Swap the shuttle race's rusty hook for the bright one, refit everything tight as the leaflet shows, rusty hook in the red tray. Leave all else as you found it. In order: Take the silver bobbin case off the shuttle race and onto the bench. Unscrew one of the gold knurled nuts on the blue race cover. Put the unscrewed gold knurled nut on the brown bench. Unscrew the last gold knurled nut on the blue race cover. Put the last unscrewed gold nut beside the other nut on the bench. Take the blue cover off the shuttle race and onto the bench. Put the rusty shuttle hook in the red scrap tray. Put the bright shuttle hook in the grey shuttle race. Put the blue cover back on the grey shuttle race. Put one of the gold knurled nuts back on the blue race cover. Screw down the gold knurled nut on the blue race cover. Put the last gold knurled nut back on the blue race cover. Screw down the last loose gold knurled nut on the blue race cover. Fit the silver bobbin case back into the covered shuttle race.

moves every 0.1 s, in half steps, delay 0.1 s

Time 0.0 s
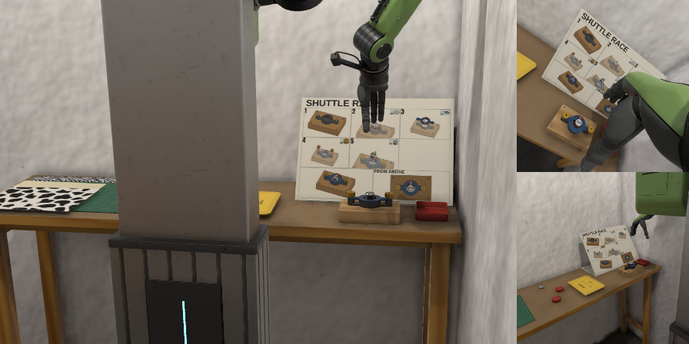C515 R562580649500600500521500598096t515488623i521606624m504606625r487607622e593470605

hold
B500500504
B500500514
B500500528
R497500503 B500500542
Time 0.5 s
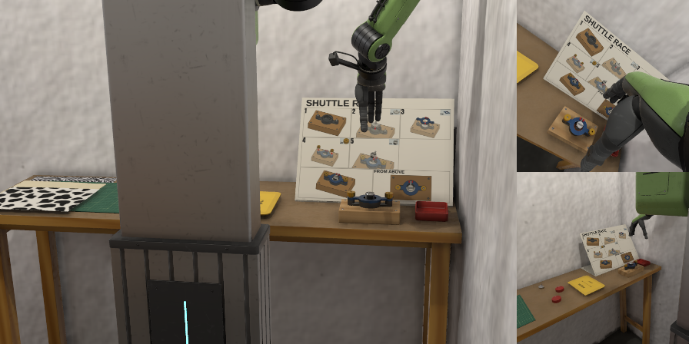C515 R560580652500600500518500598096t515488623i521606624m504606625r487607622e592470607

B500500553
R497500503 B500500562
B500500569
B500500572
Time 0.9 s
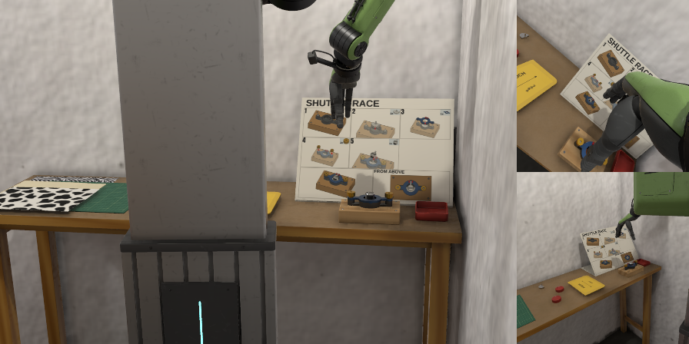C515 R544580665500600500501500600096t515488623i521606624m504606625r487607622e584470625

B500500573
B500500572
B500500568
B500500561
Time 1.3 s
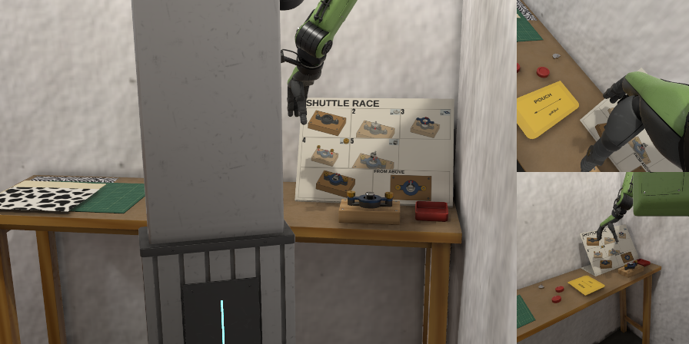C515 R520580679500600500479500598096t515488623i521606624m504606625r487607622e567470648

B500500550
B500500539
B500500527
B500500513
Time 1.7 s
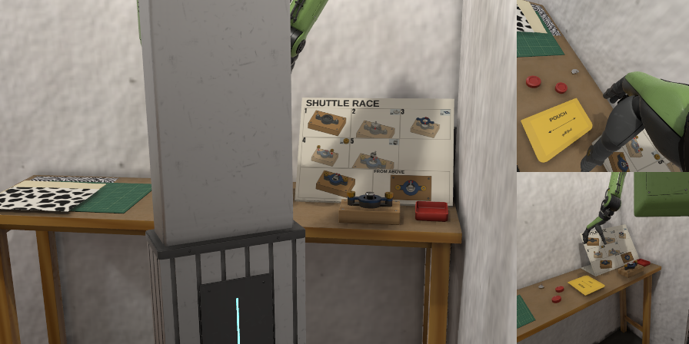C515 R503580684500600500466500594096t515488623i521606624m504606625r487607622e553470662

R503500500
hold
hold
hold
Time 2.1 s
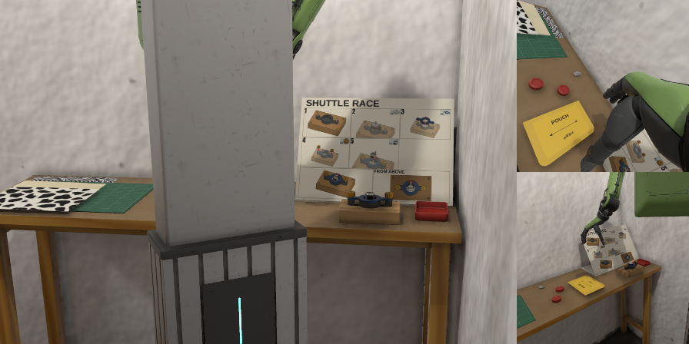C515 R502580685500600500464500593096t515488623i521606624m504606625r487607622e551470664

hold
hold
Ri499500500m500490500r500497501
Ri497500500m500466493r500476499
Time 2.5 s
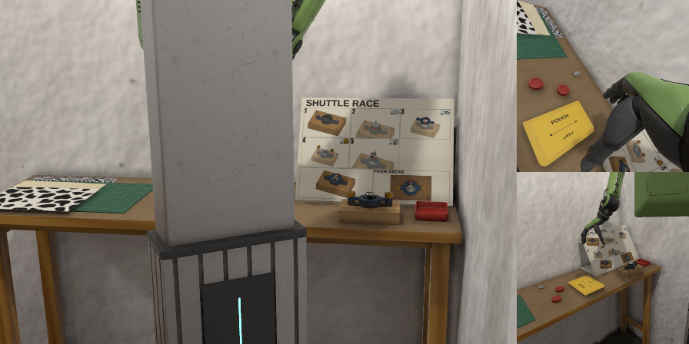C515 R502580685500600500464500593096t515488623i521606624m504606625r487607622e551470664

Ri495500500m501445471r501442481
Ri495500500m502451457r502440455
Rm502473461r503461449
Rm501492479
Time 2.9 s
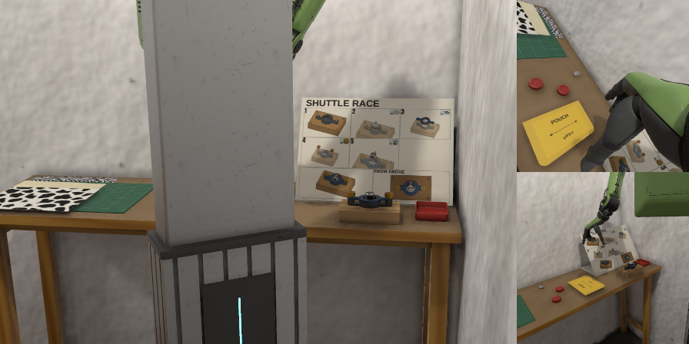C515 R502580685500600500464500593073t515488623i516605624m505547591r489544591e551470664

Rm501498493r501499488
Rm500499495r500500495
Rt500501500i500496501r500501496
R504502502498504504500t500510502i500485502r500501497
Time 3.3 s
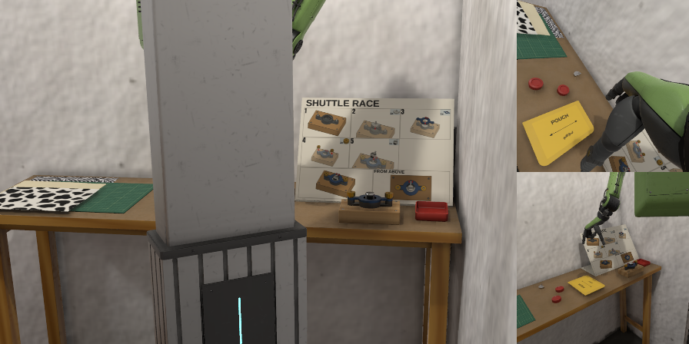C515 R502580685500600500464500593072t515488623i515605624m506543576r490539568e551470664

R512504505498510510500t500512501i500483501m500500499
R522504510499516517500t500515501i500487501
R529508512498522523500t500511500i500489500
R530512511498524528500t500512500i500488500
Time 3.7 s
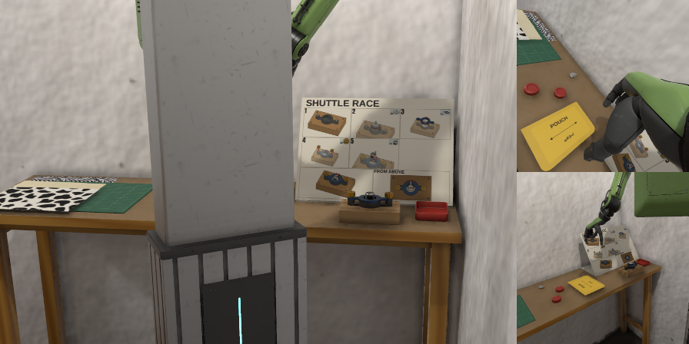C515 R505581686490600499473498596048t515502625i515588626m506543574r490540566e559474659

R529512509498524528500t500512500i500490500
R525514508501524528500t500511500i500494500
R522518507501526528500t500510500i500495500
R522522504499524530500t500505499i500491498m500500499
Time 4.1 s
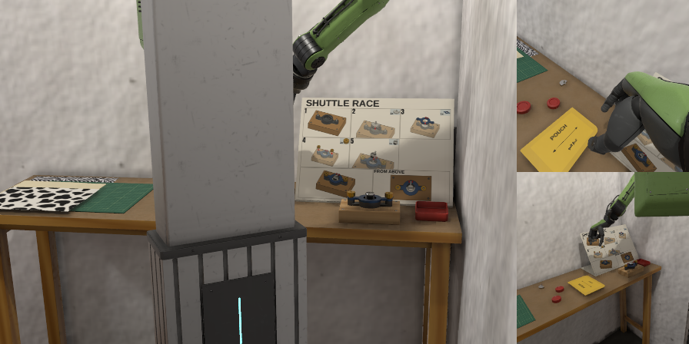C515 R510584688469595502492496600029t515516625i515576626m506543574r490540566e577489643

R518524503502524530500t500498500i500498500m500501500
R514526501504524529500t500502500i500497500m500501500
R511528501502524530500t501521496i502481496m500500498r500500498
R508532501504524529500t500504500i499500500m500499500r499500500
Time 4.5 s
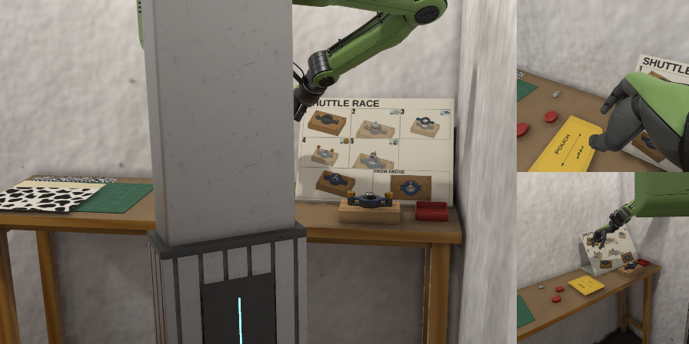C515 R513589689449586510512496599024t515519624i515571625m506544574r490540566e586509625

R502538499504524529500m500500501r500500501
R497544497502526527500i499512502r500500501
R493552498502528524500
R489564502503532519500
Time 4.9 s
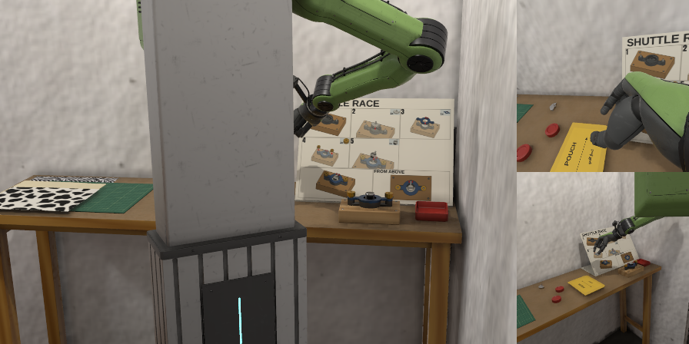C515 R513597690436573522531498595021t515522624i515572625m506544574r490540566e583533606

R484578506498534510500
R496576511492528494500
R516562515487520479500
R527542513488512476500
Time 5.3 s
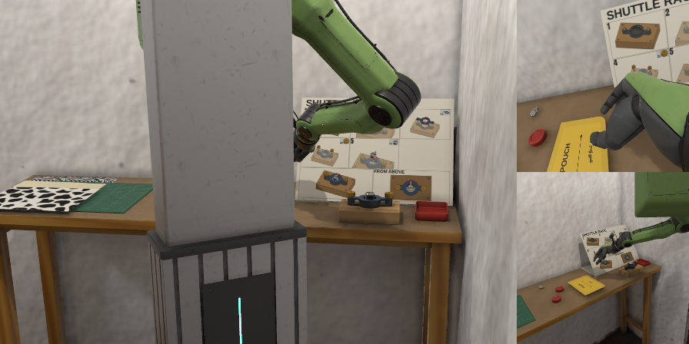C515 R512613692440573534551502586021t515522624i515572625m506544575r490540566e565558592

R529522509490506479500
R521508506495502485500
hold
hold
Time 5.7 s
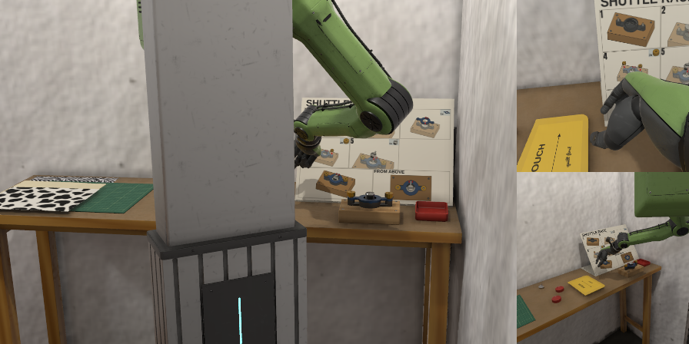C515 R518618694452582531554500584022t515522624i515572625m506544575r490540566e562561594

hold
hold
B500500499
B500500490
B500500475
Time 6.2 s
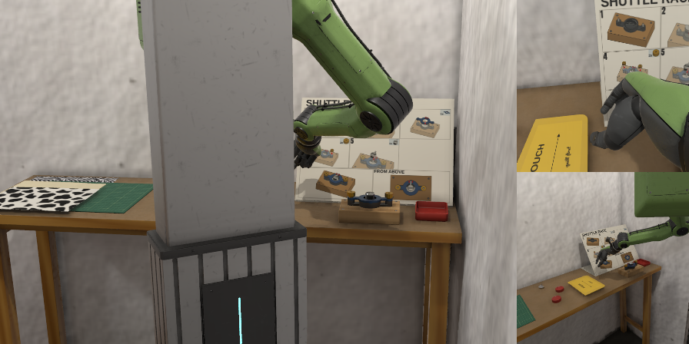C515 R518618694452582531554500584022t515522624i515572625m506544575r490540566e562561594

R503500497 B500500459
R503500497500500500500 B500500446
R503500497 B500500437
B500500432
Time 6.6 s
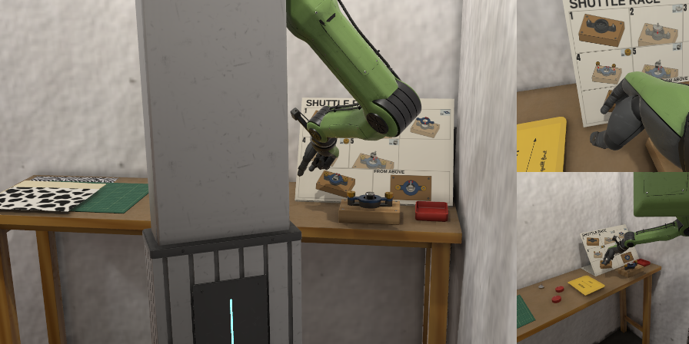C515 R532618688456582536564500577022t515522624i515572625m506544575r490540566e565561584

B500500430
B500500432
B500500437
B500500446
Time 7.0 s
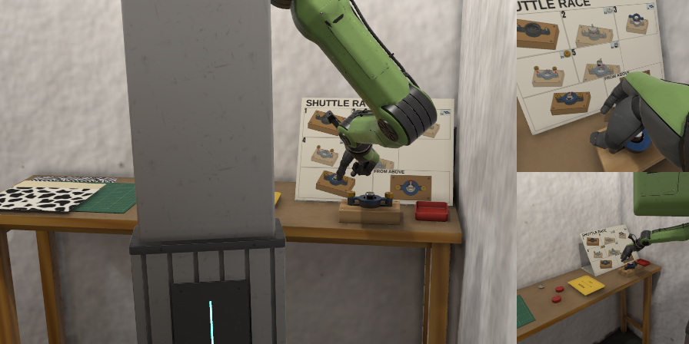C515 R557618672464582545578500562022t515522624i515572625m506544575r490540566e567561564

B500500458
B500500473
B500500489
R498500504
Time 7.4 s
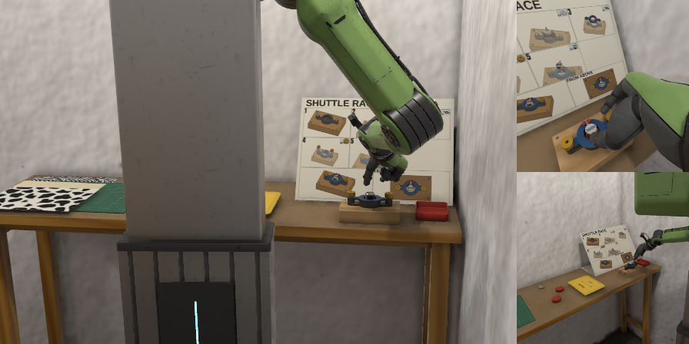C515 R570618660470582549586500551022t515522624i515572625m506544575r490540566e566561552

hold
R498500501
hold
hold
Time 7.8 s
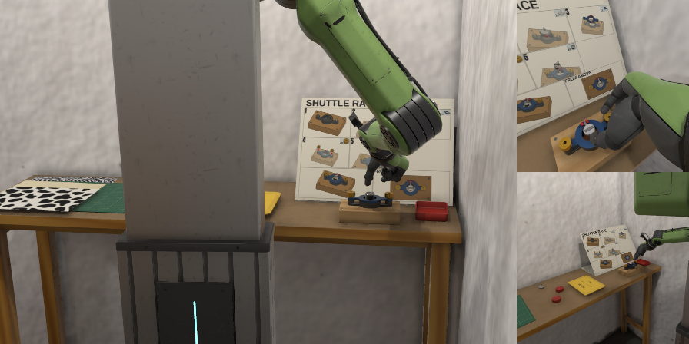C515 R570618660471582549586500551022t515522624i515572625m506544575r490540566e566561552

R505510493
R509520489500498500500
R508516491
hold
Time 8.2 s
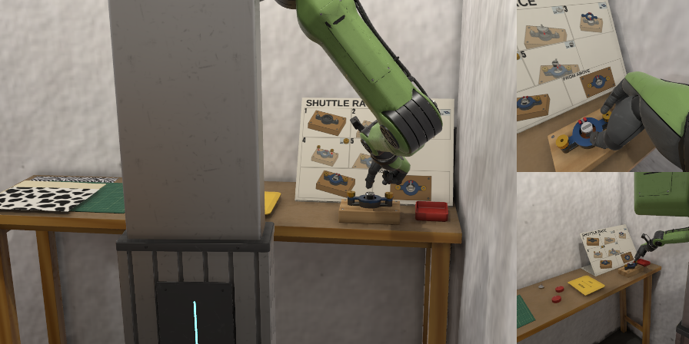C515 R571620659470582549586500552022t515522624i515572625m506544575r490540566e566561551

hold
hold
R487518522
R477534541500502500500
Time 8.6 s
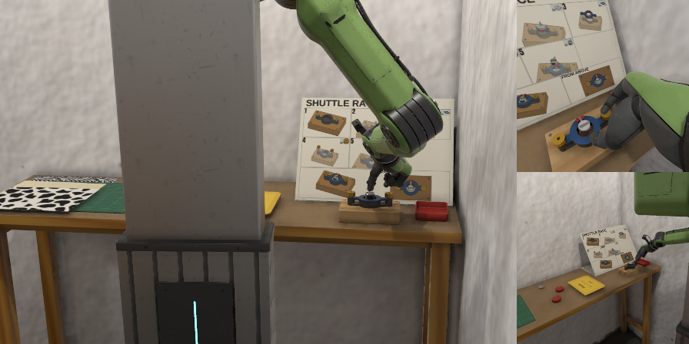C515 R571621659470582549585500552022t515522624i515572625m506544575r490540566e566561551

R479532537
R487522522
R495512510
hold
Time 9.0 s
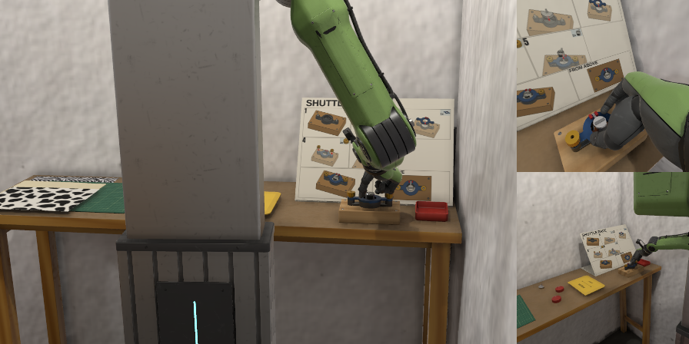C515 R567628666470582549586500551022t515522624i515572625m506544575r490540566e556569557

hold
hold
Rt500505500i500496500
Rt500506500i500495500
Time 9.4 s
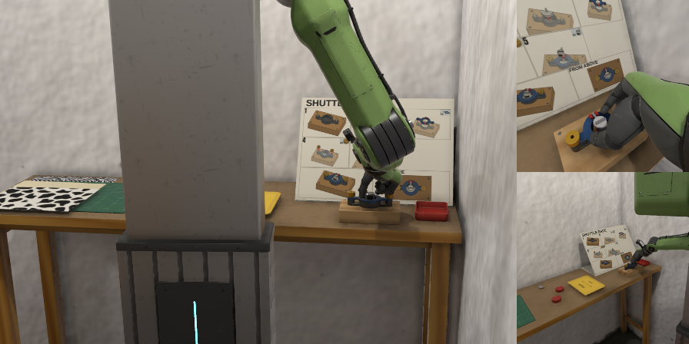C515 R567628666470582549586500551021t515522624i515572625m506544575r490540566e556569558

Rt500506500i500495500
Rt500505500i500495500
Rt500504500i500495500
Rt500504500i500495500
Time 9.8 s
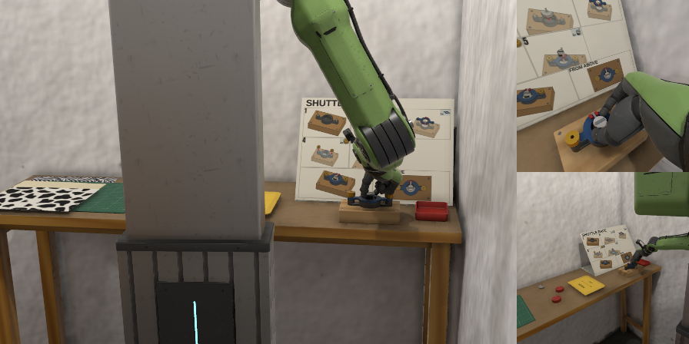C515 R567628666470582549586500551012t515529624i515566626m506544575r490540566e556569558

Rt500499500i500495500
Rt500506498i500494498m500500499r500500499
Rt501513496i502487496m500500497r500500497
Rt502519493i503482493
Rt502518494m500500497r500500497
Rt501519494i503482494m500500497r500500497
Rm500500497
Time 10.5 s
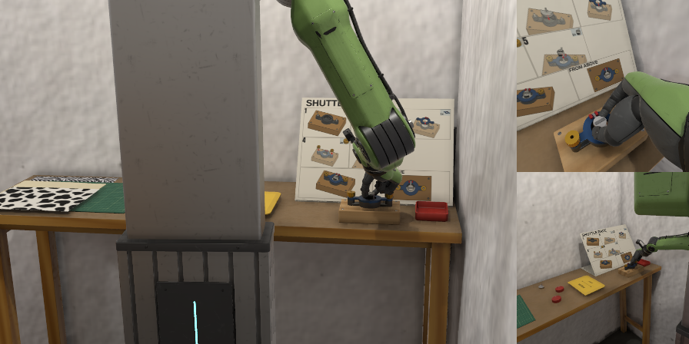C515 R567628666470582549586500551008t516531624i515563625m506544572r490540563e556569558

Rm500500497r500500497
hold
R500498500m500500497r500501497
R499488498
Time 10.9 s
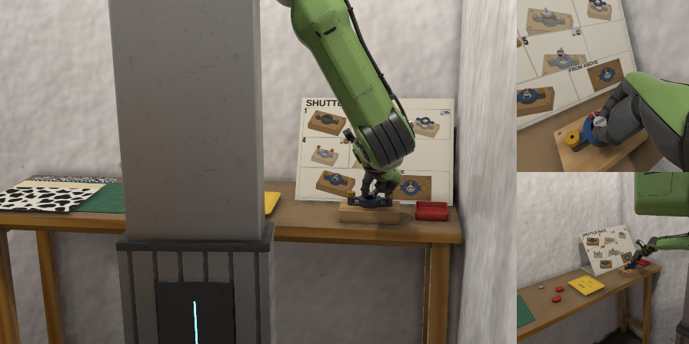C515 R567628666470582549586500551008t515531624i515563625m507544568r490540559e556569558

R499476498
R496462498m500500497r500501498
R490458498
R470472496500496500500t502511496i502489496r500501499
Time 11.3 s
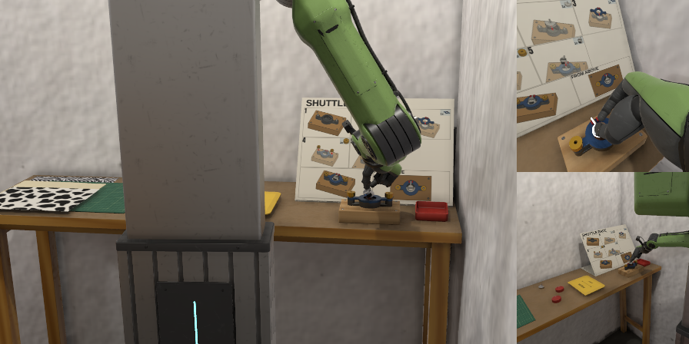C515 R567621666471582550586500551000t515541621i517552622m507544565r490542557e558568557

R448490495500492500500t501507498m500501499
R425508493500486500500t500493503i499507503m499499511r500498510
R409522489500482500500t500496503i499505503
R399532487500480500500t500498503i499503503m500499509
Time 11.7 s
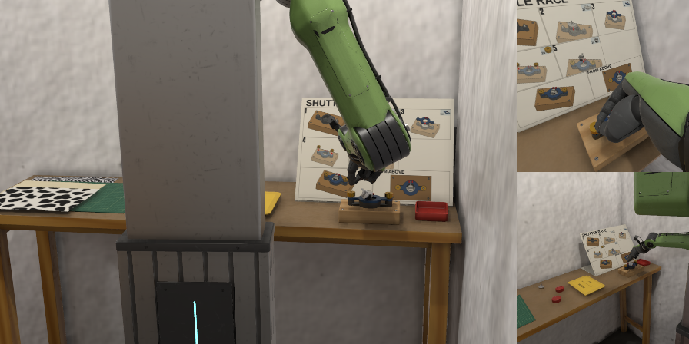C515 R554620665467582547582500558000t515539622i517555624m506543569r490541561e553570554

R428526490t500502501i500498501
R472512495500496500500t500504500i500495500
Rt500505500i500494500
Rt501506498i501494498m500500499r500500499
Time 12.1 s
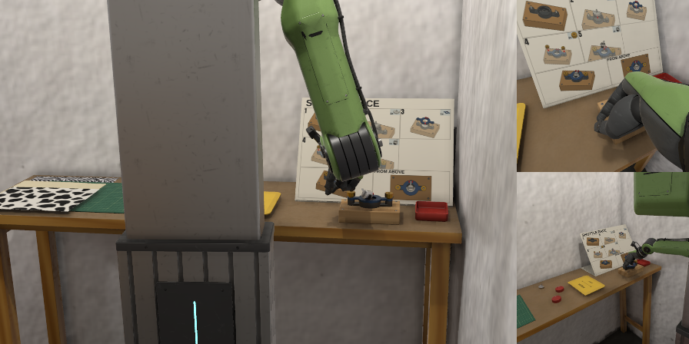C515 R542625663464582544577500564000t515540624i516554626m506543574r490540566e540574552

R508496501t501503498i501497498
R520486499500504500500t500494500i499506500
R544484493500508500500t500484500i499516500m500500501r500500501
R576490487500512500500t500481501i499518501
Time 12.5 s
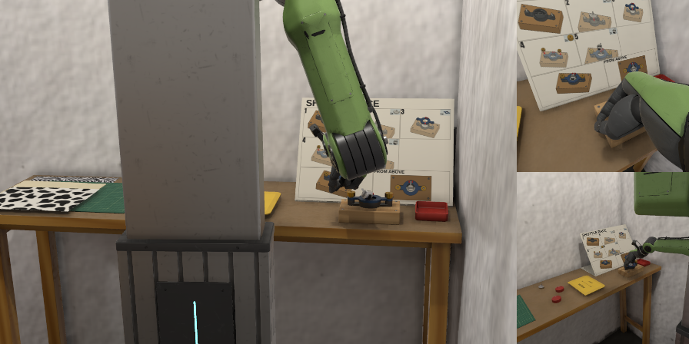C515 R546623663464582545578500562000t515539624i516556625m506543573r490540565e543573552

R595496484500514500500i499514500
R600498485500514500500
R586494489500512500500
R557492493500508500500
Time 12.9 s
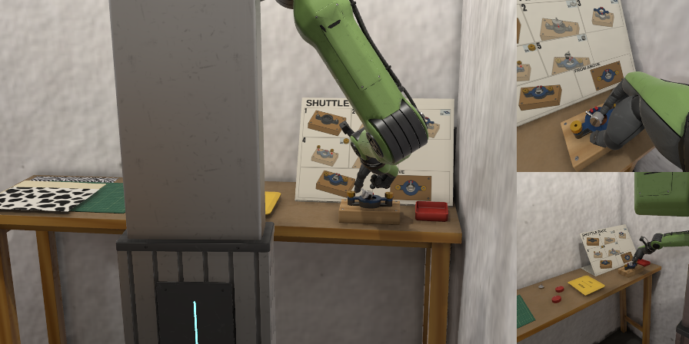C515 R566622659469582548584500554021t515522625i515572625m507543574r490540566e559565551

R530494498499504498500
R513498502
hold
hold
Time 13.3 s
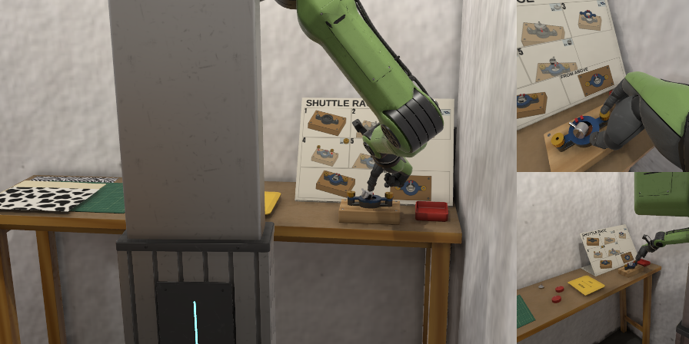C515 R572621659470582549585500552022t515521625i515572625m507543574r490540566e566560551

hold
R498498501496502498500t500503500i500498500
R496498501493502495500t501509499i501492499m500500498r500500499
R494498502489502494500t500503500i500498500m499500500r500500499
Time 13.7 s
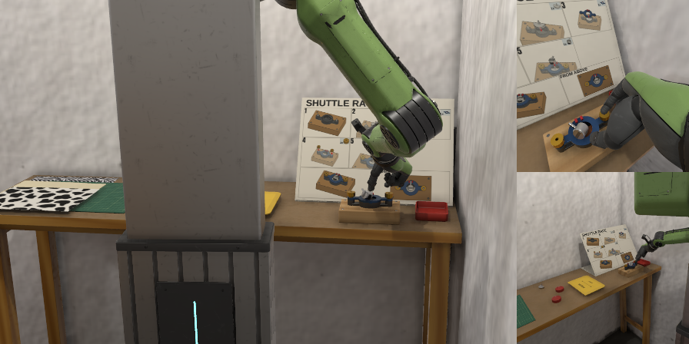C515 R572621659472583548586500551020t515523625i515571625m507543574r490540566e566561552

R493500504486504493500t500509498i501492498m500500499r500500498
R491498505485504492500t499498500i499501500m500500501r500500501
R493498504485502492500r500500501
R493498504485500492500
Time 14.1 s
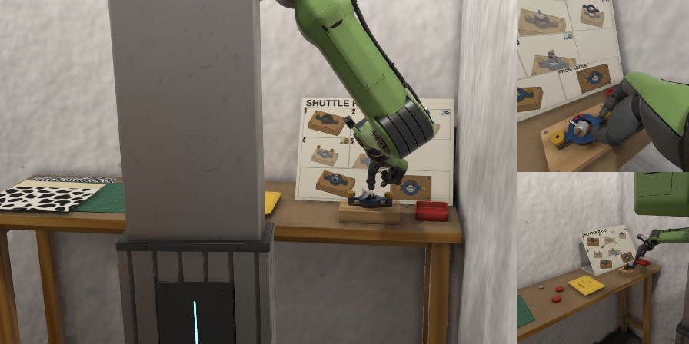C515 R571621659478589539587500549011t515528624i516566624m506543574r490540565e563564554

R493498504485498492500
R493498504484496490500
R493498504484494490500
R492498507485492492500
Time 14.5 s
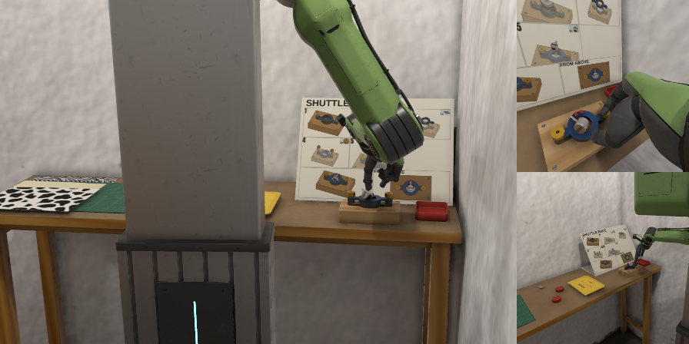C515 R569621660483594528586501551015t515525624i515568625m506543574r490540566e560567558

R492500507485490492500
R494500505487488490500
R493498504485484489500
R493498504485482489500
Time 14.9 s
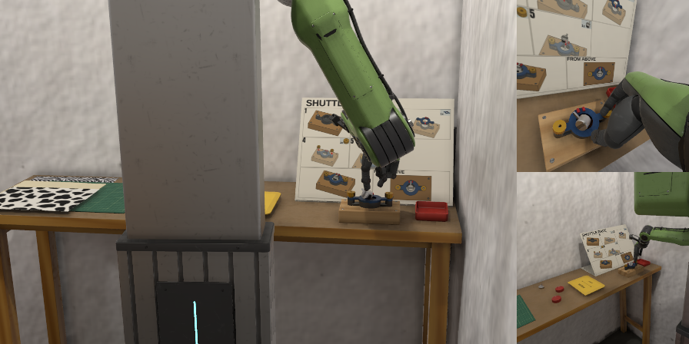C515 R568621660488598516581501558016t515525624i515568625m506543574r490540566e557570563

R493500504485482489500
R494500505485480489500
R492498507488478489500
R493500504488474489500
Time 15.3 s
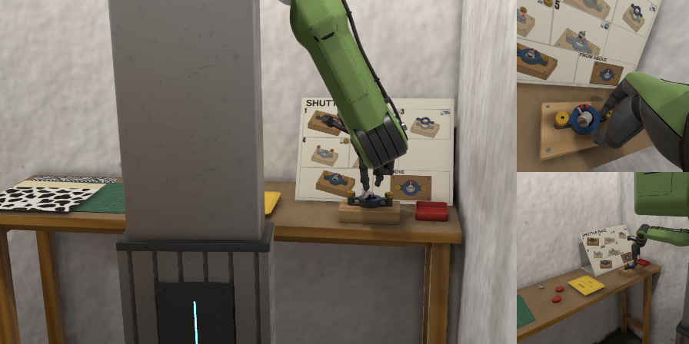C515 R567620661495600504572501570016t515525624i515568625m506543574r490540566e554572566

R493500504488472486500
R493500504488472486500
R490500503491470487500
R490500503491468487500
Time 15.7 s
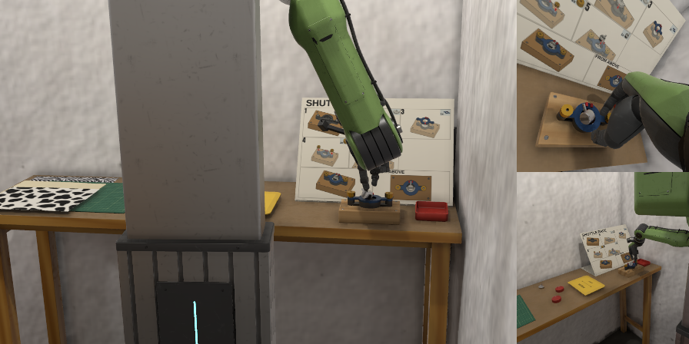C515 R566620661505600495556501583016t515525624i515568625m506543574r490540566e553573569

R491500502490468485500
R491500502493468485500
R490500501494468484500
R490500501494466484500
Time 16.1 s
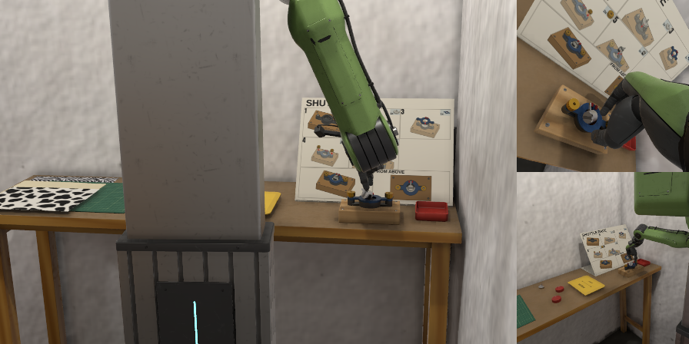C515 R565620662518598492534501594016t515525624i515568625m506543574r490540566e551574569

R490500501496466483500
R490502501497468484500
R490502501498468483500
R490500501498468483500
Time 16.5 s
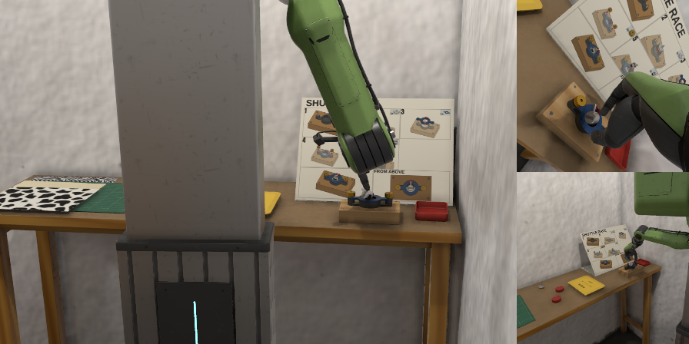C515 R563620662533594495509502600016t515525624i515568625m506543574r490540566e549574567

R492500499498470483500
R492502499501472483500
R492502499503472485500
R490502498503472482500
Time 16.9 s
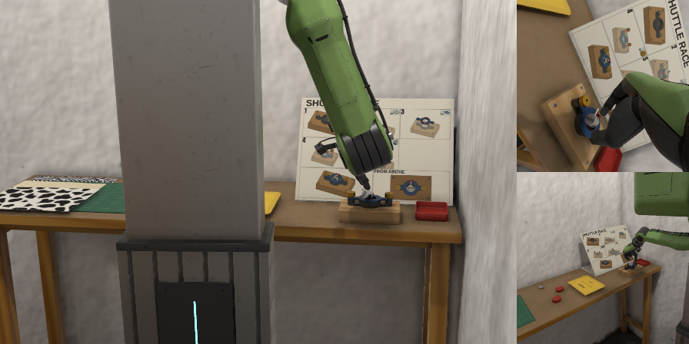C515 R562620662545589505486502599016t515525624i515568625m506543574r490540566e547575564

R490502498504474483500
R492502499504474483500
R493502498504476483500
R492502497505478485500
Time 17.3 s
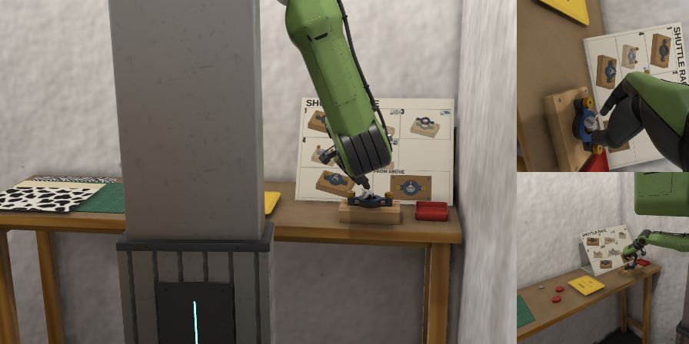C515 R561620662554582517467502594016t515525624i515568625m506543574r490540566e546574560

R493502498505478485500
R493502498507482486500
R496500498505488490500
R499500498503494495500
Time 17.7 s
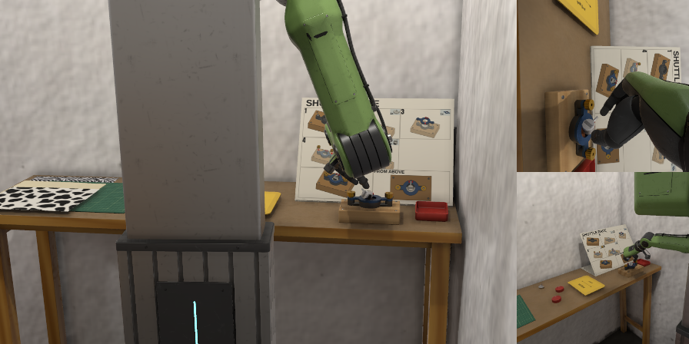C515 R559620662559575529454502589016t515525624i515568625m506543574r490540566e545574556

hold
R500500500500500500500
hold
R498502501
R503508503
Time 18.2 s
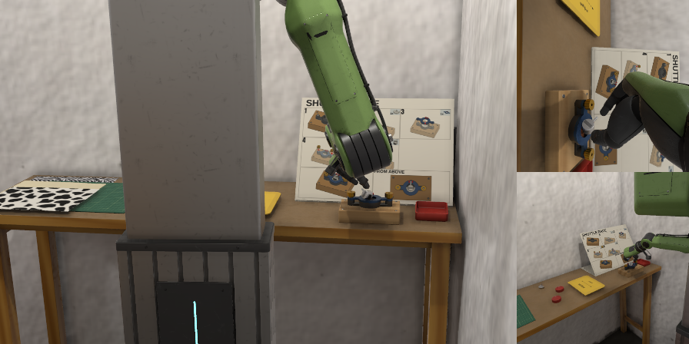C515 R559620662560574531452502588016t515525624i515568625m506543574r490540566e545573555

R507516505
R512524508500502500500
R513530510
R512526508500502500500
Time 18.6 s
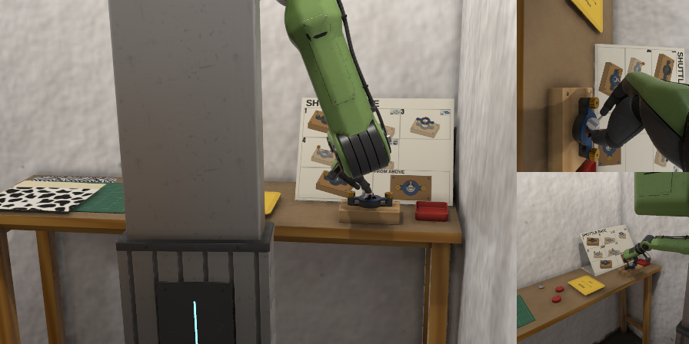C515 R561625664560574530453502588016t515525624i515568625m506543574r490540566e545574557

R508516506
R505508503
R501502502
hold
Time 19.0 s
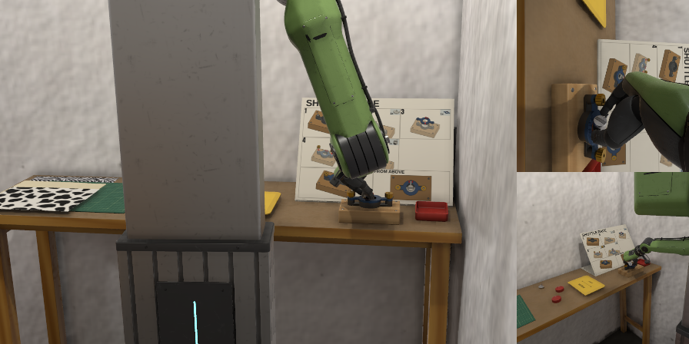C515 R563628665560574530453502588016t515525624i515568625m506543574r490540566e545575559

hold
hold
Rt500505500i500497500
hold
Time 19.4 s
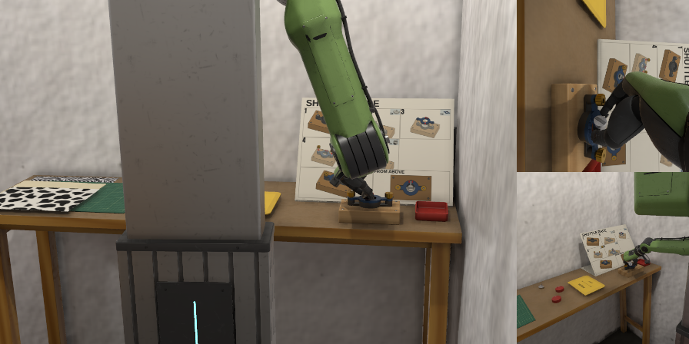C515 R563628665560574530453502588015t515525624i515568625m506543574r490540566e545575559

Ri500496500
Rt500504500i500496500
Ri500496500
Rt500499500i501500500
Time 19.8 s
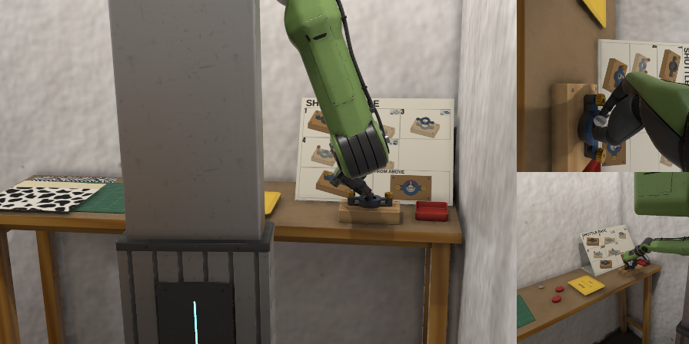C515 R563628665560574530453502588009t515530624i515566625m506543574r490540566e545575559

Rt501504499i501495499m500500499r500500499
Rt501510497i502490497m500500497r500500497
Rt501514496i502486496
Rt501511497i502489497m500500497r500500497
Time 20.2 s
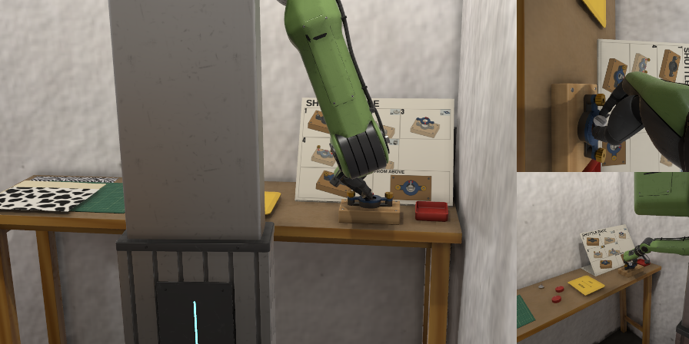C515 R563628665560574530453502588007t515531624i515564625m506543572r490540564e545575559

Rt501509498i501490498m500500497r500500497
Rt500504499i500495499m500500497
Rt501506498i501493498m500500497r500500497
Rt501505499i501495499m500500497r500501497
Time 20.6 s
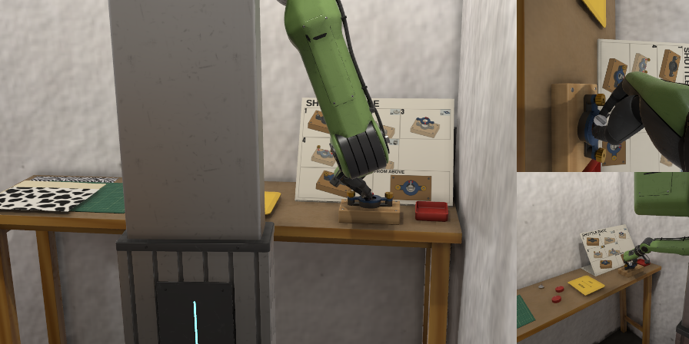C515 R563628665560574530453502589007t515531624i515564625m507543569r490540561e545575559

Rm500500497
R499498498t500505499m500501498
R495494497r500501499
R493486498498502501500
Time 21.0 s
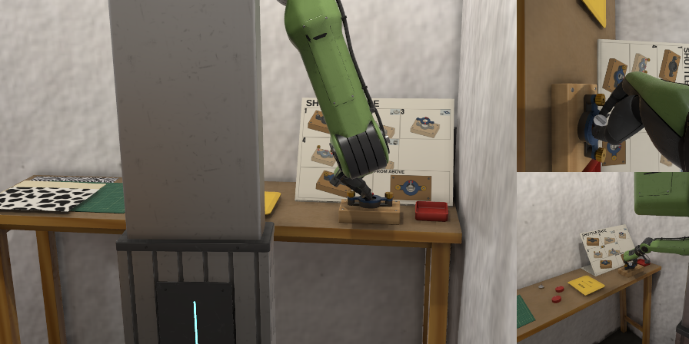C515 R563627665560574530453502588008t516531624i515565626m507544566r490541558e545575559

R496478501498506504500
R498474501497508505500
R501472502497510505500
R496476501496514511500
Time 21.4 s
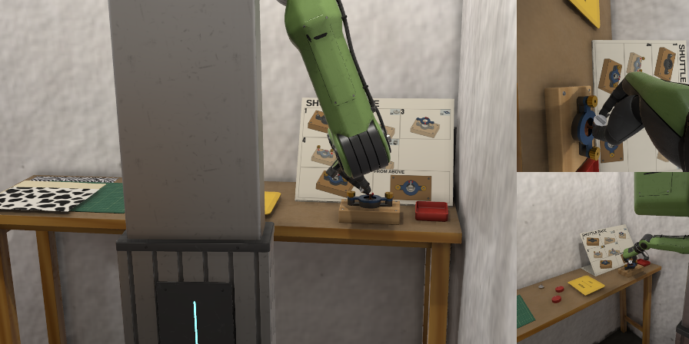C515 R562623664559577526457503590008t515531624i516564626m507544565r490542558e545574559

R483486502494520518500
R473496502496524522500
R470498502495524525500
R472498501495526525500
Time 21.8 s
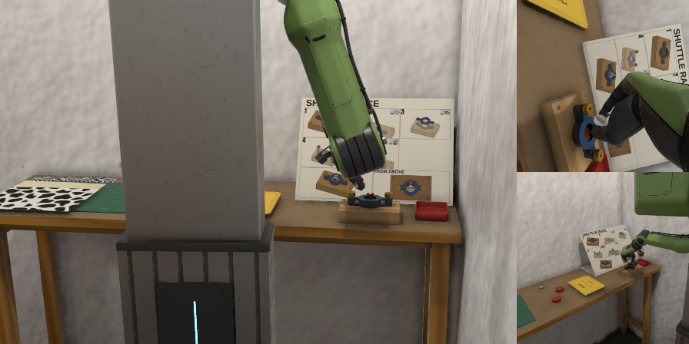C515 R558621664550585514472501596008t515531624i516564626m507544565r490542558e544575562

R473496499497526524500
R473498499498526525500
R473498499501528526500
R472498498501528526500
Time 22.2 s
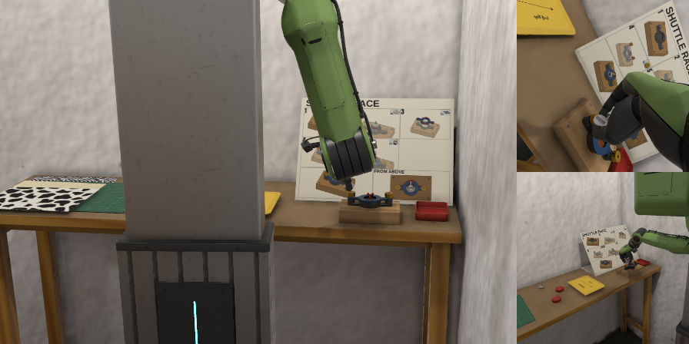C515 R551621664535594504491499600008t515531624i516564626m507544565r490542558e540577565

R473500497502528524500
R475500498505526524500
R473500497505526524500
R472500495505526524500
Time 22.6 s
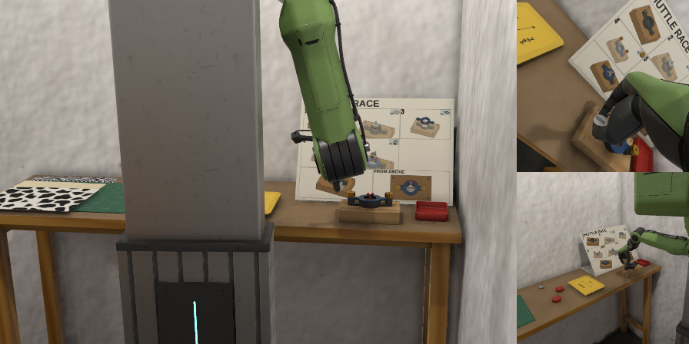C515 R545621663516599501513497599008t515531624i516564626m507544565r490542558e536578565

R472500495508524525500
R475506495510524523500
R475520495511524525500
R475530495512524526500
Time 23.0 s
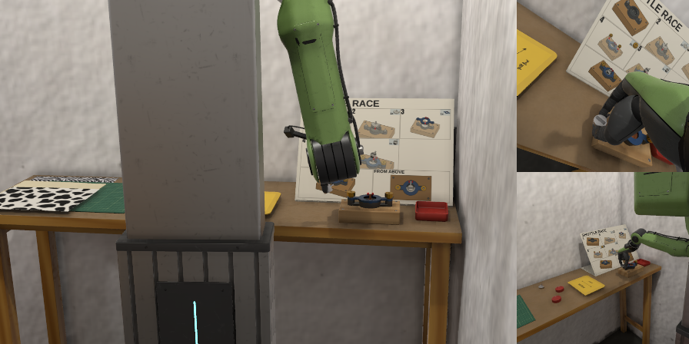C515 R538622662498600505532495595008t515531624i516564626m507544565r490542558e533579563

R476532494514522525500
R475532492515520524500
R475532492515518524500
R475532492515518524500
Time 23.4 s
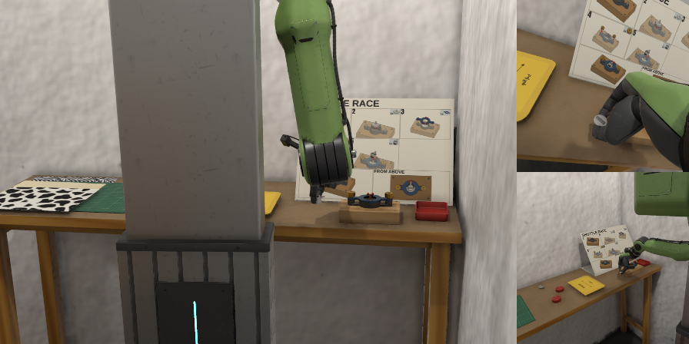C515 R532629661481597518548494587008t515532624i516564626m507544565r490542558e529578558

R474532494517516523500
R476530494517514520500
R482524497513510515500
R487514498508506509500
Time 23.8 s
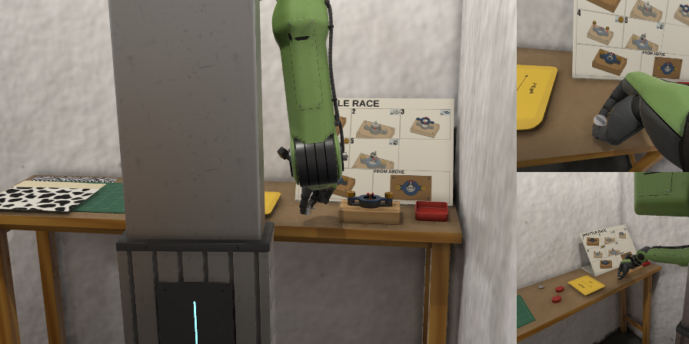C515 R526635661469590532559492580008t515532624i516564626m507544565r490542558e524578554

R496506498504502505500
hold
R500500500
R500500500500500500500
R500506500
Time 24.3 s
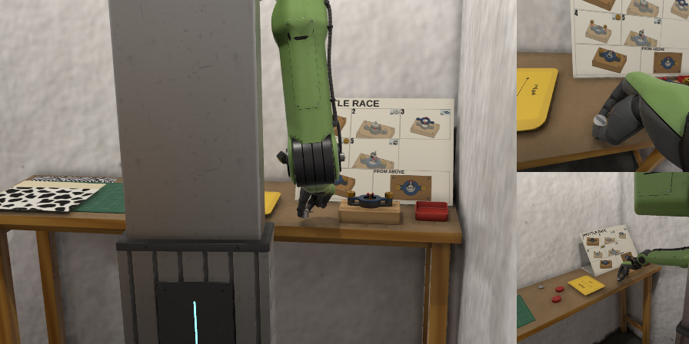C515 R525636660467588535561492579008t515532624i516564626m507544565r490542558e523578553

R500516500
R498520501
R500516500
R500508500
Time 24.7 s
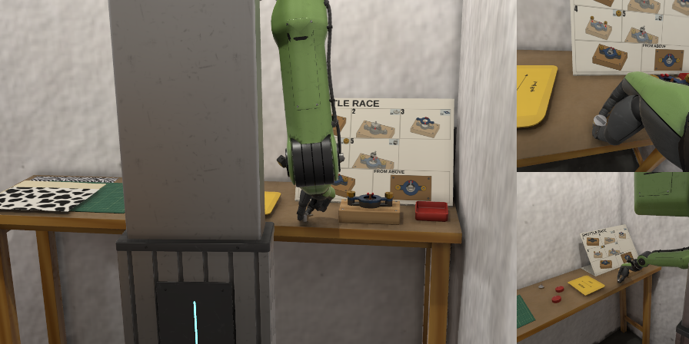C515 R525639660467588535561492579008t515532624i516564626m507544565r490542558e522578554

hold
hold
R500500500t500503499i500495499
Rt500501500i500498500
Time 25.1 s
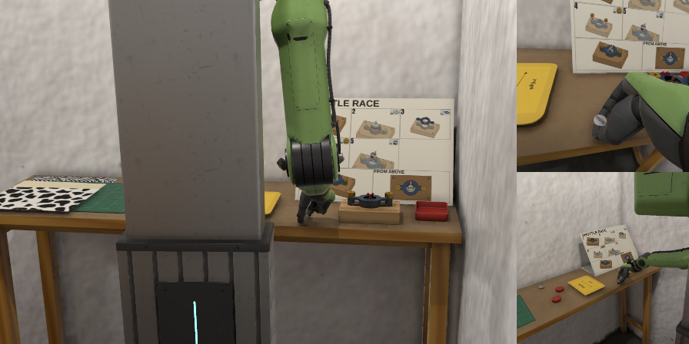C515 R525640660467588535561492579008t515532624i516564626m507544565r490542558e522578554

Rt500499500i500501500
Rt500498500i500502500
Rt500497500i500504500
Rt500496500i500505500
Rt500493500i500506500m500500502r500499504
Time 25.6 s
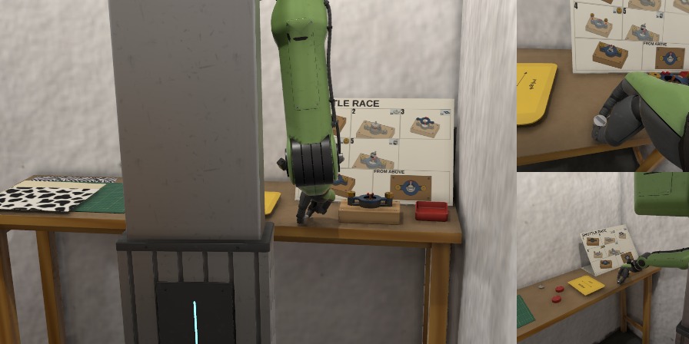C515 R525640660467588535561492579012t515529624i515568626m507544565r490542558e522578554

Rt500494500m500500506r500499505
Rr500499506
Rt500498500m500500505r500499505
Rm500499504
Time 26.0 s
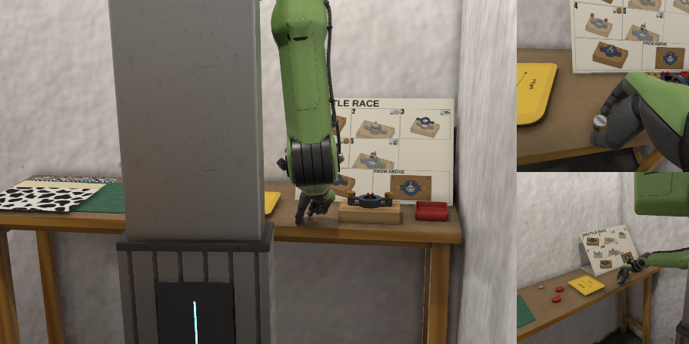C515 R525640660467588535561492579021t515522624i515573626m507544571r490541563e522578554

hold
hold
R508480503497498497500t500494500i500505500
R520460504493498492500
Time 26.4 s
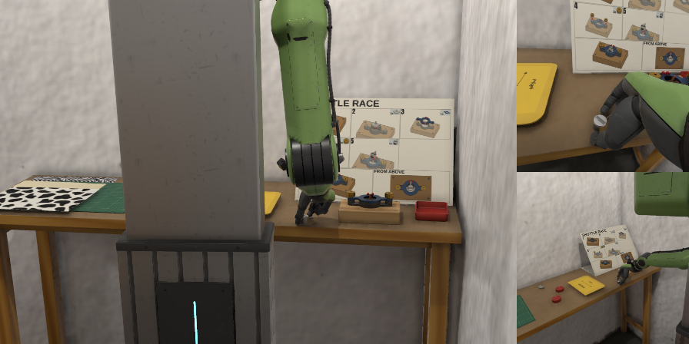C515 R526640660467588534561492579021t515522624i515573626m507543574r490540566e522578554

R536448508487496488500
R551444514480494480500
R561448519478492477500
R567458519476494476500
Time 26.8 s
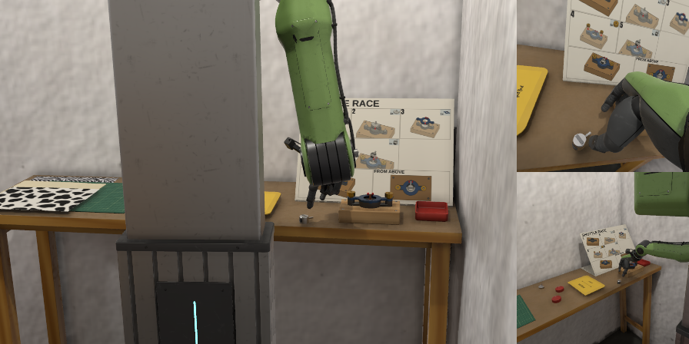C515 R535629662476594523557494582029t515516624i515578626m507543574r490540566e530578556

R567464519476494476500
R564468519478492474500
R553494515480490477500
R540520510486488483500
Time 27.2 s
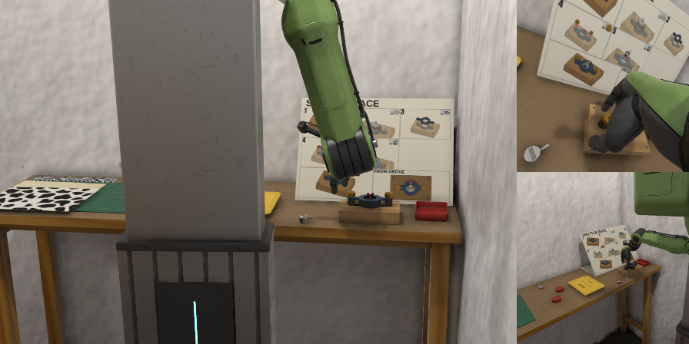C515 R549622666494600506551498586029t515516624i515578626m507543574r490540566e540577566

R525528505492490491500
R513522502496494495500
hold
R500502500
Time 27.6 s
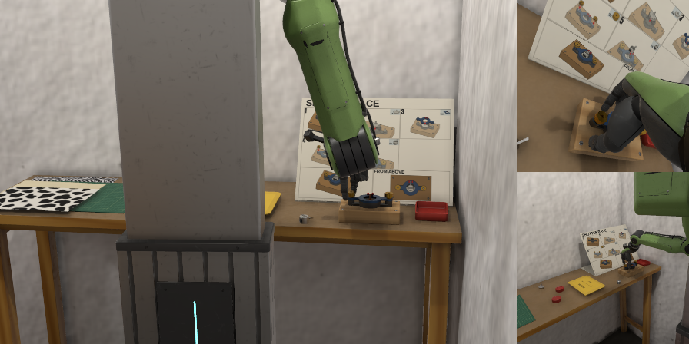C515 R554627667500600499546500589029t515516624i515578626m507543574r490540566e542577571

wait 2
R498500494
R491500489501498502500
R481500490500494500500
R474500491500490500500
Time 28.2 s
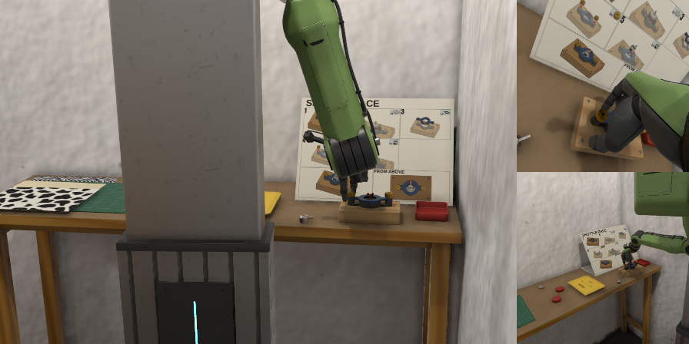C515 R554627666500600500545500589030t515516624i515579626m507543574r490540566e542577569

R473500481500492500500i500495499
R480500470500494500500i500493499
R494502466500500500500i500491499
R511502467500504500500i500491499
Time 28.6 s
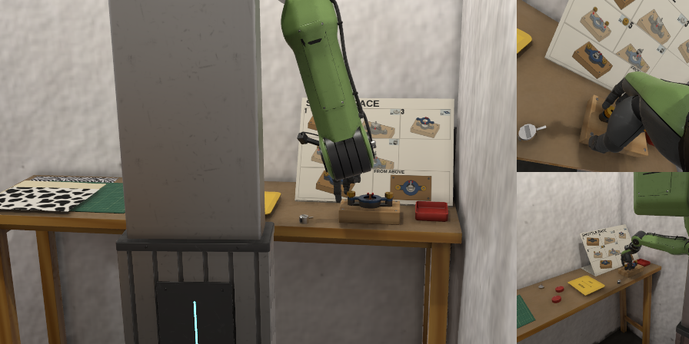C515 R549627663500600500540500592032t515516624i515582625m507543574r490540566e539578565

R527502482500508500500
R533500501500510500500i500500501
R526500518500510500500i500503501
R516500528
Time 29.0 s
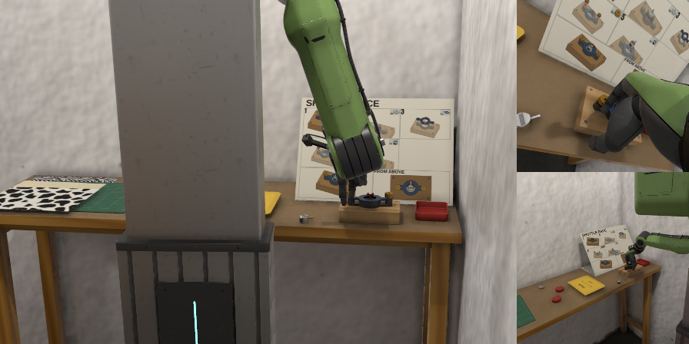C515 R553628658500600501545500590027t515516624i515573625m507543574r490540566e543576562

R500500534500500500500i499508501
R488500535500496500500i499511501
R474498525500492500500i501511501
R462498511500488500500i502504500
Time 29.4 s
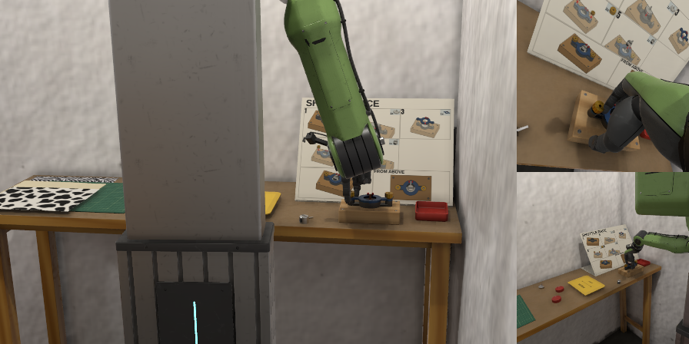C515 R555628663500600500546500589030t515516624i513578626m507543574r490540566e543577568

R464500486500490500500i502499500
R480500467500494500500i501498500
R498500464500498500500i500496500
R513502473500504500500i499495499
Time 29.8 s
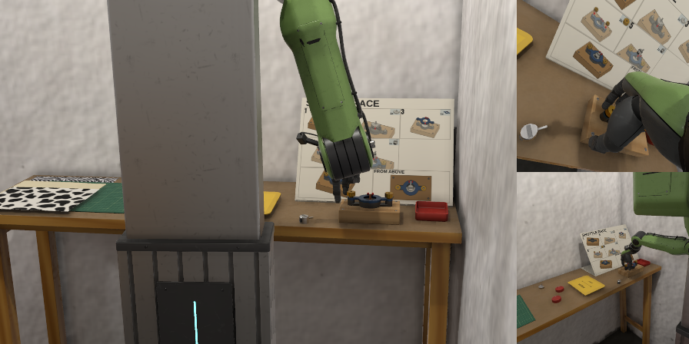C515 R548627662500600500540500592032t515516624i516583626m507543574r490540566e539577565

R525502483498510501500i498494499
R534500497500512500500i497497499
R531500515500510500500
R522502531i498503500
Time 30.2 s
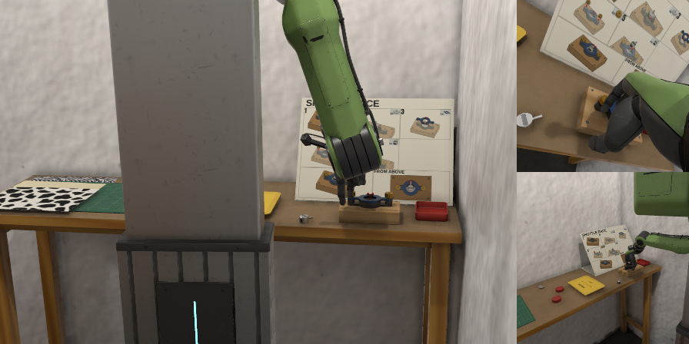C515 R552627658500600500545500590028t515516624i516573625m507543574r490540566e543576562

R502500536i499505501
R486500533500496500500i499507501
R473498524500492500500i500507501
R464498510500488500500
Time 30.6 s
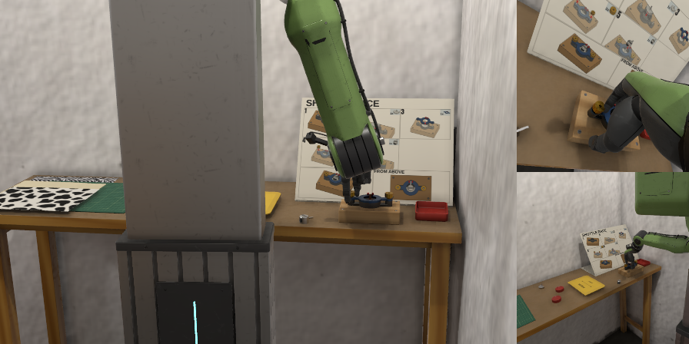C515 R555628663500600500546500589030t515516624i513579625m507543574r490540566e543577568

R465500488500490500500i502497501
R478500469500494500500i502495500
R497500463500500500500i501494500
R512502468500504500500i500491500
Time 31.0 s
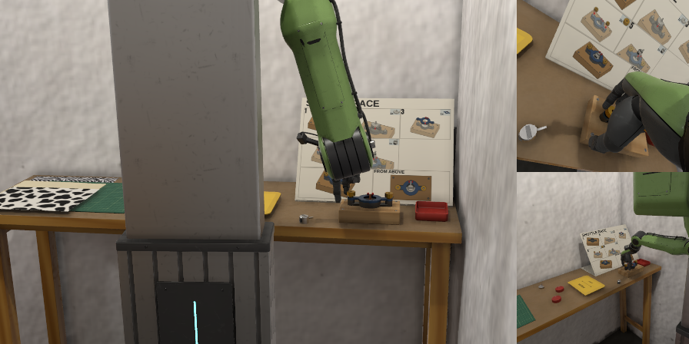C515 R548627663500600500540500592033t515516624i515584626m507543574r490540566e539578566

R526502481500508500500i499492500
R534502497500512500500i498497499
R527500516500510500500i499500499
R516500531500506500500i499503500
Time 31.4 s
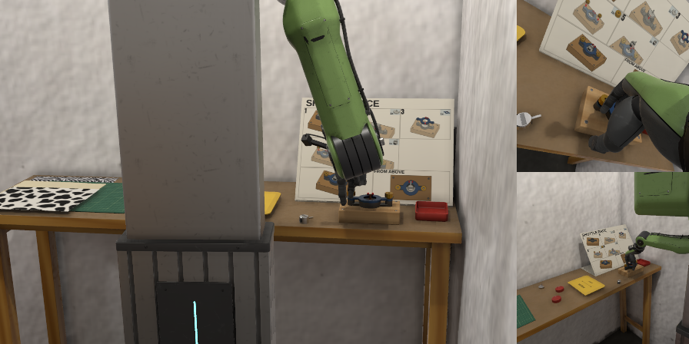C515 R553628658500600500545500589027t515516624i516573626m507543574r490540566e543576562

R502498536500500500500i499506501
R488498535500496500500i500509501
R473498524500490500500i501509501
R461500510500488500500
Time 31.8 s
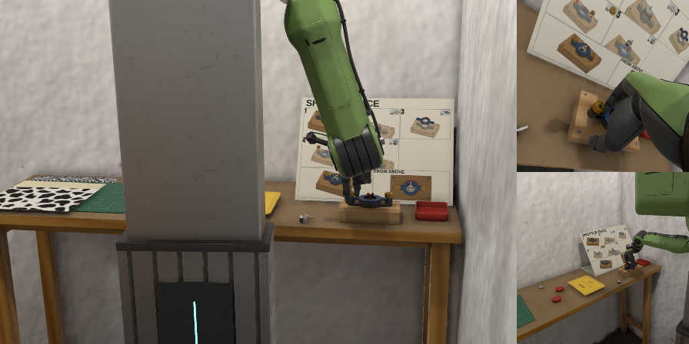C515 R555628663500600500546500589030t515516624i513578626m507543574r490540566e543577568

R464500486500490500500i502498500
R478498469i501496500
R498500464
R514502470500504500500i500495499
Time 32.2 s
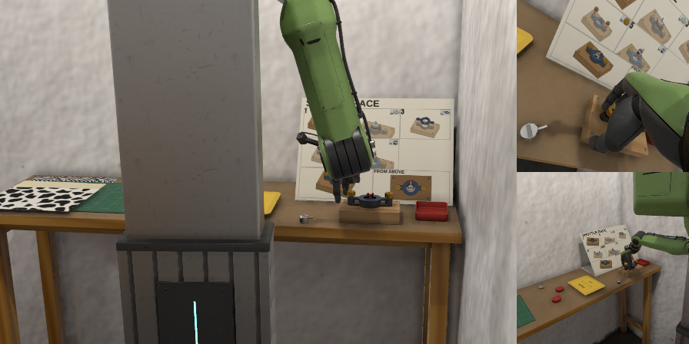C515 R548627662500600500540500592032t515516624i516582626m507543574r490540566e539577565

R525504483500508500500i499496499
R533502498500512500500i498498499
R528500518500510500500i498501500
R519500531500506500500i498504501
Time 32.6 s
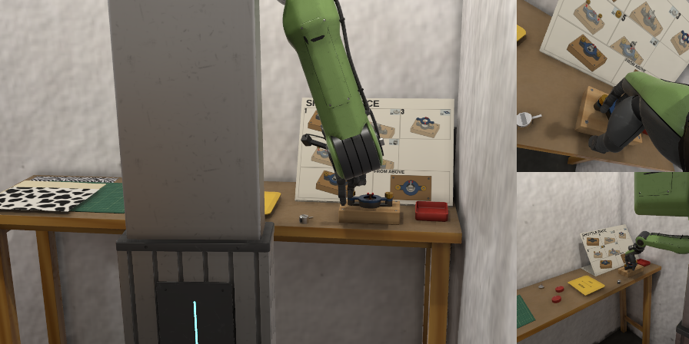C515 R552627658500600501544500590027t515516624i517573625m507543574r490540566e543576562

R503500537500500500500i498508501
R490500535500496500500i499509501
R485498526i500508501
R488498513i501502500
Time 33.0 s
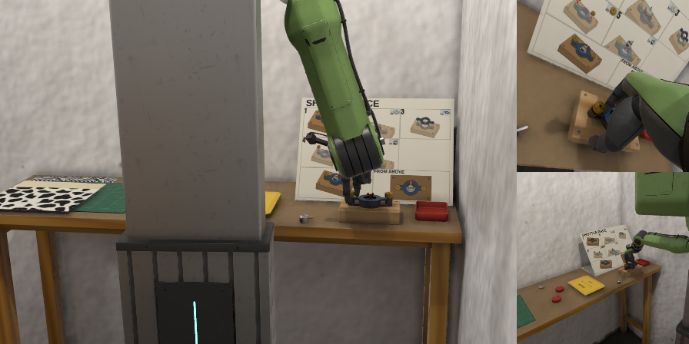C515 R555628663500600500546500589030t515516624i513579625m507543574r490540566e543577568

R493500504i501500500
R499500498i501498500
R502500499i501497500
Ri501496500
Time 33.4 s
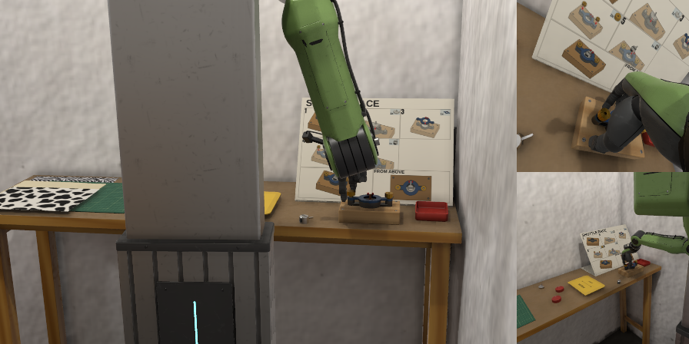C515 R553627665500600500545500589031t515516624i514581625m507543574r490540566e542577569

R492500499500498500500
R479500497500494500500i500496500
R473500487500492500500
R476500473499492498500i500494500
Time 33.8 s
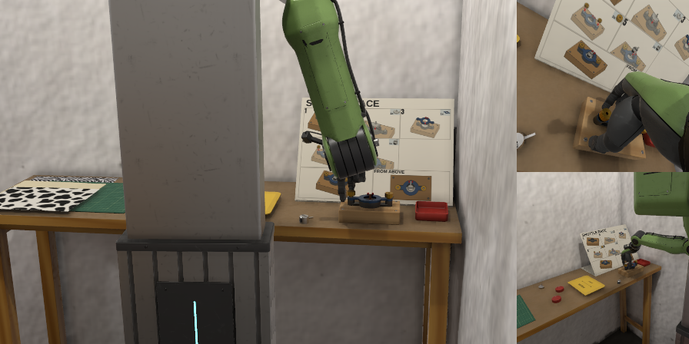C515 R552627665500600501543500590031t515516624i515581626m507543574r490540566e541578569

R488500465i500493499
R504502465498502501500i500491499
R520502475500508500500
R531500490500510500500i500499500
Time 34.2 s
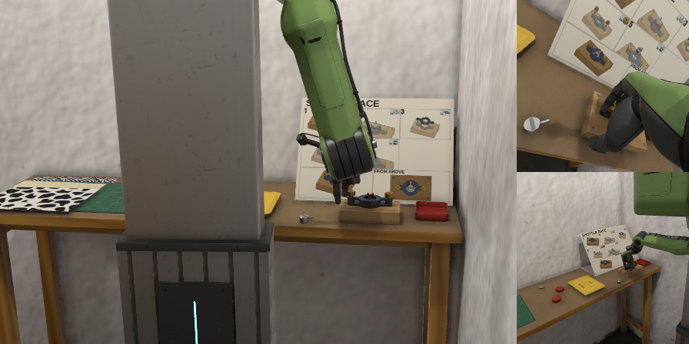C515 R549627660500600500541500591028t515516624i515575625m507543574r490540566e540577563

R528500511500510500500i500503500
R519500526500508500500
R509500532i499507501
R494500536500498500500i500510501
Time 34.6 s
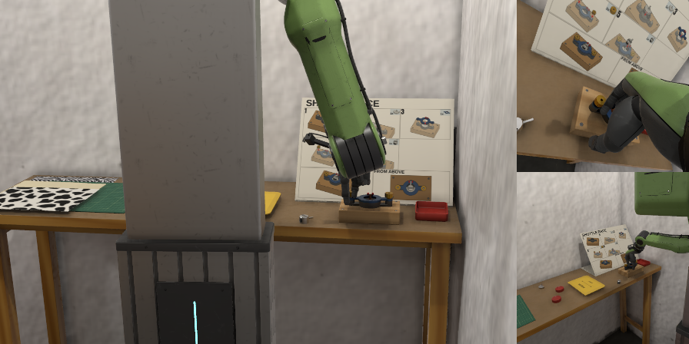C515 R555628660500600500547500588025t515516624i515569624m507543574r490540566e544576564

R481500530500492500500i500510501
R466498519500488500500i501506501
R463498497500488500500i502500501
R472498477500492500500
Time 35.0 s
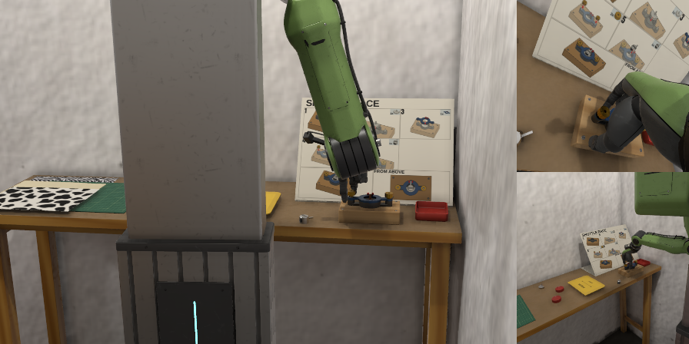C515 R552628665500600500543500590032t515516624i514583625m507543574r490540566e541578569

R490500467i501497500
R505502466500502500500i500495499
R519502476500506500500i499494499
R532502488500510500500i498495499
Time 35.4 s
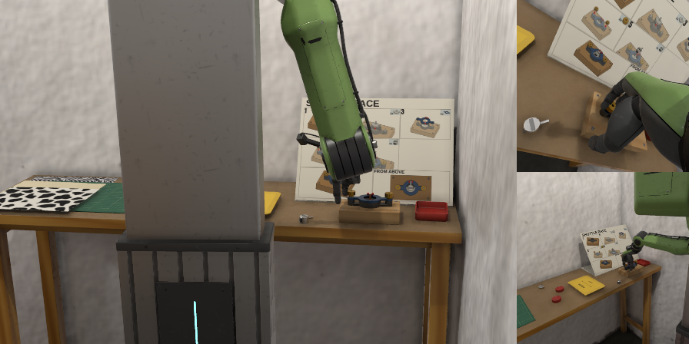C515 R549627660500600501540500591031t515516624i518581626m507543574r490540566e540577563

R534500505500512500500i498499500
R525502526i498502500
R510502536i498503500
R493500535500498500500i499504500
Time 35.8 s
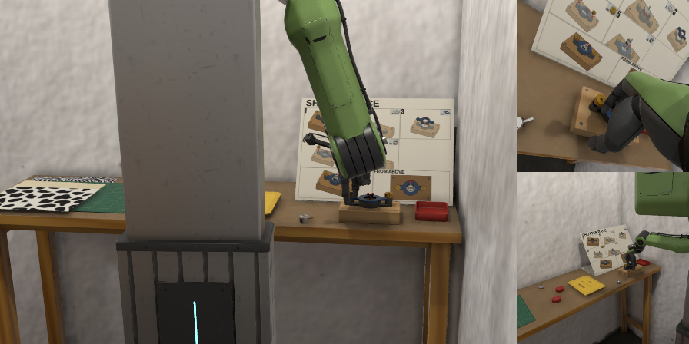C515 R555628660500600500546500589028t515516624i515574625m507543574r490540566e544576564

R480496525500494500500
R470498508500490500500i501499500
R470500489500490500500i502497500
R478500474500494500500
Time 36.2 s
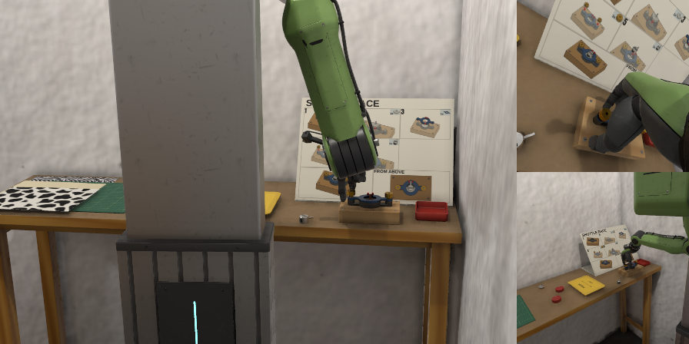C515 R551627665500600500543500590031t515516624i514581625m507543574r490540566e541578569

R491500468i501495500
R505502466500502500500
R519500476500506500500i499498500
R529500491500510500500
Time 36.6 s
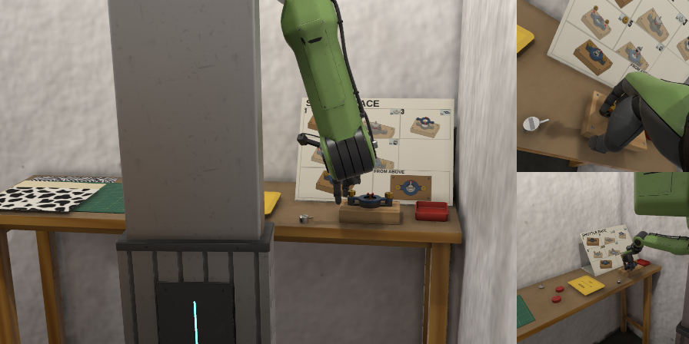C515 R549627659500600500541500591029t515516624i516576625m507543574r490540566e540577563

R528500511500510500500i499501500
R522500526500508500500i499503500
R509500532
R495500534500498500500i500504501
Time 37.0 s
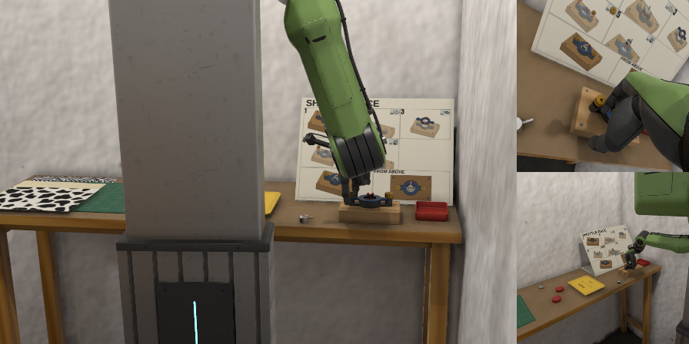C515 R555627660500600501547500588028t515516624i515574625m507543574r490540566e544576564

R487500525499494498500i501502501
R489498512
R499500508500500500500i501498500
R510500521500504500500
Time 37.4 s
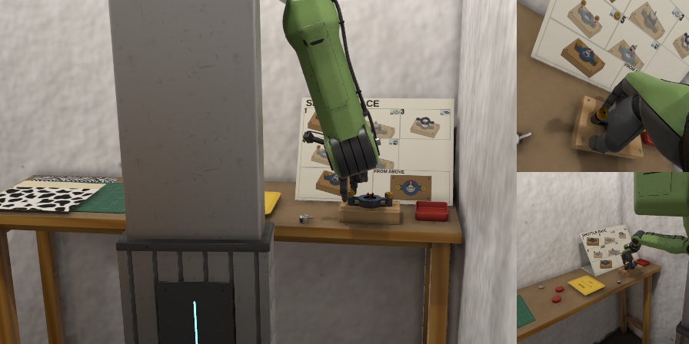C515 R553627665500600500545500589031t515516624i515580626m507543574r490540566e542577569

R514498525500504500500i500498499
hold
hold
hold
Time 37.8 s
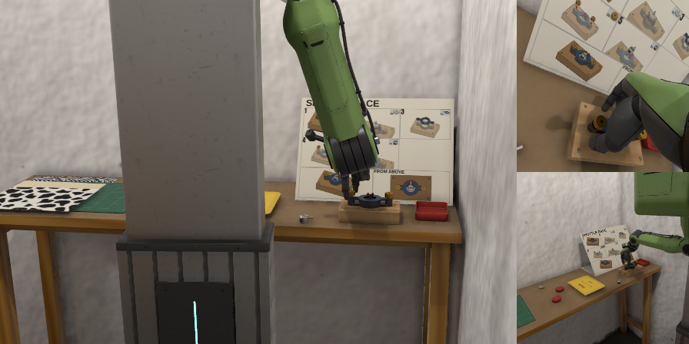C515 R555627669500600500547500588029t515516624i515577625m507543574r490540566e542577573

hold
hold
Rt500504500i500497500
Rt500505500i500496500
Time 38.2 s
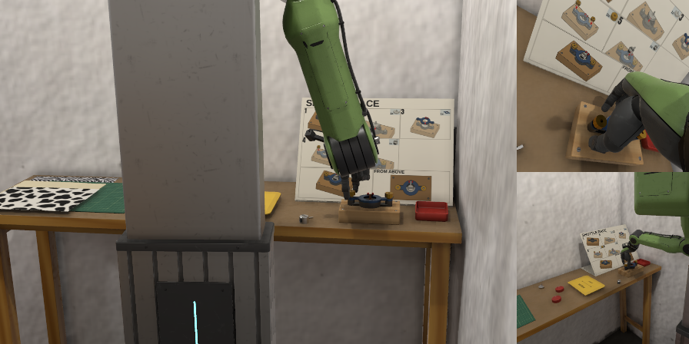C515 R555627669500600500547500588029t515516624i515577625m507543574r490540566e542577573

R500500500i500496500
Rt500504500i500496500
Rt500504500i500496500
Rt500504500i500496500
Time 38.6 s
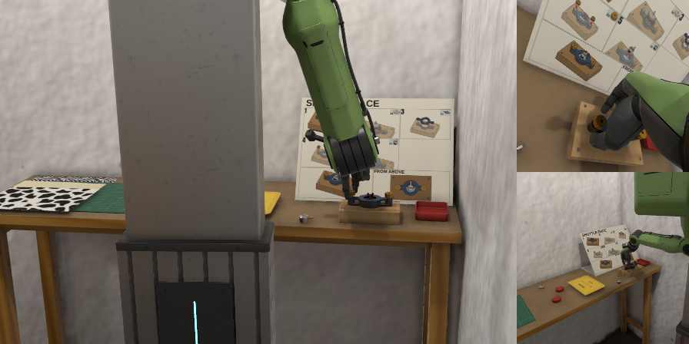C515 R555627669500600500547500588022t515521624i515573625m507543574r490540566e542577573

Rt500504500i500496500
Rt500504500i500496500
Rt500504500i500496500
Rt500504500i500496500
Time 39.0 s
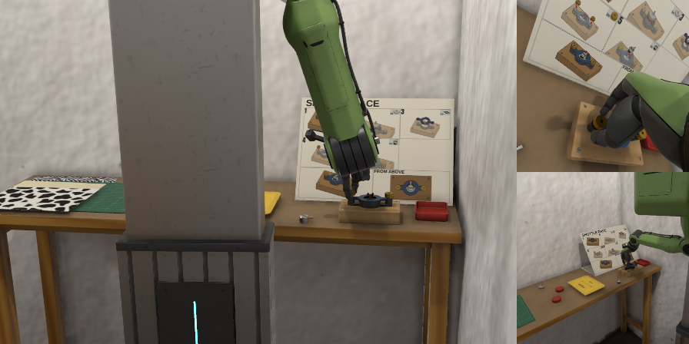C515 R555627669500600500547500588015t515525624i515568625m507543574r490540566e542577573

Rt500504500i500496500
Rt500504500i500496500
Rt500504500i500496500
Rt500505500i501496500
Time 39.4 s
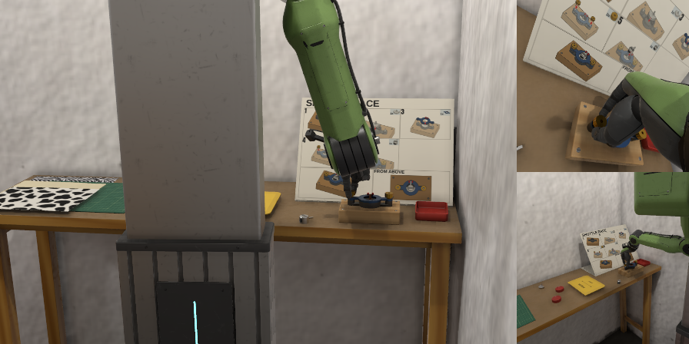C515 R556627669500600500547500588009t515530624i515564625m507543574r490540566e542577573

Rt500503499i500497499
Rt500508497i501492497m500500498r500500498
Rt501512496i502488496m500500497r500500497
Rm500500497
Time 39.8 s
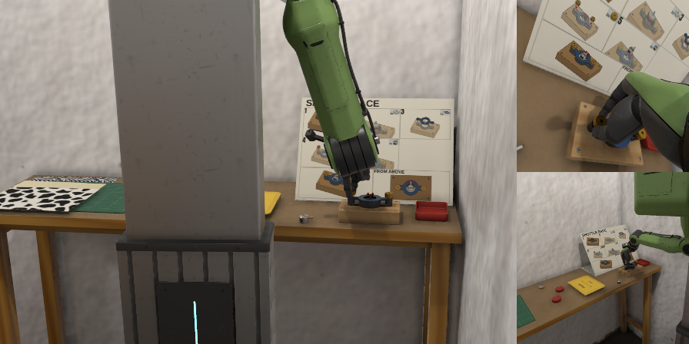C515 R555627669500600500547500588007t515531624i515562625m507543574r490540565e542577573

Rt502512497m500500497r500500497
Rm500500497r500500497
Rm500500497
Rm500500497r500500497
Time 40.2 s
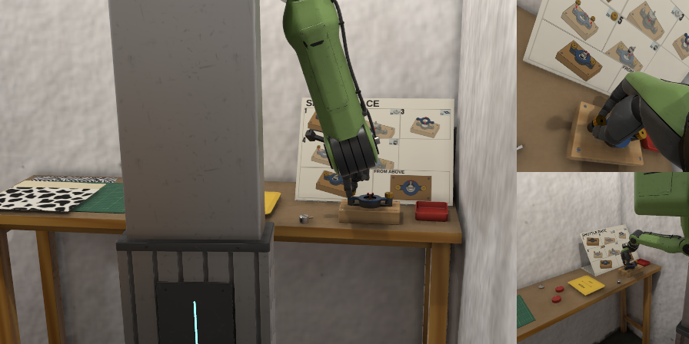C515 R556627669500600500547500588005t515532624i516562625m507543570r490540561e542577573

hold
R500498500m500500497r500501497
R500490500500502500500
R498482501m500500497
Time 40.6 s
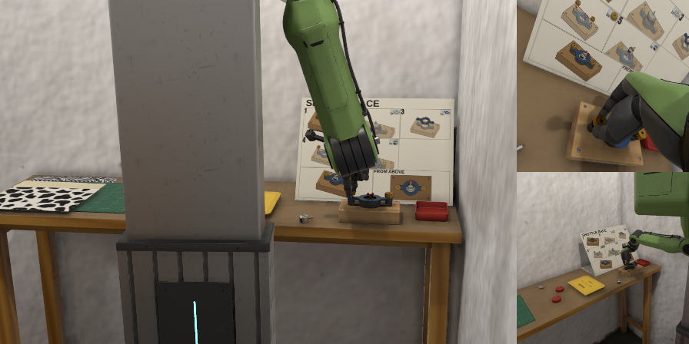C515 R556627669500600500547500588005t515532624i516562625m507544566r490541558e542577573

R490480506500498500500m500501498r500501499
R479484513500494500500
R461500523500486500500
R447520533500478500500m500501499r500501499
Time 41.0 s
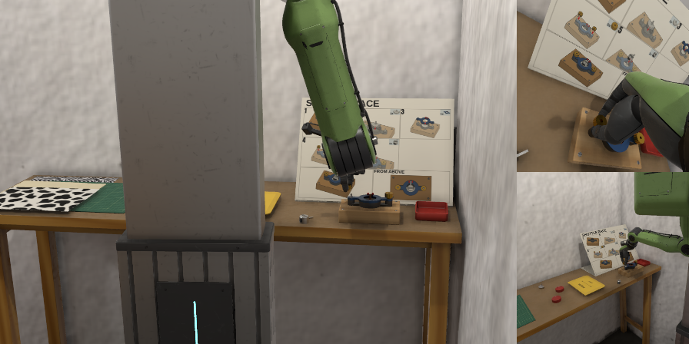C515 R552624671500600500545500590006t515532624i516562625m507544564r490542556e541578574

R436536539500474500500
R433546542500474500500
R435546541500476500500
R441542535500478500500
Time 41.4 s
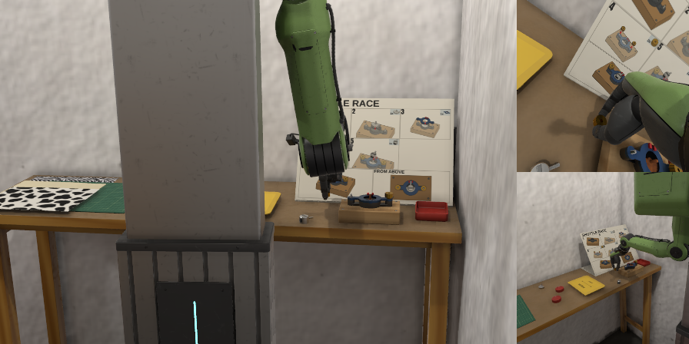C515 R539632679500600500527500596006t515532624i516562625m507545563r490543556e530580581

R456536525501486502500
R472530516501492502500
R485524507
R494518502500498500500
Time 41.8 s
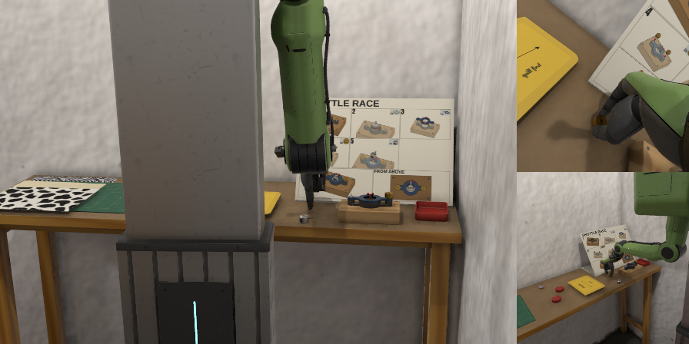C515 R531640684500600500517500599006t515532624i516562625m507545563r490543556e523581588

R499510498
hold
hold
Rt501506498i500494498
Rt500501500i500499500
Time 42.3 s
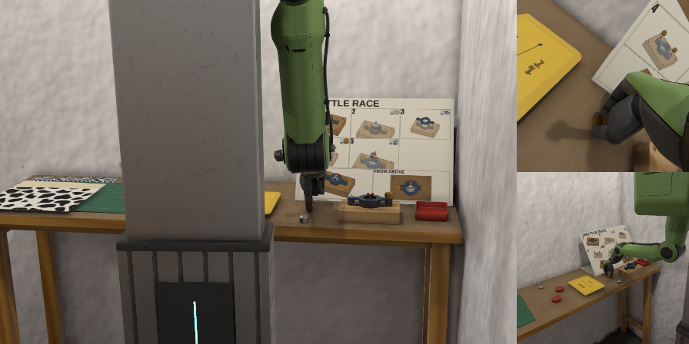C515 R530641684500600500517500599006t515532624i516562625m507545563r490543556e522581588

Rt500498500i500502500
Rt500497500i500503500
Rt500496500i500504500
Rt500494500i500506500m500499503r500499503
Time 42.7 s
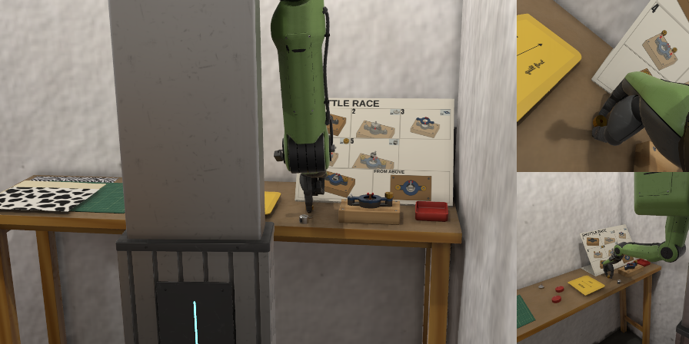C515 R530641684500600500517500599010t515530624i516564625m507545563r490543556e522581588

Rm500498507r500498506
Rt500496500m499498507r500497507
Ri499501500m499499507r500499506
Rm499500505r500500504
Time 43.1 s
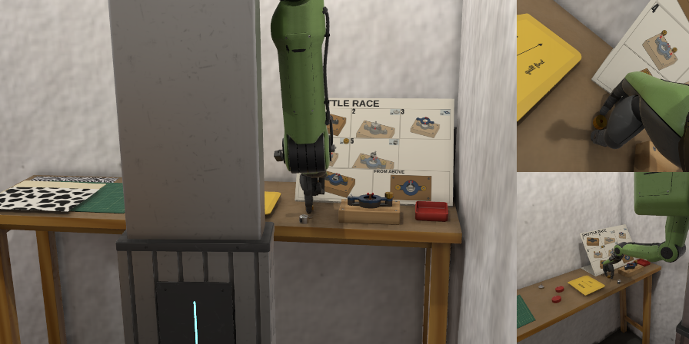C515 R530641684500600500517500599017t515524624i516570625m507543569r490541561e522581588

Rm500500502r500500503
Rm500501502
hold
hold
R512488495500504500500t500493500i500507500
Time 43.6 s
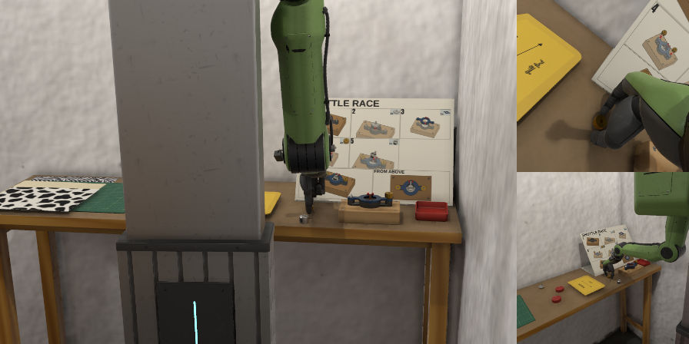C515 R530641684500600500517500599018t515523624i515570625m506543574r490540566e522581588

R526476488500508500500
R549464477500516500500
R569456467500524500500
R582454461500530500500
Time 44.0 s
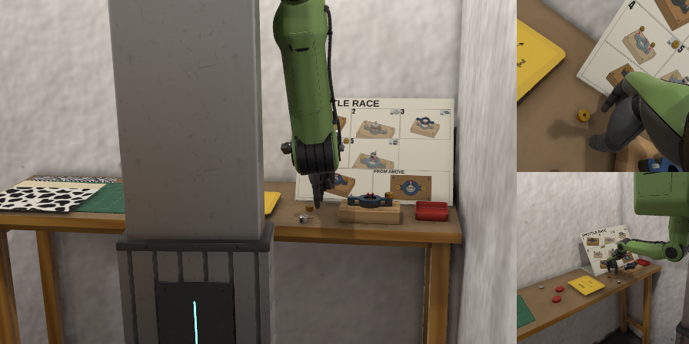C515 R538635681500600500526500597028t515517624i515577625m506544574r490540566e526581585

R589456460500534500500
R591462459500536500500
R591468459500536500500
R589478460500538500500
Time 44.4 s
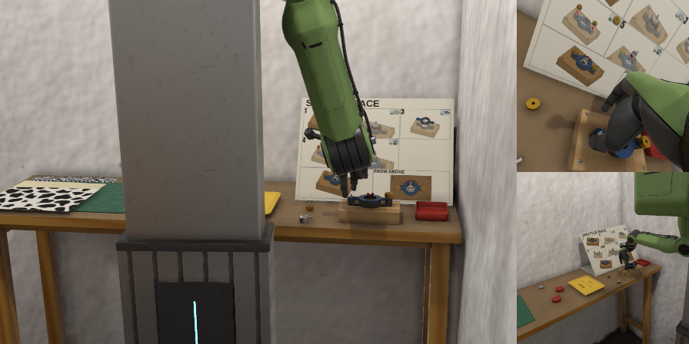C515 R557626672499600500550500587029t515517624i515577625m506544574r490540566e541578577

R586488462500536500500
R573498469499530498500
R553508476499520498500
R531514487
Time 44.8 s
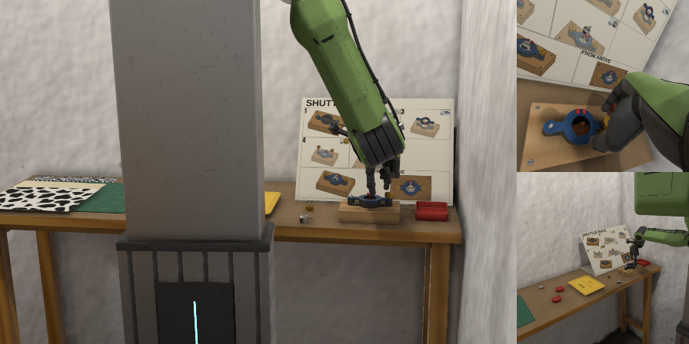C515 R574625664500600500569500572029t515517624i515577625m506544574r490540566e554573572

R513516494
R506510498500500500500
hold
hold
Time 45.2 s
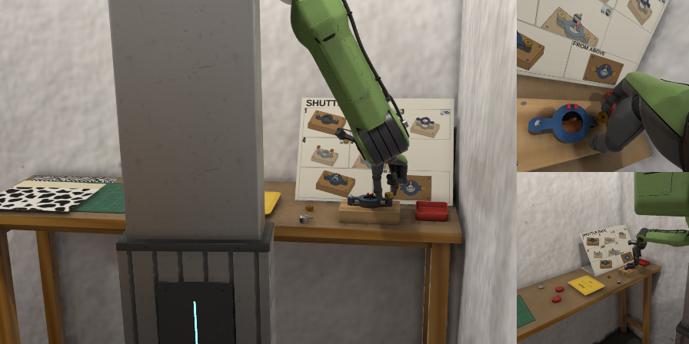C515 R577628663500600500571500570029t515517624i515577625m506544574r490540566e556572571

R500500500
R499500498
R495500494500498500500
R487498490500494500500
R479498494500490500500
R472500498500488500500
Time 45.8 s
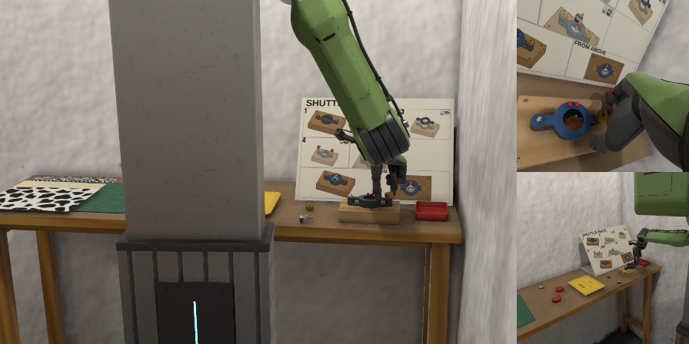C515 R576628662500600500569500572030t515517624i515578625m506544574r490540566e556571570

R470500489500490500500
R472500477500492500500i501494500
R487502466i500492500
R503502463498504501500i500491500
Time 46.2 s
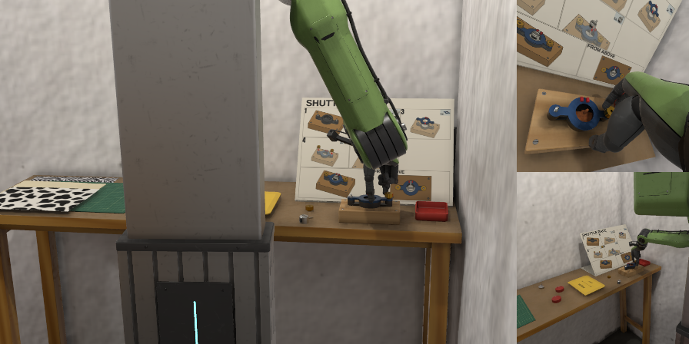C515 R570627660500600501564499577032t515516624i516583625m506544574r490540566e554572566

R519502473498510501500i498493499
R531502490500512500500i499498500
R529502509500512500500i499502500
R521498524500510500500i500503500
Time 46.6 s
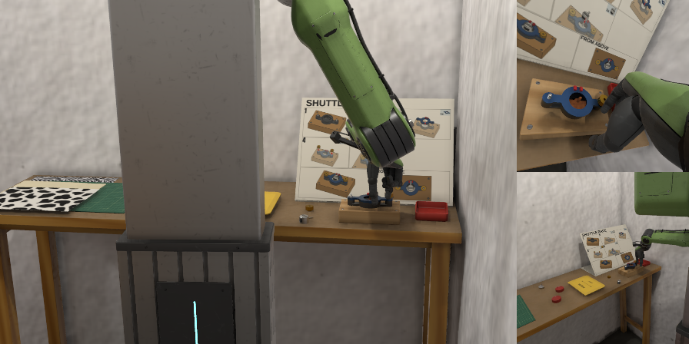C515 R573628655500600500567500574028t515516624i515574625m506544574r490540566e557570562

R507498533i500506500
R496498535500496500500i500507500
R482500526500490500500i500506501
R469498513500488500500i501501501
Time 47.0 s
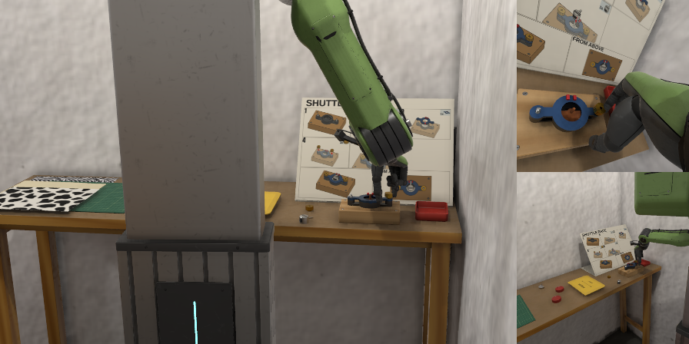C515 R576628660500600500570500571030t515516624i514579625m506544574r490540566e557571568

R468498493500488500500i502498500
R472500477500490500500i502495500
R487502466500496500500i501493500
R503502466500502500500i500491500
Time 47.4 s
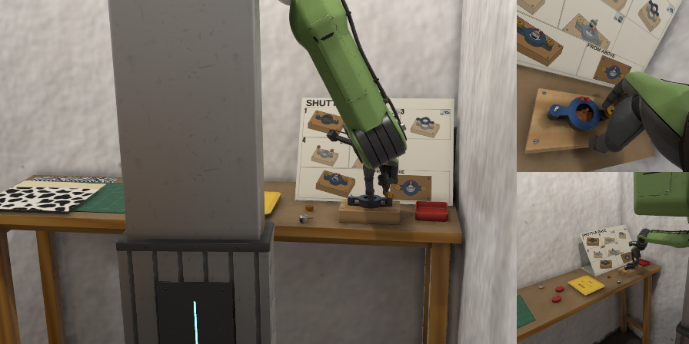C515 R570627660500600500564500577033t515516624i516585626m506544574r490540566e554572566

R519502473498508501500i499492499
R531502487498514501500i498496499
R531500508500514500500i498499499
R524500524500510500500i498502500
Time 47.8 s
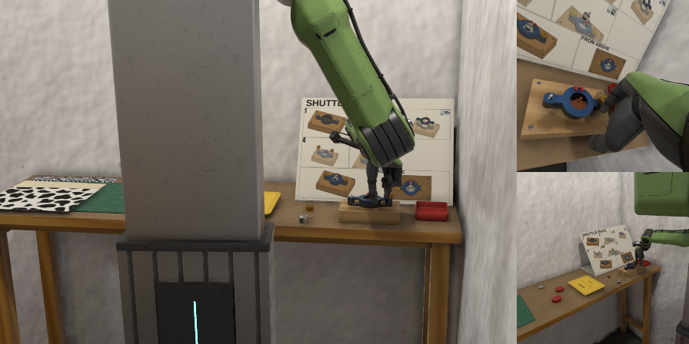C515 R573627655500600500568500574027t515516624i517573625m506544574r490540566e557570562

R510500533500502500500i498505501
R496500535500496500500i499508501
R481498530500490500500i500508501
R464498520501486502500i501503500
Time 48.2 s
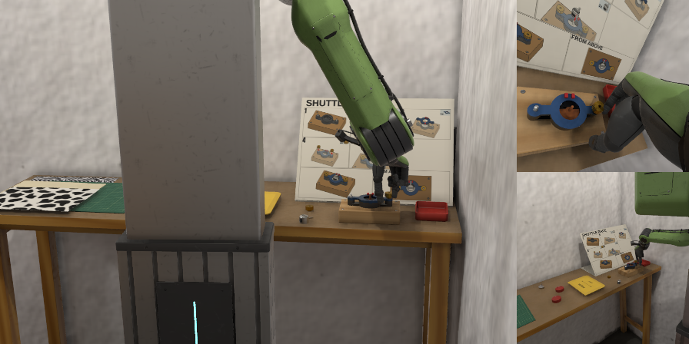C515 R577628659500600500570500571029t515516624i514576625m506544574r490540566e557571568

R463500497500488500500
R469498476500490500500i502495500
R487500464500496500500i501494500
R504502465500502500500i500492500
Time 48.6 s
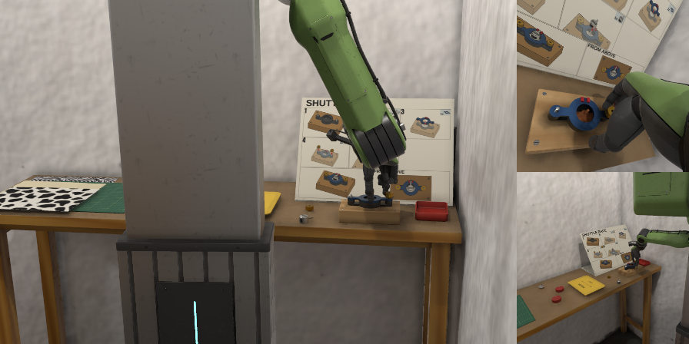C515 R570627660500600500564500577032t515516624i515583625m506544574r490540566e554572566

R519504473500508500500
R531502487500514500500i498497500
R531500508500514500500i499500500
R522500526500510500500i499502500
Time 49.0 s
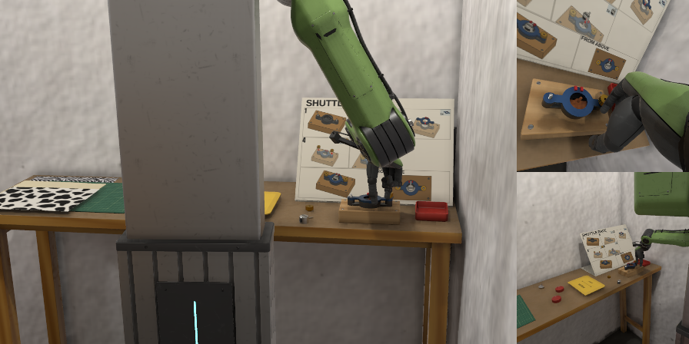C515 R573627655500600501568500574028t515516624i516574625m506544574r490540566e557570562

R507500533500502500500i499505500
R494500536500496500500i499507501
R482500526500490500500i500506500
R469498513500488500500
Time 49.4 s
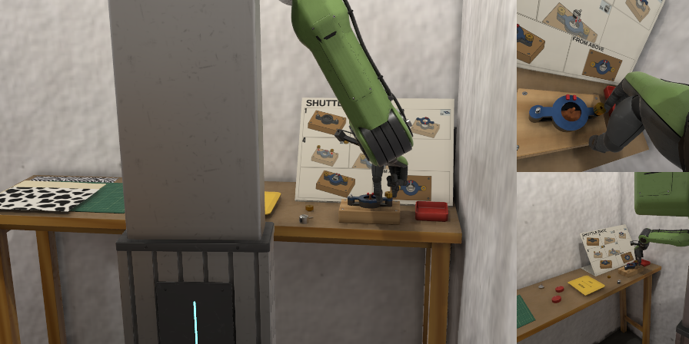C515 R576628660500600500570500571029t515516624i513578625m506544574r490540566e557571568

R467498492500488500500i502498500
R471498475500490500500i502495500
R484500466i502492500
R501502465500502500500i500489500
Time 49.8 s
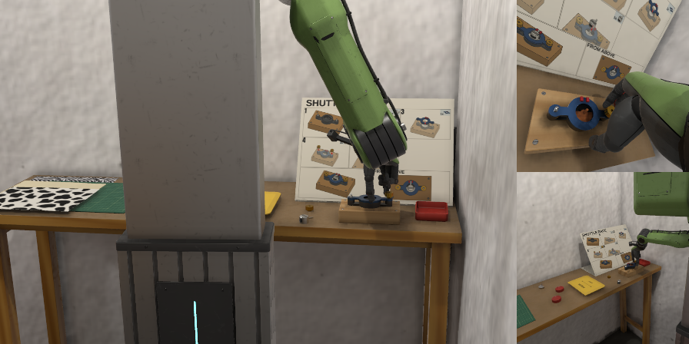C515 R570627660500600500564500577033t515516624i516585626m506544574r490540566e554572566

R518502472500508500500i499491500
R529502485498512501500i498495500
R531502508500514500500i498499500
R524500524500510500500
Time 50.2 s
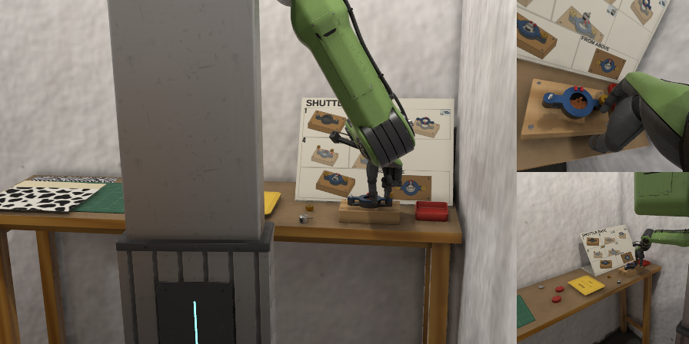C515 R573627655500600500567500574027t515516624i516572625m506544574r490540566e557570562

R509498535i499505500
R496498535500498500500i499507500
R494500524i500507500
Ri501502500
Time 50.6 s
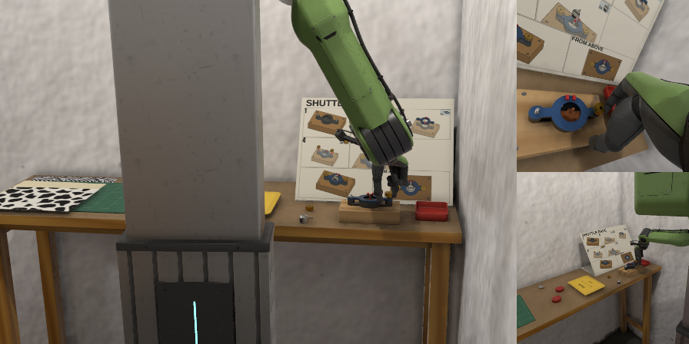C515 R576628660500600500571500571029t515516624i514576625m506544574r490540566e557571568

Ri502500500
hold
Ri501498500
Ri501497500
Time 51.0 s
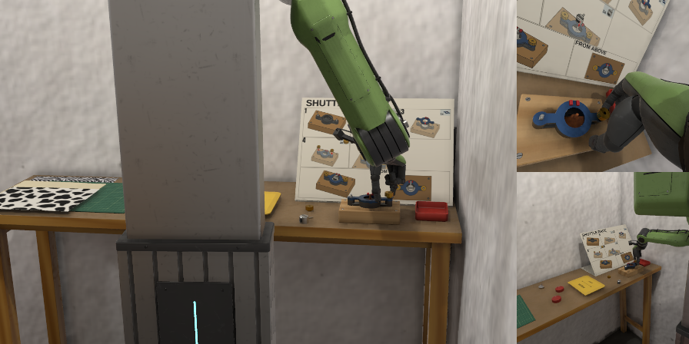C515 R575627662500600500570500571031t515516624i515580625m506544574r490540566e556571569

R493500501500496500500
R479500503500490500500i500496500
R470498496500488500500
R472498482500490500500i500494500
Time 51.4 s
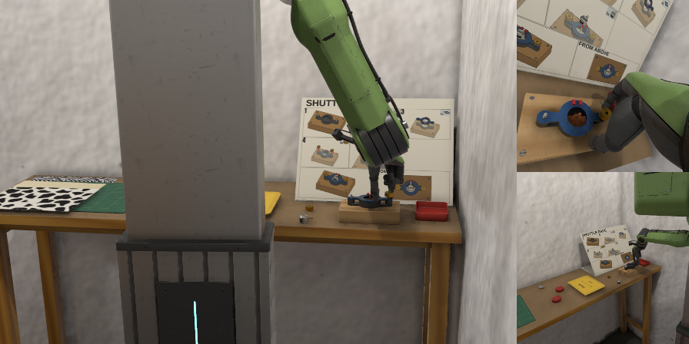C515 R574628662500600500567500574031t515516624i515581625m506544574r490540566e555572569

R480500470i500493500
R494502463i500492499
R512502468500506500500i499494499
R527502482500512500500
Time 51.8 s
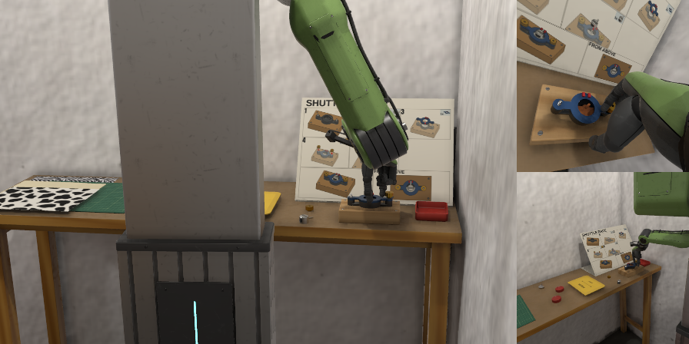C515 R570627657500600500564500577028t515516624i516575625m506544574r490540566e555571563

R528500502500512500500i499502500
R524500519499510498500i500503501
R515498529499506498500i500506501
R503500534500500500500i500506501
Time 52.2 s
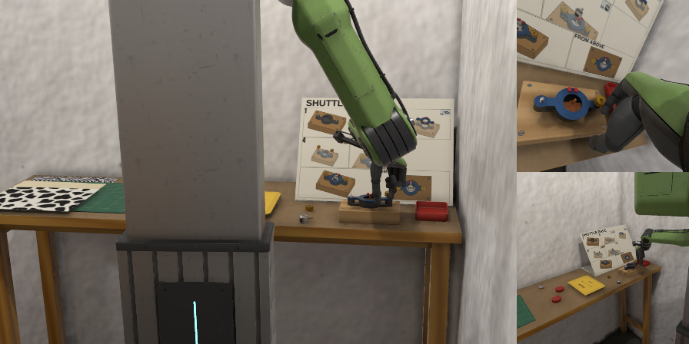C515 R575627656500600500570500572027t515516624i515572625m506544574r490540566e558570564

R488498532501494502500i501504500
R473500518500490500500
R469500498500488500500
R473498481500488500500i500497500
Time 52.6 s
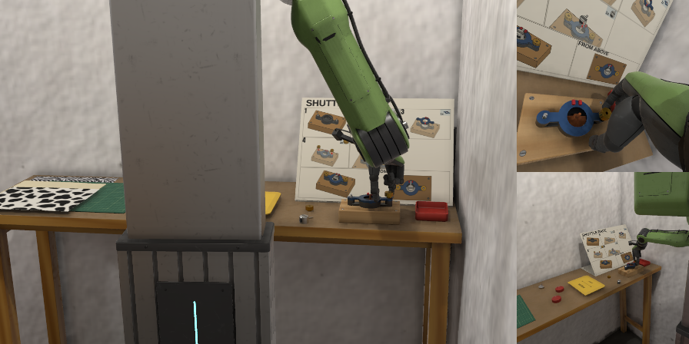C515 R574628662500600500568500574031t515516624i515581626m506544574r490540566e555572569

R482500470i500496500
R497502466500500500500
R512502471500506500500i499498500
R524500485500510500500
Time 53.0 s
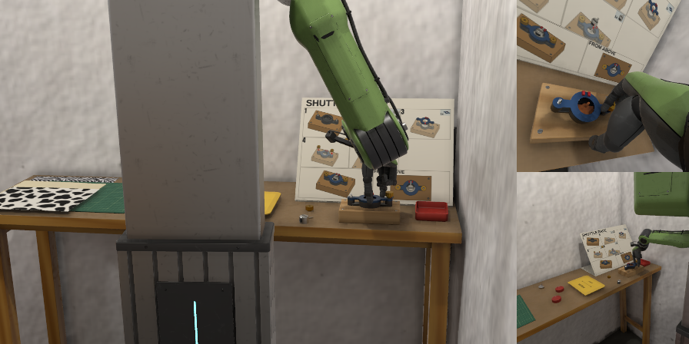C515 R570627657500600500564500577029t515516624i516576625m506544574r490540566e555571563

R528500502500512500500
R527502519500512500500
R518500530i499503500
R503500534500500500500
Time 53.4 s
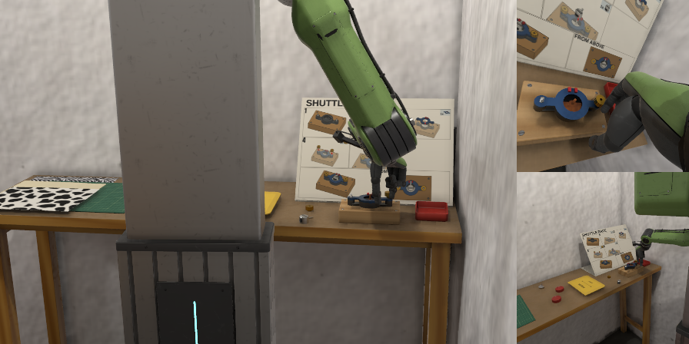C515 R575627656500600501570500571028t515516624i515575625m506544574r490540566e558570564

R494498529i500502500
R493498514500498500500i501499500
R502498509500500500500
R517498517500506500500i501497500
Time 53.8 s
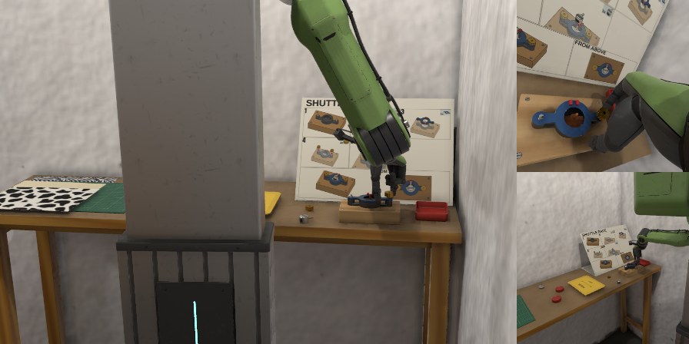C515 R575628661500600500570500571031t515516624i514580626m506544574r490540566e556571569

R521498519500508500500
hold
hold
hold
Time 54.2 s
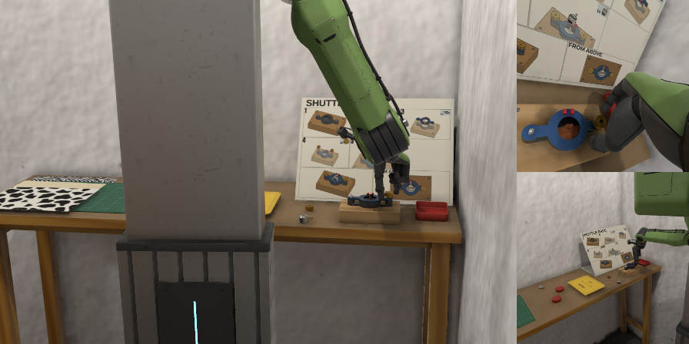C515 R579627665500600500573500569029t515516624i515577626m506544574r490540566e557572573

hold
R500500500
Rt500505500i500495500
hold
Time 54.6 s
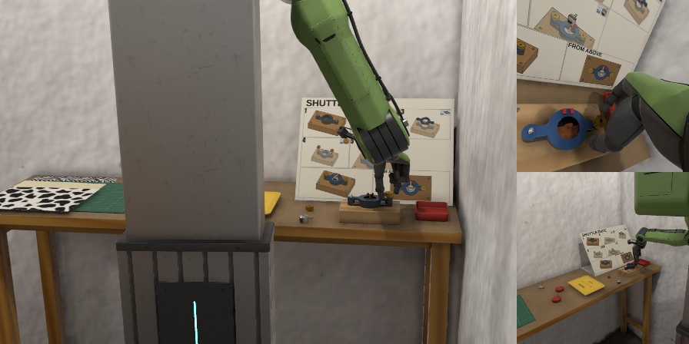C515 R578627664500600500573500569029t515516624i515577626m506544574r490540566e557571573

Ri500495500
Rt500504500i500495500
Rt500504500i500495500
Rt500504500i500494500
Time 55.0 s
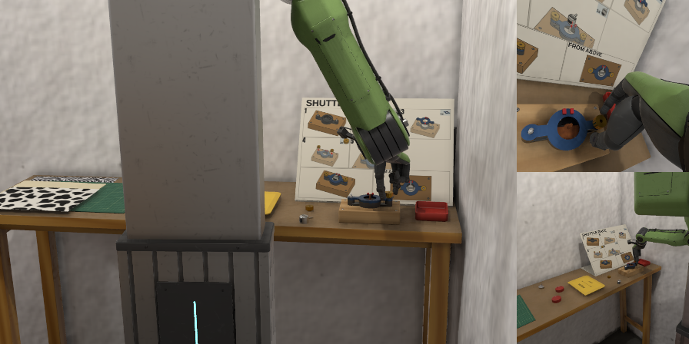C515 R579627664500600500573500569021t515521624i515572626m506544574r490540566e557571573

Rt500504500i500494500
Rt500504500i500494500
Rt500504500i500494500
Rt500505500i500494500
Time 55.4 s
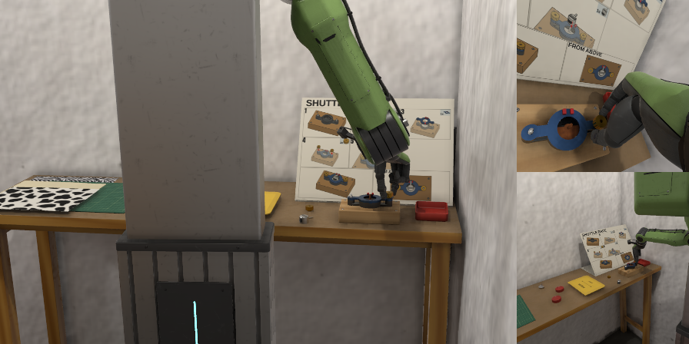C515 R579627664500600500573500569013t515526624i516565626m506544574r490540566e557571573

Rt500505500i500499500
Rt500505500i500499499
Rt500502499i501494498
Rt500506498i501489497m500500499r500500499
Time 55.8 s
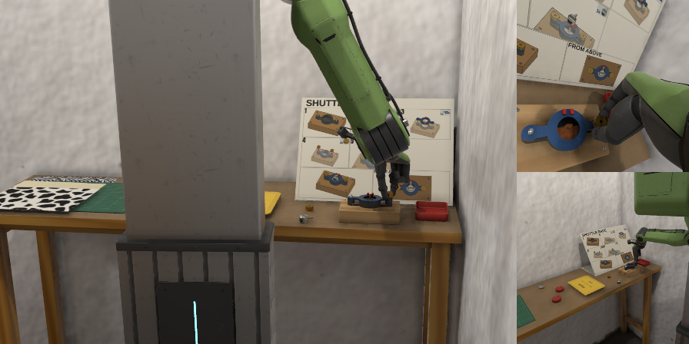C515 R579627664500600500573500569008t515530625i515563626m506544574r490540566e557571573

Rt501508497i502486496m500500497r500500497
Rt501509498
Rt501510497i502487496m500500497r500500497
Rt501512497i502486496m500500497r500500497
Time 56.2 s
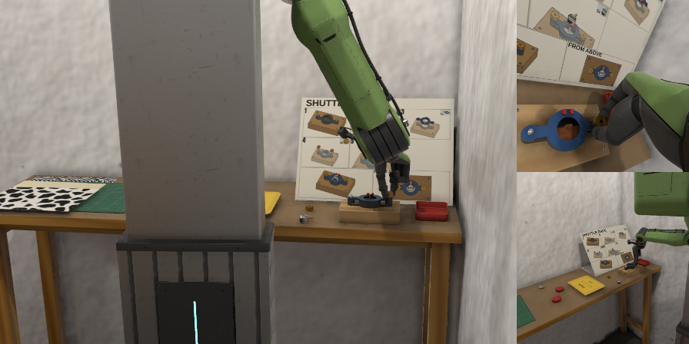C515 R579627664500600500573500569007t515531624i516561626m506544572r490540563e557571573

Ri502485495m500500497
Rm500500497r500500497
Rm500500497r500501497
R499496498t502512496m500500497
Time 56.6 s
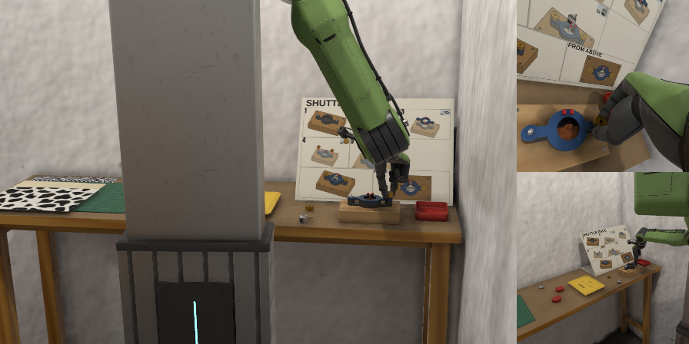C515 R579627664500600500573500569006t515531624i515561626m506544569r490540560e557571573

R499486498500502500500
R497482500500504500500m500500497r500501498
R494484502
R484488512500496500500t501509498i501490497m500500497
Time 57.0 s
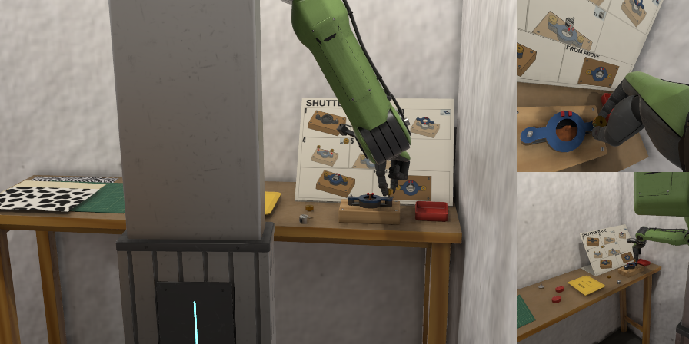C515 R578625664500600500574500568007t515530624i516560625m506544565r490541557e557571573

R467492520500486500500t501506499i501494499m500500499r500501500
R447496533500476500500m500500501r500501501
R427500547500466500500r500500502
R415506555500462500500i501493498m500500502
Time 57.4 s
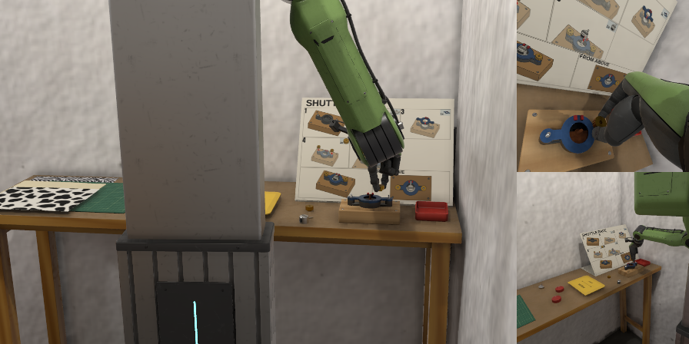C515 R572623668500600500567500575008t515530624i516560626m506544563r490543556e553573575

R411514556500462500500
R412528554500464500500
R417544551500466500500t501508498i501492497
R430554542500472500500t501509497i501491497m500500499r500500499
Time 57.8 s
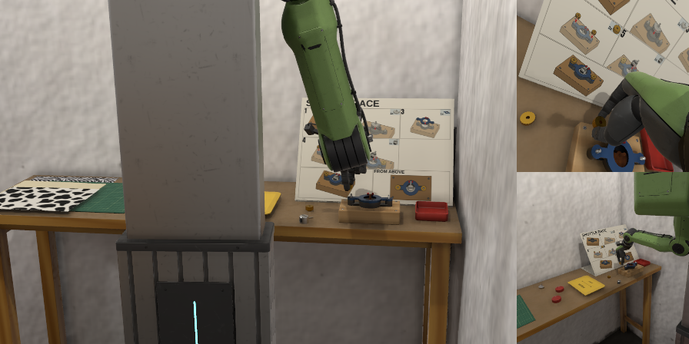C515 R553627680500600500543500590008t515530624i516560626m506544565r490542558e539579584

R453560528501482502500t502511497i502490497
R473554515501490502500t502512497i502489497m500501498r500501498
R488538505t502513497i502487496
R497520500t502513496i502486495
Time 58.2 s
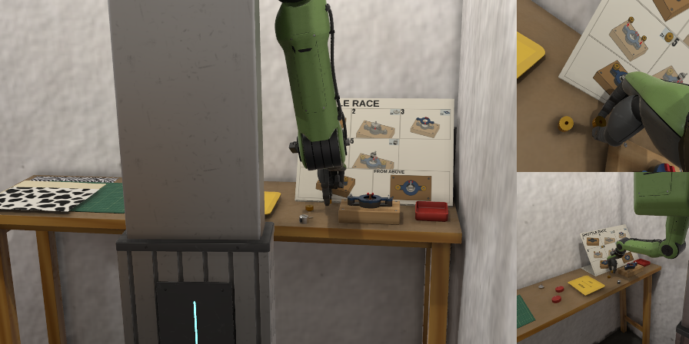C515 R542639687500600500529500596007t515530624i516560626m506545564r490542557e530580591

Rt502511497i502488496
R500500500500500500500t501507498i501493498
Rt501506498i500494498m500499501r500500501
Rr500499502
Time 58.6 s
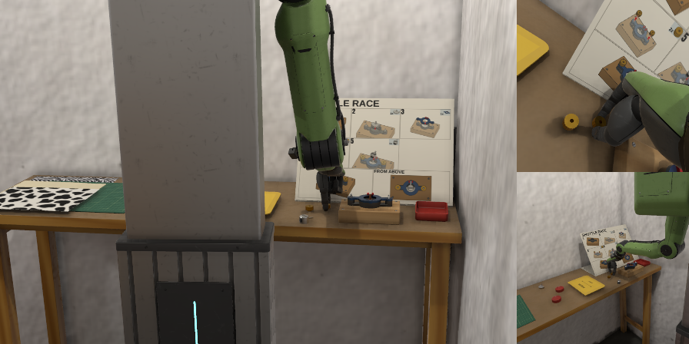C515 R542641687500600500528500596008t515530624i516560626m506545563r490543556e529580591

Rt500504499i500497499m500500501r500500501
Rt500501500i501500500m500501499r500500499
Rt500499500i501501500
Rt500498500i500503500
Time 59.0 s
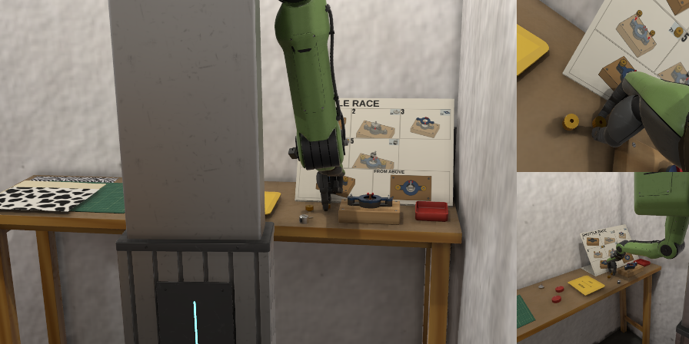C515 R542641687500600500528500596009t515529624i516560626m507545564r490543557e529580591

Rt500496500i499504500
Rt500493500i499510500m500500502r500499502
Rt500495500i499511499m500497504r500499505
Rt500498500i499509499m500499504r500497506
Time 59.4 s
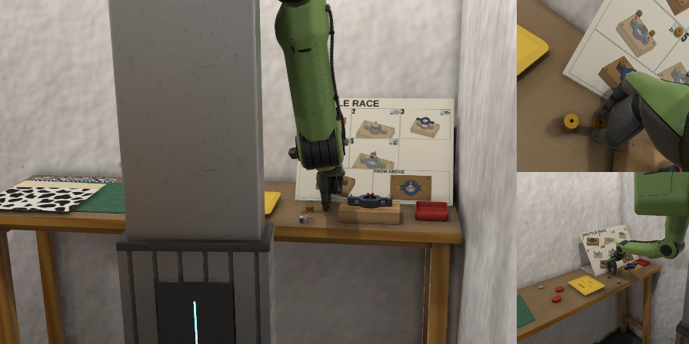C515 R542641687500600500528500596016t515525624i516565626m507546563r490543556e529580591

Rt500501500i500503500m500499508r500498506
Ri500499500r500499505
Ri500497500m500500506
hold
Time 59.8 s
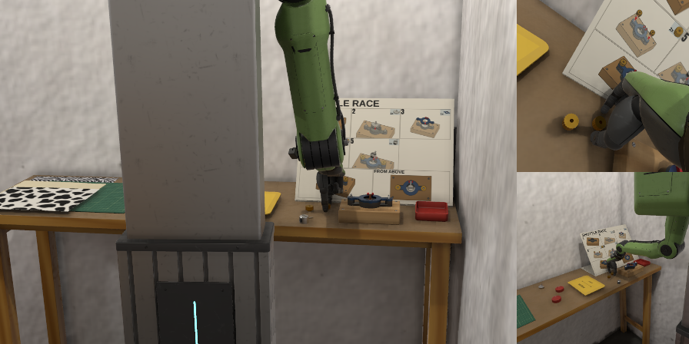C515 R542641687500600500528500596020t515523624i515573625m507544572r490540564e529580591

Rr500500501
hold
hold
R508488493500504500500t500490500i500509500
R518472484501508502500t500483500i500517500
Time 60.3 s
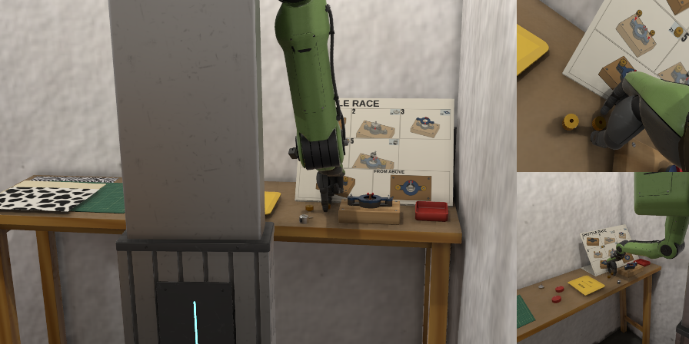C515 R542641687500600500528500596019t515523624i515571625m507544574r490540566e529580591

R533458471501516502500i500515500
R545452461503524503500
R556450455504528505500
R559454452503530503500
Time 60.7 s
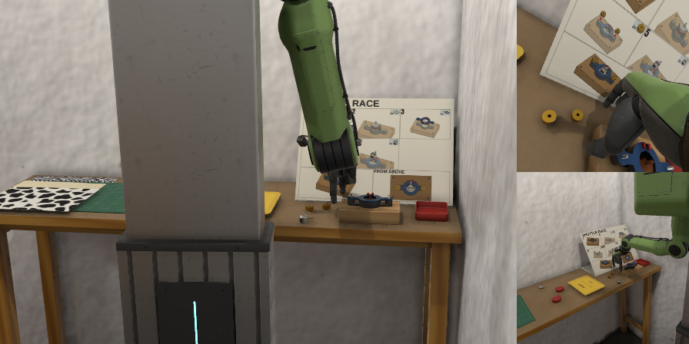C515 R550632680498600502542499591043t515507624i515587625m507544574r490540566e535579585

R560466451503532503500
R560478451504532505500
R559486452503528503500
R553490457504526502500
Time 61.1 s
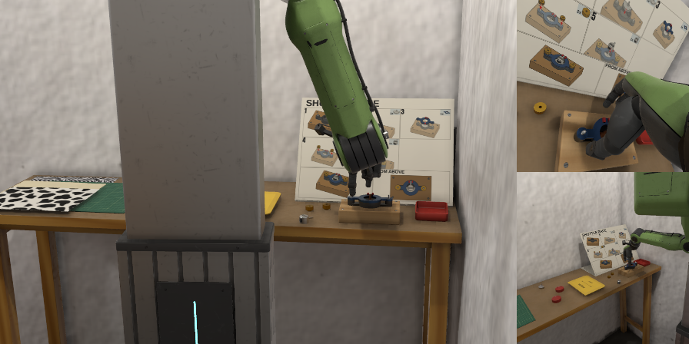C515 R563625670496600506562498578044t515506624i515587625m507544574r490540566e547576574

R539492469504520502500
R523492480500512500500
R511496491
R503498497500502500500
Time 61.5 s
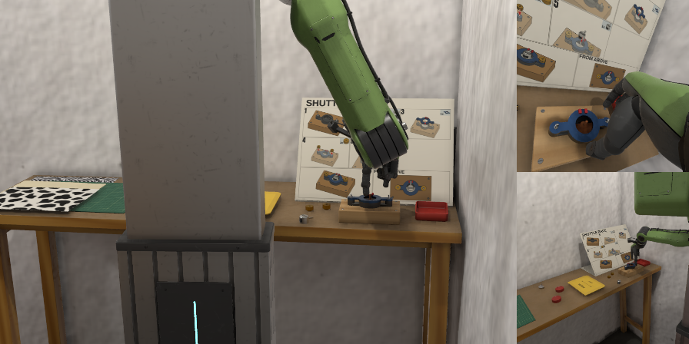C515 R571623663495600508571498570044t515506624i515587625m507544574r490540566e555572568

hold
hold
R488522513500490500500
R474540525500482500500
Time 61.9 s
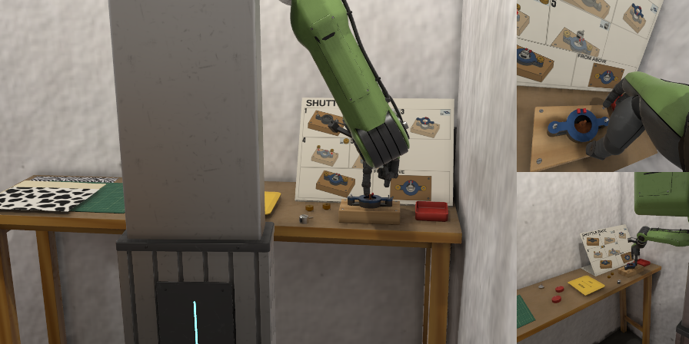C515 R571624664495600508571498570044t515506624i515587625m507544574r490540566e555572568

R479538518500486500500
R492524507500492500500
R500512500
hold
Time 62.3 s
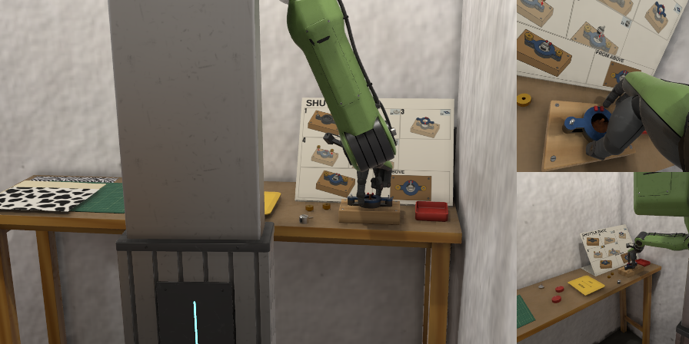C515 R567631667495600507565498576044t515506624i515587625m507544574r490540566e550574570

hold
hold
Rt500505500i500495500
Rt500506500i500494500
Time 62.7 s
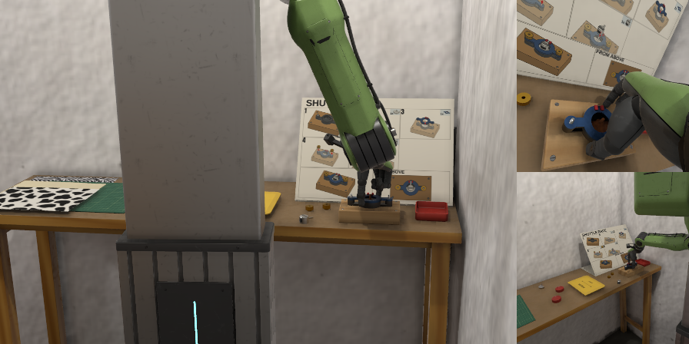C515 R567631667495600507565498576044t515506624i515587625m507544574r490540566e550574570

Ri500494500
Rt500504500i500494500
Rt500499500i500499500
Rt500506500i500494500m500500499r500500499
Rt501512499i501488499m500500497r500500497
Rt501517498i502484498
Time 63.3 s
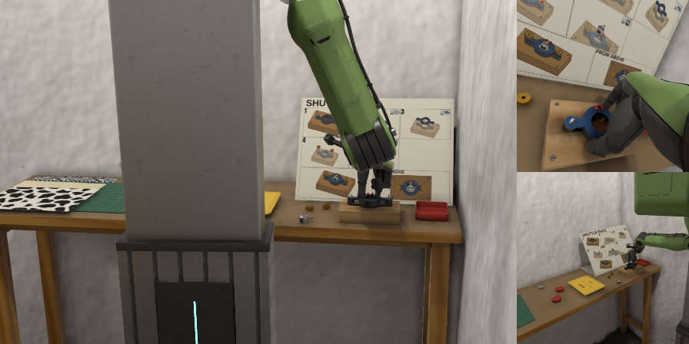C515 R567631667495600507565498576037t515510624i515581625m507544574r490540566e550574570

Rm500500497r500500497
Rt501517498i502483498m500500497r500500497
Rm500500497
Rm500500497r500500497
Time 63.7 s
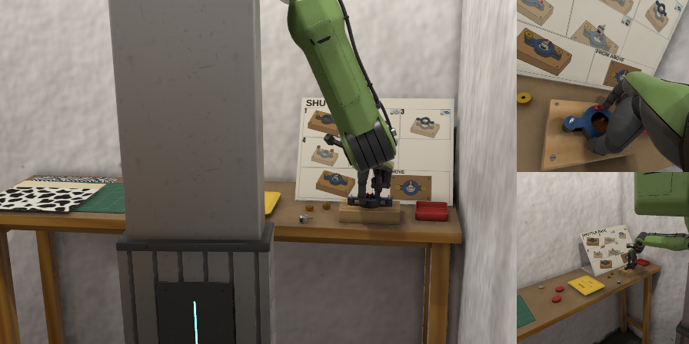C515 R567631667495600507565498576035t515512624i515580625m507544570r490540562e550574570

Rm500500497r500501497
hold
R499492498500500500500m500500497r500501498
R499484498500502500500
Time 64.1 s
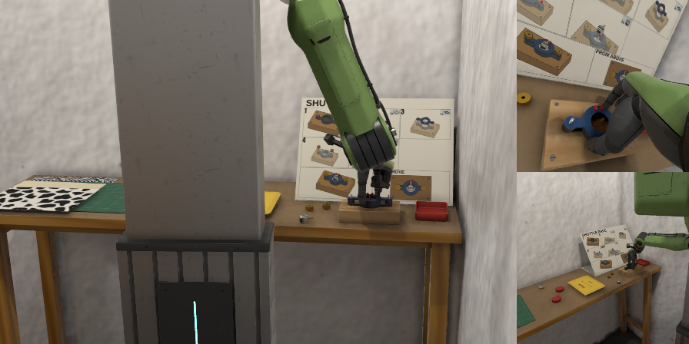C515 R567631667495600507565498576035t515512624i516580625m507544566r490541558e550574570

R500478500500504500500m500500497r500501498
R497474503
R488476508500500500500
R476482515500494500500
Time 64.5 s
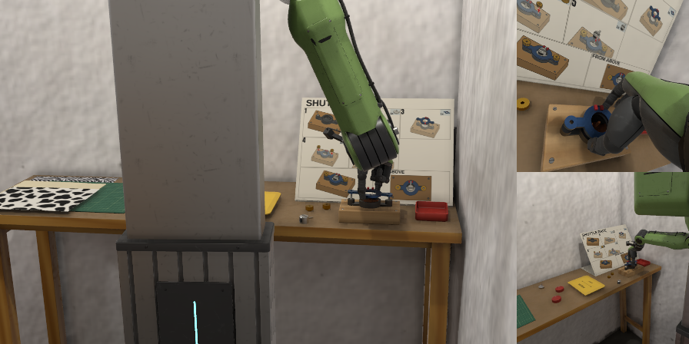C515 R567627667495600508566498575035t515512624i516580625m507544563r490542556e551574570

R454488529500484500500
R433494542500476500500
R421508549500472500500
R417522551500470500500
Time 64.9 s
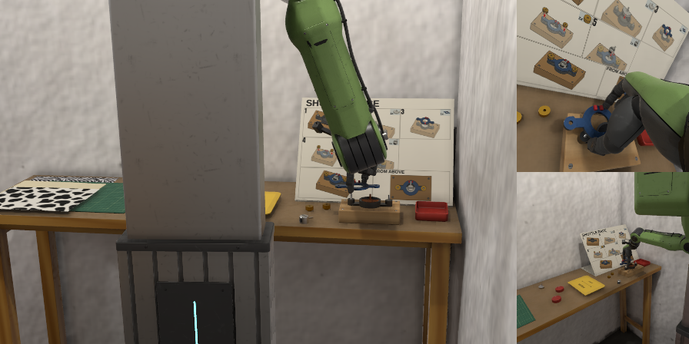C515 R558624673494600507558497582035t515512624i516580625m507544563r490542556e545577575

R418536549500470500500
R426548546500474500500
R444550533500482500500
R466544519500488500500
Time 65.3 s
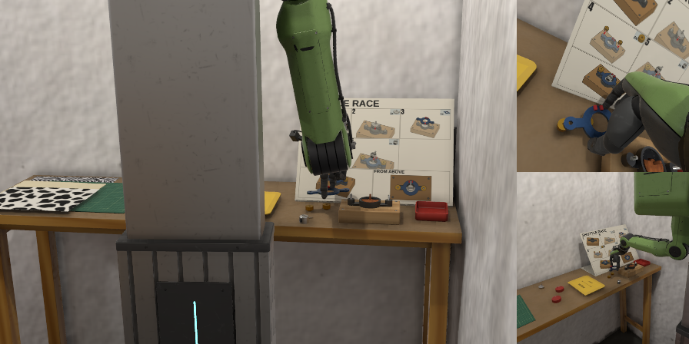C515 R541631683493600505539498592035t515512624i516580625m507544563r490542556e530580584

R484534509
R494524502
R499512498
hold
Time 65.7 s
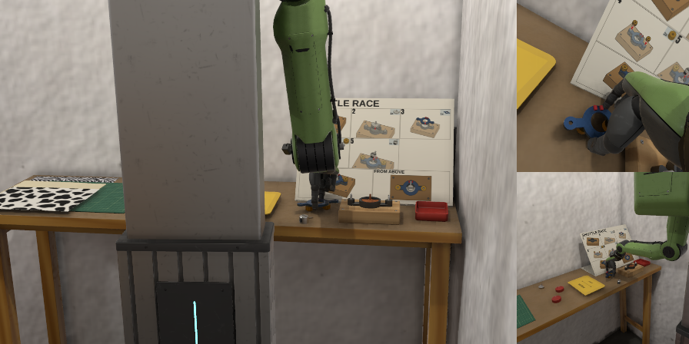C515 R536639686493600505533498594035t515512624i516580625m507544563r490542556e527580588

R499500498500500500500
hold
Rt501513499i500487499m500501500r500501500
Rt500504500i500496500
Rt500499500i500501500m500499500r500499500
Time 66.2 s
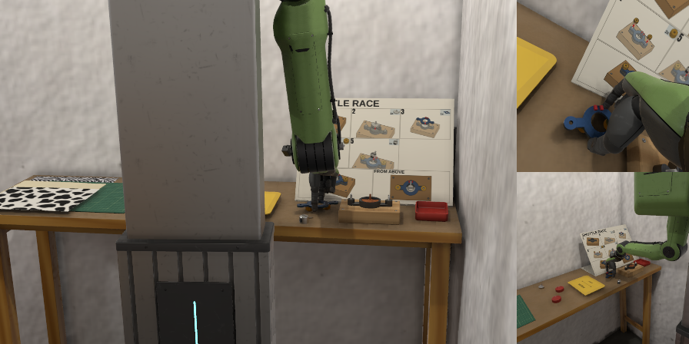C515 R536640686493600505533498594035t515512624i515580625m507544563r490542556e527581588

Rt500498500i501502500m500499500r500499500
Rt500497500i500503500
Rt500496500i500504500
Rt500496500i500505500m500500505r500499504
Rm500500507r500499505
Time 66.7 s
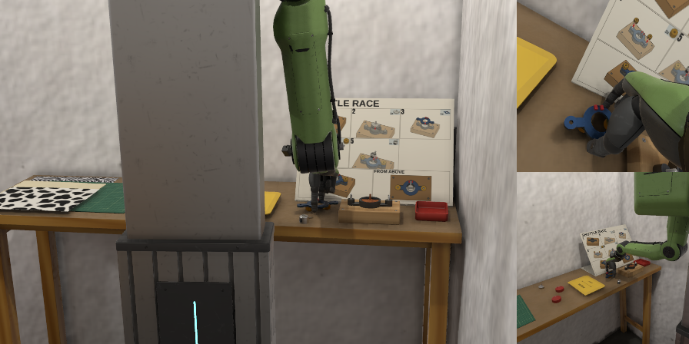C515 R536640686493600505533498594040t515509624i515584626m507544563r490542556e527581588

Ri500502500m500501507r500499505
R501500502m500500506r500499506
Rm500500504
R500500500m500500503r500500504
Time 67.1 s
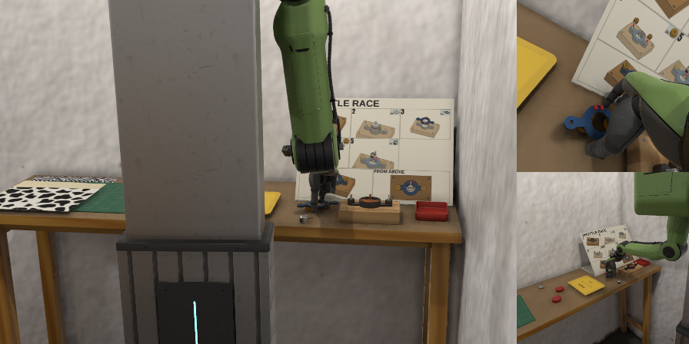C515 R536640686493600505533498594045t515506624i515587626m507544571r490540562e527581588

hold
R502498499t500504500i500497500
R508488493501504502500t500512500i500489500
R516478488501508502500i500489500
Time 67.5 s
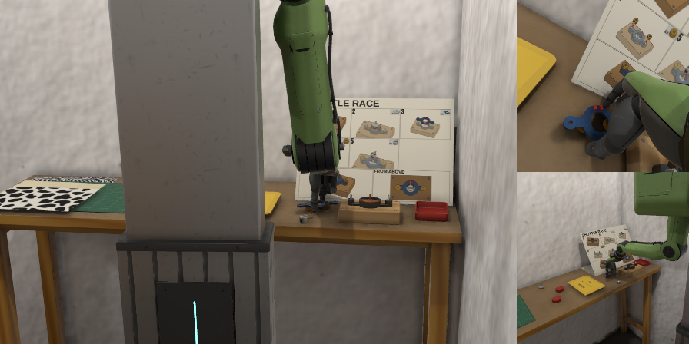C515 R536639685493600505534498594042t515508624i515586626m507544574r490540566e527581588

R531474478501516504500t500511500i500489500
R545476469501524507500t500502500i500497500
R554480461504528507500t500507499i500492499m500500498r500500498
R558482460504530507500t500501500i500496500m500500501r500500501
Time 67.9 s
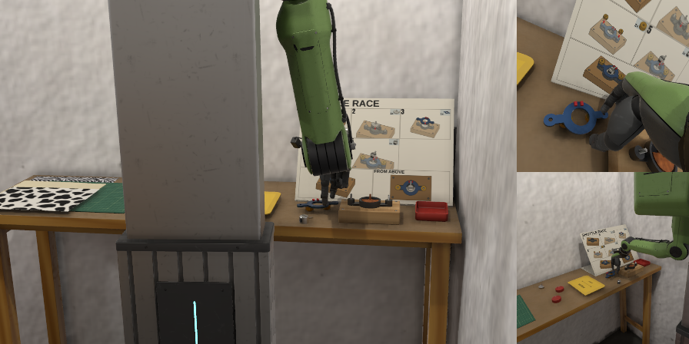C515 R544634680490599508547498588026t515518624i515575626m507544574r490540566e532580582

R558482458504530507500t500508500i500488500r500500501
R560480459504530507500t500510500i500496500r500500501
R561478458504532507500i500494500
R561474458505532506500t500503500i500495499m499500499
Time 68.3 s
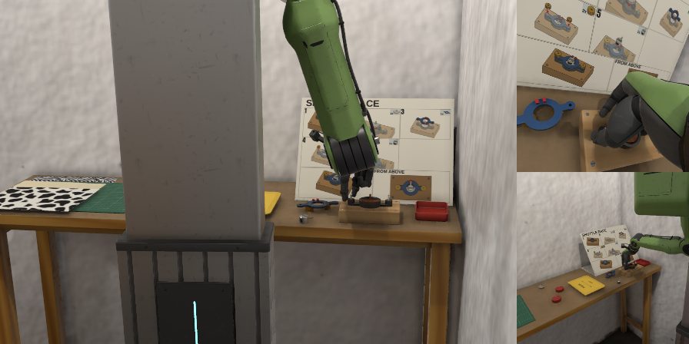C515 R557630671486598514566499575013t515527624i515565625m507544575r490540566e542577573

R558472460505532506500t500505499i501490498m500500497r500500498
R552472463505530506500t500506498i501489497r500500497
R539474472503524503500t500501500i500502500m500500501r500500501
R524478482501516502500t500502500i500501501m500500502r500500501
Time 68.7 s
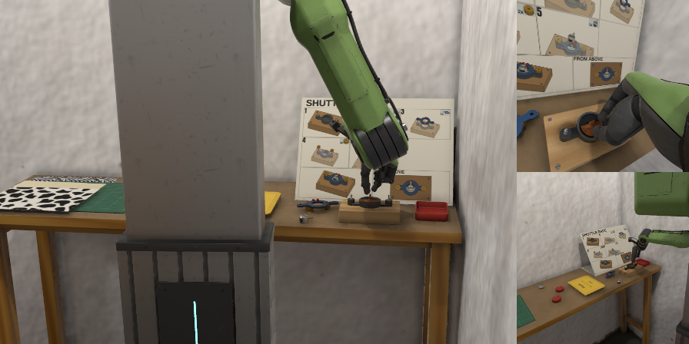C515 R569624663486597521582500558001t515533623i516555623m507544572r490540564e554572565

R510486494t500498501i499507502r500500502
R503494500500502500500t500503500i500498500r500500499
Rt500499501i499503501r500500501
R500500500
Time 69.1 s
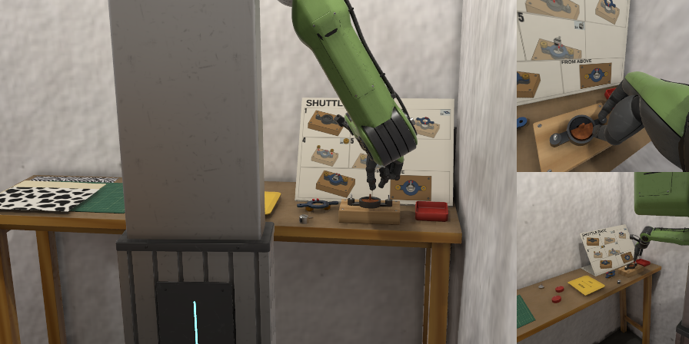C515 R571621662486597522585500553003t515533624i516559625m507544574r490540565e558569563

R498504501500498500500r500500501
R487520519500492500500t500499500i500501500
R478536535500486500500
R481536527500488500500
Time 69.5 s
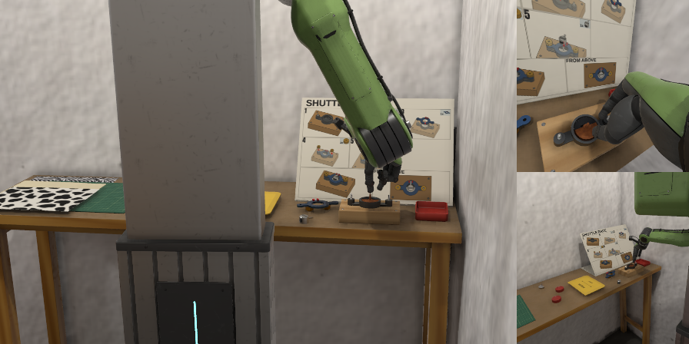C515 R569624664485597521582500557006t515532625i515562626m507544574r490540566e556571565

R492524509500494500500
R500510500
hold
R500500500
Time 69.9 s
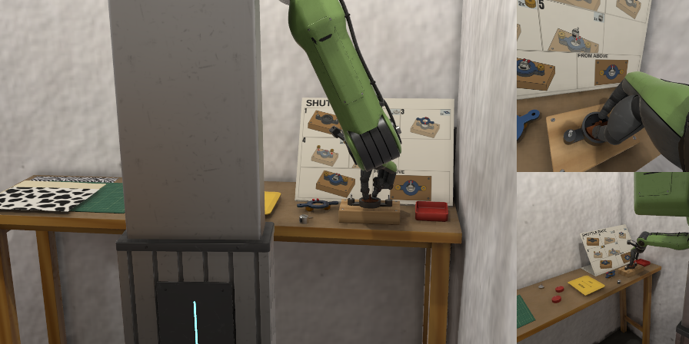C515 R568629667484597521580500560007t515531624i515562626m507544574r490540566e552573568

hold
hold
hold
Rt500505500i501495500
hold
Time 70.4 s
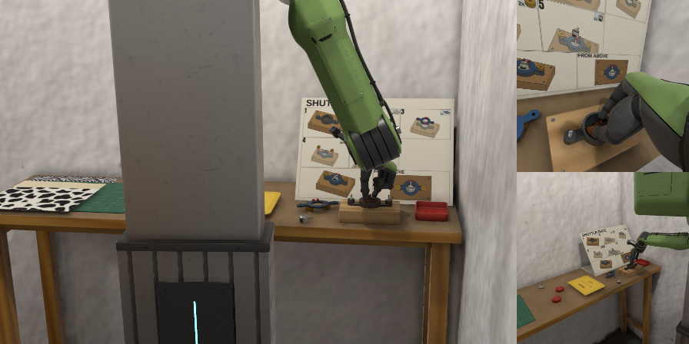C515 R568629667484597521580500560007t515531624i515562626m507544574r490540566e552573568

Rt500505500i501494500
Rt500505500i500494500
Rt500505500i500495500
Rt500505500i501495500
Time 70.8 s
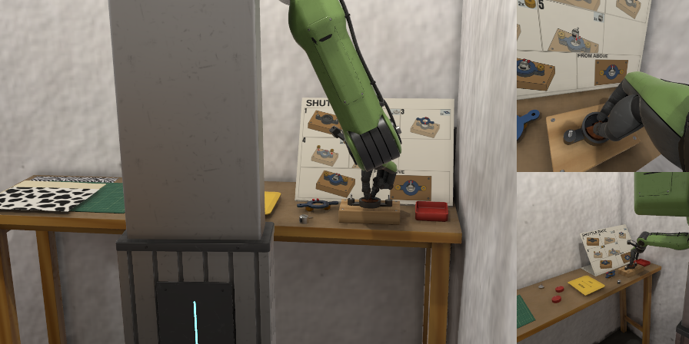C515 R568629667484597521580500560000t515537625i516556626m507544574r490540566e552573568

Rt500503498i501495498m500500499r500500499
Rt500503498m500500498r500500497
Ri500497498m500500497
Ri500500499r500500497
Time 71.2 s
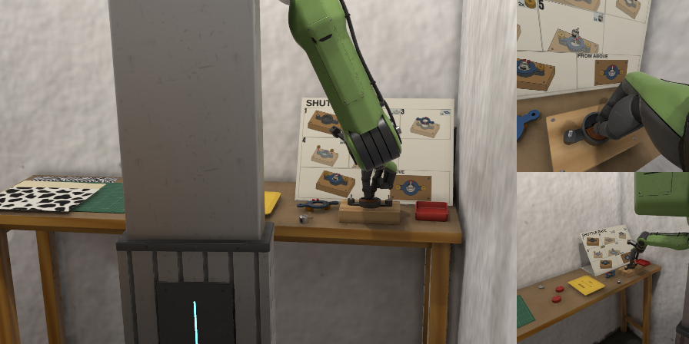C515 R568629667484597521580500560000t515536625i517552626m507544573r490540565e552573568

hold
R499494498
R499484498500502500500
R506472500500506500500
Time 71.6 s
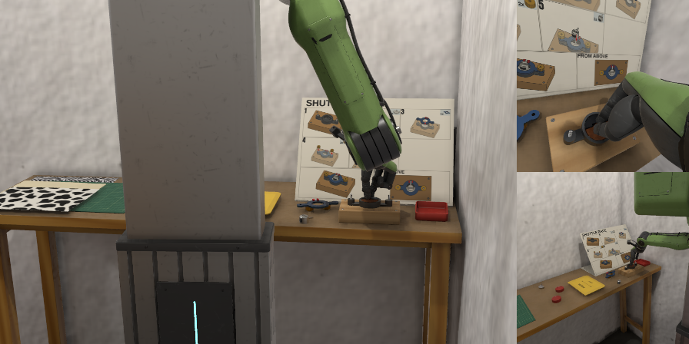C515 R567628667484597521580500560000t515536625i517551626m507544571r490540562e552573568

R517464501500510500500
R534466503500518500500t502505499m500500499
R552476502500524500500
R569488504500528500500
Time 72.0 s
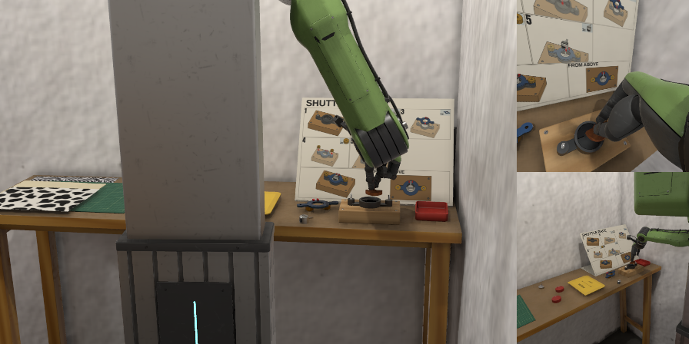C515 R571622667486597522585500553000t515536625i517551626m507544571r490540562e556571568

R579500503500532500500
R582516503500528500500
R582530503500524500500
R578538502500518500500
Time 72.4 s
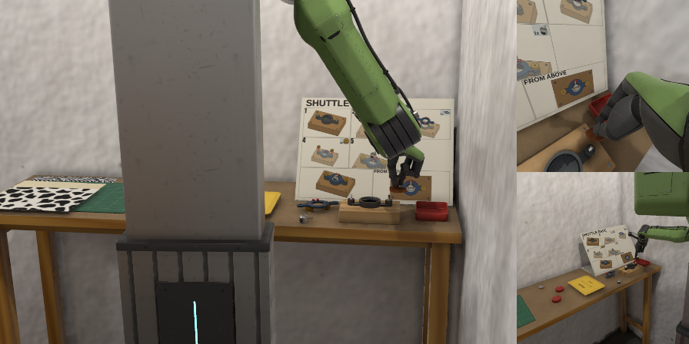C515 R588622668491597525594500534000t515536625i517551626m507544570r490540562e562568573

R574542503500514500500
R561542500500508500500
R541540499
R523532499500496500500
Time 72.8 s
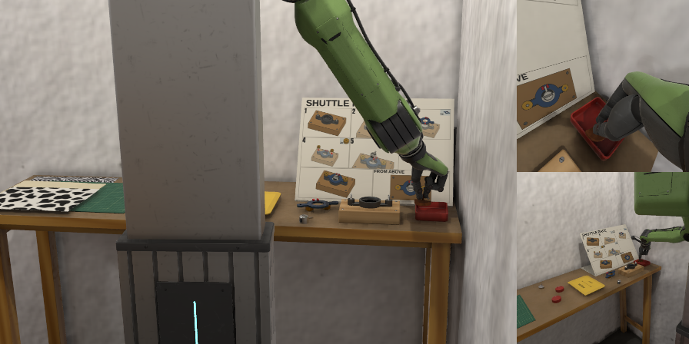C515 R603632669494597525597500523000t515536625i517551626m507544570r490540562e564567580

R510524499
R504514499500496500500
hold
R500500500
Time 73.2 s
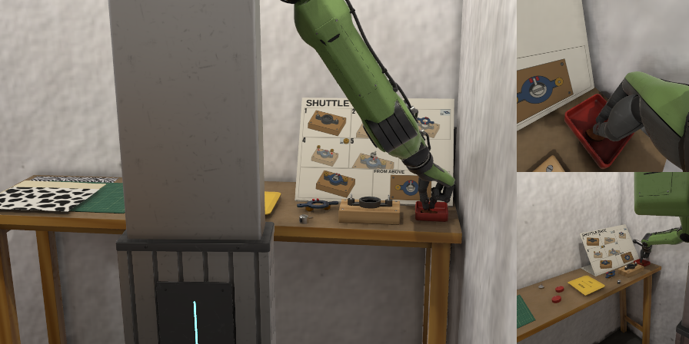C515 R606638669493597525597500525000t515536625i517551625m507544570r490540562e563568583

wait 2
Rt500503499
Rt500499500
Rt500498500i500502501
Rt500498500i499504501
Rt500497500i499506502
Rt500493500i498512501m500500501r500500501
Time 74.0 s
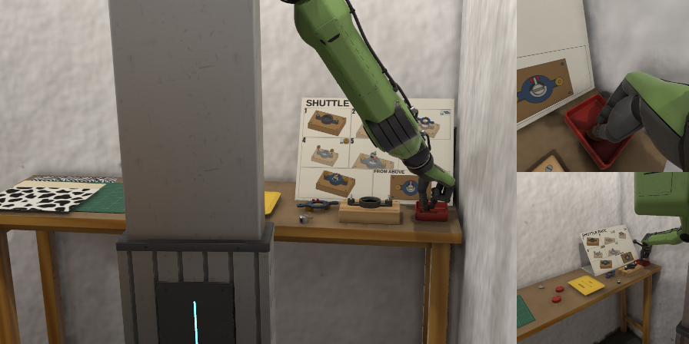C515 R606638669493597525597500526000t515533625i517552626m507544570r490540562e563568583

Rt500491500i498514500m500500502r500500502
Rt500496499i499510499m500500503r500500503
Rt500501499
hold
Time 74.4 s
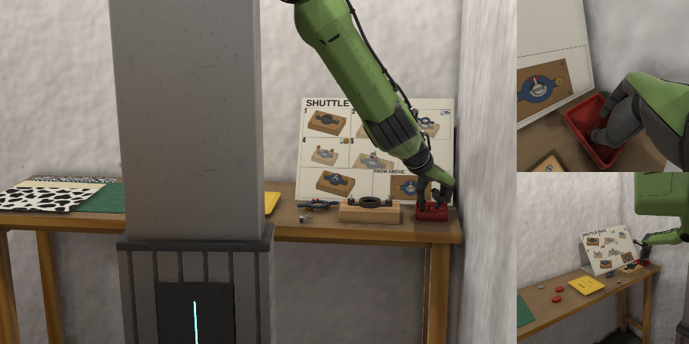C515 R606638669493597525597500526014t515526625i515565626m507544573r490540565e563568583

Rm500500501r500500501
Ri500499500
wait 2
R500486500500504500500t500492500i500508500
R499474498500506500500
R490478495503504500500
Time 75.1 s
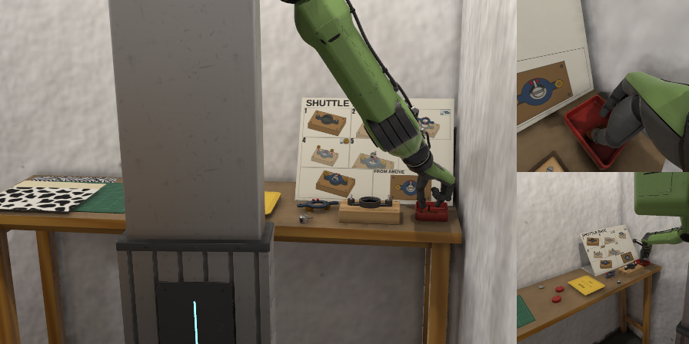C515 R606636669494597525597500524017t515525624i515569626m507544574r490540566e563568583

R478488490507498502500
R463494482510492502500
R449496475514488504500
R445488473517486504500
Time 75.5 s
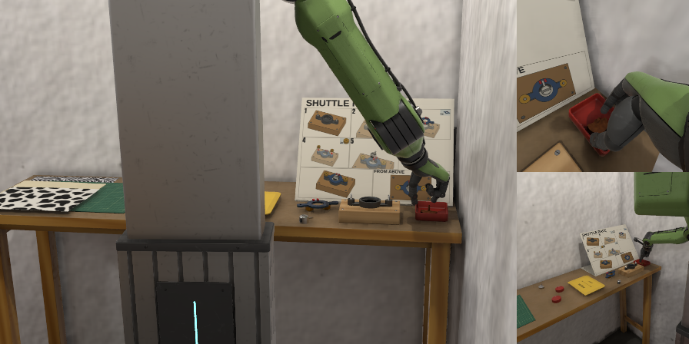C515 R600633666492595530596500526023t515520624i515573626m507544574r490540566e564567576

R445478473517486504500
R448466476515488505500
R452454478514490507500
R457446481512492505500
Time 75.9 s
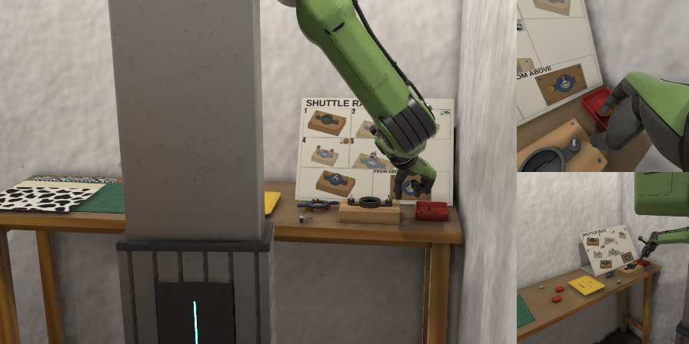C515 R589627661485590541593500536023t515520624i515573626m507544574r490540566e566564562

R464440483510494505500
R473444487505496503500
R482454492504500502500
R489472496
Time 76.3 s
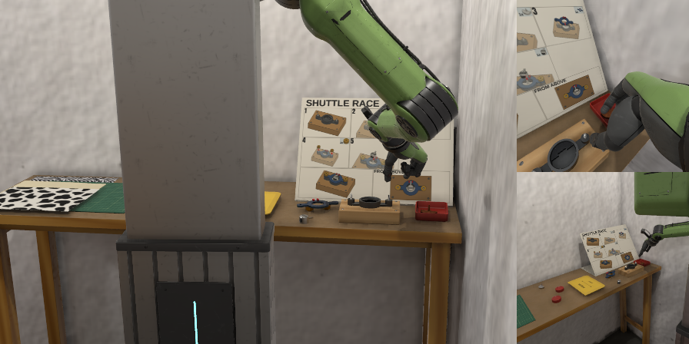C515 R582614658481587545592500539023t515520624i515573626m507544574r490540566e573556554

hold
hold
hold
B500500502
R500500500 B500500509
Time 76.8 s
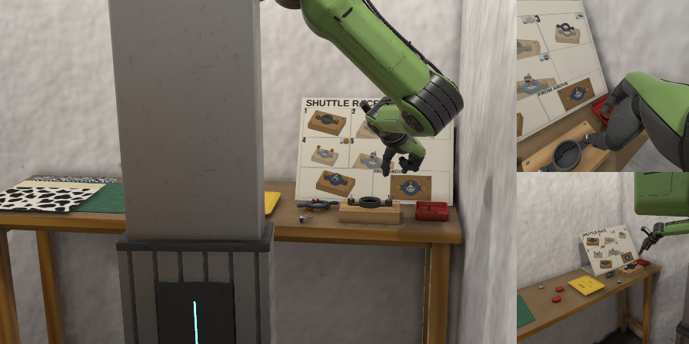C515 R581612657481587546592500538023t515520624i515573626m507544574r490540566e575554553

B500500520
B500500531
R497500503 B500500541
B500500549
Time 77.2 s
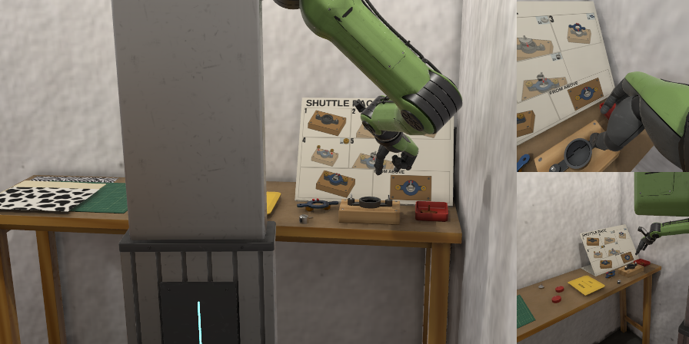C515 R576612663478587545590500543023t515520624i515573626m507544574r490540566e575553559

B500500557
R498500501 B500500564
B500500570
B500500573
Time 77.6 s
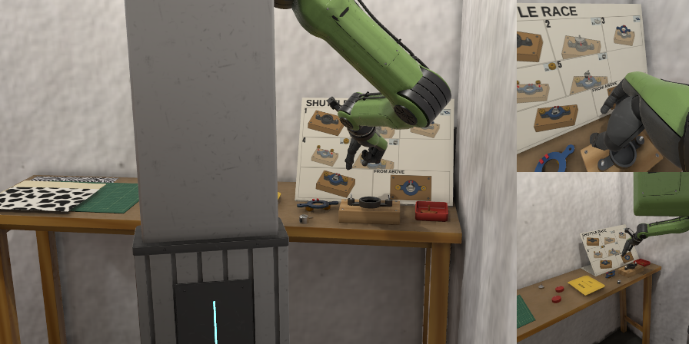C515 R558612679471587541581500558023t515520624i515573626m507544574r490540566e574554576

B500500577
B500500579
B500500579
B500500577
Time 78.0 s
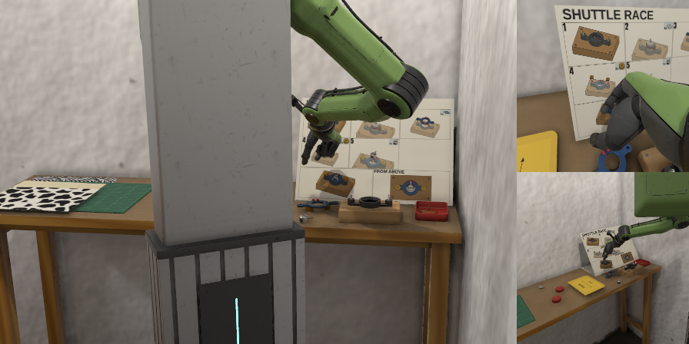C515 R529612696463587533566500575023t515520624i515573626m507544574r490540566e569554600

B500500575
B500500571
B500500566
B500500559
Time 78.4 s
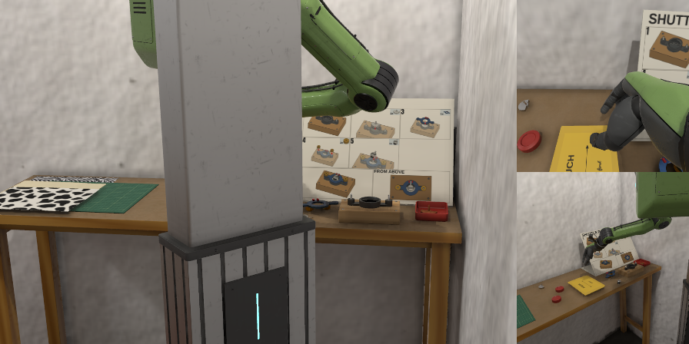C515 R497612705456587523547500588023t515520624i515573626m507544574r490540566e558554621

B500500552
B500500543
B500500534
R503500500 B500500524
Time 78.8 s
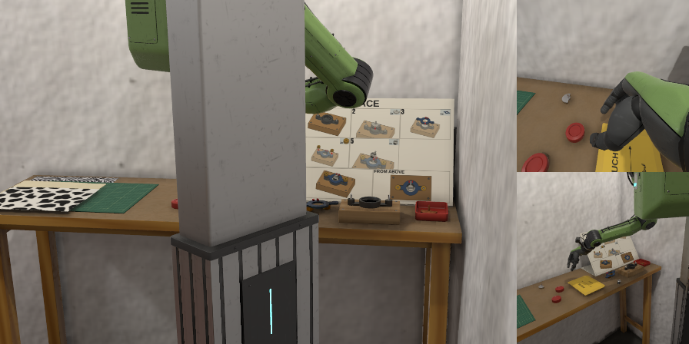C515 R474612707453587516532500595023t515520624i515573626m507544574r490540566e548554634

B500500513
hold
R502498499
hold
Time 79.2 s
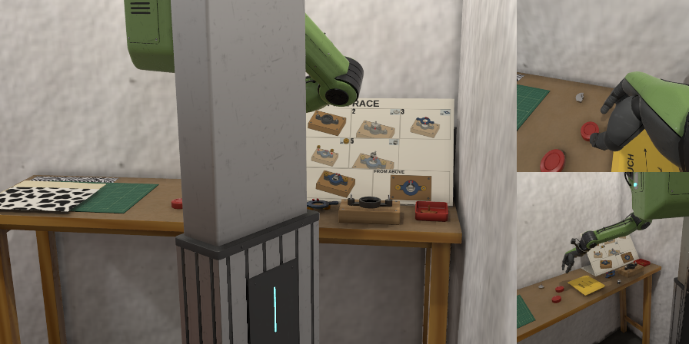C515 R468612707452587514527500596023t515520624i515573626m507544574r490540566e545554637

R500500500
hold
hold
R498520507499500498500t500498501i500502500
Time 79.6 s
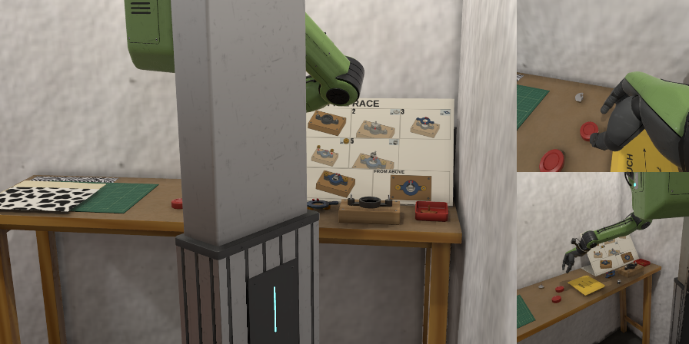C515 R468612707452587514527500596023t515520624i515573626m507544574r490540566e545553637

R496542517499500496500t500492501i500508500
R489556533498502491500t500492500
R483558554497506487500
R476552576496508480500
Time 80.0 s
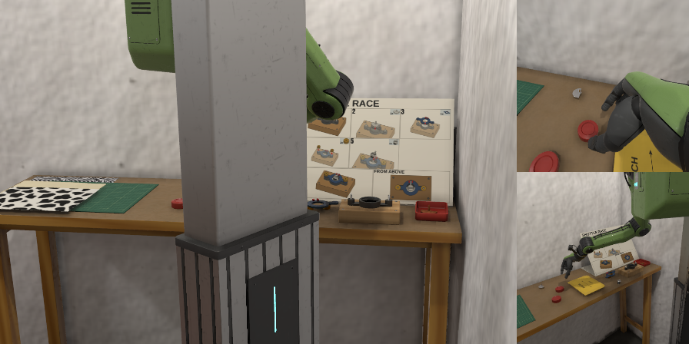C515 R467622713456589514529500596034t515513625i515580626m507544574r490540566e538561635

R472540593493506477500
R470532600493500474500
R473528600493492474500
R476520595495488476500
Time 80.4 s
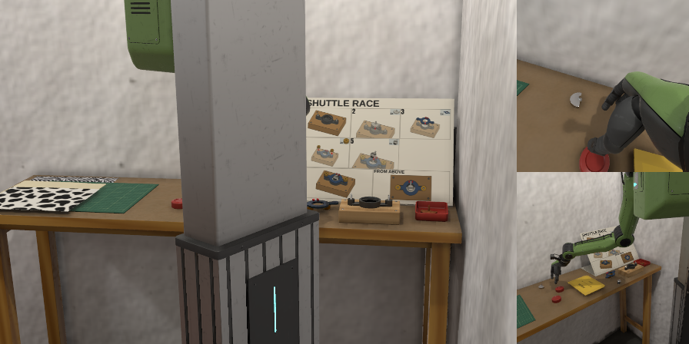C515 R460631732473596510530499595035t515512624i515581626m507544574r490540566e514570644

R482510584495484478500
R490502559497486484500
R496498535499492490500
R502496514
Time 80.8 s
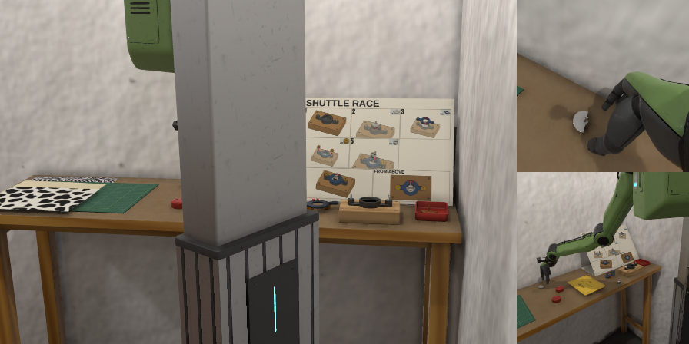C515 R456634747486599504520499598035t515512624i515581626m507544574r490540566e494565658

R504496505502498499500
hold
hold
R480520504500492500500
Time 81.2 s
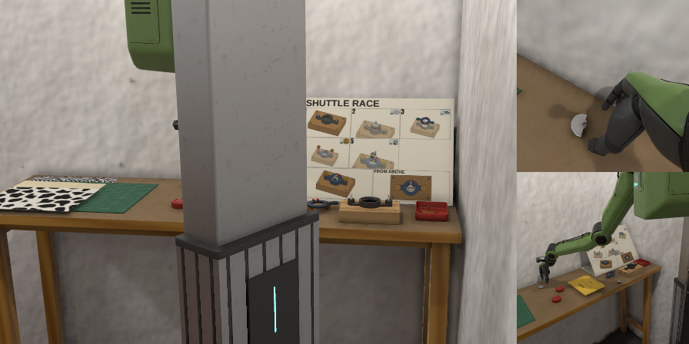C515 R457634748487599504518498598035t515512624i515581626m507544574r490540566e492564659

R463540506500484500500
R469536503500486500500
R489522502
R502510499
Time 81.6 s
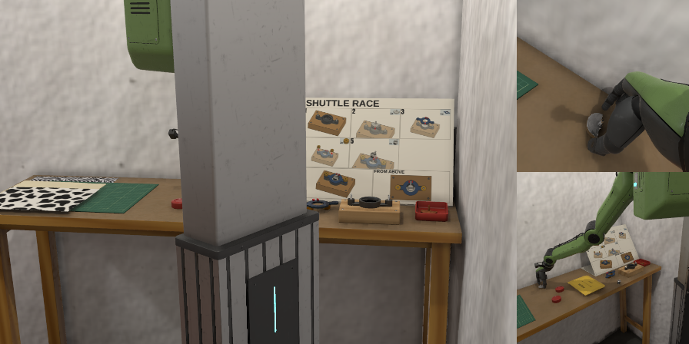C515 R451641749486599503510498600036t515512624i515581626m507544574r490540566e484561662

R504502499
hold
hold
Rt500505500i500496500
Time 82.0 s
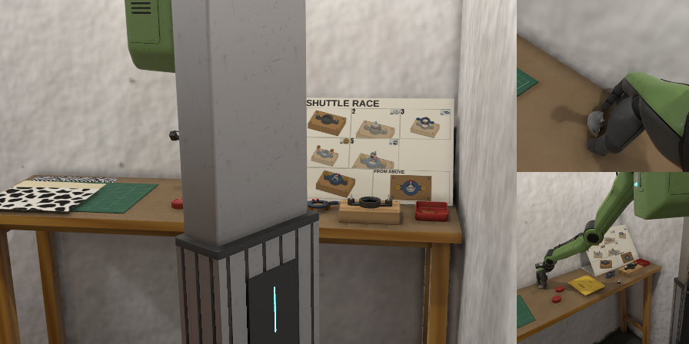C515 R451641749486599503509498600036t515512624i515581626m507544574r490540566e483561663

Rt500506500i500495500
hold
Rt500505500i500494500
Rt500504500i500494500
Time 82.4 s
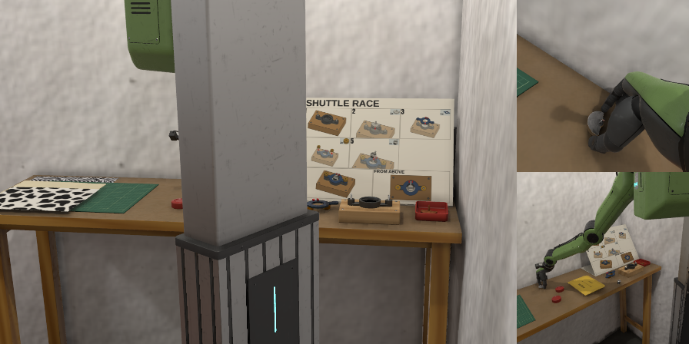C515 R451641749486599503510499600029t515516624i515576626m507544574r490540566e483561663

Rt500504500i500494500
Rt500504500i500494500
Rt500503500i500496499
Rt501508499i501492498m500500497r500500497
Ri501493498
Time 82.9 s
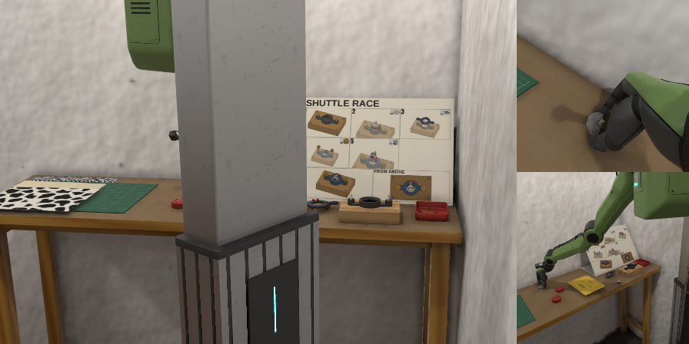C515 R451641749486599503510499600025t515517625i515571626m507544574r490540566e483561663

Rt501509499i501492499m500500497r500500497
Rt500509499m500500497r500500497
Rm500500497r500500497
Rm500500497r500500497
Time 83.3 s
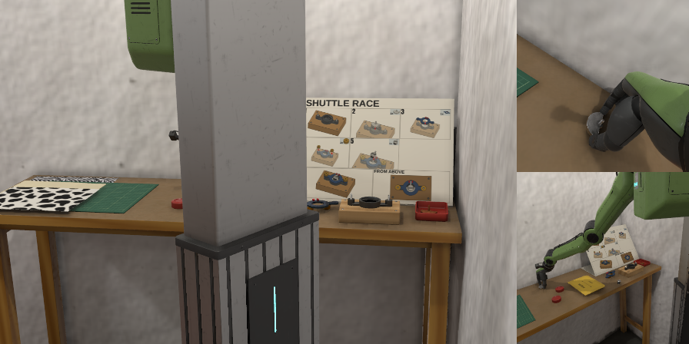C515 R451641749486599503510499600025t515518625i515570626m507544570r490540562e483561663

hold
R501502502502498499500m500500497r500501498
R500502500502494496500
R498502501501490492500
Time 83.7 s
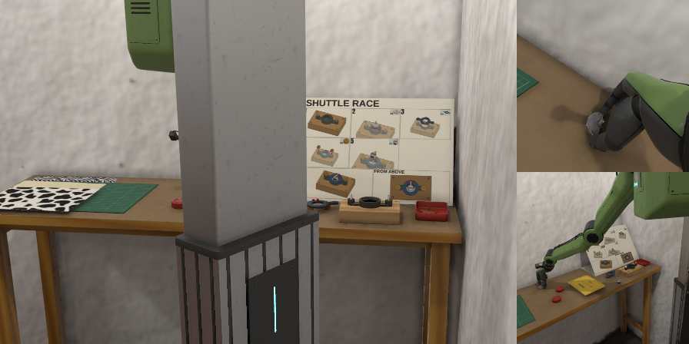C515 R451641749486599503509498600025t515517625i515570626m507544567r490541559e483561663

R498502501500482484500m500500499r500501499
R498502501500476482500
R500500500501474480500
R500500500501474480500
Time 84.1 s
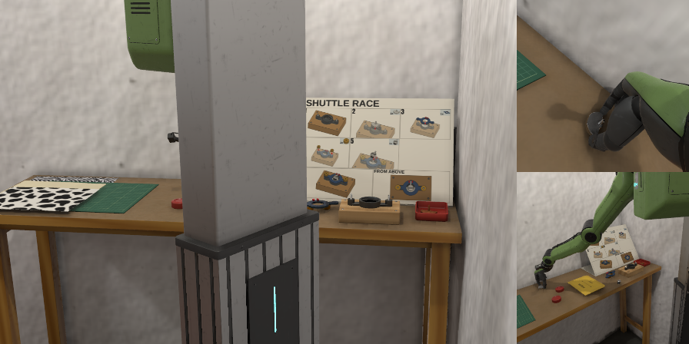C515 R451641749496600502496498600025t516518625i515570626m507544565r490542558e481559664

R499502498503472482500
R497502500504472480500
R499502498504470480500
R497502497506470482500
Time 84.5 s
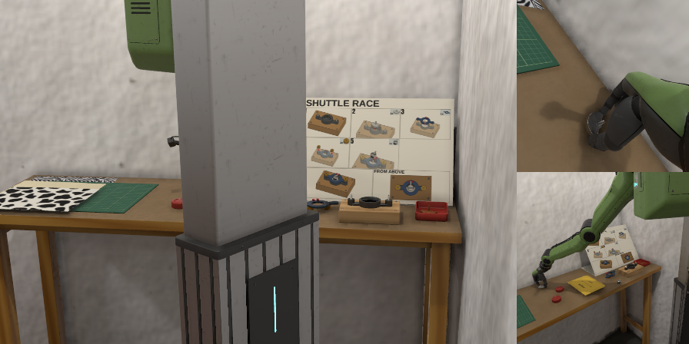C515 R451641749510599504475498597024t516518625i515571626m507544565r490542558e479559665

R497502497507470483500
R499504498508470482500
R500504497510470484500
R499504496510472484500
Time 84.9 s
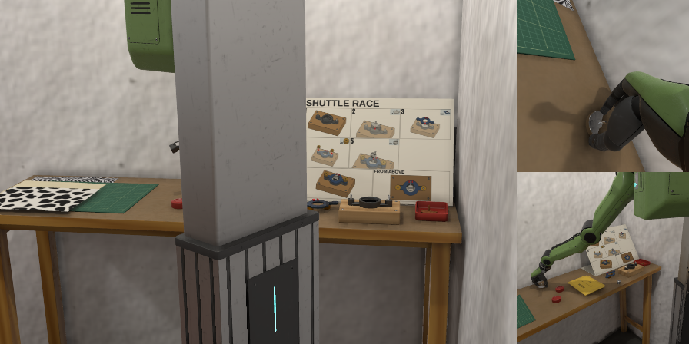C515 R450641749522597513454498589024t515518625i515571626m507544565r490542558e480560663

R499504496510472484500
R500504497513472484500
R502504496514472485500
R500504494514474485500
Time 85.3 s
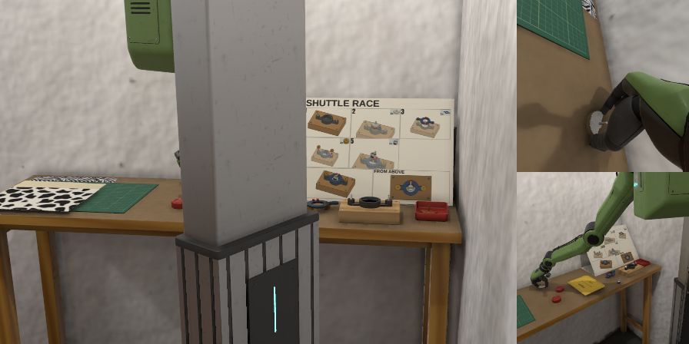C515 R450641749529592526436498577024t515518625i515571626m507544565r490542558e482563661

R499504496514474488500
R500504497515474487500
R500504497516476488500
R500504497515478490500
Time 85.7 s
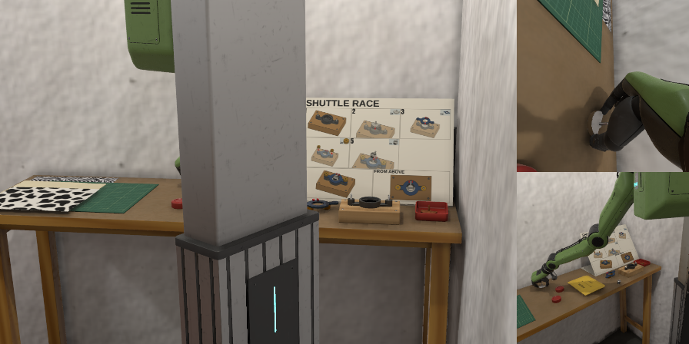C515 R450642748532585542422499562024t514518625i515571626m507544565r490542558e485565658

R502502496515478490500t501507499
R500502497516478491500t502508499
R500502497515482493500t501506499i500494498
R500502497512488495500t501505500i500495499m500500501r500500501
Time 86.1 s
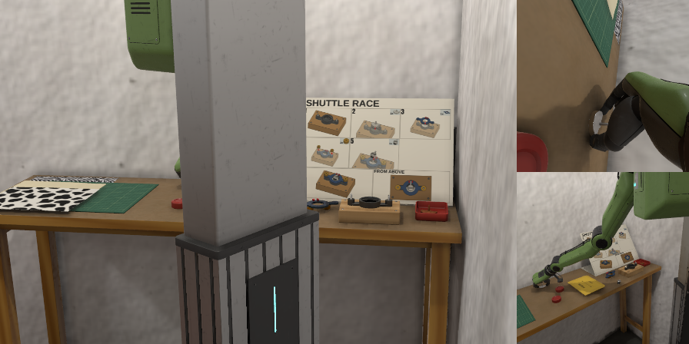C515 R451642748530577557412498548024t514518624i515571626m507544565r490542558e487567655

R502502499506494498500t501505499m500500502r500500502
hold
R500500500m500500502
hold
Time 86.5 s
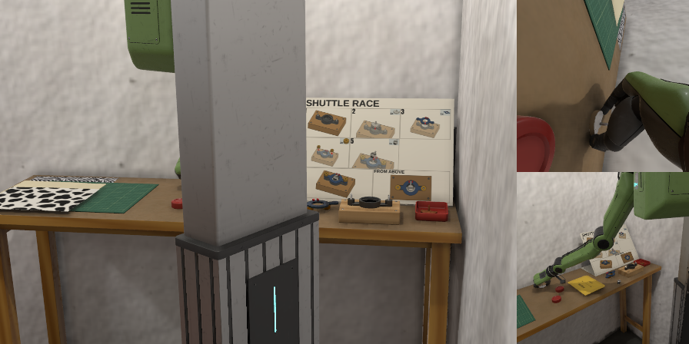C515 R451642748528573562410498543025t515518624i514571626m507544566r490542559e488568654

hold
R500500500504496499500
R500500500506494498500
R500502497506494498500
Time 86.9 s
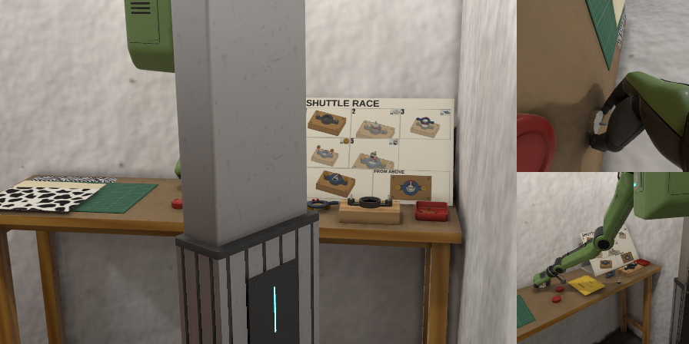C515 R451642748527572564409498541025t515518624i515571626m507544568r490542560e488568654

R499502498507492496500
hold
R500500500
hold
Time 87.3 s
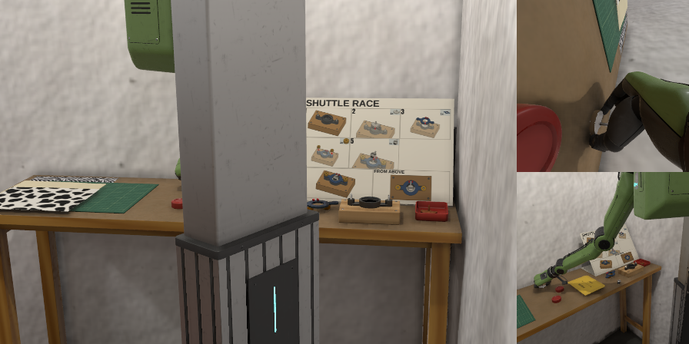C515 R450642748526569568407498537025t515518624i515571626m507544568r490542560e489568653

hold
Rt500503500i501497500
Rt500499500i500499500
Rt500498500i500501500
Rt500497500i500503500
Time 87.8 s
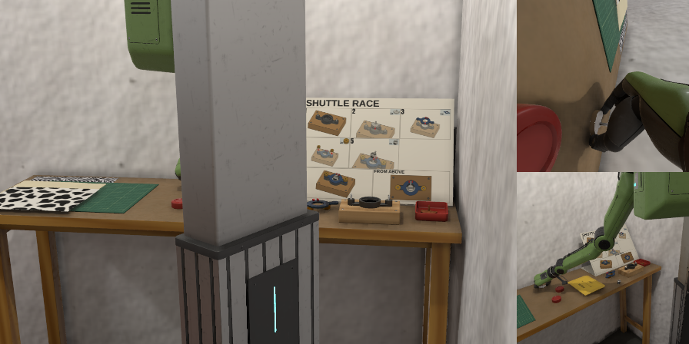C515 R451642748526569568407498537026t515517624i515572626m507544568r490542560e489568653

Rt500496500i500504500
Rt500495500i500508500m500500502r500499502
Ri500506499m500499504r500499504
Rt501500500i500503499m500499505r500499505
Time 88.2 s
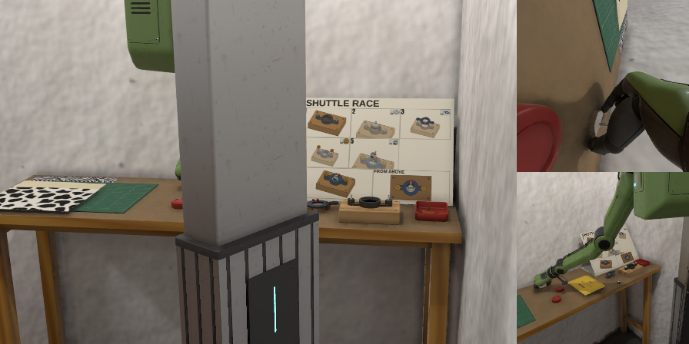C515 R451642748526569568407498538034t515513624i515578626m507544569r490541561e489568653

Rt500502500r500499504
Rm499500503
Rt500502500
Rr500500501
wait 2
R500492500t500505500i500495500
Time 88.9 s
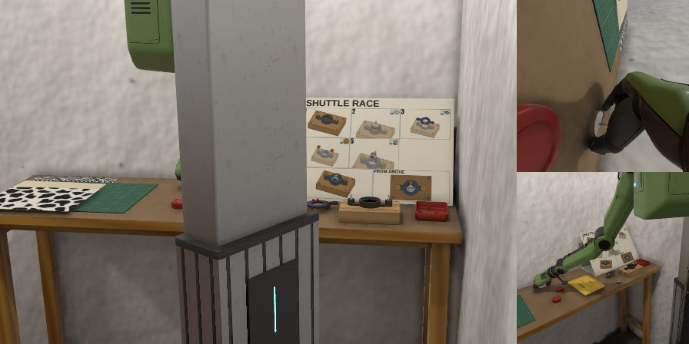C515 R451642748526569568407498538032t515514624i515579625m506543574r490540566e489568653

R500482500498502501500
R502482499493508504500i500495500
R503486500487514506500i500498500
R503492503484520509500t501506499i501494499m500500498r500500498
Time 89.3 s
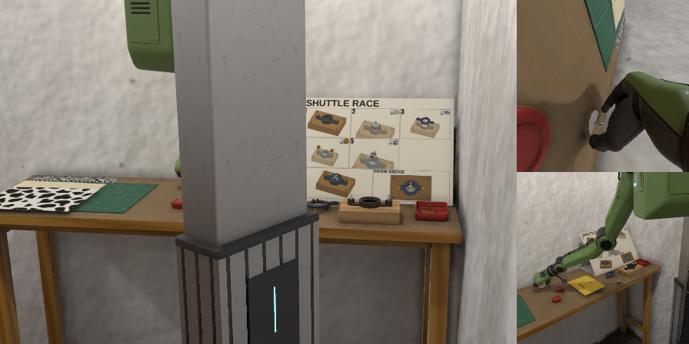C515 R451639748527571565408498540026t515518624i515575625m506543574r490540566e491569652

R503496503481526511500t500501500i500499500m500501500r499500500
R501496502479528513500t500504500i500495500m500500499r500500499
R503496500481528514500t500500501i500500501m500500501r500500501
R504496502483530514500t500499500i500501500
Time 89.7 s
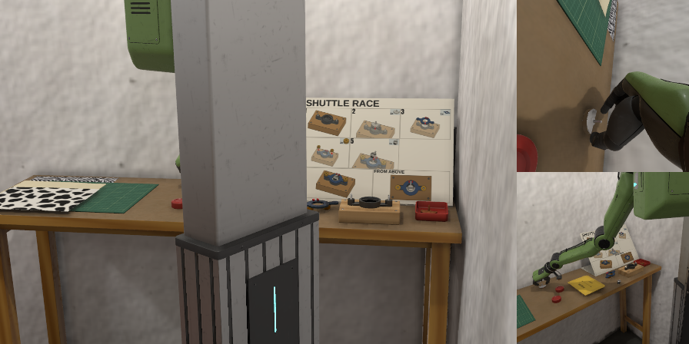C515 R452639748531581549417498556022t515521624i515572625m506543573r490540565e490568654

R504498502483530514500
R504500502483530514500
R504500502486530515500
R507502502487530516500
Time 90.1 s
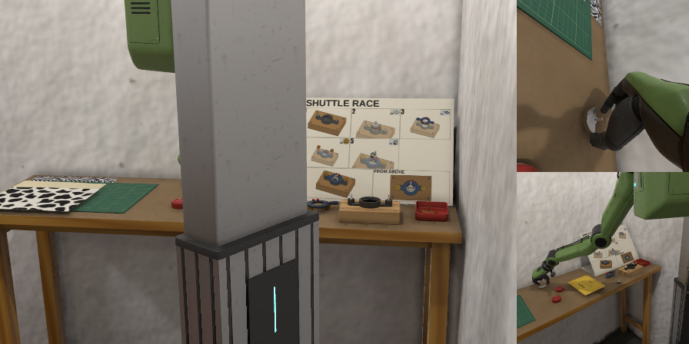C515 R452638747531590531432498574023t515521624i515573625m506543574r490540566e487566657

R507504502489530518500
R506506500490530516500
R506508500490530516500
R506506500492530518500
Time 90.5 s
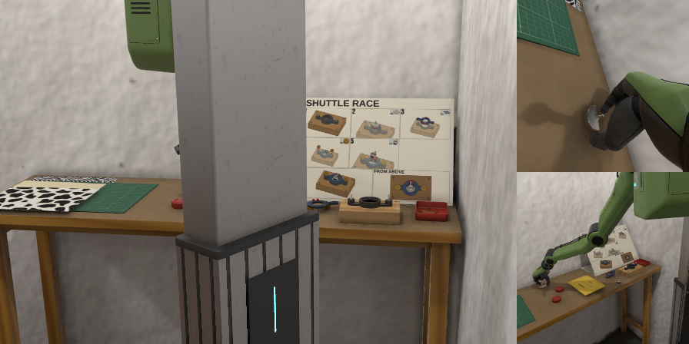C515 R453640747524596516451498587023t515520624i515573625m506543574r490540566e486564660

R507504499494530518500
R508504501494530518500
R508504501494530518500
R507502499496530520500
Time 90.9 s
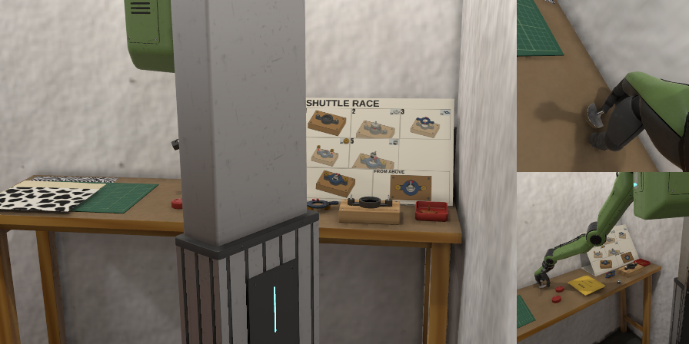C515 R454641747513599506473498596023t515520624i515573625m506543574r490540566e485563661

R507502496497530521500
R507500496499530520500
R510500497500530521500
R509500498501530523500t500499501
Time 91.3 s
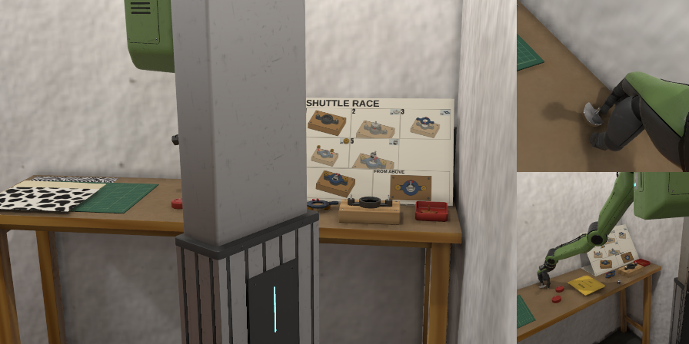C515 R455642746499600502496498600023t515521624i515573625m506543574r490540566e487563660

R509502495502528524500
R509502495504526526500
R510502494505526527500t501499500
R512504492506524529500
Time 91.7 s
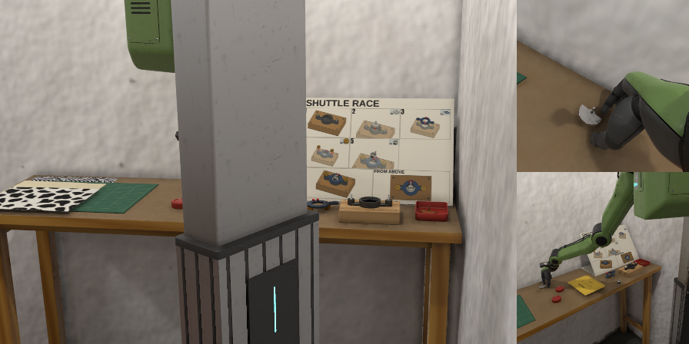C515 R456641746481598506519498598022t514522624i515573625m506543574r490540566e491565658

R513504494510520531500
R513502494512514532500t501498500
R512496492513512534500t501497500
R513488494513508534500
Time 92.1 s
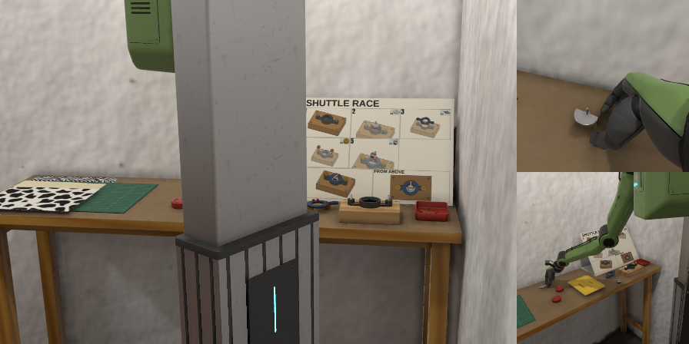C515 R458641745461591516534498594022t516521624i515573625m506543574r490540566e498568653

R512480495512504529500t499500500
R507476496510502521500t499501500
R505476496506502513500
R502486499
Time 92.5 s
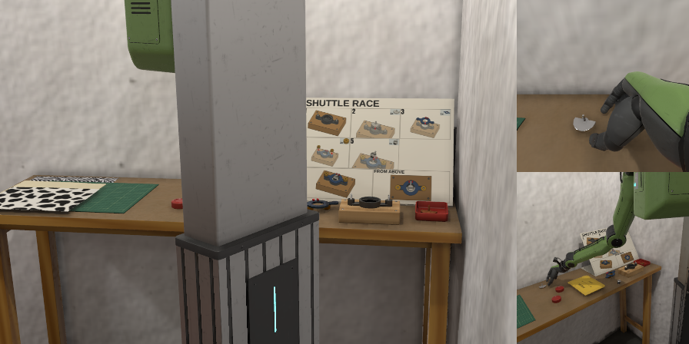C515 R460637744443579525539498592024t515520624i515573625m506543574r490540566e507569649

R500496500501500502500
hold
hold
R477518510500498500500
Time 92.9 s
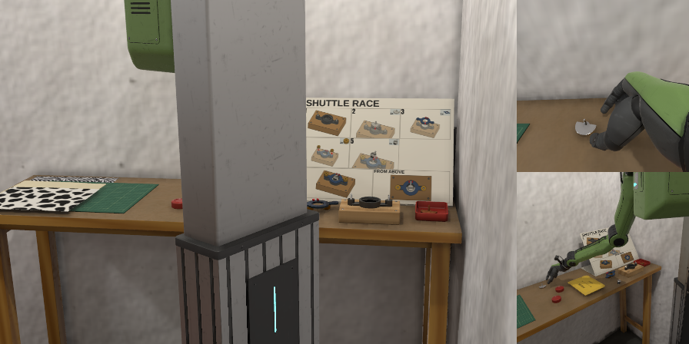C515 R460635744441577526539498592023t515520624i515573625m506543574r490540566e509569649

R455534521
R456532519500498500500
R475522511
R491510502
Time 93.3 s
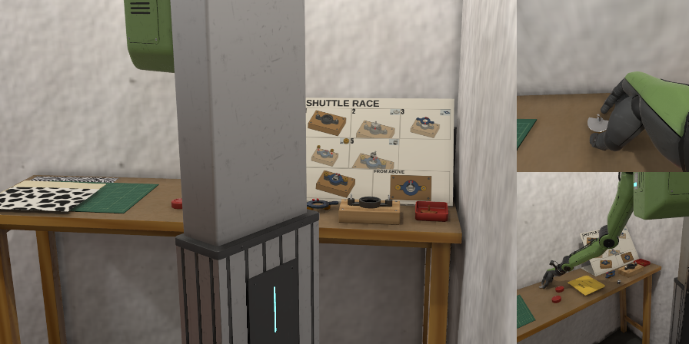C515 R452641747441576525537498593023t515520624i515573625m506543574r490540566e497568653

R502502499500500500500
R503502500
hold
hold
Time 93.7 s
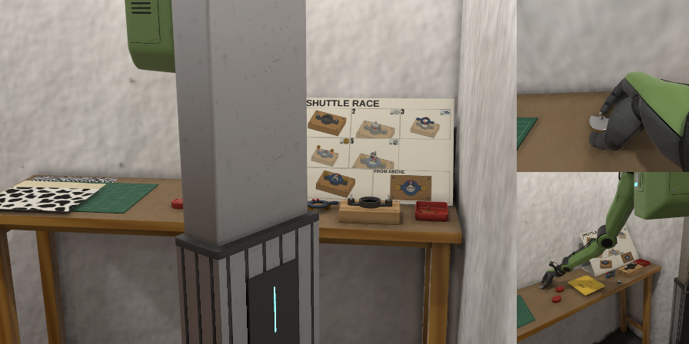C515 R452642747440576525537498593023t516520624i515573625m506543574r490540566e494568654

R500504503t498500500
hold
hold
Rt498503500i499497500
Rt499504500i500496500
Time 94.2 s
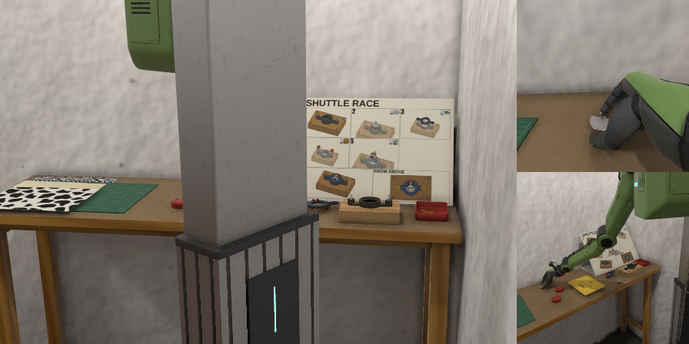C515 R452642747440576525537498593023t516521624i515573625m506543574r490540566e494567654

hold
Rt499504500i500496500
Ri500496500
Rt498504500
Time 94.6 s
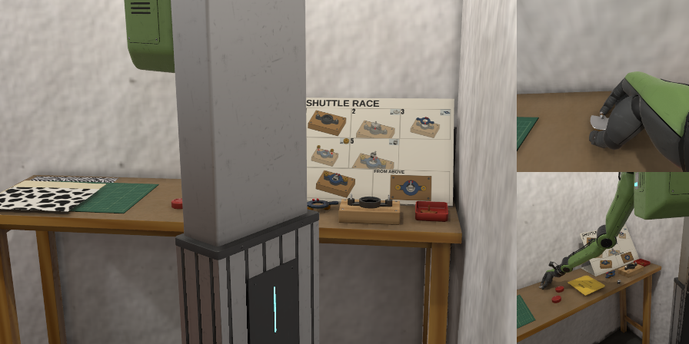C515 R451642747440576525537498593018t517523624i515569625m506543574r490540566e494568654

Rt498504500i500496500
Rt498505500i500496500
Rt498505500i500496500
R503504503t498506500i500496500
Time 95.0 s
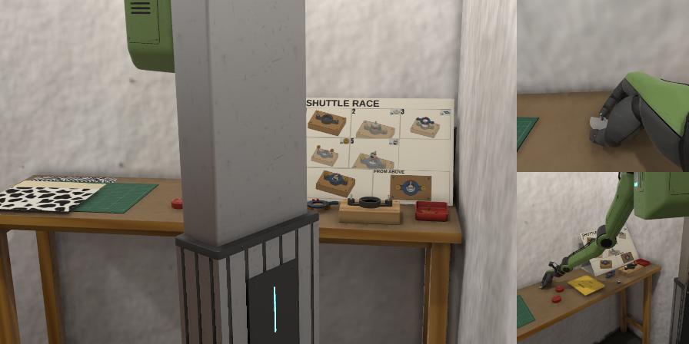C515 R451642747440576525537498593014t517525625i515566625m506543574r490540566e494567654

Rt498504499i500497499
Rt498508498i500493498m500500498r500500498
Ri501493498m500500497r500500497
Rt498510498
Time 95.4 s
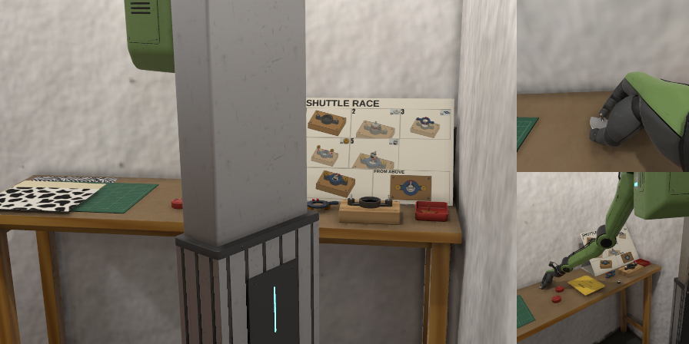C515 R451642747440576525537498593013t518526625i515564625m506543573r490540565e494567654

Rt498509498m500500497r500500497
Rm500500497r500500497
Rm500500497
Rm500500497r500500497
R503502503498500494500
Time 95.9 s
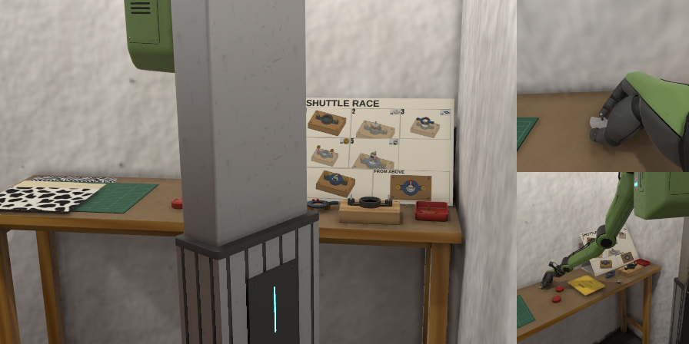C515 R451642747440576525537498593012t518526625i516564625m506543569r490540561e494567655

R503502503497500490500m500500497r500501498
R500502503494498484500
R500502503493496482500
R500502503491496481500i500493498m500501499r500501499
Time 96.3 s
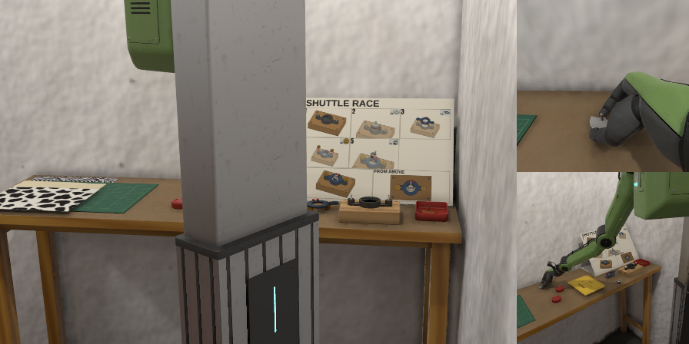C515 R451642747445580523536498593012t518527625i516564625m506543565r490541558e493567655

R500502503493496480500
R500502503493494480500
R500502503493492480500
R500502503492492478500
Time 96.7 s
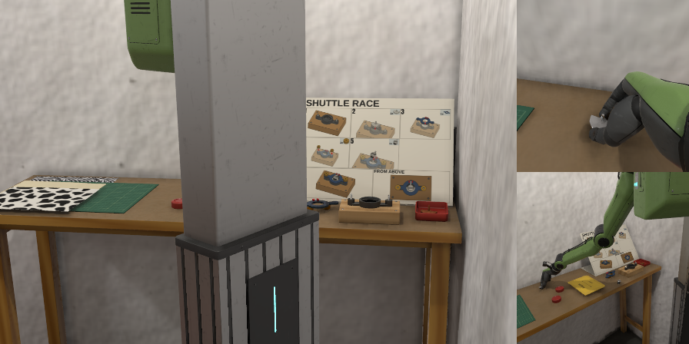C515 R451642747456588517533498594012t518527625i515564625m506544564r490542557e491566656

R501502502492490478500
R500502500495488478500
R500502500495486478500
R500504500495484478500t496508498
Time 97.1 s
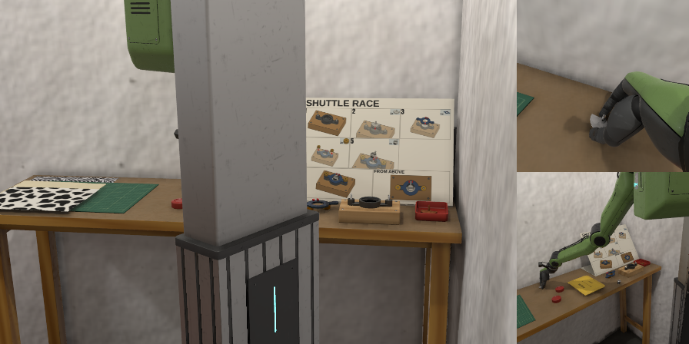C515 R451642748469595510525498597012t518527625i515564625m506544564r490542557e488565659

R500504500496482480500
R501504502497480479500
R501504502497478479500
R500504500497476479500
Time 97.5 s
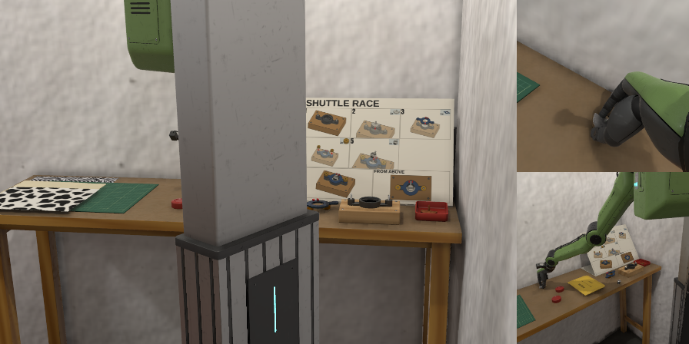C515 R450641748483598504512498599010t517529624i515564625m506544564r490542557e484562661

R500504500499474477500
R500504500500472479500
R499504498501472480500
R500504497503470479500
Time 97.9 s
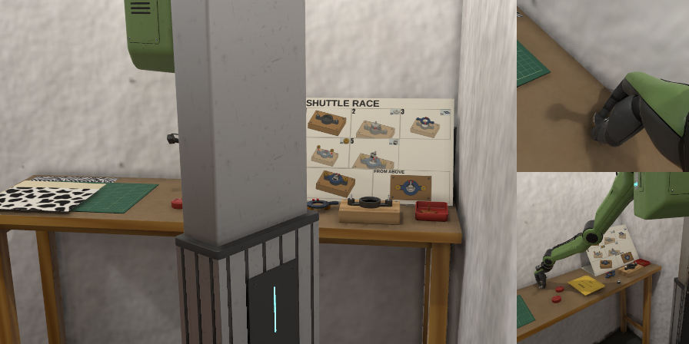C515 R450642748498600502492498600010t516529624i515564625m506544564r490542557e481560663

R500504497503470479500
R500504497504470480500
R500504497506468479500
R500506497507468481500t500505499i501493498
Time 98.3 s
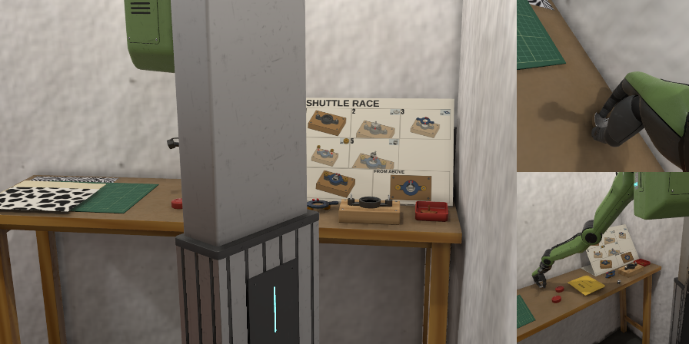C515 R450641748512599506470498595009t516530624i515564625m506544564r490542557e480560663

R500506497508470482500
R502506496507474483500
R503506497505480488500
R502506499503490495500
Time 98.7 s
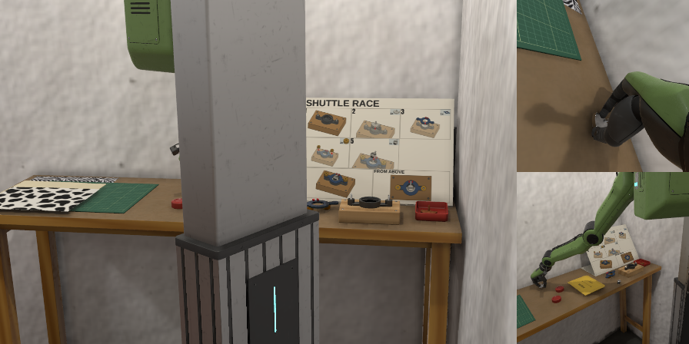C515 R450641748523596516450498586009t516530624i515563625m506544564r490542557e481562662

hold
hold
R506504500497506503500
R506504500497512505500
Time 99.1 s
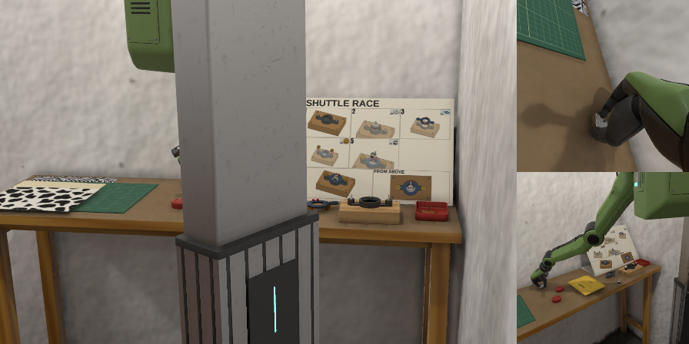C515 R450641748525595518446498584009t515530624i515563625m506544564r490542557e481562661

R506504500495514507500
R506504500495514507500t503505499i501494499
hold
hold
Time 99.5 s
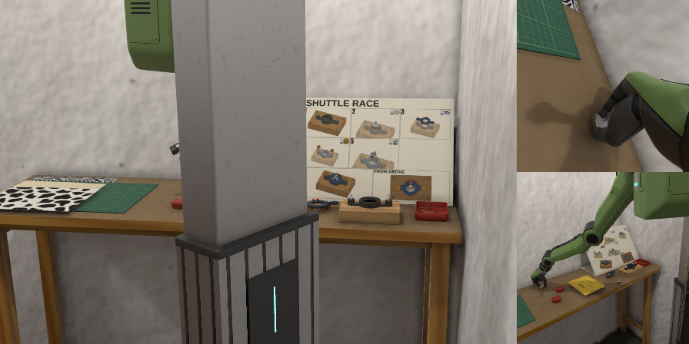C515 R450641748521597513454498589009t514530624i515563625m506544564r490542557e481561662

R502504499
hold
Rt502504499i500496499
Rt501501500i500499500
Rt500499500i500501500
Rt500498500i500502500
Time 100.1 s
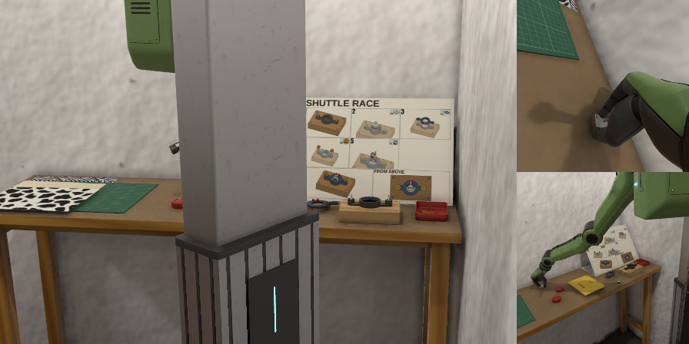C515 R450641748521597513455498589009t515530624i515563625m506544564r490542557e481561662

Rt500496500i500503500
Rt500495500i500504500
Rt500493501i500506500m500499504r500499504
Rt501492501i500507500m500500504r500499505
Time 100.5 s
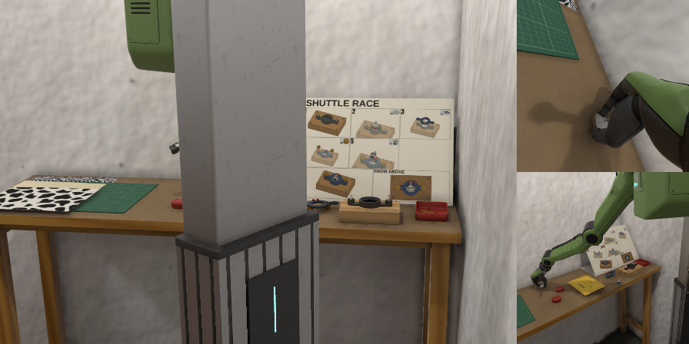C515 R450642748521597513455498589012t515528623i515566625m506544564r490542557e481561662

Rt501492501i500506500m500500506r500499506
Ri500502500m500500506r500499505
Rt501494501i499499500m500500505
Ri500498500m500500503
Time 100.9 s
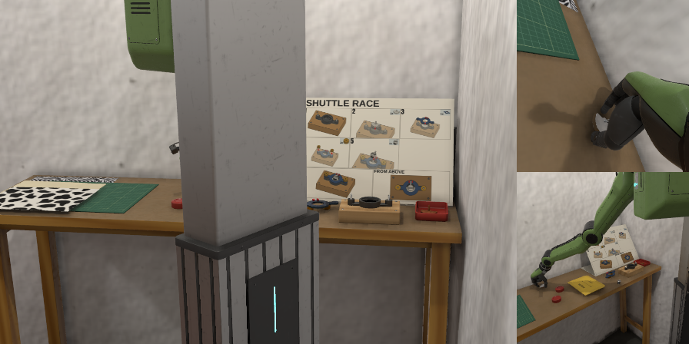C515 R450641748521597513455498589021t514523624i515573625m506544571r490541564e481561662

Rt502495501m500500502r500500501
hold
hold
R504496499500506503500
R504488499498512507500t502497500
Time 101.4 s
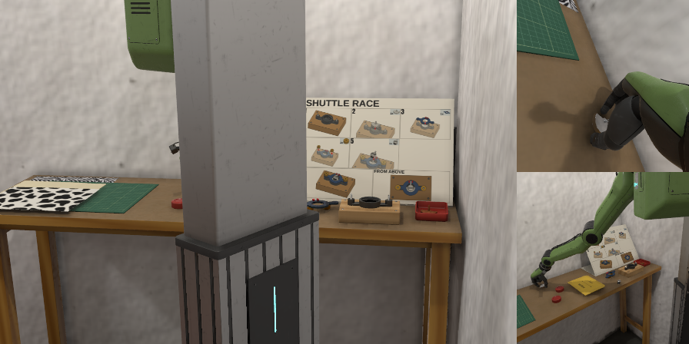C515 R450641748521597512455498589023t515520625i515572625m506543574r490540566e480561662

R504490505496518511500t501501500
R502500506493524514500t499504499
R502508506493528517500t499504500
R502510506494528518500
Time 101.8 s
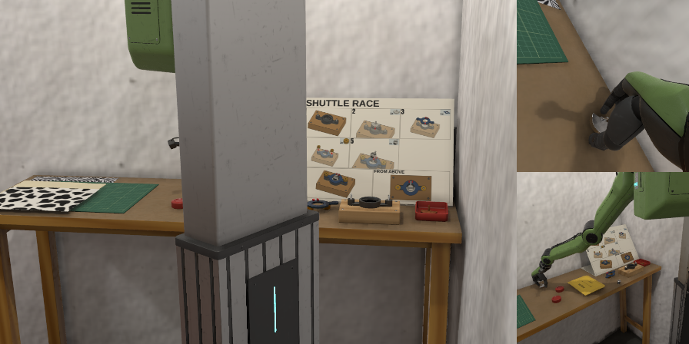C515 R451641748514599506470499595022t516520624i515572625m506543574r490540566e481561663

R504506505496528520500
R505504503497530521500
R507500505497532521500t503503500
R507496505500532521500
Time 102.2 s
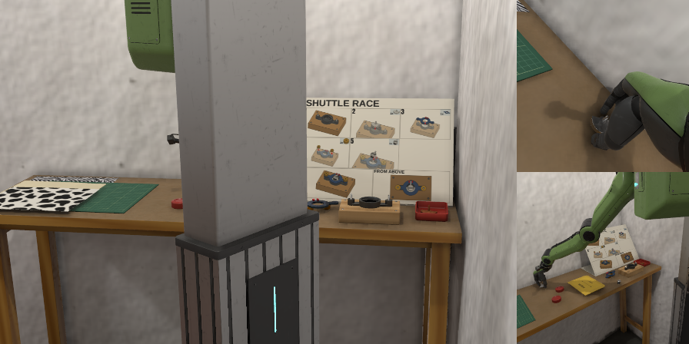C515 R451641749499600501492499600022t513521625i515572625m506543574r490540566e479558665

R507492505501532523500
R508492503501530523500
R507494502503528521500t500499500
R505496503504524520500
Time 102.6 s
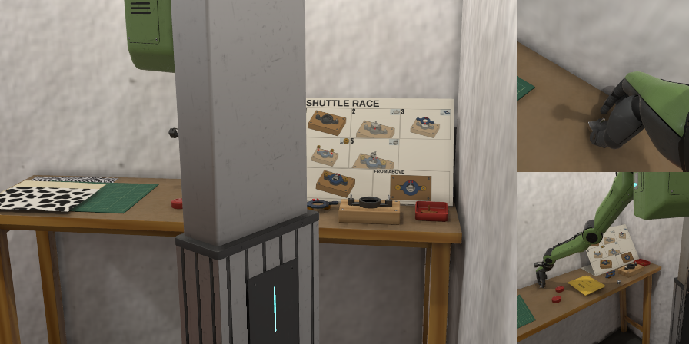C515 R451640750483598503516500599020t516523625i515572625m506543574r490540566e483560664

R503496503503516516500
R501494502502510509500
R502496499501506504500
hold
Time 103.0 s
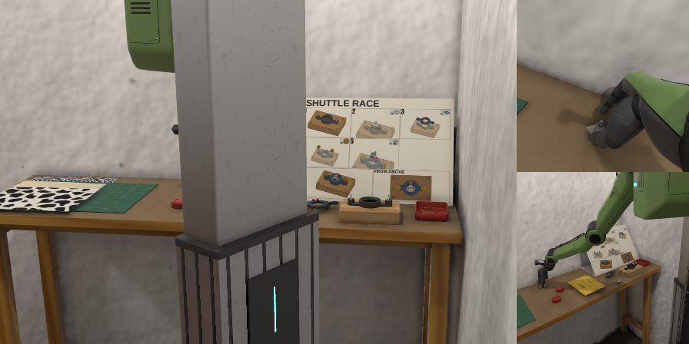C515 R452639751474596507527500596021t515522625i515572625m506543574r490540566e485562662

hold
hold
Rt500506500i500496500
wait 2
Rt499505500i499496500
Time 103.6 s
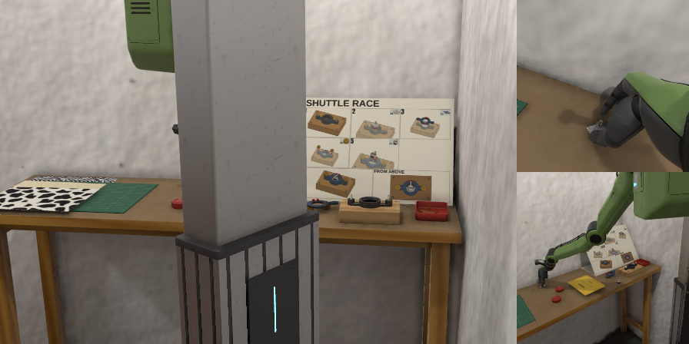C515 R452639751473596507527500596015t516526625i516569625m506543574r490540566e486562662

Rt499505500
Ri500496500
Rt500505500i500495500
Rt500505500
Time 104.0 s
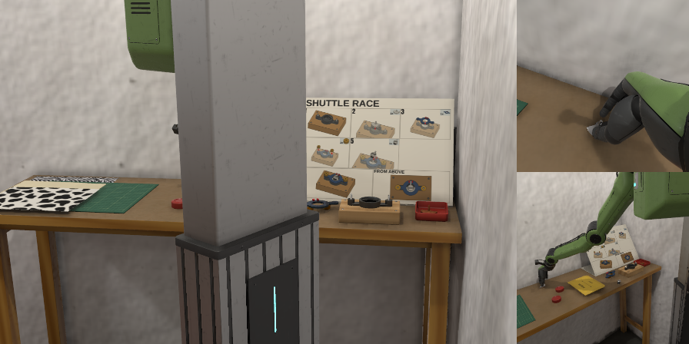C515 R452639751473596507527500596008t515532625i515566625m506543574r490540566e486562662

Rt500505500i500495500
Rt500505500i501495500
Rt500505500i501495500
Rt500505500i501495500
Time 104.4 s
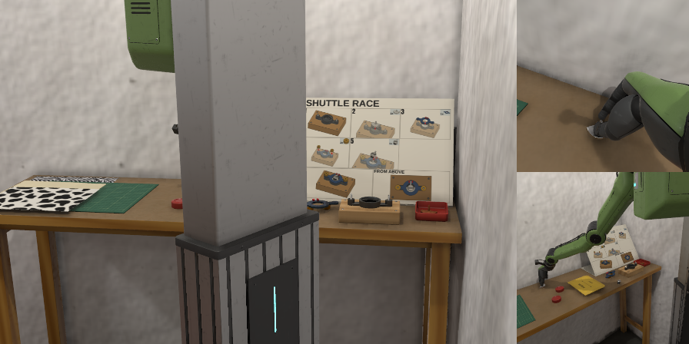C515 R452639751473596507527500596000t515537625i516560625m506543574r490540566e486562662

Rt500505500i500495500
Rt500503499i500498500
Rt500505498i500497498m500500499r500500499
Rm500500497r500500498
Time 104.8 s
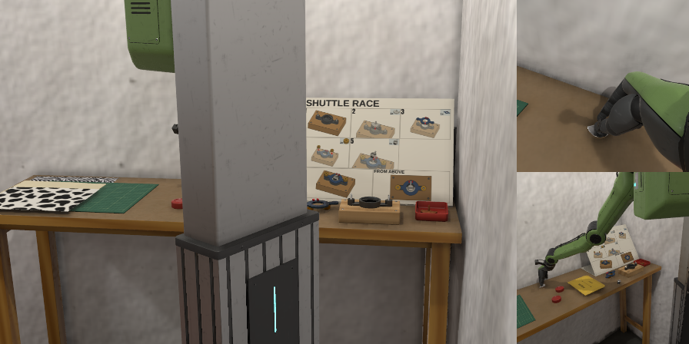C515 R452639751473596507527500596000t515540625i516557626m506543574r490540566e486562662

Rr500500497
Rm500500497
hold
hold
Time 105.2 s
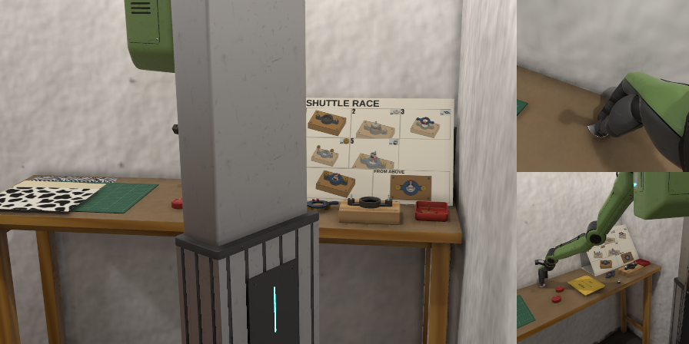C515 R452639751473596507527500596000t515541624i516557625m506544571r490540563e486562662

R500488497
R499480490500502500500
R501482473
R501486452500498500500
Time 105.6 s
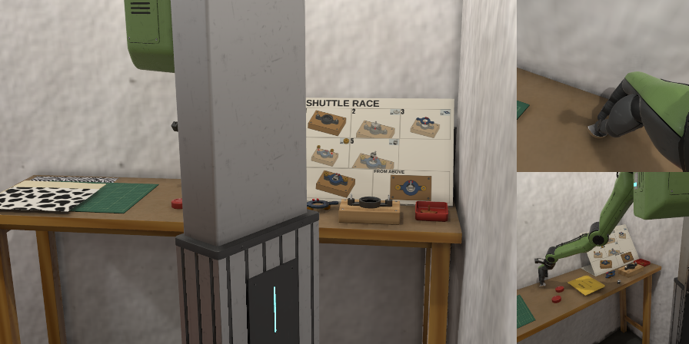C515 R452636749473596508528500596000t515541624i516557625m506544571r490540563e488563660

R500486429500494500500
R499484416500492500500
R498478409500490500500
R498470406500490500500
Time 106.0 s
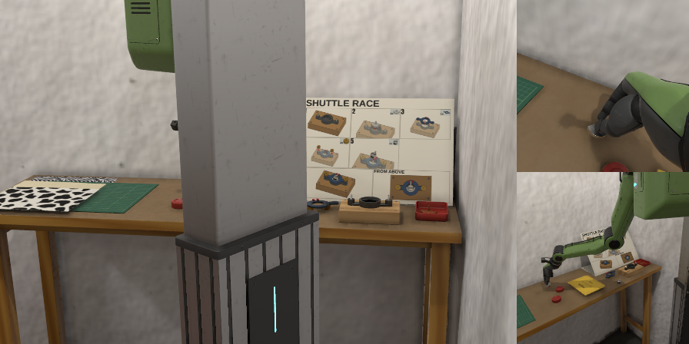C515 R452633733473596507524500597000t515541624i516557625m506544571r490540563e501570649

R496464406500488500500
R496458406500488500500
R495452412498490501500
R495448420498492501500
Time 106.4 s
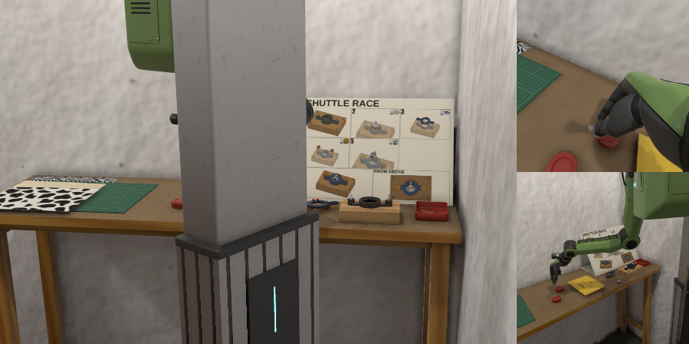C515 R453623713473596505516500599000t514541624i516557625m506544571r490540563e516572637

R496448440
R497456463
R497476481
hold
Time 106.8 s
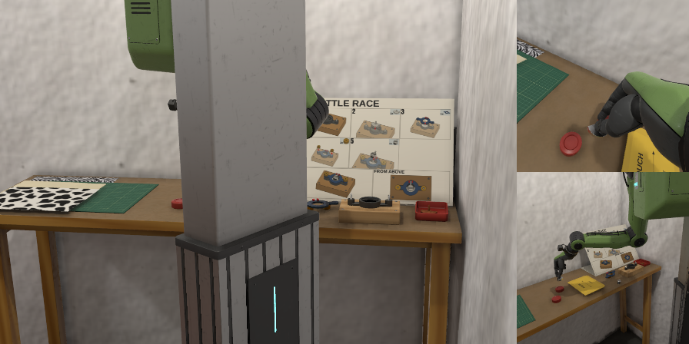C515 R453613702472596504513500599000t514541624i516557625m506544570r490540563e524571632

R497500500
hold
hold
hold
B500500498
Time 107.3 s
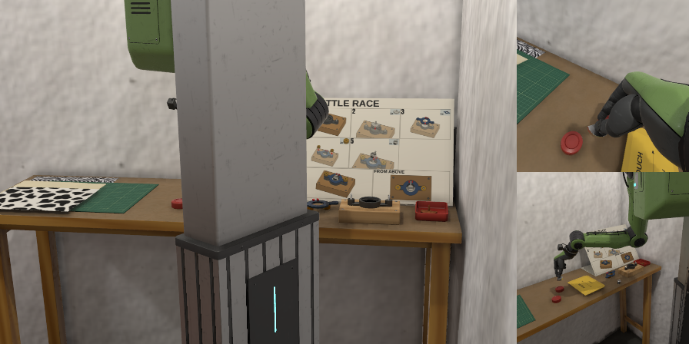C515 R452613702472596504513500599000t514541624i516557625m506544571r490540563e524571632

B500500491
B500500480
R502500499500500500500 B500500469
B500500460
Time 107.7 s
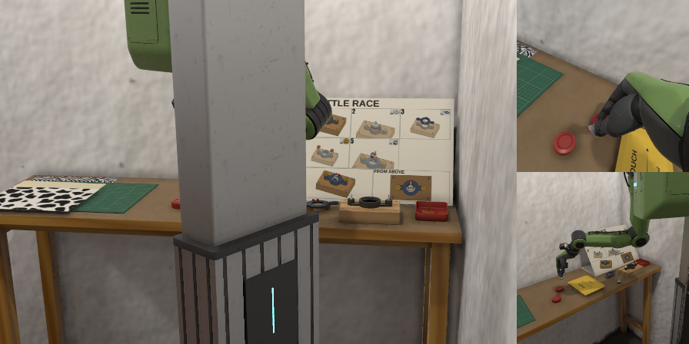C515 R458613703473596505517500599000t514541624i516557625m506544571r490540563e525571630

B500500451
B500500443
R503498500 B500500436
B500500431
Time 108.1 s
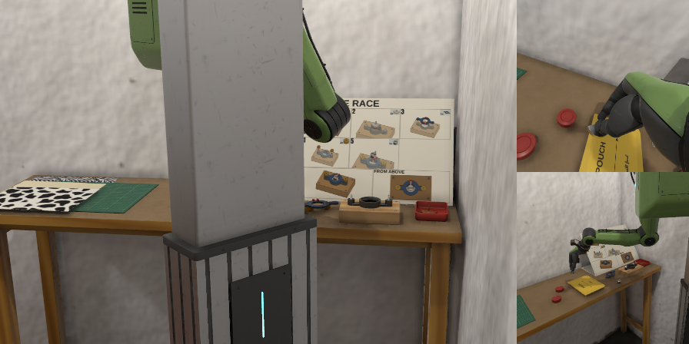C515 R480613703474596509532500595000t514541624i516557625m506544571r490540563e534571622

R502500499 B500500426
B500500423
B500500422
B500500421
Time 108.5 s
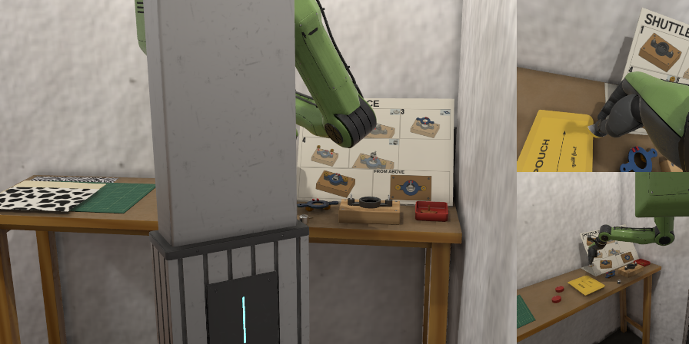C515 R511613698476596515553500585000t514541624i516557625m506544571r490540563e546571607

B500500422
B500500424
Rt501503499m500500499r500501499 B500500428
B500500434
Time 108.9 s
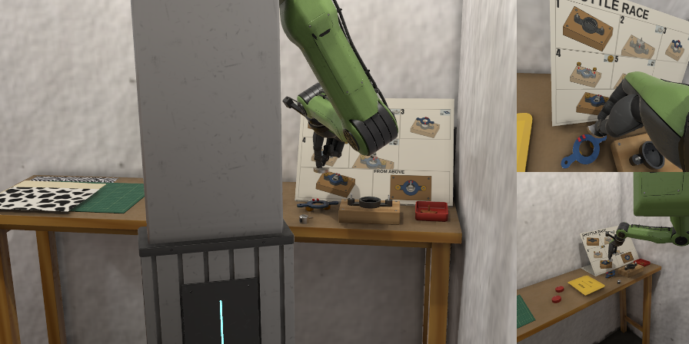C515 R541613685481596520571500570000t514541624i516557625m506544570r490540563e554571589

B500500441
B500500448
B500500456
R498498501 B500500465
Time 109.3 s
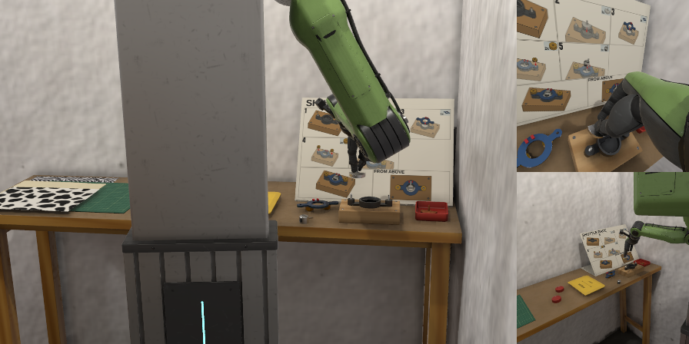C515 R561613671484596523583500556000t515541624i516557625m506544570r490541562e557571573

B500500475
B500500485
R498500504
hold
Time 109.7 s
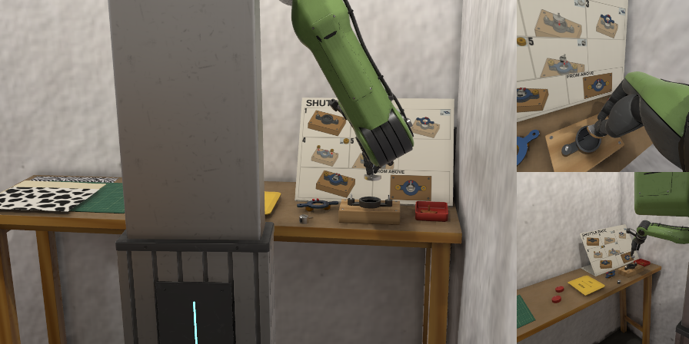C515 R568613665486596524586500551000t515541624i516557625m506544570r490541562e557571566

hold
hold
hold
R497490500
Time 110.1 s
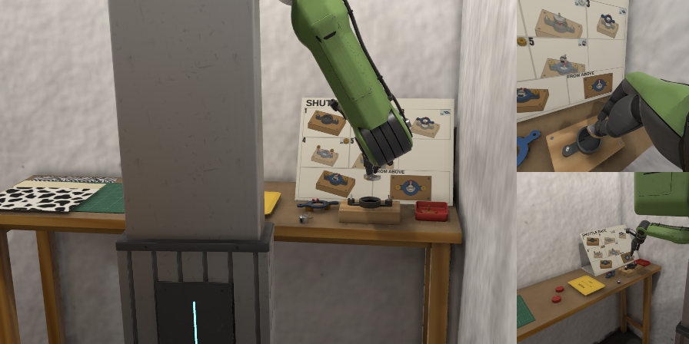C515 R568613666486596524586500551000t515541624i516557625m506544570r490541562e557571567

R493484501
R494504502500498500500
R496530501500494500500
R499548498500490500500
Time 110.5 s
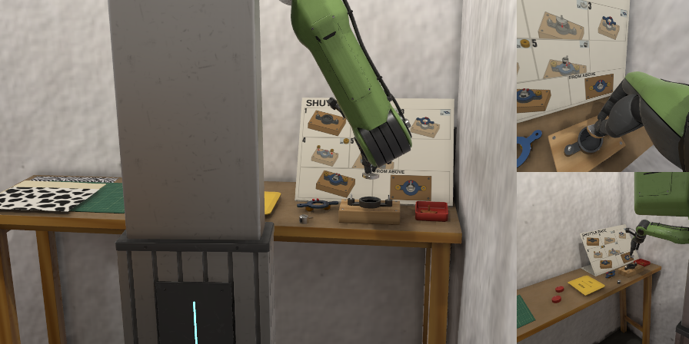C515 R567613666485596524585500552000t515541624i516557625m506544570r490541562e556571567

R500554500500490500500
R500548500500492500500
R500538500500494500500
R500522500500496500500
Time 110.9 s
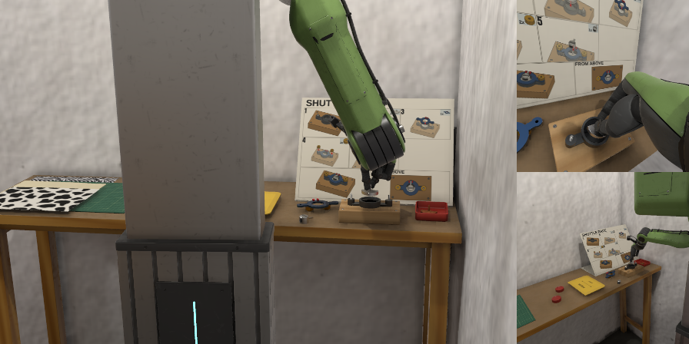C515 R567624666484596522582500558000t515541624i516557625m506544570r490541562e553573566

R500506500
hold
hold
hold
R500502500500506503500
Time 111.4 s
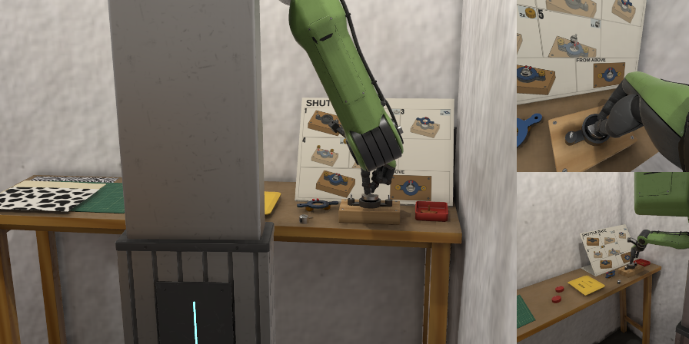C515 R567625666484596522581500559000t515541624i516557625m506544570r490541562e552573566

R503504500498510504500
R501508502498506504500
R500512500
R500514500
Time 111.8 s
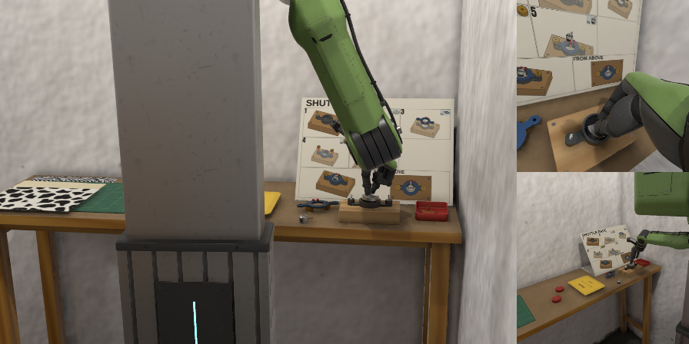C515 R567626666482596522583503555000t515541624i516557625m506544570r490541562e552573567

R500512500500498500500
R500508500
hold
hold
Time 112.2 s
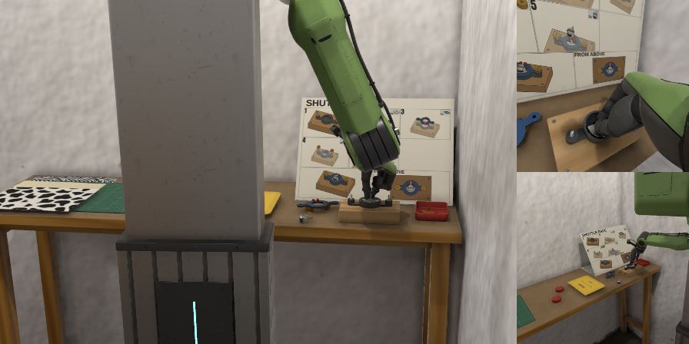C515 R567629666482596522583503556000t515541624i516557625m506544570r490541562e551574567

hold
hold
hold
R502500499
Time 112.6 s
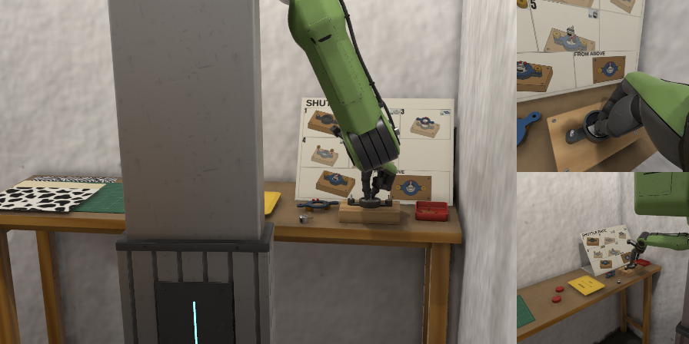C515 R567629666482596522583503556000t515541624i516557625m506544570r490541562e551574567

hold
hold
Rt500503499i500498500
R502500499t500501500i500499500
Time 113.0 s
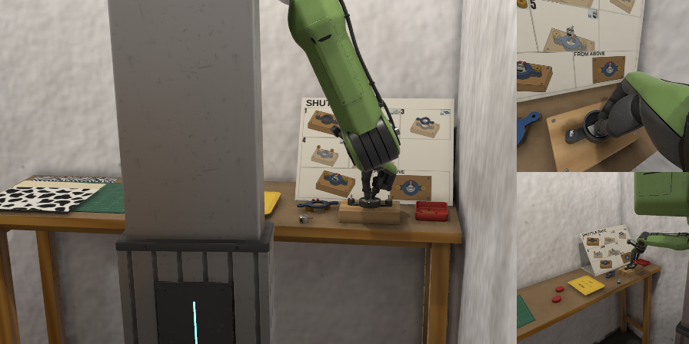C515 R567629666482596522583503556000t515540625i516557625m506544570r490541562e551574567

Rt500499500i500501500
Rt500498500i500502500
Rt500497500i500504500
Rt500496500i499505500
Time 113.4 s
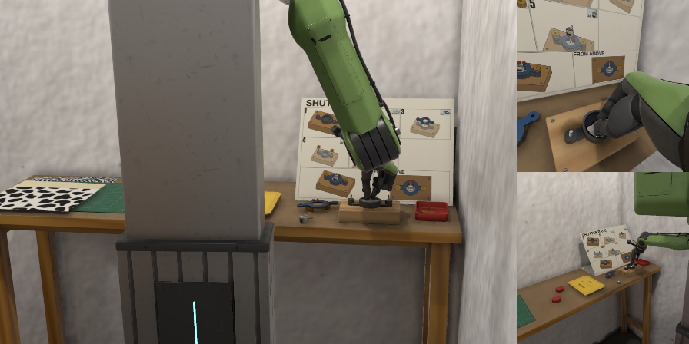C515 R567629666482596522583503556000t515539625i516558625m506544570r490541562e551573567

Rt500486500i499512500m500500502r500499502
Rt500482500i499515500r500499503
Ri500511500m500500502
Ri500505500m500500502r500500502
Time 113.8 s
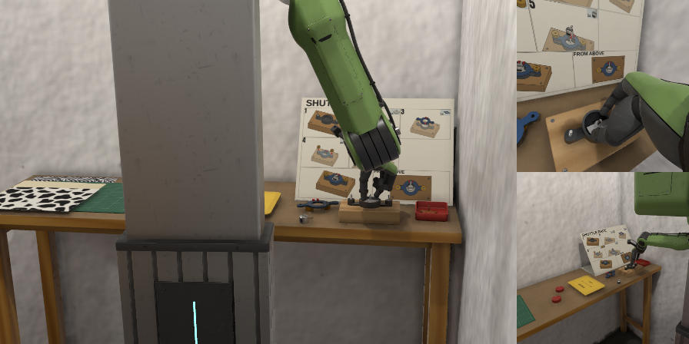C515 R567629666482596522583503556018t515524625i515570625m506544571r490540564e551573567

Ri500503500m500500502
Rm500500502
hold
Ri500499500
Ri500499500
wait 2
R493494504499496498500t500492499i500508500
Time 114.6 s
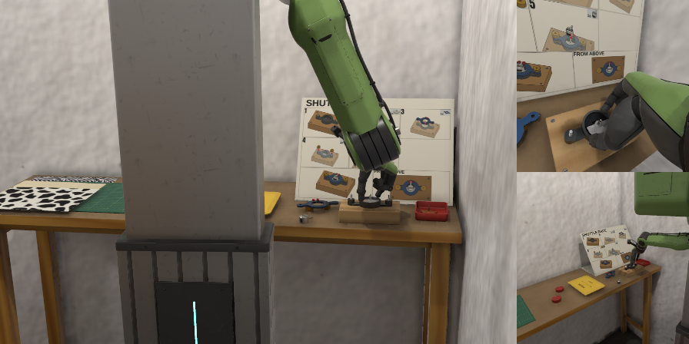C515 R567629666482596522583503556025t515519625i515574625m506544574r490540566e551573567

R485490510497492497500t500487499i500513500
R474494519496486495500t500489500
R464502526495478494500
R455510531495474494500
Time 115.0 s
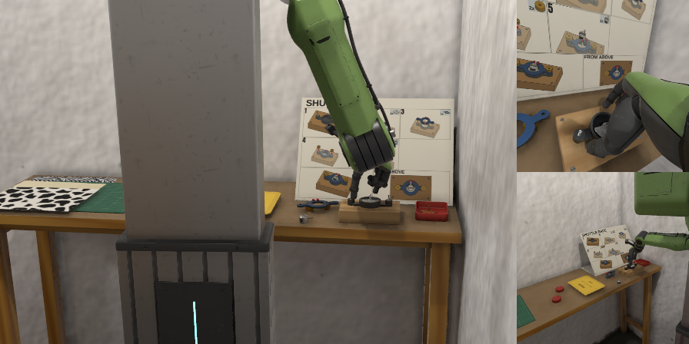C515 R563628669483597519578502562043t515507624i515586625m506544574r490540566e549575569

R454516532495470491500
R454516532495470491500
R454514532495470491500
R454506532497472490500
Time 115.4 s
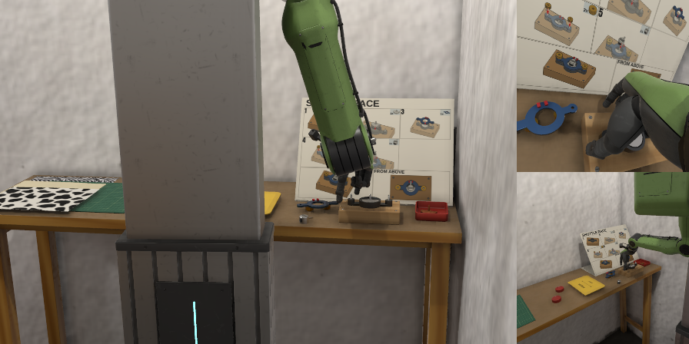C515 R553631675486598511563500578044t515506625i515587625m506544574r490540566e541578576

R454502532498472491500
R455502528498474491500
R460500527498476491500
R472500519498482494500
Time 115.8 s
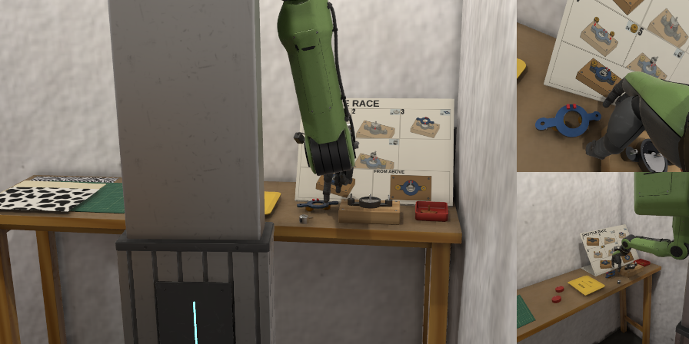C515 R544632682491599507545498589044t515506625i515587625m506544574r490540566e533580582

R481500511500490497500
R490500503500496500500
hold
R500498500500500500500
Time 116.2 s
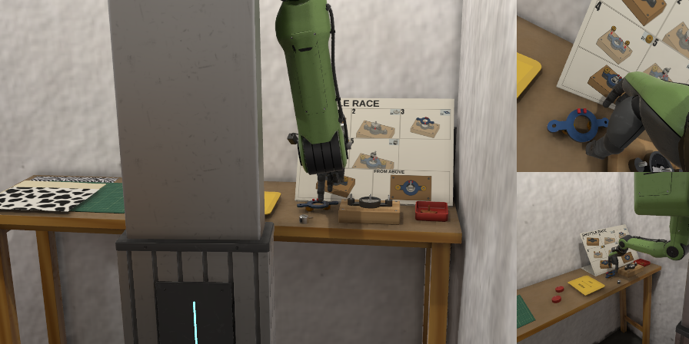C515 R541632684493600505538498592044t515506625i515587625m506544574r490540566e530580585

R500500500
R498502501
R494514502500498500500
R487524503500496500500
R481528506500494500500
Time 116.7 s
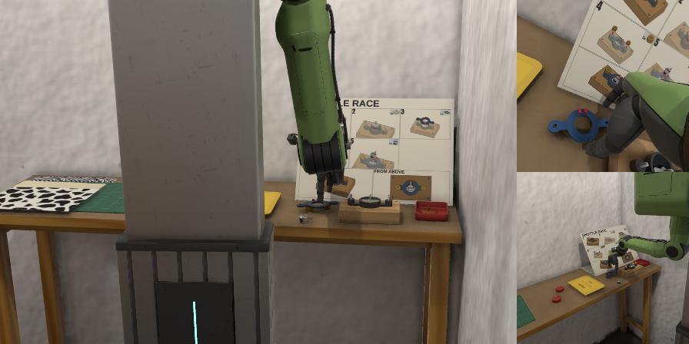C515 R540633684493600505538498593044t515506625i515587625m506544574r490540566e529580585

R478528508500492500500
R481522506500494500500
R491514502
hold
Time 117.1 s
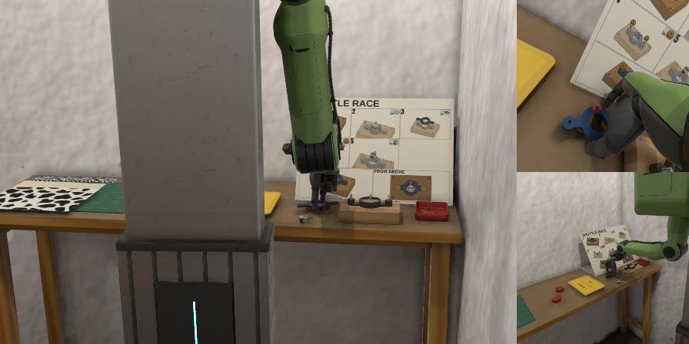C515 R536639685493600505533498594044t515506625i515587625m506544574r490540566e526581587

R500502500
hold
hold
hold
hold
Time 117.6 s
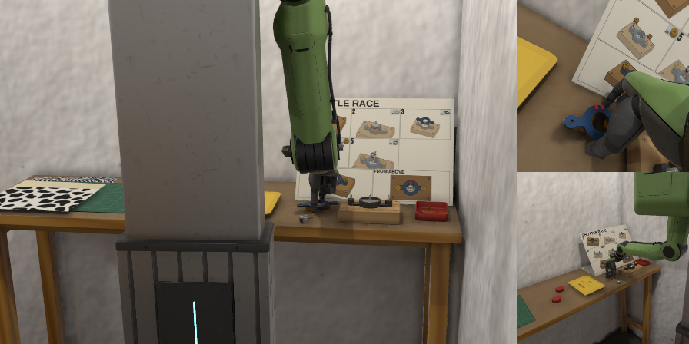C515 R536640685492600505533498594044t515506625i515587625m506544574r490540566e526581587

Rt500504500i500494500
hold
Ri500494500
Rt500503500i500495500
Rt500503500i499500500
Rt500499500i500499500
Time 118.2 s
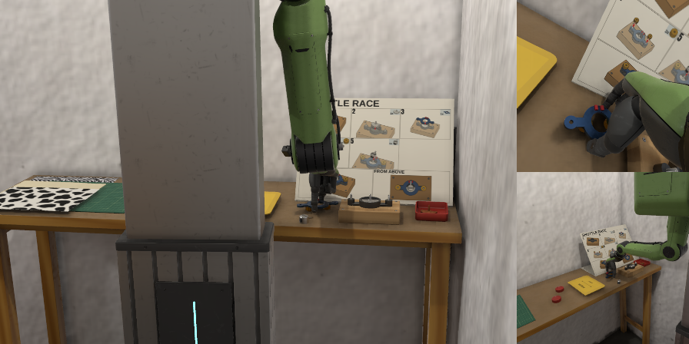C515 R536640685492600505533498594037t515510625i515581625m506544574r490540566e526581587

Rt500505500i500493500m500500499r500500499
Rt500511499i501486499m500500497r500500497
Rt501516498i502484498
Rm500500497r500500497
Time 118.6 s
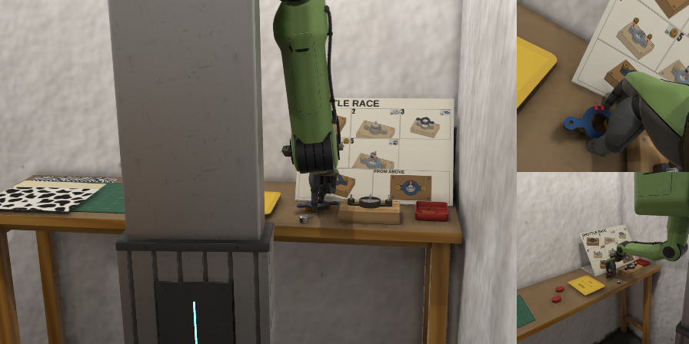C515 R536640685492600505533498594036t515511625i515579625m506544572r490540564e526581587

Rt501518498i502483498m500500497r500500497
Rm500500497
Rt501517498i501483497m500500497r500500497
Rm500500497r500501497
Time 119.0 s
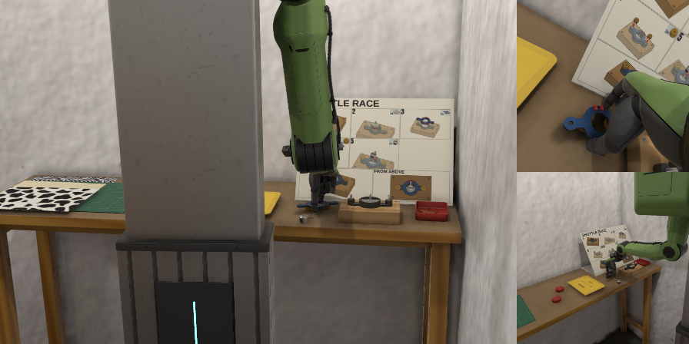C515 R536640685492600505533498594035t515511624i516579626m506544568r490540560e526581587

hold
R498498501m500500497r500501498
R500486500
R505468496500502500500
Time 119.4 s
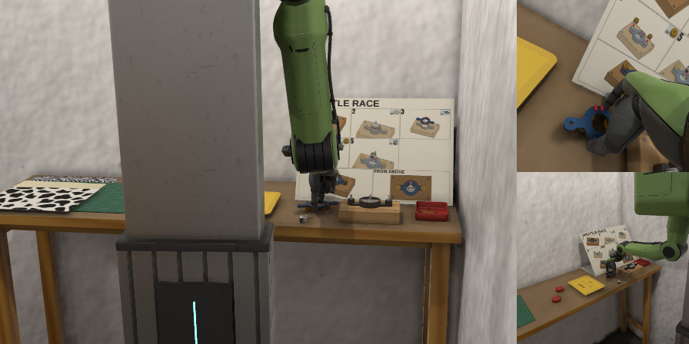C515 R536639685492600505533498594035t515511624i515579625m506544565r490542557e526581587

R519456489500508500500m500501498r500501499
R536452480500512500500
R553454467500518500500
R567460458500524500500
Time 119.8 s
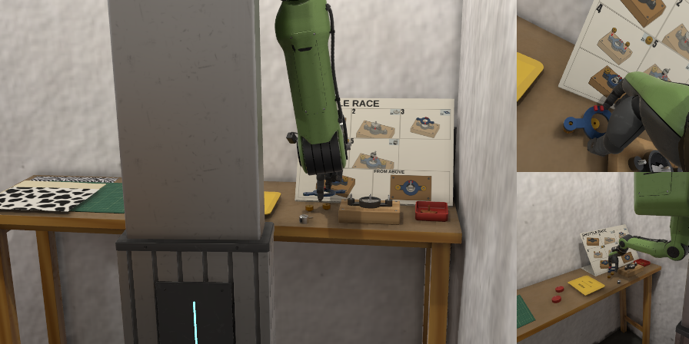C515 R541630682493600505540498592036t515511624i515579625m506545563r490543556e530580584

R574470457500528500500
R576484456500528500500
R573498456500526500500
R567504461500522500500
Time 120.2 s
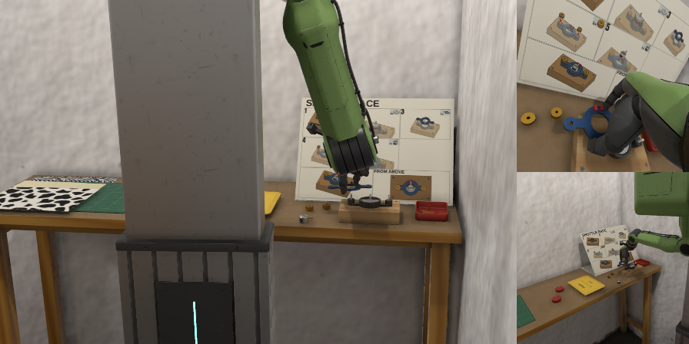C515 R557625673494600507558498582036t515511624i515579625m506545563r490543556e542578576

R552504471500518500500
R534504481499512498500
R518502490
hold
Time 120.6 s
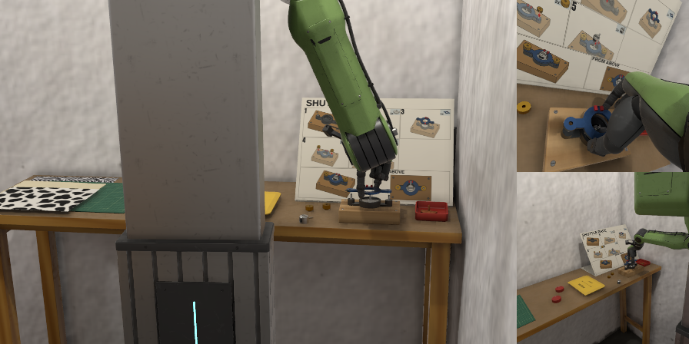C515 R567626667495600508567498575036t515511624i515579625m506545563r490543556e551574571

hold
R502502499501502502500
R503506500
R502510499501500502500
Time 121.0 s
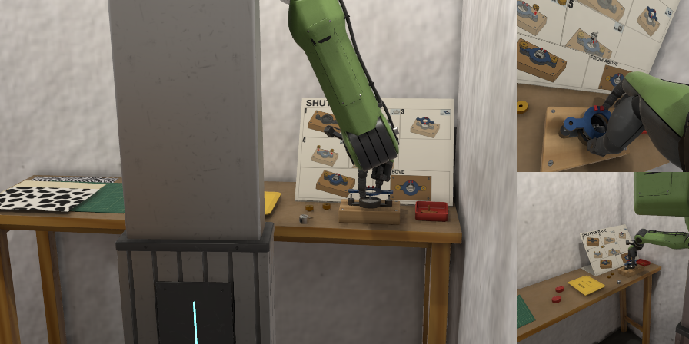C515 R568627667495600508567498574036t515511624i515578625m506545563r490543556e551574570

R498512501
R500518500500496500500
R500522500
R500514500
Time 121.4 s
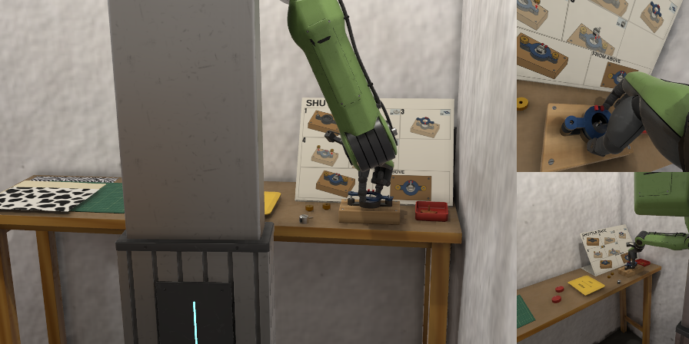C515 R568630667494599509566497575036t515511624i515578625m506545563r490543556e551574570

Rt502517498i501486498r500501499
Ri501488498
R502506499500500500500
Rt502515498i501487498
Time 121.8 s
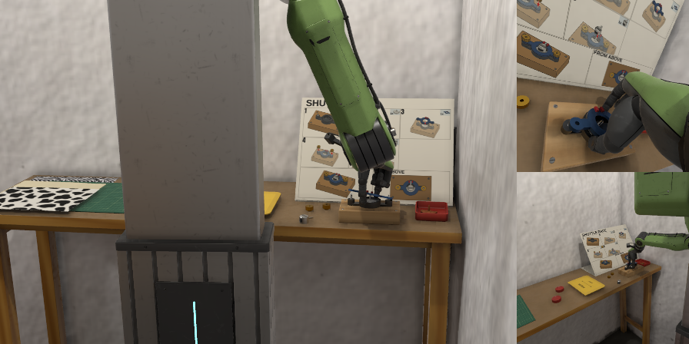C515 R567630667494599509566497575029t515515624i515574625m506545563r490544555e550574570

hold
R503506500t502511499i501490498
Rt500503500i500497500
Rt500499500i500501500
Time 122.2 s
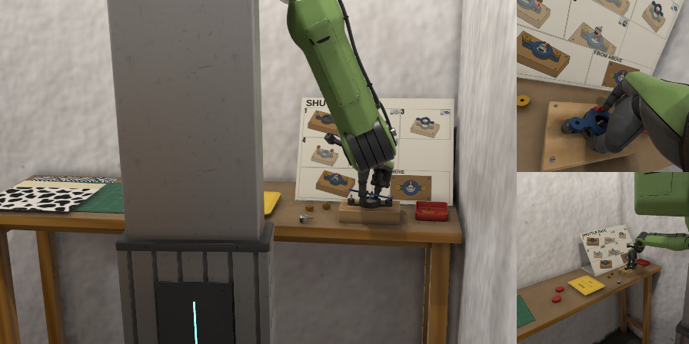C515 R567630667494599509566497575029t516515624i515574625m506545563r490544555e550574570

Rt500498500i500502500
Rt500497500i500503500
Rt500497500i500504500
Rt499492500i500511500m500499505r500498504
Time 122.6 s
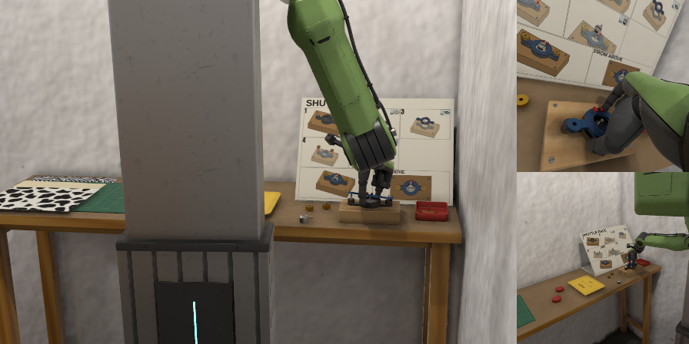C515 R568631667494599509566497575035t516511624i515578625m506545563r490544555e550574570

Rt499492500m500499506r500499505
Rt500495500i500506500m500500507r500499505
Rt500499500m500500506r500499506
Rt500502500m500500505
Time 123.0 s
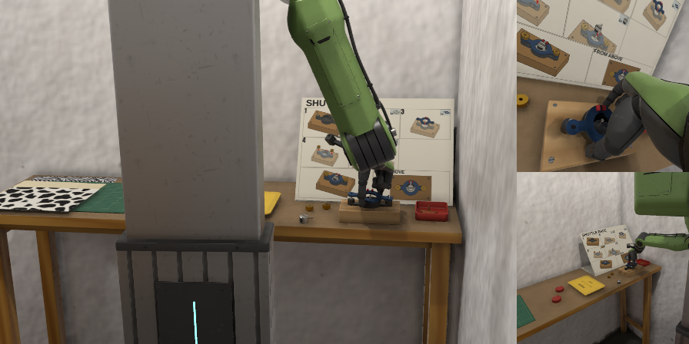C515 R568631667494599509566497575047t515504624i515587625m506544569r490542560e550574570

Rr500499504
Rm500500502
Rr500499502
hold
R500498500
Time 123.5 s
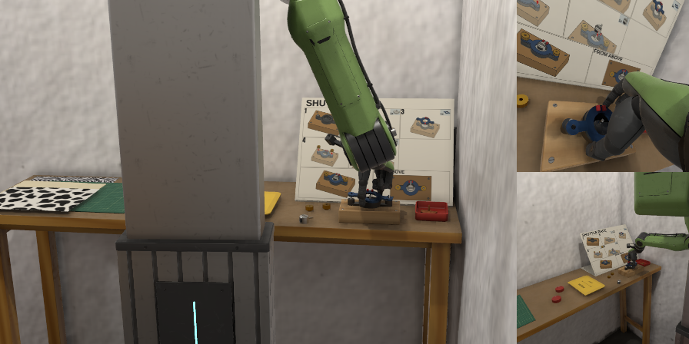C515 R568631667494599509566497575045t515505624i515587625m506544574r490540566e550574570

R500488500500502500500
R500476500500504500500
R500468500500504500500
R500466500500506500500
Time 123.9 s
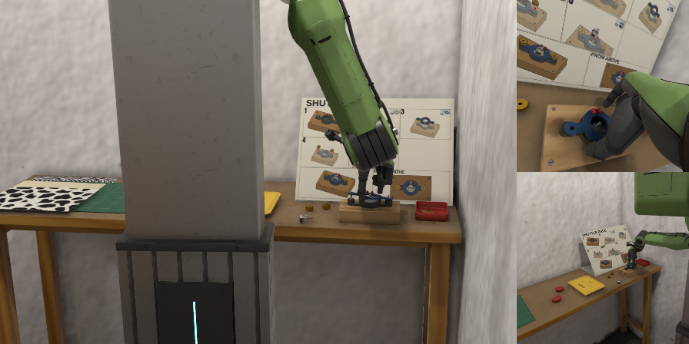C515 R568628667494599509567497574045t515505624i515587625m506544574r490540566e551574570

R505474493498510501500
R512482487497512503500
R514490483497514503500
R514494485498512501500
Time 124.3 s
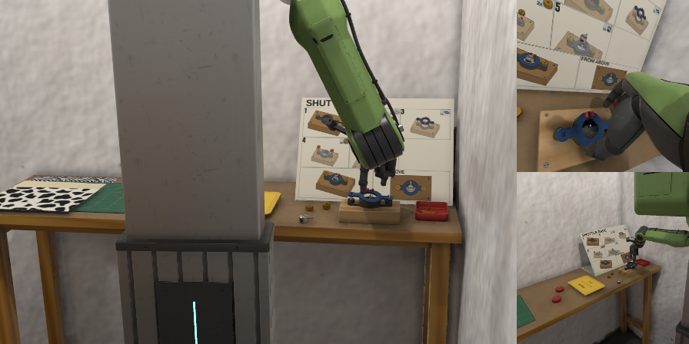C515 R570622665494599508573499568045t515506624i515587625m506544574r490540566e554573569

R506496492498508501500
hold
R500500500500500500500
hold
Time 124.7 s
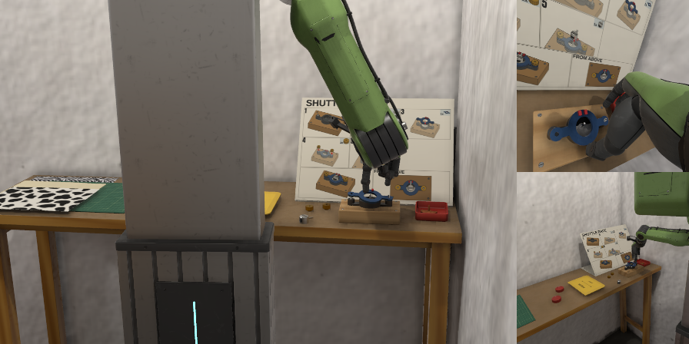C515 R571622663493599508576500565045t515506624i515587625m506544574r490540566e555572569

R500500500
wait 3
R498500501
hold
hold
R496502501502496499500t500505500i500495500
R493502501500490497500t500513500i500487500
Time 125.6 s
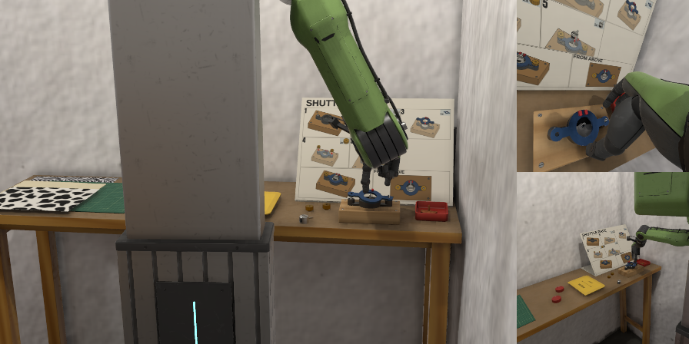C515 R571622663493599508576500565045t515506624i515587625m506544574r490540566e555572569

R487502500502482493500
R481502503503474492500t500511500i500488500
R476500505505470490500t500509500i500495500
R473498505506468489500i500495500
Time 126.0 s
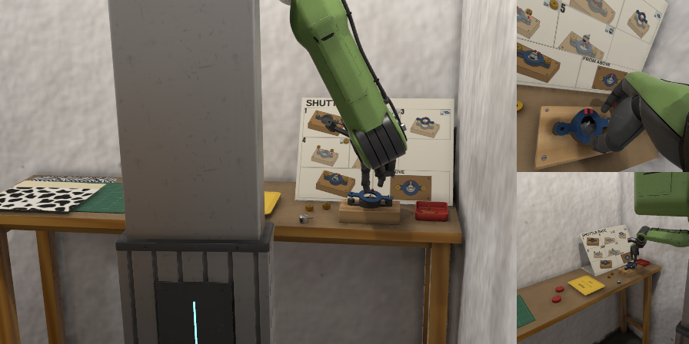C515 R568622664497600509567496574026t515518624i515574625m506544574r490540566e554572567

R470500505508468488500t500501500i500496500r500500499
R470502505508468488500t501500500i500498500r500501500
R470502505508472488500t500503499i500496499
R470502505509474489500t501510498i501491498m500500498r500500498
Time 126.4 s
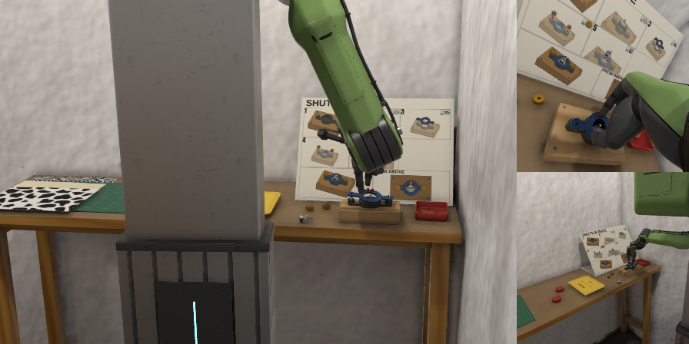C515 R563622665503599514546486588019t515523624i515569625m506544574r490540566e551573563

R476500502509482492500t500501500i500498500m499500500r500499500
R484500500505490496500t500498501i499504501m500500501
R492500499503496497500i499506501r500500501
R497500500502498499500
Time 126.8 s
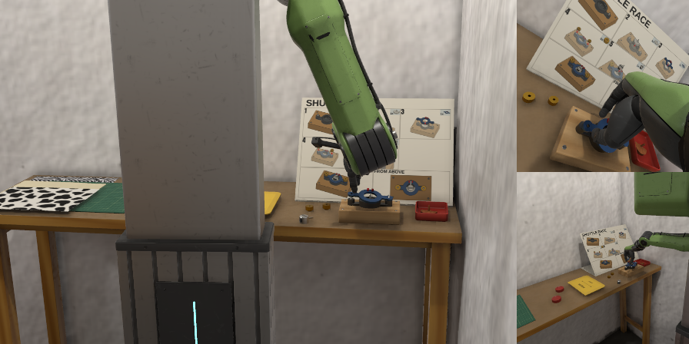C515 R558622666507598520532479592013t515526624i516566625m506544574r490540566e548573560

hold
hold
R490516503500498500500
R483530504500496500500
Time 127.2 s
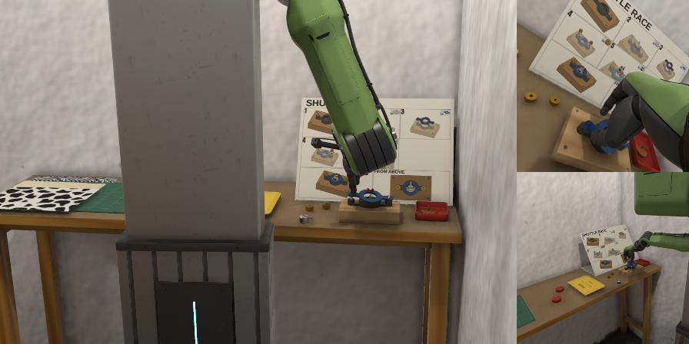C515 R558622666507598521531478592017t515524624i515569625m507544575r490540566e548573560

R487528503
R496518501
R498508501500500500500
hold
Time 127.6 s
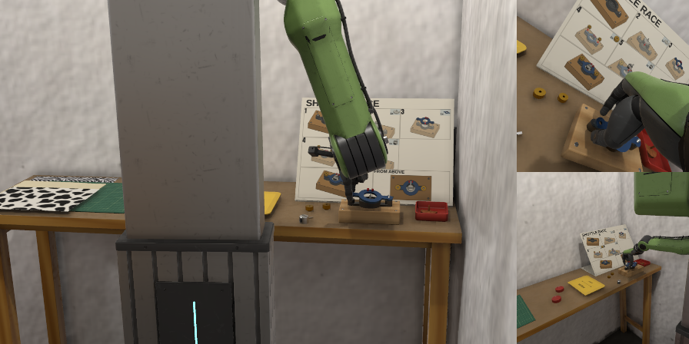C515 R555628667506598521529478593017t515524624i515569625m507544575r490540566e544575561

R500500500
hold
Rt500505500i500496500
Rt500506500
Ri500495500
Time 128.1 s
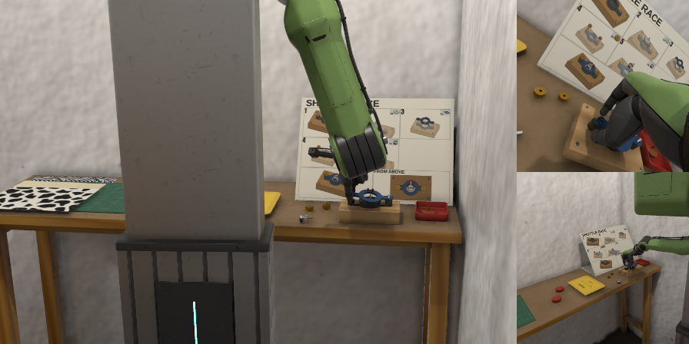C515 R555628667506598521529478593014t515527624i515567625m507544575r490540566e544575561

Rt500505500i500495500
Rt500504500i500495500
Rt500504500i501495500
Rt500501499i500498499
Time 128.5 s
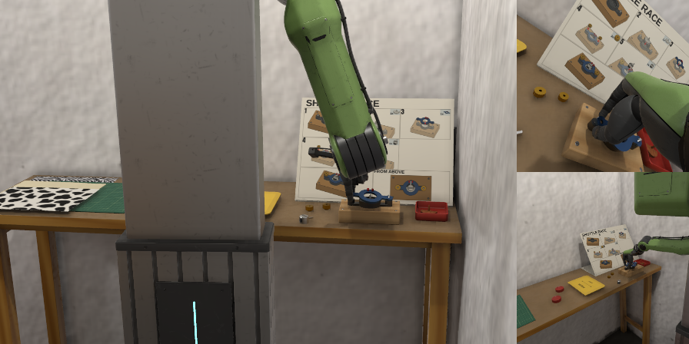C515 R555628667506598521529478593007t515531625i515563626m507544575r490540566e544575561

Rt500506498i501494498m500500498r500500499
Rt501509497i501492497m500500497r500500497
hold
Ri501492498m500500497r500500497
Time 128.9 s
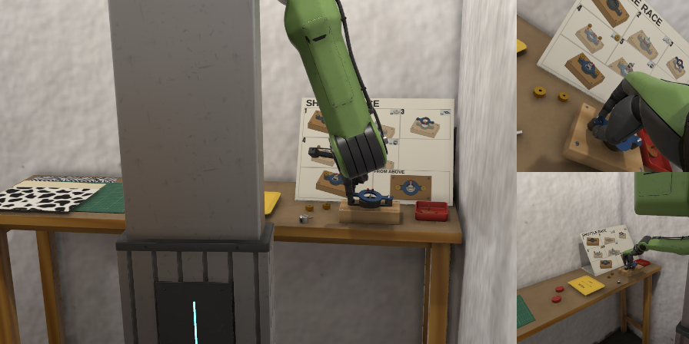C515 R555628667506598521529478593005t515533624i515562625m507544572r490540564e544575561

Rm500500497r500500497
Rt500507498m500500497
Rm500500497r500500497
hold
R498498501497502500500m500500497r500501497
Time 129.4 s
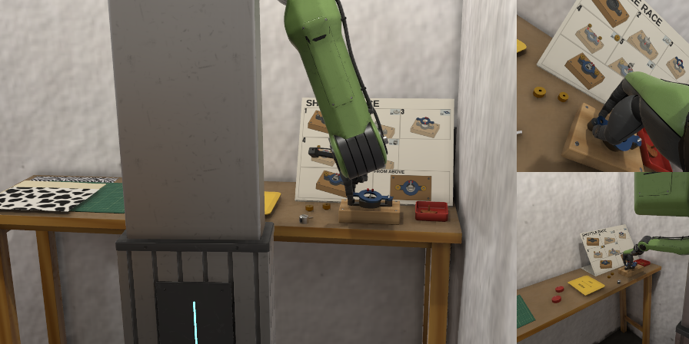C515 R555628667506598521529478593005t516533624i515562625m507544569r490540560e544575561

R500498503494504502500
R500498503494506502500m500500497r500501498
R500498503494506502500
R500496503494504502500m500500497r500501499
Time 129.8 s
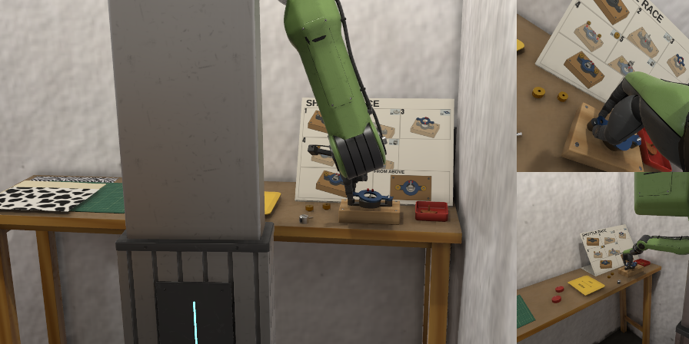C515 R555628667506598517532482593005t515533624i515561625m507544566r490541557e544576563

R500496503494504502500
R500498503494506502500
R500498503494506502500m500501499r500501499
R500498503494504502500
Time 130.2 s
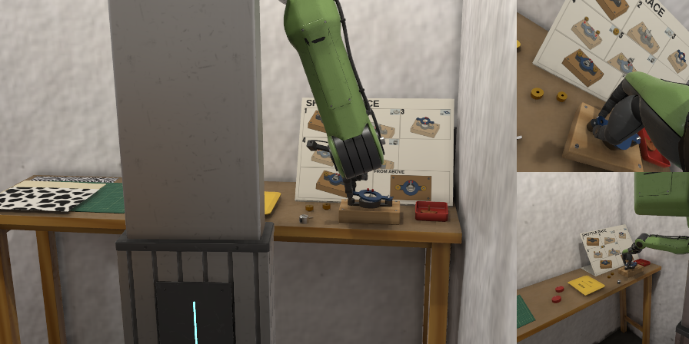C515 R555627668505599513536486592005t515533624i515561625m507544563r490542556e543576565

R501500504494504502500
R501500504494506502500
R501500504494506502500
R501500502494506502500
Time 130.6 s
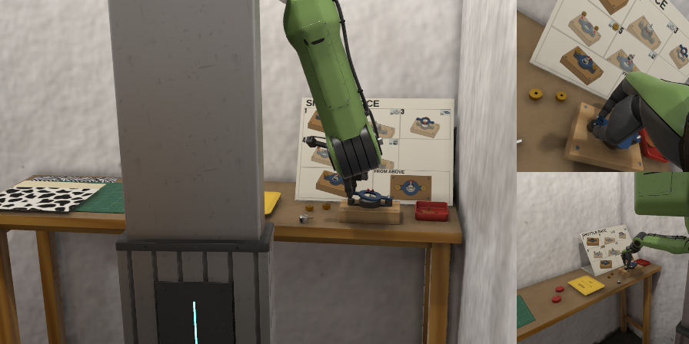C515 R555627668503600508540491591006t515533624i515561625m507545562r490543556e543577568

R500500503494506502500
R501498504494504502500
R501498504494504502500
R500500503494506502500
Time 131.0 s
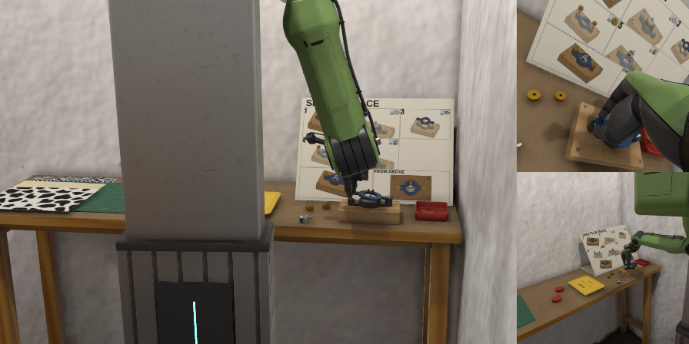C515 R556627669502600504544496590006t515533624i515561625m507545562r490543556e542577571

R500500503
R500498503497504503500
hold
hold
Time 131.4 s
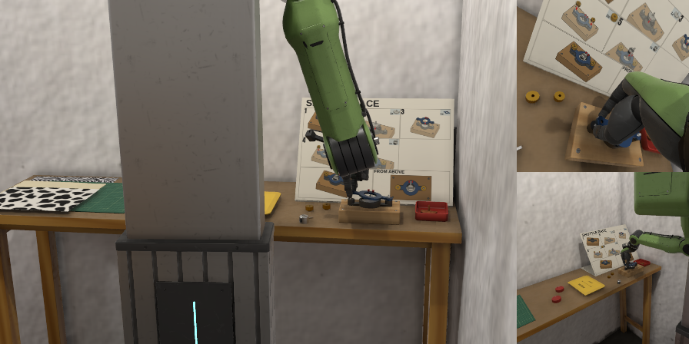C515 R556627669500600500547500588006t514533624i515561625m507545562r490543556e542578573

hold
R500500497
R500502497
R502506499
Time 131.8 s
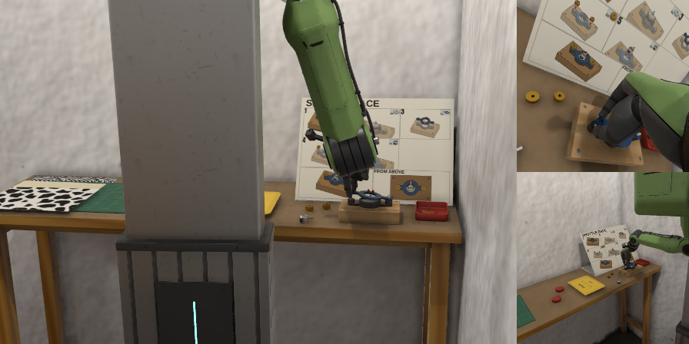C515 R555627669500600500547500588006t514533624i515561625m507545562r490543556e542578573

R500508500500498500500
hold
Rt502507498
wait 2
R500510500
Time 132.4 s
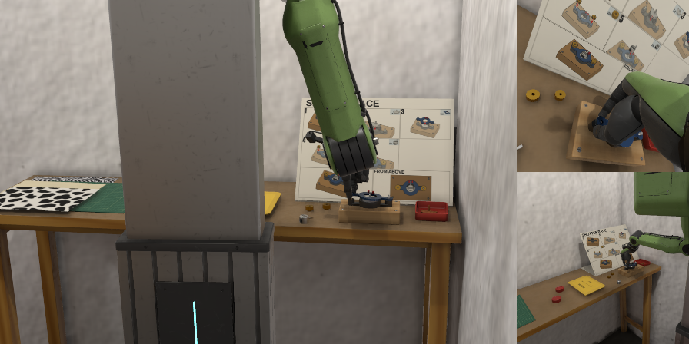C515 R556628669500600500547500588006t515533624i515561625m507545562r490543556e542578573

R499518498500498500500
R499512498
R500504500
hold
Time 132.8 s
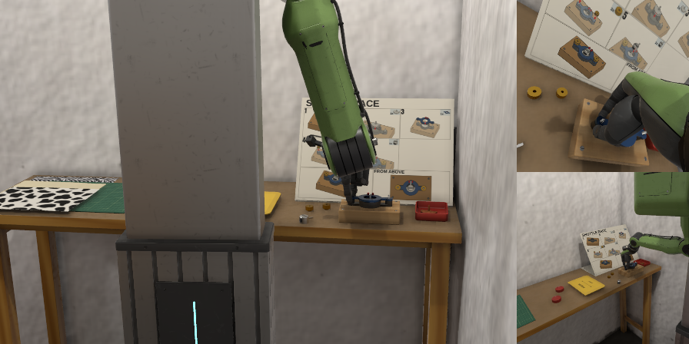C515 R555631669500600500546500589005t515533624i515561625m507545562r490543556e541578573

hold
Rt501505499i501494498
Rt500502500i500498500
Rt500499500i500501500
Rt500498500i500502500
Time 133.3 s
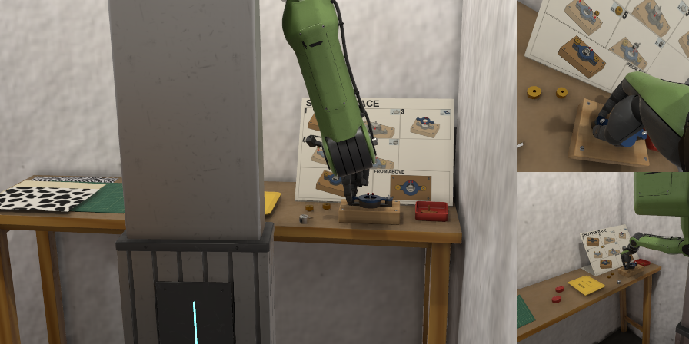C515 R555631669500600500546500589006t515532624i515561625m507545562r490543556e541578573

Rt500497500i500503500
Rt500496500i500504500
Rt500494500i500507500m500499505r500498504
Rt500494500m500499506r500499505
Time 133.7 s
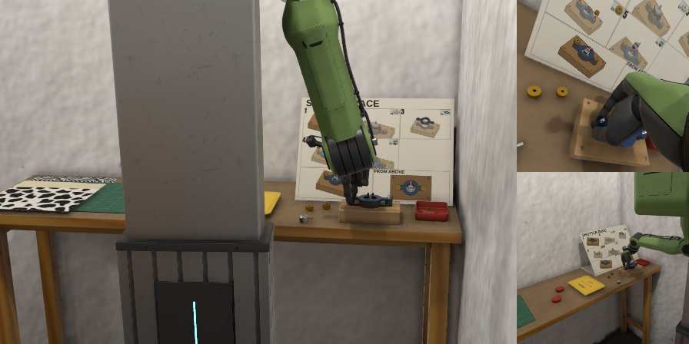C515 R555631669500600500546500589011t515529624i515565626m507545562r490543556e541578573

Rm499500506r500499505
Rm499500506r500499506
Rm499500505r500499505
Rm500499504r500499504
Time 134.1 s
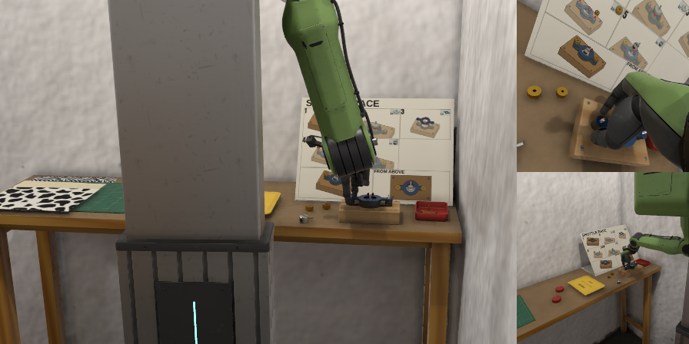C515 R555631669500600500546500589019t515524624i515571625m506544569r490541562e541578573

Rm500500502
Rm500500502
hold
R498498501
R492486515500498500500
R482478531500494500500
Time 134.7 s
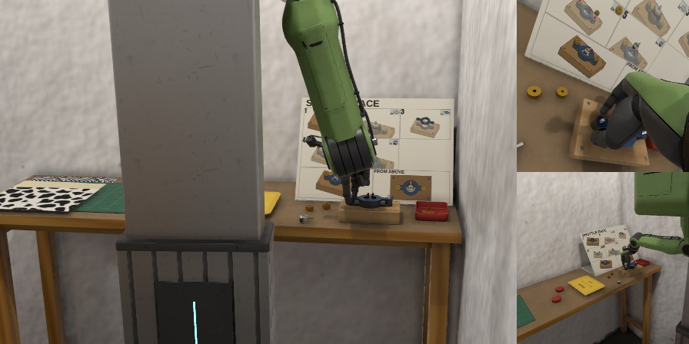C515 R555631669500600500546500589019t515523624i515571626m506544574r490540566e541578573

R469492556500488500500
R459512572500482500500
R463524564500484500500
R474526543500488500500
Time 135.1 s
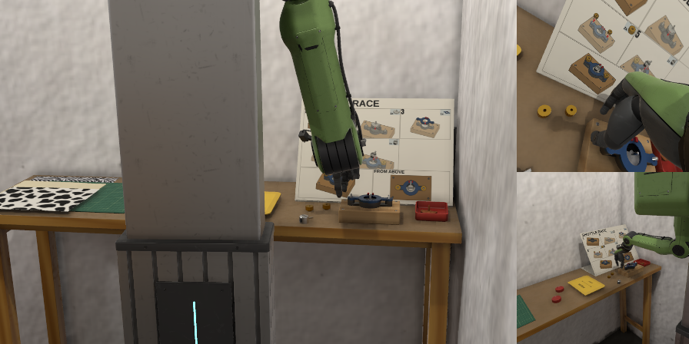C515 R549630680500600500538500592019t515523624i515571626m506544574r490540566e536579584

R487516519
hold
R499500498
hold
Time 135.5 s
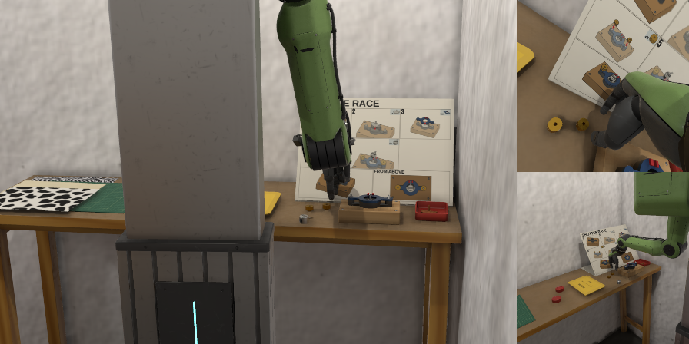C515 R546633686500600500533500594019t515523624i515571626m506544574r490540566e532579589

R498502501
R496514501500498500500
R493526501500496500500
R487530503500494500500
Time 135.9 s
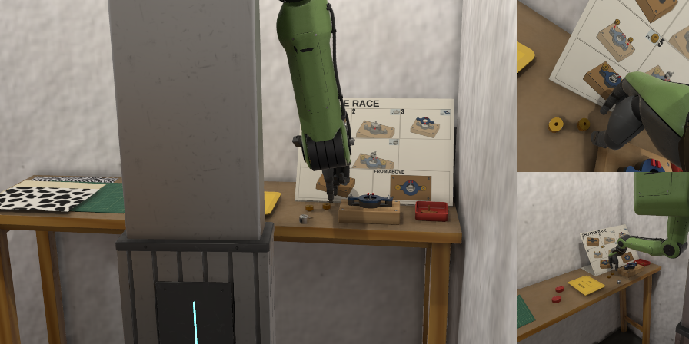C515 R545634686500600500532500595019t515523624i515571626m506544574r490540566e532580589

R481528506500492500500
R483522504500494500500
R490514501
R494506500500498500500
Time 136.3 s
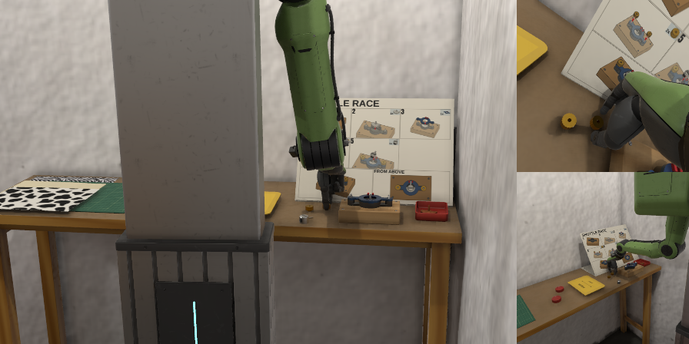C515 R542641687500600500528500596019t515523624i515571626m506544574r490540566e529580591

R497502500
hold
Ri499499500
Rt500504500i499496500
Ri499495500
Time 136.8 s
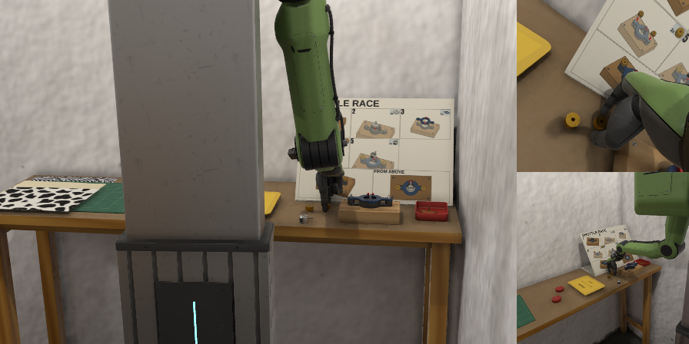C515 R541641687500600500527500596019t515523624i515571626m506544574r490540566e529580591

Rt500504500i500494500
Rt500504500i501494500
Ri501493500
Rt500503500i501493499
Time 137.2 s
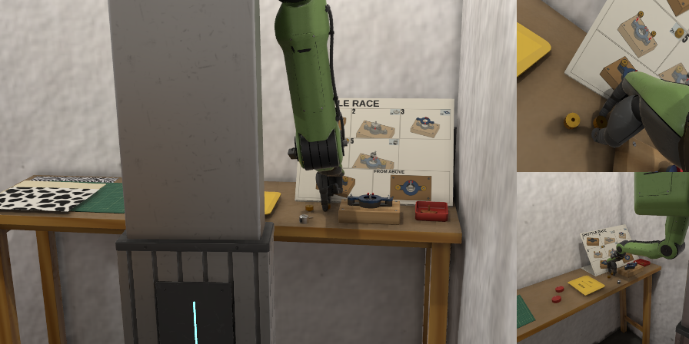C515 R541641687500600500527500596011t515529624i515565626m506544574r490540566e529580591

Rt500503500i500493499
Rt500501500i500497499
Rt501505498i501494498m500500499
Rt501511497i502490497m500500497r500500497
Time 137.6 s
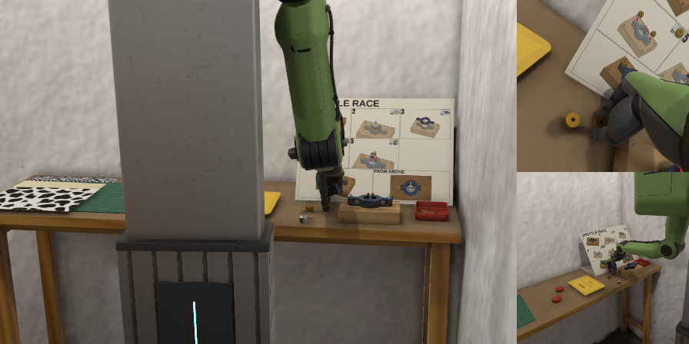C515 R541641687500600500527500596008t515529625i515561626m506544574r490540566e529580591

Rt501513496i502488496
Rm500500497r500500497
Ri501488496m500500497r500500497
Ri502488496m500500497
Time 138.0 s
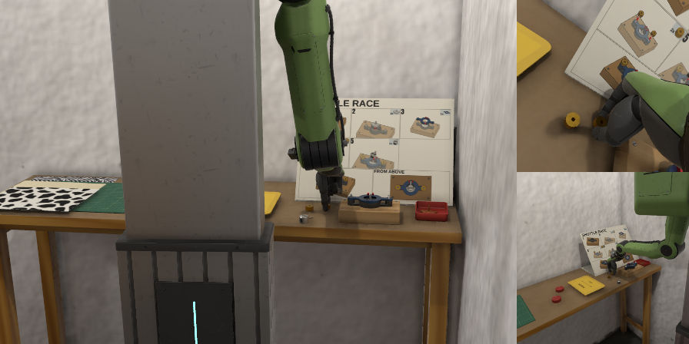C515 R541641687500600500527500596006t515531624i516560625m506544571r490540562e529580591

Rm500500497r500500497
R500498500
R500488500t502512497m500500497r500501497
R502476499500502500500
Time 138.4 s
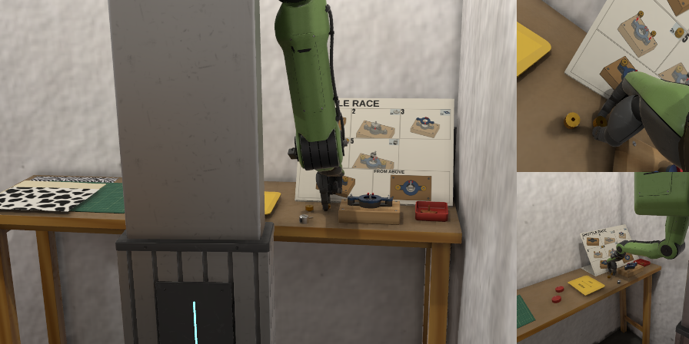C515 R541641686500600500527500596006t515531624i516560625m506544568r490540559e529580591

R510464494500506500500
R522454486500510500500m500500497r500501498
R544452475500518500500
R564456464500524500500
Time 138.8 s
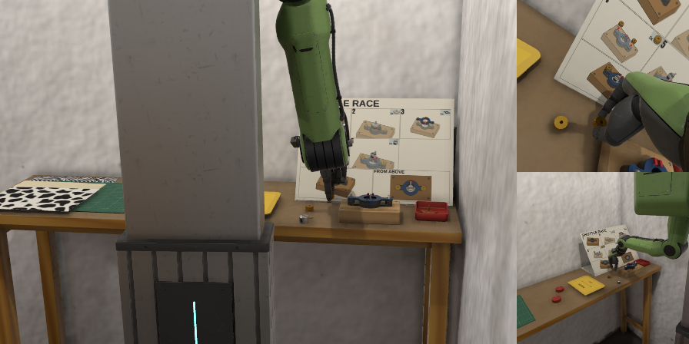C515 R545632684500600500533500594007t515531624i516560625m506544564r490542556e531580588

R576460456500530500500
R580466452500534500500
R581476454500534500500
R580484455500534500500
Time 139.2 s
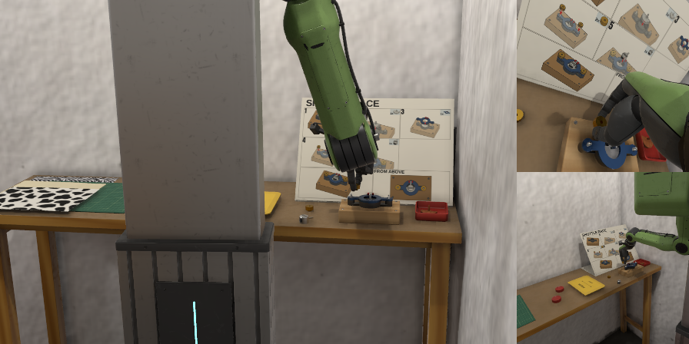C515 R562624675500600500554500584007t515531624i516560625m506544563r490542556e543577581

R573494459500532500500
R564502464499528498500
R546504474499520498500
R528504484500512500500
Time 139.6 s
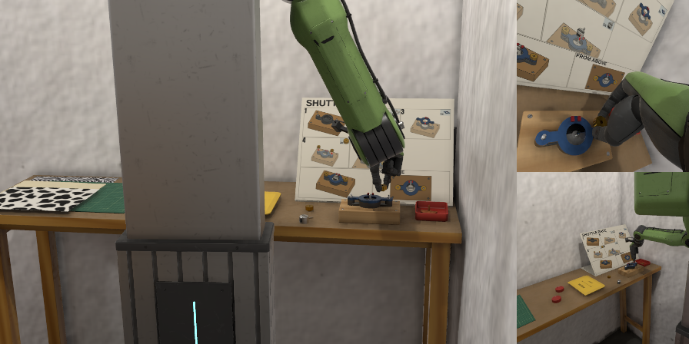C515 R576624666500600500572500570007t515531624i516560625m506544563r490542556e555573575

R513502494500506500500
hold
hold
R500498500
hold
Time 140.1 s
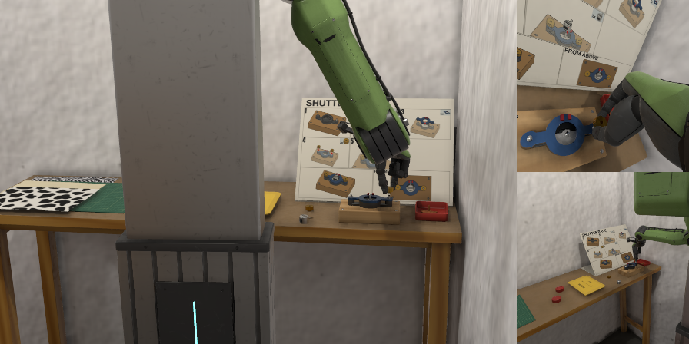C515 R579624665500600500574500567007t515531624i516560625m506544563r490542556e557571574

R499502498500498500500
R499506498
R499510498500498500500
R499512498500496500500
R500512500
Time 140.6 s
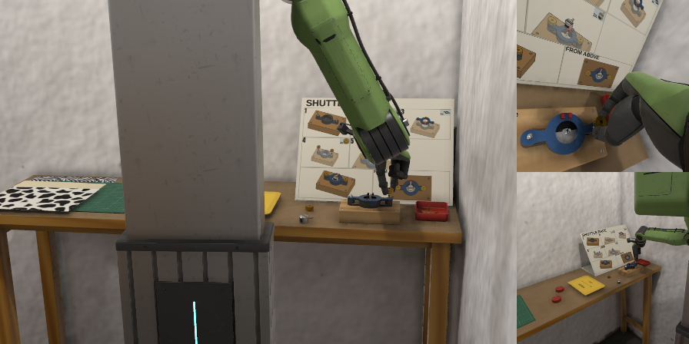C515 R579625665500600500573500568007t515531624i516560625m506544563r490542556e557572573

R500508500500498500500
R500504500
Rt503512496m500501499r499501500
hold
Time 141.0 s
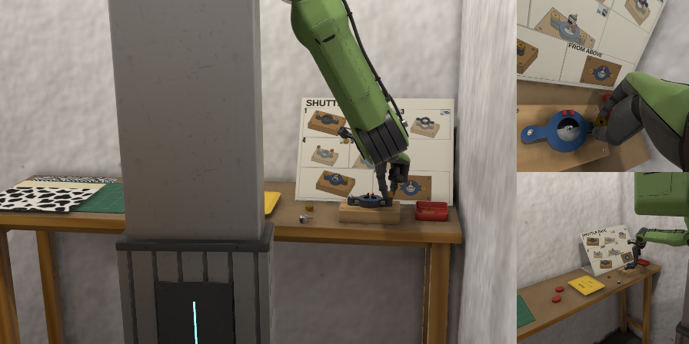C515 R579627665500600500572500569007t515531624i516560625m506544563r490542556e556572573

hold
Rt501506499i500494499
Rt499500500i500500501m500499501r501499500
Rt500499500i500501500
Rt500497500i500503499
Rt500496500i500504499
Rt500492500i500510499m500500502r500499502
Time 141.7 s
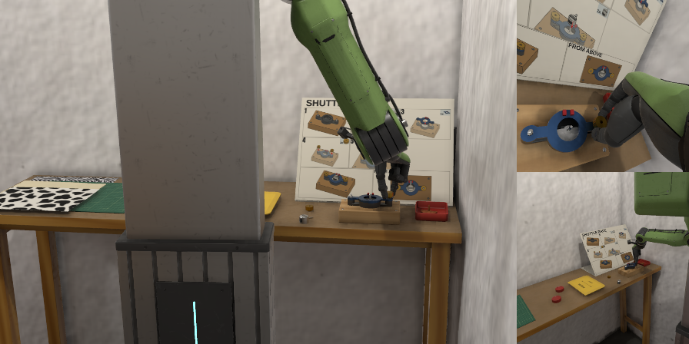C515 R579627665500600500572500569010t515528624i516563625m506544563r490542556e556572573

Rt500489500i499514500m500500504r500499505
Rm500500506r500500507
Rm500500506r500499506
Rm500500506r500499505
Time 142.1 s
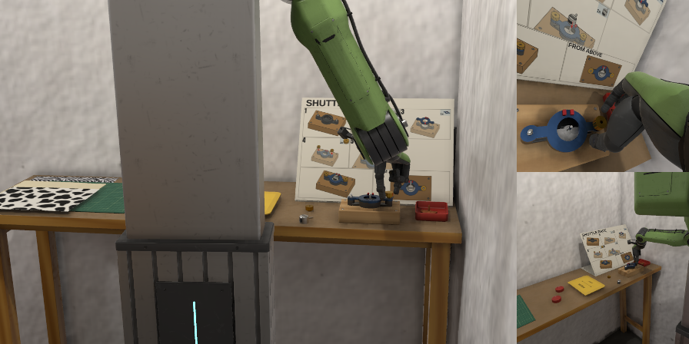C515 R579627665500600500572500569028t515518624i515576625m506544568r490541562e556572573

Rm500499505
Rr500500502
hold
hold
R494500487500498500500
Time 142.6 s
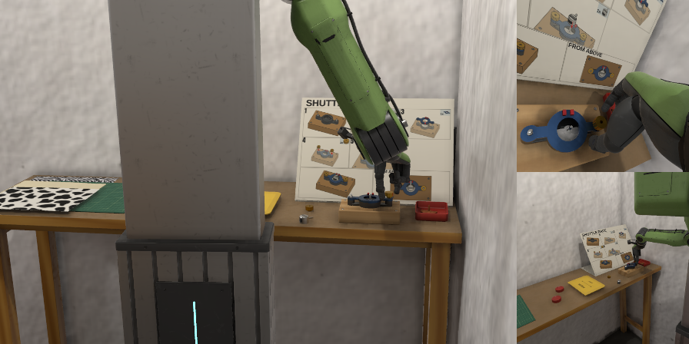C515 R579627665500600500572500569029t515516624i515577625m506543574r490540566e556572573

R489498475
R490498469500498500500
R488500468500498500500
R482500470500494500500
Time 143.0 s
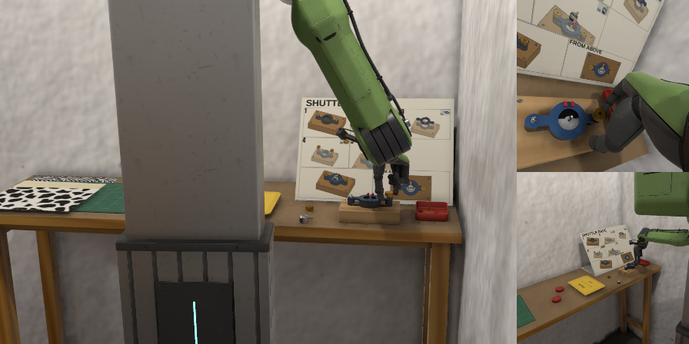C515 R577627660500600500571500570029t515516624i515577625m506543574r490540566e557571568

R478500474500492500500
R471500485500490500500i501496500
R467500499500488500500i501495500
R472500519500488500500i502495500
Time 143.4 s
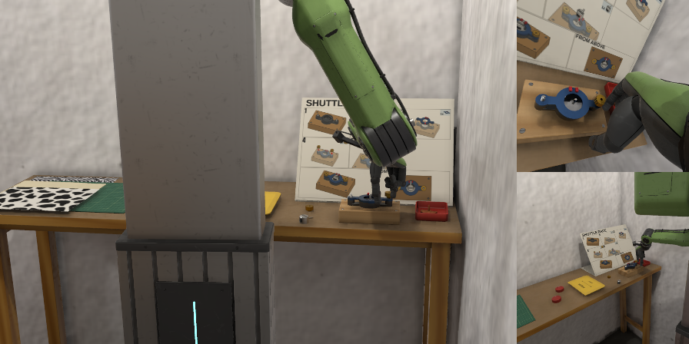C515 R574627655500600500568500574030t515516624i514580625m506543574r490540566e557570562

R483502533i502498500
R502502536500500500500
R518502530500506500500i500503501
R526502515500510500500
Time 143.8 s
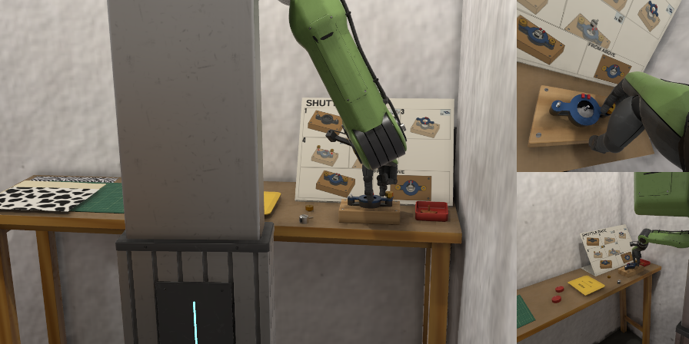C515 R570627660500600500564500577026t515516624i516572625m506543574r490540566e554572566

R530502498500512500500i499507501
R527502479499512498500i498507500
R518502466497508500500i498504500
R501500462500502500500i497499500
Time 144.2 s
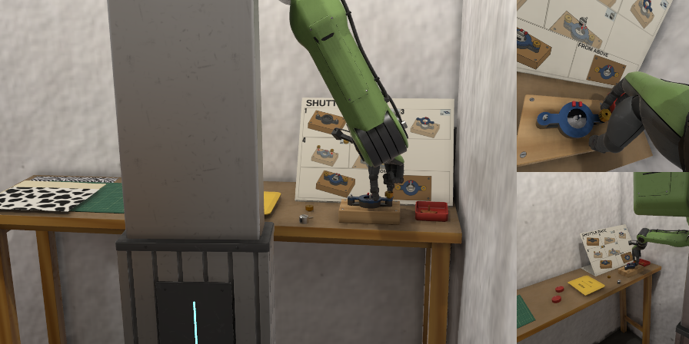C515 R575627661500600501569500572030t515517624i517581626m506543574r490540566e556571568

R484500466500494500500i498495500
R473498484500490500500i499494499
R469500503500488500500
R474500519500490500500i501497500
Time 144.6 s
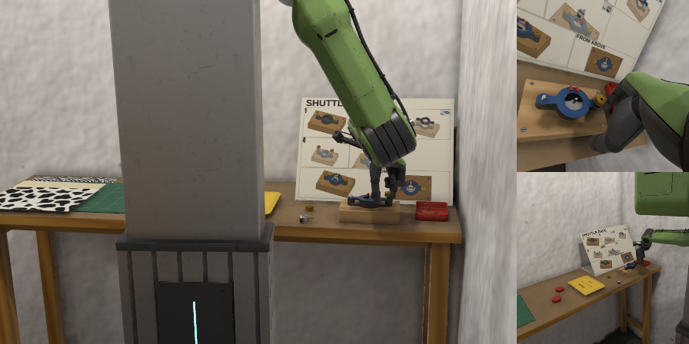C515 R573627655500600500567500574030t515516624i513579626m506543574r490540566e557570562

R486502530500494500500
R503502534500500500500i501502500
R516502531500506500500i501504500
R526502518498510501500i500508501
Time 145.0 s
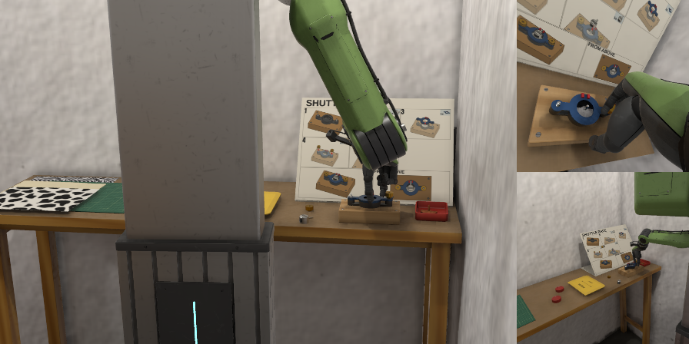C515 R570627660500600501564499577025t515516624i515570625m506543574r490540566e554572566

R533502501497512500500i499510501
R528502481499510498500i498510501
R520504465500508500500i498506500
R501502462500502500500i498501500
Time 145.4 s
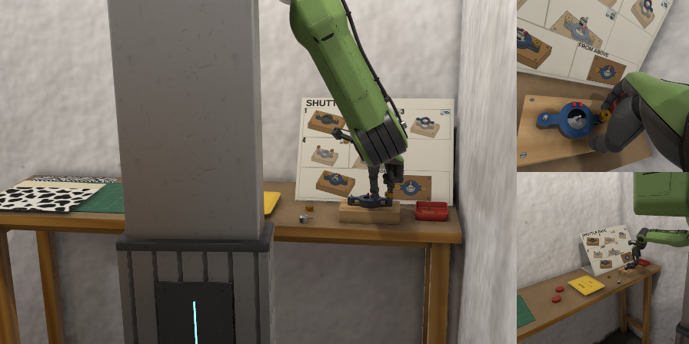C515 R575627661500600500569500572030t515517624i516581626m506543574r490540566e556572569

R484500469500494500500i499497500
R474498485500490500500i500495500
R470498499500488500500i501494500
R478500505i502493500
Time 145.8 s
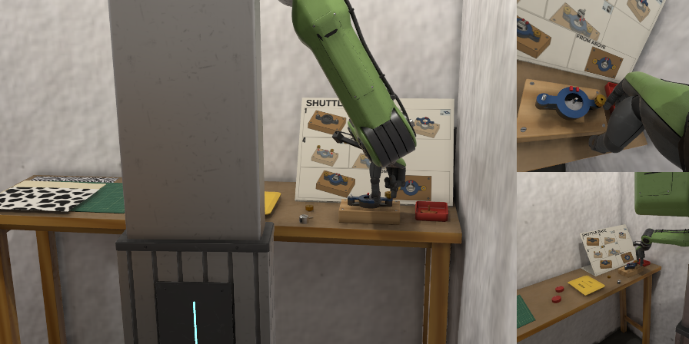C515 R573627655500600500567500574032t515516624i513583625m506543574r490540566e557570562

R488500508500496500500i502496500
hold
Ri501500500
Ri500501500
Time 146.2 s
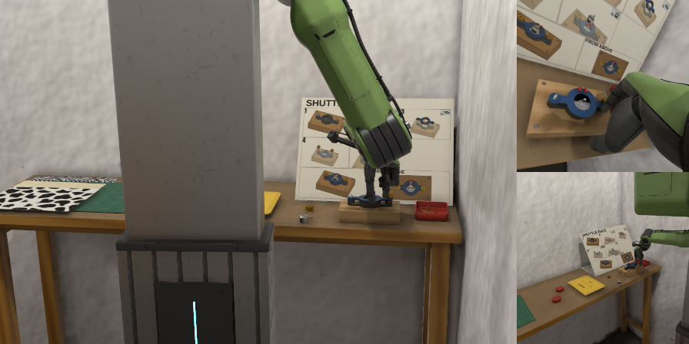C515 R571627656500600500564500576028t515516624i515576625m506543574r490540566e555571562

hold
R500500497
hold
hold
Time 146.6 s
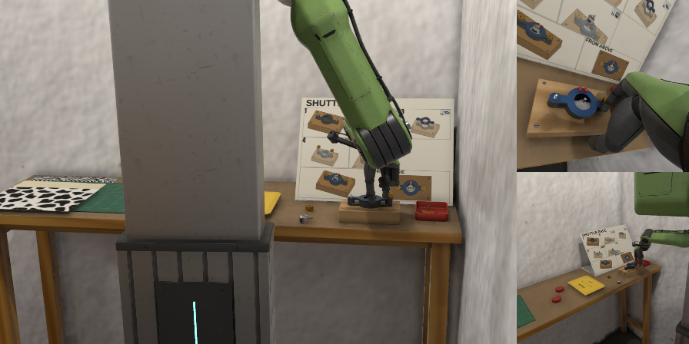C515 R571627655500600500564500577028t515516624i515577625m506543574r490540566e555571562

hold
R496500514500498500500
R494500526
R503500531500502500500i500502500
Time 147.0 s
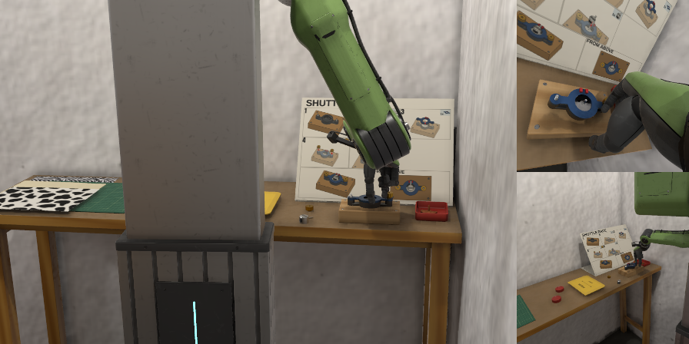C515 R570627657500600500564500577027t515516624i515574625m506543574r490540566e555571563

R516502531500506500500i500505500
R527502519500510500500i499508501
R532502504500512500500i498512501
R531502481499510498500i497512501
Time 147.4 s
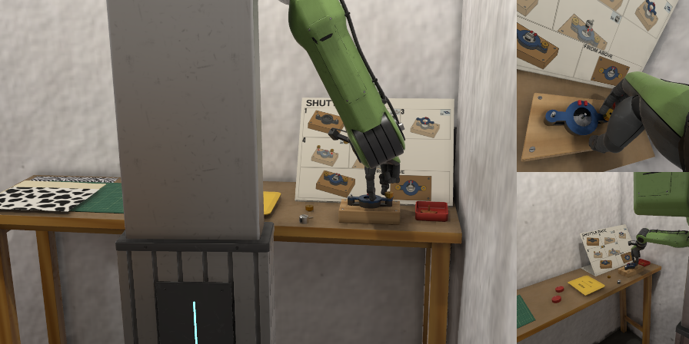C515 R573627662500600501567500574026t515517624i517571625m506543574r490540566e554572569

R521502463499508498500i497508500
R501500462500502500500i498501500
R482498470500494500500i499499500
R473498487500490500500i500496500
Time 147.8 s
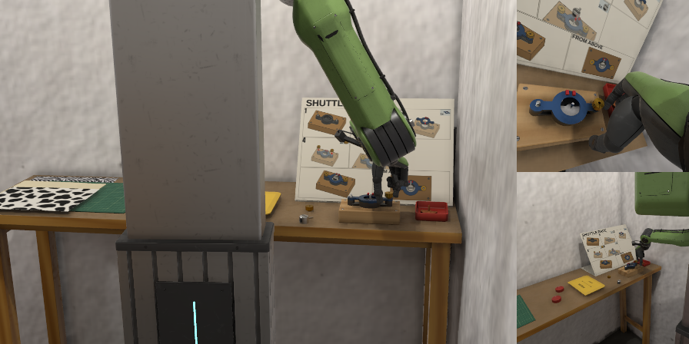C515 R575627656500600500569500572032t515516624i514583625m506543574r490540566e557570565

R470500502500488500500i501494500
R476502521500490500500i502494500
R485502531500494500500i502497500
R499502535500500500500i502501500
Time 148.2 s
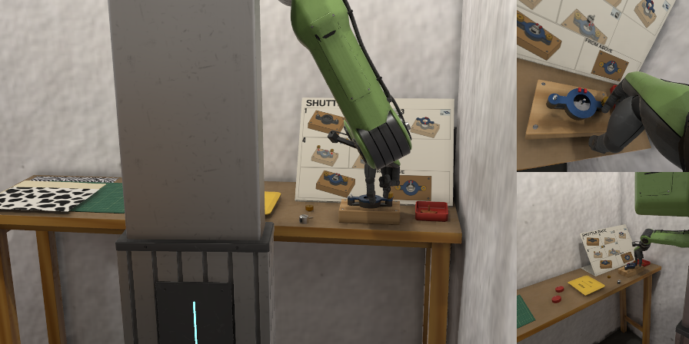C515 R570627657500600500564500577027t515516624i514574625m506543574r490540566e555571563

R515502532500506500500i501504501
R527502519500510500500i500507501
R533502501500512500500i499509501
R528502481499510498500i498509501
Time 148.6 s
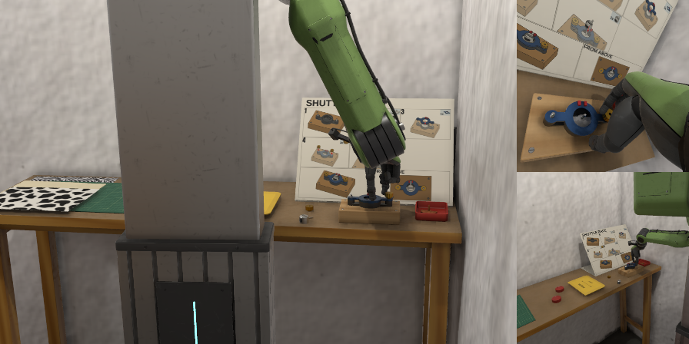C515 R573627662500600501567499574026t515517624i518572625m506543574r490540566e554572569

R520502465497508500500i498506500
R501502462500502500500i498500500
R484500469500494500500i499497500
R471498485500490500500i499495500
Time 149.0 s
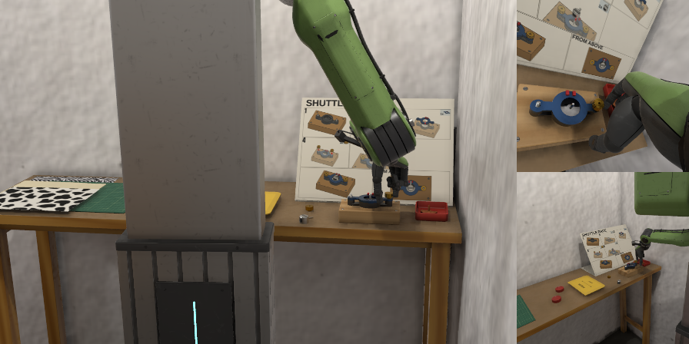C515 R575628656500600500569500572032t515516624i515583626m506543574r490540566e557570565

R469500503500488500500i500495499
R476500521500490500500i501495499
R486500533500494500500
R502502536500500500500i501501501
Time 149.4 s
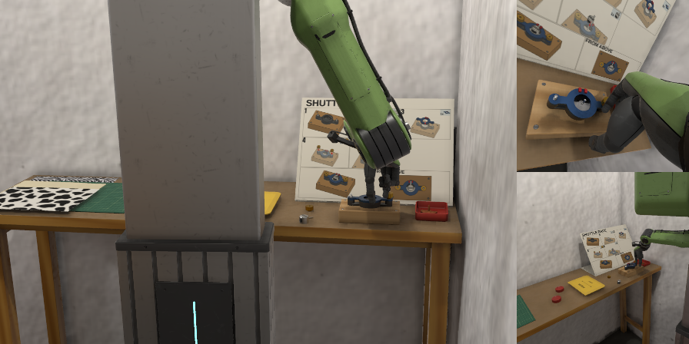C515 R570627657500600500564500577027t515516624i514574624m506543574r490540566e555571563

R515502532500506500500i501504501
R526502518500510500500i500508501
R532502504500512500500i499511501
R526504496i498511501
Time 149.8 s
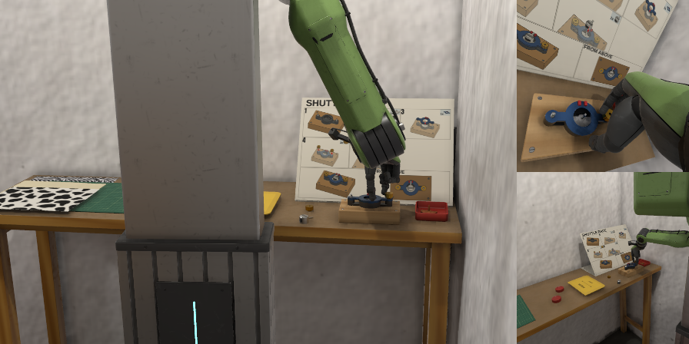C515 R573627662500600501567499574026t515517624i517572625m506543574r490540566e554572569

R516502491497504500500i498507500
Ri498502500
Ri499498500
Ri500496500
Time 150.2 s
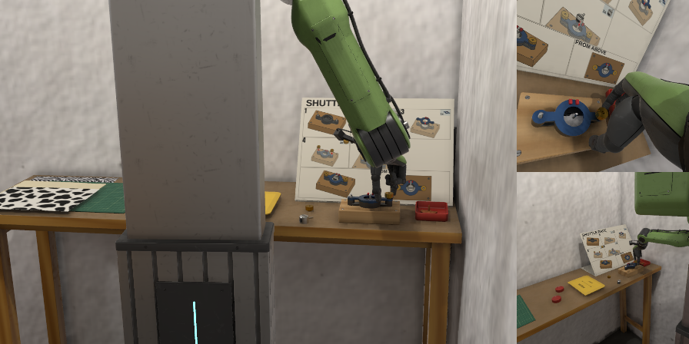C515 R576627661500600500569500572031t515516624i515582625m506543574r490540566e556572569

R498500504
R500500494i501496500
R506500479500504500500i501496500
R499500469500502500500i500495500
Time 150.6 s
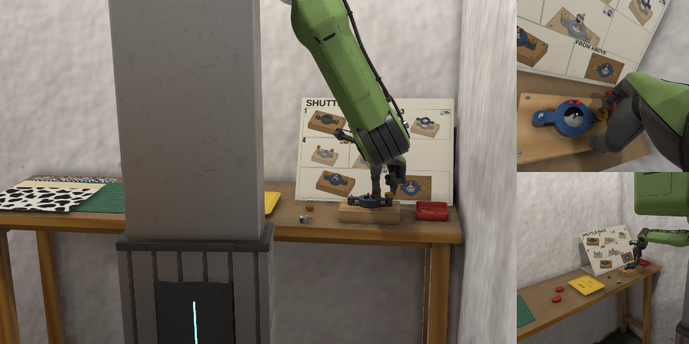C515 R576627661500600500570500572031t515516624i515581626m506543574r490540566e556572569

R487500466500496500500
R476500476500492500500i500493499
R468500491500488500500i501492499
R469500510500488500500i501495499
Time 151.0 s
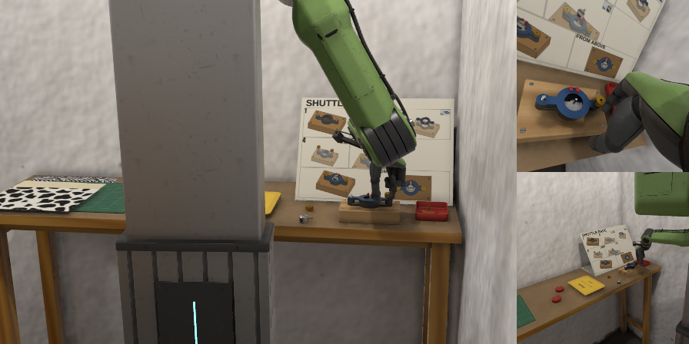C515 R573627655500600500567500574028t515516624i514576625m506543574r490540566e557570563

R480502525500492500500i501500500
R495502531i500503501
R511500528500502500500
R523500520500508500500i499505501
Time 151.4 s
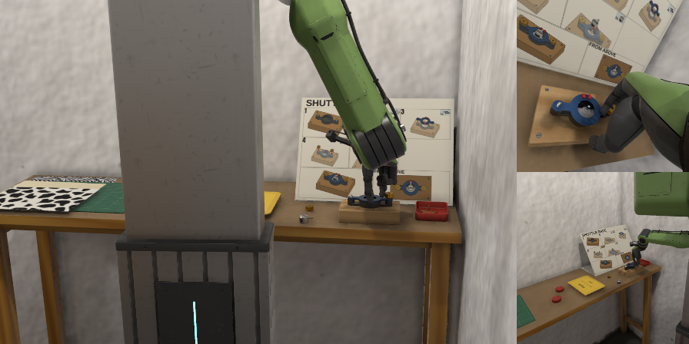C515 R570627660500600500564500577027t515516624i516574625m506543574r490540566e554572566

R531500508500512500500i499506500
R532500491500512500500i498508500
R529500472499510498500i497512500
R520502459i497512500
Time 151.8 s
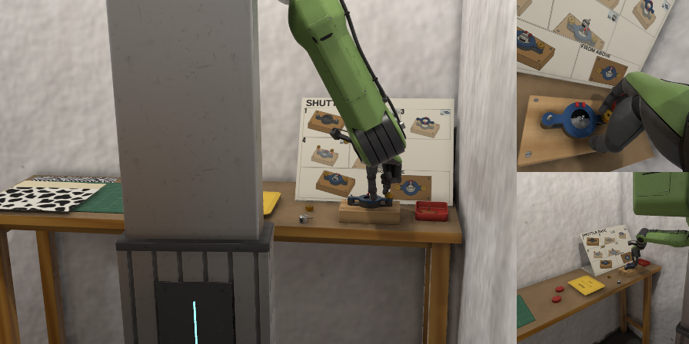C515 R573627662500600501568499573027t515517624i518574625m506543574r490540566e555572569

R504504452497500500500i496504500
R483500468500494500500i497495500
R468498491500490500500i498494500
R469498513500488500500i499495500
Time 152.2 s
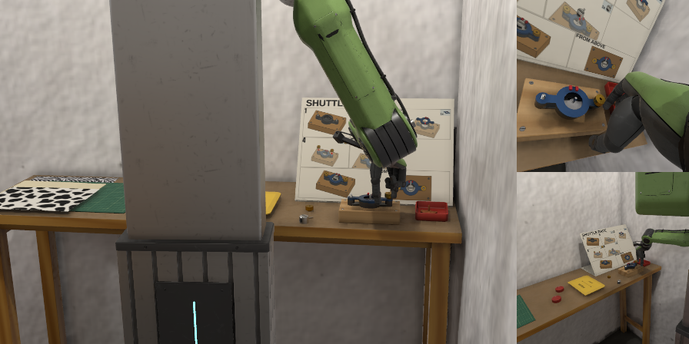C515 R573627654500600500567500574032t515516624i513583625m506543574r490540566e557570562

R479500528500490500500i500496500
R496502535500496500500i500498500
R510502533500504500500i500502500
R515494527500506500500i500506501
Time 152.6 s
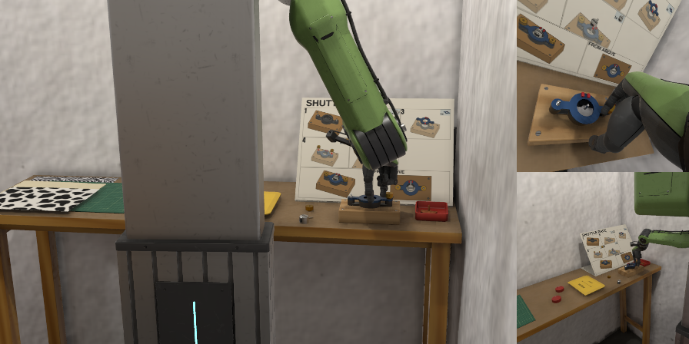C515 R570627659500600500564500577025t515516624i514570624m506543574r490540566e554572565

R512482514500508500500i500511502
R509478508499504498500i499515502
R507488502497498497500i499510500
R508498501495490494500i499504500
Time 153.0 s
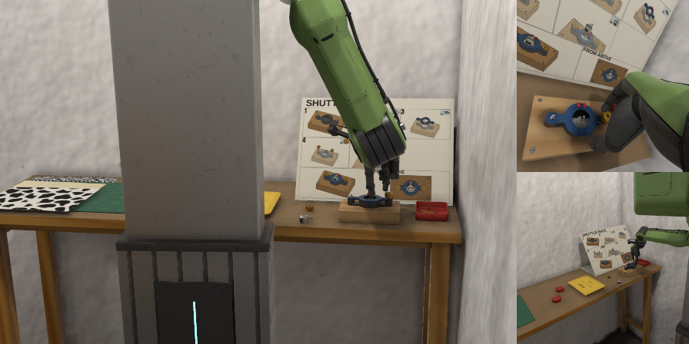C515 R572624662501600499566500575029t515517624i515579626m506543574r490540566e554572569

R508508503491482489500i500498500
R508514506490474485500i500496500
R509516508490470485500
R511514506491470484500
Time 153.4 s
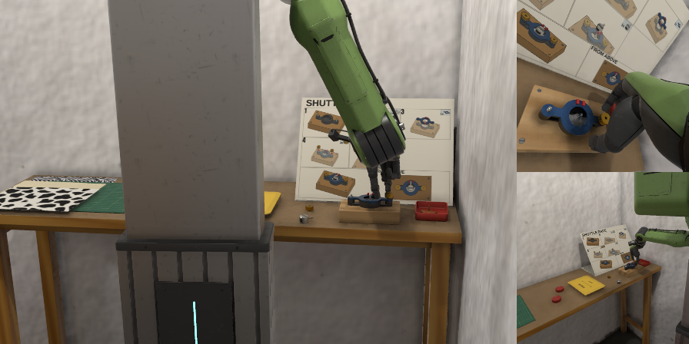C515 R574626663510599494554500584029t515516624i515578626m506543574r490540566e554573571

R509508508491470484500
R508504506493472485500
R507502505494474484500
R507500502497478487500
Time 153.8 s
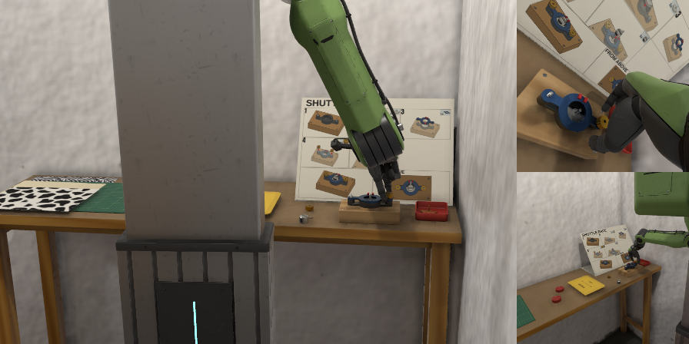C515 R577628664524597491534500594029t515516624i515578626m506543574r490540566e554573572

R506500500498486491500
R504500502499494496500
R501500502499498498500
hold
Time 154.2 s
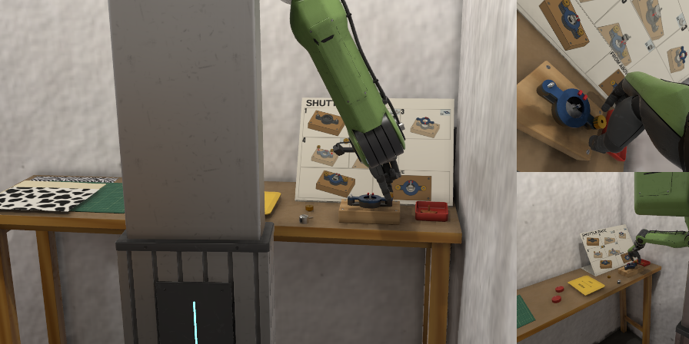C515 R578628665530595492525500597029t515516624i515578626m506543574r490540566e554573572

hold
hold
Rt500503501i500495500
Rt500504501i500494500
Rt500504500i500494500
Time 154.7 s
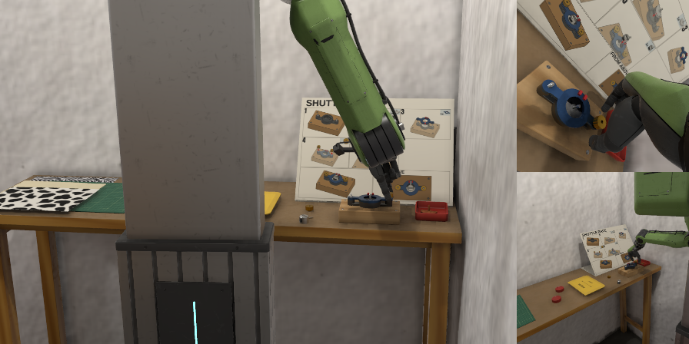C515 R578628665530595492525500597027t515518624i515575626m506543574r490540566e554573572

Rt500505500i500494500
Rt500505500i500494500
Rt500504500i500494500
Rt500505500i501494500
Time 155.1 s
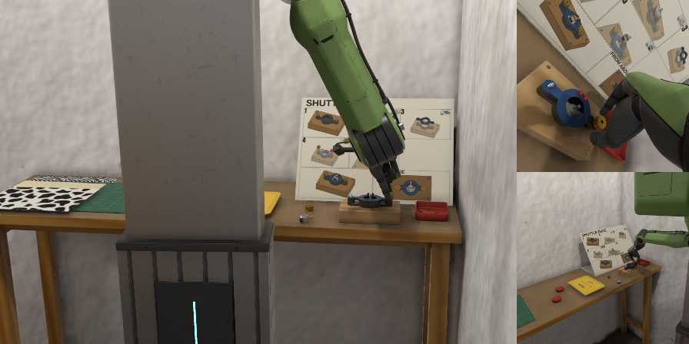C515 R578628665530595492525500597017t515523625i515568626m506543574r490540566e554573572

Rt500505500i501494500
Rt500505500i501494500
Rt500505500i500494500
Rt500505500i500499500
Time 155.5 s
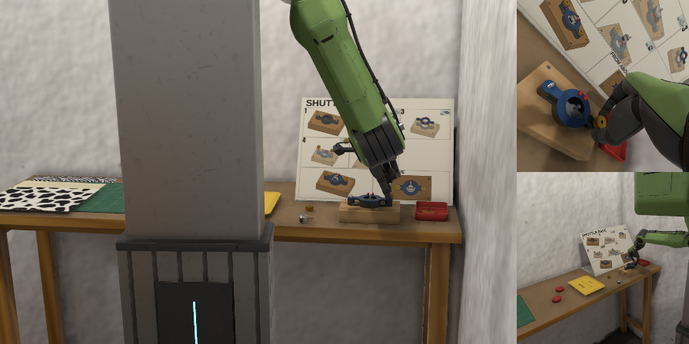C515 R578628665530595492525500597009t515529625i516563626m506543574r490540566e554573572

Rt500505499i501492498
Rt501516495i503481493m500500498r500500498
Rt502527489i505470487m500500497r500500497
Rt503530487i506467484m500500497
Rt503530487i506467484m500500497r500500497
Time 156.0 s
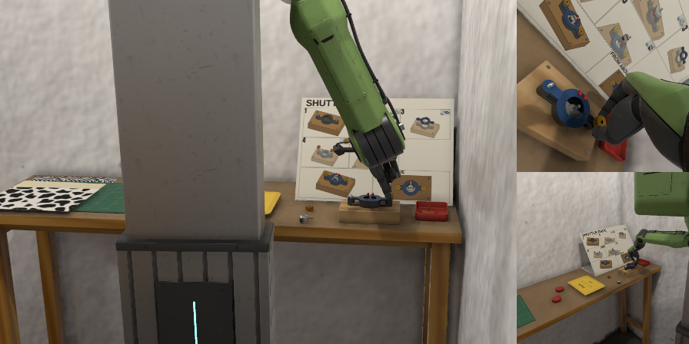C515 R578628665530595492525500597006t515531624i516561626m506543572r490540563e554573572

Rm500500497r500500497
Rm500500497
Rm500500497r500500497
hold
R497498500501506504500m500500497r500501497
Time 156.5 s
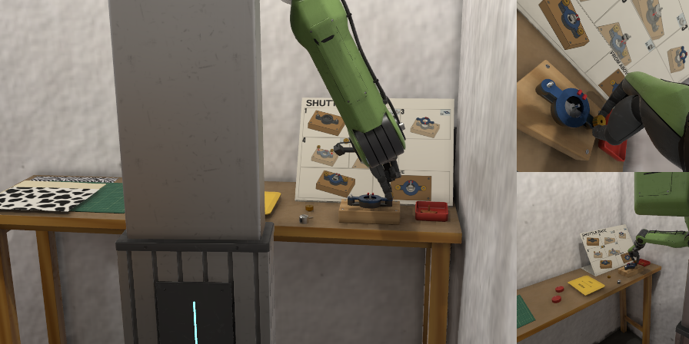C515 R579628665530595492525500597005t515532624i516561626m507543568r490540560e554573572

R498498501504514507500
R498498501503520510500m500500497
R498498501505524512500r499501499
R500498500506526513500t503523491i504474489m500501498
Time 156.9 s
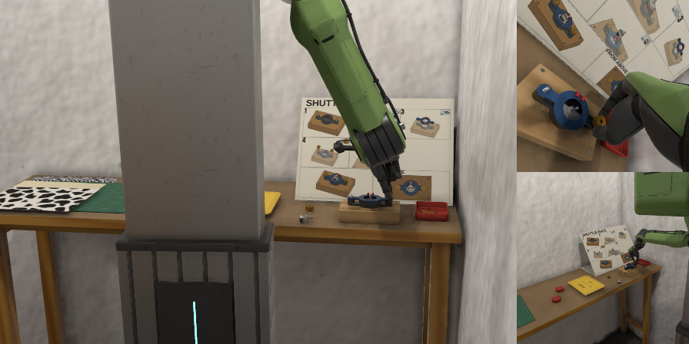C515 R578628665525597491534500594005t515532624i516560626m507544565r490541557e555573573

R502498499506528513500t503524491i505473488r500501499
R502498499506528513500t504526490i505472487m500501499r500501499
R502498499508526512500i505471487
R502498496510526512500t506528488i506470486
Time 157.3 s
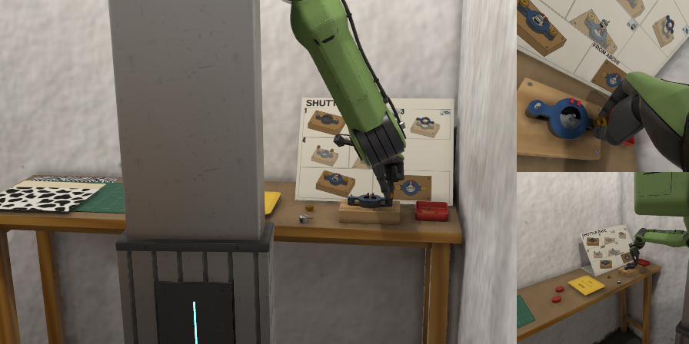C515 R578628665513599492553500585006t513532624i515560626m507545563r490543556e555572574

R502498496510526512500t507529488
R502498496509524511500t508530487i506469485
R502498496509524511500t509530487
R502498496509522511500t510530487
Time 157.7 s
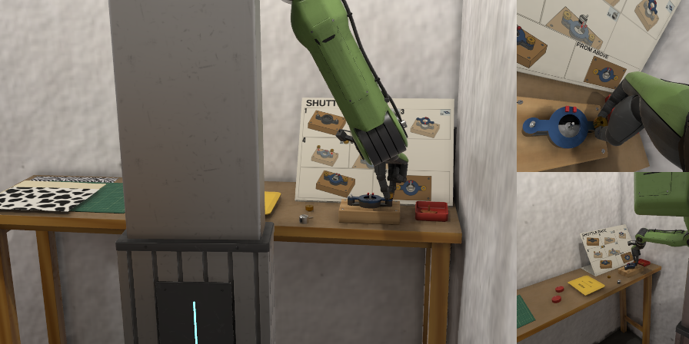C515 R578628665502600499568499574005t511532624i516559626m507545563r490543556e556572573

R500498494511520509500t511530487
R502498493511518509500
R502500493511518509500
R500500494511516509500t513530487i505470485
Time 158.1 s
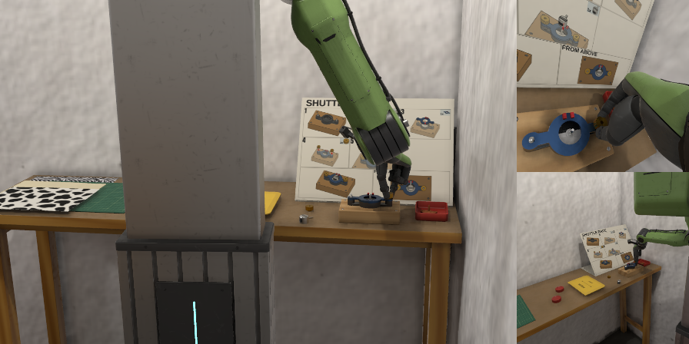C515 R579628665495600507578500562005t510532624i517559626m507545563r490543556e557571572

R500498494512514508500
R500500494511512506500
R500500494507508505500t515530487
R499498496503504503500
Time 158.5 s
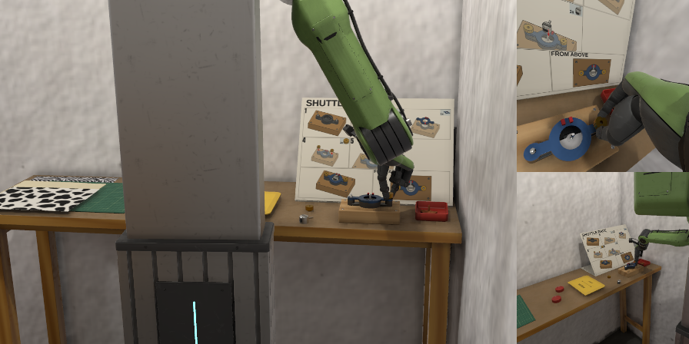C515 R579628665490598516585500553004t509533623i517559626m507545563r490543556e557571569

hold
hold
Rt509516495i502484494
Rt499500500i500499500
Rt500499500i500501500
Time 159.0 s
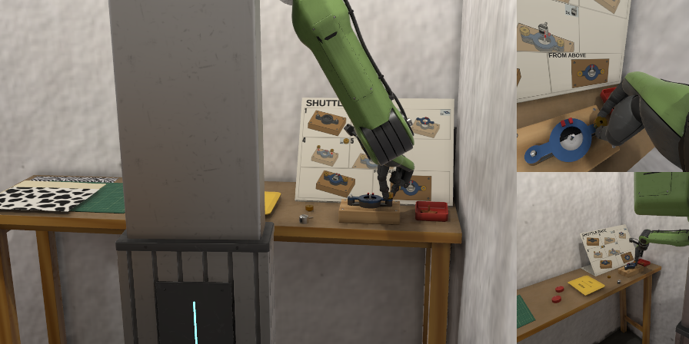C515 R579628665489598518585500552005t510533624i517560626m507545563r490543556e558571569

R499500498500500500500t500497500i499502500
Rt501496500i500503499
Rt502492500i499507499m500500502r500499502
Rt503493500i499509499m500497504r500498506
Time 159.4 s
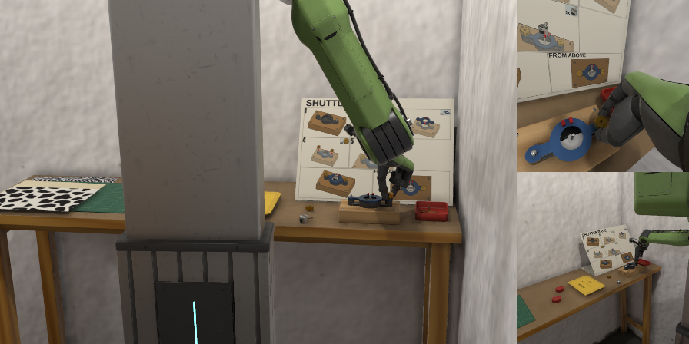C515 R579628664489598518586500552009t509530624i516563626m507545563r490543556e558571569

Rt504495501i499507500m500500506r500497507
Ri499502500m500500506r500498506
Rt502500500m500500506r500499505
Rt502501500m500500505
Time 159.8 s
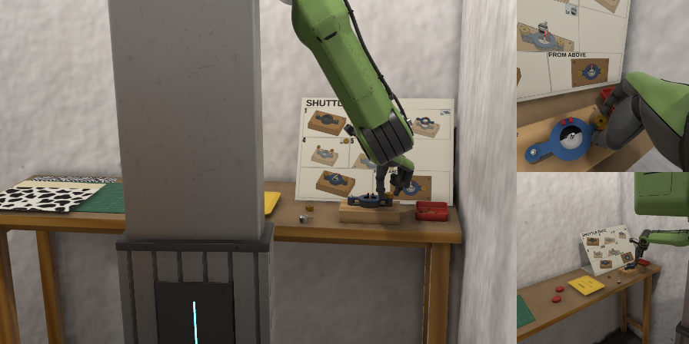C515 R579628664489598518586500552020t513523624i515571625m507544569r490540563e558571569

Rm500500502
Rm499500502
hold
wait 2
R493484504
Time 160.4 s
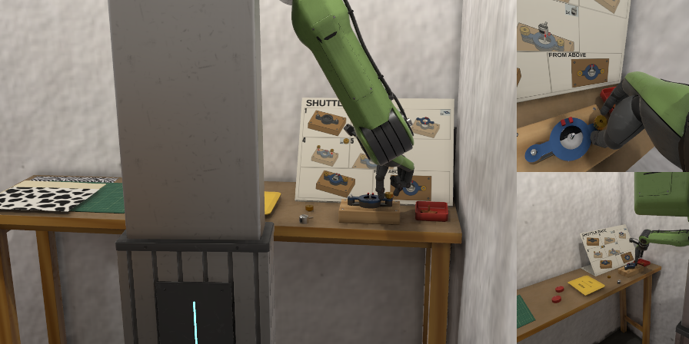C515 R579628664489598518585500552018t515524624i515571625m506543574r490540566e558571569

R481468509499498498500
R463470516495488497500
R449482523493476495500
R438494529493470495500
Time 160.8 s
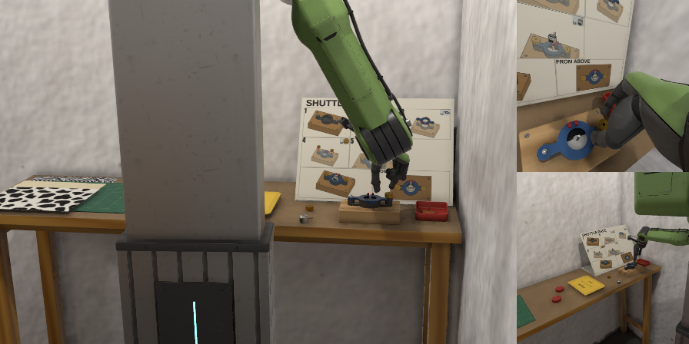C515 R574623666490598516583500555018t515524624i515571625m506543574r490540566e556571570

R434502531493466495500
R434508531495464494500
R434516531495462494500
R434526531495462494500
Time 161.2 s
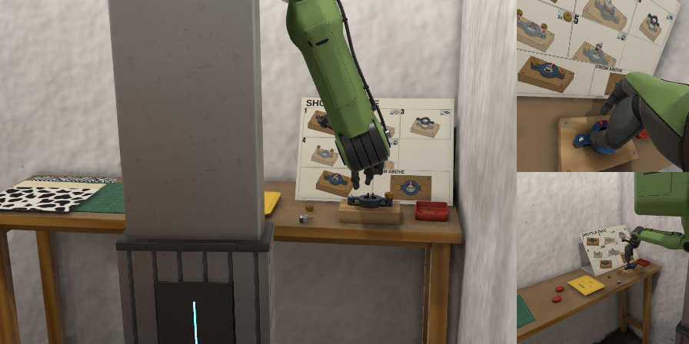C515 R561623672491599509567500574018t515524624i515571625m506543574r490540566e547576575

R434534531495464494500
R434534531496464493500
R434530528496464493500
R438522527496468493500
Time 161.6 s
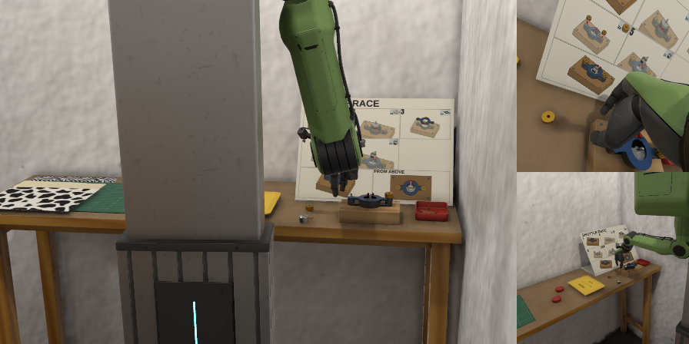C515 R547629678495600503544500590018t515524624i515571625m506543574r490540566e535580581

R446516523498472494500
R459508517499480496500
R474502509500488497500
R487498506502494499500
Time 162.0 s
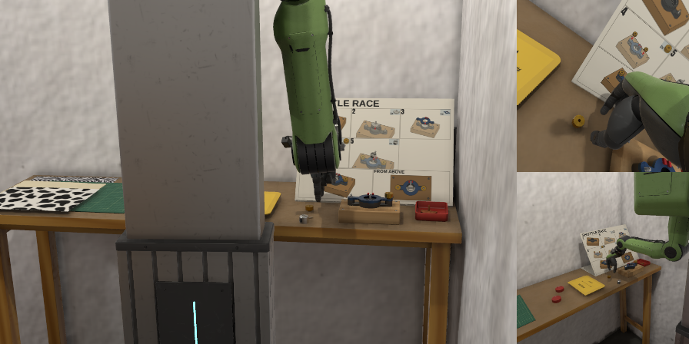C515 R536633683499600500524500597018t515524624i515571625m506543574r490540566e526581586

hold
hold
hold
hold
R497514500500498500500
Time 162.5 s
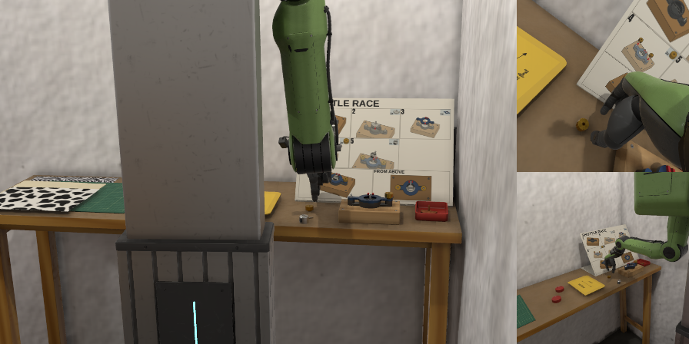C515 R534633684500600500521500598018t515524624i515571625m506543574r490540566e525581587

R492528499
R484532500500496500500
R481528503500494500500
R484522503500494500500
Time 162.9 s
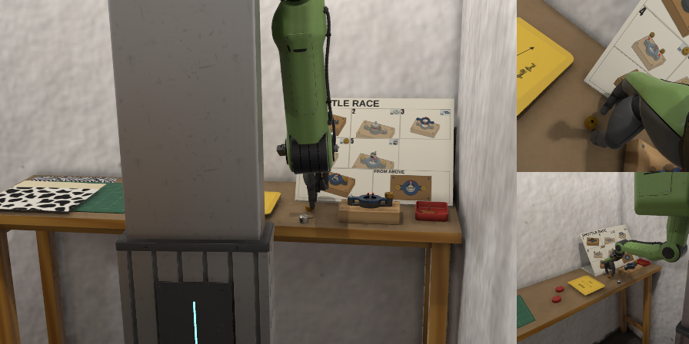C515 R532639684500600500519500598018t515524624i515571625m506543574r490540566e524581587

R489516502
R493508501500498500500
hold
hold
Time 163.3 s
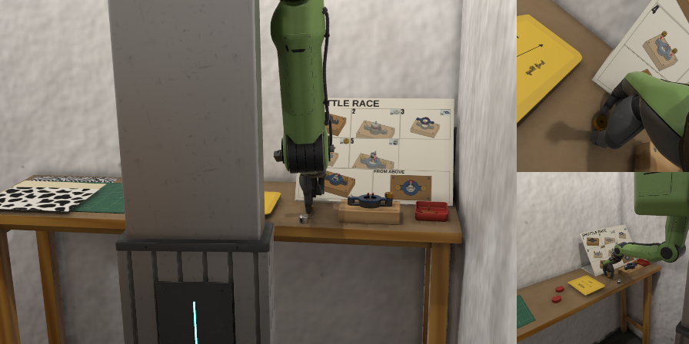C515 R530641684500600500516500599018t515524624i515571625m506543574r490540566e522581588

hold
Rt500505500i500495500
hold
Ri500495500
Rt500504500i500495500
Rt500504500i500495500
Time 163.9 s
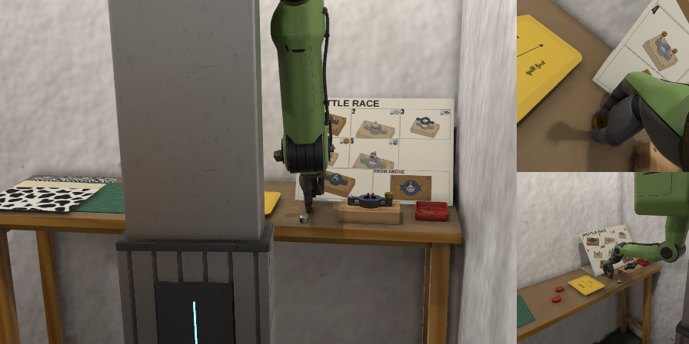C515 R530641684500600500516500599011t515528624i515566625m506543574r490540566e522581588

Rt500504500i500495500
Rt500504500i501494500
Rt500502499i500496499
Rt500507498i501492497m500501498r500501498
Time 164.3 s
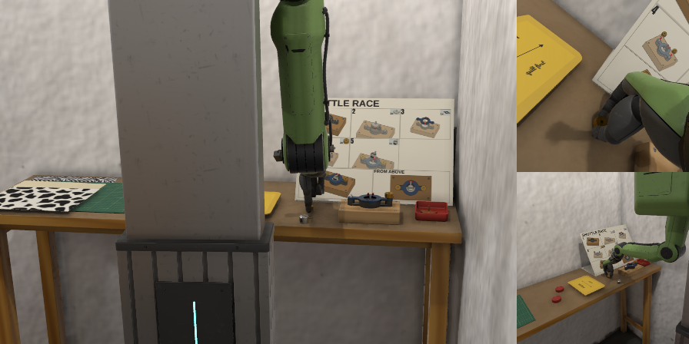C515 R530641684500600500516500599007t515531625i516562626m506543574r490540566e522581588

Rt501512496i502488495m500500497r500500497
Rt501513496
Rt502514496i502489497m500500497r500500497
Rm500500497r500500497
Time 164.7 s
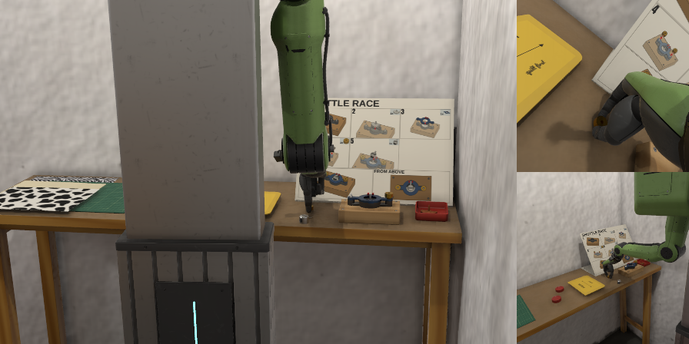C515 R530641684500600500516500599006t515531624i516561625m506543572r490540563e522581588

Rm500500497
Ri501488496m500500497r500501497
hold
Rm500500497r500501497
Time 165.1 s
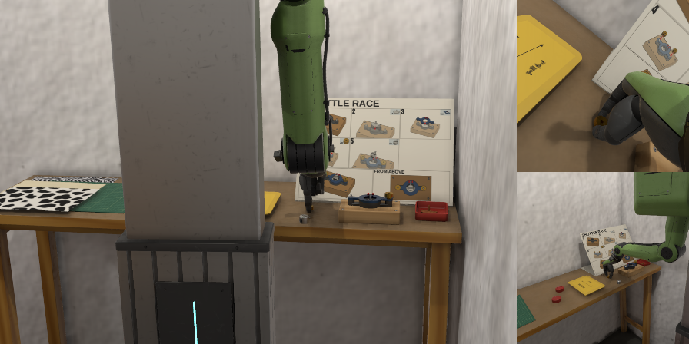C515 R530641684500600500516500599006t515532624i516561625m506544568r490541559e522581588

hold
Rm500500497r500501498
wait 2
R503488500m500501498r500501499
R507476496500504500500
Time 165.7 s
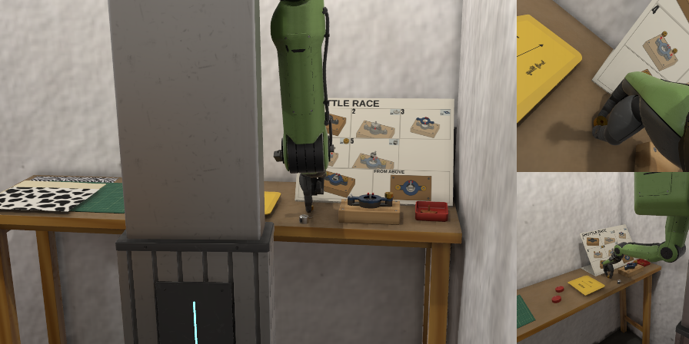C515 R530641684500600500516500599006t515532624i515561625m506544564r490542556e522581588

R524466485500510500500
R543456473500514500500
R562450462500522500500
R574450454500528500500
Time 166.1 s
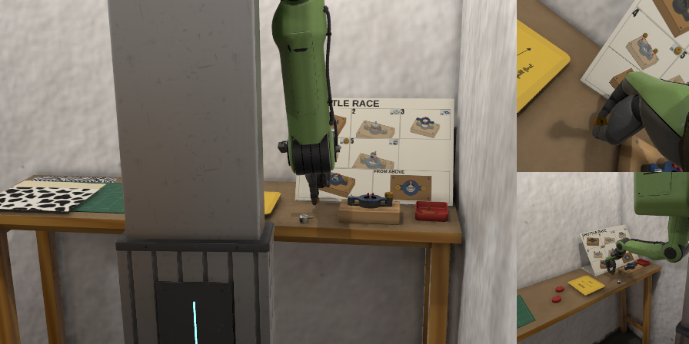C515 R535634681500600500522500597006t515532624i515561625m506545562r490543555e526581584

R577452455500530500500
R571460460500528500500
R553480470499522498500
R534500481497512500500
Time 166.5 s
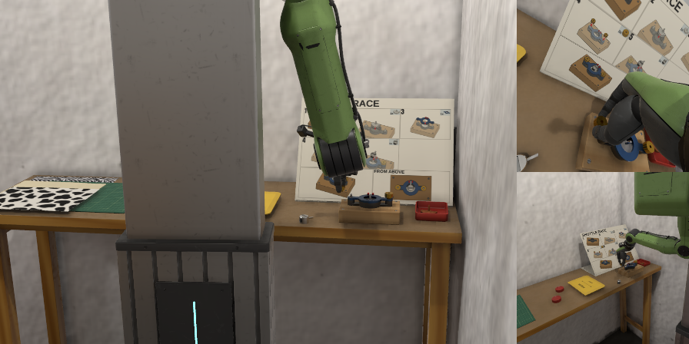C515 R551624672500600501543499590006t515532624i515561625m506545562r490543555e539579575

R515504493500506500500
R504502499500502500500
hold
R500498500
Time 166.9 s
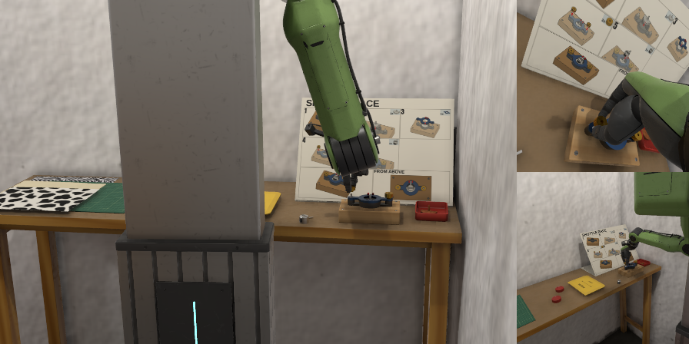C515 R555624669500600500548500588006t515532624i515561625m506545562r490543555e543577574

hold
R499502498502498499500
R499506498500496497500
R499510498
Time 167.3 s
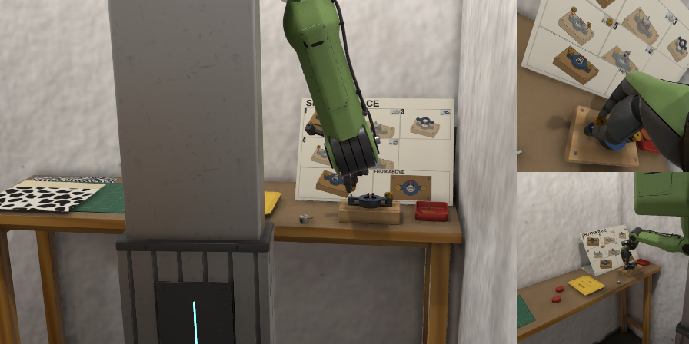C515 R555624669500600501548500588006t515532624i515561625m506545562r490543555e543577573

R499512498500498500500
R500512500
R500510500
hold
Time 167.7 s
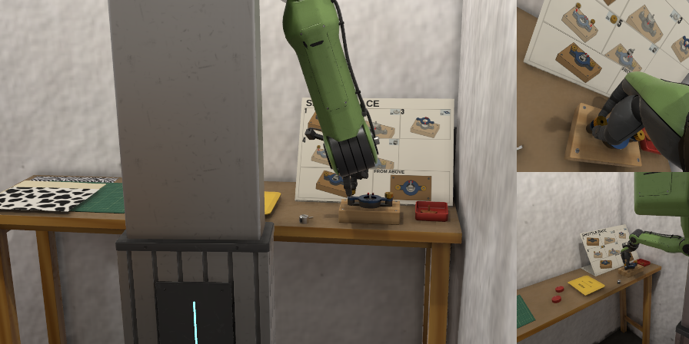C515 R555627669501600500546500589006t515532624i515561625m506545562r490543555e542578573

hold
R500500500
hold
Rt501510497i502491497
Rt500503499i500497499
Rt500499500i500501500
Rt500498500i499502500
Rt500497500i500503500
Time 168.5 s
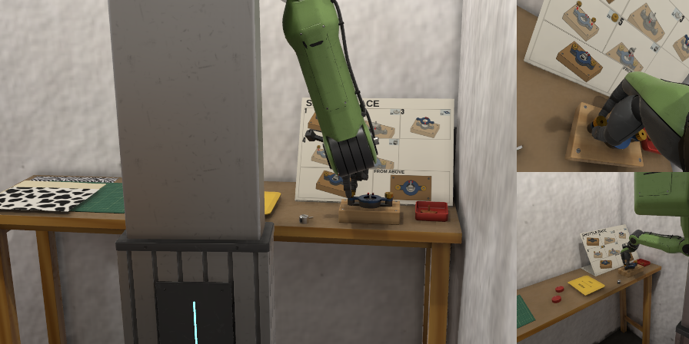C515 R555627669500600500546500589008t516530624i515562625m506545562r490543555e542578573

Rt500496500i500504500
Rt500489500i500512500m500499505r500498504
Rt500488500i500512500m500499504r500499505
Rm500498508r500500507
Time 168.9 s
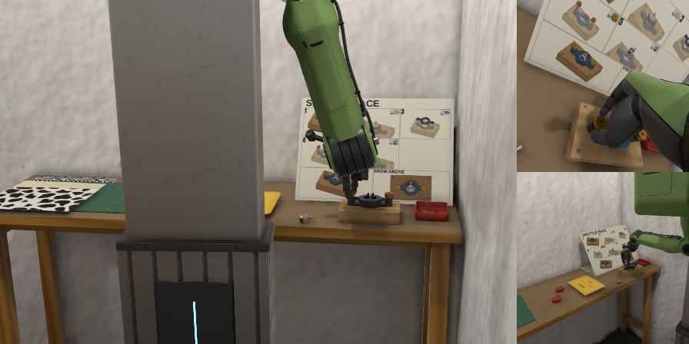C515 R555627669500600500546500589020t515523624i515571626m506544565r490542557e542578573

Ri500504500m500500506r500499506
Rm500500506r500499505
Rm500501504
Rr500499502
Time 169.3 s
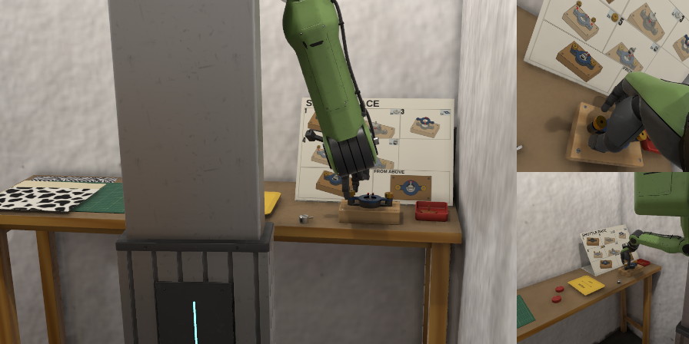C515 R555627669500600500546500589029t515516624i515577625m506543572r490541565e542578573

hold
hold
R498500486
R498500473500502500500
R499498469
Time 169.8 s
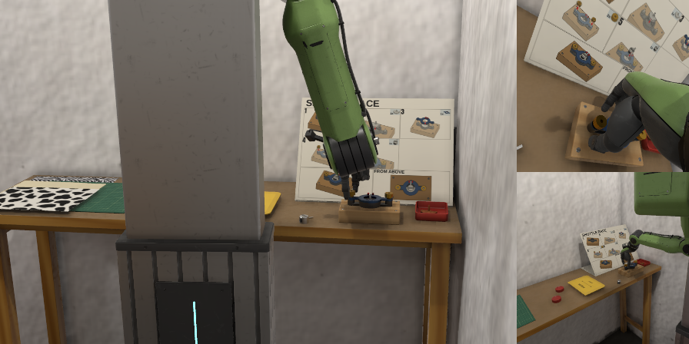C515 R555627668500600500546500589030t515516624i515577625m506544574r490540566e542577572

R499500469500502500500
R494500468500500500500
R485500468500496500500
R475500477500492500500
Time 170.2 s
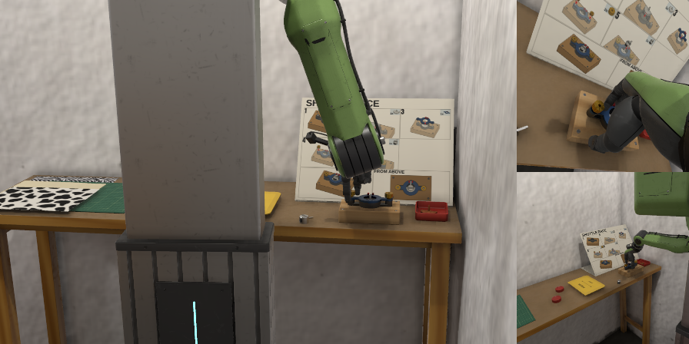C515 R555627661500600500547500588032t515516624i515581626m506544574r490540566e544576565

R468500491500490500500i501494500
R469500510500490500500i502494500
R477500528
R492502536i501500500
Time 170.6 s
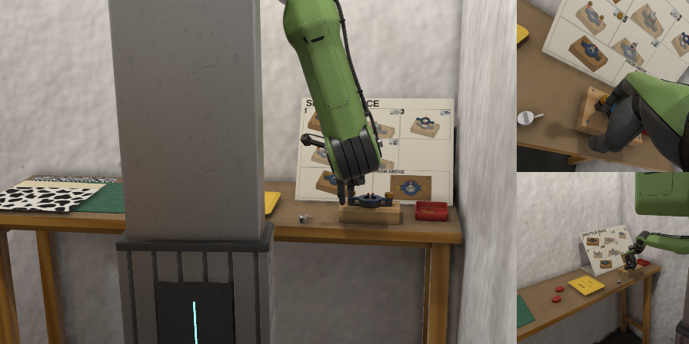C515 R550627658500600501541499591029t515516624i515575625m506544574r490540566e541577562

R507502533498502501500i500503500
R521500521500506500500i500506500
R532500509500510500500i499508500
R532500491500510500500i498511501
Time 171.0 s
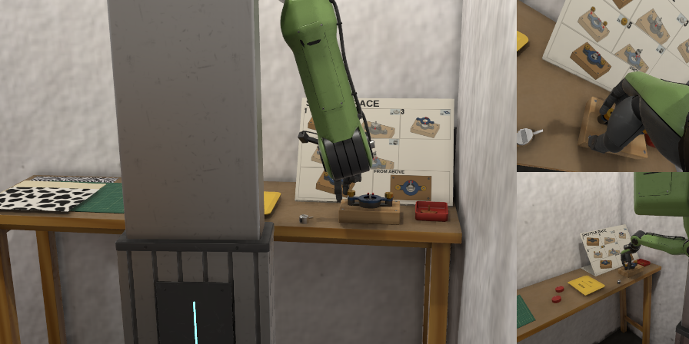C515 R550627665500600500542500591026t515516624i518569624m506544574r490540566e540578568

R529502472499508498500i496508500
R514502461i497501500
R494500463500498500500i498497500
R478498477500494500500i499496500
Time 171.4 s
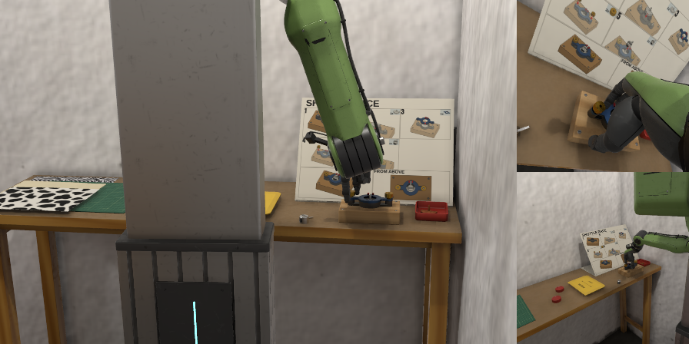C515 R555627661500600500547500589032t515516624i514583625m506544574r490540566e544576565

R469500495500490500500i500496500
R471502512500490500500i501495500
R478500527500492500500
R492500536500498500500i501501501
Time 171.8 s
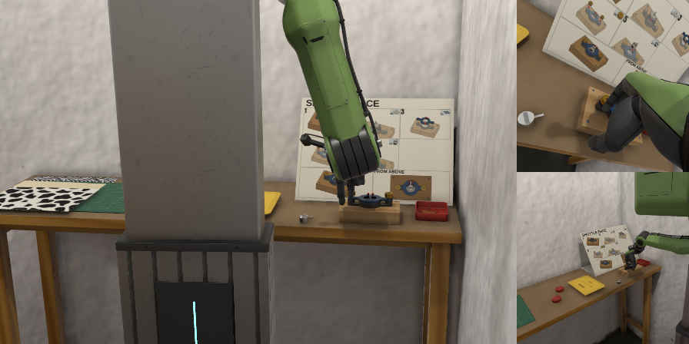C515 R550627658500600500542500591029t515516624i514576625m506544574r490540566e541577562

R507502536500502500500
R521502527500506500500i500508501
R530502514500510500500i499513501
R534502494500510500500i498515501
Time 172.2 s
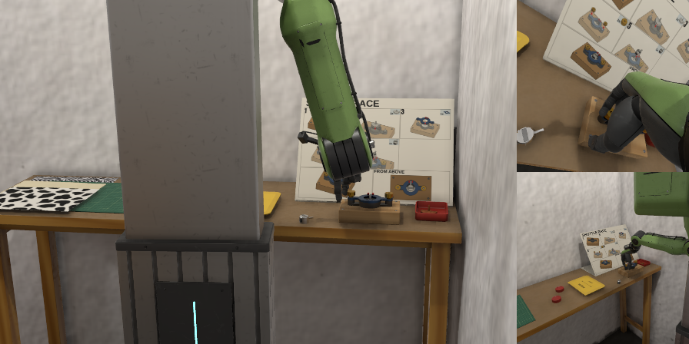C515 R550627665500600501542499591024t515516624i517567625m506544574r490540566e540578568

R534502476499508498500i496519502
R528502462i494522501
R522502458497500497500i491521500
R514504467496498498500i489517499
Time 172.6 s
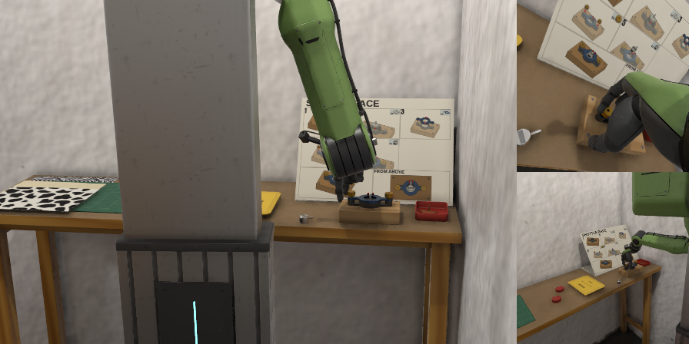C515 R550627663499600501545499589027t515516624i522573626m506544574r490540566e542577565

R506504479497496500500i487510499
R508502488i486504499
Ri488498499
R519500494i489494499
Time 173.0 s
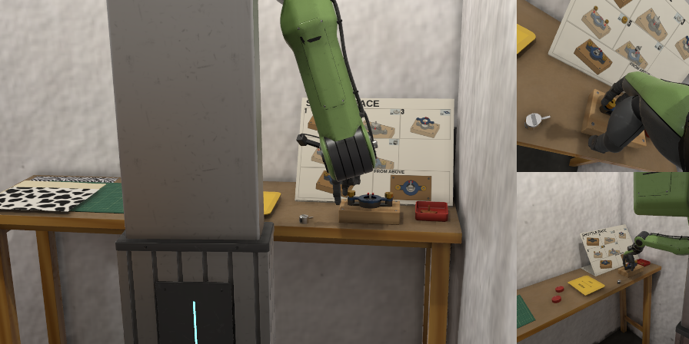C515 R548627659500600501540499591036t515516624i519590626m506544574r490540566e540577561

R519500494497504500500i490492498
Ri491491498
R519500497500504500500i495496499
Ri495497499
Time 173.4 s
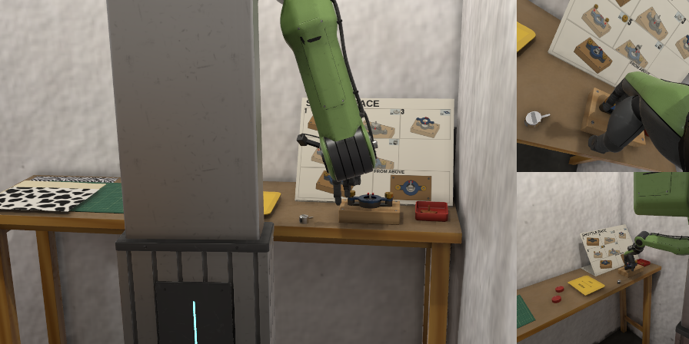C515 R549627658500600500541500591031t516516624i513580625m506544574r490540566e540577561

Ri496497499
Ri496498499
hold
R498500507i497499500
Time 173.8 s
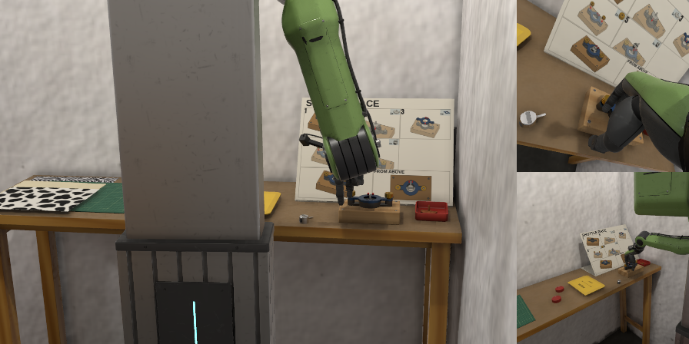C515 R550627658500600500542500591029t515516624i513577625m506544574r490540566e541576561

R490500519500496500500
R489500530i497501500
R500500537500500500500
R515500532500504500500i497506500
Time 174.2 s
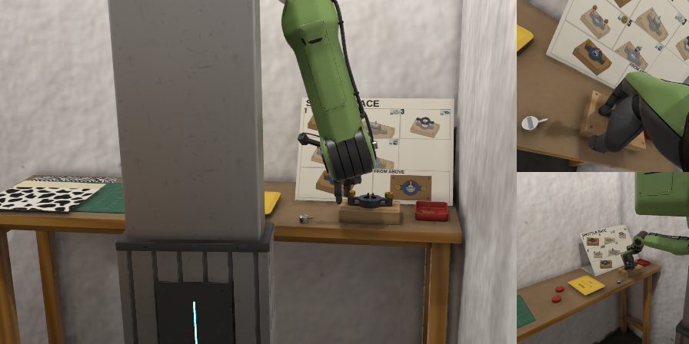C515 R549627661500600500540500592027t515516624i514572625m506544574r490540566e539577565

R528502521500508500500i496511501
R537500503500510500500i496517502
R538500483500510500500i495524502
R533502471i493530502
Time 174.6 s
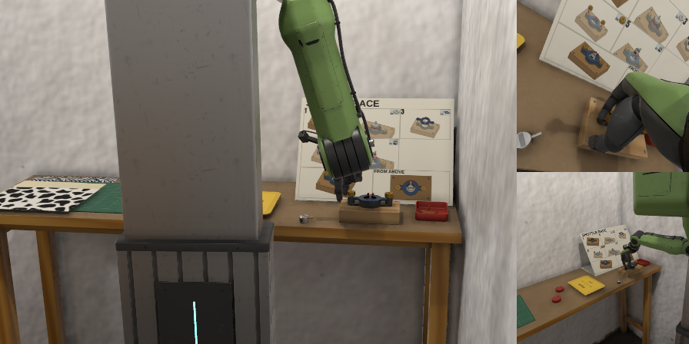C515 R551627665500600500544500590020t515516624i517558622m506544574r490540566e541578569

R521504466500502500500i493535502
R499506477500496500500i494533500
R475504492500492500500i498513499
R464500504499490498500i502491501
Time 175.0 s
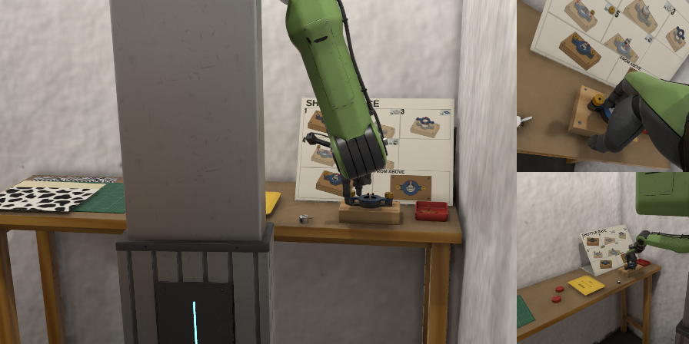C515 R554627658500600501545500589036t515516624i512590625m506544574r490540566e544576562

R470496518500490500500i504482502
R478498530i505472503
R488498529500498500500i505468501
R504500520499502498500i504472499
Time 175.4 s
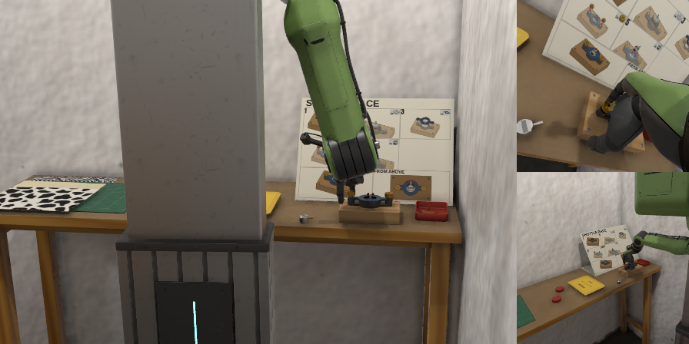C515 R550627662500600501541500591038t516516624i513593625m506544574r490540566e540578565

R523500509500508500500i502480497
R530500495500510500500i501488498
R530502477499508498500i500493499
R523502459499506498500i498494499
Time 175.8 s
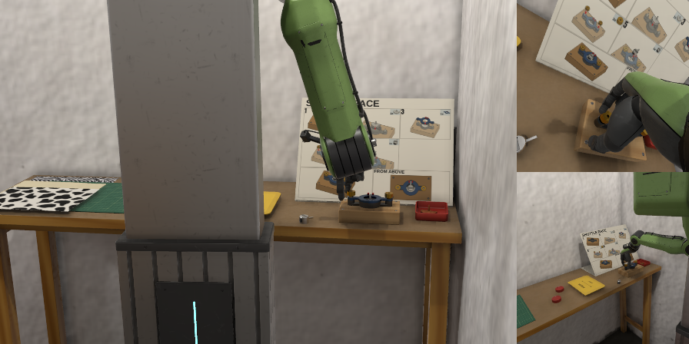C515 R552627666500600501544499590026t515516624i519571625m506544574r490540566e541578569

R507504449497502500500i497491498
R489504457497498500500
R471500475500492500500i501486498
R467498502500490500500i500502501
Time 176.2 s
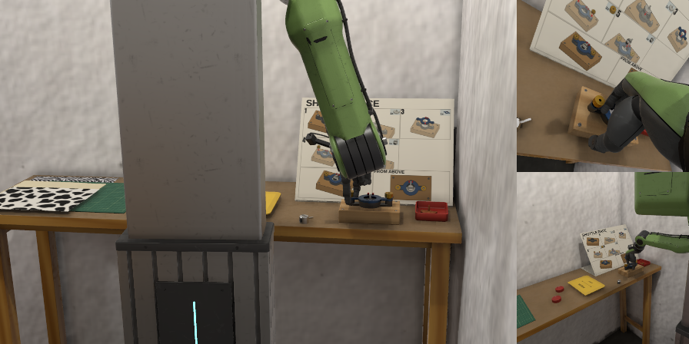C515 R554627659500600500546500589025t515516624i515569624m506544574r490540566e543576563

R474502522499492498500i500509501
R489502530i500510501
R503500531500500500500
R515500527500506500500i499507501
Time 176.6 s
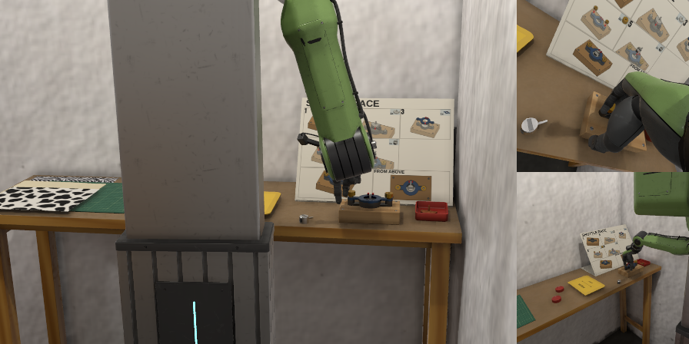C515 R549627662500600500540500592026t515516624i516571624m506544574r490540566e539577565

R526500518500510500500i498509501
R528502508500508500500i497510501
R523502499i497510501
R513500494i497504500
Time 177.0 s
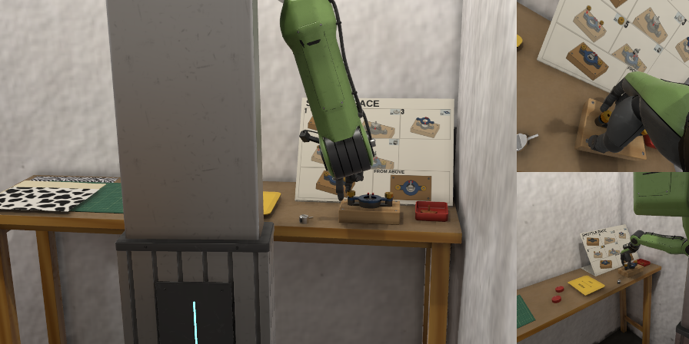C515 R552627666500600500544500590030t515516624i516578625m506544574r490540566e541578569

R505498496500502500500i500499500
Ri501496500
R498500504
Ri501496500
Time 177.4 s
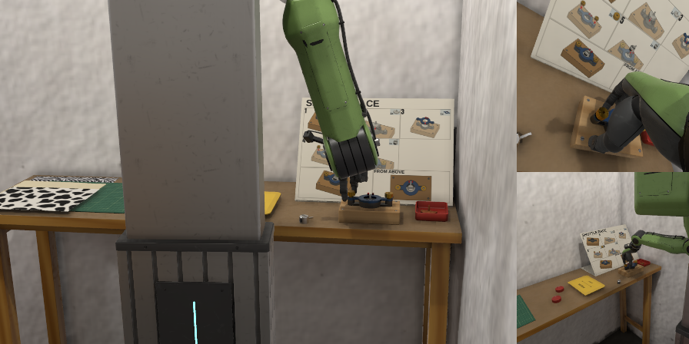C515 R554627665500600500545500589031t515516624i514581626m506544574r490540566e542577569

R503500492i501496499
R511498480500504500500
R508500469
R496500464500500500500i500494500
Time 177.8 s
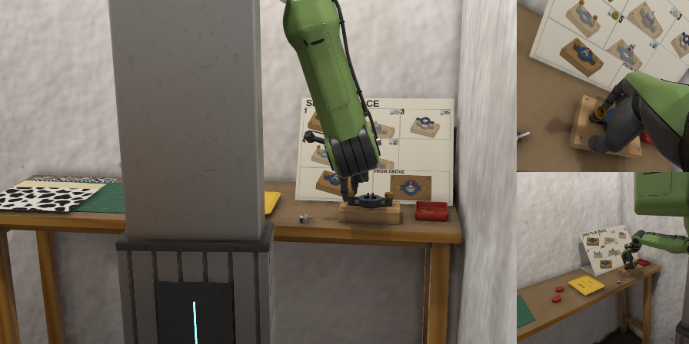C515 R555627664500600500546500589031t515516624i516580625m506544574r490540566e543577568

R484500469500496500500
R472500482500492500500i501491500
R466500500500490500500i501493500
R472500519500490500500
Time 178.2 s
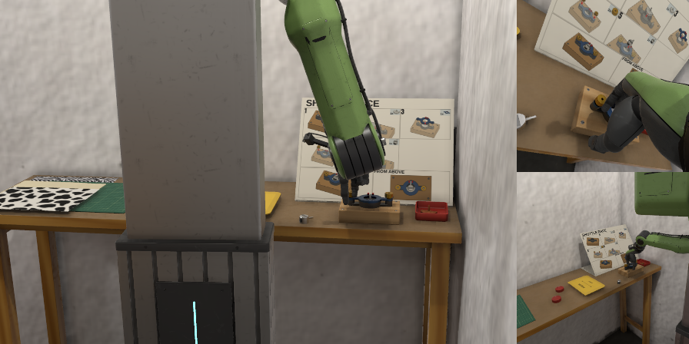C515 R553627658500600500544500590029t515516624i515575625m506544574r490540566e543576562

R486500530i500502500
R503502531500500500500i500504500
R517500525500506500500i499506500
R527500516500510500500i498509501
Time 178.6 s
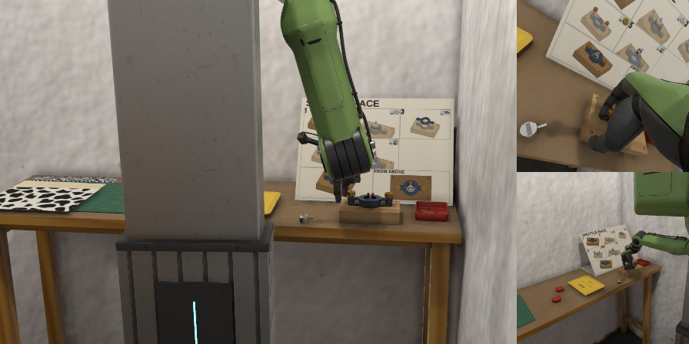C515 R549627663500600500540500591026t515516624i516570624m506544574r490540566e539578567

R533500501500510500500i497511501
R534500481499510498500i497513501
R525502465i497506500
R503500461500500500500i498500500
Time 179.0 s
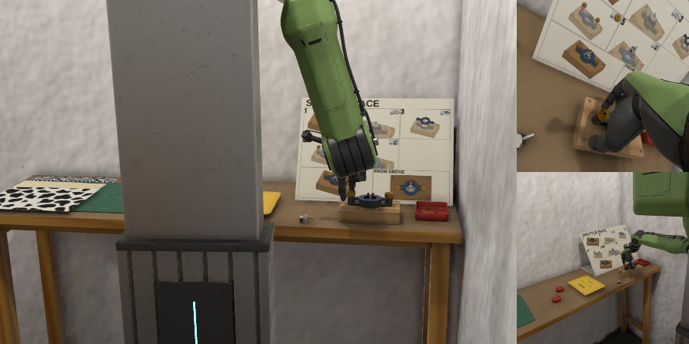C515 R554627664500600500546500589032t515516624i515583626m506544574r490540566e542577568

R484498472502496499500i499498500
R471500488500492500500i501495500
R471500504500490500500i502494500
R473500521500490500500i502495500
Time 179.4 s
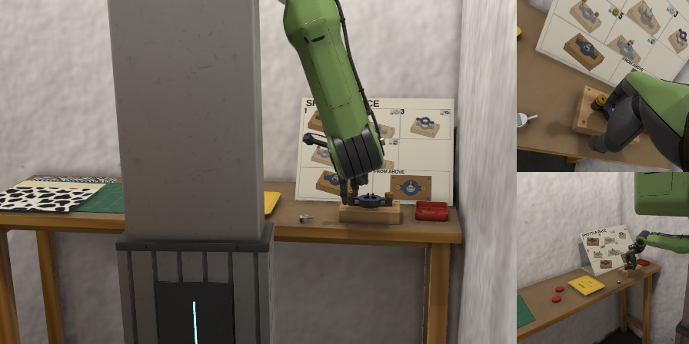C515 R552627658500600500544500590032t515516624i513581625m506544574r490540566e543576562

R483500533i502498500
R499502538500500500500i501502500
R513502531500504500500
R527500519500508500500i499510501
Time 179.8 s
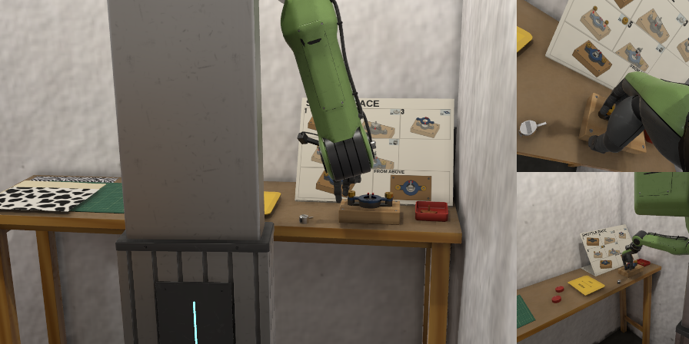C515 R549627663500600500541500591025t515516624i516569624m506544574r490540566e539578566

R534500503500510500500i498512501
R535500483500510500500i498515502
R531502468i496518502
R526502459499502498500i494518501
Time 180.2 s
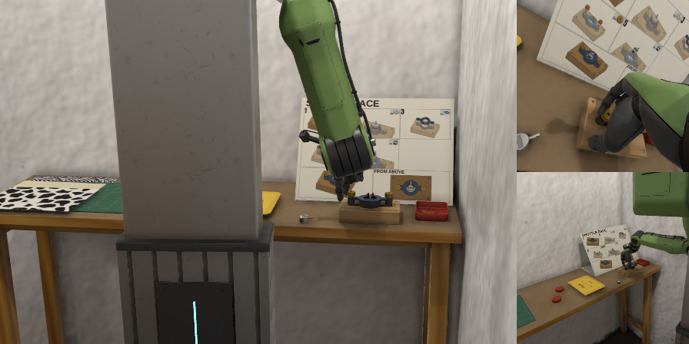C515 R551627665499600501545500589025t515516624i521568625m506544574r490540566e541577568

R516504460499498498500i491515500
R506506471496496498500i488509499
R501504489496496498500i487503498
R499504508497498500500i487497498
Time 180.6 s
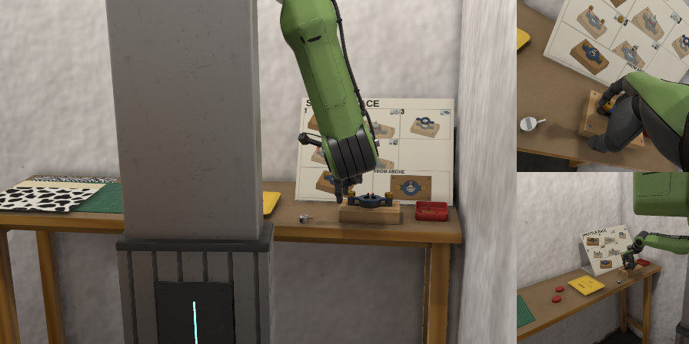C515 R549627659500600501542499591035t515516624i523588626m506544574r490540566e541577562

R507502523497500500500i490493499
R515502529497504500500i492493499
R528502526498508501500i495495499
R537502516500512500500
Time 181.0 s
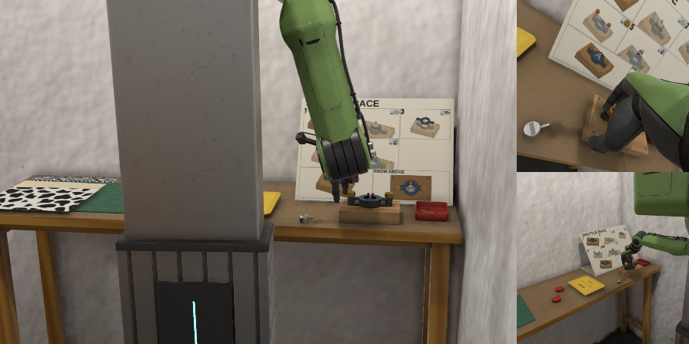C515 R548627663500600500540500592030t516516624i513579625m506544574r490540566e538578566

R540500497499512498500i495502500
R534500478499510498500i496500500
R519500467i497497500
R500498466500502500500i498495499
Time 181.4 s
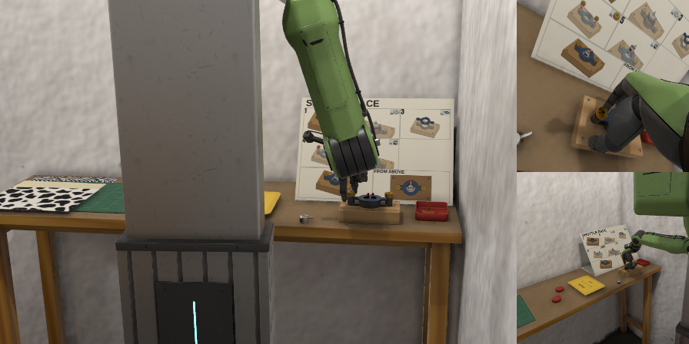C515 R554627664500600500546500589031t515516624i513581625m506544574r490540566e543577568

R483498475500496500500
R474500485500492500500i499496499
R473500502500490500500i499497500
R476500518500492500500
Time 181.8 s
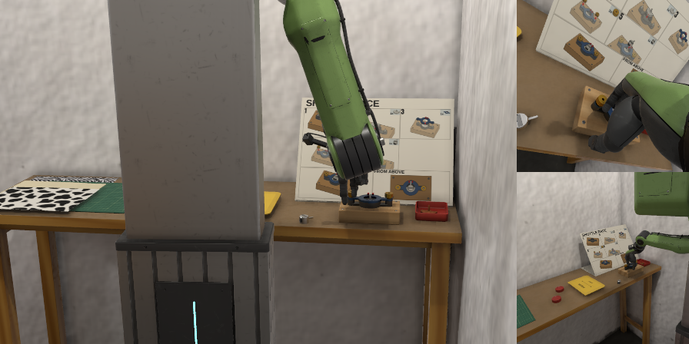C515 R552627658500600500544500590029t515516624i513577625m506544574r490540566e543576562

R486500530
R500502534i499502500
R515502529500504500500i499505501
R528502521500508500500i498511502
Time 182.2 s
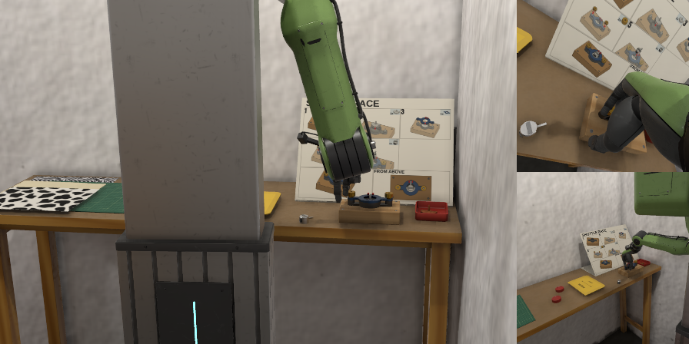C515 R549627663500600500541500591024t515516624i515567624m506544574r490540566e539578566

R535500504500510500500i497517502
R536500487500510500500i496525503
R532500473i494530503
R518504469500500500500i494535503
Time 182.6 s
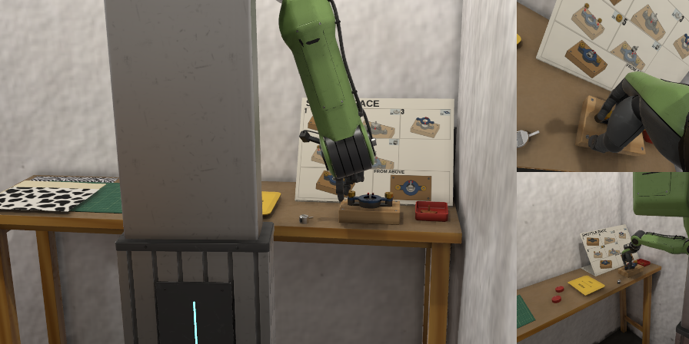C515 R552627663500600500546500589019t515516624i518557622m506544574r490540566e542577567

R497504479500496500500i495532500
R477502491499492498500i498516498
R469500503499490498500i502492500
R472498519500492500500i504483501
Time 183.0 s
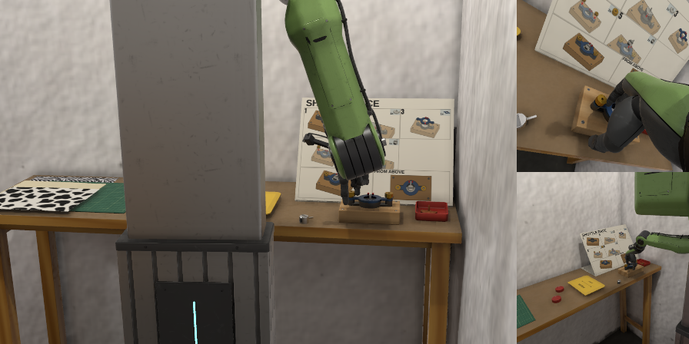C515 R553627658500600500544500590039t515516624i511595624m506544574r490540566e543576562

R476498531501494502500i505474502
R483498536500496500500i505470502
R500498524499502498500i505471500
R519500507500508500500i503478498
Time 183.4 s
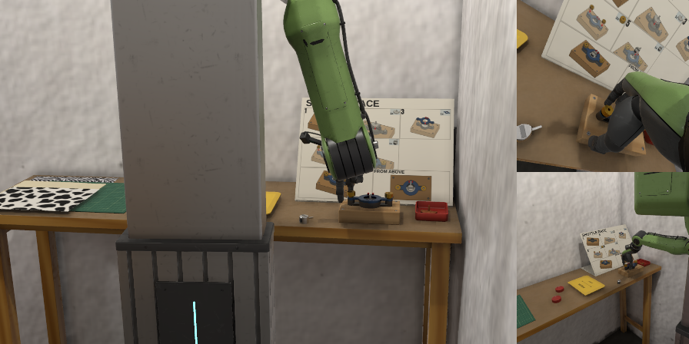C515 R550627664500600500541500591034t516516624i514585625m506544574r490540566e540578567

R526502499
R520504496500504500500i500492499
R513502491i499494499
Ri498495499
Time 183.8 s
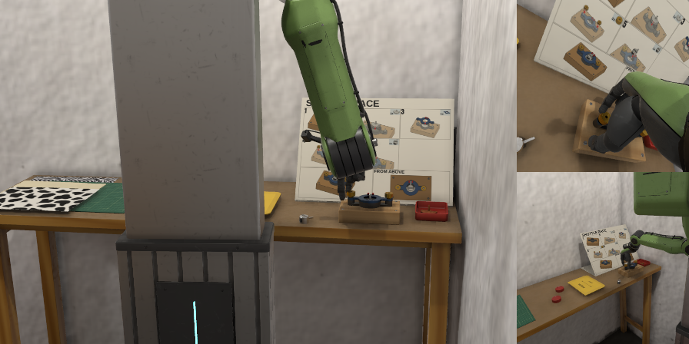C515 R553627667500600501544499590026t515516624i519571625m506544574r490540566e541578570

Ri498496499
Ri498496499
R511502482497504500500i498495499
R515502471497506500500i497495499
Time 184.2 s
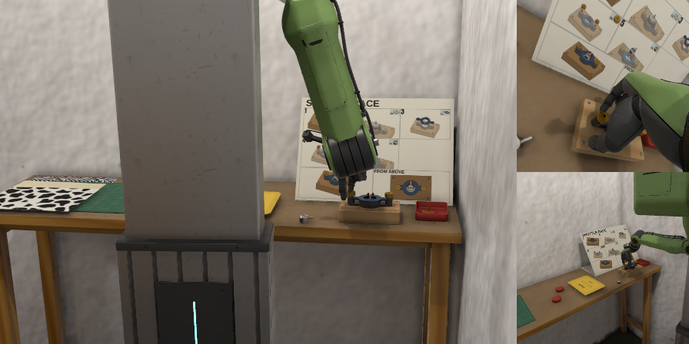C515 R553627666500600501545499589028t515516624i517575625m506544574r490540566e542577569

R508502464i497493499
R494502460500498500500
R480500470500494500500
R470500486500490500500i500496499
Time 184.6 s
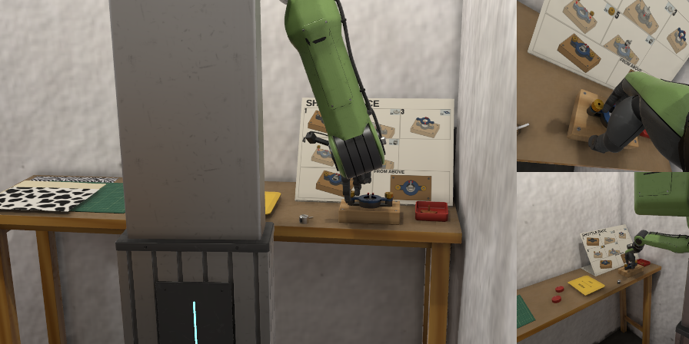C515 R555627660500600500546500589028t515516624i514574625m506544574r490540566e544576564

R473502505499490498500i501504500
R479500521500492500500i501506501
R491500529500498500500
R506500532498502501500
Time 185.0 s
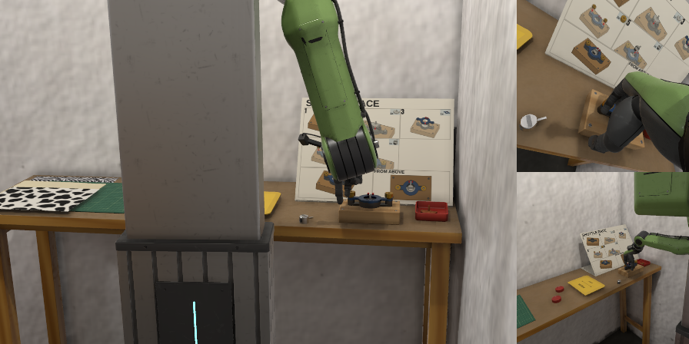C515 R549627660500600501540499592028t515516624i515574625m506544574r490540566e540577563

R519500526500506500500i499506500
R530500516500510500500i498509501
R533502498500510500500i497511501
R534502476500510500500i497511501
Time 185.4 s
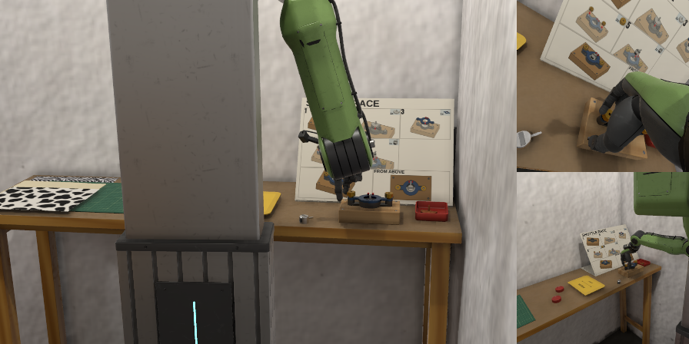C515 R551627666500600500543500590027t515516624i518571625m506544574r490540566e540578569

R520502462i497503499
R497498463500498500500
R480498477499494498500i500497500
R471500491500490500500i502496500
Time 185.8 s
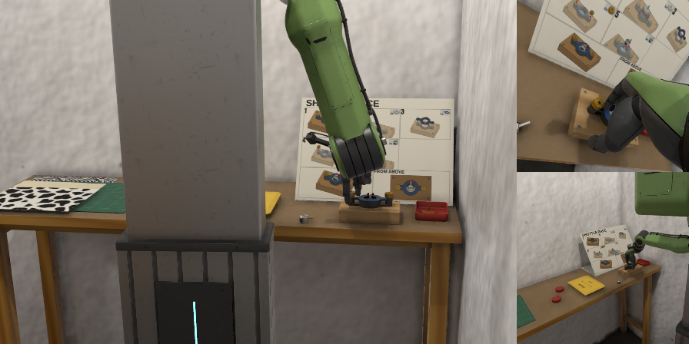C515 R555627659500600500546500589032t515516624i513582625m506544574r490540566e544576563

R471500506500490500500i502495500
R474500525500492500500i503495500
R486500533
R502502536500500500500i501502501
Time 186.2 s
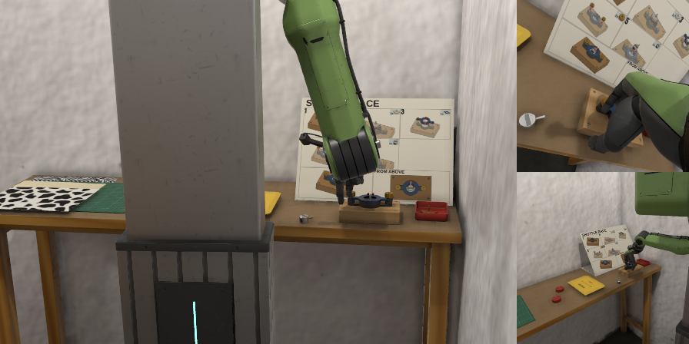C515 R550627660500600500541500591028t515516624i515574625m506544574r490540566e540577563

R518502530500504500500i500505501
R528502518500508500500i499510501
R533502498500510500500i498513501
R534500478500510500500i497517502
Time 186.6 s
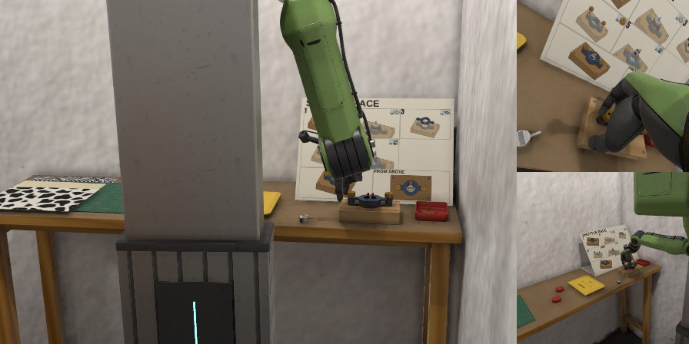C515 R551627665500600500543500590024t515516624i519566624m506544574r490540566e540578569

R529500467i495519502
R524502461499502498500i493519501
R516504463497498497500i490516499
R506504474496494498500i488511498
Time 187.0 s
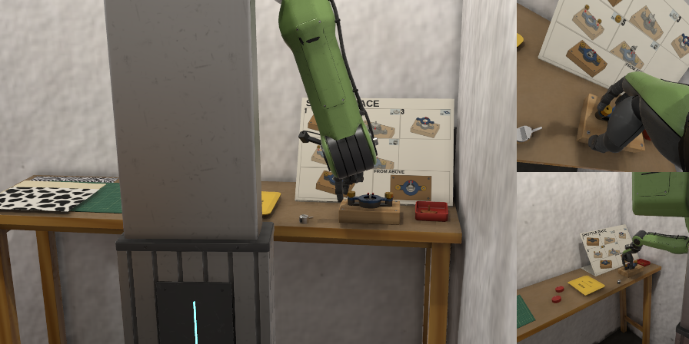C515 R550626661499600502545499589030t515516624i523578626m506544574r490540566e542577564

R500504494497496500500i487504498
R500502513497498500500i488497499
R508500525i491494499
R519500531i492495499
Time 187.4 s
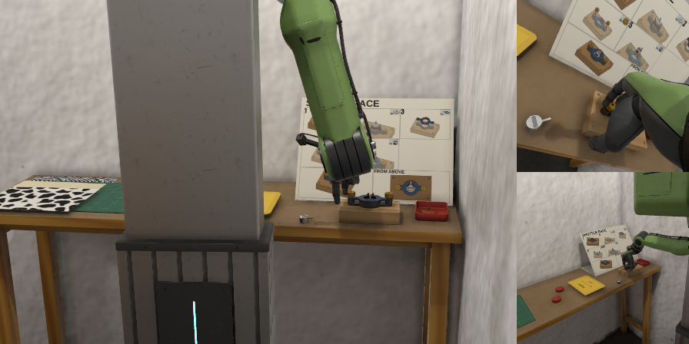C515 R548627660500600501539499592034t515516624i515586625m506544574r490540566e539577563

R531502526500508500500i494498499
R539500514500512500500i495502500
R540500494499512498500
R540502476499510498500i495508500
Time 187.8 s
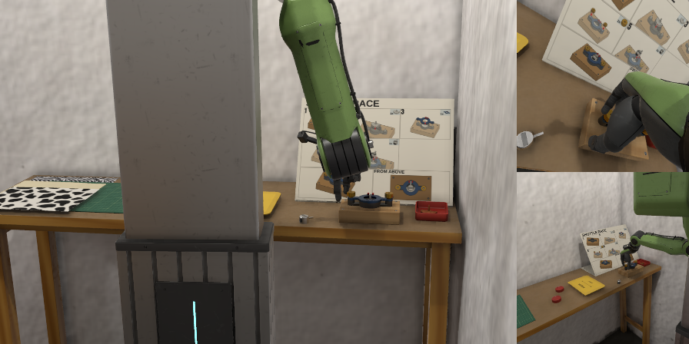C515 R550627666500600501543500590027t515516624i514572625m506544574r490540566e540578569

R528504462i496503499
R504498462500502500500i497497499
R482496473500496500500i497496500
R472498489500492500500i501496500
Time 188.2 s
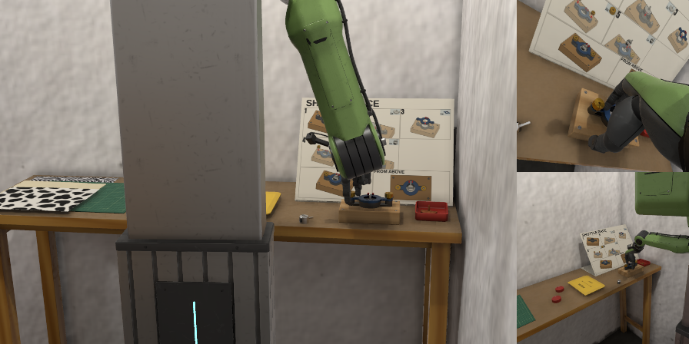C515 R555627660500600500546500589032t515516624i513582625m506544574r490540566e543576564

R474500507500490500500i502496500
R476502524500490500500i502496500
R488502535
R502500536500502500500i501503501
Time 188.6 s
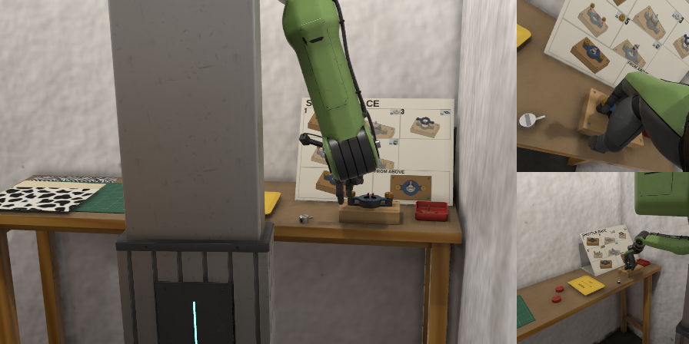C515 R550627660500600500541500591028t515516624i515574625m506544574r490540566e540577563

R508490528500504500500i500506501
R507476515500504500500i499512501
R505478506499500498500i499510500
R504488502499496496500i499504500
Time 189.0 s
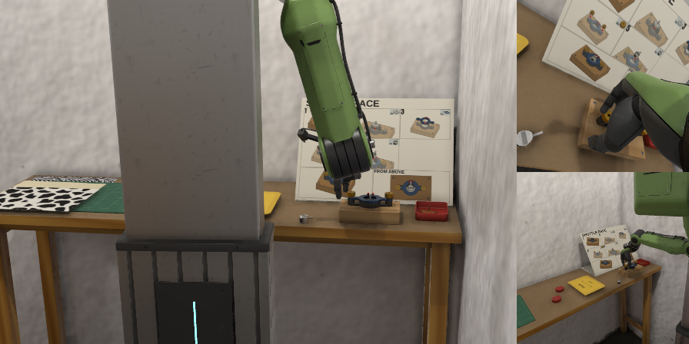C515 R550625665500600500542500591029t515516624i516576626m506544574r490540566e540578568

R504500502496490493500i500499500
R505508506495482488500
R506514510494476484500i500498500
R508516512494472481500
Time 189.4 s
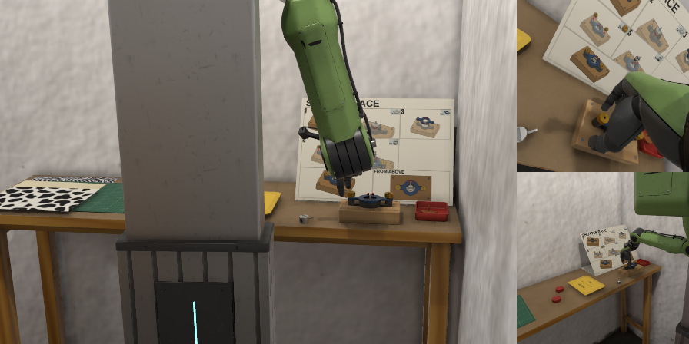C515 R551624666506600498535500594030t515516624i515578625m506544574r490540566e540578570

R508516509496472483500
R507512508497474481500
R507506508498474483500
R507502508498476483500
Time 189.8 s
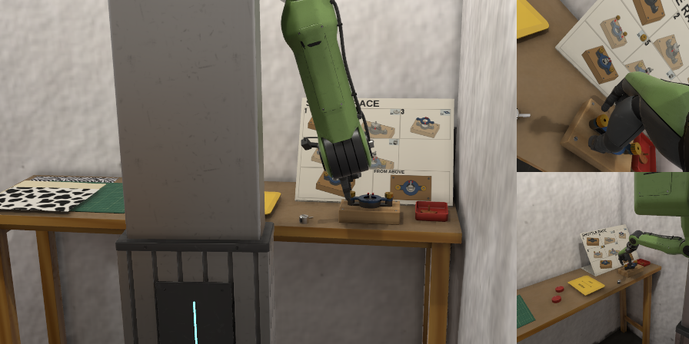C515 R554627668520598497514500599030t515516624i515578625m506544574r490540566e539578572

R505502506498482486500
R504500505501488492500
hold
R500500500499498498500
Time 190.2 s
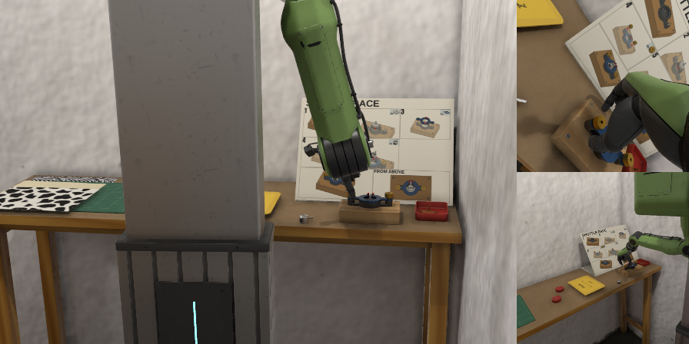C515 R555628669530595500500500600030t515516624i515578625m506544574r490540566e539578572

hold
hold
hold
R499502498
hold
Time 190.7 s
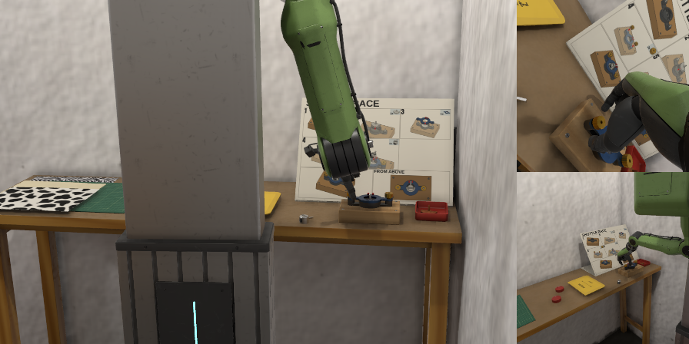C515 R555628669531595500499500600030t515516624i515578625m506544574r490540566e539578572

hold
hold
Rt500505500i500495500
hold
Ri500495500
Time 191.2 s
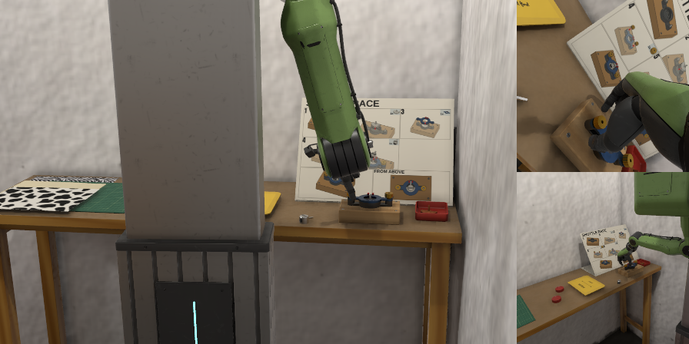C515 R555628669531595500499500600027t515518624i515575625m506544574r490540566e539578572

Rt500504500i500495500
Ri500495500
Rt500504500i500495500
Rt500504500i500495500
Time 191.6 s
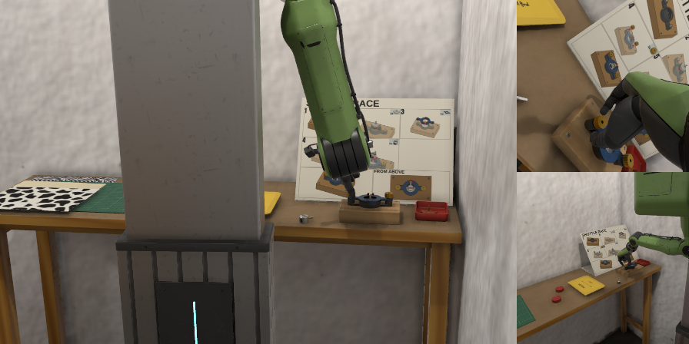C515 R555628669531595500499500600019t516523624i515569626m506544574r490540566e539578572

Ri500495500
Rt499504500i500495500
Rt499504500i500494500
Rt499504500i500494500
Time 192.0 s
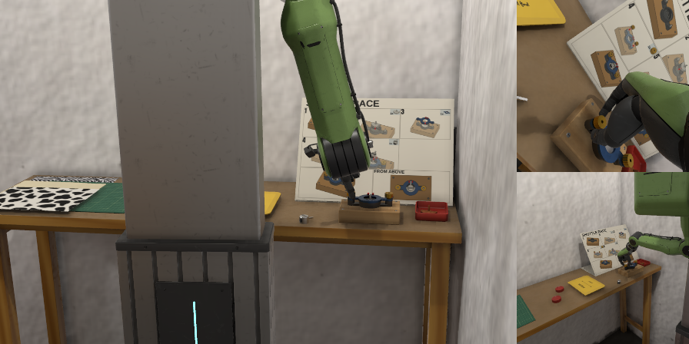C515 R555628669531595500499500600012t515527624i515564626m506544574r490540566e539578572

Rt500504500i500499500
Rt500504500i500500499
Rt500505499i501491498
Rt501515495i503479493m500500497r500501498
Rt503526490i506469487r500500497
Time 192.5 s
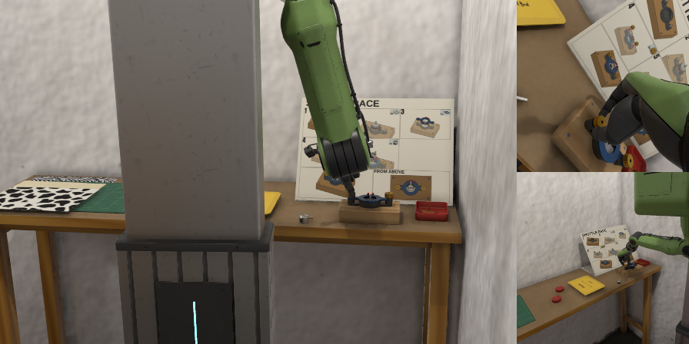C515 R555628669531595500499500600008t515530625i515563626m506544574r490540566e539578572

Rt503529488i506467484m500500497
Rm500500497r500500497
Rm500500497r500500497
Rt502529488i506468484m500500497
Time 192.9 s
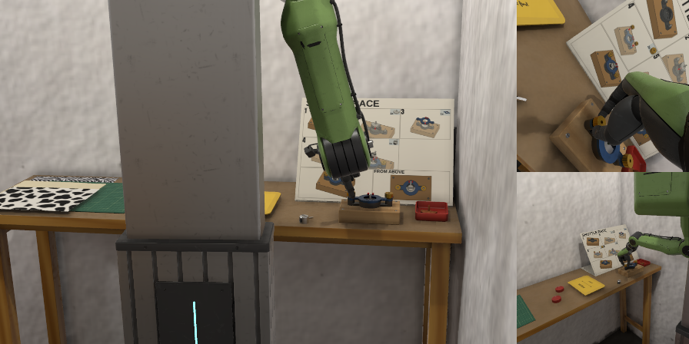C515 R555628669531595500499500600005t516532624i516560626m506544571r490540563e539578572

Rm500500497r500501497
R497500500500504503500
R500500500501508507500m500500497r500501497
R500500500501516510500
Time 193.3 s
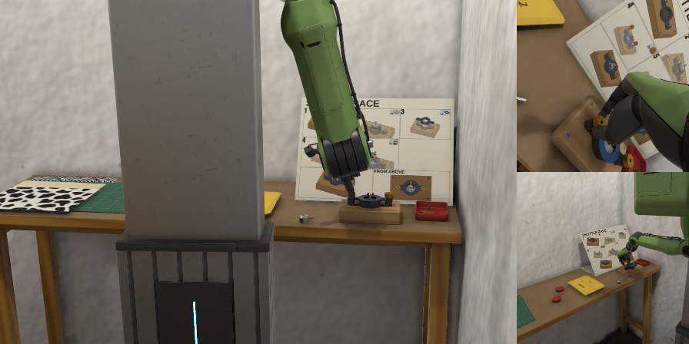C515 R555628669530595500501500600005t516532624i515560626m506544567r490541559e539578572

R503500500502522514500m500500497r500501498
R503500500503526516500t502522492i505474489m500500497r500501498
R502500499503526516500t502514496i503483494
R504500499503526516500t503513496i503484495m500501498r500501499
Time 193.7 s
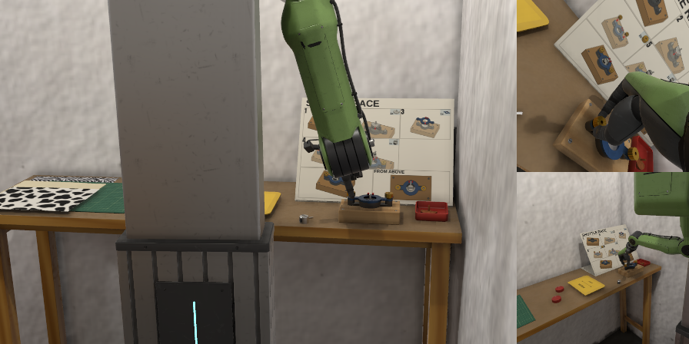C515 R555628669520598497516499599005t514532624i516560626m506544564r490542557e540578573

R504500499503526516500t504515496i503482494
R503500497503526516500t505519494i503480492m500501500
R505500496506528516500t506522492i503477490
R505500496507526515500t508525491i505474489
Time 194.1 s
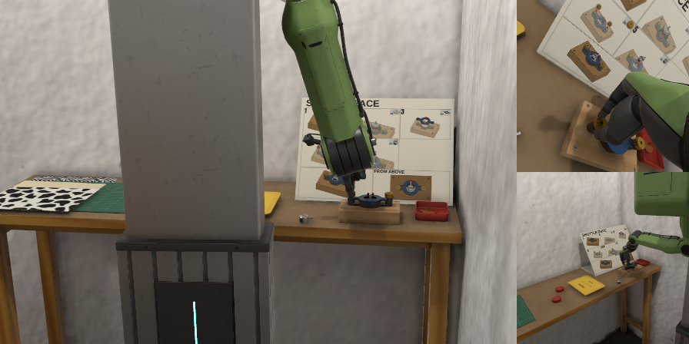C515 R555628670508600497535500594006t511531624i516560626m507545562r490543556e541578574

R503500495507524515500t509527489i503472487
R500500497507524515500t509529487i500469484
R502500496507524515500i506469485
R503500495509522513500t511530487
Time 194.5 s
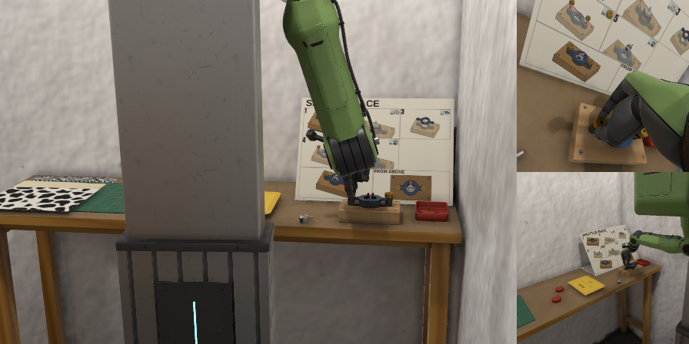C515 R555628669496600503553500585006t511532624i516559626m507546562r490543556e542578573

R503500495512520514500t512529488
R503500495510518512500
R503500495508514509500
R502500496505510506500t513529487i506470485
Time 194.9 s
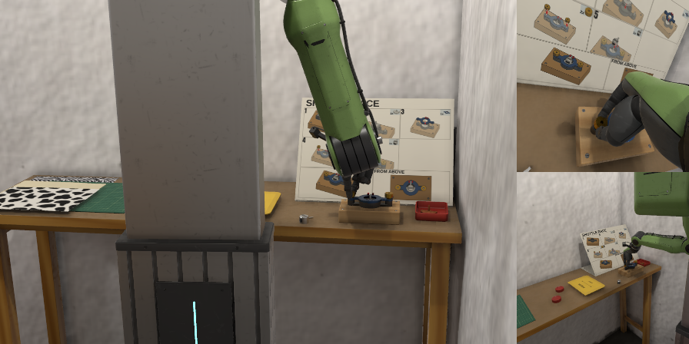C515 R556628669487598512565500576005t510532623i516559626m507546562r490543556e543577570

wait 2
Rt514529488
hold
Rt508515495i502484494
Rt499500500i500500501
Rt500499500i500501500
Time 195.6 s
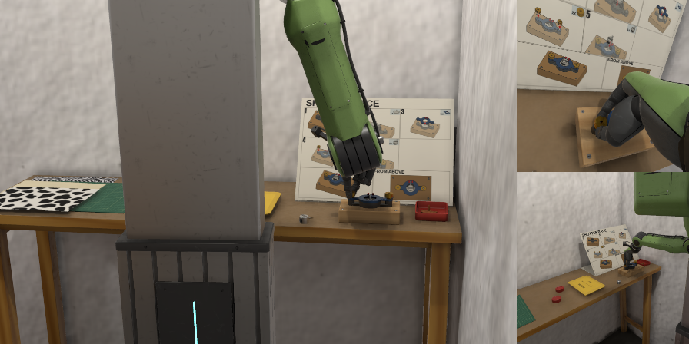C515 R556628669485598515568500573005t510532623i516560626m507546562r490543556e544577569

Rt500497500i500502500
Rt501496500i500503499
R500500500t502492500i499508499m500500502r500499502
Rt503494501i499510499m500498506r500498506
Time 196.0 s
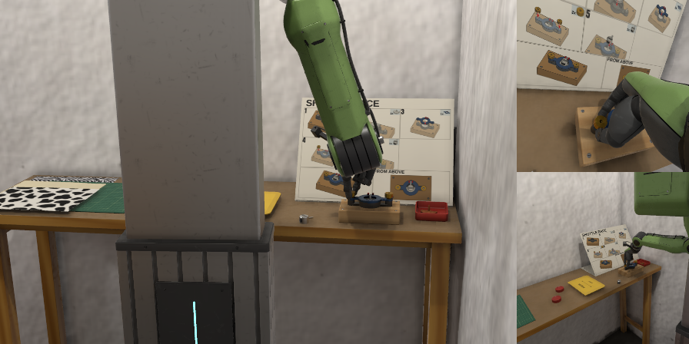C515 R556628669485598515568500573010t510529623i516563626m507546562r490543556e544577569

Rt504496501i499506499m500499506r500497507
Rm500500506r500498506
Ri500499500m500500506r500499505
Rt501500500
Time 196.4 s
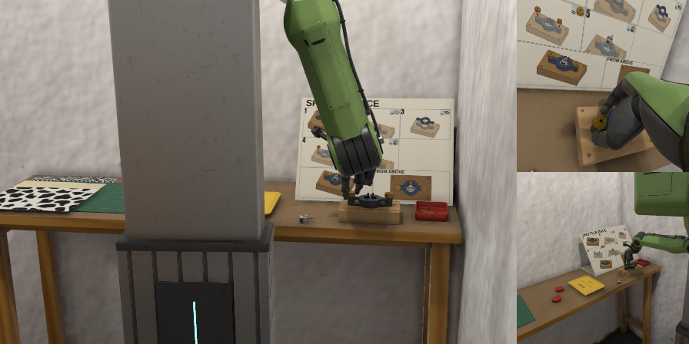C515 R556628669485598515568500573020t514523624i515571625m507544569r490540563e544577569

Rm500500502
Rm500500502
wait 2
R490482495501500502500t500497500i499502500
R481466490503502503500
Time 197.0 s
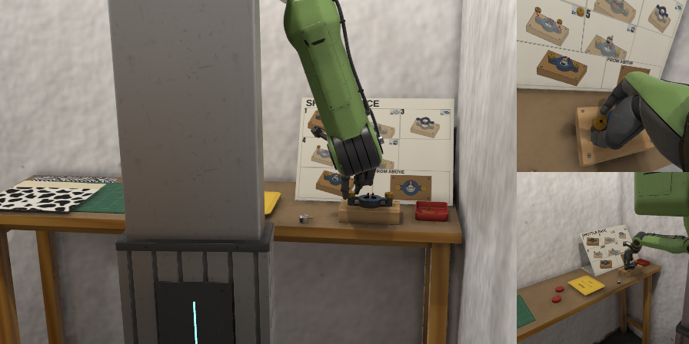C515 R556628669485598515568500573019t515523624i515571625m507544574r490540566e544577569

R465468480505500506500i500502500
R448484473509496508500i500501500
R439508468512492511500
R433528468512492511500
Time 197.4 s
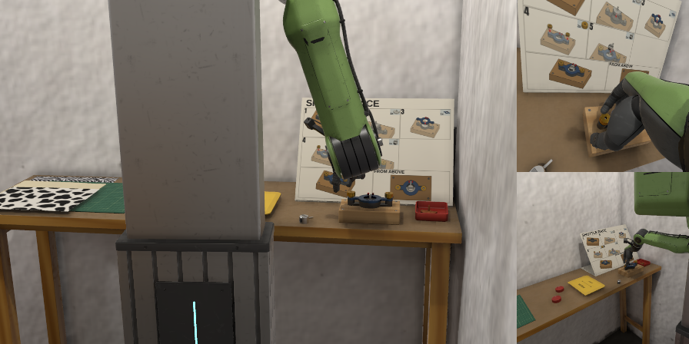C515 R548622665480596519568499574023t514521624i515573625m507544575r490540566e542577563

R436540468510492512500
R442542473509494511500
R456536480507496508500
R473528487505498506500
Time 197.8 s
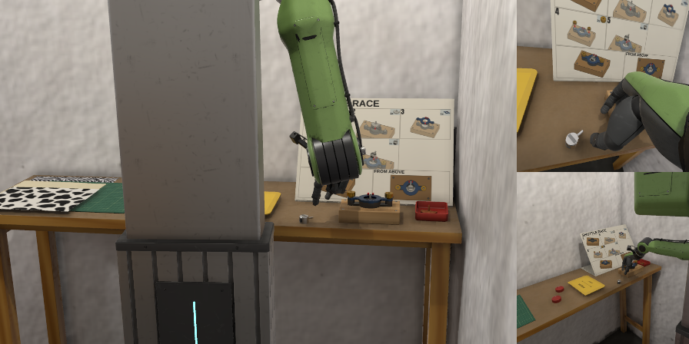C515 R535629659472593525563499577023t514521624i515573625m507544575r490540566e531577554

R486516493
hold
hold
hold
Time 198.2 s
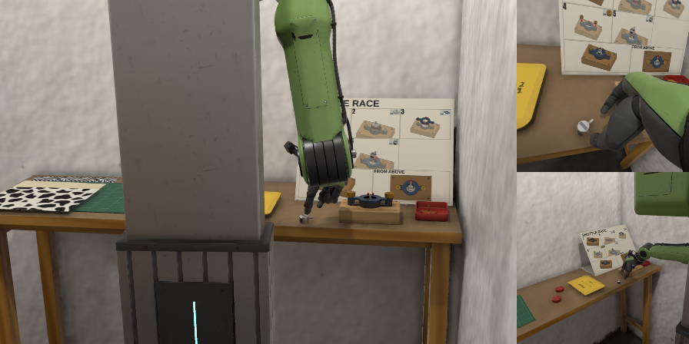C515 R531633657469591527563498578023t514521624i515573625m507544575r490540566e528577552

R476520515500496500500
R458538528500492500500
R469536522500494500500
R488524508
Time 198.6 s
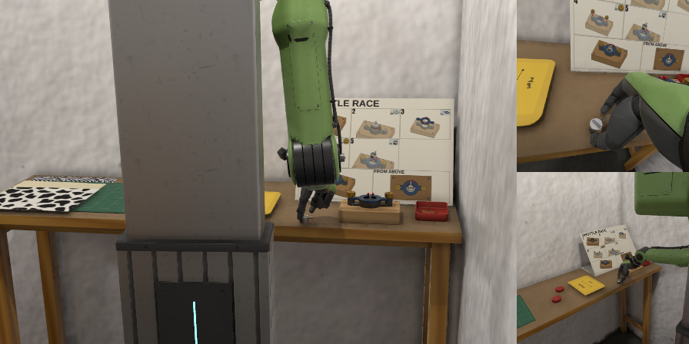C515 R526638661468591526560498580023t514521624i515573625m507544575r490540566e523578556

R500512500
hold
hold
hold
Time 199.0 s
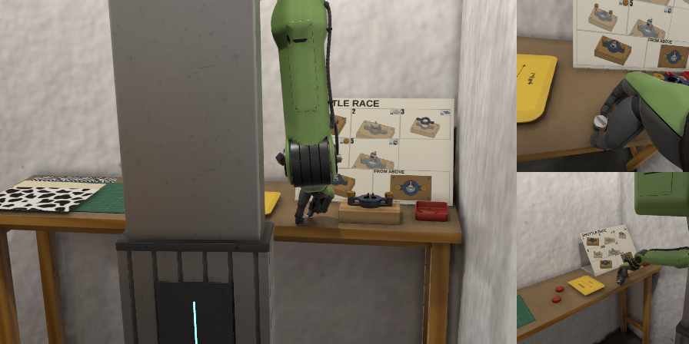C515 R525640661468591526560498580023t514521624i515573625m507544575r490540566e522579557

Rt501504500i500496500
Rt501505500i500495500
Ri500495500
Rt500504500i500495500
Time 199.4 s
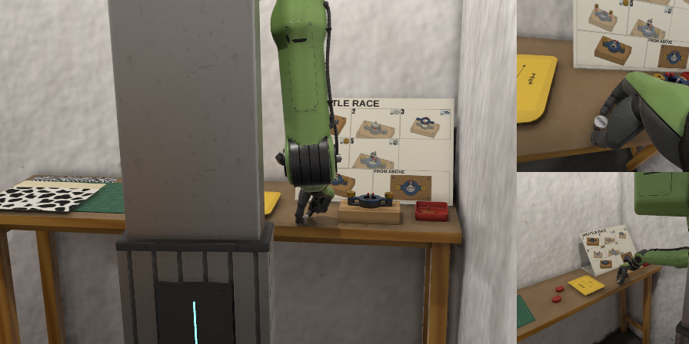C515 R525640661468591526560498580017t515524624i515569625m507544575r490540566e522579557

Rt500503500i500495500
Rt500503500i500495500
Rt500504500i500495500
Rt500504500i501494500
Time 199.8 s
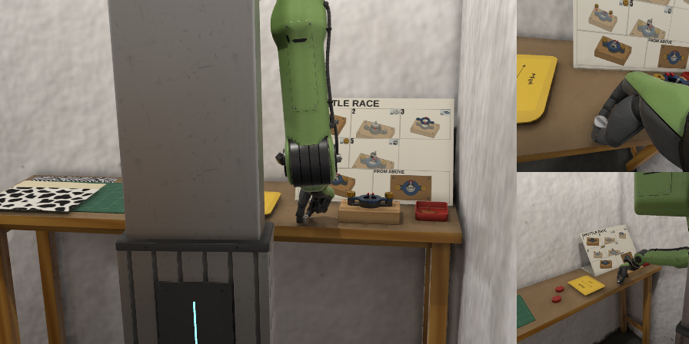C515 R525640661468591526560498580011t515528624i515564626m507544575r490540566e522579557

Rt500499500i500498500
Rt500504499i501495498m500500499
Rt501507498i501493497m500500497r500500497
hold
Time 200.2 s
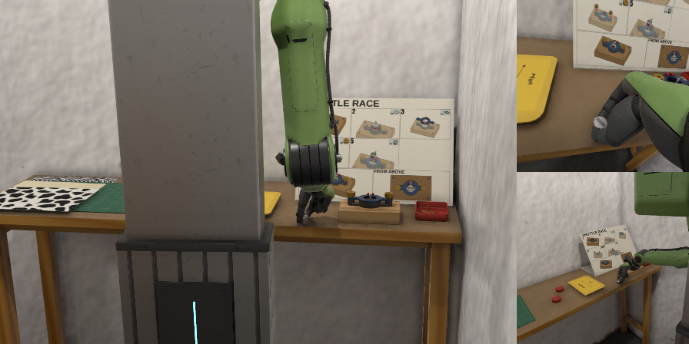C515 R525640661468591526560498580010t515528624i516561625m507544574r490540566e522579557

Rt501509498i501493498m500500497
Rm500500497r500500497
Rm500500497
R500500500499498498500m500500497r500500497
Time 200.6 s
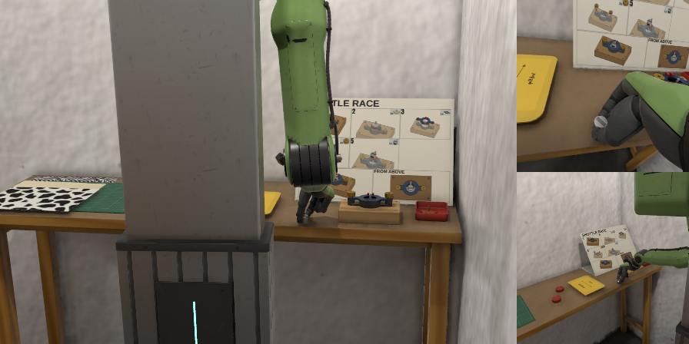C515 R525640661468591526560498580009t515529624i516561625m507544570r490540562e522579557

R498500501498494494500
R498498504495490491500m500500497r500501498
R498498507492486488500
R498498510490482485500m500500497
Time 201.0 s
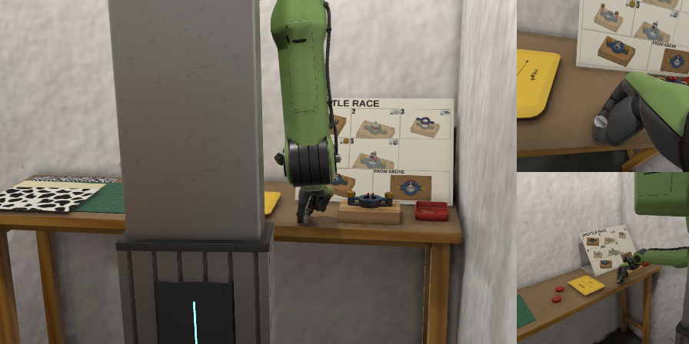C515 R525640661471593521555498583009t515529624i516561625m507544567r490540559e521579558

R499500508488480484500r500501499
R499498508490478482500
R497498508491476481500
R497500508491474481500
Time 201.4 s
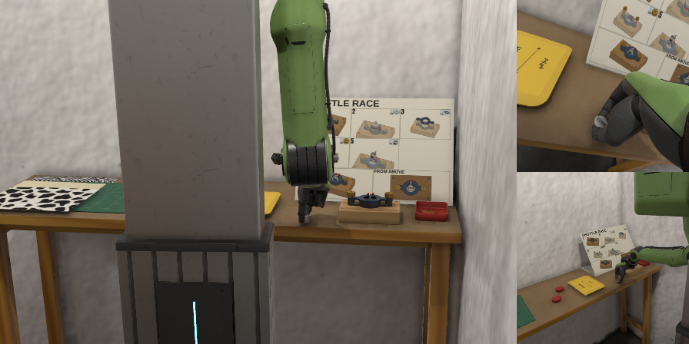C515 R526640663481598510541498591009t515529624i516561625m507544565r490542558e521580562

R497500508493474480500
R498500507494474481500
R498500507496472480500
R498500507496472480500
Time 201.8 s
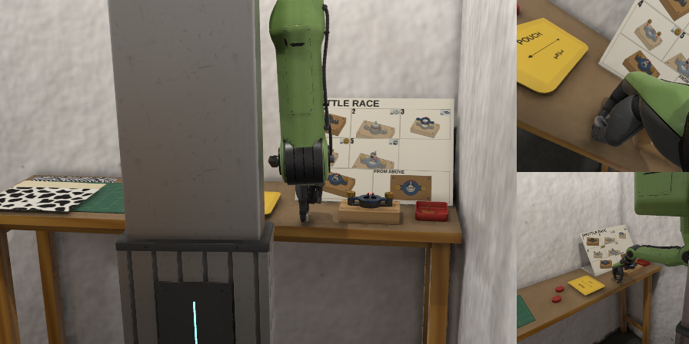C515 R526640664495600503521498598009t515529624i516561625m507544565r490542558e520581566

R498500507496472480500
R497502505499472480500
R497502505500472479500
R497502505500472479500
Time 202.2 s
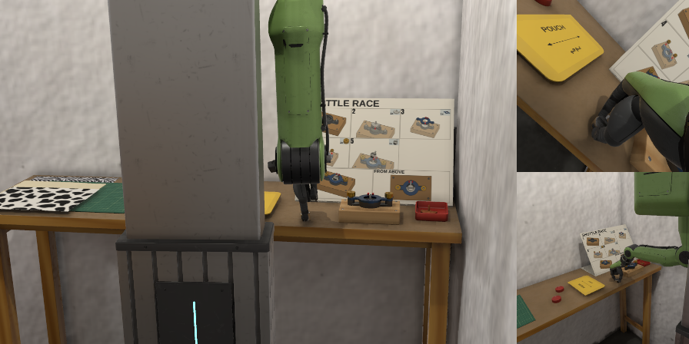C515 R526640665510599502499498600009t515529624i516561625m507544565r490542558e518581568

R497502505501472480500
R497502505503474479500
R498502504504474480500
R498502504504476480500
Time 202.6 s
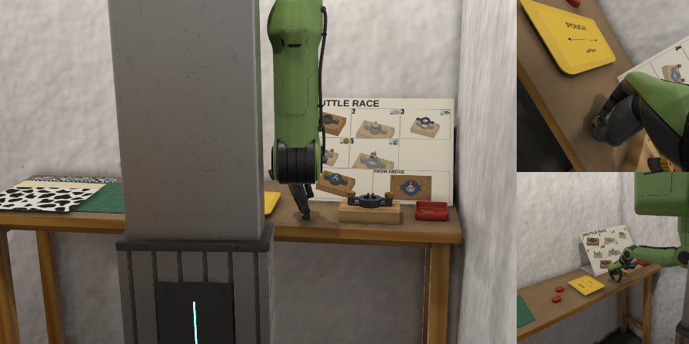C515 R526640667525597508478498598009t515529624i516561625m507544565r490542558e516581569

R498502504506478482500
R497502503507478481500
R497502503507478481500
R498502504508480482500
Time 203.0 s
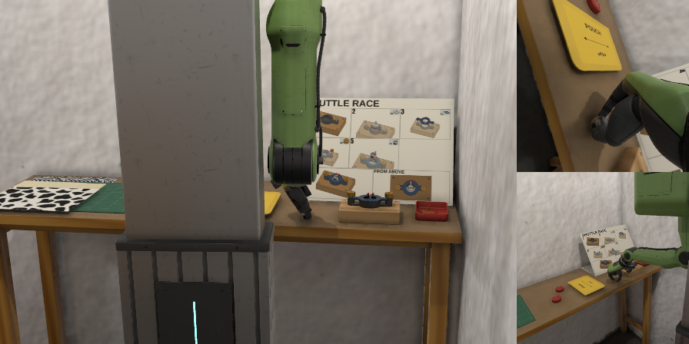C515 R526640668537591517461498592009t515529624i516561625m507544565r490542558e515581567

R500504503510482481500
R500504503510484484500
R500502503507488486500
R498502501506490489500
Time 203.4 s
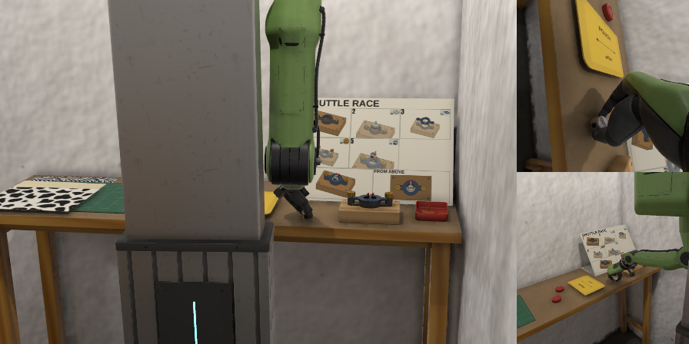C515 R526640669546584528449498586009t515529624i516561625m507544565r490542558e513581566

R498502501
hold
R501502502500500500500
hold
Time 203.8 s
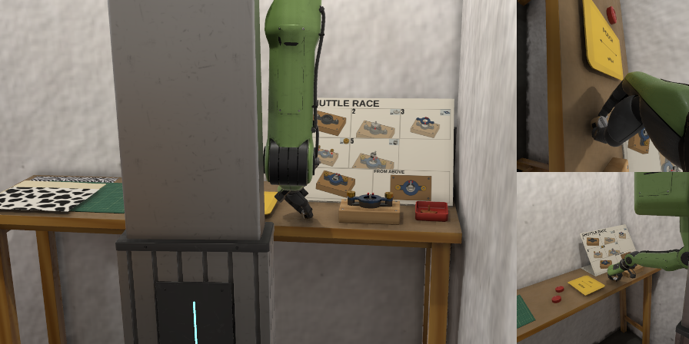C515 R526640669548582532447498585009t515529624i516561625m507544565r490542558e513580565

hold
R501502502
R504502505
R507504505
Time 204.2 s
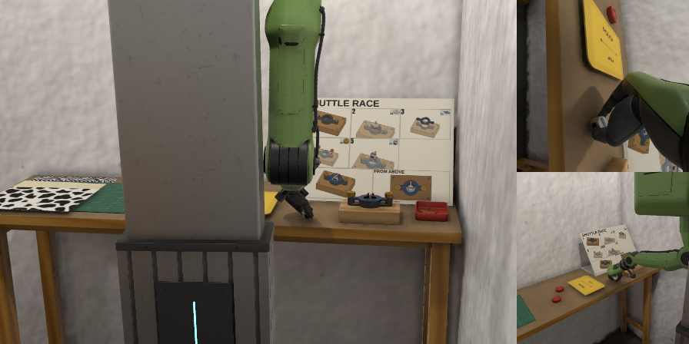C515 R526640669548582532447498585009t515529624i516561625m507544565r490542558e513580565

R507504505500502500500
hold
hold
Rt502507499i500495499r500501500
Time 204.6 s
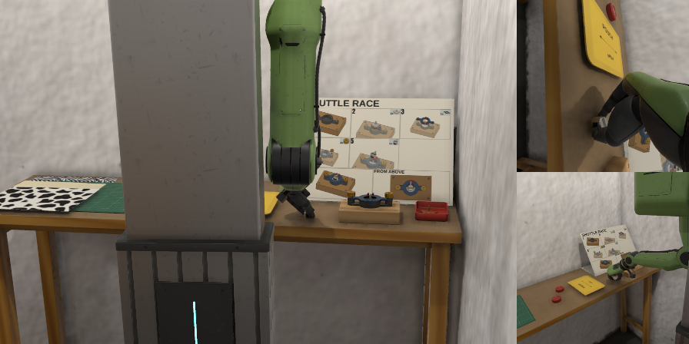C515 R527641670548582531447498585009t515529624i516561625m507544565r490542558e514581566

Rt502504499i500496499m500500501
Rt501503499i500497499r500500501
Rt500501500i500499500r500499500
Rt499500500i500501500m500500499
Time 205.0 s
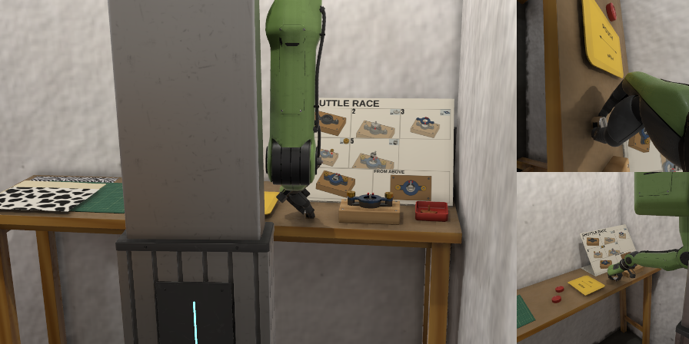C515 R527641670548582531447498585009t516529624i515562625m507544565r490542558e514581566

Rt500498500i500502500m500500499
Rt500497500i500503500
Rt500496500i500504500
Rt500494500i500508500m500499504r500499504
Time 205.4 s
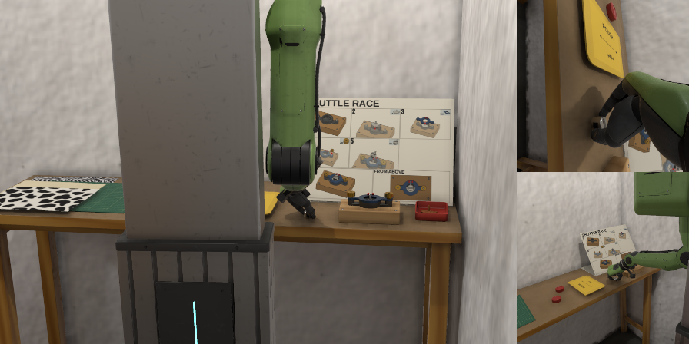C515 R527641670548582531447498585013t515526624i515564625m507544565r490541558e514581566

Rm499499505r500499506
Rt500497500m499500506
R500500500500500500500m499500506r500500504
hold
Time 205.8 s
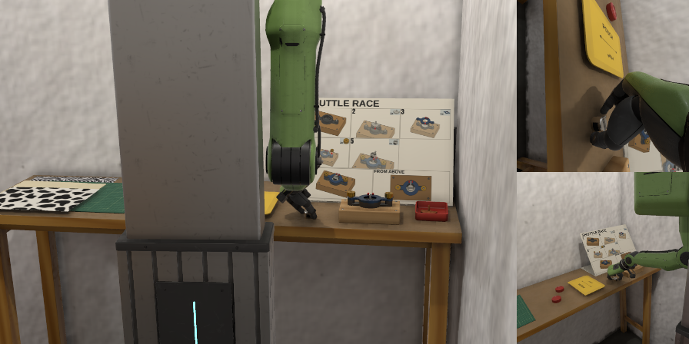C515 R527641670548582532447498585021t515521624i515572625m506543570r490540563e514581566

Rm500500502r500500502
Rm500500501
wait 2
R500486500498502504500
R502474499495506507500
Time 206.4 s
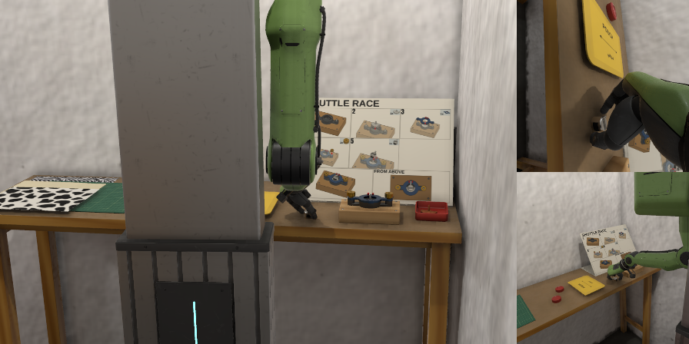C515 R527641670548582531447498585022t515521624i515572625m506543574r490540566e514581566

R504474499492512512500
R507480499490518519500
R508488501490522522500
R508494501490526522500
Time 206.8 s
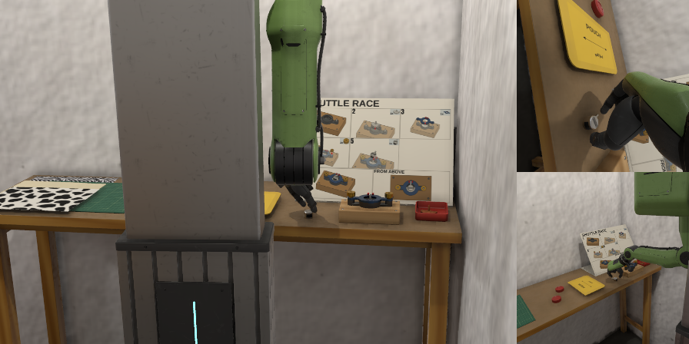C515 R528636670541589521457498590022t515521624i515572625m506543574r490540566e515581567

R507498499491526523500
R507498499493528522500
R507498499493528522500
R507498499496530522500
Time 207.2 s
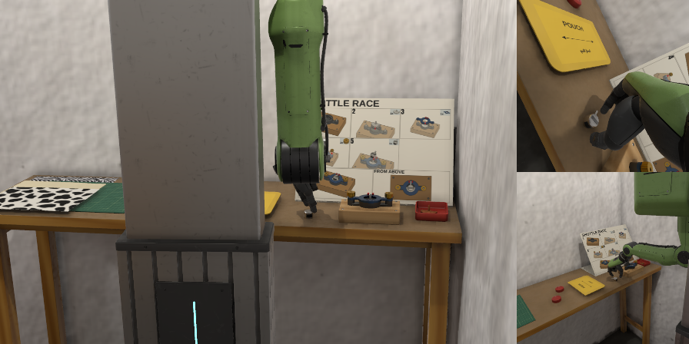C515 R529636669528596508477498597022t515521624i515572625m506543574r490540566e518581569

R509498498497530521500
R509498498499530520500
R507500496499530520500
R507500496501530520500
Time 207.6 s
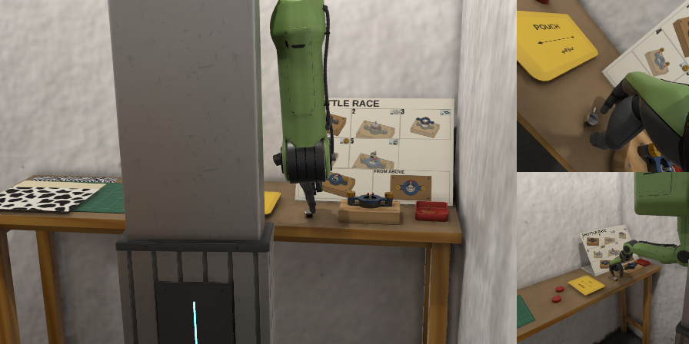C515 R530635668513599501500499600022t515521624i515572625m506543574r490540566e521581571

R507500496501530520500
R507502496503530519500
R507504496504530520500
R508506493506530519500
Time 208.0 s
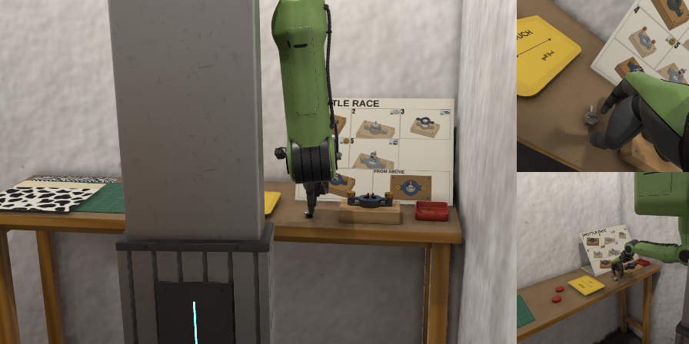C515 R531636667498600502523499597022t515521624i515572625m506543574r490540566e523581570

R508508493506528519500
R508510493509528519500
R508510493510528521500
R508510493510528521500
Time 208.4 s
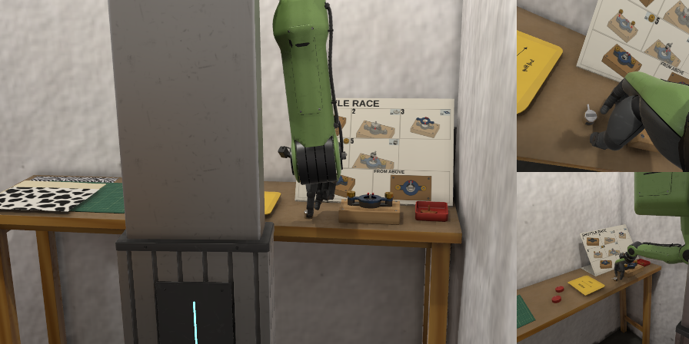C515 R532638666484598509544499590022t515521624i515572625m506543574r490540566e525580567

R506506492513528521500
R506500492515526521500
R508494491515526521500
R508490491517524520500
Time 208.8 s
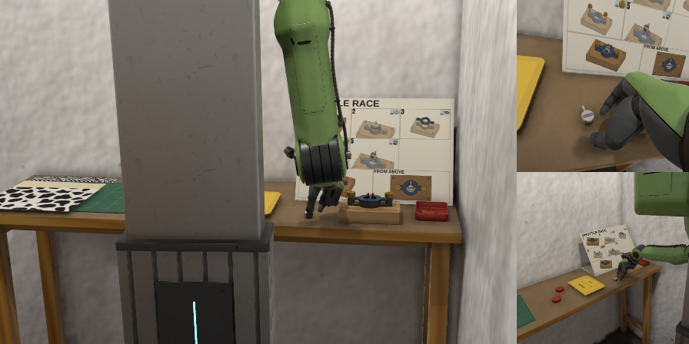C515 R533638665471593523562500579022t515521624i515572625m506543574r490540566e527580563

R508488491520520520500
R506488492518518518500
R505486493512512514500
R503484497508506509500
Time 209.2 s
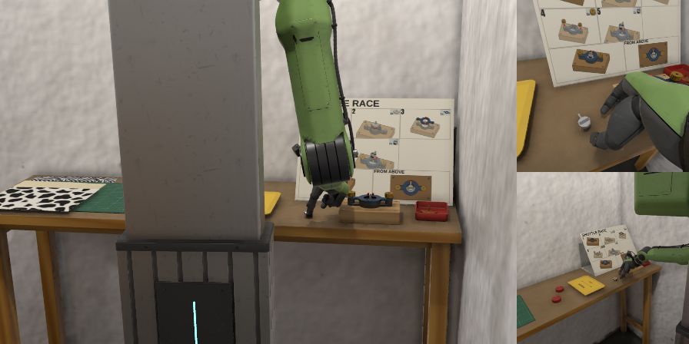C515 R534635664463584540573500569022t515521624i515572625m506543574r490540566e529578557

R502492499504504505500
hold
hold
R495508507499498498500
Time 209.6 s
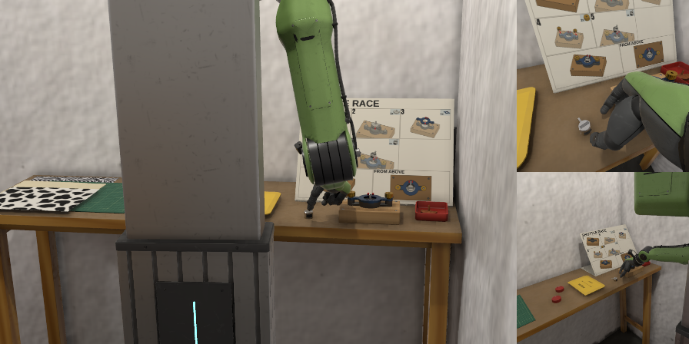C515 R534634664461582543574500567022t515521624i515572625m506543574r490540566e530577555

R489518515496494495500
R481522524493492492500
R477520528493490492500
R480518525495492494500
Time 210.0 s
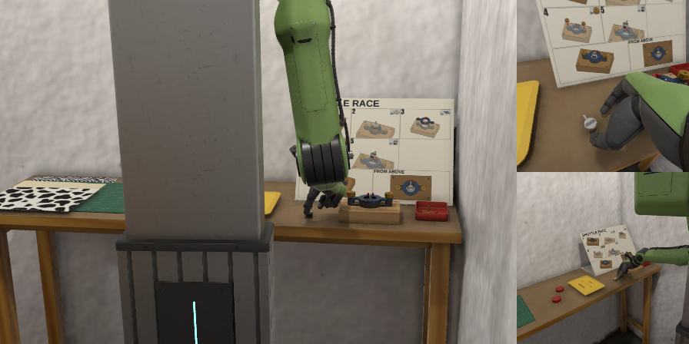C515 R531637667463585538571500570022t515521624i515572625m506543574r490540566e527579559

R487516516496494495500
R492510507
R498504501
hold
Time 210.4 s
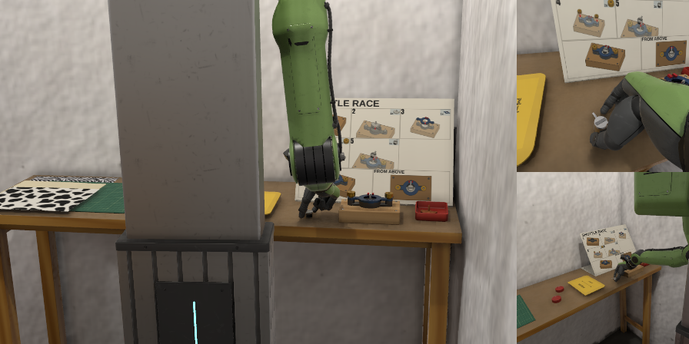C515 R529640670463586535569500573022t515521624i515572625m506543574r490540566e524580564

hold
Rt500504500i499496500
Rt500505500i499495500
Rt500505500i500495500
Rt500504500i500494500
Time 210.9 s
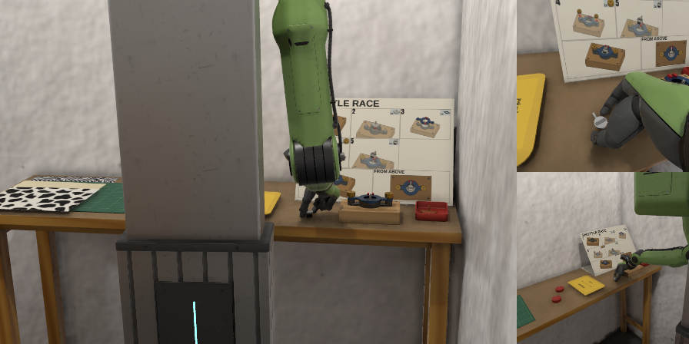C515 R529640670464586535569500573016t515525624i515569626m506543574r490540566e524580564

Rt500504500i500494500
Rt500504500i500494500
Rt500504500i501494500
Rt500502499i501496499
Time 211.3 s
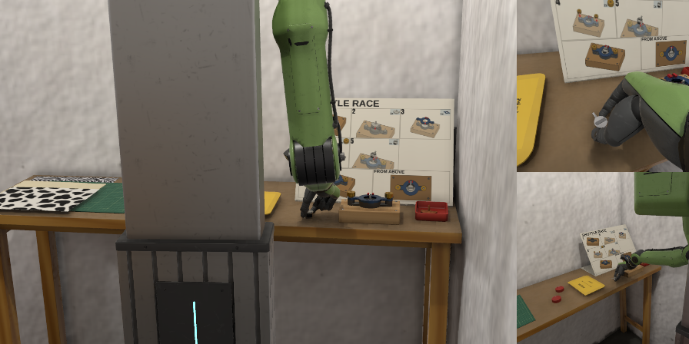C515 R529640670464586535569500573010t515528625i515564626m506543574r490540566e524580564

Rt500507498i501492497m500500499r500500499
Rt501512496i502488495m500500497r500500497
Rt501514496
Ri502489497m500500497r500500497
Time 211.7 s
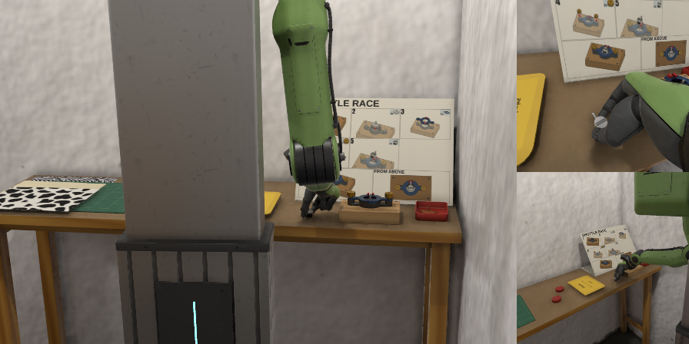C515 R529640670464586535569500573008t515529624i516561625m506543572r490540564e524580564

Rm500500497r500500497
Ri501488497m500500497
Rt502511497i501487496m500500497r500501497
R500496500
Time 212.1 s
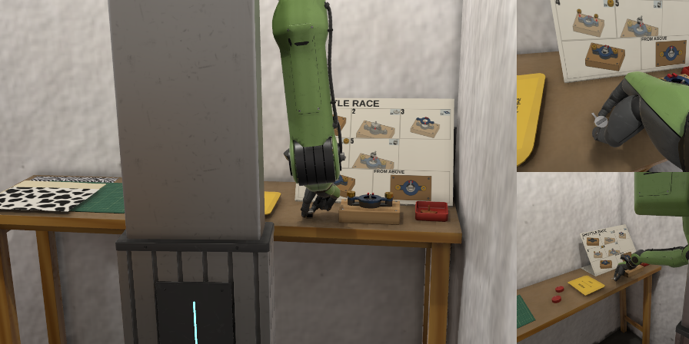C515 R529640670464586535569500573008t515530624i516562626m506543568r490541561e524580564

R509480498499502498500m500500497r500501497
R523460496499504498500
R543446495500510500500t501512497m500500497r500501498
R560440493500514500500
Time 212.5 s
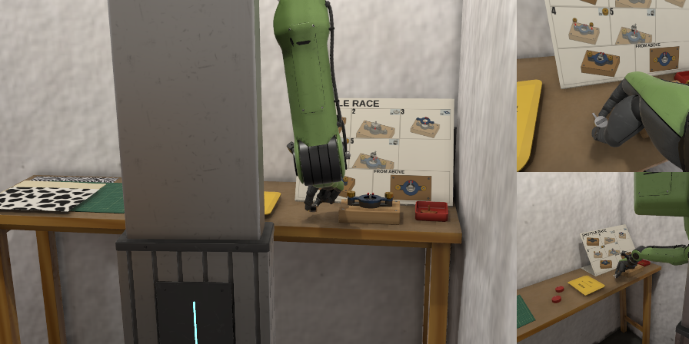C515 R533634670465587535570500571008t516530624i515562625m506543565r490542557e527580563

R573440493500516500500
R579446490500518500500m500501499r500501499
R582462490500520500500
R581480493500518500500
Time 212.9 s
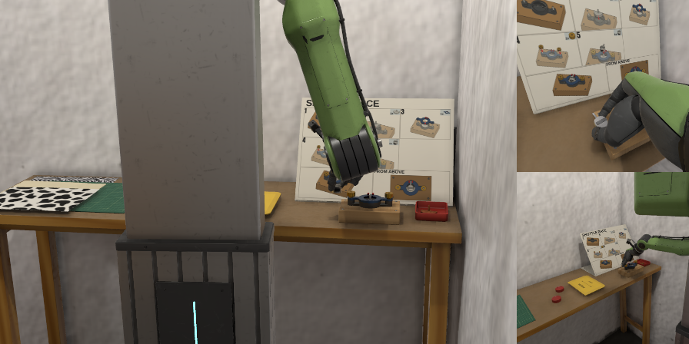C515 R549622668469587540579500562008t515530624i515562625m506544563r490543556e541576559

R577496494500516500500
R569508494500514500500
R551512495500510500500
R534510497500506500500
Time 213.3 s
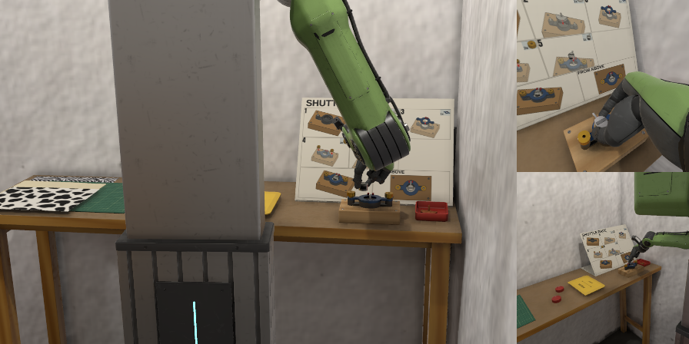C515 R564622667474586543585500552008t515530624i515562625m506544563r490543556e554571559

R516504500
R506502500
hold
hold
R501502502500502500500
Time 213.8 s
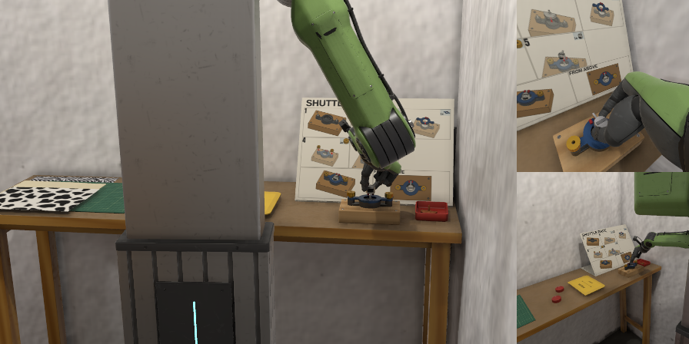C515 R568624666475586544586500550008t515530624i515562625m506544563r490543556e556570559

R501506504
R500510503
R500514500500500500500
R500518500
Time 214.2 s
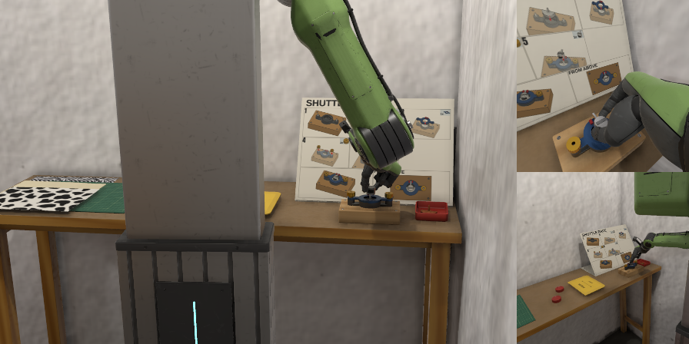C515 R568625667475586544587500550008t515530624i515562625m506544563r490543556e556570560

R500518500500498500500
R500512500
R500504500
hold
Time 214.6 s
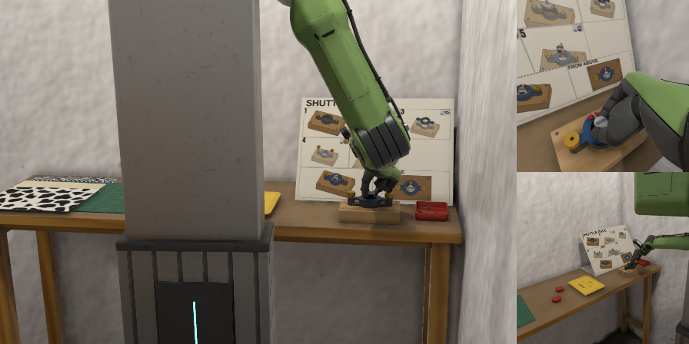C515 R568628667474586543586500551009t516530624i515562625m506544563r490543556e554571561

hold
Rt500506498i501494498
Rt500501500i500501500
Rt500499500i500502500
Rt500498500i500503500
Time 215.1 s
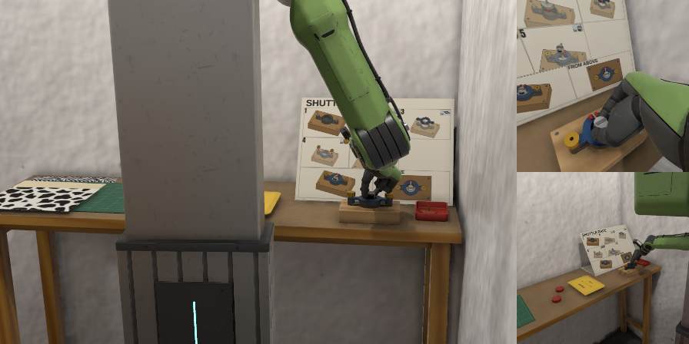C515 R568628667474586543586500551010t516528624i515562625m506544563r490543556e554571561

Rt500497500i500504500
Rt499496500i499506500m500500502r500499502
Rt499495500i499507500m500497504r500498506
Ri499507500m500499507r500497507
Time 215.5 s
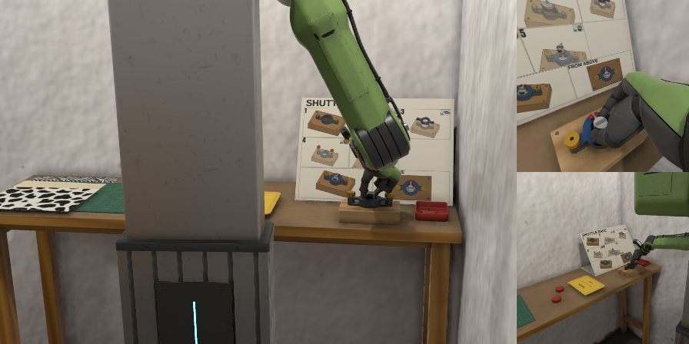C515 R568628667474586543586500551015t516525624i515566625m506544564r490543557e554571561

Rt499496500m500500504r500498506
Ri500504501m500500503r500499504
Rt499502500i500500501m500501505r500500503
Rt500508499i501494499m500500503r500500501
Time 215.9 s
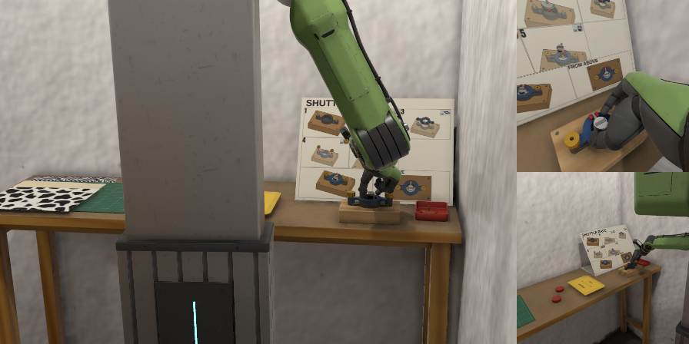C515 R568628667474586543586500551020t516522624i515571625m506543570r490540564e554571561

Rt500513498i501489498m500501499r500500497
R500496500t501513497i502488497m500500497
R500482500t499496501i499504501m500500502r500500502
R500474500502500499500t499494501m500500502
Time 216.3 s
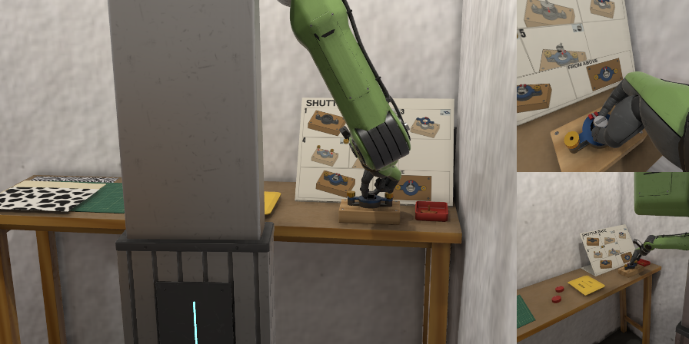C515 R568627667474586543586501550009t516530623i516563624m506543570r490540562e554571561

R499480498t499493502i498507502m500500502
R497492500t500497501i499502501m500500502
hold
R500500500t500501499i500499499
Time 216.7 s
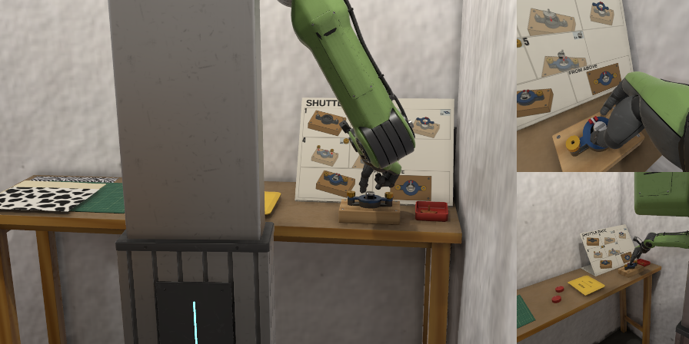C515 R568624666475586544586500550019t515523625i515570626m506543573r490540566e556570560

R499498498
R497494497t500501500
hold
hold
hold
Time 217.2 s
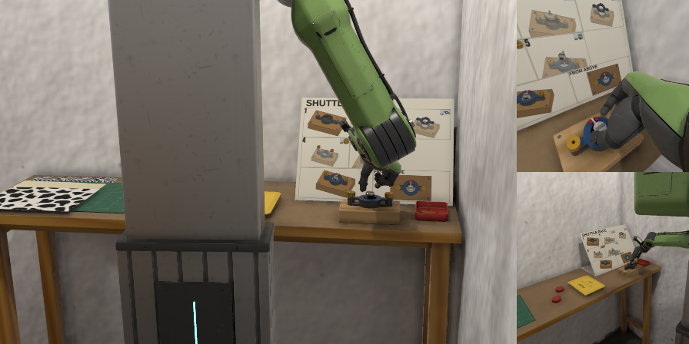C515 R568623666475586544586500550017t515524624i515569625m506543574r490540566e556569559

Rt500503500i500498500
Rt500506500i501491501
R500502500i500493501
R500504500t500505500i500494500
R498504501t500502499i500496499
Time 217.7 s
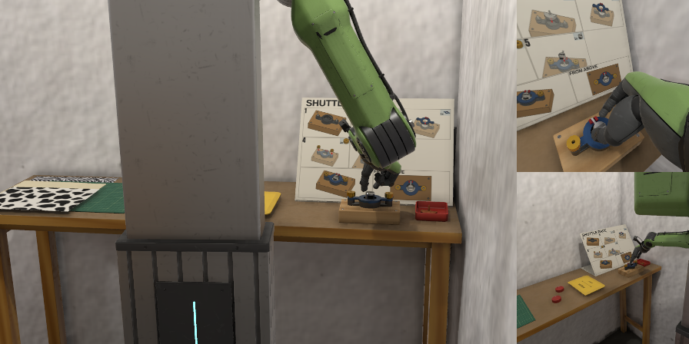C515 R568624666475586544586500550009t515529625i515563626m506543574r490540566e556569559

R498506501t500506498i501492497m500500499r500500499
R500508500t500502499i500497499m500501500
R500508500500498500500t501505499i501495499m500500499
R500508500t501504499i501496499m500500497r500500497
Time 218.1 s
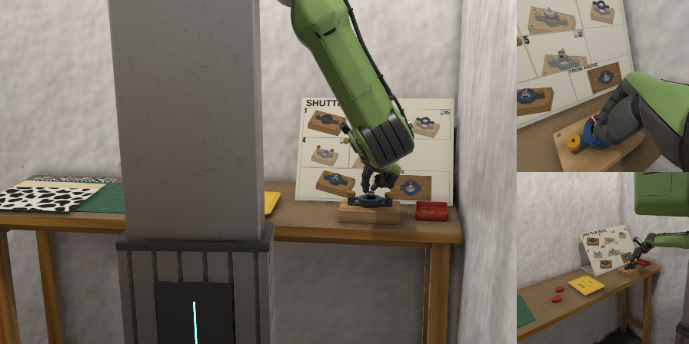C515 R567625666474586544586500551001t515534623i516557624m506543574r490540566e556570559

R500508500
Rt500505499i500495499m500500497r500500497
Rt500506498i500494498m500500497r500500497
R500502500t500507498i501493498m500500497
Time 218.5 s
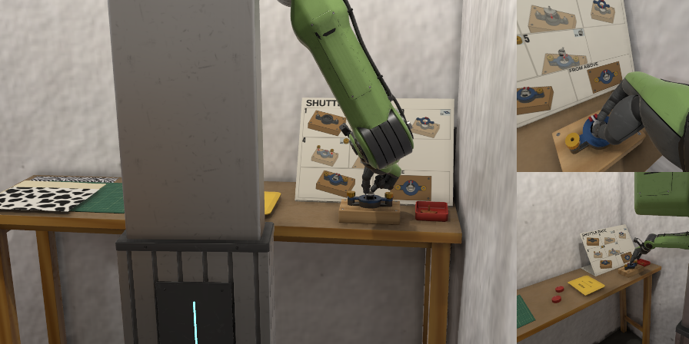C515 R568626666474586544586500551000t516535623i517556624m507543571r490540563e555570560

R499496498m500500497r500501497
R499488498500502500500t500505499i501495498m500500497r500501497
R500484497t500502500i500498499m500500497
R505482488500502500500t500495502i499506501m500500504r500499506
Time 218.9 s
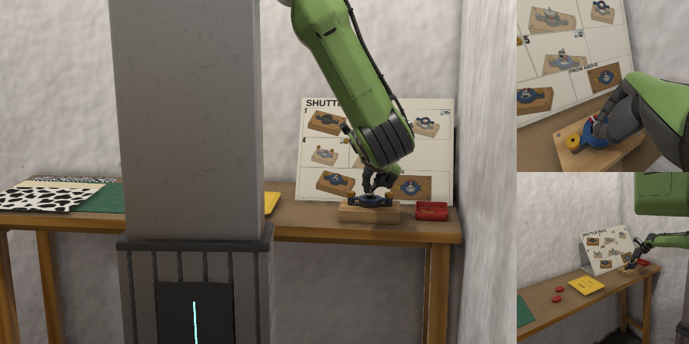C515 R568625666474586544586500551000t516538622i517554624m507544567r490541559e556570559

R513482475r500499508
R516484470500502500500r500499506
R515486471m500500502r500500503
R508492482m500500502
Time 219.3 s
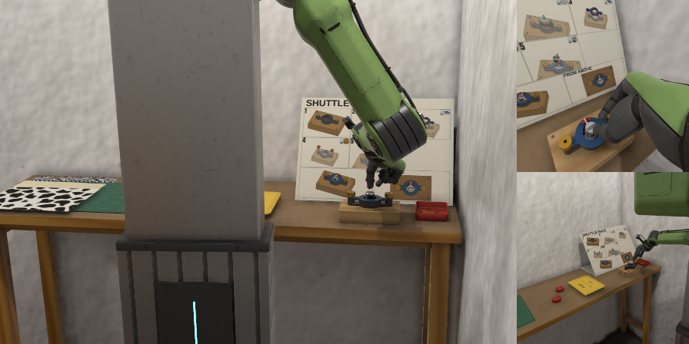C515 R570621662475586544587500549003t515534624i516560625m507544571r490540565e561565555

hold
R500500500m499500502
hold
R498500501498502501500
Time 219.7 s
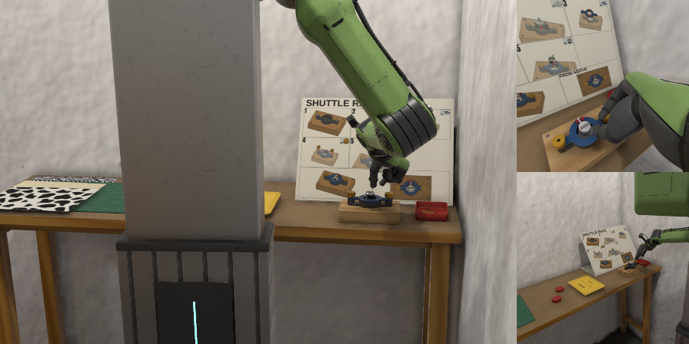C515 R571620659475586544587500549004t516533624i516560625m507543573r490540566e564563553

R495502507497508503500m500500501
R490502513495514507500
R484504522496520511500
R479508528495522515500
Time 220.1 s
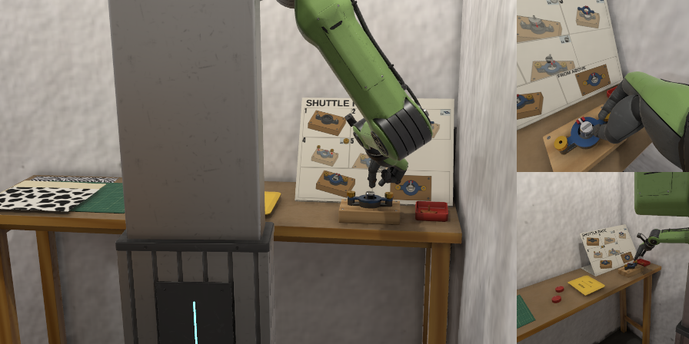C515 R570620661475586544590503544004t516533624i516560625m506543574r490540566e561565555

R478508530495522515500
R478508530495522515500
R478508530495522515500
R480510525495518515500
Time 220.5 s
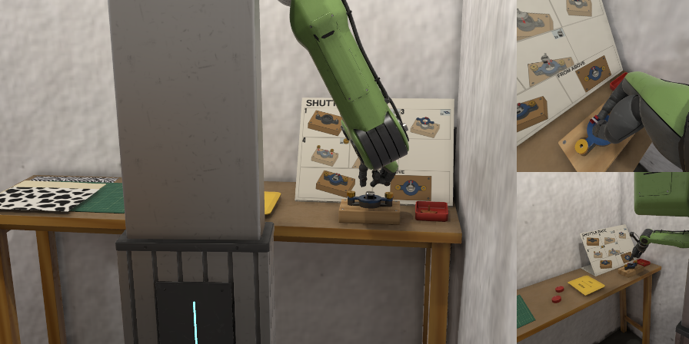C515 R566622667473585545595515528004t516533624i516560625m506543574r490540566e553572564

R487518519
R495526510500500503500
R500518503
hold
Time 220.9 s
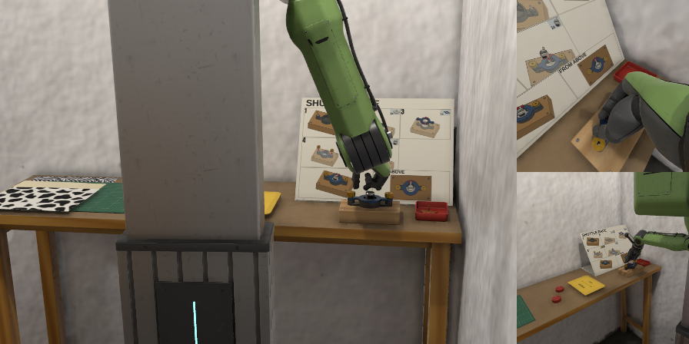C515 R563626671470584545595523520004t516533624i516560625m506543574r490540566e548575570

hold
hold
R502500499
R504500499
R507500499500502500500
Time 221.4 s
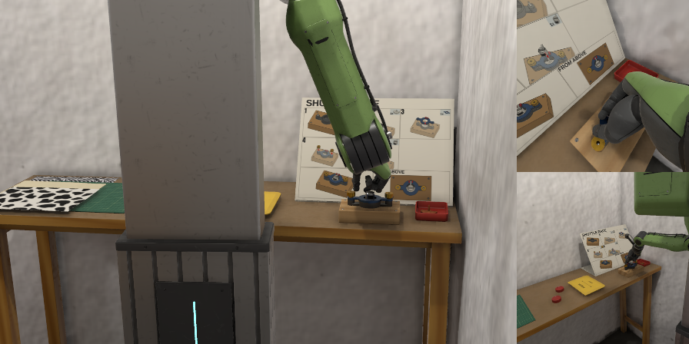C515 R563626671470584545595522521004t516533624i516560625m506543574r490540566e548575570

R507500499
hold
hold
Ri499501501
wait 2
R499496498500496497500
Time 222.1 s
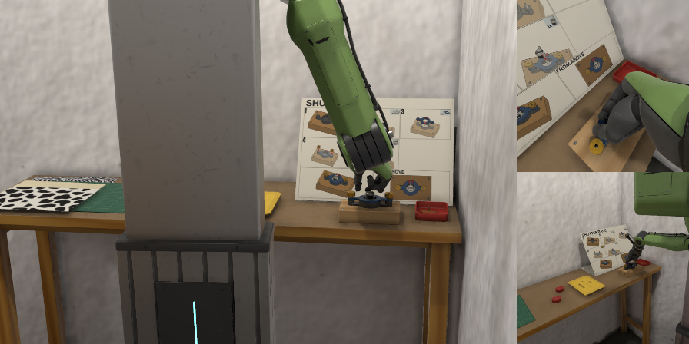C515 R564626671471584546595522520003t516533624i516559625m506543574r490540566e549575570

R499490498500492494500
R498482501502488493500
R498478501502484490500
R505486490505482488500
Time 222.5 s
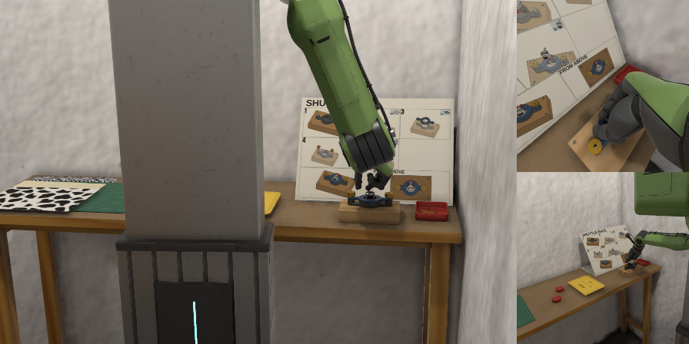C515 R564624671471585545595519525004t516533624i515560626m506543574r490540566e550574569

R511494480507480486500
R516498476505478485500
R516498476505478485500
R513498481505482488500
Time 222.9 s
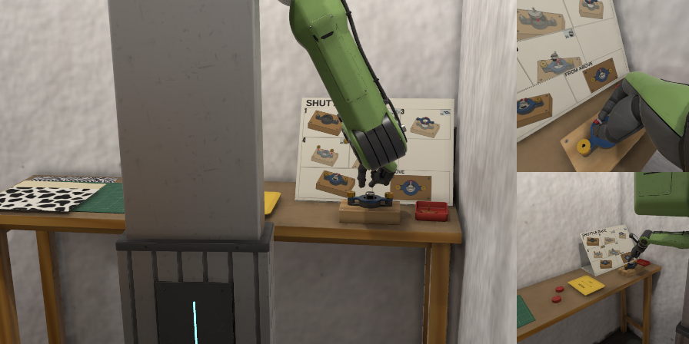C515 R566622667474586544591508540004t516533624i515560626m506543574r490540566e554571562

R510498487506486492500
R505500493505492496500
hold
R500500500
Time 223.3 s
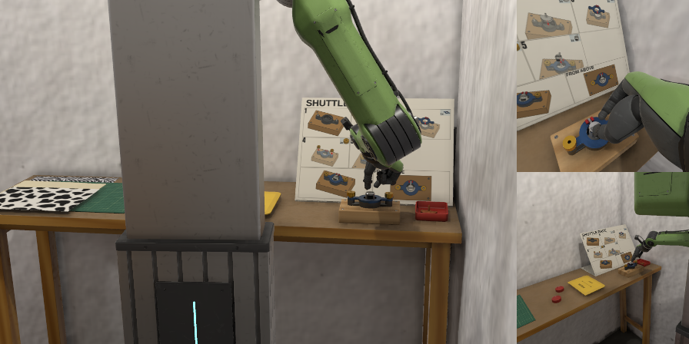C515 R568622664475586544587500550004t516533624i515560626m506543574r490540566e558568557

hold
Rt499503500i500496500
R495506507t500504499i501494498m500500499r500500499
R492510512499498498500t500503500i501497499m500501500
R492508509m500501500
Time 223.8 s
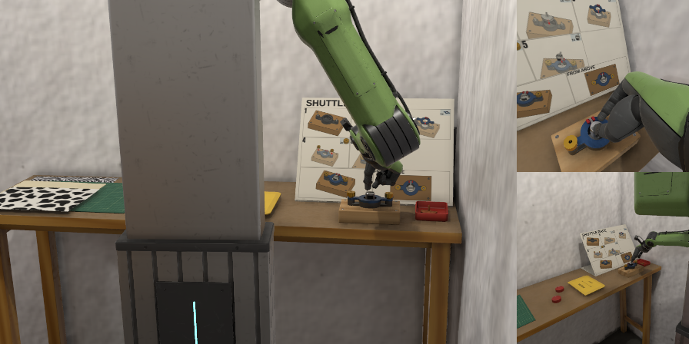C515 R568623665474586544587500550000t515536624i516556625m506543574r490540566e558568558

Rm500500501
Rm500499500
Rr500500501
R500500500
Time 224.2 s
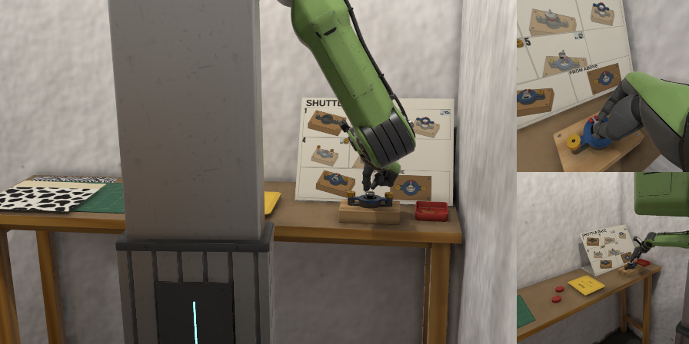C515 R567624666475586543586500551000t515537624i516557625m506544575r490540566e556569559

R501504502
R501508502
R501508502
R501508502500500500500
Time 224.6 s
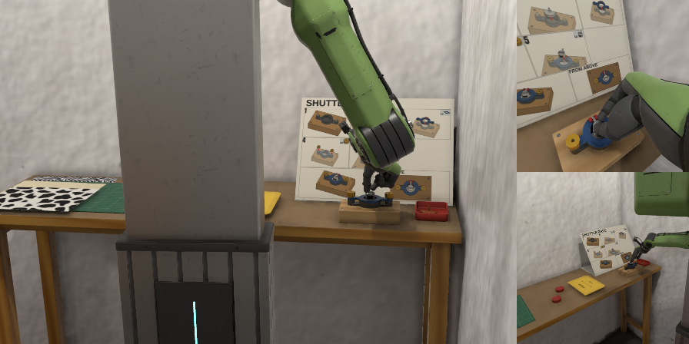C515 R568625666475586543586500551000t515537624i516557625m506543574r490540566e556570559

R500508500
R500508500i499500501
Rt499500500
R500506500500500500500
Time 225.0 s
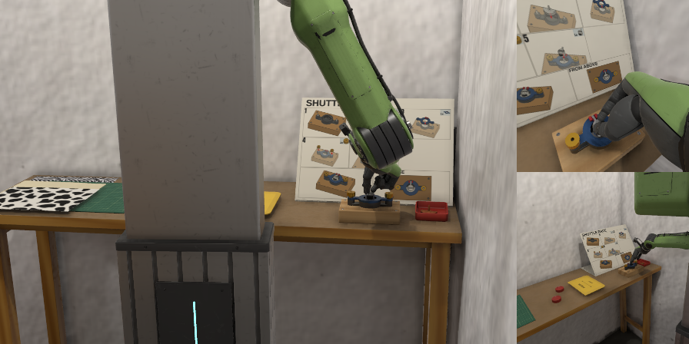C515 R568625666474586544586500551000t516537624i516557626m506543574r490540566e555570560

Rt499500500
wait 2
R500502500
R500496500i500500499
R500490500500502500500t498500500
R502484499500502500500t499500500
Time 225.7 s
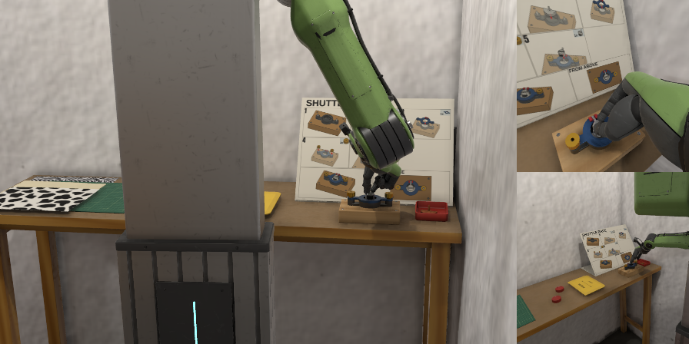C515 R568625666474586544586500551000t515537624i516557626m506543574r490540566e556570559

R507482486500502500500
R512480474500502500500t501500500
R515482469
R515484471500502500500
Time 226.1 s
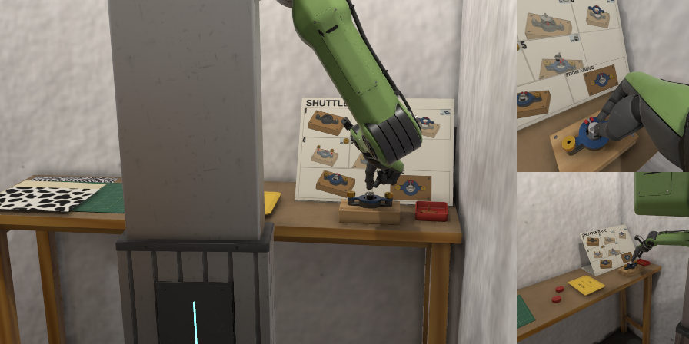C515 R569621663475586544587500549000t514537624i516556625m506543574r490540566e560567556

R508490482
R502496496
hold
hold
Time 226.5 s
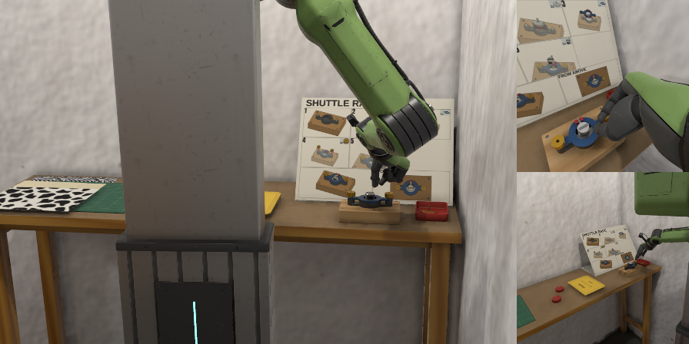C515 R571619659475586544587500549000t515537624i516556625m506543574r490540566e564563553

R491488492500498500500t500495500i499505501
R484472485500496500500t500487500i499514500
R476460478500494500500t500481500i499520500
R469452476500492500500
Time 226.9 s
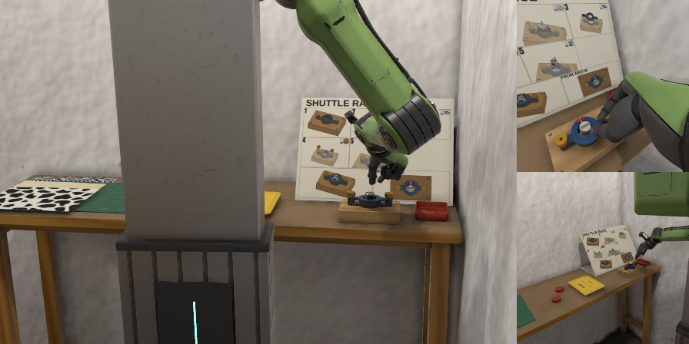C515 R570616658475586544587500550005t515532624i515561625m506543574r490540566e566561551

R470458478500492500500
R477470483
R488484489500498500500
R496494495500498500500
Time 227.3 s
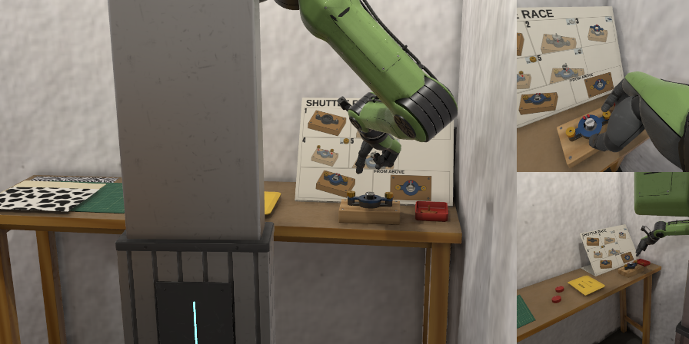C515 R564607653473586543584500554028t515517624i515577625m506543574r490540566e571554547

hold
hold
R503520503497500497500t500505500i500496500
R504542505493500495500
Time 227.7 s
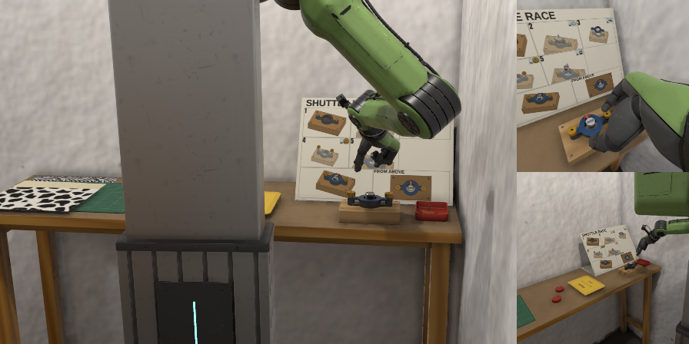C515 R563606653472586542584500555028t515517624i515577625m506543574r490540566e572553547

R508550509488502492500i500495500
R513548515481502487500t500502500i500498500r500500499
R516542518474498482500t501507499i501494499m500500498r500500498
R518534521470494481500t500501500i500499500m500501500r501500500
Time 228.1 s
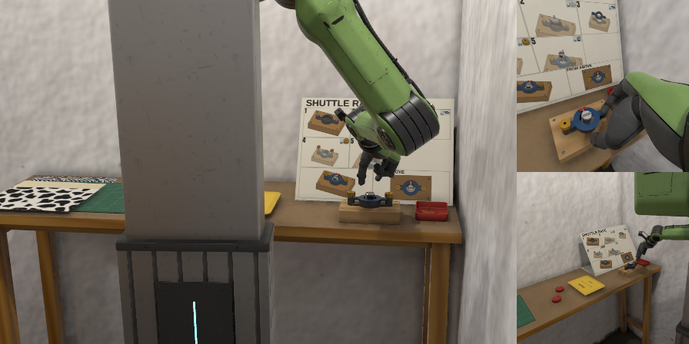C515 R566617654478591534584500554021t515522624i515573625m506543574r490540566e563563551

R518522521472488479500t500505499i500494499m500500499r500500499
R518512521473482481500t499497501i499501501m500500501r500500501
R518504518476480481500t500497500m500500501
R516500515479476481500
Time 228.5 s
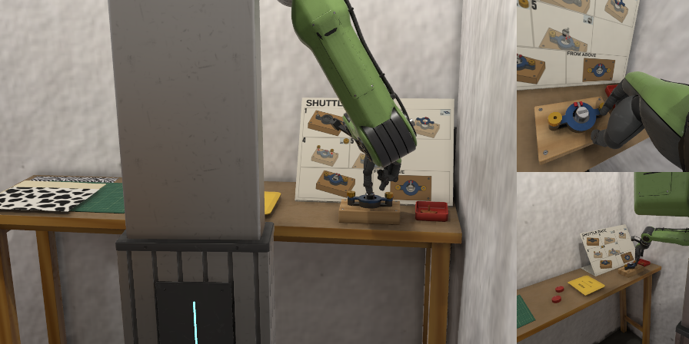C515 R570623658490599513579500561016t515526624i515569625m506543573r490540565e557570562

R513498515482474482500
R512498514483474483500
R512498511486472483500
R509500511488470484500
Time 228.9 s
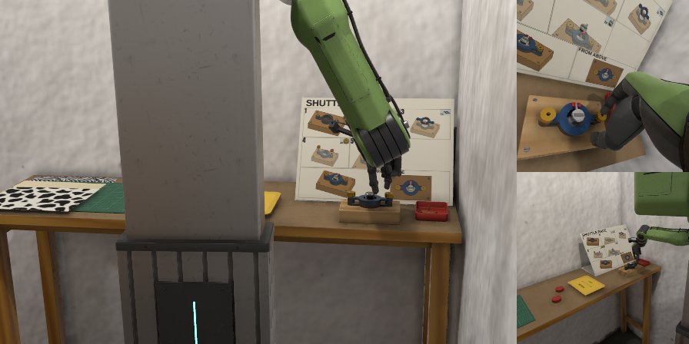C515 R573623661503600497566500575020t515522624i515571626m506543574r490540566e556572569

R509502511490470485500
R508506509490470485500
R508508509491470484500
R508510509494470484500
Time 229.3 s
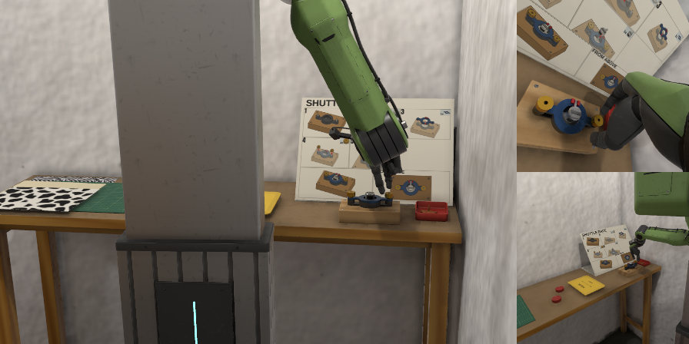C515 R576623663517598491547500588020t515522624i515571626m506543574r490540566e556572572

R507508508495474485500
R504506505497482490500
R501508502498488494500
R500510500
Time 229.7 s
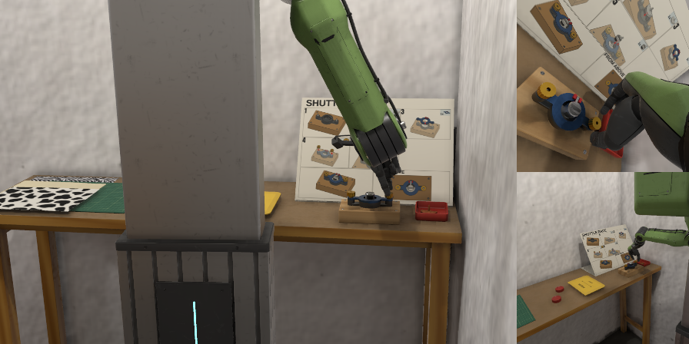C515 R578625665528595491529500596020t515522624i515571626m506543574r490540566e555572572

R500512500500496500500
R500514500
hold
R500504500
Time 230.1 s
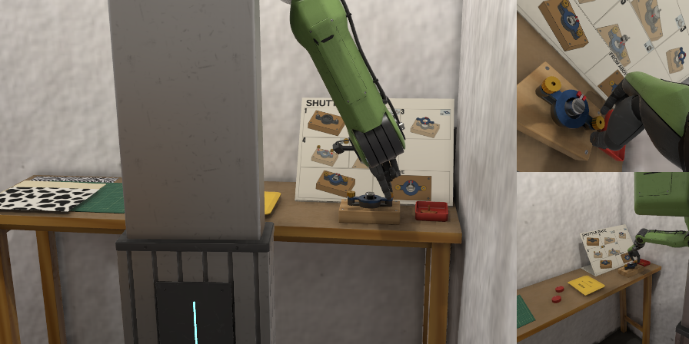C515 R578628665530595492526500597020t515522624i515571626m506543574r490540566e554573572

hold
hold
Rt500504500i500494499
Rt500505500
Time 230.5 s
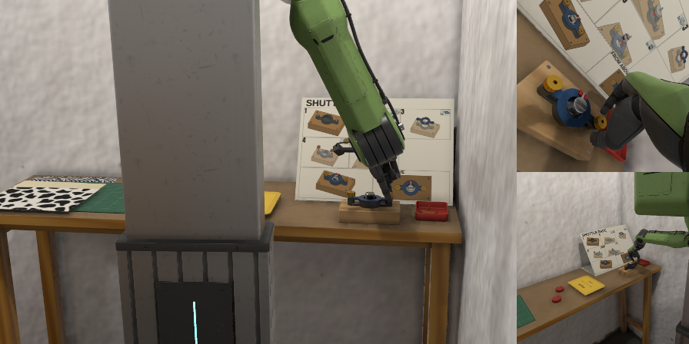C515 R578628665530595492526500597020t515522624i515571626m506543574r490540566e554573572

Ri500494500
Rt500504500i500496500
Rt500503500i500496500
Rt500503500i501495500
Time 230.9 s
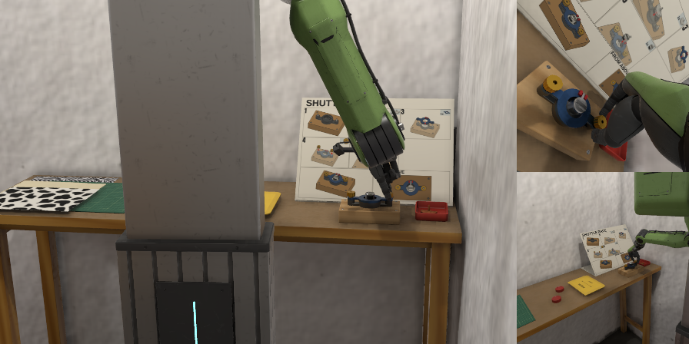C515 R578628665530595492526500597012t515527624i515565625m506543574r490540566e554573572

Rt500504500i500498500
Ri500501500
Rt499500500i500497499
Rt501510497i502486496m500500499r500500498
Rt502521492i504475490m500500497r500500497
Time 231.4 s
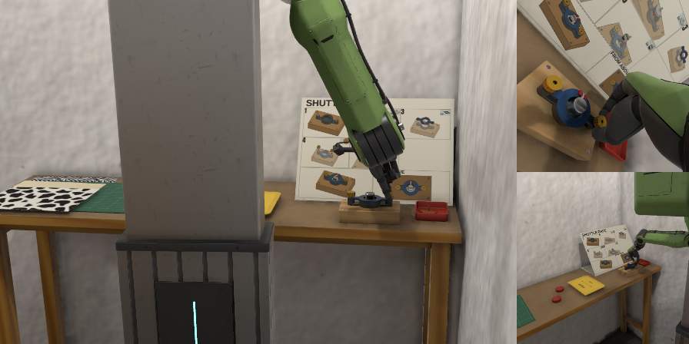C515 R578628665530595492526500597009t515530624i515563626m506544574r490540566e554573572

Rt503529488i506469486
Rm500500497r500500497
Rm500500497r500500497
Rm500500497
Rm500500497r500500497
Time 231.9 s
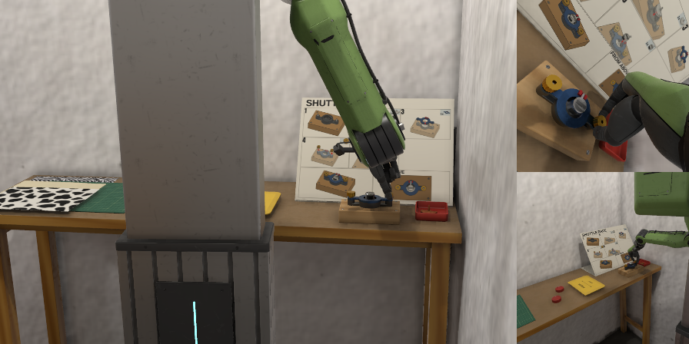C515 R578628665530595492526500597006t514532624i515561625m506544570r490540562e554573572

hold
Rt505528488m500500497r500501497
R499498498500506503500
R500498500502512506500
R500498500503520510500m500500497r500501499
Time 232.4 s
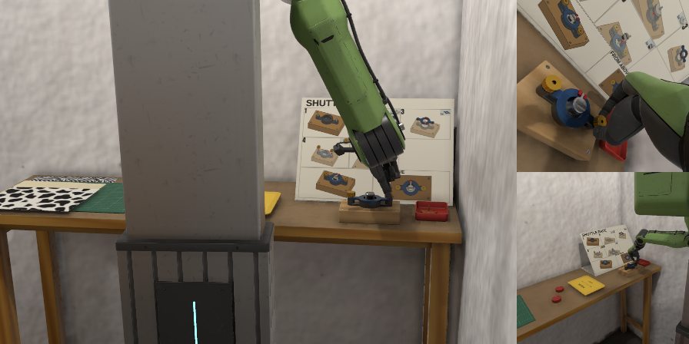C515 R578628665529595491527500596005t515532623i515561625m506544566r490541558e554573572

R498498501506526513500
R498498501507528515500
R500496500506528513500m500501499r500501499
R500498500506528513500
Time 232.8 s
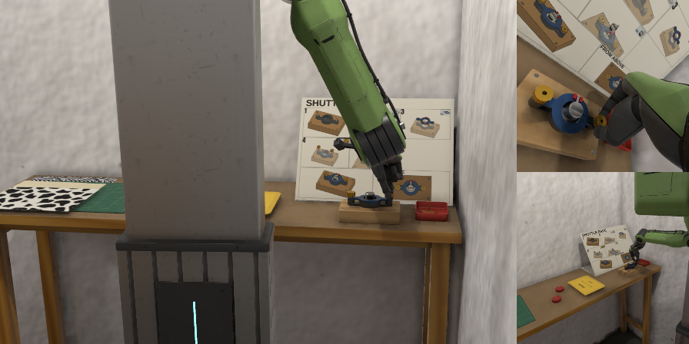C515 R579628665519598491543500590005t513532623i515561625m507544563r490542557e555572573

R500498500509528513500
R502498499510526512500
R502498499509524511500
R502498499509524511500
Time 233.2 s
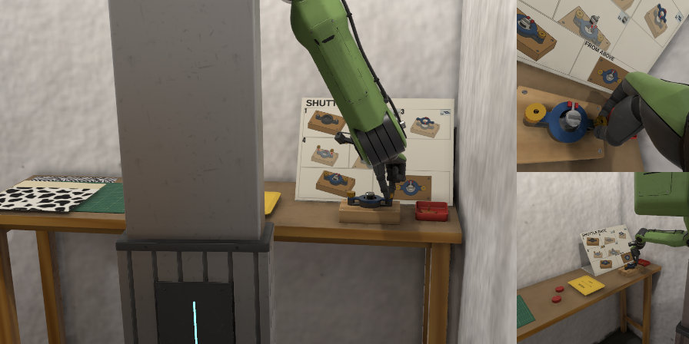C515 R578628665507600495561500580005t513532623i516560625m507545563r490543556e555572573

R503498497509524511500t508527489
R502498496511522509500
R502498496512520511500
R502498496512520511500t510528488i505473487
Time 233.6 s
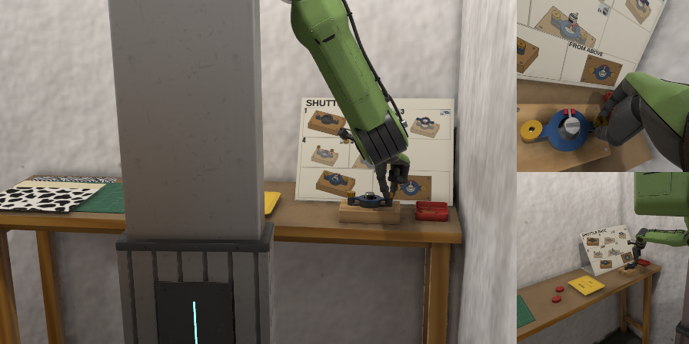C515 R579628665499600502573500568005t511532623i516560625m507545563r490543556e556572573

R499498496511518509500
R499500496511516509500
R500500497512514508500t512527489i504472487
R500498497511512506500
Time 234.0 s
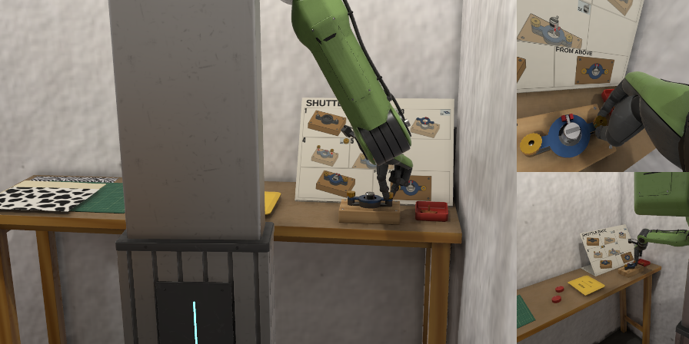C515 R579628664492599511582500557005t511533623i517560625m507545563r490543556e557571571

R500498497507508505500
R500500497504504502500
Rt514527488
R499498498
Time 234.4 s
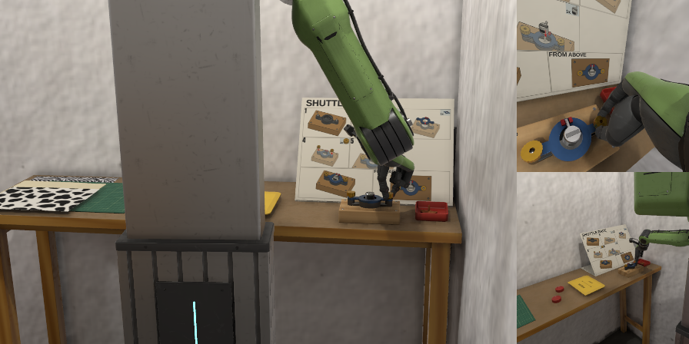C515 R579628664489598518585500552004t511533623i517560625m507545563r490543556e558571569

hold
Rt511521492i503479491
Rt503507498i500492497
Rt499499500i499501500
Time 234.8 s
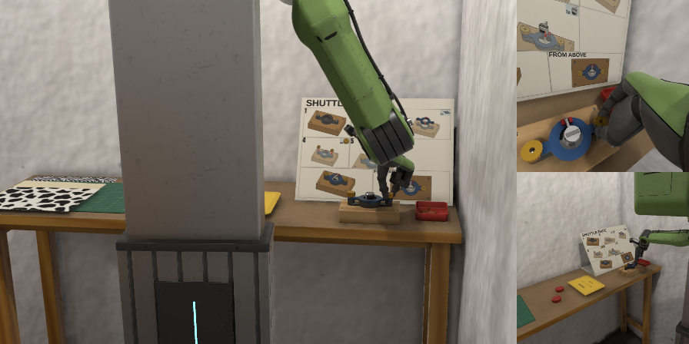C515 R579628664489598518585500552005t512533623i518560625m507545563r490543556e558571568

Rt499497500i498502500
Rt500497500i499502500
Rt500496500i499503500
Rt502493501i498507500m500499505r500498504
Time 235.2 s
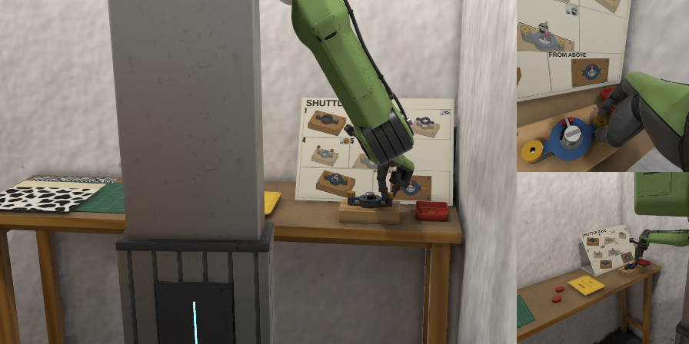C515 R579628664489598518585500552009t511530623i518563626m507545563r490543556e558571569

Rt503494501i498507500m500499506r500499505
Ri499504500m500500506r500499505
Rt502498501m500500506r500499506
Rm500500505r500499505
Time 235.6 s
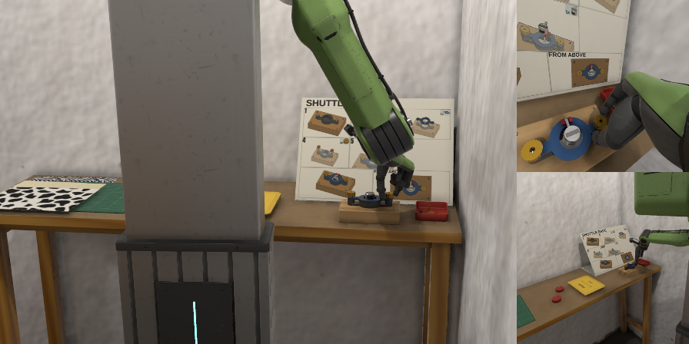C515 R579628664489598518585500552018t513524624i515570626m507544568r490541561e558571569

Rt501500500m500499504
Rm500500502
Rr500500501
hold
R500498500
R500484500500504500500
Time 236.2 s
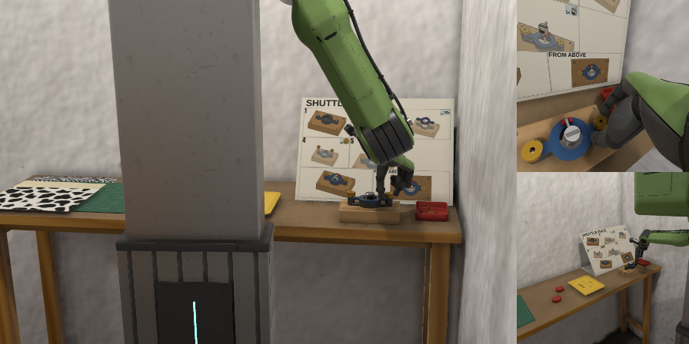C515 R579628664489598518585500552018t514524624i516570626m507544574r490540566e558571569

R497470497501508502500
R483458480508510503500
R470450462515510508500
R462448453519506510500
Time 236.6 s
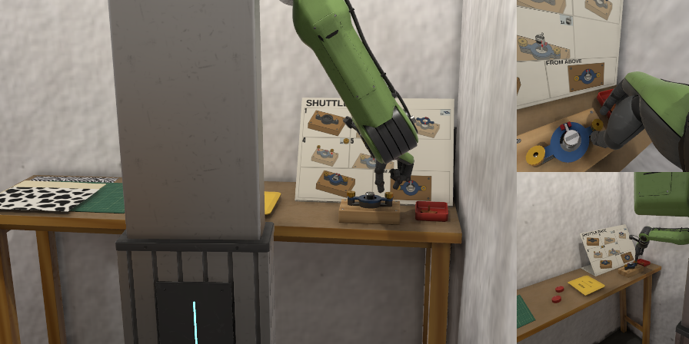C515 R577622663489597521588500548018t514524624i516570626m507544574r490540566e560569566

R464450455519500510500
R469458464515496508500
R475470474511496506500
R485486486505496503500
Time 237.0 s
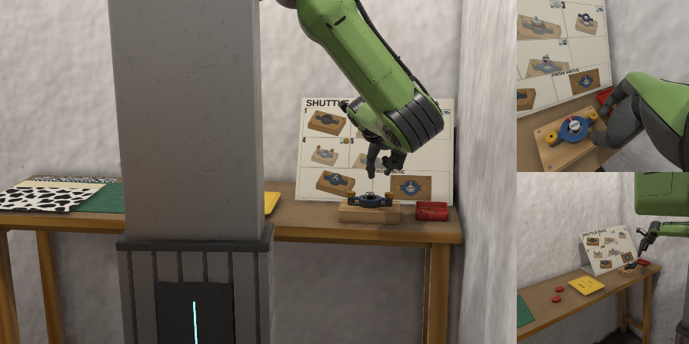C515 R570611654483593534589499546018t515524624i516570626m507544574r490540566e568560552

R495498497501498502500
R497502500
hold
hold
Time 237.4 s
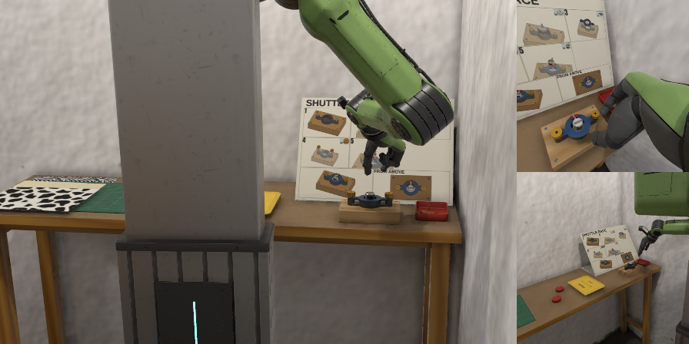C515 R568609652481591536588500548018t515524624i516570626m507544574r490540566e570557550

hold
hold
hold
hold
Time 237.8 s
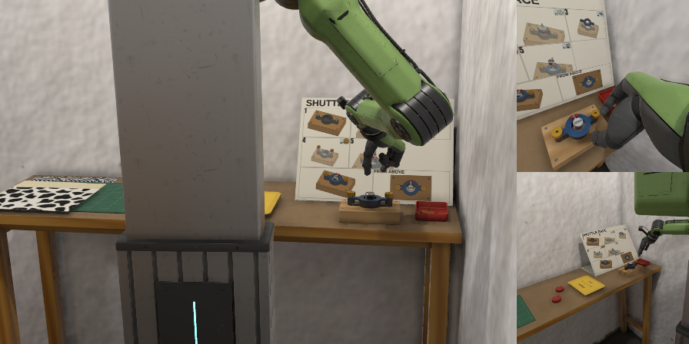C515 R568609652481591536588500548018t515524624i516570626m507544574r490540566e570557550

hold
hold
hold
hold
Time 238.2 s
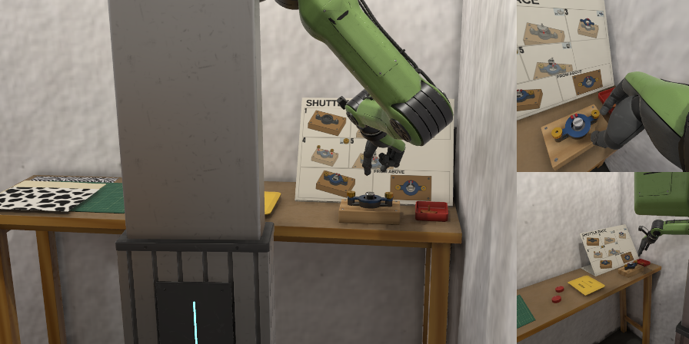C515 R568609652481591536588500548018t515524624i516570626m507544574r490540566e569557550

done
